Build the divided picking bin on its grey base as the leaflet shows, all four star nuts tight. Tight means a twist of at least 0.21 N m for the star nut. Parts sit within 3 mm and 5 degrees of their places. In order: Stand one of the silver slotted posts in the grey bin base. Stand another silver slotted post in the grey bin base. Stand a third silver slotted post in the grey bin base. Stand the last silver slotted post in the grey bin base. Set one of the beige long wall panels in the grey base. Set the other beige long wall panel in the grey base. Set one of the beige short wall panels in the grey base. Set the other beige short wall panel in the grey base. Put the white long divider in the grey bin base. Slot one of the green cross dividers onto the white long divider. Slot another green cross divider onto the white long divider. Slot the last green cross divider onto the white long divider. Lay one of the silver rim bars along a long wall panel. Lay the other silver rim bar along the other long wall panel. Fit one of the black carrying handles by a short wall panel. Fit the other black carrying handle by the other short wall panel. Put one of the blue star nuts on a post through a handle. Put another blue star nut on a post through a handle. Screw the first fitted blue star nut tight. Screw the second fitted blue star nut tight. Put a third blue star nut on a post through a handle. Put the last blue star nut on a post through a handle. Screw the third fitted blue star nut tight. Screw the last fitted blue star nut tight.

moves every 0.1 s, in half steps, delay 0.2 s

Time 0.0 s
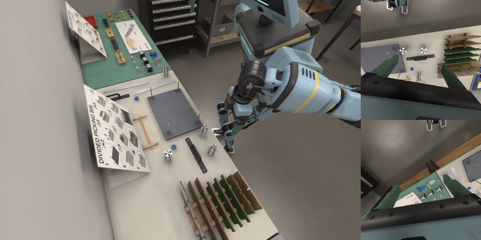C555 R521608536501600500507500400110e589553572 L555630343500600501507501400110e629578319

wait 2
R501500504500502500500
R504500512500506500500
R505498522500508502500
R508498529500512502500
R511500535498516502500
R514500541498518502500e531508518
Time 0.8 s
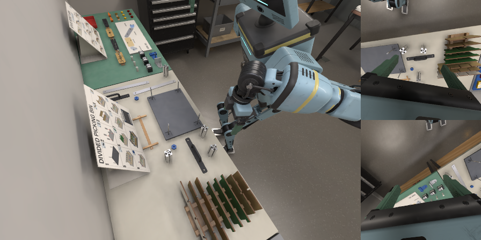C555 R522608541499600500499500400110e591554574 L555630343500600501507501400110e629578319

R515502548498520502500e535510520
R517504552499524504500e536514525
R522508556498526502500e538520529
R524512557496528503500e540526531
R526518557494530501500e541532533
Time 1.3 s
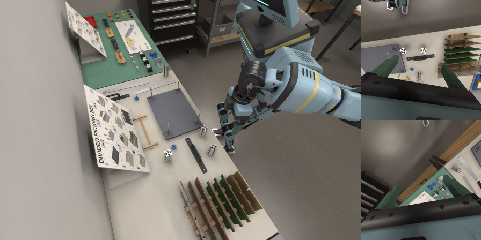C555 R527609555496600498478497402110e600558581 L555630343500600501507501400110e629578319

R530522555494530501500
R529530553494530499500
R529536549492530499500
R528540543490528497500e533554534
R527546535490528497500e527562535
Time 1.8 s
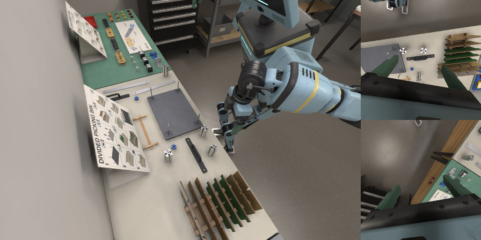C555 R534616567495600493454491412110e611568590 L555630343500600501507501400110e629578319

R522552525489526495500e522562531
R518554516489524495500e516562528
R515558506489522493500e509564525
R510558497489520493500e501564522
R504558487489516493500e495568521
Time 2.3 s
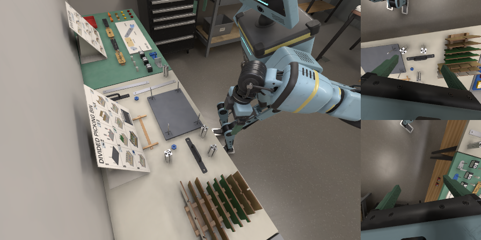C555 R539629573496598483434484426110e617585598 L555630343500600501507501400110e629578319

R499556478491514493500e486566518
R494554471493512491500e474562514
R489548463495508491500e467556510
R486544459497506492500e463550507
R486538455499504494500e462546505
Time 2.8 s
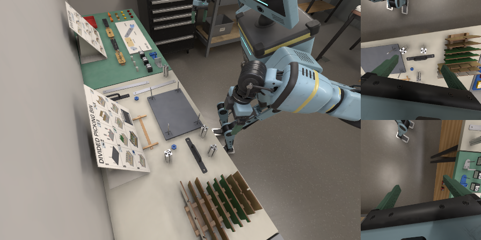C555 R539644567500597476425484436110e612602603 L555630343500600501507501400110e629578319

R485534452501502496500e458538502
R483528452503502496500e453530498
R483522452503502496500
R484518454506500497500
R486514455508498499500e453512492 Le502500500
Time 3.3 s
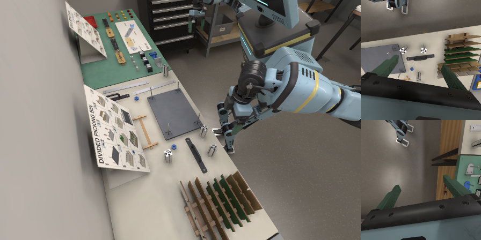C555 R535652554504597477422489438110e600612602 L555630343500600501507501400110e629578319

R486510459510498501500e452502490
R484506460512500500500e450498489
R487504463512500500500e456496490
R490502471510500503500e464492489
R491500475510498503500e466490488
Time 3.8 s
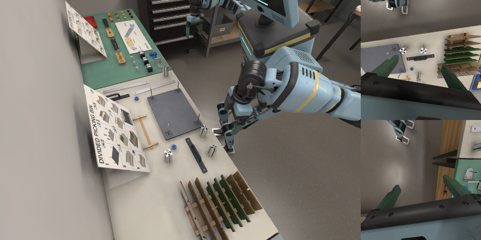C555 R531655543505599487423495437110e587613599 L555630343500600501507501400110e629578319

R491500479510498503500e471486492
R491498481510500503500e475484491
R494496485509500505500
R494496489506500503500
R497500492506500501500
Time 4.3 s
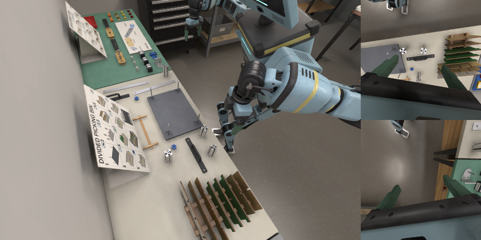C555 R529654538501600496423499436110e580610597 L555630343500600501507501400110e629578319

R495500495504500501500e490488497
R497498496504500501500e496490497
hold
hold
hold
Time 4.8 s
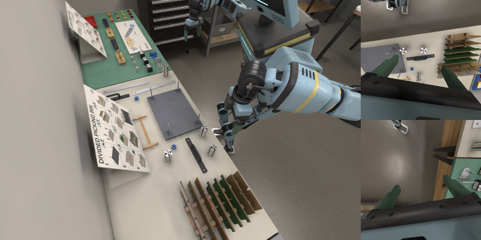C555 R528654537500600500423500436110e577608595 L555630343500600501507501400110e629578319

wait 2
L500502498
L501504496
L503508494502500502500
L505514491504500501500
L507518491504500501500
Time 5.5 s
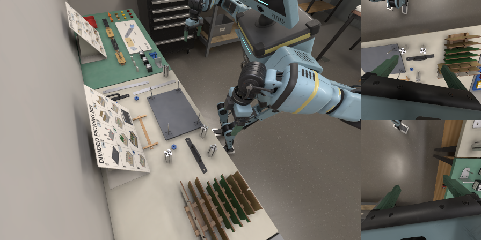C555 R528654537500600500423500436110e577608595 L556631342500600501507501400110e629579318

L507522489504502501500
L507526489506502501500e511534488
L505532491506504501500e506542487
L503536496506506501500e504544487
L502540500508508501500e502546488
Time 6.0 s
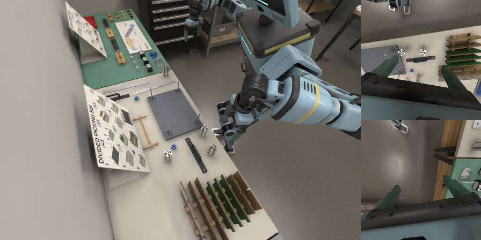C555 R528654537500600500423500436110e577609595 L557638340498600507505507400110e632588315

L499542504508508501500e498552486
L495544509506510501500e492554487
L492544515506514501500e485550490
L487544522506518501500e479548491
L484542528504520501500e473546492
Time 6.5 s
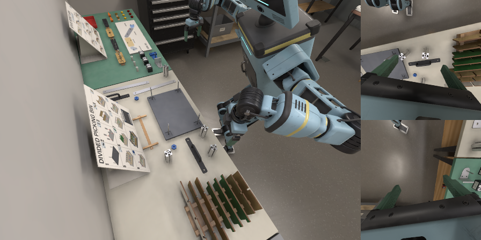C555 R528654537500600500423500436110e577609595 L556650342498599514494514401110e631601312

L482538531502522502500e465544493
R500502500 L480536535502524502500e463538495
L479532537500524502500
L477530537498524502500
L477526537496526503500e454524500
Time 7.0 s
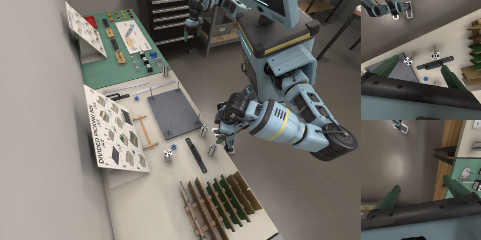C555 R528654537500600500423500436110e577609595 L550660352500599516472515405110e622612311

L479520535496526503500e454514502
L480516533494524503500e454502504
L482514529492522501500e456498504
L483508524490522503500e462498505
L485508520490520503500e463494507
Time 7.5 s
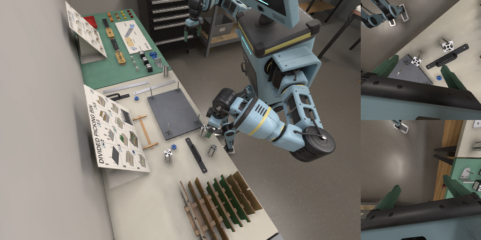C555 R528654537500600500423500436110e577608595 L545664360501599511453510412110e610615312

L488506518492518501500e469492506
L488504514492516501500e473494506
L491504511492512501500e476490505
L493502507494510501500
L495500505496506501500
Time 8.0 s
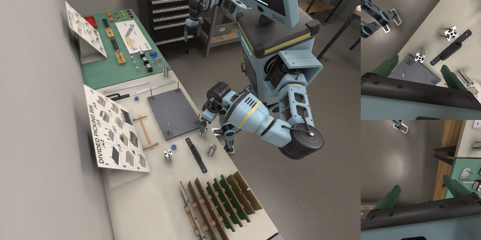C555 R528654537500600500423500436110e577609595 L542666364501600502439502421110e602613313

L496500503498504500500
hold
hold
L500514502500504502460
L501528506500506502460
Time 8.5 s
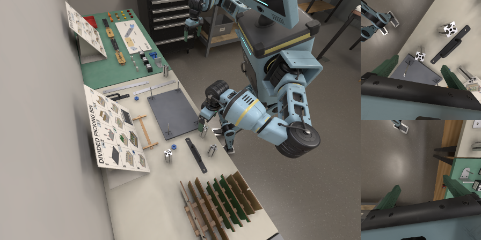C555 R528654537500600500423500436110e577609595 L541666365500600500436500423110e600613314

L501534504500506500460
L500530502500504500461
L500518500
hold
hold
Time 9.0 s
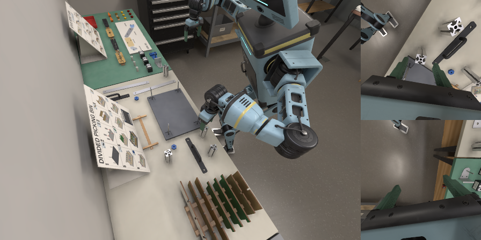C555 R528654537500600500423500436110e577609595 L541673365500600500433500425053e600615314

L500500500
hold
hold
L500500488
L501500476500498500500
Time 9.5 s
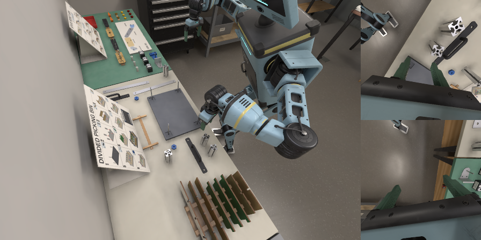C555 R528654537500600500423500436110e577609595 L541673365500600500433500425053e600615314

L501500464
L502500457500496500500
L501500462
L500500474
L500500486
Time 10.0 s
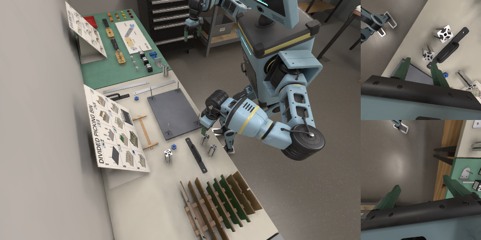C555 R528654537500600500423500436110e577609595 L541673356500600500435500424053e606615312

hold
hold
hold
L499512496
L501524490
L500536488
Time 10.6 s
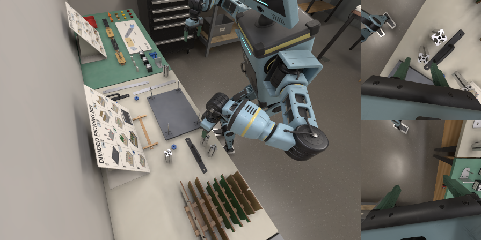C555 R528654537500600500423500436110e577609595 L541673355500600500435500424053e607615312

L501542492500498500500
L499546496
L500544498
L500536500
L500528500
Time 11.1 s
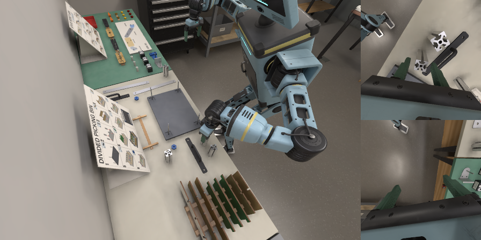C555 R528654537500600500423500436110e577609595 L541684353500600500436500423053e607617312

L500516500
hold
hold
L500500500500500500460
L500500500500500500460
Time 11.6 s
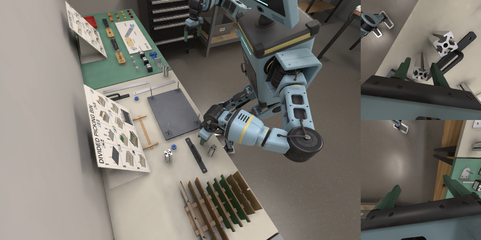C555 R528654537500600500423500436110e577609595 L541689353500600500436500423052e607618312

L500500500500500500460
L500500500500500500469
hold
hold
L498482502
L497462504
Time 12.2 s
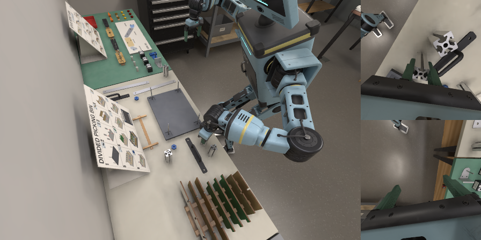C555 R528654537500600500423500436110e577609595 L541689353500600500436500423030e607618312

L492440513500502500500e490482501
L483426524500504500500e480478503
L470424544500506500500
L458436560500510500500
L447450574500512500500
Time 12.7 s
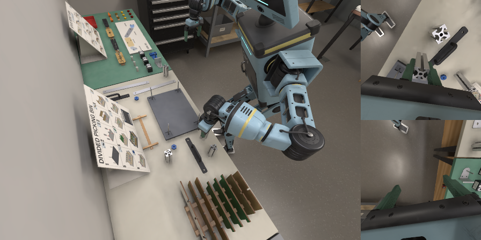C555 R528654537500600500423500436110e577608595 L538673358500600500434500425030e602614313

L442462580500512500500
L443474586500514500500e405490545
L443480586500514500500e410486550
L448482590500514500500e415488556
L450482594502514502500e418490564
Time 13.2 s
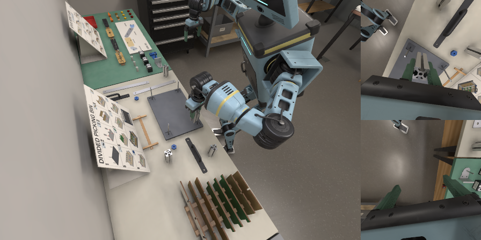C555 R528654537500600500423500436110e577609595 L521663382500600500424500435030e577612324

L457484597500514502500e424490567
L463484598500512500500e431488570
L469482601500514500500
L473484602500514500500
L479484602500514500500
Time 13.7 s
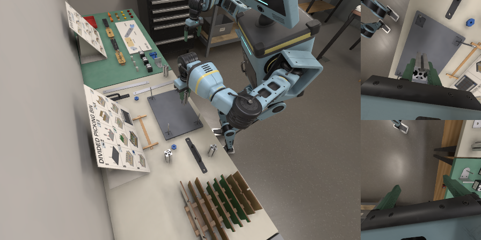C555 R528654537500600500423500436110e577608595 L512659406500600500417500444030e557608342

L484484603502514502500
L486486605502514502500e460486580
L488490603500512500500
L490494590500510500500
L492500576500510502500
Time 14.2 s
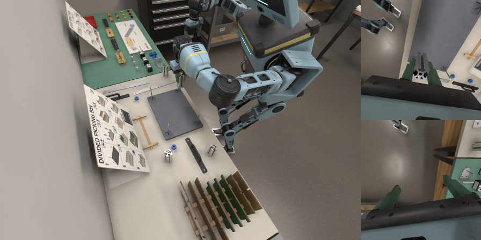C555 R528654537500600500423500436110e577609595 L507655436500600499410500455030e544606365

L495512549
L496516529500504500500
L497512510
hold
hold
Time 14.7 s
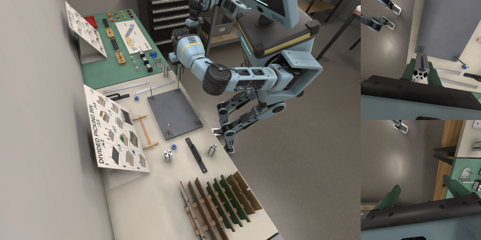C555 R528654537500600500423500436110e577609595 L506658446500600499409500460030e541608376

hold
L500502502
L499508504
L499512504
L500512502
L500508500
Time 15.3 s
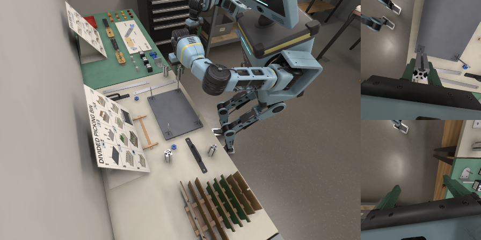C555 R528654537500600500423500436110e577609595 L506659446500600499409500459030e540609377

hold
hold
hold
L500514500
L500532500
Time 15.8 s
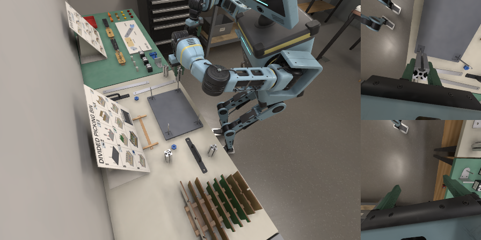C555 R528654537500600500423500436110e577609595 L506660446500600499409500460030e540609377

L500550500e501520496
L500560500e500524500
L500568500e500532500
L500568500e500536502
L500558500e502530500
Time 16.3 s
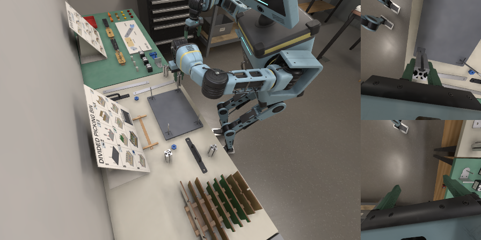C555 R528654537500600500423500436110e577609595 L506674446500600500409500460030e540615377

L500546500
L500534500
L500522500
L500510500
hold
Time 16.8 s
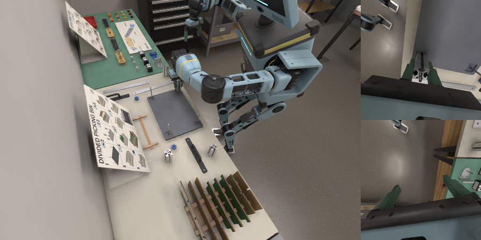C555 R528654537500600500423500436110e577609595 L506686446500600500409500460030e541622377

hold
L500502500500500500514
hold
L500502500
hold
hold
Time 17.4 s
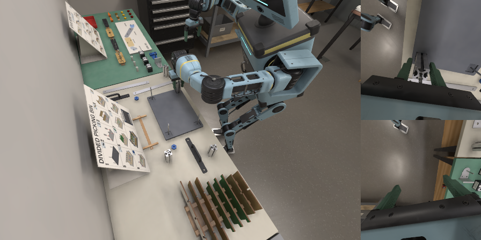C555 R528654537500600500423500436110e577609595 L506686447500600500409500460044e541622377

hold
L500484500
L500466500
L499444496500504500500
L499430494500508500500
L497428490500516500500e502458488
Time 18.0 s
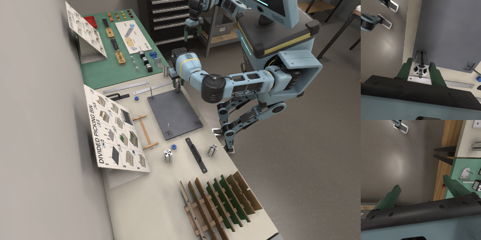C555 R528654537500600500423500436110e577609595 L506677446500600500408500461044e541619377

L494440485500522500500e502462488
L491458479500530500500
L490478473500538500500
L488500467500548500500
L486518459500556500500
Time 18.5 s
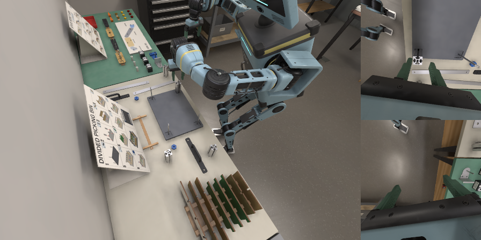C555 R528654537500600500423500436110e577609595 L504666442499600500401499484044e541611373

L486528459500556500500
L487530463500552500500
L491528475498538500500e504508487
L494524483498524500500e505504489
L497512492
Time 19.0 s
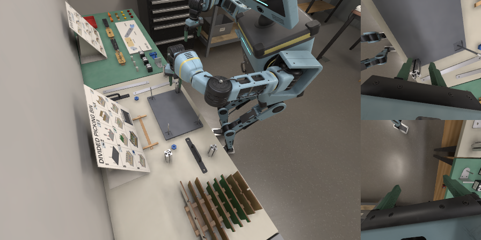C555 R528654537500600500423500436110e577609595 L500673432500600499405500531044e543615367

L500506498500504500500
hold
hold
B501500501
B504500509
B512500524
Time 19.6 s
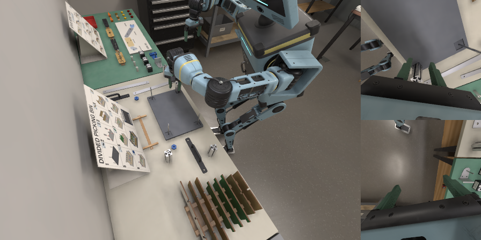C555 R528654537500600500423500436110e577609595 L500674431500600500406500535044e543616366

B520500541
B527501555
B532501563
B534501567
B532501566
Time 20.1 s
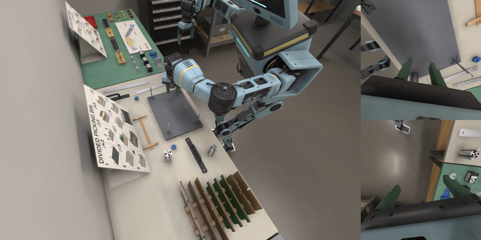C555 R509654521500600500433500426110e545609583 L496674412500600499402500522044e548615352

B529501560
B524501548
B517501534
B508500517
hold
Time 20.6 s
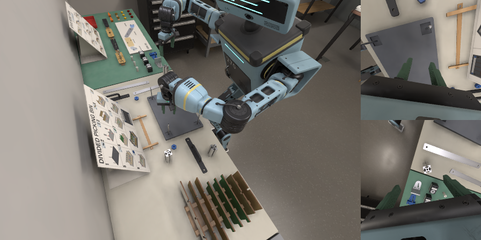C555 R483655489500600500450501413110e507609560 L493674381500600500400500500044e557616334

hold
hold
hold
hold
hold
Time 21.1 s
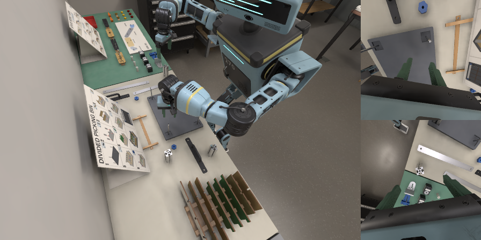C555 R482654487500600500451500413110e507609560 L494674379500600499400500499044e557616334

hold
L499484496500500500508
L501470490500498500500
L500464474500492500500
L502468453500488500500
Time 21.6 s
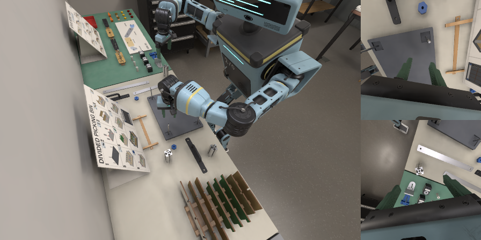C555 R482654487500600500451500413110e506609560 L494672378500600499400500499052e558614333

L500476427500482500500
L500488409500478500500
L501502399500476500500e534498467
L502510397500474500500e534500469
L502514397500474500500e531504474
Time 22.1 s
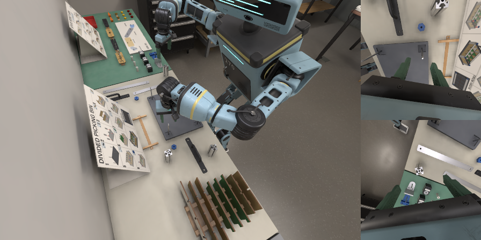C555 R482654487500600500451500413110e506609560 L494666358500600500402500481052e565612326

L501518401500476500500e524508481
L500518411500478500500e520508485
L500518425500480500500
L501518447498486500500
L502516467498492502500
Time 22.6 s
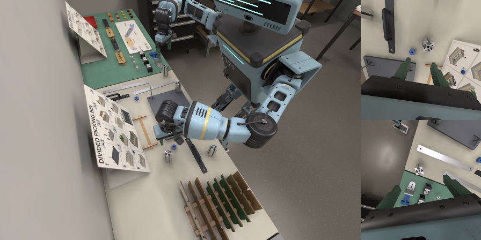C555 R482654487500600500451500413110e506609560 L494670335500600500408500462052e571614321

L500510486
hold
hold
hold
L500512500
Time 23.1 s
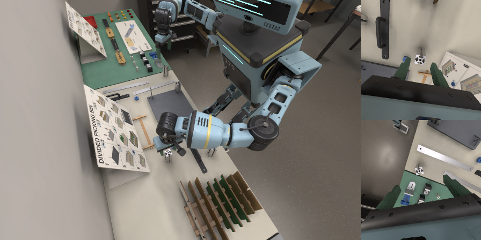C555 R482654487500600500451500413110e506609560 L494672329499600500410499457052e572615320

L502526500500500498500
L502538500
L500542500
L500544500
L500542500
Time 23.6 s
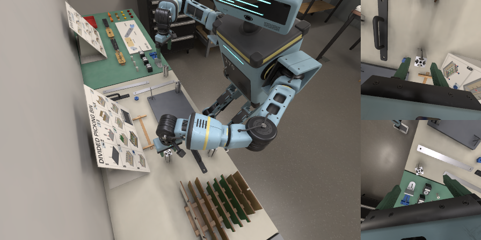C555 R482654487500600500451500413110e506609560 L494678329500600500410500457052e571619321

L500536500
L500528500
L500516500
hold
hold
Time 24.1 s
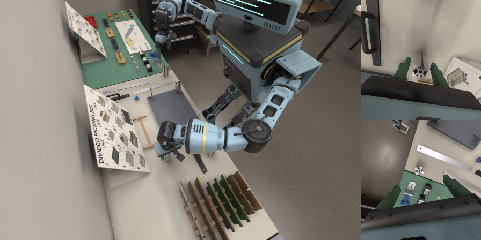C555 R482654487500600500451500413110e506609560 L494688329500600500410500457052e571623322

L500500502500498500460
L500500500500498500460
L502500500500500500460
L500500500500500500464
L500500500
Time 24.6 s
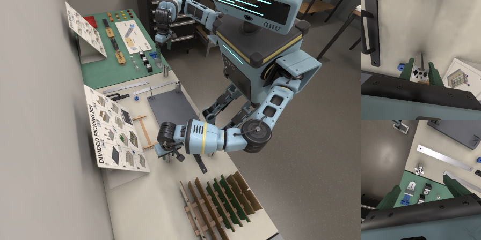C555 R482654487500600500451500413110e506609560 L494688329500600500410500456030e571623322

hold
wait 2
L500482500e502484498
L500460502
L499430506
L500412512502502500500
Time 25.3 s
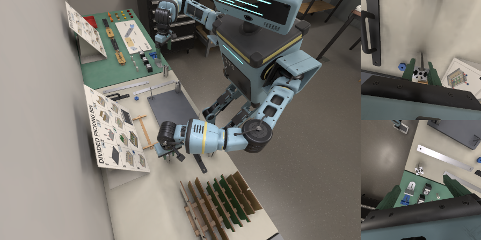C555 R482654487500600500451500413110e506609560 L494684329500600499410500456030e571620321

L499400524
L499402538e495450505
L497418555
L497436569500502500500
L499462585500504498500
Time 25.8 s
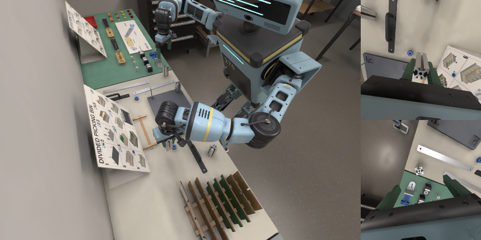C555 R482654487500600500451500413110e506608560 L494659339500600500410500457030e570609322

L498476593
L498492589500502500500
L498500575500502500500e477494521
L499512551e486500514
L500518528e493504507
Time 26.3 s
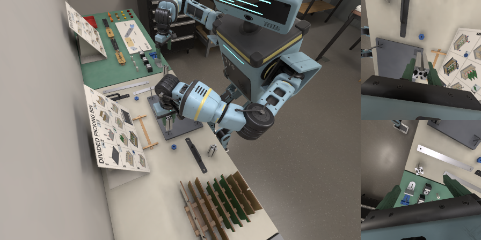C555 R482654487500600500451500413110e506609560 L494655360500600499409500459030e564606327

hold
L500504502
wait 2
L498500502
L497500504
L497500504
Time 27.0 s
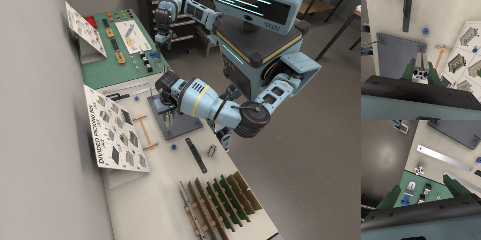C555 R482654487500600500451500413110e506609560 L494657363501600499409500459030e563607328

hold
hold
hold
L500504500
L500508502
L500510500
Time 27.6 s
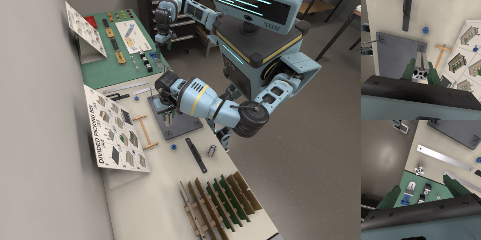C555 R482654487500600500451500413110e506609560 L493657364501600499409500459030e562607329

L500510500
hold
L500502500
hold
hold
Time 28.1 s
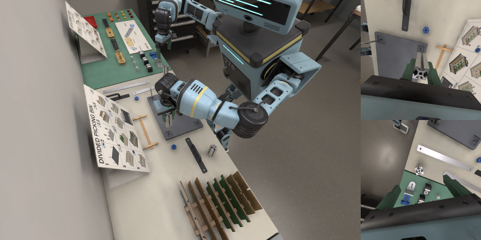C555 R482654487500600500451500413110e506609560 L493660364501600499409500459030e562608329

L500514500
L500532500
L502552500
L500562500
L500568500
L500568500
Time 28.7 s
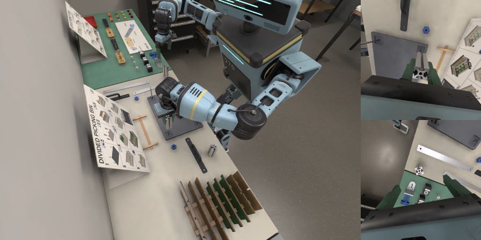C555 R482654487500600500451500413110e506609560 L493668364501600500409500459030e562614328

L502560500e498524502
L502548500
L500532500
L500522500
L500510500
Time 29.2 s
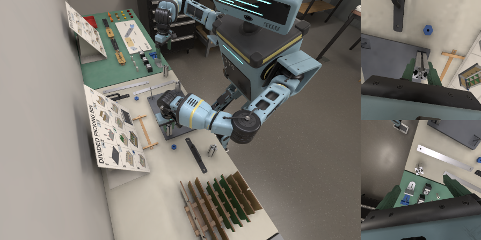C555 R482654487500600500451500413110e506609560 L493684364501600500409500459030e562621329

hold
hold
L500502500500500500514
hold
L500502500
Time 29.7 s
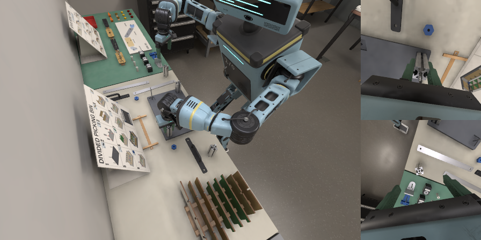C555 R482654487500600500451500413110e506609560 L493685364500600499409500459042e562621329

hold
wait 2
R503512504500502500460 L500482500500500500508
R505526507500504500460 L500460500
R507546507500504500460 L504434497
R505560505500502500460 L510418497500502500500
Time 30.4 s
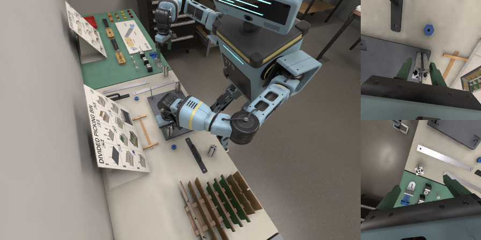C555 R482656488500600500451500413100e507610561 L493683364500600499409500459052e562620329

R503562504500502500473 L521422491500504500500e520456481
R502556502 L536440483500506500500
R502544500 L555464472500508498500
R500530500 L572482466500510500500
R500514500 L585502460500512500500
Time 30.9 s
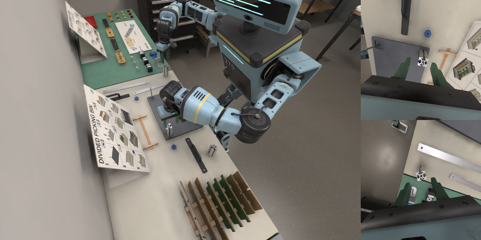C555 R483671489500600500449501414052e508614562 L499665361500600499407499462052e569611322

L595514455500514500500
R500500500 L599522452502516498500e593506453
L597522453502516498500
L597522455500514500500
L597522457500514500500
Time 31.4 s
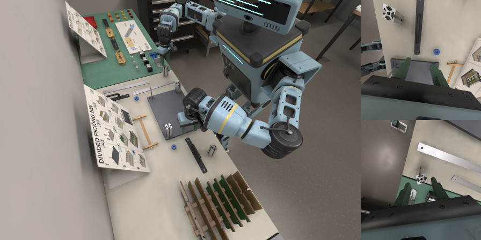C555 R483674489500600500449500414052e508614562 L523667350500600500403500474052e593612309

L587518460500512498500
L574516464500510498500
L555512472500508498500
L538508483500506500500
L519504491
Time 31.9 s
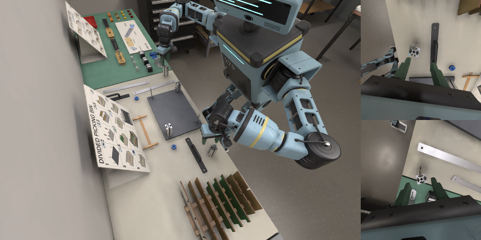C555 R483674489500600500449500414052e508614562 L546672339500600500401500485052e618615305

hold
hold
hold
R500512500 L498512500
R500526500 L498526500
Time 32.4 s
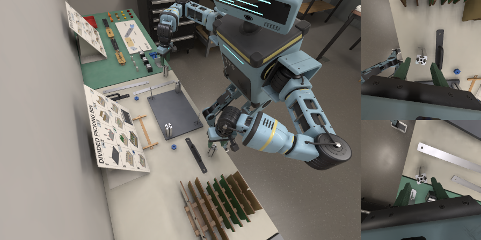C555 R483674489500600500449500414052e508614562 L550673337500600500401500487052e621615305

R500538500 L498538500
R500542500 L498542500
R500544498 L500544500
R500542498 L500542500e494506501
R500536500 L500536500
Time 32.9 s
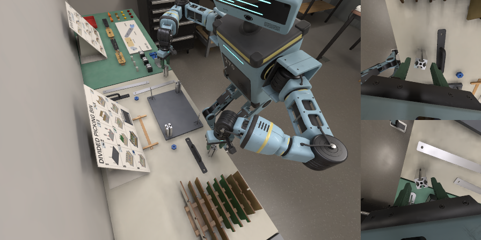C555 R483682489500600500449500414052e507617561 L549681337500600500401500487052e620618305

R500526502 L498526498
R500514502 L500514500
R500504500498498500500
hold
R500500500500500500500
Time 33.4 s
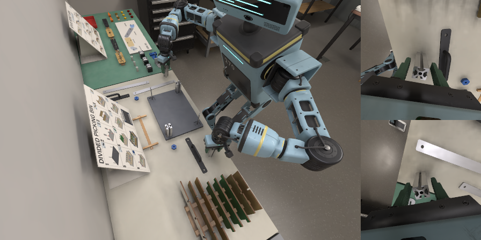C555 R483689489500600500449500414052e507618561 L549688337500600500401500487052e619619305

hold
R500500500500500500460 L500500500500500500460
R500500500500500500460 L500500500500500500460
R500500500500500500460 L500500500500500500460
R500500500500500500470 L500500500500500500470
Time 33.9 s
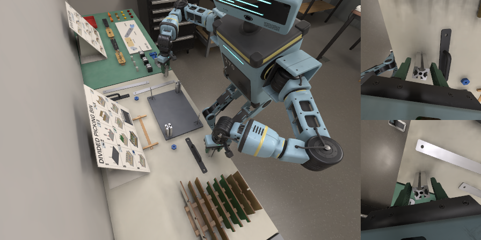C555 R483689489500600499449500414036e507618561 L549688337500600500401500487036e619619305

hold
hold
R500484498 L500484500
R497464492500498500500 L499464504
R493444477500490500500e484478484 L494438513500498500500
R489432461500482500500 L491422525502494500500
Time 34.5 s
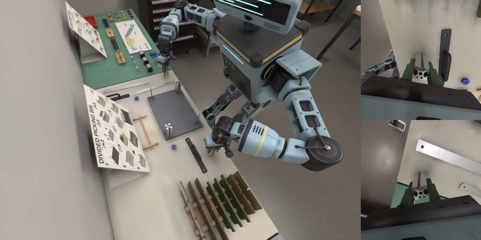C555 R483687488500600499449500414030e507618561 L549686337500600500401500487030e619618305

R482430442500474500500 L486416542502492500500
R478436428500468500500 L481420557500490498500
R475446421500466500500 L477432572500486498500e431468509
R475454421500464500500 L473442582500484500500
R475460421500464500500 L471450587500484500500
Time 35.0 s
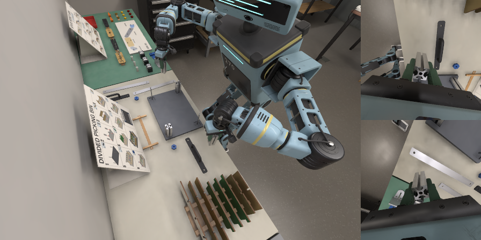C555 R478669472500600500472500404030e496612547 L545664350500600500402500479030e609612305

R475462421500464500500 L472458589500484500500
R475466421500464500500 L472468589500484500500
R475470421500466500500 L471476587502484500500e418478535
R475472421498466502500 L477492572502488500500e434482533
R477474420498464502500 L483506555500490500500
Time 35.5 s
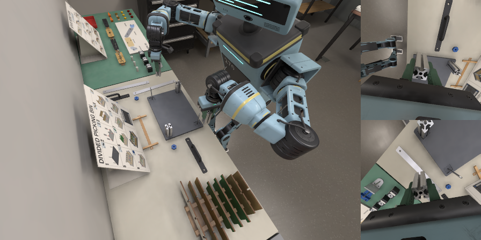C555 R472660453501600500503500400030e487608526 L538654371500600499406500466030e585605313

R477480422500466500500 L490518532
R478486426500468500500 L496522515
R482496438498472502500e496488440 L499516504
R488506453498478502500e498494454
R490514471500486500500
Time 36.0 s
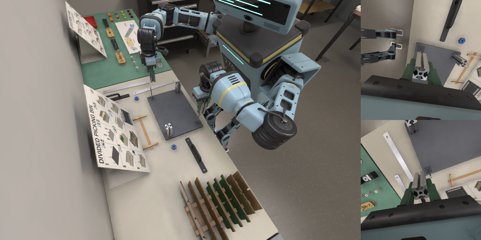C555 R466655432501600500533500406030e484605506 L535658382500600499408500460030e578605317

R494522487500494500500
R497512494
hold
R500500500500500500500
hold
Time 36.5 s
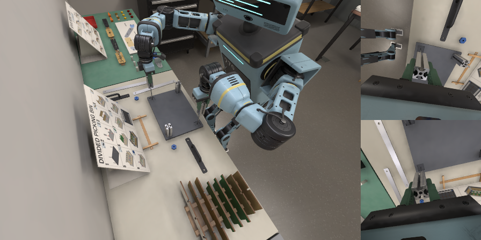C555 R464658426500600500542500409030e483607502 L535658382500600499408500460030e578606317

hold
R500504500 L498502502
R500508498 L497506504
R500512498 L497510504
R500512500 L498512502
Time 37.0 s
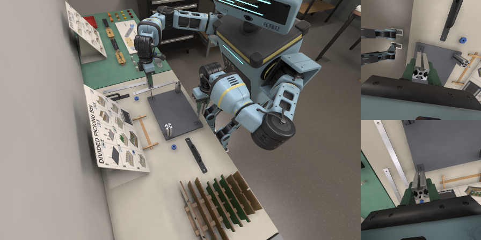C555 R464659426500600500542500409030e483607501 L535658382500600499408500460030e577606317

R500510500 L500508500
hold
hold
hold
R500514500 L500514500
R498530500 L500532500
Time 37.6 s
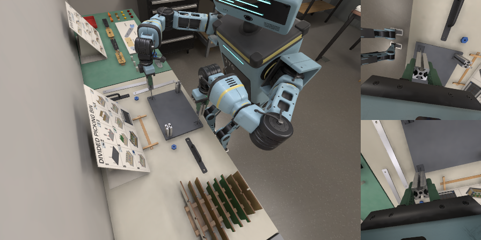C555 R464661426500600500542500409030e483608501 L534660383500600499408500460030e577607317

R498550500 L500550500
R498562500 L500562500
R498570500 L500568500500498500500e498532500
R498568500 L500568500e500532500
R498556500 L500558500e498526502
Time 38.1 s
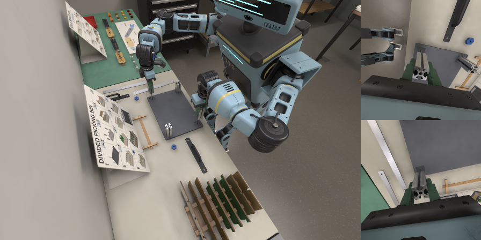C555 R464675426500600500542500409030e483615501 L534674383500600499409500460030e576614317

R498546500 L500546500
R498536500 L500534500
R498522498 L500522500
hold
R498502500
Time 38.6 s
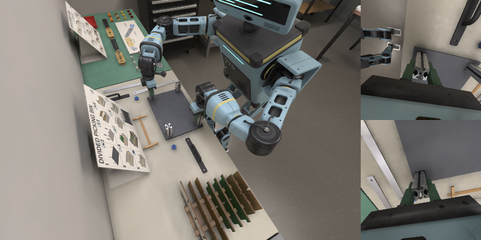C555 R465686426501600500542499409030e483620501 L534685383500600499409500459030e576620318

hold
hold
R498502500500500500514 L500502500500500500514
hold
hold
hold
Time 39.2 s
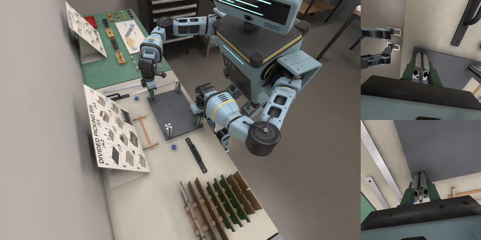C555 R464687426501600500542499409041e483621501 L534686383500600499409499459042e576620318

hold
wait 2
R500482500 L500482500
R500462502 L500464498
R501436506 L501446494
R502420514 L502440488
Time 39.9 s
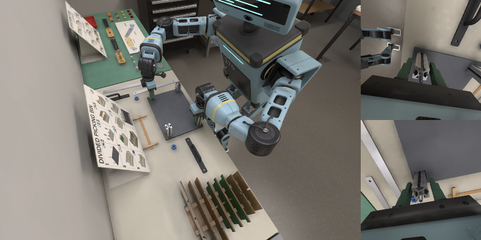C555 R464684426501600500542499409044e483619501 L534683383500600499409499459044e576618318

R503408526500498500500 L502450471
R506410542 L502468453
R508422559e508456559 L503484429
R510438575502498500500e512466573 L504494409
R510458589502496500500e515484581 L506502396
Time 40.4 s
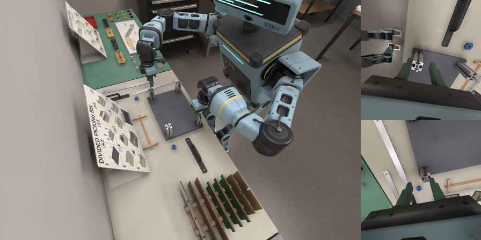C555 R465662434500600499543499409044e484608511 L535671375500600499409500460044e585613313

R511478599e522498590 L508506394e577502471
R512482601500498498500e529496595 L506500392e570494480
R511488599500496498500 L506500392e565496485
R510498591 L508504392e559502488
R508500574502498500500 L506502392e551502491
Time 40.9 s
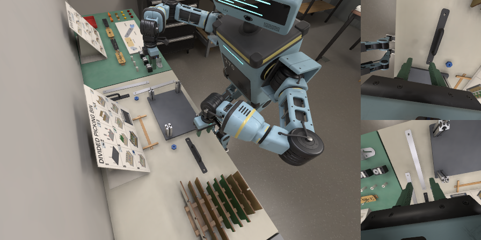C555 R468653459500600499545499411044e490606535 L536671347500600500409500459044e605613306

R505506552 L506504392500498500500e544502494
R502508532500498500500 L506502392
R502508514 L506502392
R501504504 L506504394
L506502394
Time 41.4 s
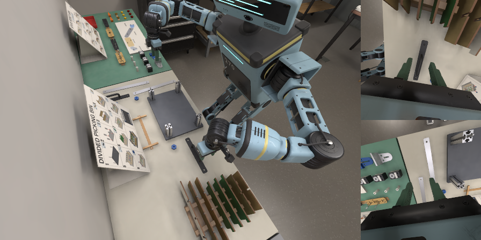C555 R469654474500600500547500412044e496607546 L538672317500600500409500459044e615613305

L506502392
L508502392e496496501
L506504396e488494502
L504502407
L503502419
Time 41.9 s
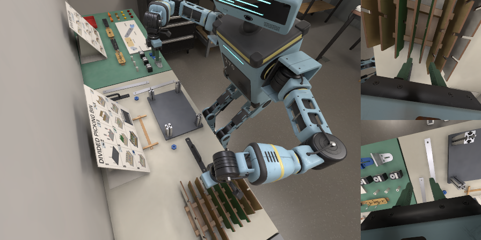C555 R469654474500600500547500412044e496607546 L540673289500600501409501459044e615613305

L502500439
L501502460
L501502480
L499500494
hold
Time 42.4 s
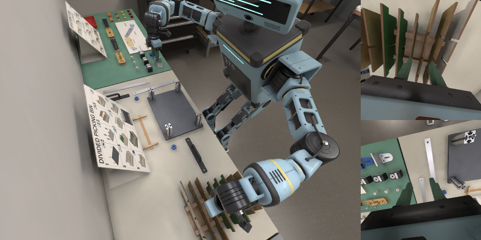C555 R469654474500600500547500412044e496607546 L541673272500600500409501459044e610614305

hold
hold
L500500500500500500480
hold
hold
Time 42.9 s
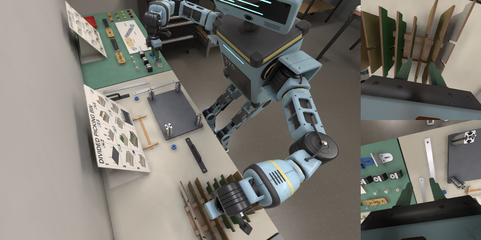C555 R469654474500600500547500412044e496607546 L540673271500600500409500459034e610614305

hold
L500502500
L498516498
L498530498
L498542498
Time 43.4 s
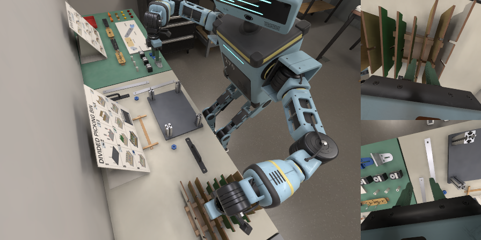C555 R469654474500600500547500412044e496607546 L540674271500600500409500459024e610615305

L500548498
L500544498
L500534500
L500518500
hold
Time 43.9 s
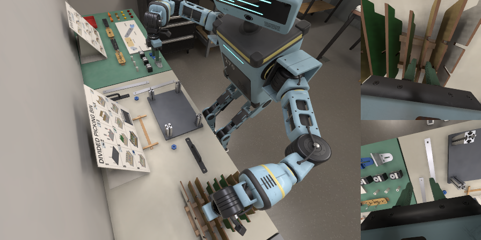C555 R469654474500600500547500412044e496607546 L540685271500600500409500459024e609619306

hold
hold
L500500500500500500476
hold
hold
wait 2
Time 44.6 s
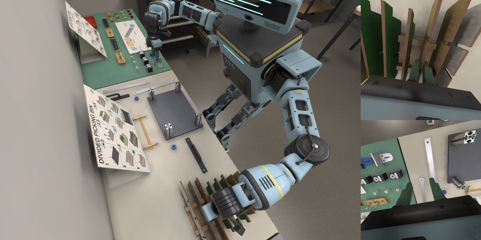C555 R469654474500600500547500412044e496607546 L540686271500600500409500459005e609619306

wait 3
L500482500
L500460502
L499432504e510470499
L498416512e510464499
L498414527e514468498
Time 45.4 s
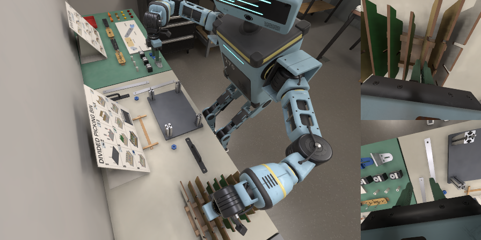C555 R469654474500600500547500412044e496607546 L540678271500600500409500459005e610616305

L494428543e512476498
L490448564e516484500
L487462582e516488500
L487478597e508494499
L484488607e500496500
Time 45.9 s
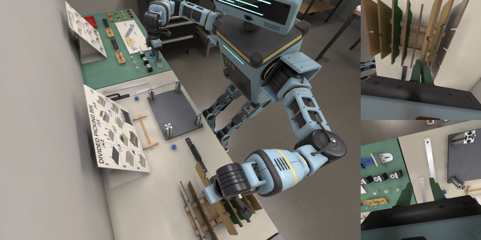C555 R469654474500600500547500412044e496607546 L538661285500600499409500459005e614610305

L484492609e494494501
L482492609
L482494609
L484494609
L484494609
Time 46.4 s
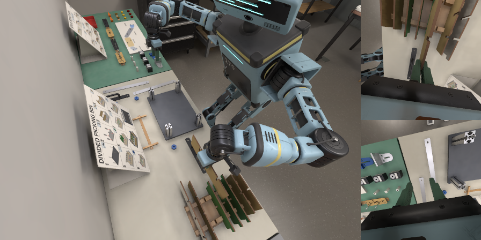C555 R469654474500600500547500412044e496607546 L534658317500600499409500459005e611609305

L484494609e459488508
L484494609
L484492609
L484492609502502500500
L484492609
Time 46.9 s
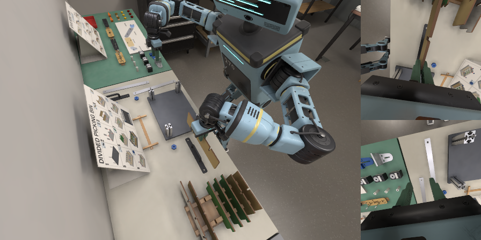C555 R469654474500600500547500412044e496607546 L530657343500600499409500459005e599607308

L484494607e431486527
L484494607e428480534
L484492609
L484492609
L484492607
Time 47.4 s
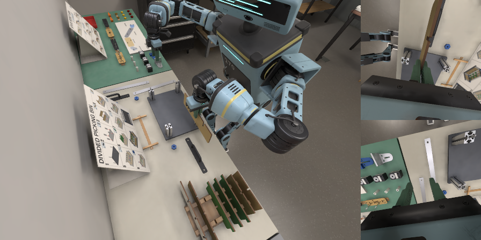C555 R469654474500600500547500412044e496607546 L526655375500600499409500459005e580603316

L486494607
L486494609e426484568
L486496605e431482574
L486502593
L488510576
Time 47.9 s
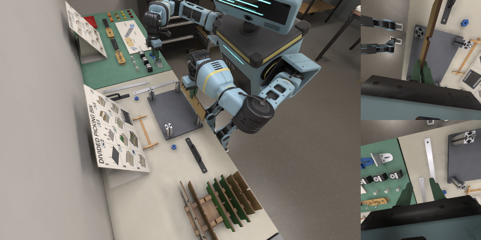C555 R469654474500600500547500412044e496607546 L522653401500600499409500459005e559600333

L493516549
L496520527
L499514510500500500500
hold
L500500500
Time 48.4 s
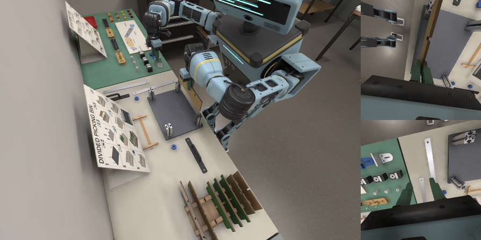C555 R469654474500600500547500412044e496607546 L520657414500600499409500459005e552602342

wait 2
L498508502
L497518504
L499526504
L500526502
L500522500
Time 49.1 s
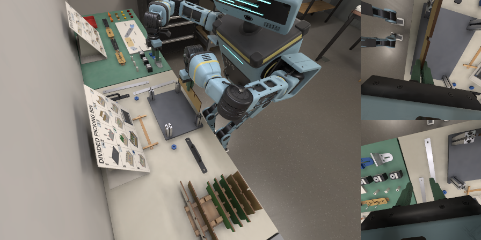C555 R469654474500600500547500412044e496607546 L520661414500600499409500459005e551604343

L500516500
L500508500
hold
hold
L500516500
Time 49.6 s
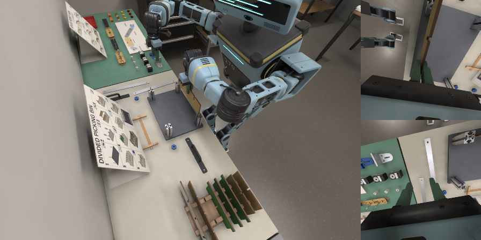C555 R469654474500600500547500412044e496607546 L520664414500600499409500459005e551606343

L500534500
L500552500e498522500
L500562500e498526500
L500560500
L500550500
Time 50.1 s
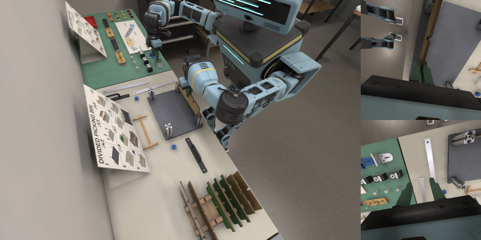C555 R469654474500600500547500412044e496607546 L520674414500600499409500459005e550611343

L500534500
L500522500
L500510500
hold
L500500500
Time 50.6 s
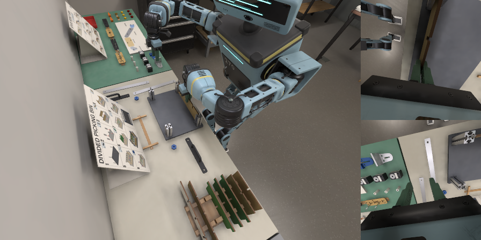C555 R469654474500600500547500412044e496607546 L520683414500600500409500459005e550616344

hold
L500500500500500500519
hold
hold
hold
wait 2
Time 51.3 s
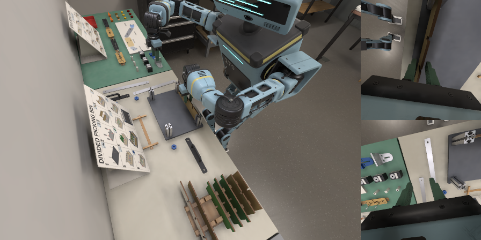C555 R469654474500600500547500412044e496607546 L520683414500600500409500459024e550616344

L500482498
L501464492
L503448475
L504442455
L507448428e541464448
L508460408
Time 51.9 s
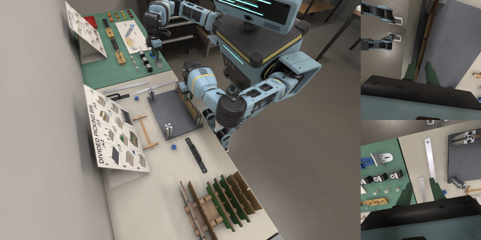C555 R469654474500600500547500412044e496607546 L520673409500600500409499459024e553611339

L508472398
L510482394
L510492392
L510498392e572498448
L508502392e574498452
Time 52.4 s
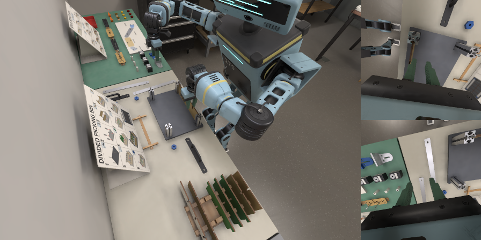C555 R469654474500600500547500412044e496607546 L522666385500600500409500459024e571607321

L507504390e573504458
L509506390e570506464
L509508390
L510508392
L510508392
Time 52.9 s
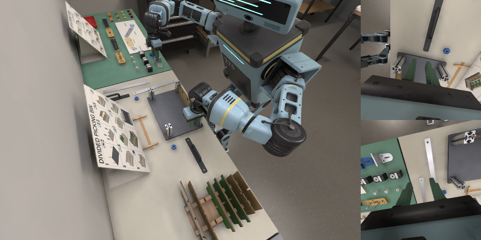C555 R469654474500600500547500412044e496607546 L525667356500600500409500459024e591608310

L508506392
L508508392e543502488
L509508390e537500491
L509506390e531500494
L510508392
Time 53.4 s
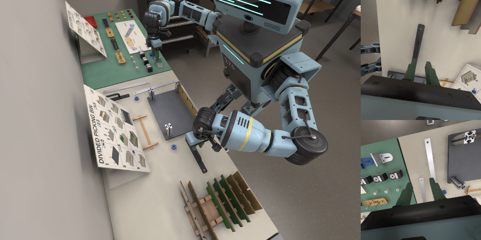C555 R469654474500600500547500412044e496607546 L527669326500600500409500459024e603610307

L510508392
L510508392
L508506392
L508508392498498502500
L508508394
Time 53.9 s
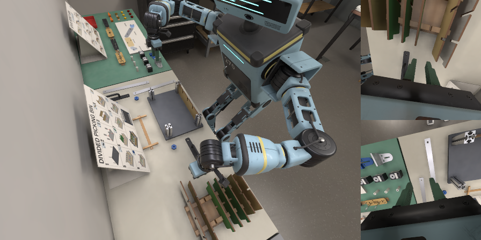C555 R469654474500600500547500412044e496607546 L530671297501600500409501459024e606612306

L507506404e474502503
L505504419e471498506
L504502437
L502500457
L501504480
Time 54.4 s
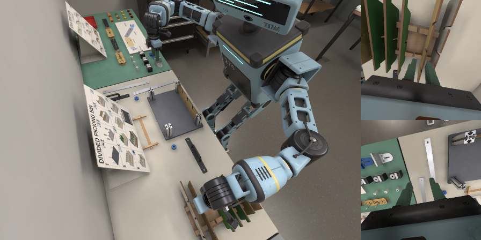C555 R469654474500600500547500412044e496607546 L532673271500600500409500459024e600613307

hold
hold
hold
L500514500
L500532500
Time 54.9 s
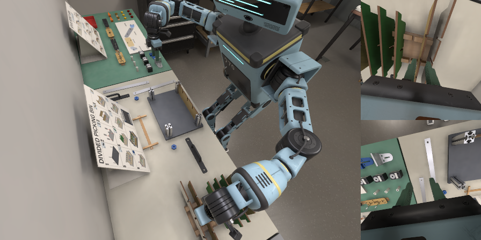C555 R469654474500600500547500412044e496607546 L532673267500600500409500459024e599613308

L500544500
L498546498
L500542500
L500534500
L500518500
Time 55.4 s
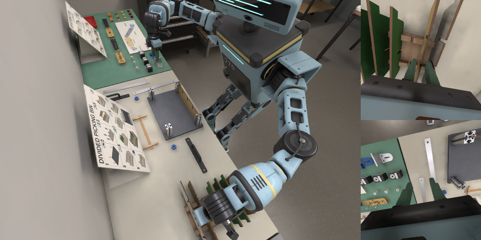C555 R469654474500600500547500412044e496607546 L532684267500600500409500459024e597618308

L500506500
L500500500
hold
L500500500500500498476
hold
L500500500500500500500
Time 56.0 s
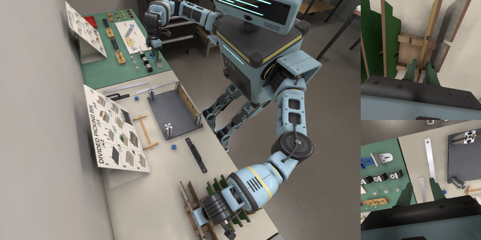C555 R469654474500600500547500412044e496607546 L532686267500600500409500459024e597619308

hold
hold
hold
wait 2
L500482500
L498460502
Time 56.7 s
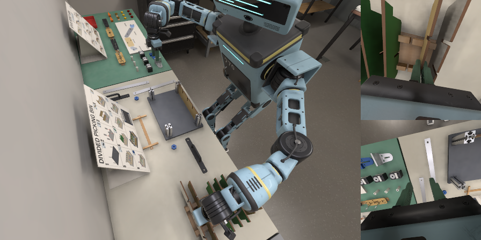C555 R469654474500600500547500412044e496607546 L532686267500600500409500459005e597619308

L493432511e508466497
L491414523e510458497
L483406541e510456499
L477414556
L469428573
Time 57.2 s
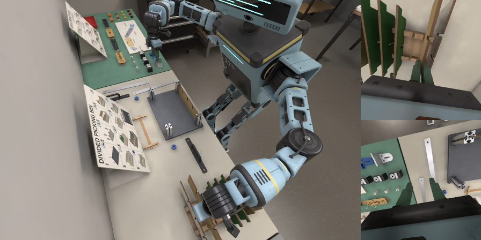C555 R469654474500600500547500412044e496607546 L529665274500600499409500459005e599611307

L465442585502500500500
L462454594
L460466596e477480507
L457478599
L457488601
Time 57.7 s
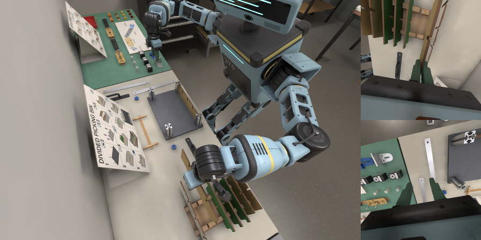C555 R469654474500600500547500412044e496607546 L520652297500600499409500458005e597605309

L457494603
L459498602e458490516
L459500602
L457500601500502500500
L455498603
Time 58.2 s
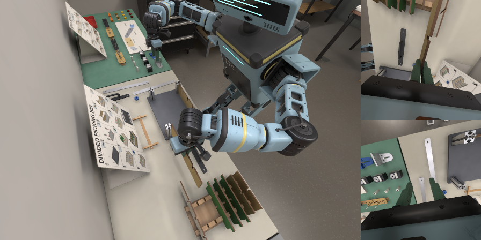C555 R469655474500600500547500412044e496608546 L510652322500600499409500458005e587603313

L457500603e444492534
L457500603e445490538
L459500600e441494542
L459504600e438496549
L457500603
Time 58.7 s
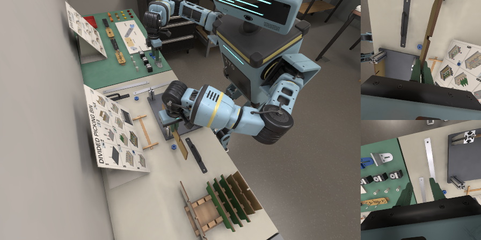C555 R469654474500600500547500412044e496607546 L498652350500600499409500459005e571601322

L457500603
L457504603
L457506601e443498570
L459508598e447498574
L464508590e457504568
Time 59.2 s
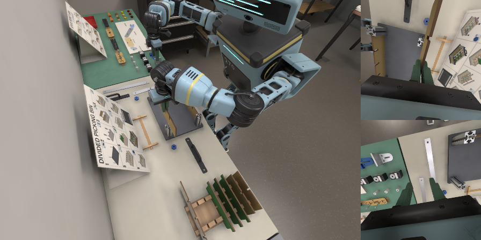C555 R469654474500600500547500412044e496607546 L487653377500600499409500459005e554601339

L470512577e462506564
L479518553
L486518530
L494512513
hold
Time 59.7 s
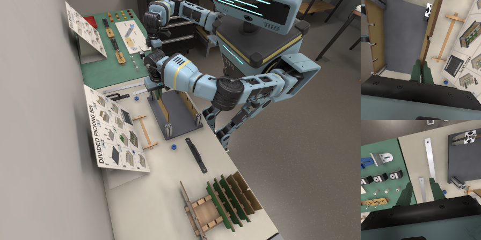C555 R469654474500600500547500412044e496607546 L479656395500600499409500459005e545603354

hold
L500498500
L500500500
L498508502
L499516504
L499524504
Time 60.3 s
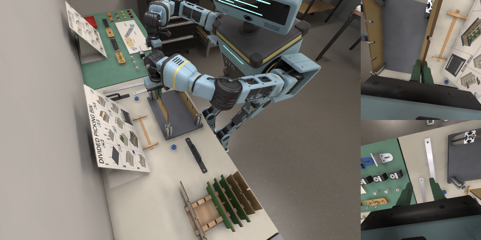C555 R469654474500600500547500412044e496607546 L479658396500600499409499459005e545603354

L498526502
L500524500
L500516500
L500508500
hold
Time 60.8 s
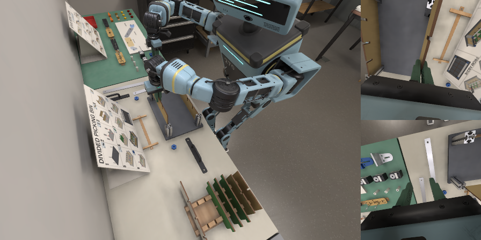C555 R469654474500600500547500412044e496607546 L479664396500600499409499459005e545607354

hold
L500516500
L500534500
L502552500
L500562500e500528500
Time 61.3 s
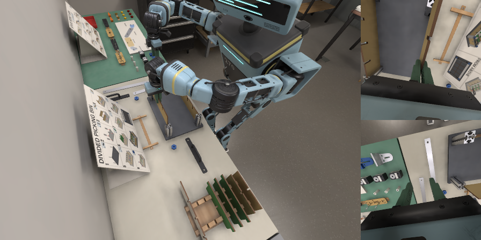C555 R469654474500600500547500412044e496607546 L479667396500600499409500459005e544609354

L500562500e500526502
L500550502
L500536500
L500522500
L500510500
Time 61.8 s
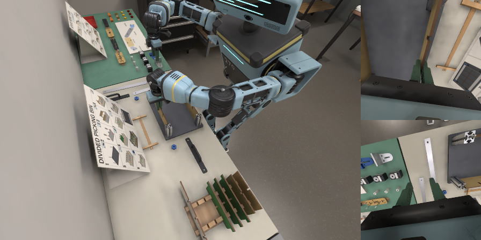C555 R469654474500600500547500412044e496607546 L479682396500600499409500459005e544616355

hold
hold
L500500500500500500519
hold
hold
hold
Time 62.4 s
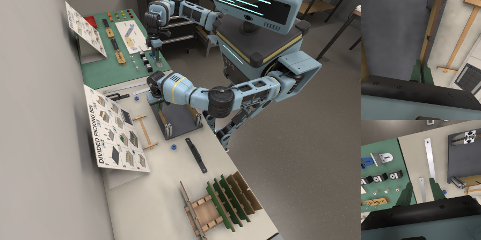C555 R469654474500600500547500412044e496607546 L479683396500600499409499459019e544617355

hold
hold
L502482498
L505464493
L516448482
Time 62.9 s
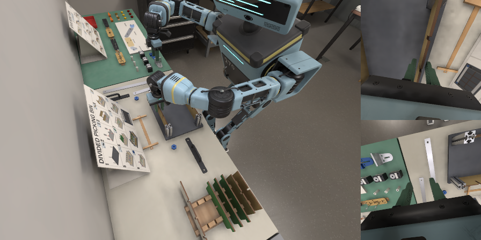C555 R469654474500600500547500412044e496607546 L479683396500600499409500459024e544616355

L530444468
L543448448e538462434
L557458432e548470423
L566472422e559478417
L570482420e568486418
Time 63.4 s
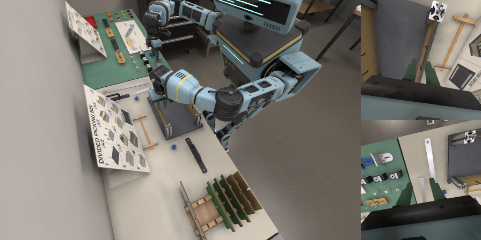C555 R469654474500600500547500412044e496607546 L488668385499600499409499459024e552608341

L572492420e572490424
L570498418
L570502418
L572506418
L572506418
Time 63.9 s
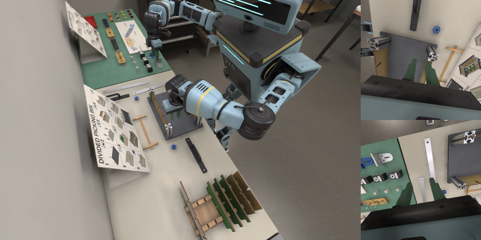C555 R469654474500600500547500412044e496607546 L505666366499600499409499459024e572606321

L570508418e587502454
L570508420e591498459
L570508420
L570508418
L570510418
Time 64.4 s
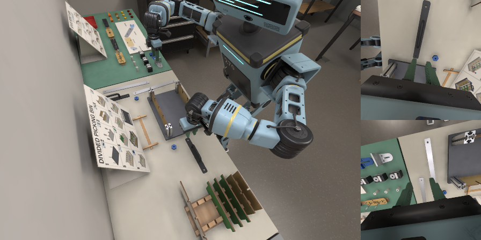C555 R469654474500600500547500412044e496607546 L526668342499600500409499459024e597608308

L570508418
L570508420500498498500
L570508420
L570506418
L570506418
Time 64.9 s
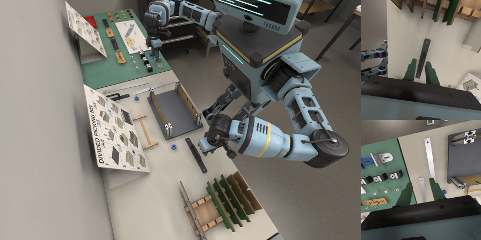C555 R469654474500600500547500412044e496607546 L543670322500600500409500459024e621611305

L572508418
L572510418
L568508420
L561506429
L552506438
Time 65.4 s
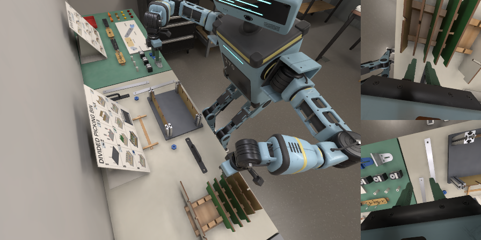C555 R469654474500600500547500412044e496607546 L562672300500600500409500459024e641614307

L540504454
L526502468
L514502484
hold
hold
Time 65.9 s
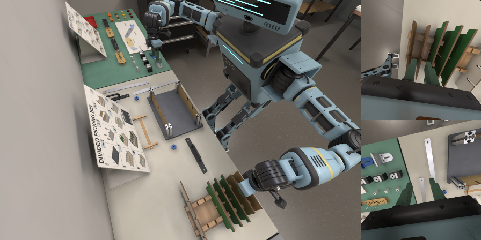C555 R469654474500600500547500412044e496607546 L573673287500600500409500459024e648614309

hold
L498514500
L498530498
L498544498
L500548500
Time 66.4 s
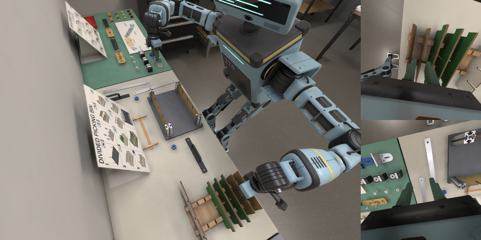C555 R469654474500600500547500412044e496607546 L573676286501600500409500459024e647614309

L500542500
L500532500
L500518500
hold
hold
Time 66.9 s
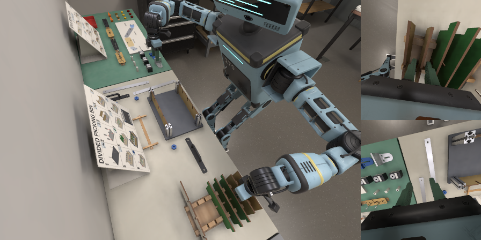C555 R469654474500600500547500412044e496607546 L573686286500600500409501459024e646616309

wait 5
L500500498500500500476
hold
L500500500
hold
hold
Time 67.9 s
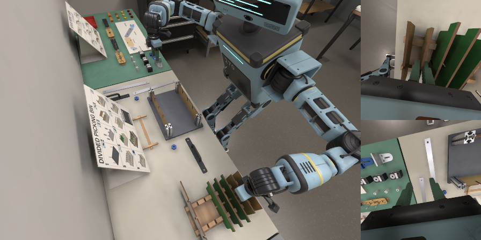C555 R469654474500600500547500412044e496607546 L573686286500600500409500459005e646616309

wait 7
L500484502
L500462502
L498436502
L493416509500496500500
L485416520500490500500
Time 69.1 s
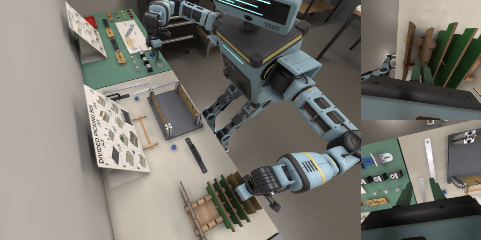C555 R469654474500600500547500412044e496607546 L573681286500600500409500459005e647615309

L476426533500482500500
L465444551502474500500
L454460567502466500500
L446476580500460500500
L443486586500456500500
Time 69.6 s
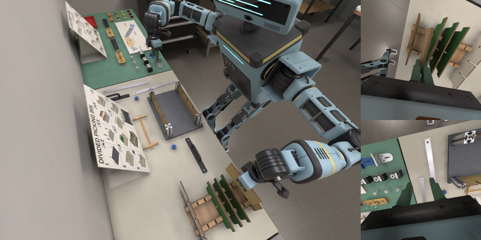C555 R469654474500600500547500412044e496607546 L567662295500600500417500444005e643613308

L441490589502454500500e440490488
L441492589502454500500e432486491
L439490587500454500500e423488494
L439492589500454500500e417490497
L439492589502454500500e415490501
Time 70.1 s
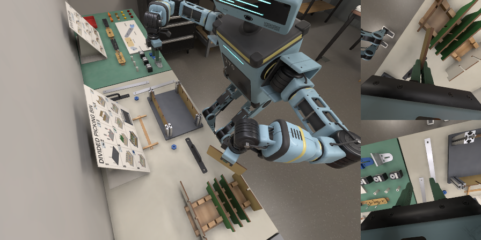C555 R469654474500600500547500412044e496607546 L551658319500600499446500416005e625610305

L441492589502454500500e414492506
L441490589500454500500e409488512
L441492589500454500500e408486518
L439490589500454500500e406486525
L441492589502454500500e406486533
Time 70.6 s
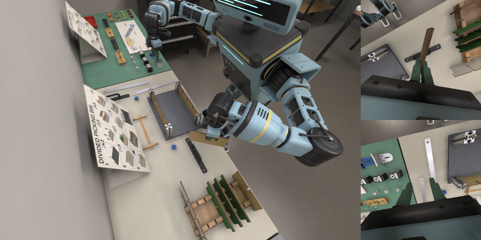C555 R469654474500600500547500412044e496607546 L534655345501600499490499400005e601607307

L441492589502454500500
L443492586500456500500
L450502575500462500500
L458508562500468500500
L473516540502478500500
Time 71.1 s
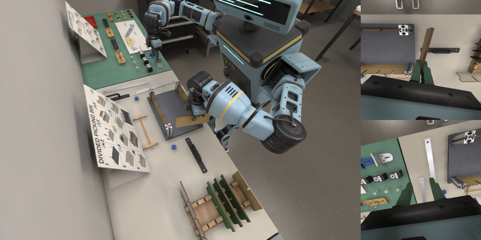C555 R469654474500600500547500412044e496607546 L520654366502600499527499404005e577605318

L487520520502488500500
L495514509
L498504502
hold
hold
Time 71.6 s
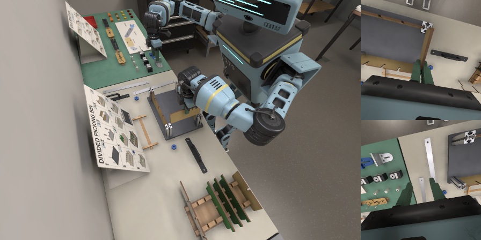C555 R469654474500600500547500412044e496607546 L515657374502600501541500409005e571606321

L498510498e500498500
L496522497
L496528499
L498528500
L500524500
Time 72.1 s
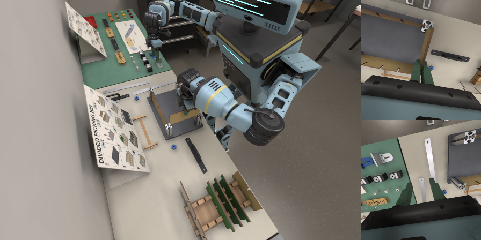C555 R469654474500600500547500412044e496607546 L514661374502600501540500409005e571607321

L502518500
hold
hold
hold
L500516500
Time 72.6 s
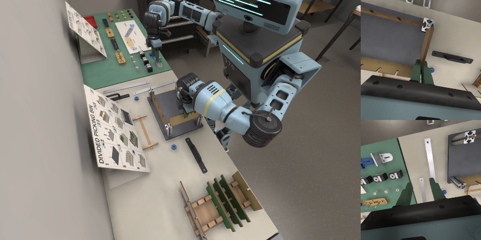C555 R469654474500600500547500412044e496607546 L514665374502600501540500409005e571609321

L500534500498500500500
L500552500
L500560500
L500560500e500524500
L500550500e498518502
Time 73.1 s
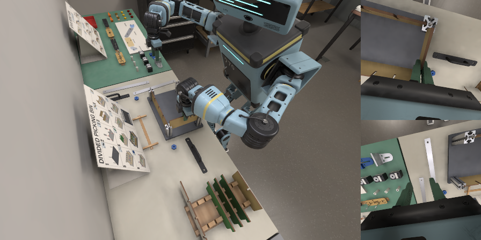C555 R469654474500600500547500412044e496607546 L514675374502600500540499409005e571615321

L500536500e498516502
L500524500e500512500
L500510500
hold
hold
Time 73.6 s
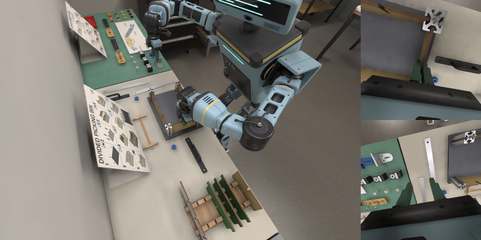C555 R469654474500600500547500412044e496607546 L514683374501600500540499409005e570618321

hold
L500504500502500498519
hold
hold
L500498500500500500500
hold
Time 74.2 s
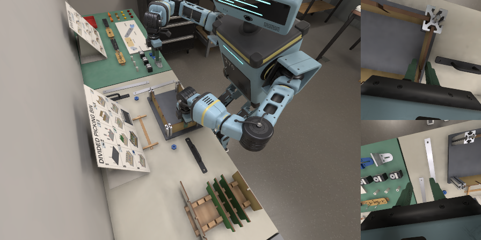C555 R469654474500600500547500412044e496607546 L514684374502600500540500409024e570618322

hold
hold
L500482500
L502462500
L507440493500504500500
L514430482500510500500
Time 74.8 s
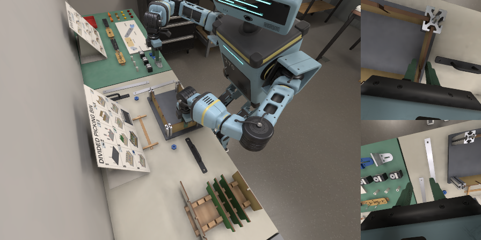C555 R469654474500600500547500412044e496607546 L514681374501600500540500409024e571617321

L524436469500518500500
L537452457500524500500e547472472
L545474444500530500500e564482463
L552490435500534500500e574494462
L557502430500536500500e582502463
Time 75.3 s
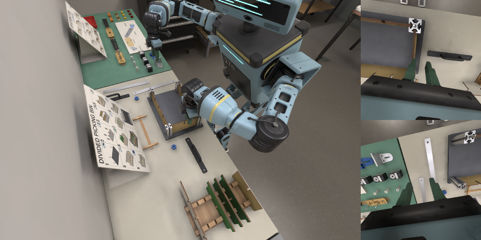C555 R469654474500600500547500412044e496607546 L520666366501600500526500404024e582609314

L557504428500538500500
L555508430500538500500
L555508430500538500500
L557508430498538500500
L557508430498538500500
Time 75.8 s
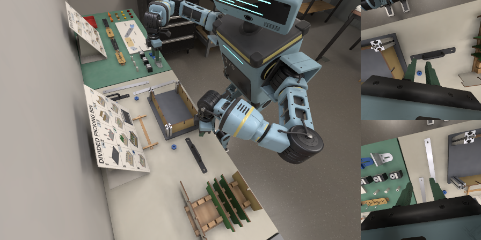C555 R469654474500600500547500412044e496607546 L537667345500600500488500401024e604611306

L555508430500538498500
L555508430500538498500
L555508430500538500500
L557508430500538500500
L557508430498538500500
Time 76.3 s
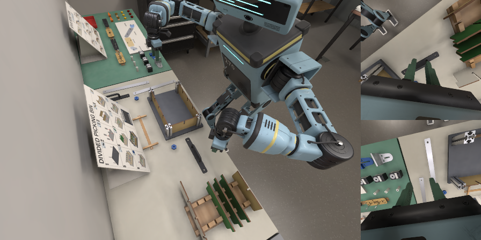C555 R469654474500600500547500412044e496607546 L550669328501600500458500409024e627613305

L555508430498538500500
L555508430500538500500
L555508430500538500500
L555508430500538500500
L555508432498538500500
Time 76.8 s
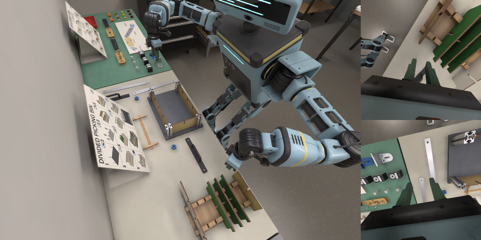C555 R469654474500600500547500412044e496607546 L565671309500600500429500430024e645614308

L550506439498534500500
L543504446500530500500
L533504459500522500500
L523504473500514500500
L510502487
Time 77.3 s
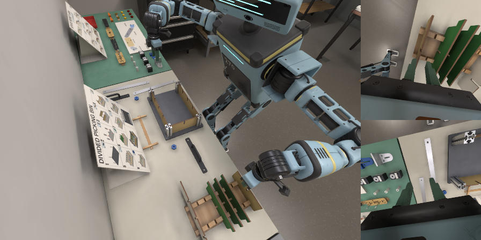C555 R469654474500600500547500412044e496607546 L579673293500600500411500455024e655614312

L501500496498502500500
L500500500
hold
L500502500
L500516500
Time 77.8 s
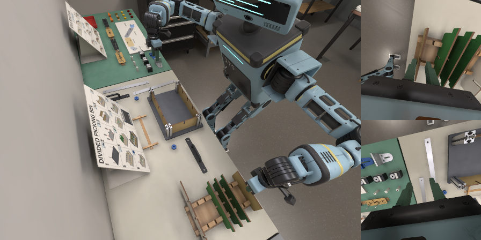C555 R469654474500600500547500412044e496607546 L581673290500600499409499459024e656614312

L502532500
L502544500
L500548500
L500542500
L500532500
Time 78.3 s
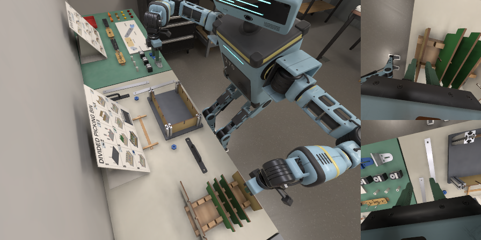C555 R469654474500600500547500412044e496607546 L581681290500600500409500459024e655614312

L500518500
hold
L500500500
hold
L500500500502500500476
hold
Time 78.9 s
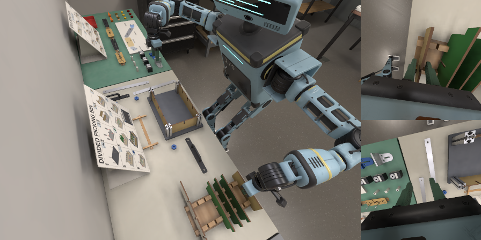C555 R469654474500600500547500412044e496607546 L581686290500600500409500459024e654614312

hold
hold
hold
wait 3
L500482502
L498462502
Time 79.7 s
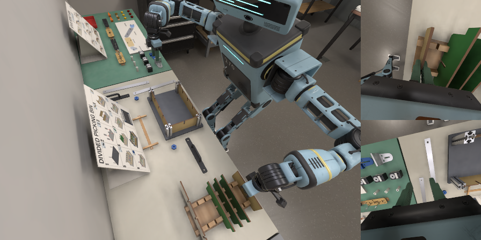C555 R469654474500600500547500412044e496607546 L581686290500600500409500459005e654614312

L495442509
L488430518
L480434533
L472450548
L461472568
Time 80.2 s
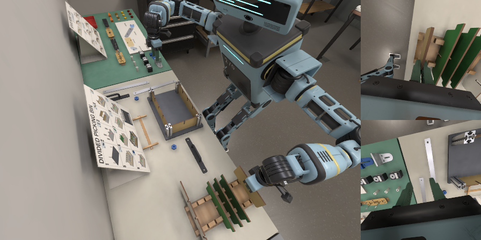C555 R469654474500600500547500412044e496607546 L579672294500600500409500459005e655613312

L450488581
L448500590
L446506592
L446508592e433502481
L446508590
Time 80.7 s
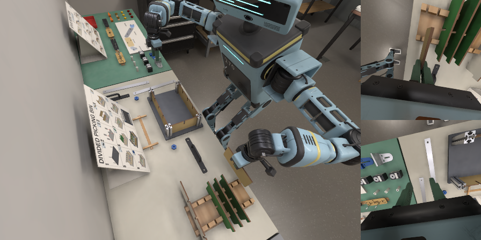C555 R469654474500600500547500412044e496607546 L566668316500600500409500459005e644614308

L450506581
L459506572
L469504553
L479502535
L490500517
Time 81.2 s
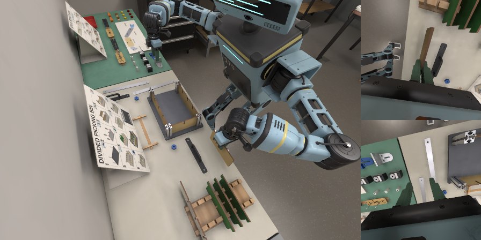C555 R469654474500600500547500412044e496607546 L554670336500600500409500459005e626615305

L497500506
hold
hold
hold
B506495500
B516487500
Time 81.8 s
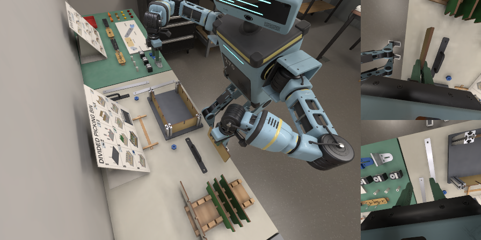C555 R469654474500600500547500412044e496607546 L553670338500600500409500459005e623616305

B526479501
B533474501
B534473501
B529477500
B519484500
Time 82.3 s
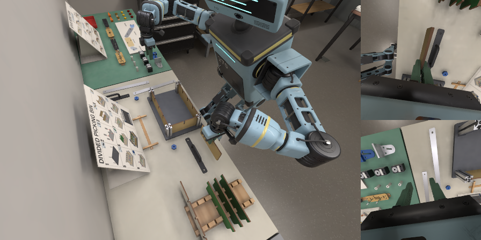C555 R454654477500600500547500412044e479607550 L538670341500600500409500459005e607616309

hold
hold
hold
hold
hold
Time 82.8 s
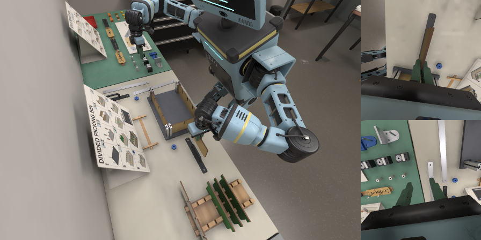C555 R446654479500600500547500412044e473607551 L530670344500600500409500459005e601616310

hold
hold
hold
L498484502500502500500
L495468509500504500500
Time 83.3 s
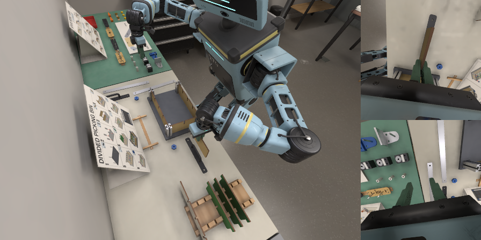C555 R447654479500600500547500412044e473607551 L530670343500600500409500459005e601616310

L487456526500512500500
L480454545500522500500
L468458565500532500500
L461466582500538498500
L455472589500542500500e397486518
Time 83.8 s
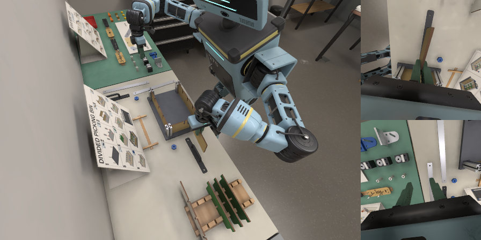C555 R446654479500600500547500412044e473607551 L527661350499600500405499470005e591613310

L456480591500544500500e400480524
L456486591500544500500
L456488591500544500500
L456492591500544500500
L456494593500544500500
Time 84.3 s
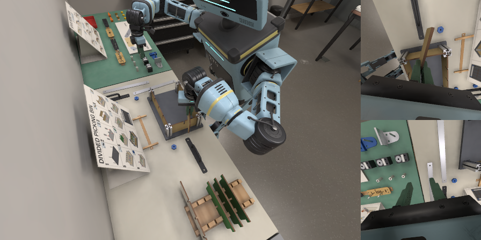C555 R446654479500600500547500412044e473607551 L515655374500600499400500510005e563610318

L456496593500544502500
L456496591502544502500e420490563
L454498591500544500500
L454498591500544500500
L456500593500544502500
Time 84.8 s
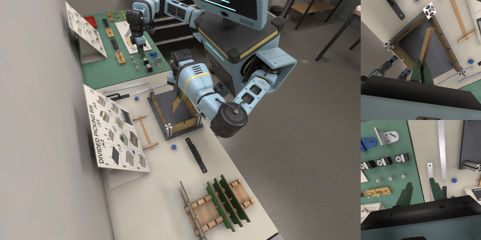C555 R446654479500600500547500412044e473607551 L503653399500600499413501549005e539608335

L456500591500544502500
L456502591500544502500
L457506588500544502500e456498579
L462508578500538502500e465498571
L468510565500530502500e472502564
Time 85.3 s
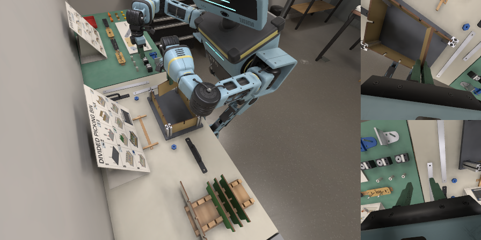C555 R446654479500600500547500412044e473607551 L491654424500600498440501580005e523608357

L478514543502522500500e484506543
L485516524502514500500
L493510509
hold
hold
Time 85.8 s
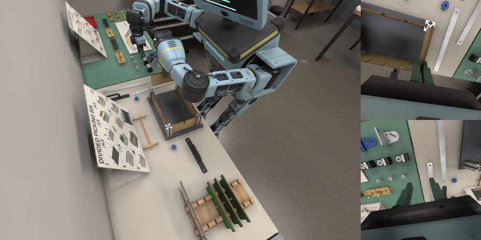C555 R446654479500600500547500412044e473607551 L485657437499600499460501592005e519609367

L502502502
L503506504
L504514503
L503518504
L502520502
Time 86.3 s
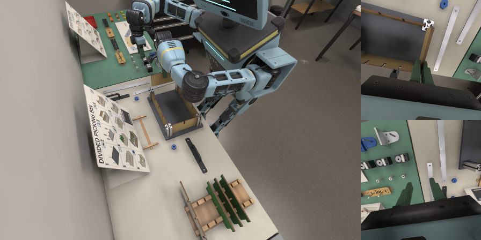C555 R446654479500600500547500412044e473607551 L486658438499600499460500592005e519610367

L500518500
L500510500
hold
hold
L502498500499500504500
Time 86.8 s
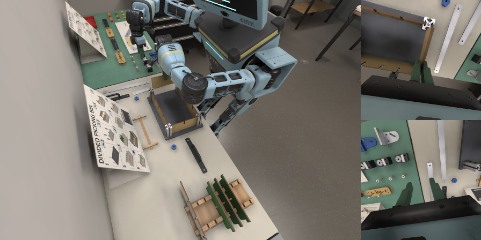C555 R446654479500600500547500412044e473607551 L486662438499600499460500591005e519612367

L504496501497500506500
hold
hold
L502500500
hold
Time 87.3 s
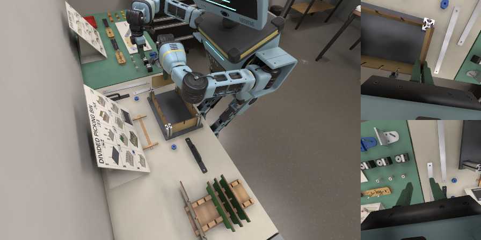C555 R446654479500600500547500412044e473607551 L486662438496600498459500591005e519611367

hold
L504500499500502500500
hold
L504500501
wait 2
L504504501
L504508501
L504512501
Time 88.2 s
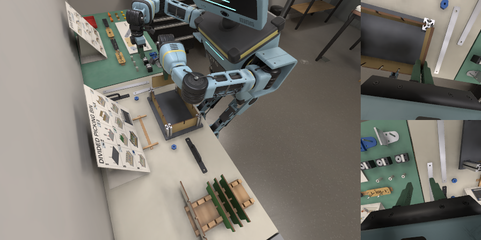C555 R446654479500600500547500412044e473607551 L486662438495600497460500592005e519611367

L504512501
L504508501
hold
hold
L504518501
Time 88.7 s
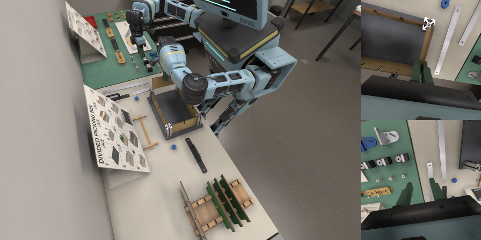C555 R446654479500600500547500412044e473607551 L486664438495600498460500592005e519612367

L504536501
L506558503
L506566503
L508564503
L511554505e499524506
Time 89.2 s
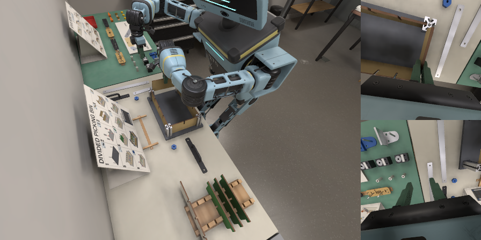C555 R446654479500600500547500412044e473607551 L485672437494600497460500592005e519618367

L511542505
L511528507
L511516505
hold
hold
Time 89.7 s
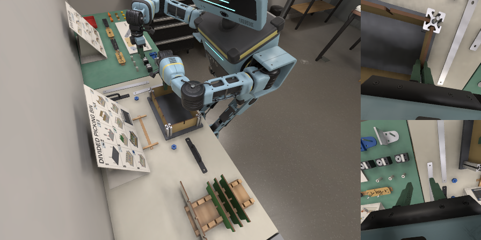C555 R446654479500600500547500412044e473607551 L485682437496600498460500592005e519622367

hold
L508506503
L504508501
L504510501
L504510501
L504508501
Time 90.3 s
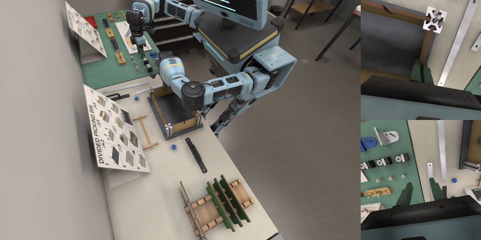C555 R446654479500600500547500412044e473607551 L485683437496600498460500592005e519623367

hold
hold
L504504499498502500519
hold
hold
L498500502500500500500
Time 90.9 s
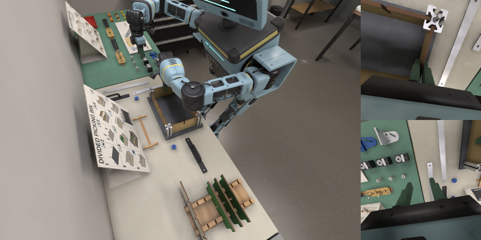C555 R446654479500600500547500412044e473607551 L485684437496600497461501592022e519623367

hold
L500500500
hold
hold
hold
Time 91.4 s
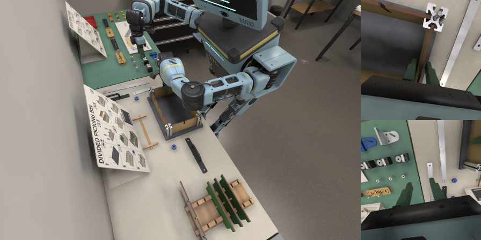C555 R446654479500600500547500412044e473607551 L485684437496600497461501592024e519623368

L500482498
L499460496500498500500
L502436486500496500500
L506422471500492500500
L511422448500486500500
L517432429500482500500e528460436
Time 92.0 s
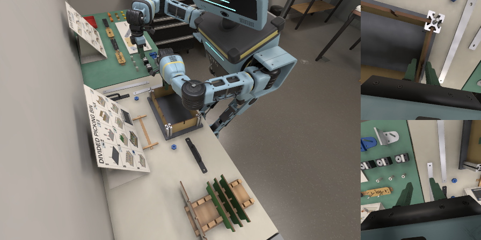C555 R446654479500600500547500412044e473607551 L486674435496600497459501591024e520617364

L521448412500478498500e537468426
L521462402500474498500e547480417
L522478396502472498500e554492418
L524490394500472498500e560498419
L524498394500474498500e565500425
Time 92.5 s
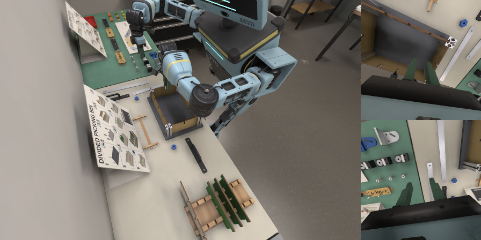C555 R446655479500600500547500412044e473607551 L491659413496600497441500581024e531610344

L524504394500472498500
L524506394500472500500
L524512394500472500500
L524512394500472498500
L524512394500472498500e576502453
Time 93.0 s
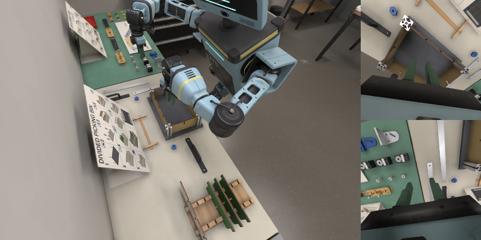C555 R446654479500600500547500412044e473607551 L497659385498600497422500563024e551612325

L524510394500472500500
L524510394500472500500
L524510392500472500500
L524512394500472498500
L524512394500472498500e566500481
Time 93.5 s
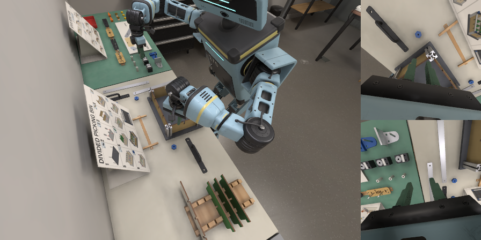C555 R446654479500600500547500412044e473607551 L503662356499600498409500541024e572614314

L522510394500474500500e559498486
L522510394500472500500e555500489
L524512394500472500500e547502492
L524512392500472500500
L524510394500472500500
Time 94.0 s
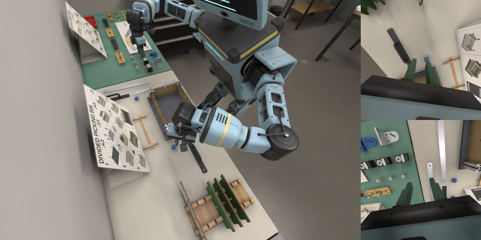C555 R446654479500600500547500412044e473608551 L510666324500600498401500513024e587614311

L524510394500472500500
L524510394500472500500
L522512394500472500500
L522512394498472500500e500498500
L524512394498472500500e494496501
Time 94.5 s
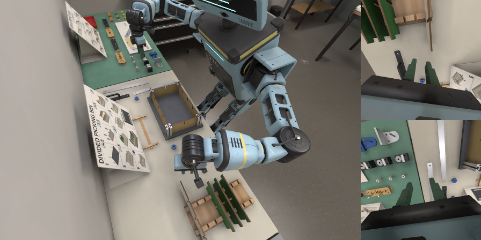C555 R446654479500600500547500412044e473607551 L516668298501600500401501489024e593616310

L524510396500474500500e484498502
L522510406500476500500
L515508419498478500500
L512508440498484500500
L507504461498490500500
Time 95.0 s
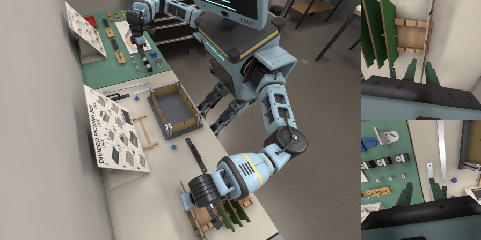C555 R446654479500600500547500412044e473607551 L522671271501600500406501466024e588616311

L501502480
L499500494500498500500
hold
hold
L498516500
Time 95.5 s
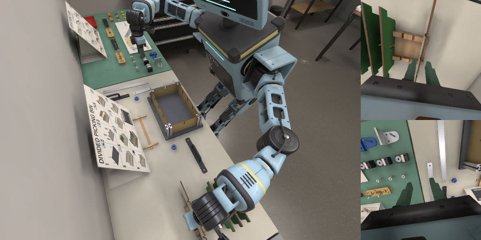C555 R446654479500600500547500412044e473607551 L524672264501600500409501459024e585616311

L498534500
L500546500
L500548500
L500544500
L498534500
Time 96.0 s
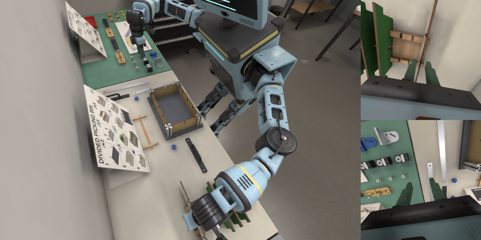C555 R446654479500600500547500412044e473607551 L523680264501600500409501459024e584620312

L500518500
hold
hold
L500500500
L500500500500500500476
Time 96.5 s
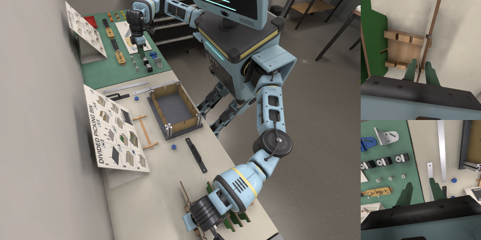C555 R446654479500600500547500412044e473607551 L523685264501600500409501459024e583622312

hold
hold
hold
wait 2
L500484500
L498462502
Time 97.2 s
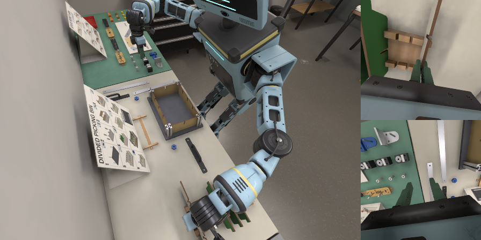C555 R446654479500600500547500412044e473607551 L523685264501600500409501459005e584622312

L497434508
L496414519e518462496
L494404533e522458495
L492406547
L488418564
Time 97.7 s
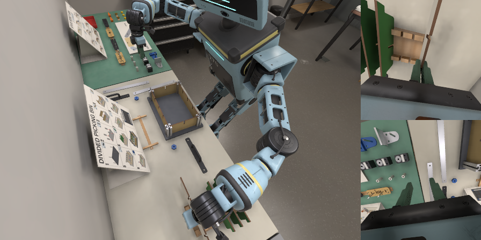C555 R446654479500600500547500412044e473607551 L523667268500600499409500459005e587614311

L486432579
L484448593
L483462599
L482476605e506490499
L480488608
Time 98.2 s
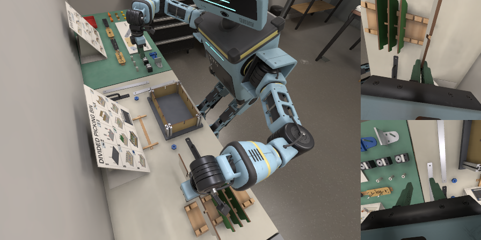C555 R446654479500600500547500412044e473607551 L519651289501600499409500459005e593610310

L480496608
L480502608
L480506610
L480508610
L480508608502502500500e466496505
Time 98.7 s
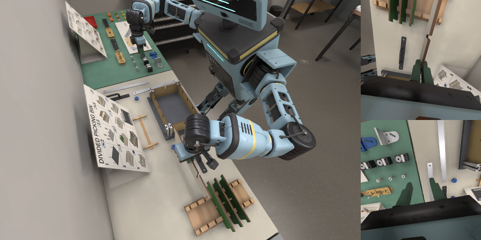C555 R446654479500600500547500412044e473608551 L515649315501600499409500459005e590610311

L480508608e459492508
L480508608e453498508
L482510607e445500511
L482508605e438498516
L482504605e434494521
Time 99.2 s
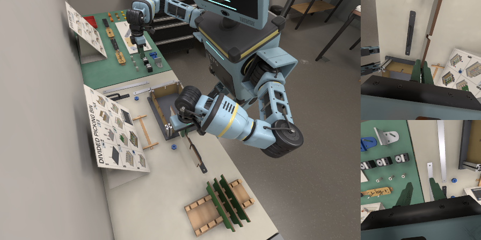C555 R446655479500600500547500412044e473607551 L510652344501600499409500460005e578609313

L482508605
L482510607
L480510608
L480510606e423494543
L482512605
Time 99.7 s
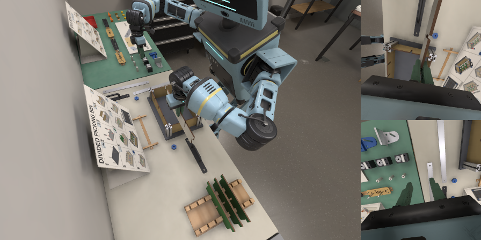C555 R446654479500600500547500412044e473607551 L505654373500600499409500460005e558609320

L484514603
L484518593
L486518579
L491520554
L494518533
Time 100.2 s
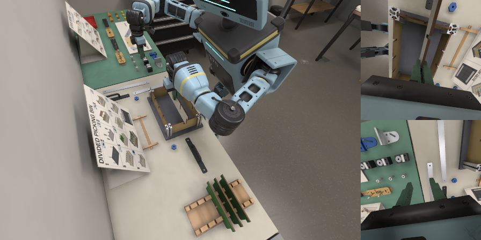C555 R446654479500600500547500412044e473607551 L500658401500600499409500460005e539609334

L498512514
hold
hold
hold
L498516500
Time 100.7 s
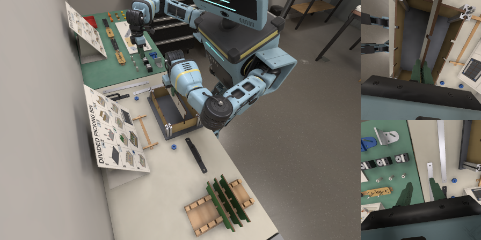C555 R446654479500600500547500412044e473607551 L500661406500600500409500460005e537611337

L498534498
L500550498
L500556500e502524498
L500554500
L500544500
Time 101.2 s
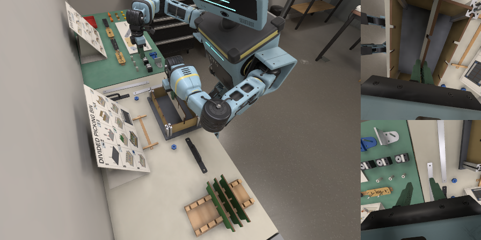C555 R446654479500600500547500412044e473607551 L499671405500600500408500460005e537616337

L500530500
L500518500
L500510500
hold
hold
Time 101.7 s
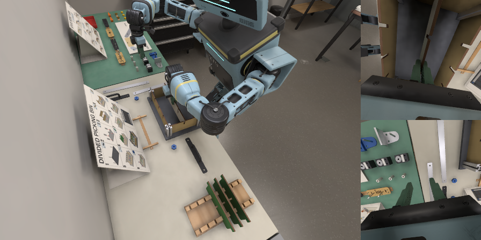C555 R446654479500600500547500412044e473607551 L499678405500600500408500460005e537620337

hold
L500506500
L500514500
L500518500
L500516500
L500510500
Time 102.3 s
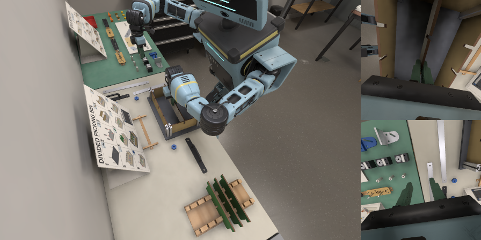C555 R446654479500600500547500412044e473607551 L499681405500600500408500460005e537622337

hold
hold
L500500500498500500519
hold
L500500500500500500500
hold
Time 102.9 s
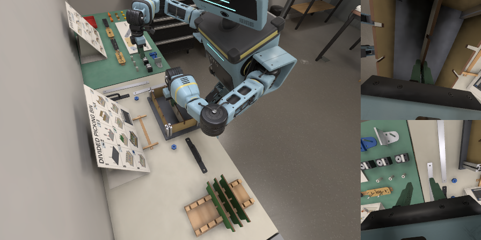C555 R446654479500600500547500412044e473607551 L499682405500600499408499460005e537622338

hold
hold
hold
hold
hold
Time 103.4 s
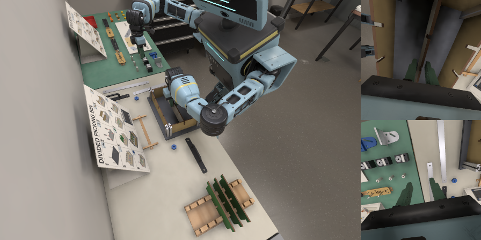C555 R446654479500600500547500412044e473607551 L499682405500600499408500460024e537622338

hold
L502482498
L503464494
L507448479
L515444460
L524448436e550466451
L531458417e569470440
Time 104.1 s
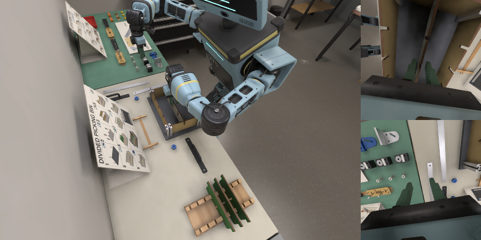C555 R446654479500600500547500412044e473607551 L500674402500600499408499460024e540617334

L538472406e583482438
L539482402e591492441
L539490400e596496447
L537498398e599500452
L537502400e596502463
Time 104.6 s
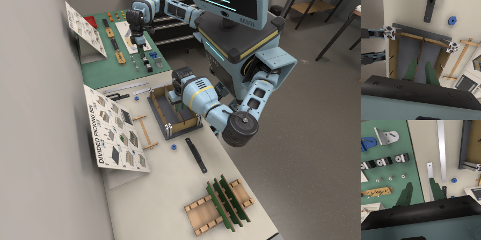C555 R446654479500600500547500412044e473607551 L509665379500600499408500460024e563613318

L539504400e595502471
L539506400e596502477
L539508398e593504483
L537508398e585502491
L537508400
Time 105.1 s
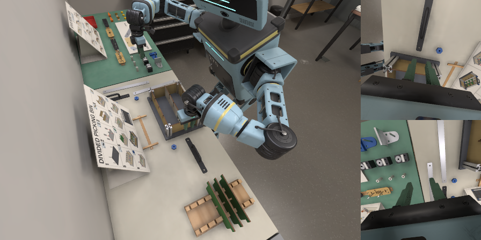C555 R446654479500600500547500412044e473607551 L520666352500600500408500460024e589613311

L537506400
L539508400
L539508400500498500500
L539508400
L539508400
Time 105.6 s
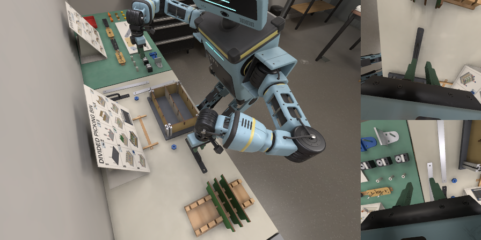C555 R446654479500600500547500412044e473607551 L530668324500600500408500460024e608614311

L537506400
L537506400
L539508398
L539508398
L537508402
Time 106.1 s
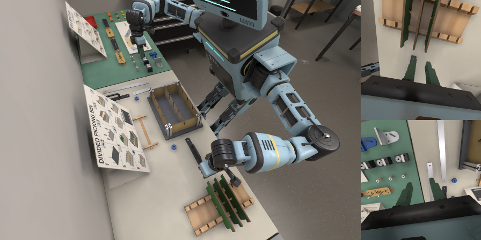C555 R446654479500600500547500412044e473607551 L540670297500600501409501459024e617615312

L533506413
L528504426
L521504443e494494497
L513504462
L506500481
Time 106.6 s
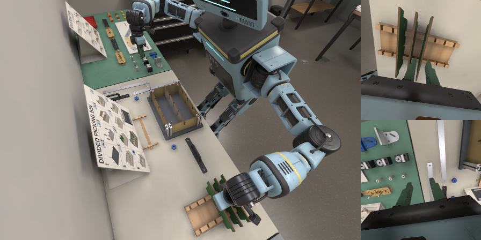C555 R446654479500600500547500412044e473607551 L550672273501600501409501459024e616615312

hold
hold
L500500500
L500502500
L500516500
L500532500
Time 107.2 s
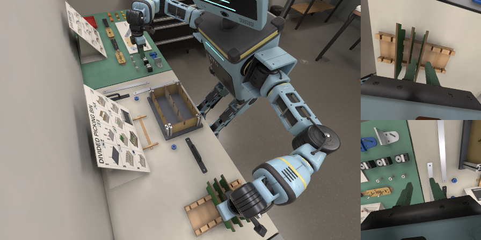C555 R446654479500600500547500412044e473607551 L550672270500600500409500459024e616614312

L500544500
L498548500
L498542500
L500532500
L500518500
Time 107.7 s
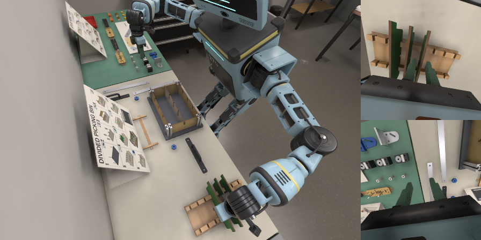C555 R446654479500600500547500412044e473607551 L550683270501600500409501459024e615616312

hold
hold
hold
L500500500500500500476
hold
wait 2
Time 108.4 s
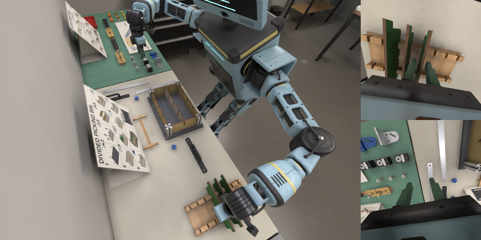C555 R446654479500600500547500412044e473607551 L550686270500600500409500459015e614617312

hold
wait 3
L500482500
L500462500
L499436504
L497418510500502500500
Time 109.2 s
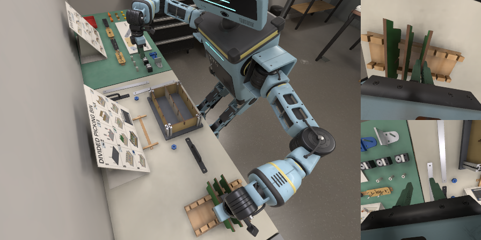C555 R446654479500600500547500412044e473607551 L550683270500600500409500459004e615616312

L491416521500508500500
L485426536500514500500
L475444558502520500500
L468460575502524500500
L461476588500530500500
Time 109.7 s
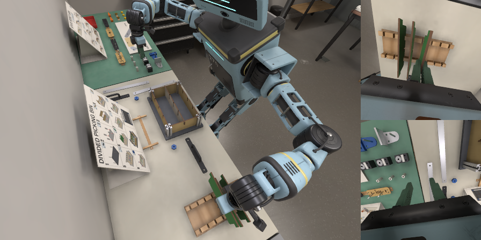C555 R446654479500600500547500412044e473607551 L547662278500600500405500468004e617613312

L458486594500534500500
L459490598502534500500e483492494
L459492598502532500500e475490495
L459490598502534500500
L459492598502534500500
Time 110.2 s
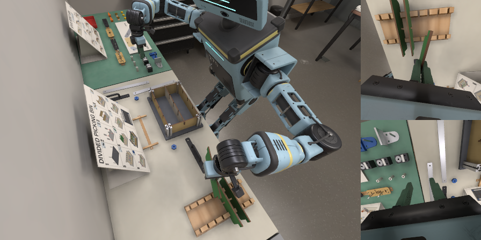C555 R446654479500600500547500412044e473607551 L536657303500600499400500497004e613612312

L457492599500534500500
L457492599500534500500
L457490599502534500500e439490496
L459490598502532500500
L459490598500532500500
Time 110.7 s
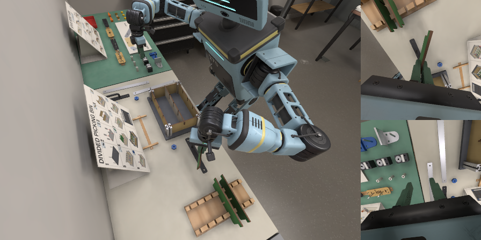C555 R446654479500600500547500412044e473607551 L525655330500600499404501529004e600611310

L459490598500534500500
L459492598502534500500
L459492598502534500500e412488520
L459490598500534500500e409486526
L457490599500534502500e410484532
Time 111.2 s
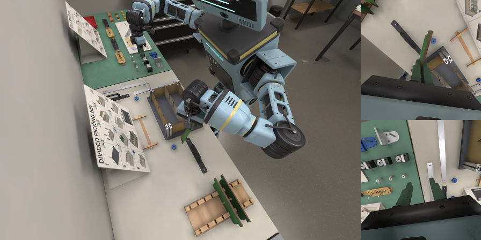C555 R446654479500600500547500412044e473607551 L514653356501600499418501557004e577608313

L459492598502532500500
L458490596502532500500
L458492596500534500500
L458494596500534502500
L462504590500530502500e425496559
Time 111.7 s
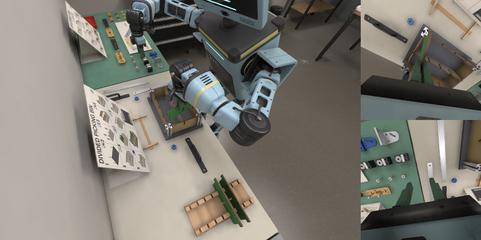C555 R446654479500600500547500412044e473607551 L504651380501600499437501578004e552606324

L466516579500526500500e437500555
L474532560500520500500e455512540
L483542541502514502500e471518528
L493544521502508500500
L497534508
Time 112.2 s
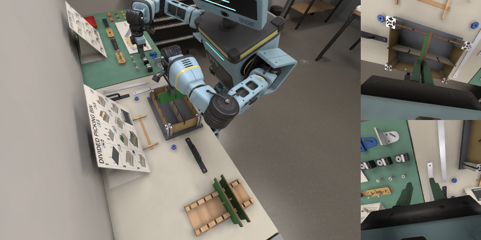C555 R446654479500600500547500412044e473607551 L495655401500600499458501591004e537607337

L498520502
hold
hold
hold
L500512500
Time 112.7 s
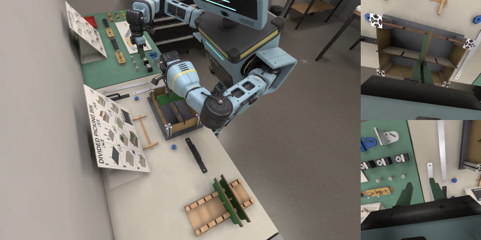C555 R446654479500600500547500412044e473607551 L494661403501600499460501592004e536610338

L500528500
L500542500
L500548500
L500544500
L500532500
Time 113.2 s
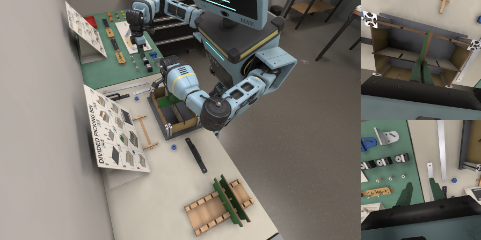C555 R446654479500600500547500412044e473607551 L494669403501600499460501592004e536615338

L500522500
L500516500
hold
hold
hold
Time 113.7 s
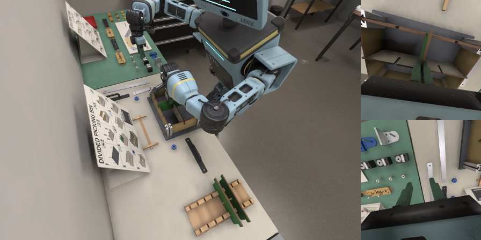C555 R446654479500600500547500412044e473607551 L494675403500600499460501592004e536618338

L500510500
L500520500
L500530500
L500534500
L500530500
L500518500
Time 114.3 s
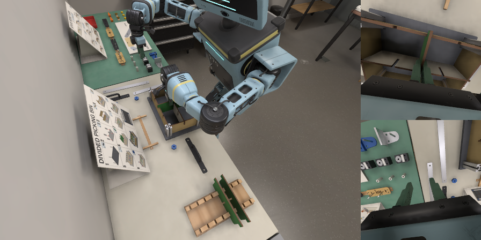C555 R446654479500600500547500412044e473607551 L494680403501600499460501592004e536621338

L500508500
hold
L500502502500500500500
hold
L500502500500500500520
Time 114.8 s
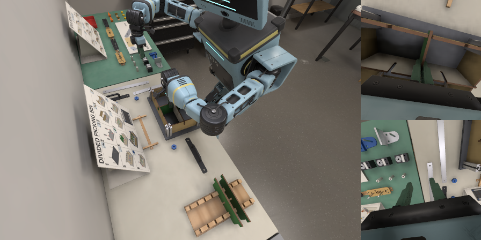C555 R446654479500600500547500412044e473607551 L494683403500600499460501592004e536623338

hold
hold
hold
hold
hold
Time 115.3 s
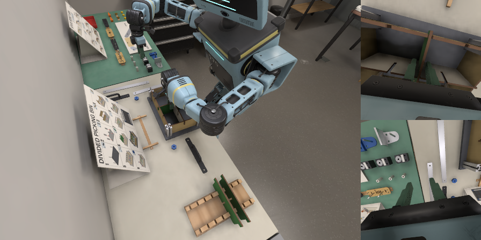C555 R446654479500600500547500412044e473607551 L494683403500600499460501592024e536623338

L500482500e498482498
L502464500
L505442493500498500500
L510430483500494500500
L518434467500488500500
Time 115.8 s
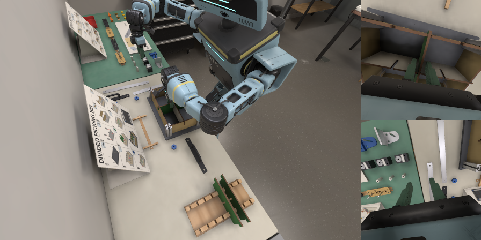C555 R446654479500600500547500412044e473607551 L495676403500600499459501591024e537618337

L528450454500482500500
L538470436500478500500
L546486421500472498500e573490442
L549498413500468498500e586494438
L550504410500468500500e593500443
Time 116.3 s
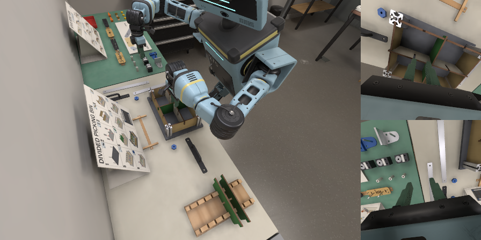C555 R446654479500600500547500412044e473607551 L504664386500600499441501581024e549612326

L554508408500468500500e600506448
L554508408500466498500e601504456
L554508408500466498500e604504464
L552506408500468500500e603502474
L552506408500468500500
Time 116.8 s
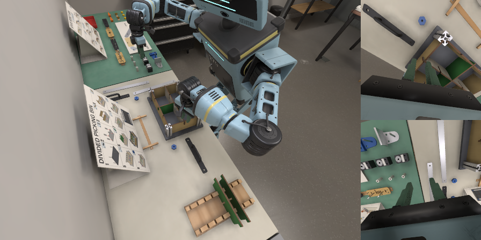C555 R446654479500600500547500412044e473607551 L519666361500600500419500559024e576613313

L552508410498466498500
L552508410498466498500
L552506408500468500500
L554506408500468500500
L554506408500468500500
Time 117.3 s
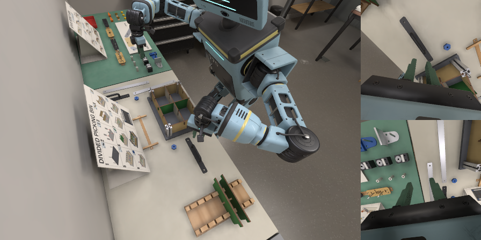C555 R446654479500600500547500412044e473607551 L531668339500600500406500534024e604614310

L552506408500466500500
L552506408498466500500
L552508410498468498500
L552506408500468498500
L552506408500466500500
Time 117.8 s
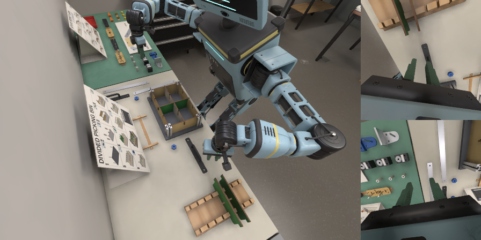C555 R446654479500600500547500412044e473607551 L546670314500600500400500504024e623614314

L552508408498466500500
L552508410498468500500
L551506412500468500500
L548504419500472500500
L539504432498476500500e506504501
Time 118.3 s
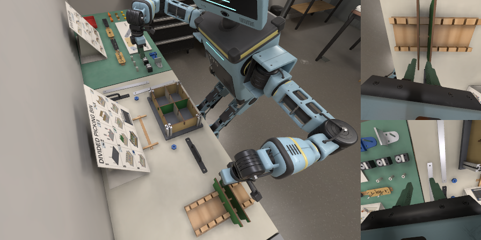C555 R446654479500600500547500412044e473607551 L561672288500600501404500471024e632613318

L530504450498482500500e504506499
L520502465498488500500e500504500
L510500483500494500500
hold
hold
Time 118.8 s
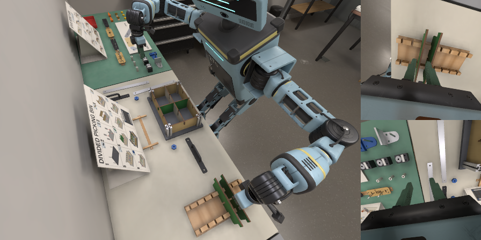C555 R446654479500600500547500412044e473608551 L567673278500600500409500459024e633613318

L500516500
L500532500
L500544500
L500548500
L500544500
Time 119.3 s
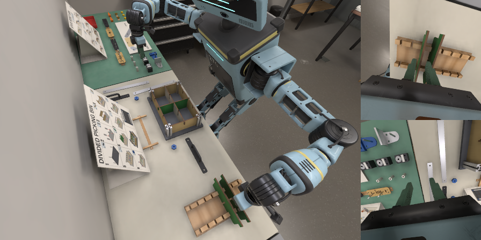C555 R446654479500600500547500412044e473608551 L567678278500600501409500459024e633614318

L500534500
L500518500
hold
hold
hold
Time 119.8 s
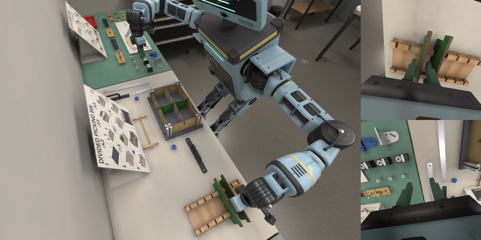C555 R446654479500600500547500412044e473608551 L567686278500600501409500459024e632614317

hold
hold
hold
hold
L500498500500498500476
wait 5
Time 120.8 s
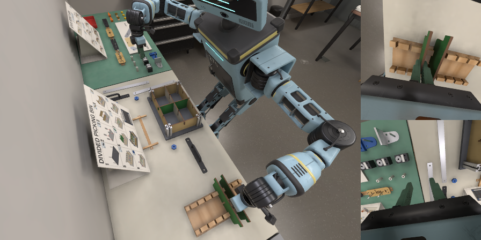C555 R446654479500600500547500412044e473608551 L567685278500600501409500458004e632614317

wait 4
L498502500
hold
hold
L500484500
L500464502
L499434504
L495414511500498500500
L489416524500492500500
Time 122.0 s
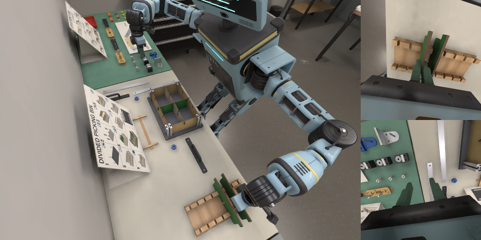C555 R446654479500600500547500412044e473608551 L566675278500600500409500458004e633614318

L483428539500488500500
L472446558502482500500
L462462578502476500500
L456478591502472500500
L455488597502470500500
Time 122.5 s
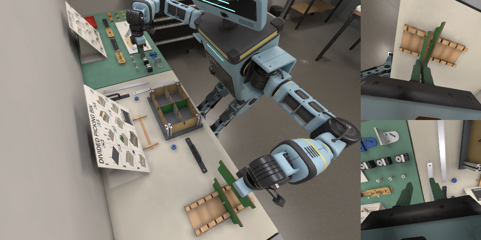C555 R446654479500600500547500412044e473608551 L560660291500600500416500446004e633612318

L453492597502470500500
L451492599502470500500
L453492599502470500500
L453492599502470500500
L451492599500470500500e437504480
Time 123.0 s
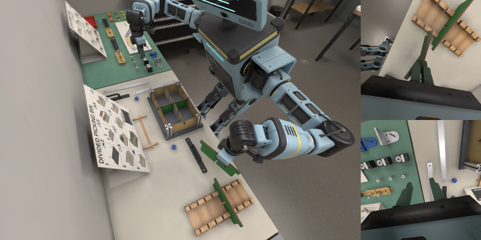C555 R446654479500600500547500412044e473608551 L548657317500600500434500425004e625613315

L451492599500468500500e425498482
L453492599502468500500e419498485
L453492599502470500500e412498488
L453492599502470502500e402500495
L453492599502468502500e395498502
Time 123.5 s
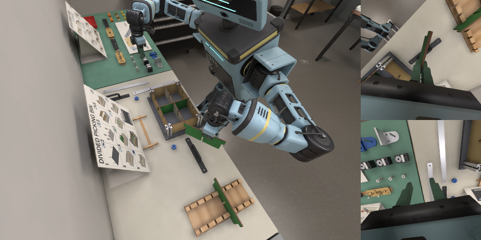C555 R446655479500600500547500412044e473608551 L535655344500600500457500410004e604614310

L453492597502468500500e390494509
L453492597500470500500
L453492599500470500500
L453492599502468500500
L453490597502468502500
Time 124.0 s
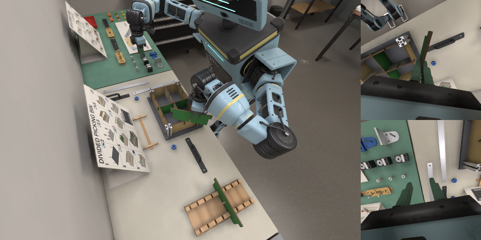C555 R446654479500600500547500412044e473608551 L521653373500600499487499401004e574612314

L453490597500470502500
L453492599500470500500e399482560
L453492599500470500500e406480567
L453490599500468500500e413478574
L453494597502468500500
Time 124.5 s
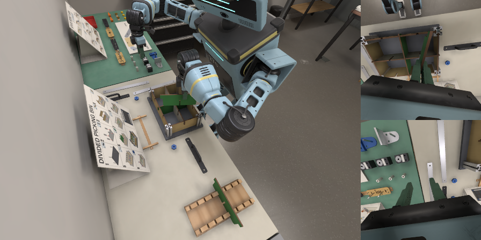C555 R446654479500600500547500412044e473608551 L510651397500600499513499401004e545608329

L456504591502472502500
L461516582500476502500
L470532563500480502500
L480544543500486500500
L489544520
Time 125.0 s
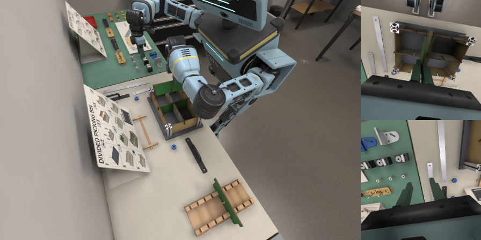C555 R446654479500600500547500412044e473608551 L499654420500600499537499407004e528607348

L495534507
L500520502
hold
L500500500
hold
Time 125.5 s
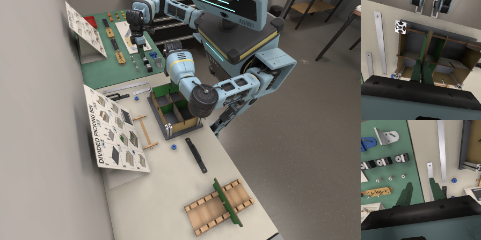C555 R446654479500600500547500412044e473608551 L498661423500600499540499408004e526612351

L500500498500498500500
hold
L500506500
L500518500
L500534500
L500546500e500520500
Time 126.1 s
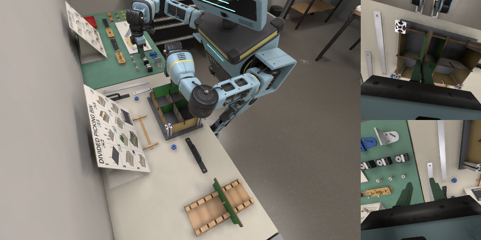C555 R446654479500600500547500412044e473608551 L498663423500600499541499409004e526613351

L500546500e502518498
L500538500
L500526500
L500518500
L500510500
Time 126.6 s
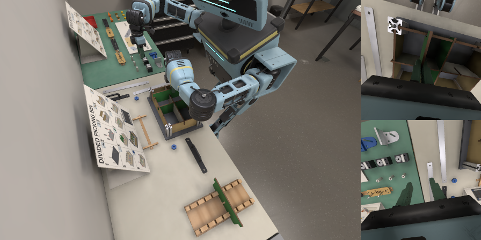C555 R446654479500600500547500412044e473607551 L498673423500600499541499409004e526618351

L500504500
hold
L500500500
hold
L500506500
L500514500
L500524500
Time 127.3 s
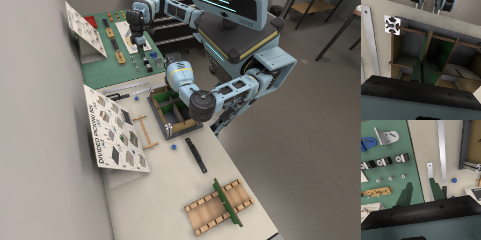C555 R446654479500600500547500412044e473607551 L498675423500600499541499409004e527619351

L500532500
L500532500
L500524500
L500514500
hold
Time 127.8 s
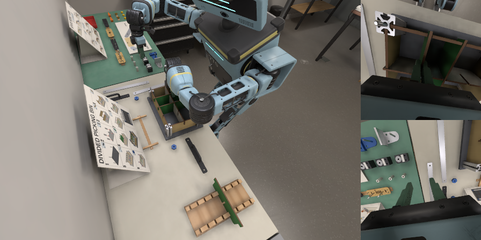C555 R446654479500600500547500412044e473607551 L497682423500600499541499409004e527623351

hold
L500504500500500500520
hold
hold
hold
hold
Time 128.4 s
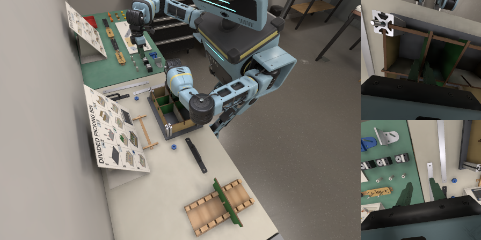C555 R446654479500600500547500412044e473607551 L497683423500600499540499409024e527624351

hold
L500482500
L502462498
L505440489500498500500
L507428479500494500500e509456479
L515434464500488500500e521458463
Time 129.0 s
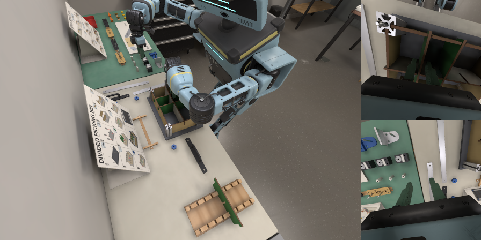C555 R446654479500600500547500412044e473607551 L498678422500600499541499409024e527620350

L521452447500482500500e532470453
L529472428500476500500
L537488412500470500500
L540498404500468500500
L541506400500468498500
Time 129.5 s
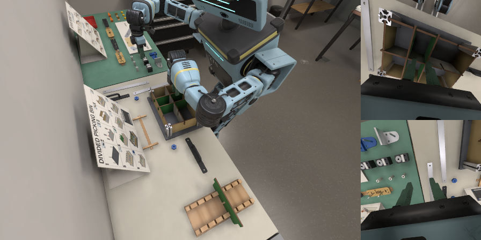C555 R446654479500600500547500412044e473608551 L504664406499600499557500418024e538613335

L541508400500468498500
L541508400500468498500e598500436
L541508400500468498500e603498444
L541508400500468500500e603500456
L541508400500466500500e608502461
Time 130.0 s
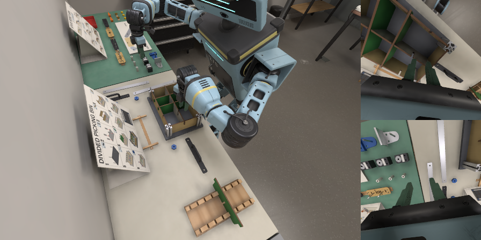C555 R446654479500600500547500412044e473608551 L514666381500600500577500437024e564614318

L541506400500466500500
L541504400498468500500
L541506402498468498500
L541508402500468498500
L541508400500468500500
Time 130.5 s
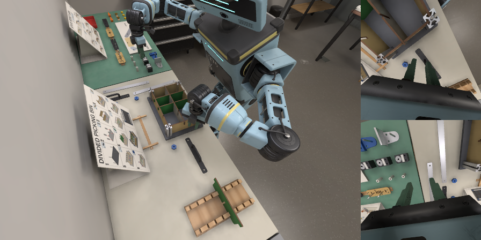C555 R446654479500600500547500412044e473608551 L525668354500600500593500463024e592615310

L541506400500466500500
L541506400500466500500
L541506400498468500500
L541508400498468500500
L541508400500468500500
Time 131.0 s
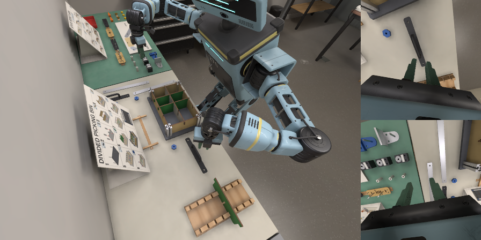C555 R446654479500600500547500412044e473608551 L536670327500600500600500493024e615616312

L541506400500468500500
L539506400498468498500
L539506402498468498500
L537506412500470500500
L532506423500474500500
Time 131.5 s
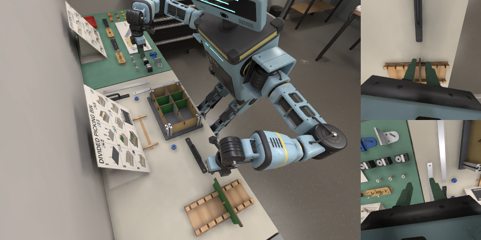C555 R446654479500600500547500412044e473608551 L547672300500600500597500523024e624615314

L523504442498482500500
L515502462498488500500
L508500481
L501500494500498500500
hold
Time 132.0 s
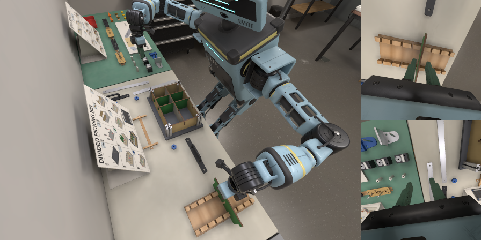C555 R446654479500600500547500412044e473608551 L554673284500600500591500541024e625615315

hold
L500516502
L500532500
L500544500
L500548500
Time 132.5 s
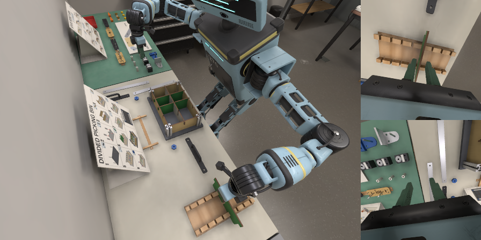C555 R446654479500600500547500412044e473608551 L554676284500600500591500541024e625615315

L500542500
L500532500
L500518500
hold
hold
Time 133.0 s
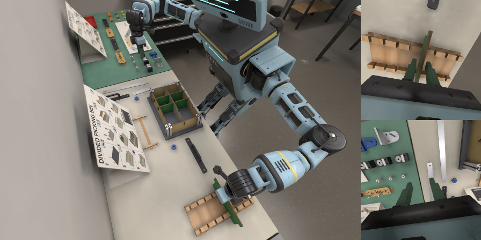C555 R446654479500600500547500412044e473608551 L554686284500600501591500541024e624617314

hold
L500500500500500500476
hold
hold
hold
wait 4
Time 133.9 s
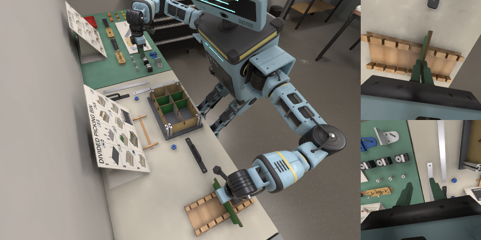C555 R446654479500600500547500412044e473608551 L554686284500600500591500541004e624617314

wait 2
L500486500
L498468502
L497446506
L494434515
L488436528
L479448539
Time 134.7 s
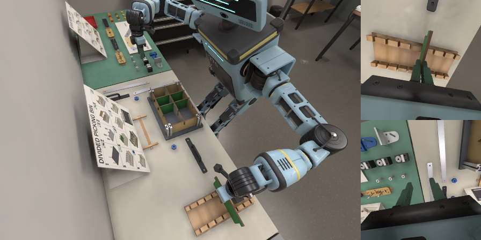C555 R446654479500600500547500412044e473608551 L553678285500600500591500541004e625615315

L469466555
L463482570
L460496580
L459504582
L462506576
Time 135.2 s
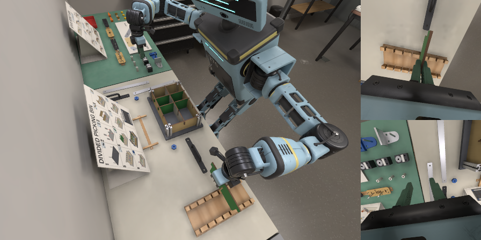C555 R446654479500600500547500412044e473608551 L546667299500600500591500541004e622615314

L468506565
L476504548
L484502530
L492502515e492494497
hold
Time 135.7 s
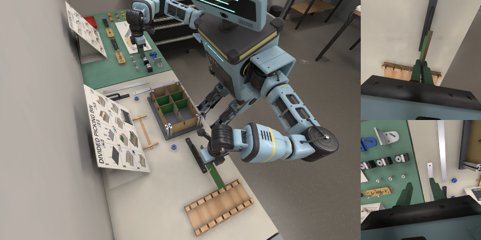C555 R446654479500600500547500412044e473608551 L537669317500600500591500541004e615617312

hold
hold
B500500501
B499498508
B498494520
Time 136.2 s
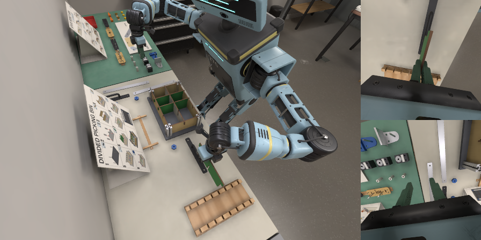C555 R446654479500600500547500412044e473608551 L537669317500600500591500541004e615616312

B498489535
B497485549
B496482560
B496480567
B496479571
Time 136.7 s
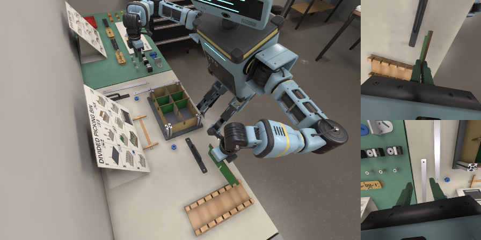C555 R443654462500600500561500421044e459608540 L560669318500600500583500556004e634616324

B496479573
B496479571
B496480566
B497483557
B498486546
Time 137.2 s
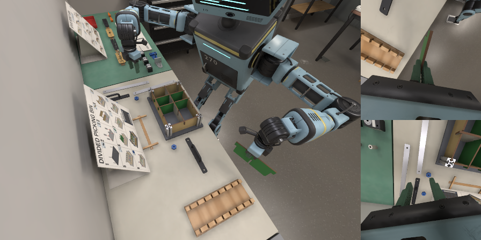C555 R443654438500600500578500438044e438608515 L590669326500600500567500574004e664616352

B498491533
B498495519
hold
hold
hold
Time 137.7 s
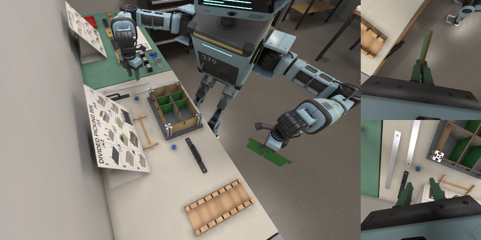C555 R445654428500600500584500447044e432608503 L604669332500600500559500581004e674616366

hold
hold
L493486505500506500500
L480474513500512500500
L457468528500526500500
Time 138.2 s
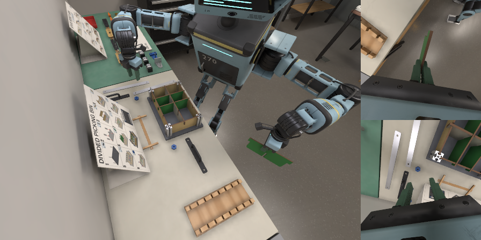C555 R445654428500600500584500446044e432608503 L603668332500600500560500580004e673616365

L435468543500542500500
L420470553500552500500
L415474558502556500500
L413480558502556500500e428494457
L411482558500556500500
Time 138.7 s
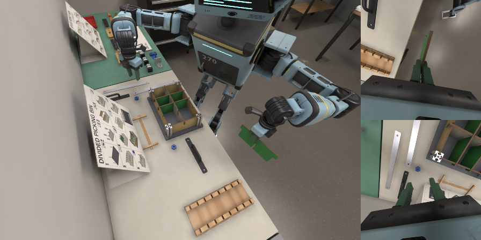C555 R444654428500600500584500446044e432608503 L586660343500600500586500551004e662616356

L411484558500558500500
L413486558500558500500
L413488558500556500500
L411488558502556502500e400490479
L411488558502556502500
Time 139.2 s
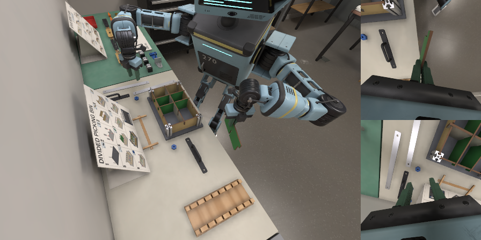C555 R444654428500600500584500446044e432608503 L562656359501600500600499500004e637615347

L413488558500558500500
L413490558500558500500
L411490558500556502500
L411496558500556502500
L413500556500556500500
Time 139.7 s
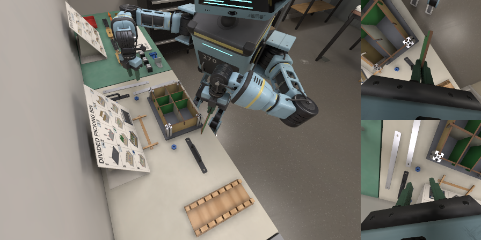C555 R444654428500600500584500446044e432608503 L538653375501600500586499449004e608613345

L413504556500556500500e401494527
L417510556500554502500e408496533
L428520548500548502500e427506530
L445530538500538502500
L467534523500522502500
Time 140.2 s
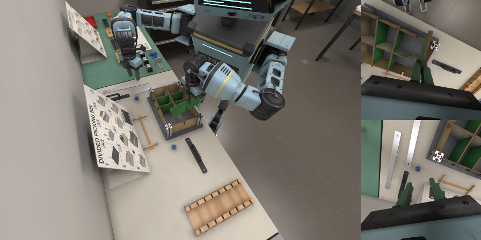C555 R444654428500600500584500446044e432608503 L516655390502600500550499413004e582613353

L483530510500510502500
L494518503
hold
hold
hold
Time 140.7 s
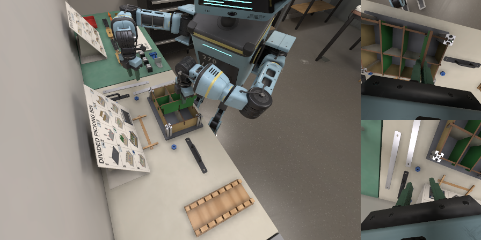C555 R444654428500600500584500446044e432608503 L511661393501600500540500408004e578617355

L500512498
L498526498
L498542498
L500548500
L502544500
L500532500
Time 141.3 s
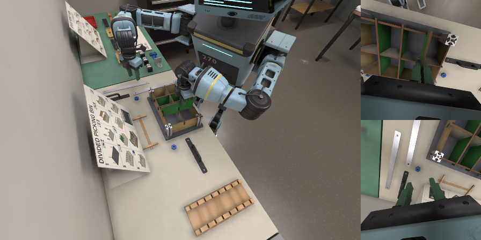C555 R444654428500600500584500446044e432608503 L511668393501600500540500408004e578621355

L500522500
L500516500
hold
hold
hold
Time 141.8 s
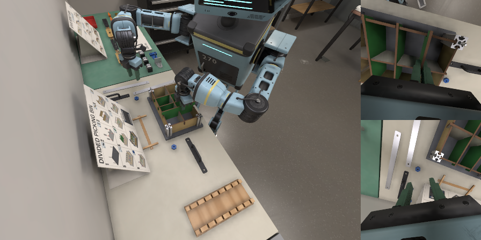C555 R444654428500600500584500446044e432608503 L511675393501600500540500408004e579624355

L500510500
L500520500
L500530500e498510502
L500534500e500510502
L500528500
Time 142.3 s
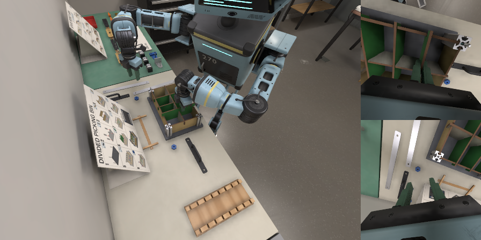C555 R444654428500600500584500446044e432608503 L511679393501600500540500408004e579626355

L500520500
hold
hold
L500502500500500498520
hold
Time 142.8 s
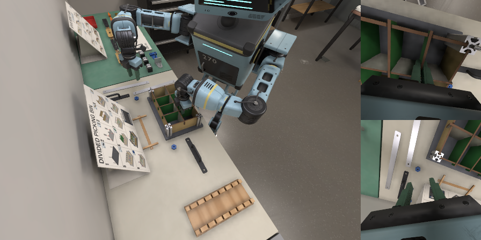C555 R444654428500600500584500446044e432608503 L511683393501600500540500408005e579628356

L500500500500500500500
hold
hold
hold
hold
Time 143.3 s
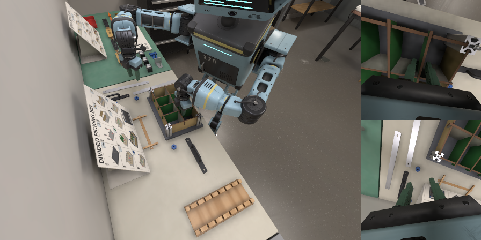C555 R444654428500600500584500446044e432608503 L511683393501600500540499408024e579628356

R500504502500512500504 L502484500
R501508506500528500500 L503464496500498500500
R501514510500548500500 L508444485500488500500
R502520512500562500500 L516434472500478500500
R502522514500572500500 L530438452500464500500
R502524514500578500500 L540448436500452500500
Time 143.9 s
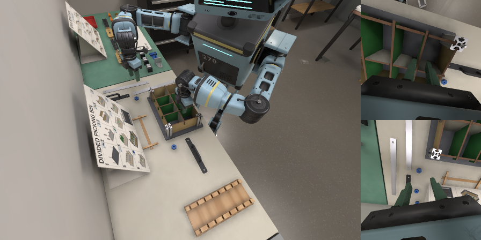C555 R445657429500600500563500422048e432609505 L513672390501600500548499412024e581623354

R504524514500580500500 L548460423500442500500e567476471
R502524514500580500500e500502516 L551470414500436500500e571478474
R502524516500580500500e502498516 L553476412500434500500
R502522516500580500500 L554478410498432500500
R502526516500580500500 L555480412498432498500
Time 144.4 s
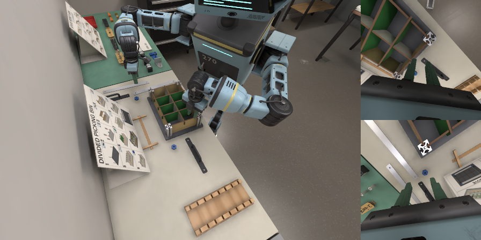C555 R445664433500600500494500400048e432611510 L525662369500600500586500449024e599617347

R502524514500578500500 L555478412500434498500
R502524516500578500500 L555478412500434500500
R502524516500580500500 L553478412500434500500
R502524514500580500500 L548480423500442500500
R502524514500580500500e502502512 L542484434498450500500e534486499
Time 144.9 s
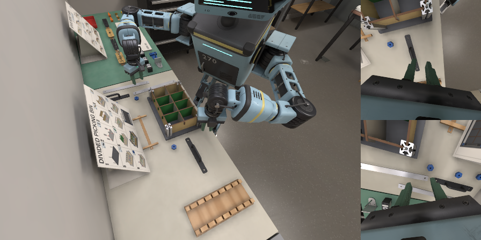C555 R446670438500600500428500430048e433614514 L540656345500600500599500510024e616615344

R502524516500580500500 L530488452498462498500e526486500
R502524516500580500500 L520490467500476500500
R502524516500580500500 L510496483500488500500
R502524516500580500500
R502524514500580500500
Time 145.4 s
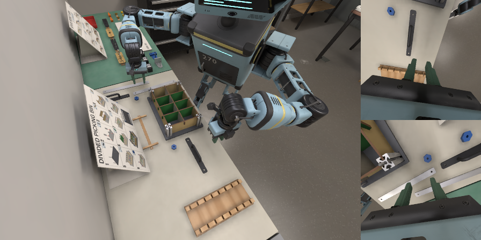C555 R446677442500600500400500498048e433615517 L547653333500600500592500540024e623613345

R502524514500580500500
R502524516500578500500
R502524516500576500500
R502520512500570500500e503502508
R501518510500560500500e501496510
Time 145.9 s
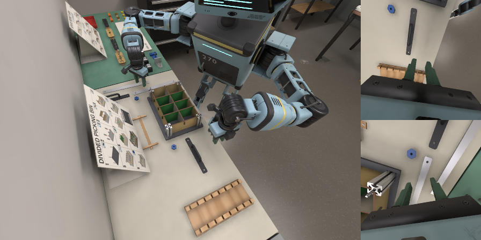C555 R447683446501600500424501565048e434618521 L547653333501600499592500540024e623613345

R501512508500544500500
R501508506500530500500
R500504502500516500500
hold
L500500500
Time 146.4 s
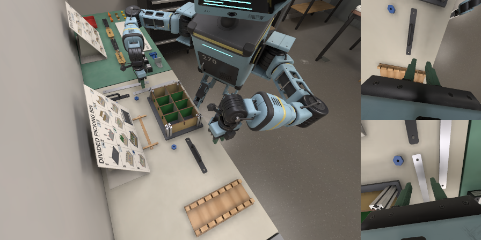C555 R447686447501600500453501588048e435617523 L547653333501600499592500540024e623613344

hold
R500502500
R500516500
R502532500
R502546500
R500550500
R498544500
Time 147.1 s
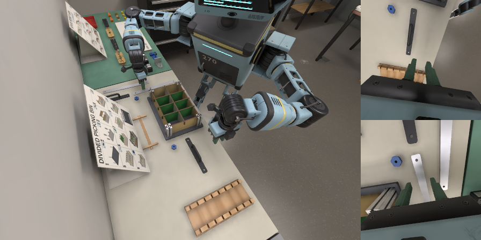C555 R448691447501600500453501588048e434619521 L547653333501600499592500540024e623613344

R500534500
R500520500
hold
hold
hold
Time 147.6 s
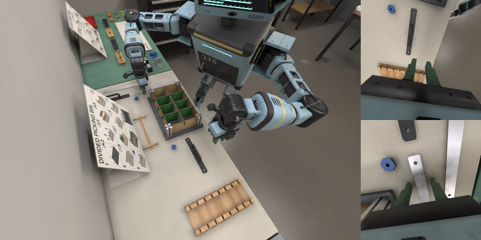C555 R447700447501600500453501588048e434622520 L547653333501600499592500540024e623613344

R500500500500500500460
R500500500500500500460
R500500500500500500461
hold
hold
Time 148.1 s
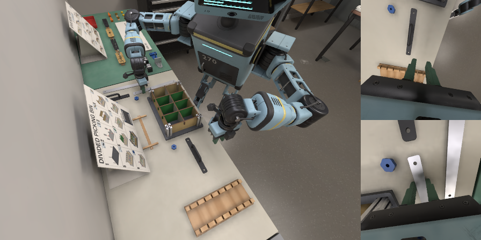C555 R447700447501600500453501588025e434622520 L547653333501600499592500540024e623613344

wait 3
R500482500
R500460500
R502434500
R502412500
R506400497502498498500
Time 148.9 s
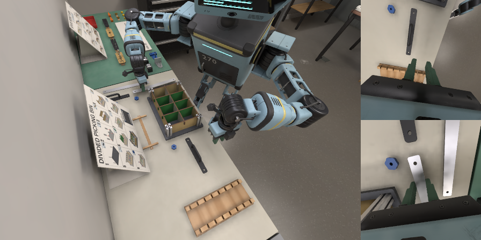C555 R448690447501600499453501588025e435620522 L547653333501600499592500540024e623613344

R513400492502494498500e498470498
R524414485500486500500
R539434475500478500500
R559456462500470500500
R572472450500462498500
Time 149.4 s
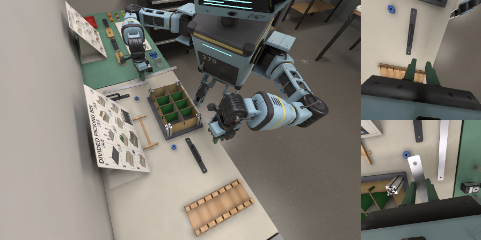C555 R454667443501600500442501582025e434613520 L547653333501600499592500540024e623613344

R583484444500456498500
R589492442500452500500e494488396
R593498441500452500500e501486389
R593498439500452500500e509490386
R591498439500452498500e517496387
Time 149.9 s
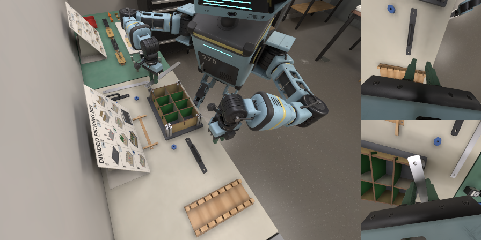C555 R475664430500600500416500554025e432610494 L547653333501600499592500540024e623613344

R591498441500452498500e527494387
R591498441500452500500
R591496439500452500500
R591500441500452498500
R591498441500452498500
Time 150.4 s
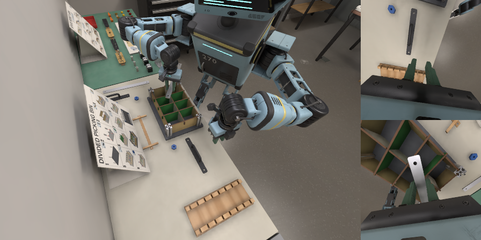C555 R502664412501600501400501507025e440609464 L547653333501600499592500540024e623613345

R591498441500452500500e562492409
R589500444498454500500
R580506449498458500500
R565514459500466498500
R541520472500478498500
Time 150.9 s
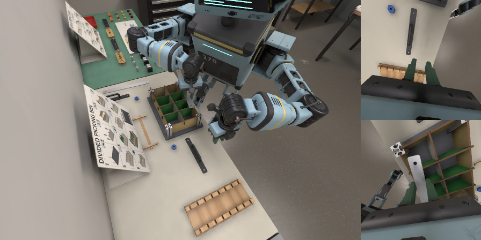C555 R524664399501600500405501469025e457609440 L547653333501600499592500540024e623613345

R520522485500488500500
R507514495
hold
R500500500
hold
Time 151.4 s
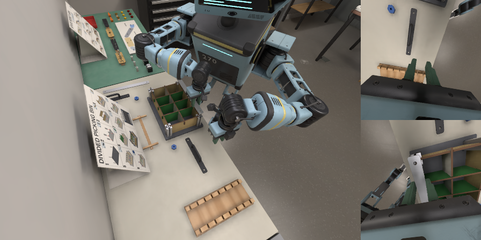C555 R530668395501600500409501458025e463611435 L547653333501600499592500540024e623613345

hold
R500502498
R500506498
R500508498
R500510498
R500510500
R500510500
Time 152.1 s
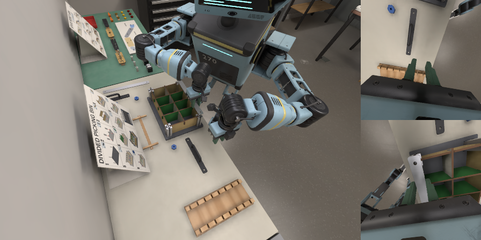C555 R530671394501600500409501458025e463613435 L547653333501600499592500540024e623613345

R500506500
hold
hold
R500506500
R500512500
R500514500
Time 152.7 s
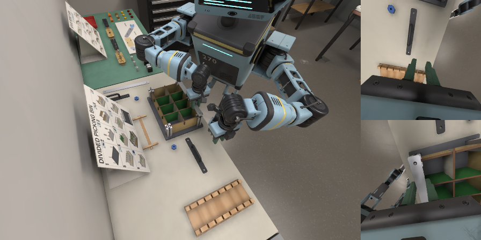C555 R530672394501600500409501458025e463614435 L547653333501600499592500540024e623613345

R500512500
R500512500
R500512500
hold
hold
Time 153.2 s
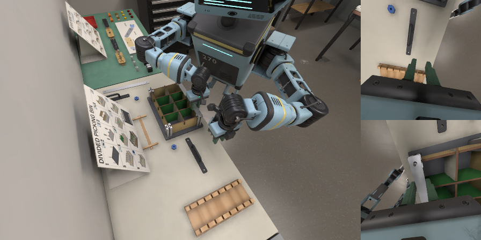C555 R530675394501600500409501458025e463616435 L547653333501600499592500540024e623613345

hold
R500500502500500500515
hold
hold
hold
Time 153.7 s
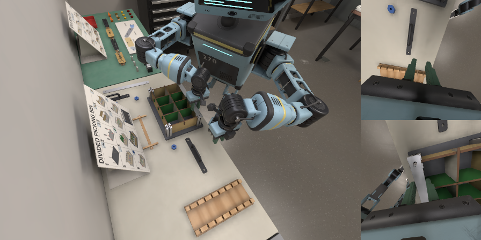C555 R530676395501600500409501458040e463616435 L547653333501600499592500540024e623613345

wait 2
R492488503500496500508
R481476511500492500500
R459472526500482500500
R439472541500474500500
R424476549500468500500
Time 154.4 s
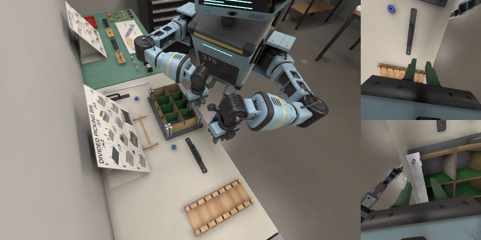C555 R525672397501600500412501452048e459614438 L547653333501600500592500540024e623613345

R418482553500464500500
R416486554500464500500e437488585
R416488554500464500500
R416490554502464500500
R416490554502462500500
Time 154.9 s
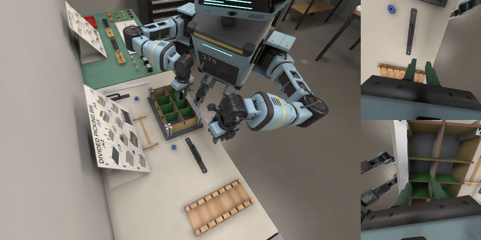C555 R504667411501600500432500427048e442611459 L547653333501600500592500540024e623613344

R416492554500462500500
R417494556500464502500
R417496556500464502500e479494600
R416494554500464500500
R416494554502464500500
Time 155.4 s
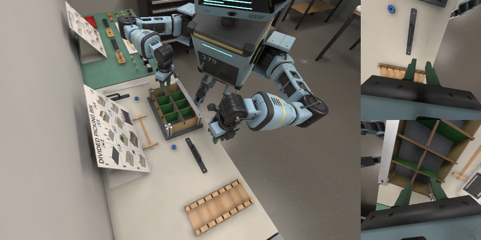C555 R483665424501600500458500409048e433611486 L547653333501600499592500540024e623613344

R416496554502462500500
R418498553500462500500
R416500554500464502500
R417506556500464502500
R417512556500462500500
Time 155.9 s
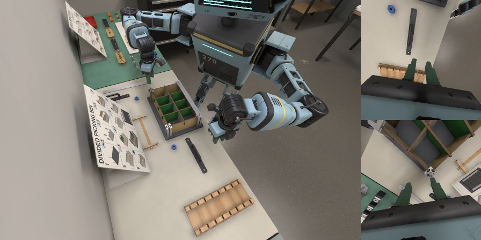C555 R461664438501600500491500400048e432613513 L547653333501600500592500540024e623613344

R416520554500462500500
R418528551500464500500
R426542548500468502500
R435556543500472502500
R454564530500478500500
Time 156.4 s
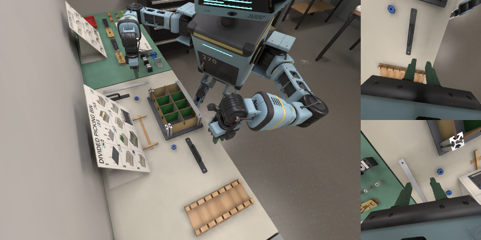C555 R438669452501600500524499403048e437615531 L547653333501600499592500540024e623613345

R470564518500486500500
R485554510
R495538505500498502500
R500520500
hold
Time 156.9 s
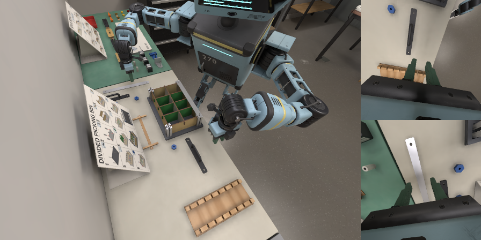C555 R429685458501600500537500407048e439617534 L547653333501600499592500540024e623613344

hold
hold
R503514506
R506532511
R505546509
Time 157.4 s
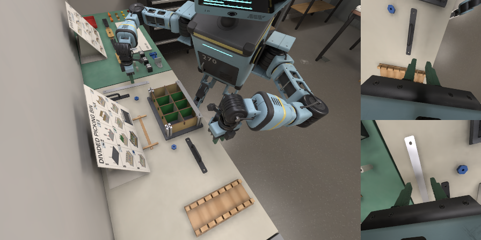C555 R429688459501600500538500407048e439618534 L547653333501600499592500540024e623613344

R503550504
R502546500
R502536502e495498491
R500520500e497496494
R498504498
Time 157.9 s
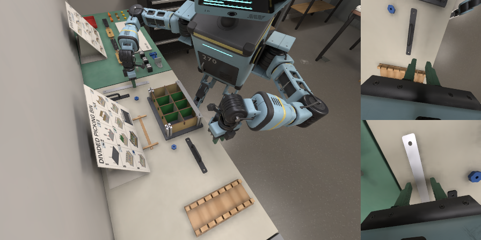C555 R430700460501600500538500407048e438619533 L547653333501600499592500540024e623613344

hold
hold
R500500500500500500460
R500500500500500500460
R500500500500500500460
R500500500500500500472
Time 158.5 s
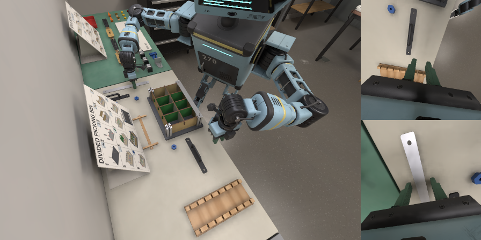C555 R430700460501600500538500407035e438619532 L547653333501600499592500540024e623613344

hold
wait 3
R500484500
R502462498
R505436491500504500500
R512416484500510500500
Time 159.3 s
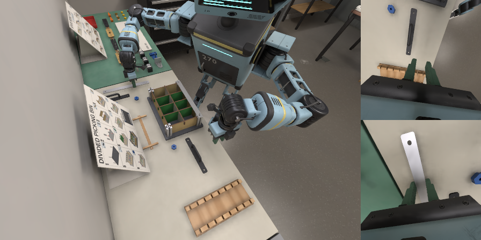C555 R430697460501600500538500407025e438619533 L547653333501600499592500540024e623613344

R521410473500516500500
R529412460500522500500
R539422444500530500500
R547432433500538500500
R552448424500542500500e477484418
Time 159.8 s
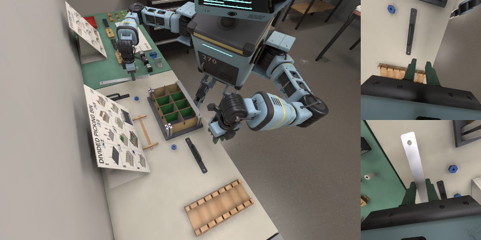C555 R435676453501600500524499403025e436616528 L547653333501600499592500540024e623613344

R554458420500544500500e478482414
R558468418500546500500e483482407
R559478417500548500500
R561484413498548500500
R561492413500550500500
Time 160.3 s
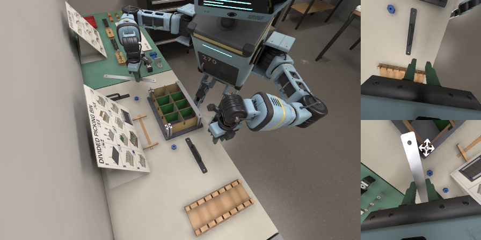C555 R450664432500600500483500401025e432611505 L547653333501600499592500540024e623613345

R561492413500550500500
R561494413500550500500e515490401
R561498415498550500500e525488398
R561500413498548500500e529492403
R561504415500548500500e536500404
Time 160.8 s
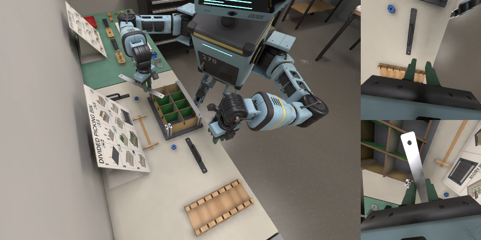C555 R467662409501600501441501420025e435609476 L547653333501600499592500540024e623613345

R558510418500548500500e540500410
R551516429498542500500
R542520440498534500500
R527526462500522500500
R511524480500512500500
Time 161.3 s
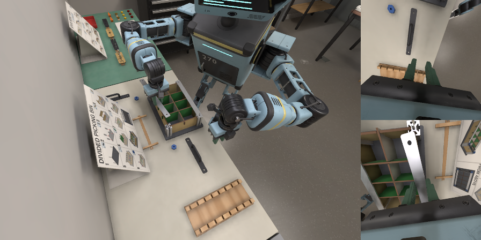C555 R482665388501600500413501451025e445610454 L547653333501600499592500540024e623613344

R503514494
R502504500
hold
hold
R498502500
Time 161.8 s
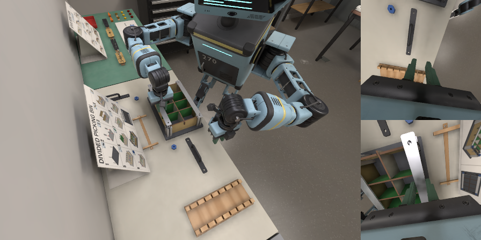C555 R485669384501600500409501459025e447612452 L547653333501600499592500540024e623613345

R498506500
R498510500
R500510500
R500510500
R500510500
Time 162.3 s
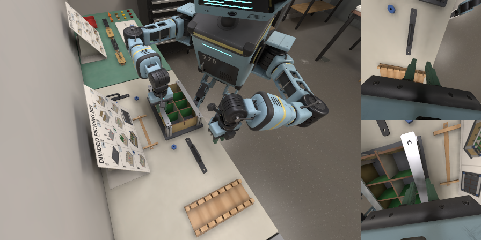C555 R485671384501600500409501458025e447613452 L547653333501600499592500540024e623613345

hold
hold
hold
R500506500
R500510502
R500514502
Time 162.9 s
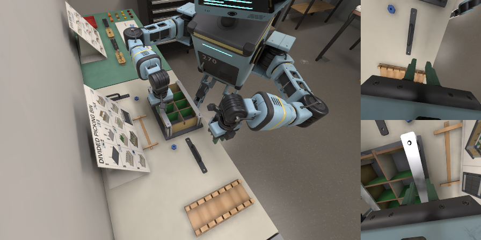C555 R485672384501600500409501458025e447614452 L547653333501600499592500540024e623613345

R500514500
R500514500
R500510500
R500506500
hold
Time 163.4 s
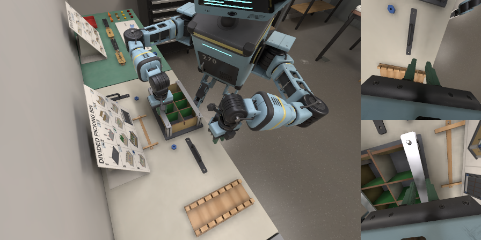C555 R485676384501600500409501458025e447616452 L547653333501600499592500540024e623613345

hold
R500502500500500500515
hold
hold
hold
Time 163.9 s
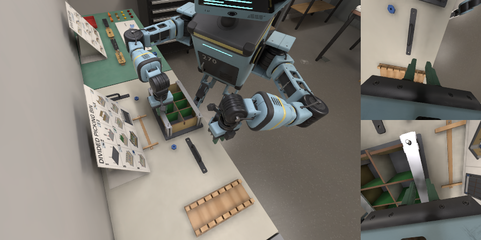C555 R485676384501600500409501458040e447616452 L547653333501600499592500540024e623613345

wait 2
R494486503500498500500 L490510501500500500512
R487472508500492500500 L478522505
R464468519500480500500 L463540509
R440474530500468500500 L451554511500498500500
R419484541500458500500 L445566509
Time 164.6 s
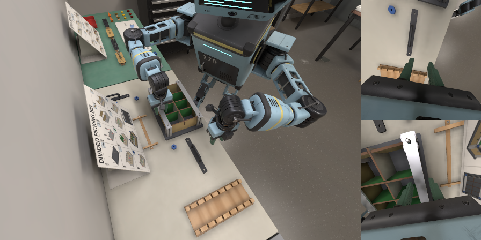C555 R481672386501600500412501452040e445614455 L543658334501600500592500540036e619615344

R408496549500450500500 L445570511
R404504551500446500500e467498573 L455566510
R404508551500446500500e473498568 L469558506
R404510549500448500500 L484546502e486516504
R404514549500448500500 L494532501
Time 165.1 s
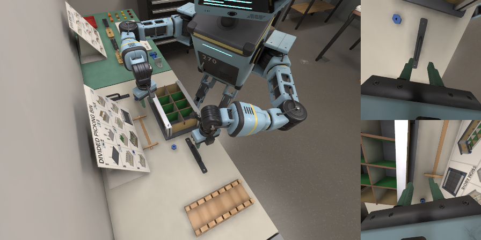C555 R460671397501600500438500421040e436613473 L531674337501600500591499541036e607623346

R404514549500446502500 L498514500
R404518551500446502500
R406516549500448500500
R406518549500448500500
R404518549500446500500
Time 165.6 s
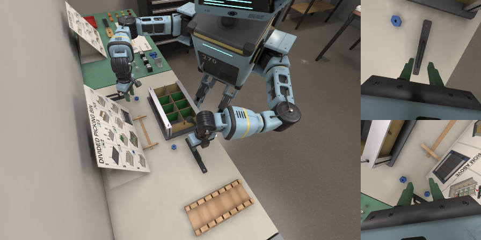C555 R431675411501600500487500401040e432615489 L529679337500600500591500541036e607625346

R406518549500448500500
R415514546500452500500
R428512538500458502500
R445510528500470502500
R464508519500480500500
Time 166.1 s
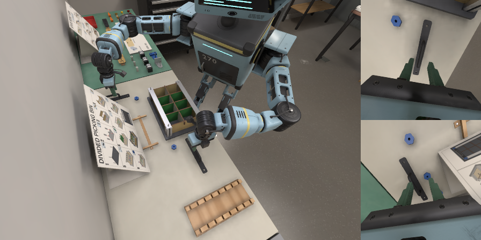C555 R409679422501600500529500404040e432617496 L529679337500600500591500541036e607625346

R483504508500490500500
R494500503
hold
hold
R500516500500500500496 L500518500
R502534500e499504496 L498534500
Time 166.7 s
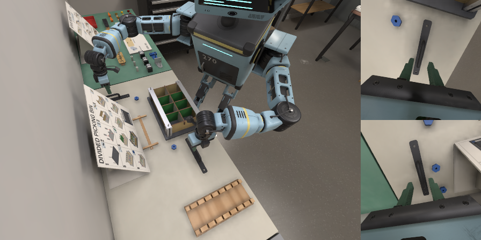C555 R402680426501600500541500409040e432618497 L529679337500600500591500541036e607625346

R502548500 L498548500
R500548498 L500550500
R500544500 L500546500
R500534500 L500536500
R500520500 L500520500
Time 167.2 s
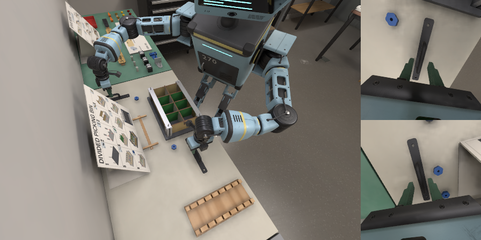C555 R403690426501600500541500409036e432621495 L529689337500600500591500541036e606631347

hold
hold
hold
R500500500500500500464 L500500500500498500464
hold
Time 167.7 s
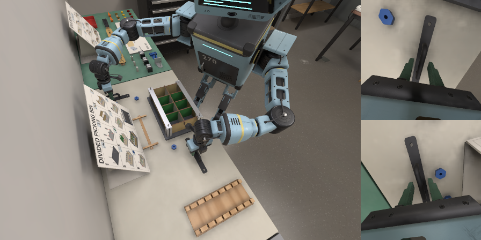C555 R403694426501600500541500409036e432622495 L529693337500600500591500541036e606632347

hold
hold
hold
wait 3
R500482500 L500482500e502486498
R504464501 L498462502500502500500e501476496
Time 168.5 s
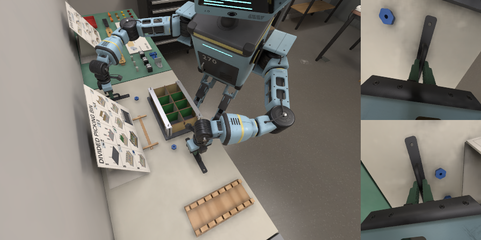C555 R403694426501600500541500409011e432622495 L529693337500600500591500541011e606632347

R514440502 L497434504500506500500e499464494
R529426504 L497416508500510500500
R547418506 L494402515500520500500
R564426510 L491406525500530500500
R578436510 L484418534500540500500
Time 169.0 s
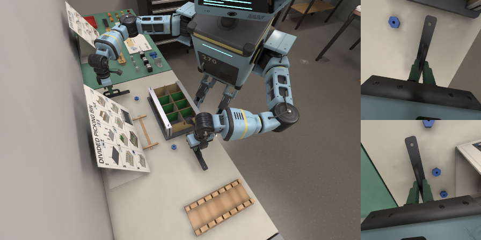C555 R407680426500600500541500409011e432616500 L528678338500600499593500536011e606623346

R586446509 L483436539502546498500
R592458510 L481454541502552498500
R596464511 L480466543500554500500e480478505
R601470513 L480478547500556500500e478482505
R603476512 L480486547500556500500
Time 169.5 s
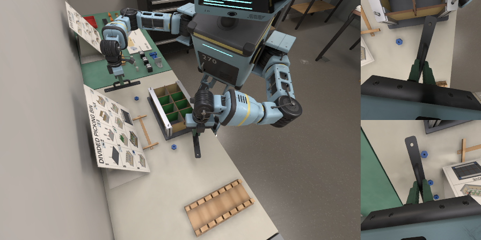C555 R429665429500600500541500409011e432612507 L524660348501600500600499495011e601615346

R601482513e500490498 L480496545500556500500
R602482510e500488486 L480498543500554500500
R604486510e499488480 L482502545500554500500
R605488512502498498500e499486474 L480500545500554500500
R603492512 L480504545500556500500
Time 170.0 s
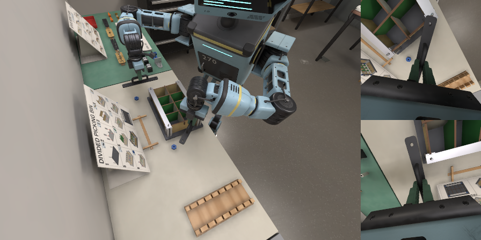C555 R459659433500600500541500409011e432609506 L519657361501600499581499442011e594614348

R598498511 L482508543500554500500
R584506509 L485510538500546500500
R568514507 L486512530500536500500
R543520504 L491516521500526500500
R523522503 L494516513500516500500
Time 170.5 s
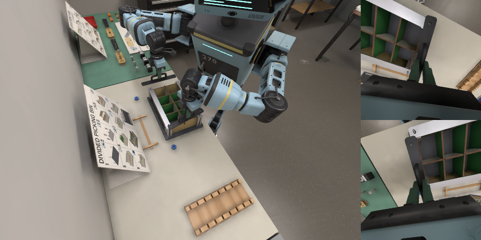C555 R481658436501600501541500409011e432608495 L514659371500600499550499413011e588616350

R510516501 L497510506500508500500
hold
hold
hold
R498502500 L502504500
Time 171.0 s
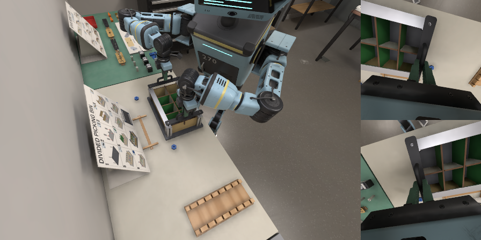C555 R486662437501600501541500409011e432609493 L513662374500600498540498408011e587617351

R498508500 L502508500
R498512498 L500510500
R498512498 L500510498
R500512500 L500510500
R500512500 L500510500
R500510500
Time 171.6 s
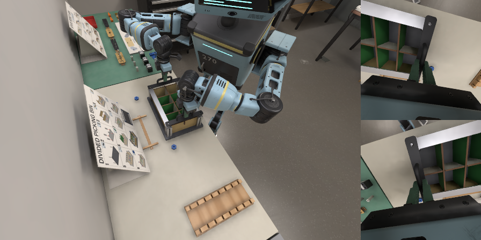C555 R485665437501600501541500409011e432610493 L513664374500600499541499409011e587618351

L500502500
hold
hold
R500506500 L500506500
R500512500 L500512500
R500514500 L500516500
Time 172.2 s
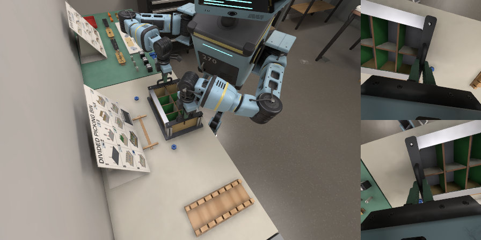C555 R485666437501600501541500409011e432611493 L513665374500600498540498409011e587619351

R500514500e500498498 L500514500e502500500
hold
hold
hold
R500506500500500502519 L500504500500500500519
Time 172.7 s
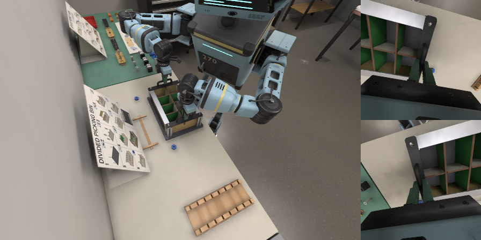C555 R485668437501600501541500409011e432611493 L513668374500600499540499409011e587619351

hold
hold
hold
hold
hold
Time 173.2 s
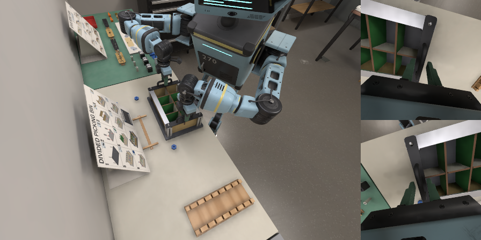C555 R485669437501600501541501409030e432612492 L513668374500600499540499409030e587620351

R500482500500502500516 L500482498500500500516
R496464499500506500500 L500464498500498500500
R485450496498522500500 L497446494500488500500
R475448493498538502500 L495438491500478500500
R462456489499556504500 L492446485500466500500
R452470486499570506500 L489464477500454500500
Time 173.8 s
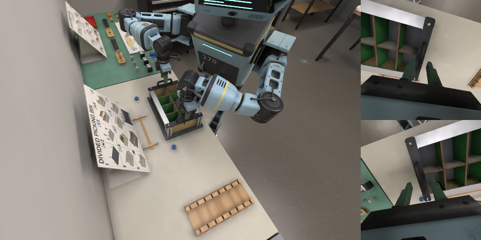C555 R482660436500600500527500404046e432608495 L513658373500600499548499412037e587615351

R446484485501580508500e499486510 L486486470500438500500
R443492483501582508500e501488504 L483502464500426500500e494492503
R445500483503582508500e500494498 L483518460500422500500
R446506485503582508500e499498496 L483528460500420500500
R446510487503582508500 L483540460500418500500
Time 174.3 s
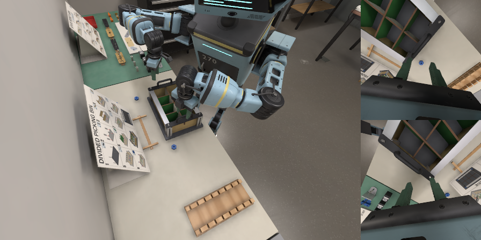C555 R470655432495600502464500407046e432605496 L509654365501600499585499448046e584612352

R446512487505582505500 L481544460500418502500
R446516487507582505500 L481548460500420502500
R448518487507582505500 L483554460500420500500
R448518487506582503500e502502488 L483560460498420500500e487524508
R450520487506582501500e501504490 L483566462498422500500
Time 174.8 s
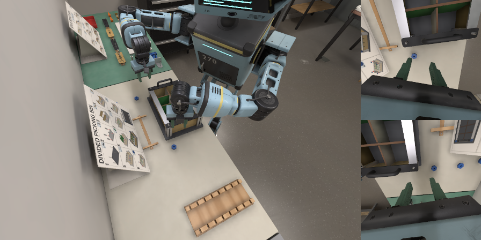C555 R455658428495599512409500459046e432606494 L504665355501600500598499520046e581619353

R449520485506582501500e500506488 L486570470498436500500
R449524485508582501500e500510488 L491570477498452500500
R451524484508582499500e500512488 L494558487500472502500
R451524482506582497500e501512490 L497536492500488502500
R451524482506582497500e501512492 L500520498
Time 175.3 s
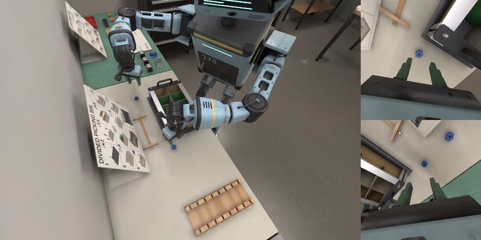C555 R441664424507598519406500535046e432608490 L501683346501600500570500571046e578626356

R451524482503582496500e501510492
R451526480503582496500
R451524478503582496500
R451524478503582494500
R449522479501582494500
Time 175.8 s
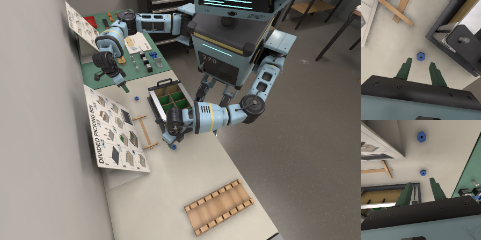C555 R428671419524596512457499590046e433612487 L500687346500600500568500573046e577627356

R446524477499582494500
R446524477497582494500
R446524477497582492500
R444524477495582493500
R442524475495582495500
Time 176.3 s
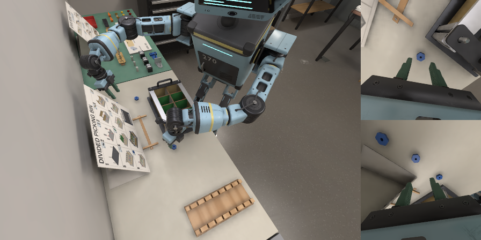C555 R414677413532594490533499594046e433617486 L500687346500600500568500573046e577627356

R442524475496582497500
R440524478494582497500e497504506
R441524480494580497500
R445520481494574499500
R451516484494564501500
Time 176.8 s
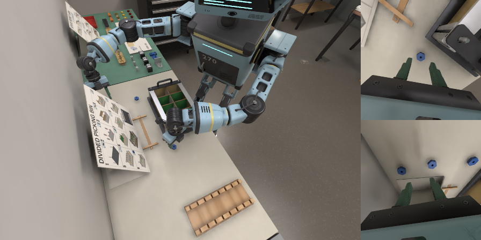C555 R399684406519592465589499545046e433620487 L500687346500600500568500573046e577628356

R464514491494548501500
R477510493496532501500
R487504496498516500500
hold
hold
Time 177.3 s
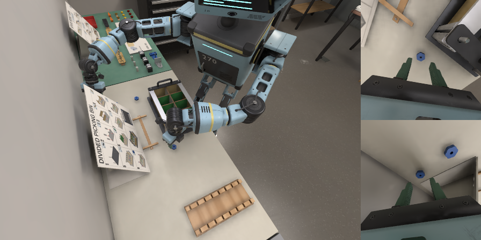C555 R389688403501590456600499501046e433621488 L500687346500600500568500573046e577628356

hold
R502514502500494498500 L500514500
R506530499502490498500 L498530500
R505540493502490498500 L498544500
R504540485500492500500 L498546500
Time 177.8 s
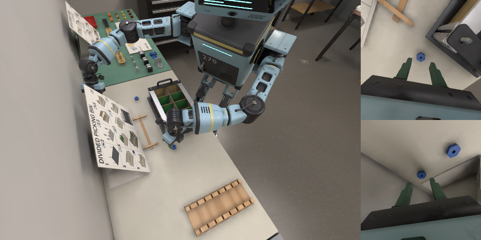C555 R389691403503590457600499504046e433622486 L500690346500600500568500573046e577629357

R502538484500494502500 L500542500
R502528486498496502500 L500532500
R501514494 L500518500
hold
R500500500
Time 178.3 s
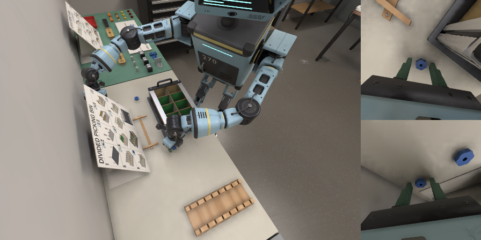C555 R390699400505590456600499509046e435628481 L500699346500600500568500573046e576634358

hold
R500500500500500500460 L500500500500500500460
R500500500500500500460 L500500500500500500460
R500500500500500500461 L500500500500500500460
L500500500500500500473
hold
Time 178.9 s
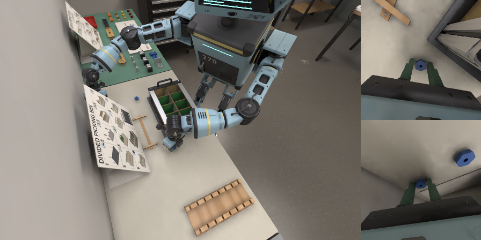C555 R390699400505590456600499509026e435628481 L500699346500600500568500573026e576634358

hold
R501484504500494500500 L500484500
R504466512500484500500 L500464500
R512454529500464500500 L502438502
R522454543502444500500 L507422507500502500500
R524458557502428500500 L512408513e518452481
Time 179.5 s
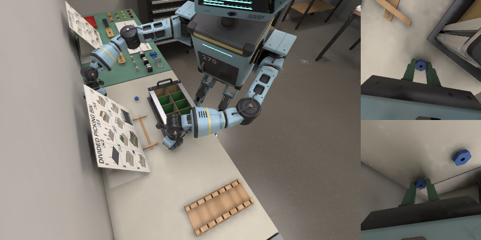C555 R390694401508590457598499517026e434625483 L500694346500600500568500573026e577631357

R529464563500420498500 L517404520500504500500e522448481
R529470567500418498500 L526408529500506500500e528454480
R528474571500416500500 L536416540502508498500e532462482
R526478571500416500500 L545426550502510498500
R526480571502416500500 L552438558502512498500
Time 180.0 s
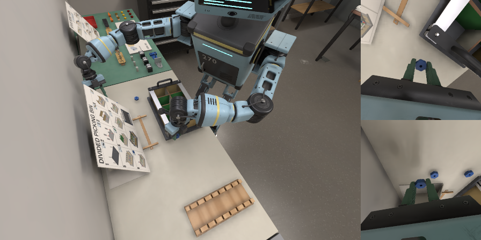C555 R397684417533590472565500576026e433622487 L505670351500600499571501570026e584619352

R524482571502416500500 L559454565500514500500
R522482572502416500500 L564468570502516500500
R522484570502416500500 L566480574502516498500e541492486
R521484566502416500500 L566492574502514498500
R518484560502416498500e498482527 L557510563500512498500
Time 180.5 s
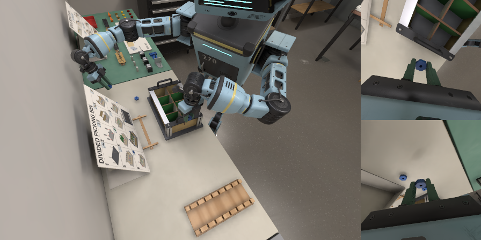C555 R403679437543590503493500600026e432619491 L520657368500600499579501561026e596615348

R519484554502416498500e501478534 L545526550502510498500
R521486548500416500500 L531542536502508498500
R520486544500418500500 L522550525502506500500
R521484538502418500500 L512544513
R522484531502418500500 L505534505
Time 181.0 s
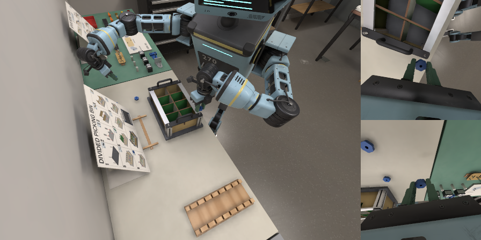C555 R409675453525590535419499559026e432614501 L533664382501600499585500553026e601620346

R524484525500418498500 L500520502
R525484519500418498500
R526484511500418500500e505488536
R529486504502418500500e504488532
R532486498502418500500e504492532
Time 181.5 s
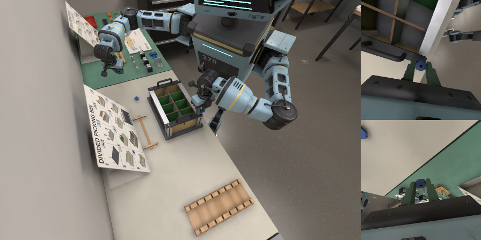C555 R415671459496590543400499493026e432612511 L534669383500600500585500552026e602623346

R533486491500418498500e506496529 Le500496500
R534482485500418498500 L500496500498500500500
R538484481500418500500
R541488474502418500500
R542484468500418500500
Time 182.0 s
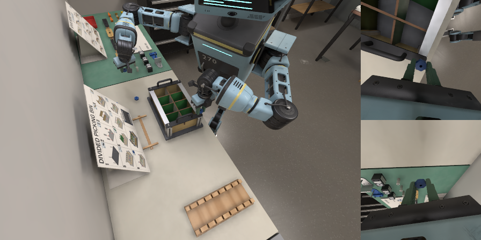C555 R425666456464590526440499420026e434611519 L534668383500600499585500552026e602622346

R545484462500418498500
R549484459500418498500
R552486455500418500500e501492508
R554488454500418500500e501490508
R554488454500418500500
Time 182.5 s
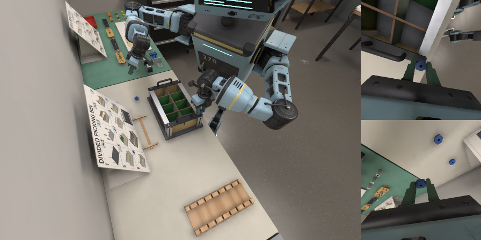C555 R436662448456590497505499400026e435610522 L534668383500600499585500552026e602622346

R556490454500418498500
R557494456500416498500
R559498456500416500500
R559502458500420500500
R555508462500424500500
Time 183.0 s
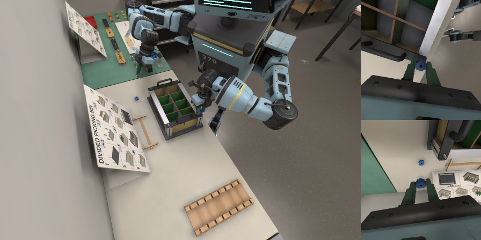C555 R451660436471590467574499432026e435610524 L534668383500600499585500552026e602622346

R546518470500434500500e497498490
R537524475500448500500
R522528485500468500500
R511530494500484500500
R504520497500494500500
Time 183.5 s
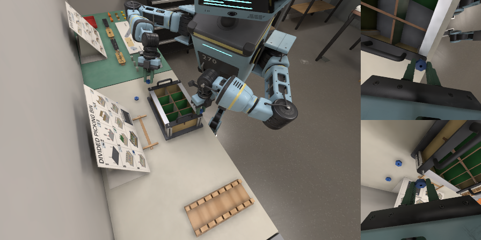C555 R464664427494590457599500485026e434610520 L534668383500600499585500552026e602622346

L500500500
hold
hold
R500504500 L500502500500494500500
R500510500 L500502500500488500500
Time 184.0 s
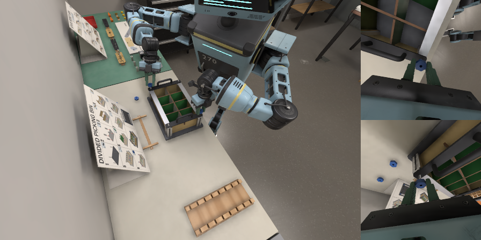C555 R465667427496590457599500490026e434611520 L534668383500600499585500552026e602622346

R500512500 L500504500500482500500
R500514500 L500504500500478500500
R500514500 L500504500500478500500
R500514500 L498504500500484500500
L498508500500492500500
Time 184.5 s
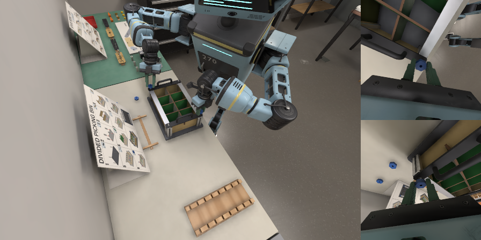C555 R465670427496590457599499490026e434612520 L534669383500600499575500566026e602623346

L500512500500496500500
L502514500
L500514500
L500510500
hold
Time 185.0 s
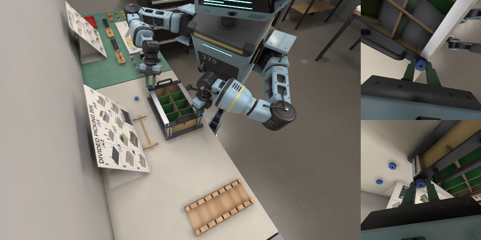C555 R465671426496590456599499490026e434613520 L534672383500600499573501569026e602625347

hold
R500504502500500500512
hold
hold
hold
R500498498502498500500
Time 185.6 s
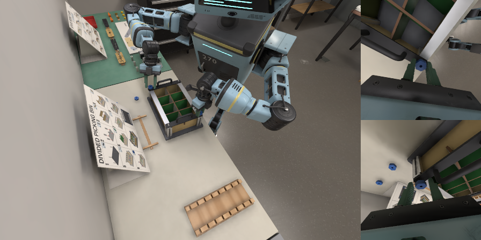C555 R465672427496590456599499490038e434613520 L534672383500600499573501569026e602625347

R500500498506496499500
R500500500514494498500
R500502500520492497500
R500502498524488499500
R500502500528486500500
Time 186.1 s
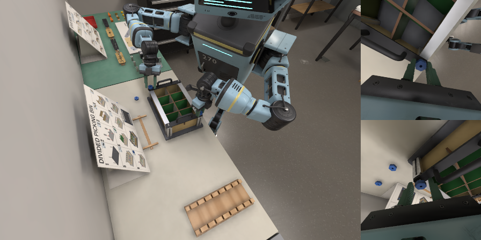C555 R465672427499593465600499494038e433612516 L534672383500600499572501569026e602625347

R500502500530486500500
R500502500528486500500e497480446
R500500500526488500500
R500500500522490501500
R500502502518492502500
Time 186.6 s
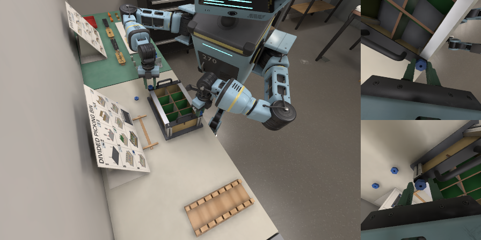C555 R465672427501600492600499507038e432607502 L534672383500600499572501569026e602624347

R498502500512494502500
R498500500508496501500
hold
hold
hold
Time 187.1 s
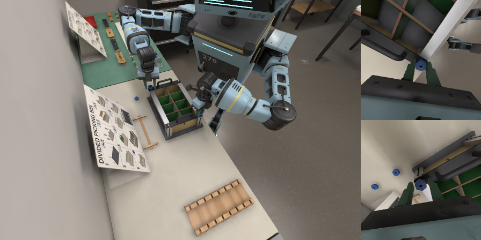C555 R465672427501600500599499511038e432606496 L534672383500600499573501569026e602624347

R500502498500500500462
hold
R500500500
hold
R500500500500524500500 L500506498500524498500
R500500500500566500500 L500506498500566498500
R500500500500598500500e500496500 L500506498500594500500
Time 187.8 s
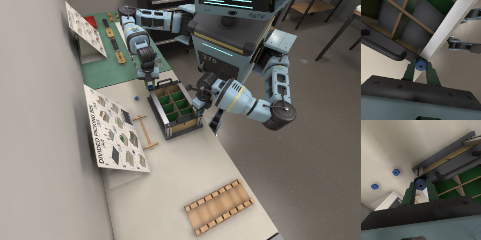C555 R465672427501600500600499510027e432607496 L534672383500600499574501568026e602624347

R500500500500608500500 L500504498502604498500
R500500500500608500500 L500504498500606498500e500492498
R500500500500608500500 L500504498500606500500
R500500500500608500500e500494500 L500504498500606500500
R502500500500608500500 L500504498500608498500
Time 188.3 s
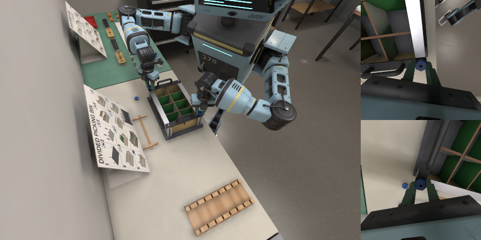C555 R465672427500600500569500428027e432607496 L534672383500600499599500487026e602623346

R502500500500608500500 L500504498500608498500e498494500
R502500500500608500500 L500504498500606500500
R502500498500608500500 L500504498500606500500
R502500498500610500500e500496500 L500504498500606498500e500490498
R502500498500610500500 L500504498500606498500
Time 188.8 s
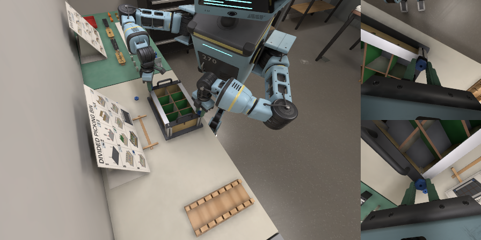C555 R465672427500600500476500403027e432606496 L534672383500600499545499411026e602622346

R502500498500608500500 L500504498500606500500
R502498498500608498500e500496500 L500504498500606500500
R502498498500608498500 L500504498500606498500
R500498498500608500500 L500504498500608498500
R500498498500608500500e500498500 L500504498500608498500e498494500
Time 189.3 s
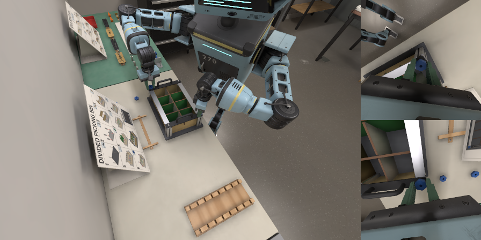C555 R465672427500600500405500469027e432605496 L534672383500600499451499413026e602621346

R499498496500608500500 L500504498500606498500
R499498496500608500500 L500504498500606498500
R500498498500610500500e500496500 L500504498500606498500e498496500
R500498498500610500500 L500504498502606498500
R500498498500608500500 L500504498500606498500
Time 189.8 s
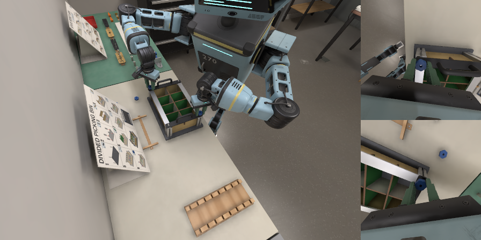C555 R465672427501600500423500563027e432605496 L534672383500600499400500492026e602620346

R500498498500608500500e500494500 L500504498500606498500e502494498
R498498498500608500500 L500504498500606500500
R498498498500608500500 L500504498500606500500
R498498498500610500500e500496502 L500502498500608498500
R498498498500610500500 L500502498500608498500
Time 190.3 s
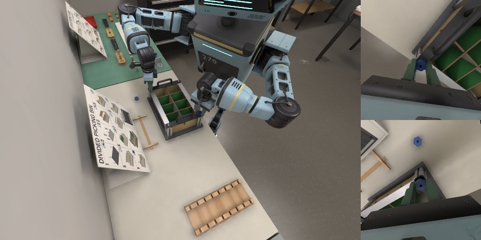C555 R465672427501600500512500599027e432605496 L534672383500600499437501578026e602619346

R498498498500584500500 L500502498500606500500e500494500
R498498500500542500500 L500502498500606500500
L500502498500582500500
L500502498500540500500
hold
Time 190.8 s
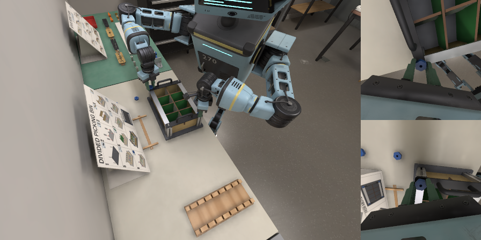C555 R465672427501600500573500568027e432604496 L534672383500600499528501596026e602618346

hold
R500498500500452500510 L500502498500454500510
R500498500500406500507e500496500 L500502498500408500508e500498500
R500498500500388500500 L500502500500388500500
R500500500500388500500 L500500500500388500500
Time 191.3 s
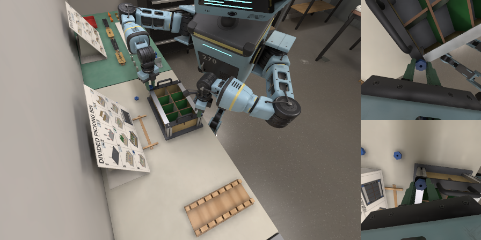C555 R465672427501600500556500583036e432604496 L534673383500600499516501599036e602618346

R500502500500388500500e498504500 L500500502500388500500
R498502500500388500500 L500498500498388500500
R500500500500388500500e500498500 L500498500498388500500e498498500
R500500502500388500500 L500500500500388500500
R500500500500388500500 L500500500500388500500
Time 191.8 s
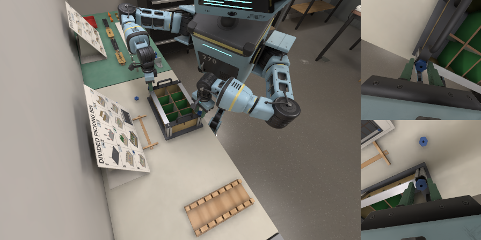C555 R465672427501600500447500585034e432605496 L534673383500600499416501555034e602619346

R500500500500388500500e500500500 L500500500500388500500e500502500
R500500500498388500500 L500500500500388500500
R500500500498388500500 L500500500500388500500
R500500500500388500500e500500498 L500500500500388500500
R500500500500390500500 L500500500500388500500
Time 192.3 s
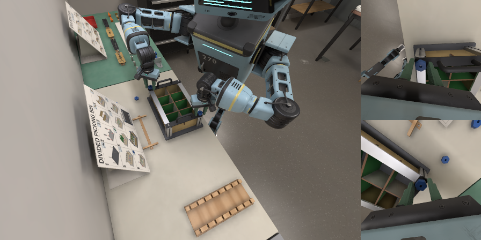C555 R465672427501600500400501497034e432606496 L534673383501600499410500455034e602620346

R500500500500388500500 L500500500500388500500e500498500
R500500500500388500500 L500500500500388500500
R500500500500388500500e500496498 L500498500500388500500
R500502500500388500500 L500500500500388500500
R500500500500388500500 L500500500500390500500
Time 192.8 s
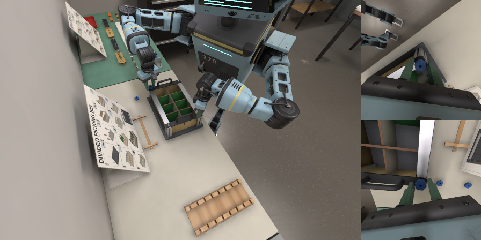C555 R465672427501600500443500418034e432605496 L534672383500600499483499401034e602621346

R500500500500388500500 L500500500500388500500e500500500
R500500500500388500500 L500500500500388500500
R500500500500388500500e500496500 L500500500498388500500
R500500500500388500500 L500500500498388500500
R500500500500388500500 L500500502500388500500
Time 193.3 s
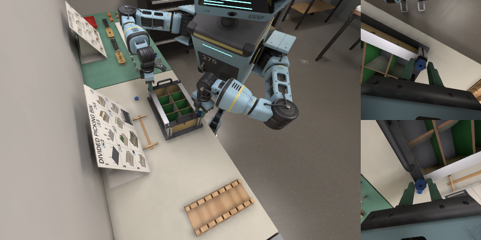C555 R465672427500600500551500414034e432606496 L534672383501600499583499444034e602622346

R500502500500390500500e498500502 L500500500500388500500
R500498500500396500500 L500498500500396500500e500502500
R500498500500434500500 L500498500500434500500
R500500500500476500500
R500502500
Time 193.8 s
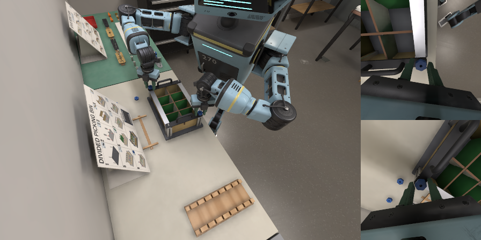C555 R465672427501600500599499484034e432605496 L534672383501600499596499527034e602623347

hold
R500500500500508500466 L500500500500508500466
R500500500500546500500 L500500500500546500500
R500500500500588500500 L500500500500588500500
R500500500500608500500 L500500500500608500500e502492498
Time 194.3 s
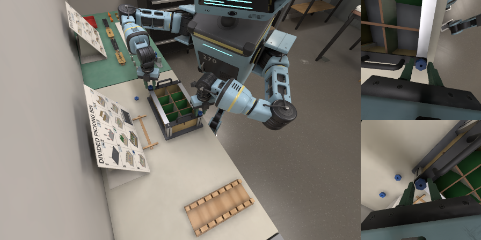C555 R465672427501600500598499483027e432606496 L534672383501600499597499525027e602623347

R500500500500612500500 L500500500500612500500
R500500500500612500500e500498500 L500500500500612500500
R500500500500612500500 L500500500502612500500
R502500500500612500500e500494500 L502500500502612500500
R502500500500612500500 L502500500500612500500
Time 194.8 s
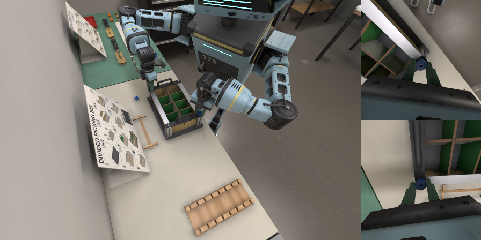C555 R465672427500600500539500408027e432606497 L534672383500600499574499433027e602622346

R502500500500612500500 L502500500500612500500e500490500
R502500498500612500500 L502500500502612500500
R502500498500612500500e500496498 L502500500500612500500
R502500498500614498500 L502500498500612500500
R502500498500612498500 L502500498502612498500e498494500
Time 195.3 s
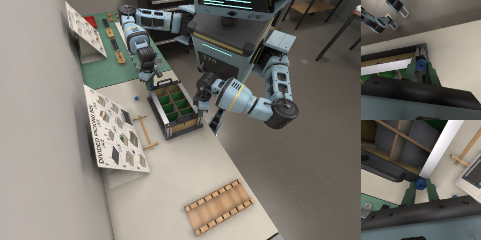C555 R465672427500600500432500427027e432606496 L534672383500600499469499405027e602621346

R500500498500612500500 L502500498500612498500
R500500498500612500500e500494498 L502500498500612500500
R500498498500612500500 L502500498500610500500
R500498498500612500500 L502500498500610498500e498492500
R499498496500612500500 L500500498500612498500
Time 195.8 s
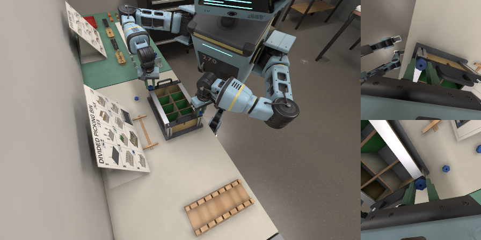C555 R465672427500600500401500512027e432605496 L534672383500600499405500469026e602620346

R499498496500612500500e500496500 L500500498500612500500
R499498496500612500500 L500500498500612500500
R500498498500612500500 L500500498500612500500e498490500
R498498498498612500500e501494504 L500500498500612500500
R498498498500614500500 L500500498500612500500
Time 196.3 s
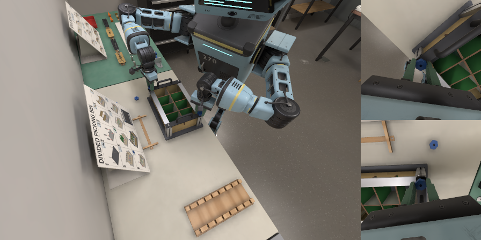C555 R465672427501600500460500592027e432605496 L534672383500600499425501566026e602619346

R498498498500614500500 L500500498500612500500
R498498498500612500500e500496502 L500500498500612500500
R498498498500604500500 L498498498500604500500
R498498498500566500500 L498498498500566500500
R498498500500524500500 L498498498500524500500
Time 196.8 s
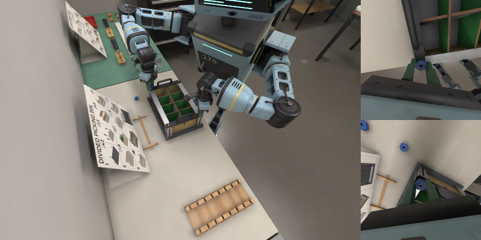C555 R465672427501600500566499576027e432604496 L534672383500600499527501596026e602618346

R500498500500504500500
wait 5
R498496500
hold
hold
R498496500500454500510 L498498500500452500510
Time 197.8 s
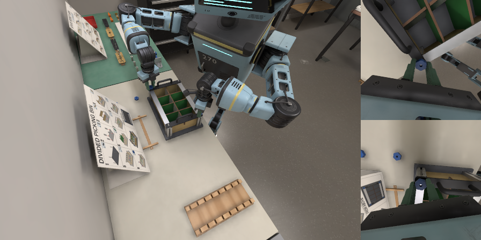C555 R465672427501600500573499568027e432604496 L534672383501600499537501593026e602618346

R500496500500408500507e500496500 L498498500500406500508e498496500
R500498500500390500500 L500500500500388500500
R500500500500388500500 L502500500500388500500
R500500500500388500500e498504500 L502500500500388500500
R500500500500388500500 L500500500500388500500
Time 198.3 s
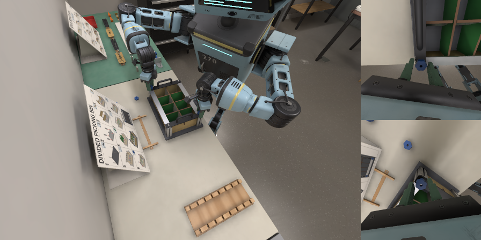C555 R465672427501600500508500600034e432605496 L534672383501600499464501593034e602618346

R500500500500388500500e500498500 L498502500500388500500e500498500
R500502500500388500500 L500500500498388500500
R500500500498388500500 L500500500498388500500
R500500502500388500500e498500502 L500500500500388500500
R500500500500388500500 L500500500500388500500
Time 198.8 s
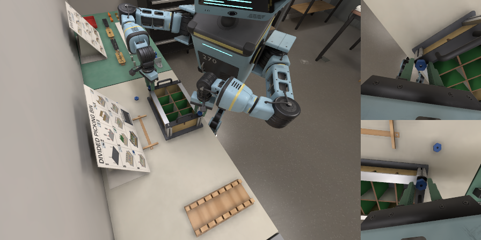C555 R465672427501600500418501557034e432605496 L534672383501600499401501516034e602619346

R500500498500388500500 L500500500500388500500e500500500
R500500500500388500500 L500500500500388500500
R500500500498388500500e500498500 L500500500500388500500
R500500500500388500500 L500500500500388500500
R500498500500388500500 L500500500498390500500e498500500
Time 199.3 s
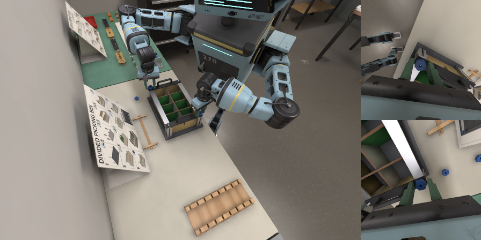C555 R465672427501600500414500448034e432605496 L534672383500600500445500416034e602620346

R500500500500388500500 L500500500498390500500
R500502500500388500500e498498502 L500500502500388500500
R500500500500388500500 L500500502500388500500
R500498500500388500500 L500500500500388500500
R500500500500388500500 L500500500500388500500e502500500
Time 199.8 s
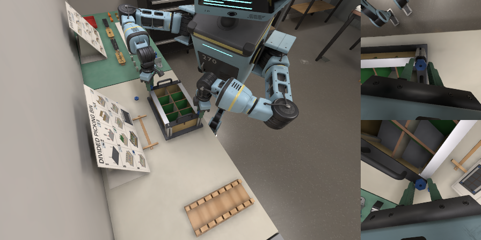C555 R465672427500600500491500400034e432605496 L534672383501600499534499406034e602621346

R500500500500390500500 L500500500500388500500
R500500500500388500500e500496500 L500500498500388500500
R500502500500388500500 L500500500500388500500
R500500500500388500500 L500500500498388500500
R500500500500396500500 L500500500498396500500e500504500
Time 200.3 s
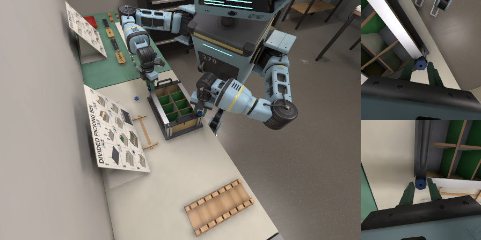C555 R465672427500600500581500442034e432606496 L534672383501600500598499482034e602623346

R500500500500434500500 L500500500500434502500
L500500500500476500500
hold
R500500500500500500500
hold
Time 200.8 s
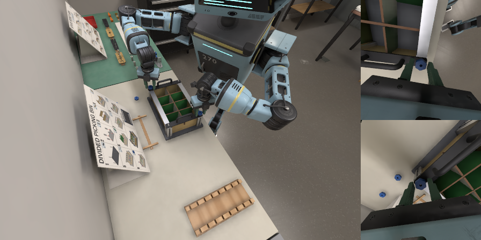C555 R465672427501600500599499488034e432607497 L534672383501600499595499532034e602623347

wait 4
R500502500
hold
hold
hold
R500500500500546500466e500494500 L500500500500546500466
R500500500500592500500 L500500500500592500500
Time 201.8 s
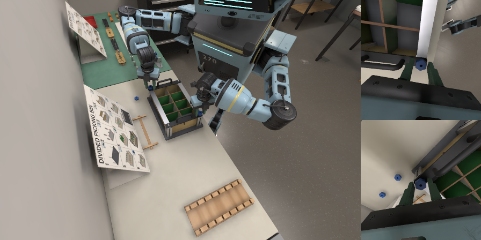C555 R465672427501600500599499488034e432607496 L534672383501600499595499532034e602623347

R500498500500610500500 L500500500500610500500e504492497
R500498500500612500500 L500500500502612500500
R500498500500612500500e500494500 L500500500502612500500
R502498500500612500500 L500500500500612500500
R502498500500612500500 L500500500500612500500e500492500
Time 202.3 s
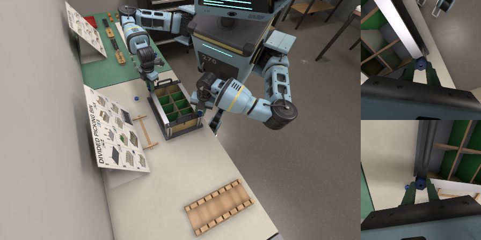C555 R465672427500600500548500412027e432606496 L534672383501600499581499441026e602622346

R502498500500612498500 L500498500500612500500
R502498498500612498500 L500498500502612500500
R502498498500612500500e500496498 L500498500502612500500e498492500
R502498498500612500500 L500498498500612500500
R502498498500612500500 L500498498500612500500
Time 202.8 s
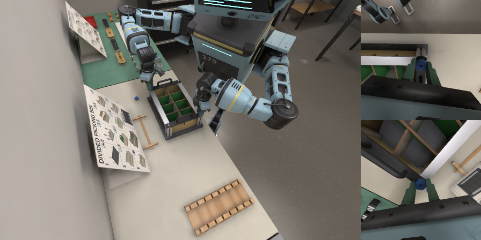C555 R465672427500600500457500410027e432606496 L534672383501600499500499400026e602621346

R502498498500612500500e500494498 L500498498502612500500
R502498498500612500500 L500498498502612500500
R500498498500612500500 L500498498500612500500e500490500
R500498498500612500500 L500498498500612500500
R499498496500612500500 L500498498500612500500
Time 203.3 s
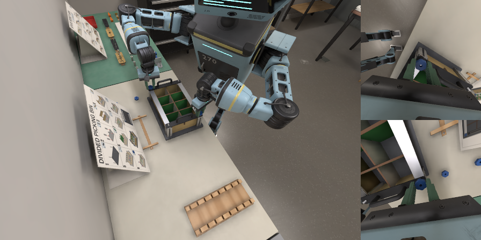C555 R465673427500600500400500502027e432605496 L534672383500600499409500459026e602620346

R499498496500612500500e498494500 L500498498500612498500
R499498496500612500500 L500498498500612498500
R500498498500612500500 L500498498500612498500e502490498
R500498498500614500500 L500498498500612498500
R498498498500612500500e500494500 L500498498500612498500
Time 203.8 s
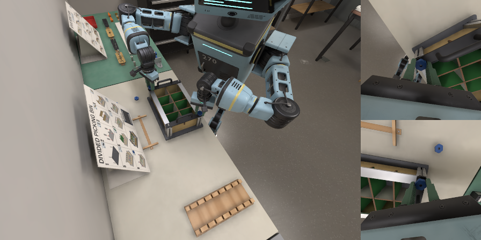C555 R465673427501600500442500581027e432605496 L534672383500600499413501549026e602619346

R498498498500612500500 L500498498500612500500
R498498498500612500500 L500498498500612500500
R498498498500612500500e500496500 L500498498500612500500e498492500
R498498498500604500500 L500498498500604500500
R498498498500566500500 L500498498500566500500
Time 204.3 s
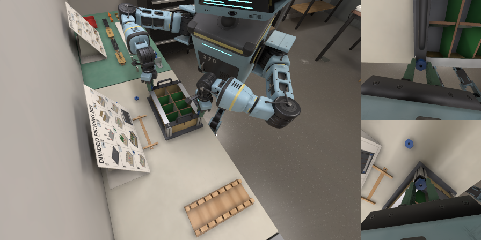C555 R465673427501600500541500591027e432604496 L534672383500600499498501600026e602618346

R498498500500526500500
hold
hold
R498498500500452500510 L500498498500454500510
R498498500500406500507e498500498 L500498498500406500508
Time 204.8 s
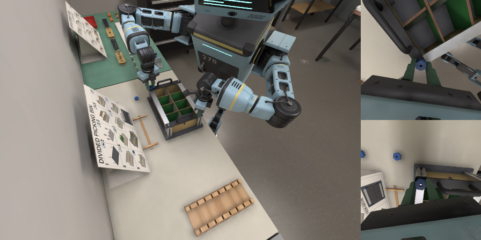C555 R465673427501600500574500568027e432604496 L534673383500600499537501593026e602618346

R498498500500388500500 L500498500500388500500
R498498498500386500500 L500500502500388500500e498498500
R498498498500386502500e498498498 L500502502500388498500
R500498500500386500500 L500500500500388498500
R500500502500388500500 L500500500500388500500
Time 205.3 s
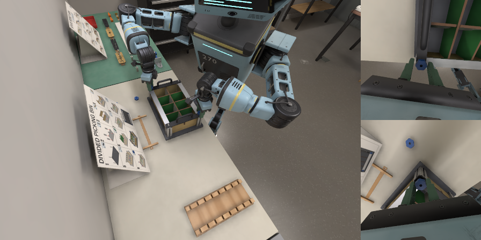C555 R465672427501600500497500600034e432605496 L534672383500600499454501589034e602618346

R500500502500388500500e498500502 L500500500498388500500
R500500500500388500500 L500500500498388500500
R500500498500388500500 L500500500500388500500e500500500
R500500500500388500500 L500500500500388500500
R500500500498388500500e500496500 L500500500500388500500
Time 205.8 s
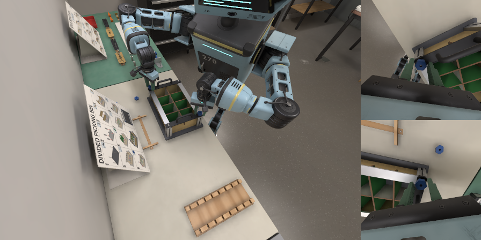C555 R465672427501600500412500548034e432605496 L534672383501600499400501505034e602619346

R500500500500388500500 L500500500500390500500
R500500500500388500500 L500500500498388500500
R500500500500388500500 L500500500498388500500e500500500
R500500500500390500500 L500500500500388500500
R500500500500388500500e500498500 L500500500500388500500
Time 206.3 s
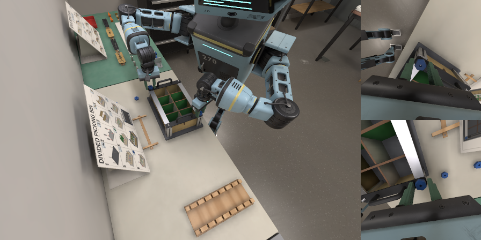C555 R465672427500600500414500448034e432606496 L534672383501600499445499417034e602620346

R500500500500388500500 L500502500500388500500
R500500500500388500500 L500500500500388500500
R500502502500388500500e500500500 L500500500500388500500e504504497
R500500500500388500500 L500500500498388500500
R500498500500388500500 L500500500498388500500
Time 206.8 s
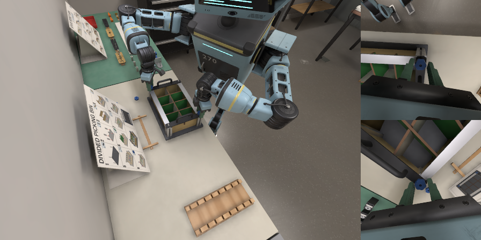C555 R465672427500600500501500400034e432606496 L534672383501600499544499410034e602621346

R500500500500388500500e500500500 L500500500500388502500
R500500500500388500500 L500500500500388502500
R500500500500388500500 L500500500500388500500e500500500
R500500500500396500500 L500500500500396500500
R500500500500434500500 L500500500500434500500
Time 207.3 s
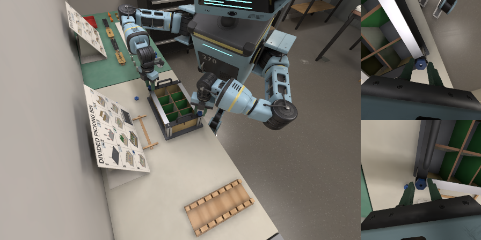C555 R465672427501600500587499451034e432607497 L534672383500600499600500493034e602623346

hold
hold
hold
R500500500500546500466e500492500 L500500500500546500466
R500500500500592500500 L500500500500592500500
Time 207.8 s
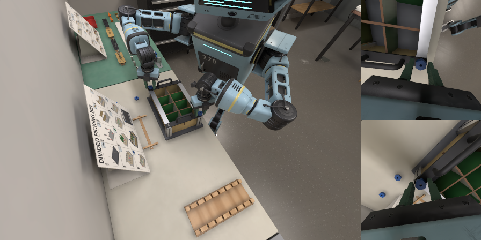C555 R465672427501600500599499488034e432607497 L534672383501600500595500532034e602623346

R500498500500610500500 L500498500500610500500e498490500
R500498500500612500500 L500498500500612500500
R500498500500612500500 L500498500500612500500
R500498500500612500500e500496500 L500498500500612500500
R500498500502612500500 L502498500500614500500
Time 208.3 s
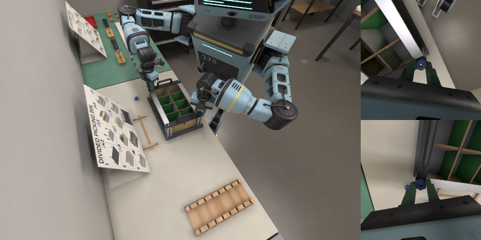C555 R465672427500600500557499418026e432607497 L534672383500600499587499450026e602622346

R500498500502612500500 L502498500500614500500e500488500
R500498498500614500500 L502498500500612500500
R500498498500614500500e501494496 L502498500500612498500
R500498498500612500500 L502498500500612498500
R500498498500612500500 L502498500500612498500
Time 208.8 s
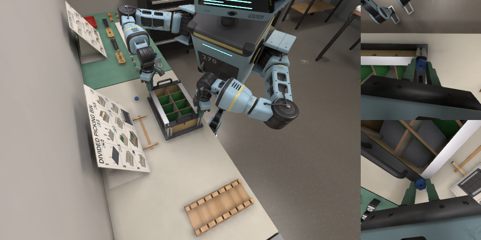C555 R465672427501600500457500410026e432606496 L534672383500600499500499400026e602621346

R500498498500612500500e500496498 L502498500500612498500e502490498
R500498498500612500500 L502496498500612498500
R500498498500612500500 L502496498500612498500
R500498498500612500500e500496498 L502496498500612498500
R500498498500612500500 L502496498500612498500
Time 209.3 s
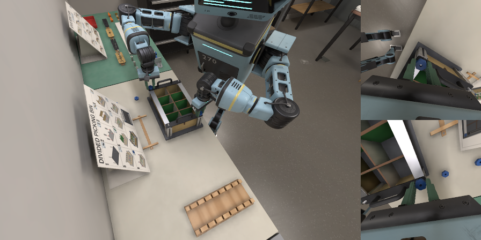C555 R465672427500600500400500502026e432606496 L534673383500600499409500459026e602620346

R500498498500612500500 L500496498500612498500e498490500
R500498498500612500500 L500496498500610498500
R500498498500612500500 L500496498500610498500
R500498498500612500500e500494500 L500496498500612498500e496492501
R500498498500612500500 L500496498500614500500
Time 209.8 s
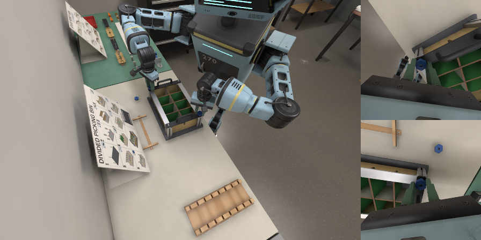C555 R465673427500600500451500587026e432605496 L534673383500600499418501557026e602619346

R500498498500612500500 L500496498500612500500
R500498498500612500500e500496500 L498496498500612500500e496492501
R500498498500612500500 L498496498500612500500
R500498498500604500500 L498496500500604500500
R500498498500566500500 L498496500500566500500
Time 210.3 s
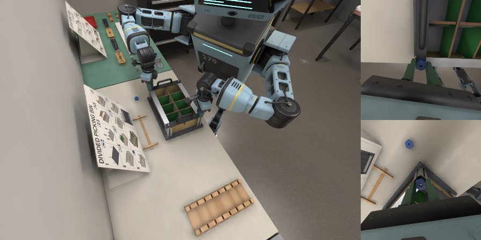C555 R465673427500600500541500591026e432605496 L534673383501600499498501600026e602618346

R500498498500524500500
L498496500500504500500
hold
hold
R500498498500500500510 L498496500500500500510
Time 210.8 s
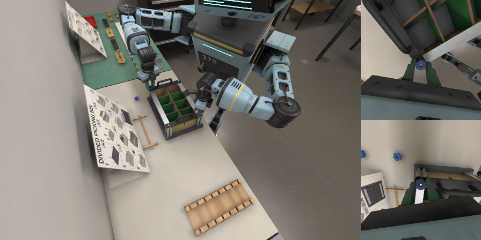C555 R465673427500600500573500568026e432605496 L534673383501600499538501593026e602618346

R500498498500500500508 L498496500500500500508
hold
R500500502
R500500502500492498500e498496502 L502500502502492500500
R500500502500454500500e498496502 L502500500500454500500
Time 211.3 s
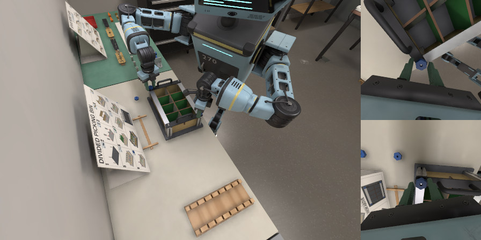C555 R465672427500600500574500568034e432605496 L534672383500600499538501593036e602618346

R500500500500414500500 L500500500500416500500
R500500500500394500500e500500500 L500502500500398500500e498500500
R498500500500390500500 L500500500500394500500
R500500500500388500500 L500500500500394500500
R500500500500390500500e498500500 L500500500500394500500
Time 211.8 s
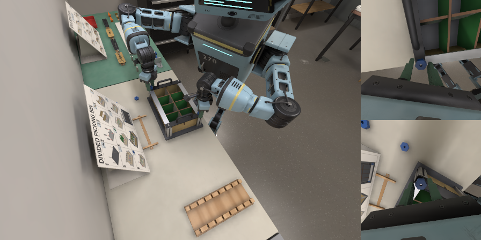C555 R465672427501600500519500598034e432605496 L534672383501600499477501597034e602618346

R500500500500390500500 L500500500498394500500
R500498500498390500500 L500500500498394500500e500498500
R500500500500390500500 L500500502500394500500
R500500500500390500500e500498498 L500500500500394500500
R500500500500390500500 L500500500500394500500
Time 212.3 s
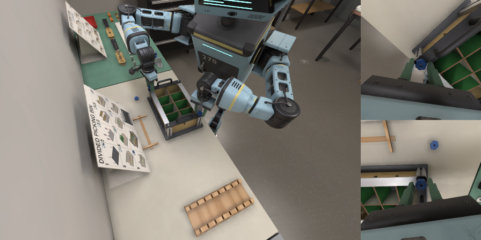C555 R465672427501600500426501567034e432605496 L534672383500600499406501535034e602619346

R500500500498390500500 L500500500500394500500e500500500
R500500500500390500500 L500500500500394500500
R500500500500390500500e500496498 L500500500500394500500
R500500500500390500500 L500500500500394500500
R500500500500390500500 L500500500500394500500
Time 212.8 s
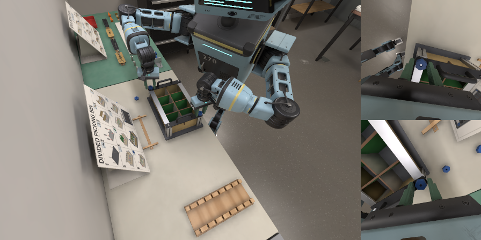C555 R465672427500600500404500472034e432605496 L534672383500600499419500441034e602620346

R500500500500390500500 L500500500498394500500e498500500
R500500500500390500500 L500500500500394500500
R500500500500390500500e500498500 L500500500500394500500
R500500500500390500500 L500500500500394500500
R500500498500390500500 L500500500500394500500
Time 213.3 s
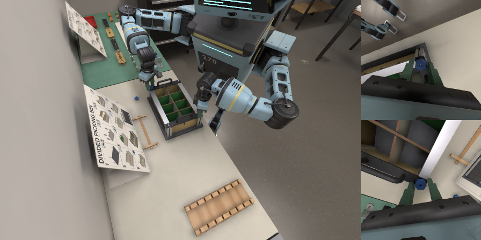C555 R465672427500600500474500403034e432606496 L534672383500600499505499400034e602621346

R500502500500390500500e500500500 L500500500500394500500e498502500
R500500500500390500500 L500500500500394500500
R500498500500398500500 L500500500500394500500
R500500500500436500500 L500500500500394500500
R500500500500476500500 L500500500498394500500e500500500
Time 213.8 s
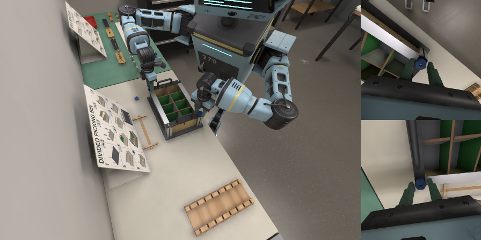C555 R465672427500600500569500428034e432607496 L534672383501600499586499449034e602622346

L500500500498394500500
L500500500500402500500
L500500500500438500500
L500500500500476500500
L500500500
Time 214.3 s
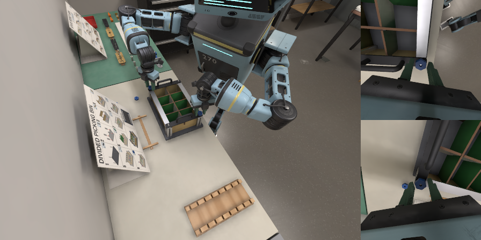C555 R465672427500600500582499442034e432607496 L534672383501600499592499538034e602623347

hold
R500500500500500500466 L500500500500502500466
hold
hold
hold
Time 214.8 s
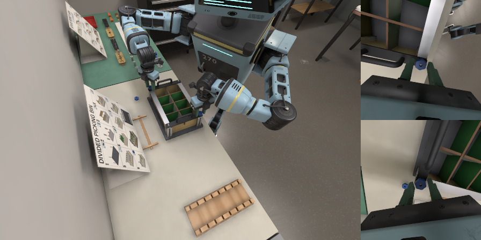C555 R465672427500600500582500442028e432607496 L534672383501600499591499542028e602624347

R500500500500508500500 L500500500500506500500
R500500500500544500500e500494500 L500500500500544500500
R500500500500582500500 L500500500500586500500e500490498
R500500500500602500500 L500500500500606500500
R500500500500606500500 L500500500500608500500
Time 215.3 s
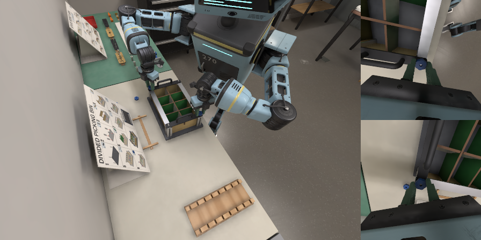C555 R465672427500600500567500426027e432606496 L534672383501600499598499521027e602623346

R502500500500606500500e500496500 L500500500502610500500
R502500500500606500500 L500500500502610500500
R502500498500606500500 L500500500502610500500
R502500498500604500500e500498500 L500500500500608500500e502488498
R502500498500606500500 L500498500500608500500
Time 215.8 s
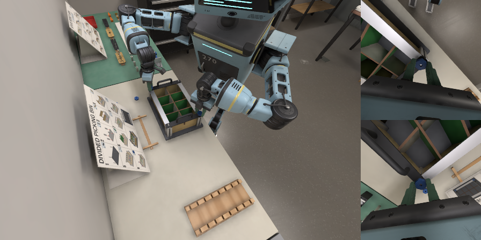C555 R465672427500600500475500403027e432606496 L534672383501600499570499428027e602622346

R502500498500606500500 L500498500502610500500
R500500498500606500500e500496500 L500498500502610500500
R500500498500606500500 L500498500500610500500
R500500498500606500500 L502498500500610500500
R500498498498604500500e500496500 L502498500500608498500
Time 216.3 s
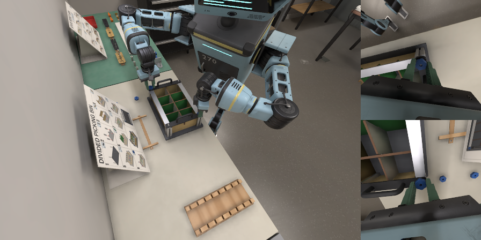C555 R465672427500600500406500467027e432605496 L534672383500600499476499403027e602620346

R500498498498606500500 L502498500500608498500e502490498
R500498498500606500500 L500498500502610498500
R500498498500606500500 L500498500502610498500
R500498498500606500500e500498500 L500498500500610500500
R500498498500606500500 L500498500500610500500
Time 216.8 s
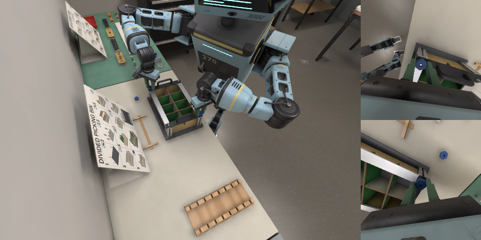C555 R465672427501600500420500560027e432605496 L534672383500600499405500470027e602620346

R500498498500606500500 L500498500500610500500e500490500
R500498498500606500500 L500498500500610500500
R498498498500606500500e498496500 L500498500500610500500
R498498498500606500500 L500498500500610498500
R498498498500598500500 L500498498500604498500
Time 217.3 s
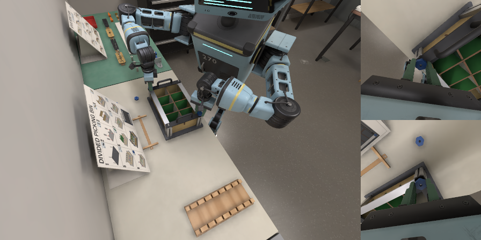C555 R465672427501600500505500600027e432605496 L534672383500600499423501564027e602618346

R498498498500562500500e500496498 L500498500500568500500
R498498498500524500500 L500498500
hold
hold
hold
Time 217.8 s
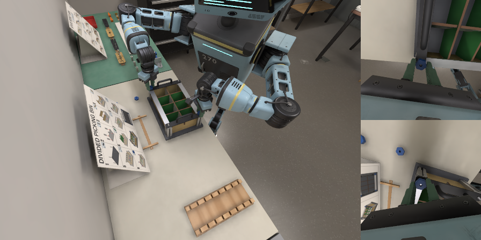C555 R465672427501600500558500581027e432604496 L534672383500600499472501596027e602619346

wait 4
R498498500500500500510
R498498500500500500507
hold
R500500500
R500500500500474500500
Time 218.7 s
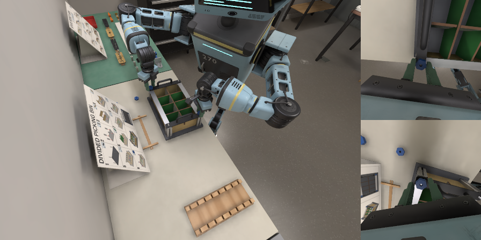C555 R465672427501600500559500581037e432604496 L534672383500600499472501596027e602619346

R502500500500432500500
R500502500500402500500e498500498
R500500500500392500500 L500498498500502500500
R500500500500390500500
R500500502500390500500e498498500
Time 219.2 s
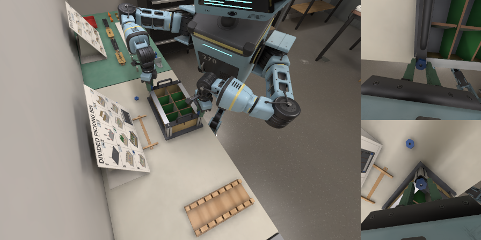C555 R465672427501600500499500600034e432605496 L534672383500600499472501596027e602619346

R500500500498390500500
R500500500498390500500
R500502500500390500500e500502498
R500500500500388500500
R500498498500414500500
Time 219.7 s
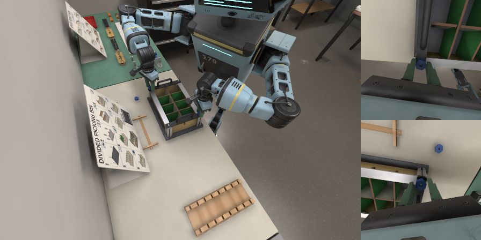C555 R465672427501600500414501551034e432605496 L534672383500600499472501596027e602619346

R500500500500458500500
hold
hold
hold
R500500500500500500466
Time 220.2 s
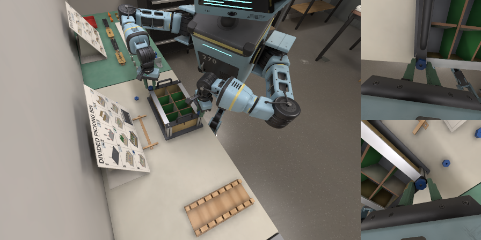C555 R465672427501600500401501514034e432606496 L534672383500600499472501596027e602619346

hold
hold
hold
R500500500500522500500
R500500500500562500500e500494500
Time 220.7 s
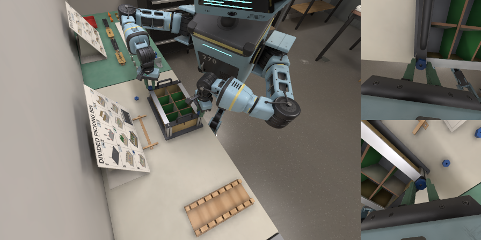C555 R465672427501600500401501514027e432606496 L534672383500600499473501596027e602619346

R500500500500592500500
R500500500500602500500
R500500500500602500500e500496500
R500500500500604500500
R500500498500604500500
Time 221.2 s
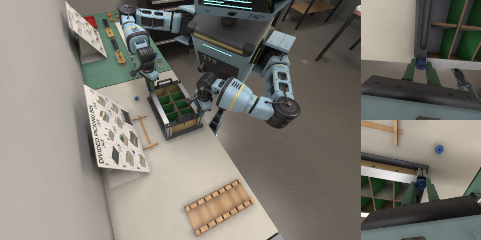C555 R465672427501600500437501578027e432605496 L534672383500600499473501596027e602619346

R500500500500604500500e498498498
R500500498500582500500
R502500498500540500500
hold
hold
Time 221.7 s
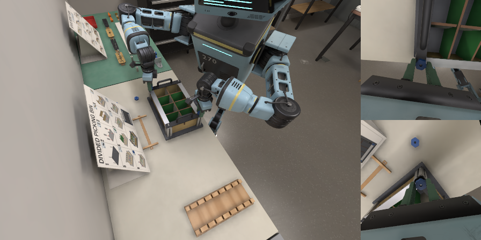C555 R465672427500600500506500600027e432605496 L534672383500600499473501596027e602619346

R500500498500504500511 L500498500500502500511
hold
R500500500
L500500500
hold
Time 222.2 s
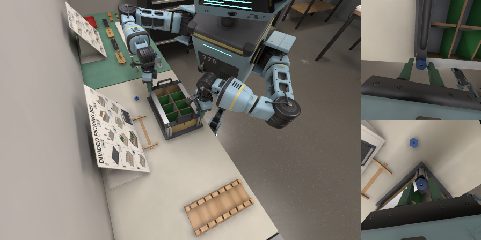C555 R465672427500600500507500600038e432605496 L534672383500600499473501596038e602619346

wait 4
L500502500
hold
hold
hold
R496488499500492500528 L498482500500498500500e496482501
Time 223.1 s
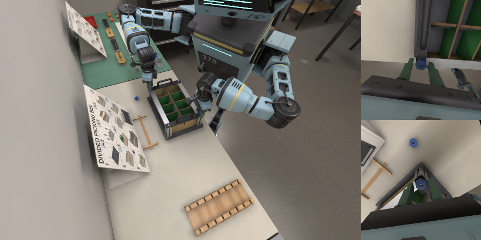C555 R465672427500600500508500600038e432605496 L534672383500600499474501596038e602619346

R492478499500482500500 L496462497500492500500
R481478496500466500500 L488446487500478500500
R471486494500448498500 L478440475500462500500
R461494493500432500500e501498510 L466448460500442500500
R455502492500422500500e501500504 L459462451500428500500
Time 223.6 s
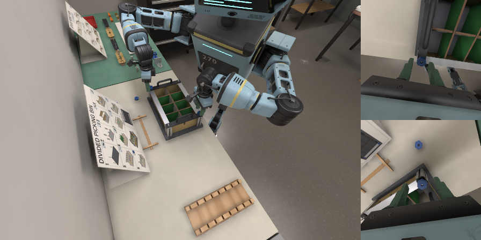C555 R460668426501600500476500597066e432604498 L530660379500600499454501589038e601612346

R453506492500418500500e501502504 L456476445500420500500
R453510492500416500500 L454486442500416500500
R453514492500416502500 L454494442500416500500
R453516492500418502500 L452494444500416500500e471490510
R453516492500418500500 L452494444500416500500e467488512
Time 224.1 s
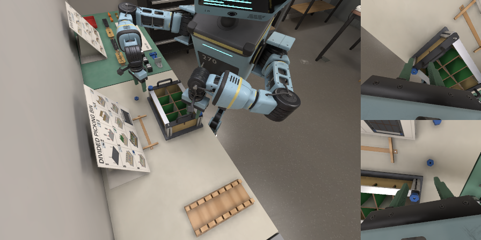C555 R449670424500600501420500560066e432605499 L519656366501600500408501539038e595609348

R453516492500418500500 L454494442498416500500e464488515
R455518492500416500500 L454496442498416500500
R455520492500416500500 L454496444498416500500
R452520490498416500500 L457498449498424500500
R453520492498418500500 L464496456498436500500
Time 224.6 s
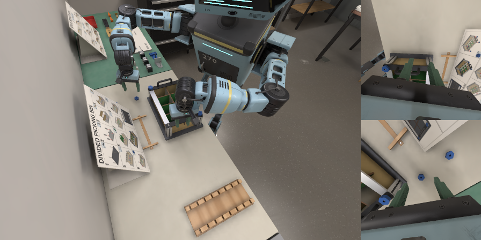C555 R436675422500600501401500487066e432608498 L507654350501600500408501462038e584607352

R455520492500418500500 L473496467498452502500
R454520490500416500500e500506486 L483498478500466502500
R454522490500416500500e500508488 L490500489500482500500
R453522492498418500500e500512486 Le494496503
R453520492498418500500e500512484
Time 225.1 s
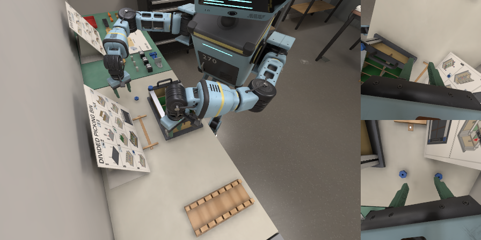C555 R423681419500600500438500422066e432611494 L500653342501600500430500428038e576607356

R455520492500418500500e502510482
R461520493500426502500e501512478
R465516493500436502500e504506483
R473514496500452500500
R482510498500468500500 L500502500
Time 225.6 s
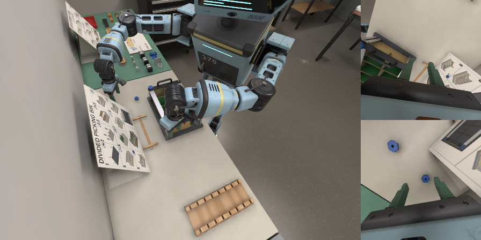C555 R411686417500600500507500400066e432614490 L500653342501600499430500428038e576606356

R492504499500484500500
hold
hold
hold
R500516500
R500532500500498500500
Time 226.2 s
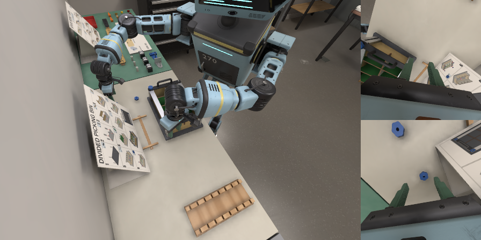C555 R410687417501600500518500402066e432614488 L500653342501600500430500428038e576606356

R500544500
R500544500
R500540502
R500532500
R500518500
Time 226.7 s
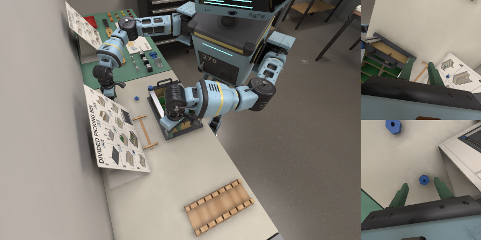C555 R410697417501600500518500402066e433619487 L500653342501600500430500428038e576606356

hold
R500500500
hold
R502500500500500500460
R500500500500500500460
R500500500500500500460
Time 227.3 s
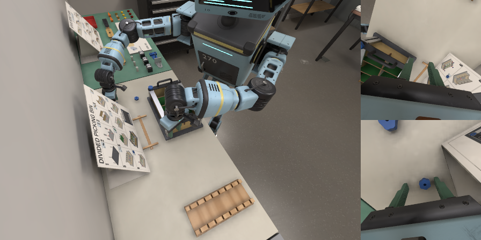C555 R410700417501600500518500402063e433620486 L500653342501600500430500428038e576606356

R500500500500500500460
R500500500500500500466
R500500500
hold
hold
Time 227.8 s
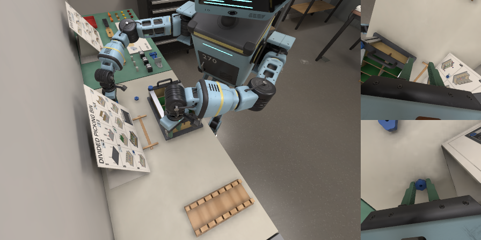C555 R410700417501600500518500402027e433620486 L500653342501600500430500428038e576606356

R504482499
R510464499
R527442494
R547430490
R565426487
R579432485e499466508
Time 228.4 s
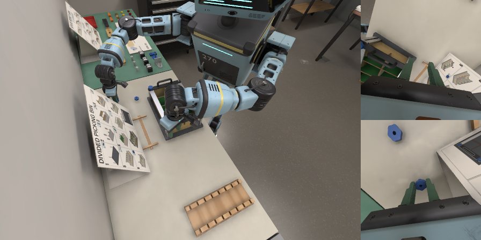C555 R417687415500600500518500402027e432615489 L500653342501600500430500428038e576606356

R584438483e501462496
R588442482e503470492
R592444480e504474485
R595452483e505476479
R594450481
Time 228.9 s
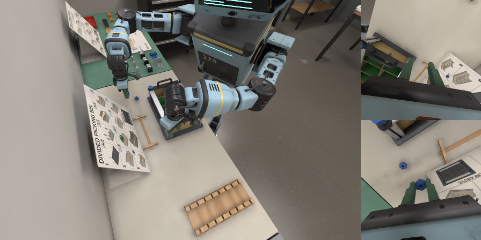C555 R438672411500600500518500402027e433607488 L500653342501600500430500428038e576606356

R594452481
R594454481
R594456481
R586460482e517468459
R573466484
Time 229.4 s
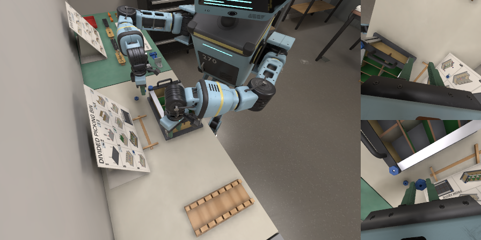C555 R464659407500600500518500402027e436600479 L500653342501600500430500428038e576606356

R553474489
R535482493
R518492498
R506498499
hold
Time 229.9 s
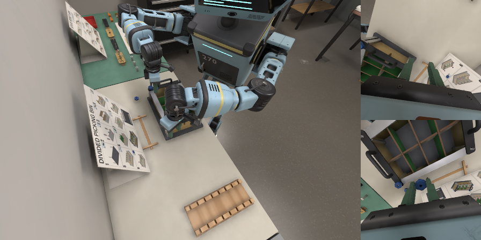C555 R477653404500600500518500402027e439595472 L500653342501600500430500428038e576606356

hold
B500500497
B498498487
B496496474
B493494461
B491493449
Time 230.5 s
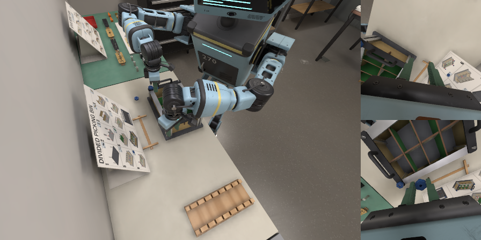C555 R474653409500600500515500401027e439595478 L495653346501600500428500431038e571606357

B489492439
B488490432
B488489427
B487490424
B487490425
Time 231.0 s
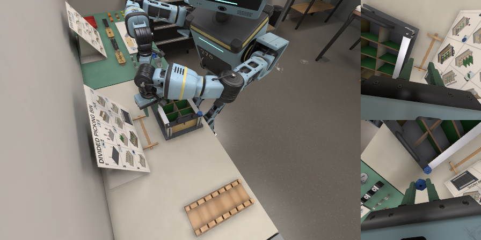C555 R459653446501600500489500401027e442595517 L464653380501600499412500452038e544606369

B487490428
B489491433
B490492441
B492493452
B494494463
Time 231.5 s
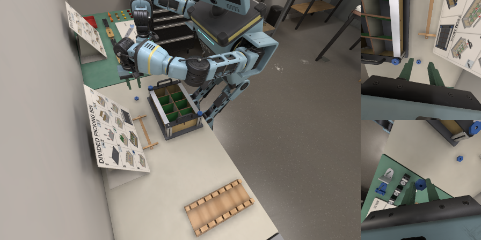C555 R455653484501600500464500407027e457595559 L443653419501600499403500475038e517606390

B496496476
B498499489
hold
hold
hold
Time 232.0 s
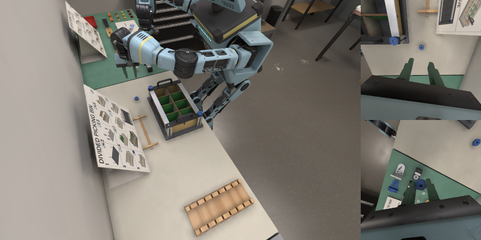C555 R456653493501600500459500409027e464595570 L440653429500600499402500481038e510606397

hold
hold
hold
hold
L498510502500500500508
L497526506500502500500
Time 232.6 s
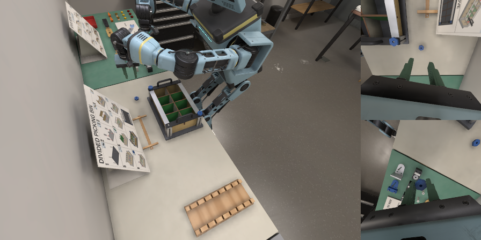C555 R456653493501600500459500409027e463595570 L440653429500600499402500481038e510606397

L497552506
L497574504
L498590502
L500594500
L500588500e500540502
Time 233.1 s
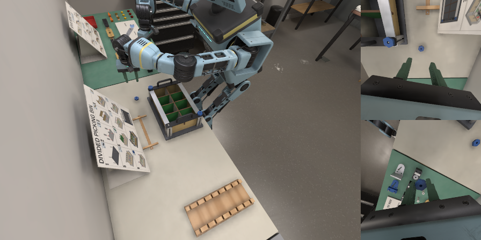C555 R456653493501600500459500409027e463595570 L439666430500600499402500482046e509615397

L500574500
L500554502
L500538500
L500520500
L500506500
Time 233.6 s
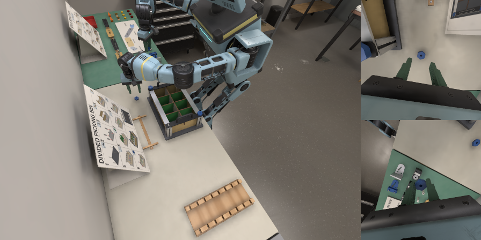C555 R456653493501600500459500409027e463595570 L439686430500600500402500482046e509623398

hold
hold
L500514498
L500530498
L500544500
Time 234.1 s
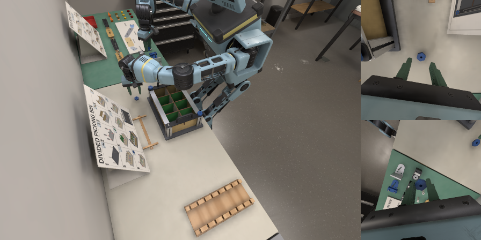C555 R456653493501600500459500409027e463595570 L439688430500600500402500482046e509624399

L498544500
L500540500
L500532500
L500518500
hold
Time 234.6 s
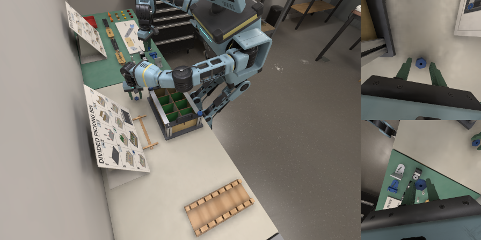C555 R456653493501600500459500409027e463595570 L439699430500600500402500482046e509630401

hold
L500500500
L500500500500500500460
L500500500500500500460
L500500500500500500463
hold
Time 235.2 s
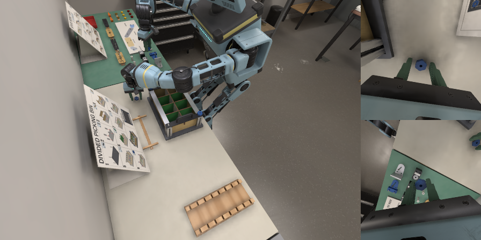C555 R456653493501600500459500409027e463595570 L439699430500600500402500482030e509631401

hold
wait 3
R511502490500488500500 L501484494500492500500
R523506479500472500500 L502470484500482500500e504478481
R537510463500452500500 L503458463502462500500e508472469
R550512449500436500500 L507456447502442500500e515476460
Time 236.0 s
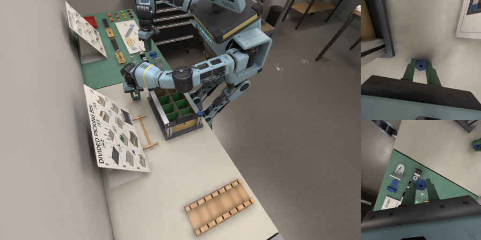C555 R458654491501600500468500405027e463596568 L439696429500600499403500476027e510629399

R559514442500426500500 L507458432500428500500e518478457
R562518439500422500500 L508466428500424498500e521482459
R564518439500420500500 L508470426500420498500e523484461
R564516437500420500500 L510472426500420500500e521486461
R564516437500420500500 L510474428500420500500e521486465
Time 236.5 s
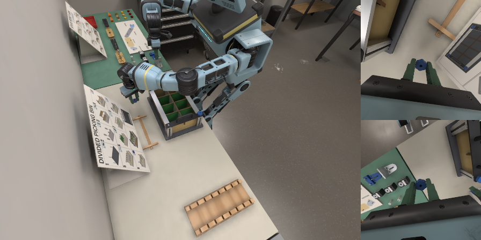C555 R475658475500600500542500409027e460598552 L441685409500600500443500418027e515623388

R564520439500420498500 L513478430500420500500e520488467
R562518439500420498500 L517476433500420500500
R562518439500420500500 L522476437500420500500
R564518437498420500500 L526476440500420498500
R562520439498422500500 L531476445502420498500
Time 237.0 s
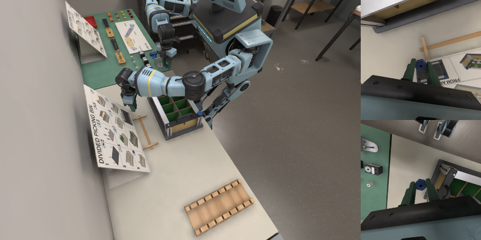C555 R491662460501600501590500455027e462601531 L445679393500600500507500400027e522620378

R554520448500430500500e521510433 L535476449500420500500e539484458
R547518457500442500500 L540476452500420500500e541482458
R532516467500458500500 L547476457500420500500e545486458
R519514479500474500500 L551478461500420498500e549490459
R509508491500488500500 L554476466500418498500e551490461
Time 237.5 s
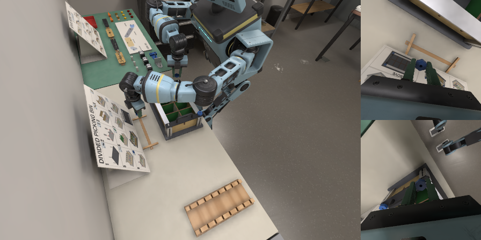C555 R505667447500600501599500513027e467605514 L455673379500600500573500432027e532617367

L559474470502418500500e557490460
L565476473502420500500e561490461
L569478477500420498500e568492463
L570480478500420498500e566492467
L570484478502420498500e567496471
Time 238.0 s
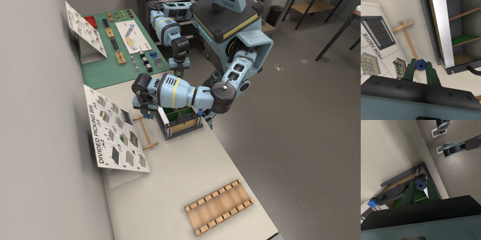C555 R506669446500600501598499518027e468606512 L473666370500600500600500508027e548614357

L566482477500422500500e567494475
L564494479500426498500e562498480
L554504483500438498500
R500500500 L543512486500452500500
L527522492500468500500
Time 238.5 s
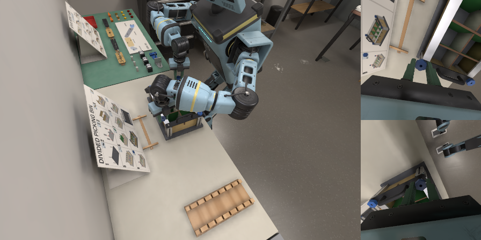C555 R506668446500600501598500518027e468606512 L489664365500600500577500564027e565613350

L514522496500482500500
L504516499
hold
L500500500
hold
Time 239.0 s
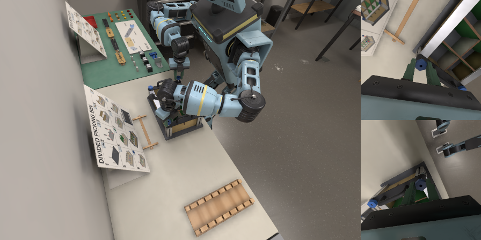C555 R506668446500600501598500518027e468606512 L493668364500600500566500575027e569615349

R500500500500498500500 L500500500500498500500
R500500500500494500500 L500500500500494500500
R502502500500488500500 L500502500500488500500
R502504500500480500500 L502502500500480500500
R502506500500476500500 L502504500502476500500
R500504500500478500500 L500504500502478500500
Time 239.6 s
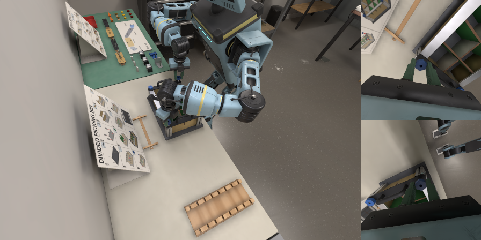C555 R506669446500600501596500529027e468606512 L493669364500600500557500582027e569615349

R500504500500482500500 L500504500500484500500
R500508500500490500500 L500508500500490500500
R500512500500496500500 L500512500
R500514500 L500514500
R500514500 L500514500
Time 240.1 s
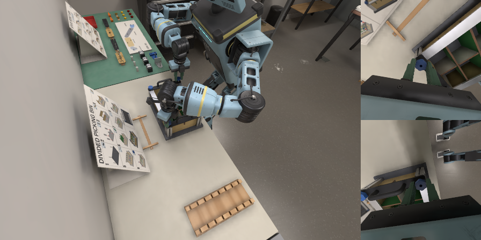C555 R506671446500600501592500539027e468608512 L493670364500600500548500588027e570616349

R500510500
hold
L500502500
hold
R500506498500508500500 L500502500500508500500
R500506498500544500500 L500502500500544500500e500494500
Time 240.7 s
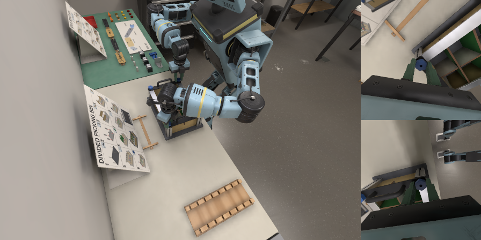C555 R506672446500600501592500539027e468608512 L493672364500600500548500588027e570616349

R500506498500582500500 L500502500500582500500
R500506498500602500500 L500502500500600500500
R500506498500606500500 L500502500500604500500
R500506498500606502500e502490498 L500502500500606500500e500496500
R500506498498606502500 L500502500500606500500
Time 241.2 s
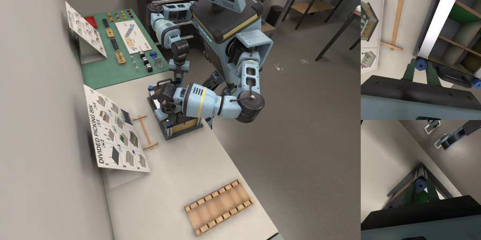C555 R506672446501600501596500471027e468608512 L493672364500600500593500537027e569616350

R502506498498606502500 L502502500500606502500
R502506498500608502500 L502502500500606502500
R502506498500608500500 L502502500500604502500e502496500
R502506498500606502500 L502502500500604500500
R500506498500606502500 L502502500500606500500
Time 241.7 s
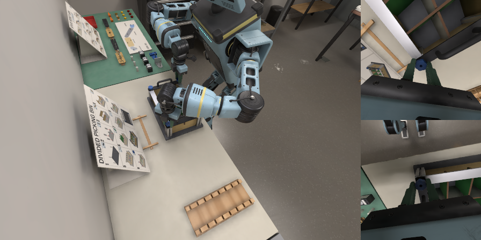C555 R506672446501600501530500404027e468606512 L493672364500600500582500443027e569616350

R502506498500606500500e502486500 L502502500500606500500
R502504498500606500500 L502502500500604500500
R502504498500606502500 L502502500500604502500
R502504498498606502500 L502502500500606502500e500496500
R502504498498606502500 L502502500500606500500
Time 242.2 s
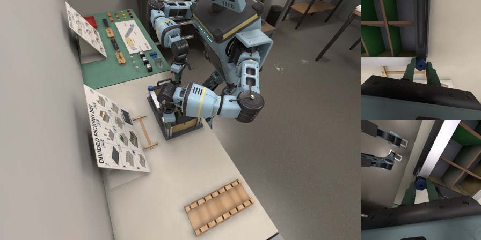C555 R506672446501600501438501422027e469603512 L493672364500600500499500400027e569616350

R502504498498606500500 L502502498500604500500
R502504498500608500500 L502500498500604500500
R502504498500606502500 L502500498500604500500
R502504498500606502500 L502500498500606500500e498496500
R502504498500606502500e505482495 L502500498500606500500
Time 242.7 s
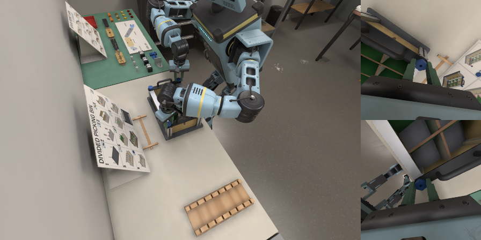C555 R506672446501600501401501517027e469601512 L493672365500600500412500453027e569616350

R500504498498606502500 L502500498500604500500
R499504496500608502500 L502500498500604500500
R500504498500606502500 L502500498500604500500e502496500
R500504498500606502500 L502500498500606502500
R500504498500608502500 L502500498500606502500
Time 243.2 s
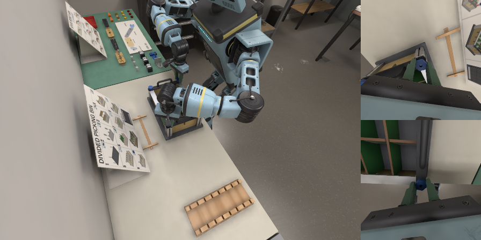C555 R506672446501600501450500587027e470597511 L493672364500600500407500538027e569616350

R499504496500608502500 L500500498500604502500
R499502496500606502500e509478491 L500500498500604502500e504496497
R499502496500606502500 L500500498500606502500
R501502496500600502500 L500500498500598502500
R501502496500562500500 L500500498500562500500
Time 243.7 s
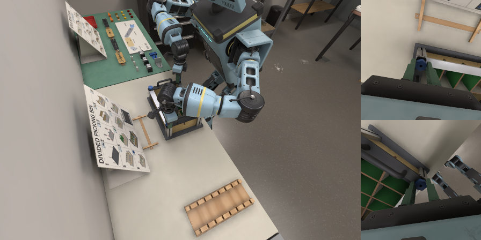C555 R506672446501600501544499590027e472592510 L493672364500600500480500598027e569616350

R501502496500524500500
hold
hold
R502502498498454500510 L500500498500454500510
R502502498500408498507 L500500498500408500507e502494500
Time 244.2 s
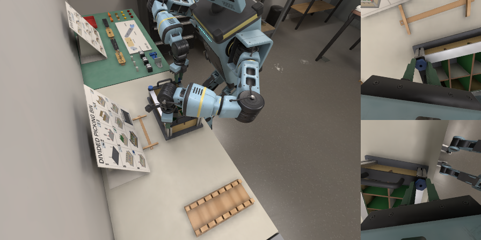C555 R506672446500600501565499576027e473591510 L493672364500600500504500600027e569616350

R500502498500390498500 L500500498500390500500
R498500498500388500500 L500500500500388500500
R500500502500388500500 L500502502500386500500
R500500500500388500500 L500500502500388500500e498496500
R500500500500388500500 L502500500502388500500
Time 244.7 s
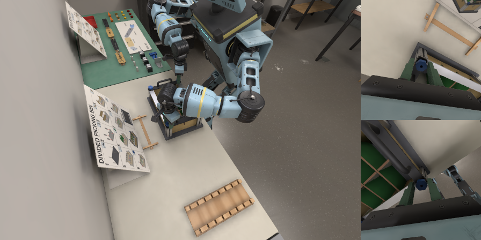C555 R506673446500600501479499598034e471596511 L493672364500600500423500563034e569616350

R500500500500388500500e496510501 L500498500500388500500
R500500500500388500500 L500500500500388498500
R500500500502388498500 L500500500500388500500
R500500500502388498500 L500500500500388500500e500496500
R500500500500390500500 L500500500500388500500
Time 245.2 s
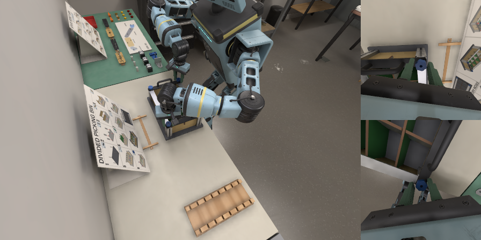C555 R506673446501600501405500530034e469600511 L493672364500600500406500465034e569616350

R500500500500388500500 L500500500500388500500
R500502500500388498500 L500502500502388500500
R500500500500388498500e498508500 L500500500502388500500e498496500
R500500500500388500500 L500500500500388498500
R500500500500388500500 L500498500500388500500
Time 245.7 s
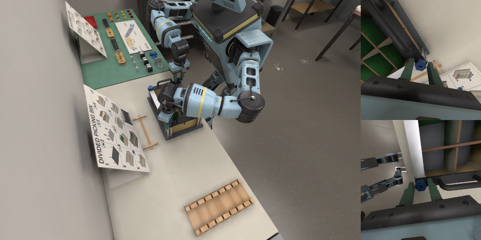C555 R506673446501600501425501434034e469604512 L493672364500600500483500401034e570616349

R500500500500388498500 L500500500500388500500
R500500500500388498500 L500500500500390500500e500498500
R500500500500388500500 L500500500500390500500
R500500500500388500500e500500500 L500500500500388500500
R500500500502390500500 L502500500502388500500
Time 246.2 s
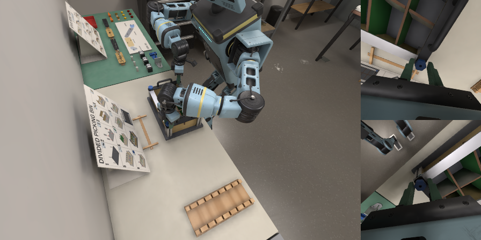C555 R506672446501600500520500402034e468606512 L493672364500600500576500435034e569616349

R500500500502388500500 L500498500500388500500
R500500500500388500500 L500500500500388500500e500496500
R500500500500388498500 L500502500500388500500
R500500500500396498500 L500500500500396500500
R500500500500434500500 L500500500500434500500
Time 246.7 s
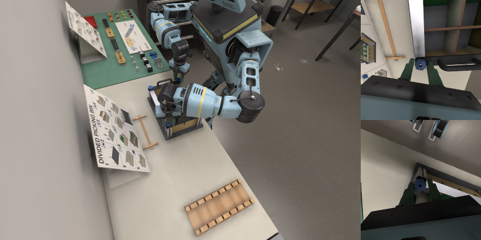C555 R506672446500600501595500467034e468608512 L493672364500600500595500533034e570616349

L500500500500476500500
R500500500500496500500 L500500500
hold
hold
R500500500500548500466 L500500500500546500466
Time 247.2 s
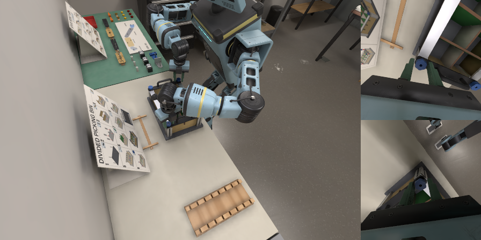C555 R506672446501600500600499497034e468609512 L493672364500600500581500559034e569616349

R500500500500594502500e502490498 L500500500500592500500e500494500
R500500500500610502500 L500500500500610500500
R502500500500610500500 L500500500500612500500
R502500500500612500500 L500500502500612500500
R502500500500612502500e503488496 L500500502500612500500e502496500
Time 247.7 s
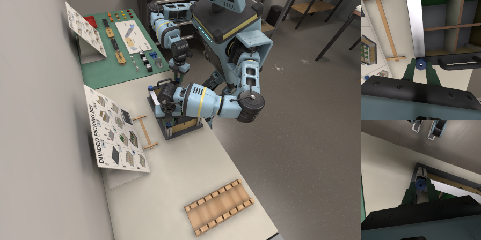C555 R506672446501600501571500429027e468607512 L493672364500600500599500488027e569616349

R502500500500612502500 L502500502500612500500
R504500499500612502500 L502500502500612500500
R504500497500612502500 L502500502500612500500
R504500497500612502500e504486497 L502500500500614500500e500496500
R504500497498612500500 L502500500500614500500
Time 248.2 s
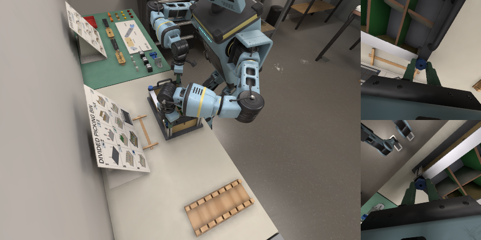C555 R506672446500600501465501406027e468605512 L492672364500600500530500405027e569616350

R503500496498612500500 L502500500500612500500
R503500496500612502500 L502500500500612500500
R501498496498612502500e503484496 L502500500500612500500e502496500
R501498496498612502500 L502500500500612500500
R501498494498612502500 L502500498500612500500
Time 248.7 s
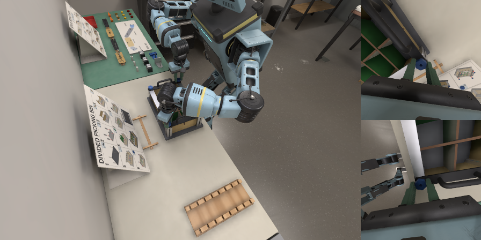C555 R506673446501600502404501473027e469602512 L492672365500600500441500419027e569616350

R501498494498612502500 L502500498500612500500
R501498494498612502500e506480497 L502500498500612500500e502496500
R499498494499612504500 L502500498500612500500
R499498494499612504500 L502500498500612500500
R499498496499614504500 L500500498500612500500
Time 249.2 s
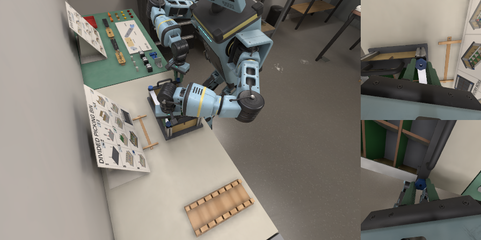C555 R506673446501600501428500569027e470598511 L493672365500600500401500510027e569616350

R499498496500612502500 L500500498500612500500e498496500
R497498496500612502500 L500500498500612500500
R497498496500612502500e511476492 L500500498500612500500
R497498496500612502500 L500500498500612500500
R497498496500604502500 L500500498500604502500e500496500
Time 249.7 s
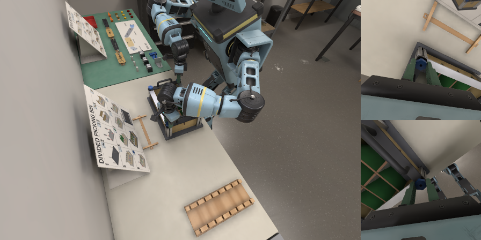C555 R506673446501600501524499597027e471594511 L493672364500600500459500591027e569616350

R498498498500566502500 L498500500500566502500
L498500500500526500500
R500498498500504502500
hold
hold
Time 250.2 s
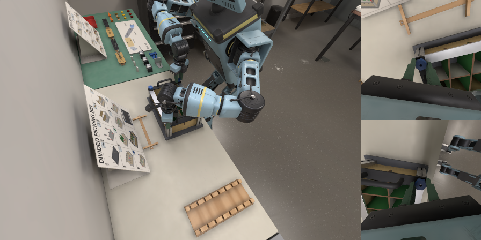C555 R506673446500600501568499573027e473591510 L493672364500600500508500600027e569615350

R500498498500454500510 L498500500500452500510
R500498498500408498507 L498500500500406500507
R498498498500388498500 L500502500500388500500e500498500
R500500500500388500500 L500500500500388500500
R500500502500388500500 L500498500500388500500
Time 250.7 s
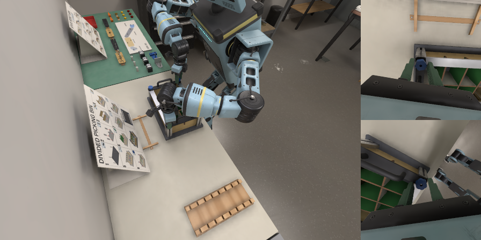C555 R506672445501600501521499598034e471594511 L493672364500600500455500589034e569616350

R500500502500388500500 L502500500500388500500
R500500500500388500500 L500500500500388500500e500496500
R500502500500388500500 L500500500500388500500
R500500500500388500500 L500500500500388500500
R500500500502388498500e498508500 L500502500502388500500
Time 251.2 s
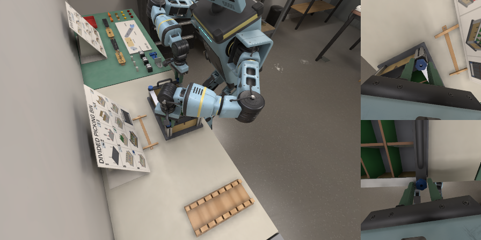C555 R506672446500600500419500559034e470599511 L493672364500600500400500496034e569615350

R500500500502388500500 L500500500502388500500
R500500500500388500500 L500500500500388498500e498496500
R500500500500388498500 L500500500500388498500
R500500500500388498500 L500500500500388500500
R500502500500388500500 L500500500500388500500e502498500
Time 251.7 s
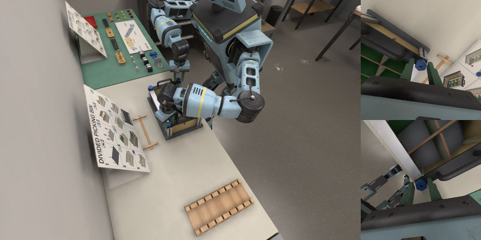C555 R506672446500600501405501470034e469602512 L493672364500600500444500417034e569616350

R500500500500388500500 L500500500500388500500
R500500500500388498500 L500500500500388500500
R500500500502388498500 L500500500500388500500
R500500500500388500500e500504498 L500498500500388500500e500496500
R500500500500388500500 L500500500502388500500
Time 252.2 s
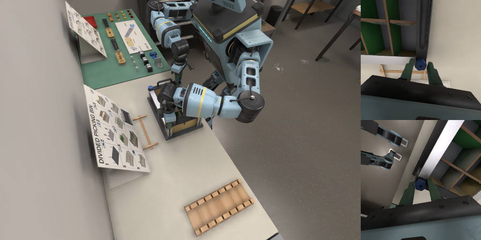C555 R506672446501600501478501403034e468606512 L493672364500600500543500410034e569616350

R500500500500388500500 L500500500502390500500
R500500500500388498500 L500500500500388500500
R500500500502388498500 L500500500500388500500e500496500
R500500500500388500500 L500500500500388500500
R500500500500388500500 L500500500500388500500
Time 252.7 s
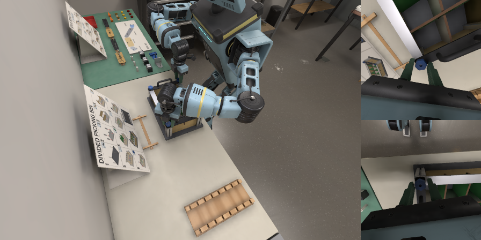C555 R506672446501600501573500432034e468608512 L493672364500600500600500491034e569616349

R500502500500396500500e500500500 L502502500500396500500
R500500500500436500500 L500500500500434500500
R500500500500476500500
R500500500
hold
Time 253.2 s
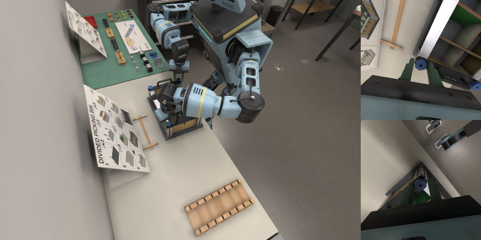C555 R506672446500600500600500496034e468608512 L493672364500600500581500559034e569616349

R500500500500508500466 L500500500500508500467
R500500500500546500500 L500500500500546500500
R500500500500588500500 L500500500500588500500e500494500
R502500500500608500500 L500500500500608500500
R502500500500612502500 L500500500500612500500
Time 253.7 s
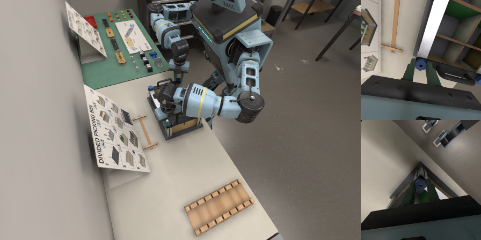C555 R506672446501600501589500454027e468608512 L493672364500600500598500519027e569616350

R502500500500612502500 L500500500500612500500
R502500500500612502500e502488498 L500500500500612500500e500496500
R502500500500612502500 L500500500500612500500
R504500499500612502500 L500500500500612500500
R504500497500612500500 L500500500500612500500
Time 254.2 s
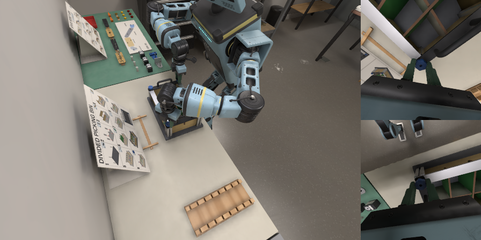C555 R506672446500600501515501401027e468606512 L493672364500600500573500432027e569616350

R504500497500612500500e504488497 L500500500500612500500e500496500
R504498497500612500500 L500500500500612500500
R503498496500612500500 L500500500500612502500
R503498496500610502500 L500500500500612502500
R501498496498612502500 L500500500500612500500e500496500
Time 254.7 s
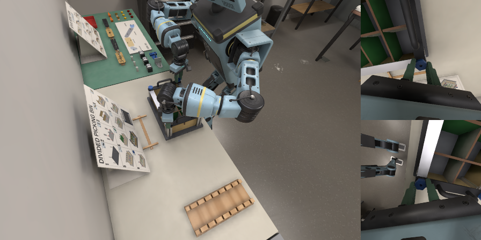C555 R506673446501600501422501437027e468604512 L493672364500600500479500402027e569616350

R501498496498612500500 L500500500500612500500
R501498496498612502500e505482495 L500500500500614500500
R501498494498612502500 L500500500500614500500e500498500
R501498494498612502500 L500498500500612500500
R499498494498612502500 L500498500500612500500
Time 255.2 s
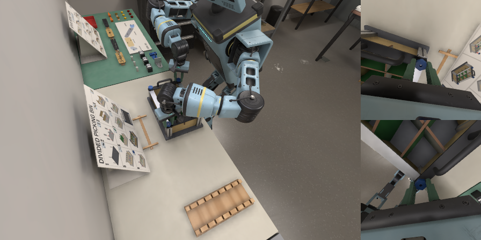C555 R506673446501600502406500535027e469600511 L493672364500600500405500470027e569616350

R499498496499612504500 L500498500500612502500
R499498496499612504500 L500498500500612502500e500496500
R499498496499612504500 L500498500500612500500
R499498496500612502500 L500498500500612502500
R497498496500612502500e509476495 L500498500500612502500
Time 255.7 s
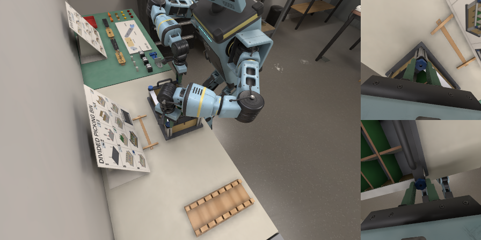C555 R506673446501600501483500599027e470597511 L493672364500600500426501567027e569616350

R497498496500612502500 L500498500502612500500e500496500
R498496498500604502500 L500498500502604500500
R500496498500566502500 L500498500500566500500
R500496498500524500500
L500498500500504500500
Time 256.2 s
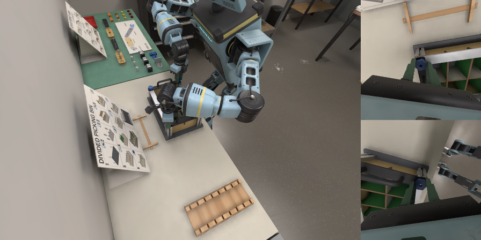C555 R506673446500600501567499575027e472592510 L493672364500600500506500600027e569616350

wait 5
L500496500
hold
hold
R500496498500454500510 L500496500500454500510
R500496498500408500507 L500496500500408500507e502496500
R500500500500388500500 L502500500502390500500
R500502500500388498500 L500502500500388500500
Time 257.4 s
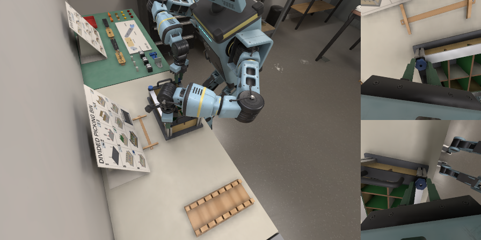C555 R506672446500600501550499587037e472593510 L493672364500600500485500599037e569615350

R500502502502388500500 L500502500500388500500
R498500500500388500500 L500500500500388500500e498496500
R500500500500388500500 L502500500500388498500
R500500500500388500500 L500500500500388498500
R500500502500388498500 L500500500500388500500
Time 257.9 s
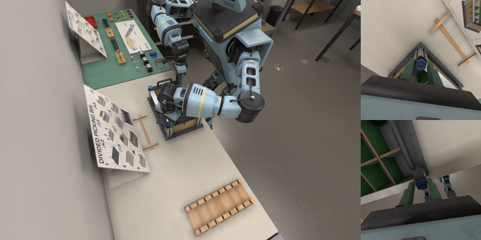C555 R506672446500600501450500587034e470598511 L493672364500600500407500538034e569615350

R500500500500388498500 L500500500500388500500e500496500
R500500500500388500500 L500500500500388500500
R500500500500388500500 L500500500500388500500
R500500500500388500500e500506498 L502500500500388500500
R500500500500388500500 L500500500500388500500e498496500
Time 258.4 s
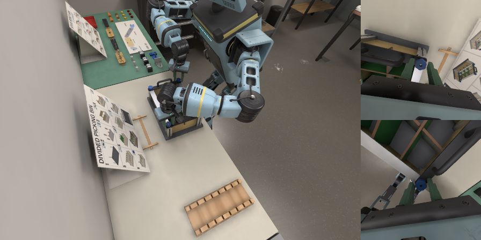C555 R506672446500600500400500501034e469603512 L493672364500600500421500439034e569616350

R500500500502388500500 L500498500502388500500
R500500500502388500500 L500498500502388500500
R500504500500388498500 L502504500500388498500
R500500500500388498500 L500500500500388500500e498496500
R500498500500388500500 L498498500500388500500
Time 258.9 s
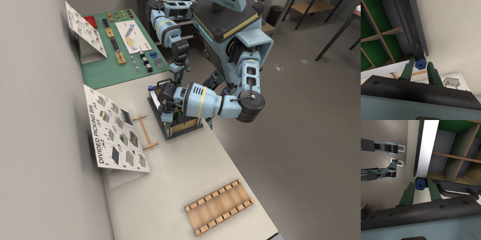C555 R506673446500600501458501409034e468605512 L493672364500600500523500403034e569616350

R502500500500388500500 L500498500500388500500
R500500500502388498500 L500502500500388500500
R498500500502388500500 L500502500500388500500e498498500
R500500500500388500500 L500500500500388500500
R502500500500388498500 L500498500500388500500
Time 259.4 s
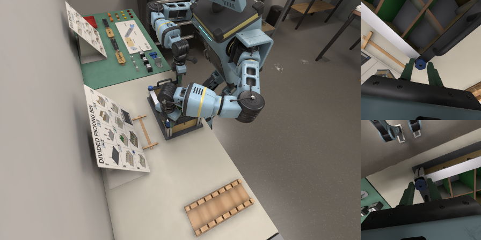C555 R506672446500600501557501418034e468607512 L493672364500600500596500471034e569616350

R500500500500388498500 L500500500500388500500e498498500
R498500500500396500500 L500500500500396500500
R500500500500434500500 L500500500500434500500
R500500500
hold
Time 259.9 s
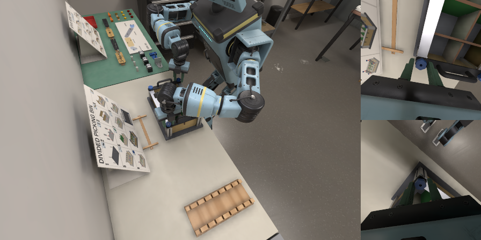C555 R506672446500600500600500491034e468609512 L493672364500600500584500555034e569616350

hold
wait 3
L500502500
hold
hold
hold
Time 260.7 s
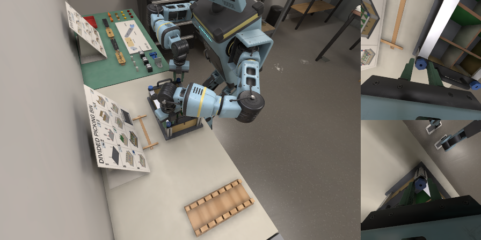C555 R506672446501600500600499495034e468609512 L493672364500600500582500558034e569616350

R500500500500546500466e500490500 L500500500500546500466
R500500500500592502500 L500500500500592500500e498498500
R502500500500610502500 L500498500500610500500
R502500500500610500500 L500498500500610500500
R502500500500612500500 L500498500500612500500
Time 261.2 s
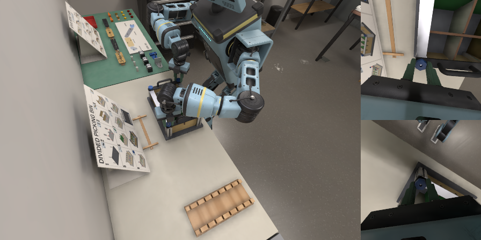C555 R506672446500600501583500445027e468607512 L493672364500600500600500508027e569616350

R502500500500612502500 L500498500500612500500e498494500
R502500500500612502500 L500498500500612500500
R502500498500612502500 L500498500500612500500
R504500497500612502500 L500498500500612500500
R504500497500612502500e504484499 L502498500500612500500e504496497
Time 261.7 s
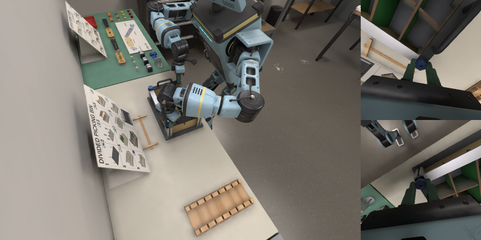C555 R506672446500600501484501401027e468606512 L493672364500600500549499413027e569616350

R504498497498612500500 L502498500500612500500
R504498497498612500500 L502498500500612500500
R501498496498612502500 L500498500500612500500
R501498496498612502500 L502498500500612500500e500496500
R501498496498612502500 L502498500500612500500
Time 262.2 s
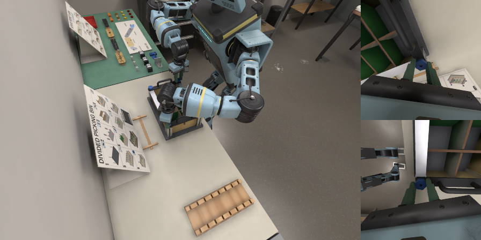C555 R506673446501600502407501464027e469603512 L493672364500600500449500414027e569616350

R501498496498612502500e505482495 L502498500500612500500
R501498496498612502500 L502498500500612500500e500496500
R499498496499612504500 L502498500500612500500
R499498496499610504500 L500498500500612500500
R499498496498612502500 L500496500500612500500
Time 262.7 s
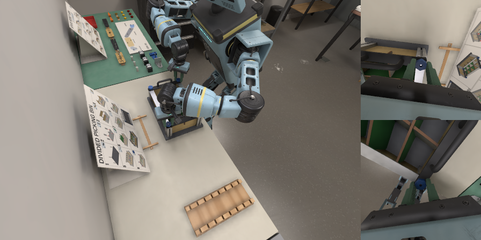C555 R506673446501600501415500553027e469600512 L493672364500600500401500489027e569616350

R499498496500612502500 L500496500500612500500e498496500
R499498496500612502500 L500496500500612500500
R499498496500612502500 L500496500500612500500
R499498496500612502500 L500496500500612500500
R499498496500612502500e511474492 L500496500500610500500e498494500
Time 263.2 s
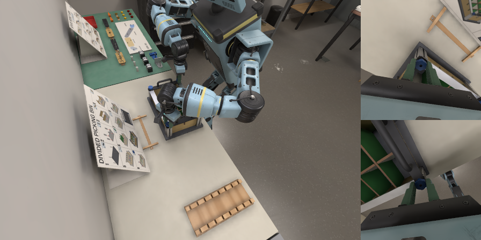C555 R506673446501600501503499600027e470596511 L493673364500600500441500581027e569616350

R500498498500604502500 L500496500500604500500
R500496498500566502500 L500496500500566500500
hold
L500496500500504500500
hold
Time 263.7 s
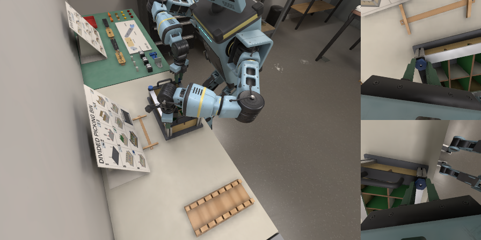C555 R506673446501600501568499574027e472592510 L493673364500600500507500600027e569616350

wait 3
L500494500
L500492500
hold
hold
R500496498500500500510 L500492500500500500510
R500496498500500500507 L500492500500500500507
hold
hold
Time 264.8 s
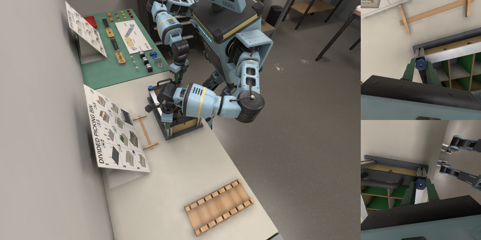C555 R506672446501600501568499574035e472592510 L492671364500600500508500600037e569615350

R500502500500476500500 L502504500500476500500
R500502502500432500500 L502502500500432500500
R500500502500400500500 L500500500500402500500e498498500
R500500500500390500500 L500500500502394500500
R500500500500390500500 L500500500502392500500
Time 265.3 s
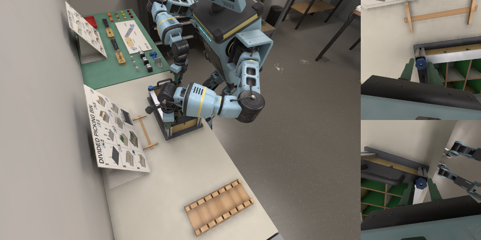C555 R506672446500600501531499595034e471594511 L493672364500600500466500594034e569615350

R500500500500390500500 L500500500500390498500e498498500
R498500500502390500500 L500500500500392498500
R498500500502390498500 L500500500500392500500
R500500500500390498500e496510503 L500500500500392500500
R500500500500390500500 L500500500500392500500e500496500
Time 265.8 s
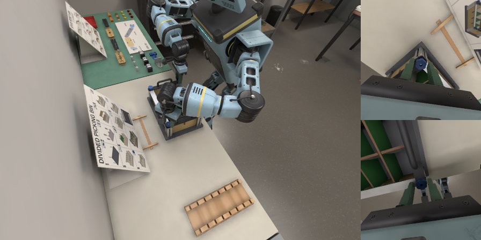C555 R506672446500600501443499582034e470599511 L493672364500600500405500531034e569616350

R500500500500390500500 L500500500500392500500
R500500500500390498500 L500500500500392500500
R500500500500390498500 L500500500500392498500
R500500500500390500500 L500498500500392498500e498496500
R500500500500390500500 L500500500500392500500
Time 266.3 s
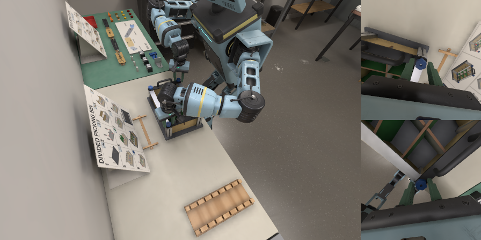C555 R506672446501600501400501494034e469603512 L493672364500600500423500436034e569616350

R500500500500390500500 L500500500500392500500
R500500500500390498500 L500500500502390500500
R500500500502390498500e500504500 L500500500500390500500e500496500
R500500500500390500500 L500500500500392500500
R502500500500390500500 L500500500500392500500
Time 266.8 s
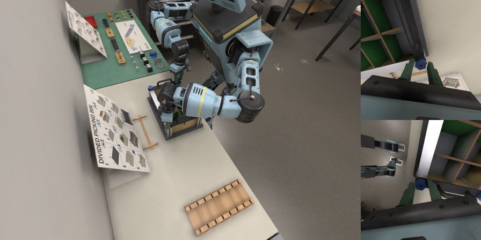C555 R506672446501600501454501411034e468605512 L493672364500600500514500401034e569616350

R500502500500390500500 L500502500500392500500
R500500498500390500500 L500500500500392500500e498496500
R500500500502390498500 L500500500502392500500
R500500502502390498500 L500498500500392500500
R500500500500390500500 L500500500500392500500
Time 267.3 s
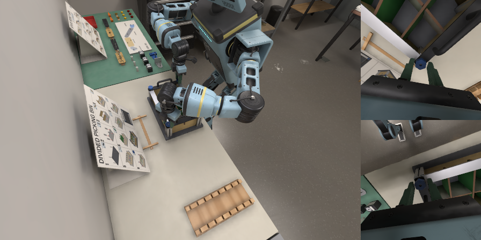C555 R506672446500600500552500414034e468608512 L493672364500600500591500458034e569615350

R500500500500390500500e500500500 L500500500500392500500e498496500
R500500500500414500500 L502500500500416500500
R500500500500458500500 L500498500500458500500
hold
hold
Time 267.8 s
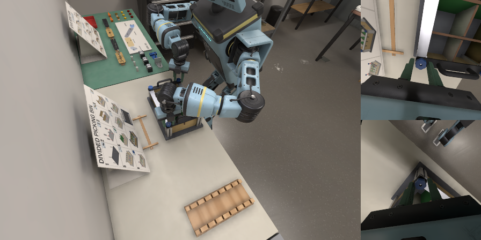C555 R506672446500600500599500486034e468608512 L493671364500600500590500543034e569615350

hold
hold
L500502500
L500504500
hold
hold
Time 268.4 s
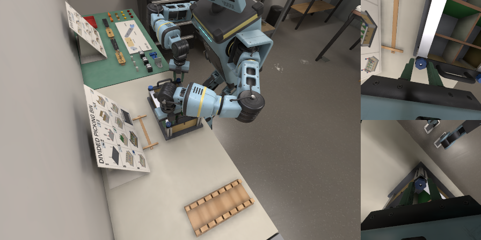C555 R506672446500600501599500487034e468609512 L493672364500600500590500544034e569616350

hold
R500500500500500500466 L500500500500500500466
hold
hold
hold
R500500500500524500500 L500500500500524500500
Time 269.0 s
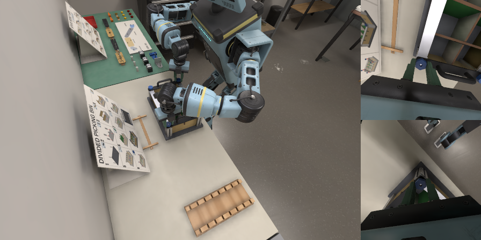C555 R506672446500600501599500487027e468608512 L493672364500600500590500544027e569616350

R500500500500568500500 L500500500500568500500
R502500500500598500500 L500500500500598500500
R502500500500608500500e502488502 L500500500500608500500e502496498
R502500500500610500500 L500500500500608500500
R502500500500612502500 L500500500500610500500
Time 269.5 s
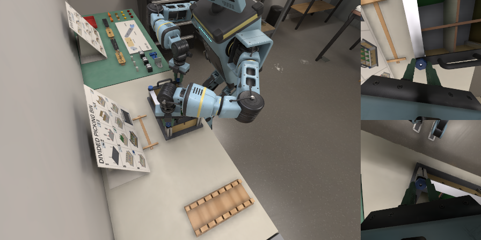C555 R506672446501600501565500424027e468607512 L493672364500600500596500473027e569616350

R502500500500612502500 L500500500500610500500
R502500498500610502500 L500500500500610502500e500496500
R502500498500610502500 L500500500500610502500
R502500498500610502500 L502500500500608500500
R502500498500610500500 L502500500500608500500
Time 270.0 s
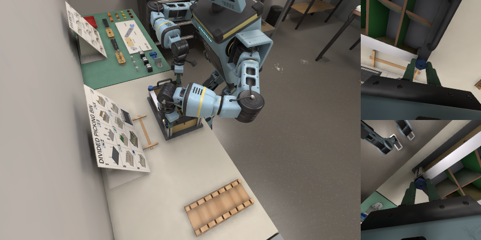C555 R506672446500600501478501402027e468606512 L493672364500600500537500407027e569616350

R502498498498610500500e503488496 L502500500500610500500e500496500
R501498496498610502500 L502500500500610500500
R501498496498610502500 L502500500500610500500
R501498496498612502500 L502500500500610500500
R501498496498612502500e504482497 L502500500500610500500e500496500
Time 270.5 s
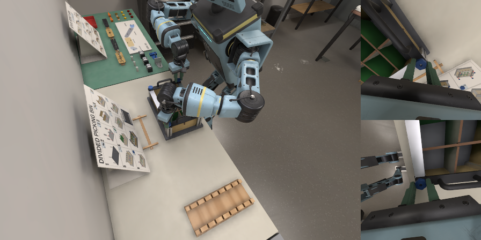C555 R506673446501600501405501468027e469603512 L493672364500600500441500419027e569616350

R501498496498610502500 L502500500500608500500
R499498496499610504500 L502500500500608500500
R499498496499610504500 L500500500500610500500
R499498496500610502500 L500500500500610500500e500496500
R499498496500612502500 L500500500500610500500
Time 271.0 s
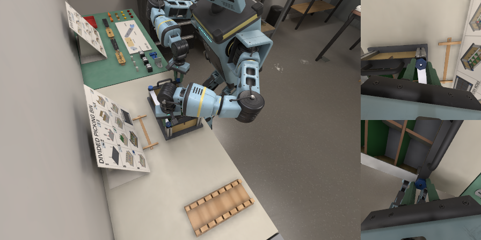C555 R506673446501600501423500564027e469600512 L493672364500600500400500508027e569616350

R499498496500612502500e509478493 L500500500500610500500
R499498496500612502500 L500500500500610500500
R502498498500612502500 L500500500500612500500
R502498498500588502500 L500500500500588500500e502494500
R501498496498546500500 L500500500502546502500
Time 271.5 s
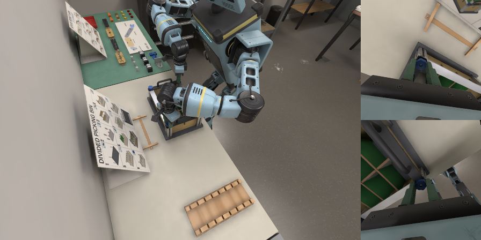C555 R506673446500600501514499599027e471596511 L493672364500600499453501588027e569616350

R499498496498516500500
L500500500500504500500
hold
hold
R500498498500502500511 L500500500500502500511
hold
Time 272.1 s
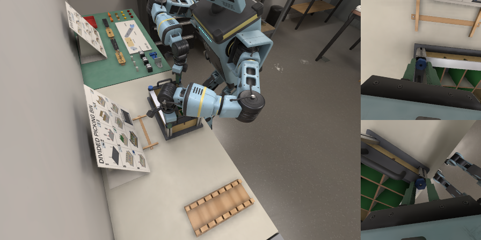C555 R506673446500600501534499594029e471595511 L493672364500600500471500596027e569615349

hold
hold
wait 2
R497484504 L500486502500498500500
R492468513500498500500 L501470510500494500500
R482458533500494500500 L503452524500484500500
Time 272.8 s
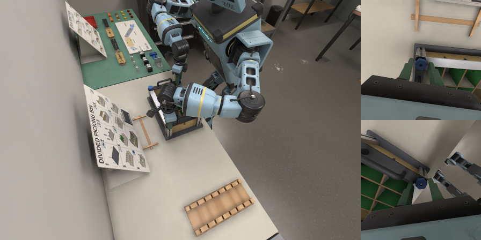C555 R506671446500600501534499594038e471594511 L493671365500600500471500596038e569615349

R471454554500488500500 L503444538500476500500
R462456574500486500500 L505442550500470498500
R457462583500484500500 L505444554500468498500
R453470587500484500500 L505450554500468500500
R453472587500484500500 L505454552500468500500
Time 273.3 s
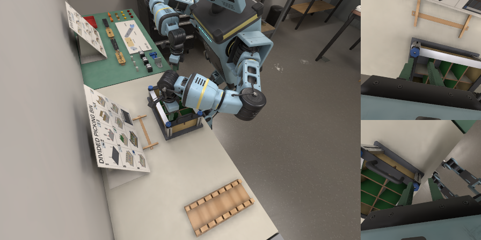C555 R498660461500600500524500597038e466588529 L494657375500600500451501587038e567611350

R453476589500482500500e492492608 L506462544500470498500
R451480589502482500500 L505468538500476498500
R451482589502484500500 L504478528500482500500
R452482591502484500500 L503486520502488500500e492488503
R454482591500484500500 L501494510e494490503
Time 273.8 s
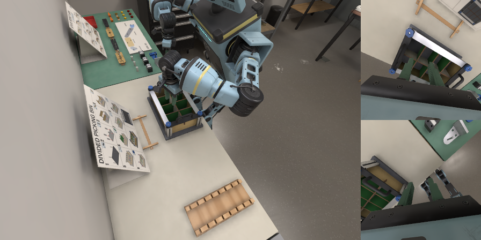C555 R485654485500600500509500600038e464587559 L495647386500600499431501572038e563607351

R453482589500482500500
R451484589502482500500 L500500500500500500500
R453484587502484500500e534516590
R458484578500486500500e536512576
R465486567500488500500
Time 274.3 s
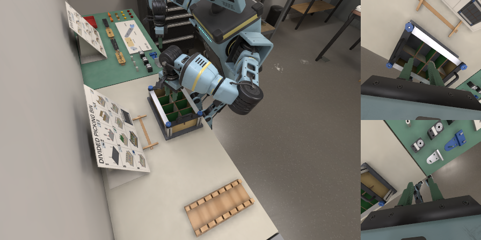C555 R473650507500600500494500600038e470592586 L495647387500600500429501570038e563606351

R474492550502490500500
R482494533
R490498515500498500500
hold
R500500500
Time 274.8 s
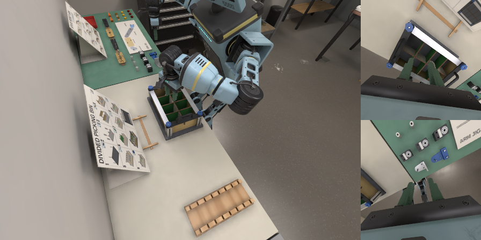C555 R465647521501600500485500599038e476595597 L495647387500600500429501571038e563606351

hold
hold
hold
hold
hold
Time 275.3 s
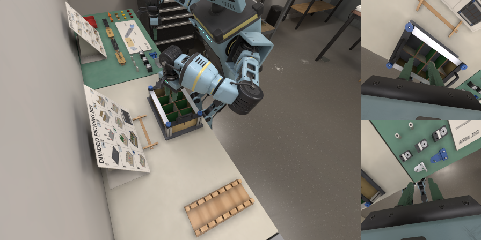C555 R465647521501600500485500599038e476595597 L495647387500600500429501571038e563606351

hold
hold
hold
hold
hold
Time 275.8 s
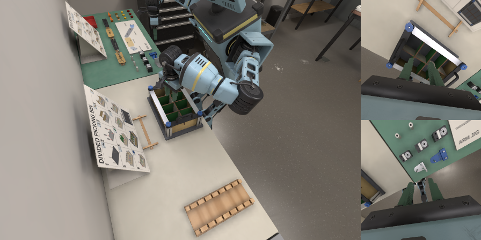C555 R465647521501600500485500599038e476595597 L495647387500600500429501571038e563606351

done
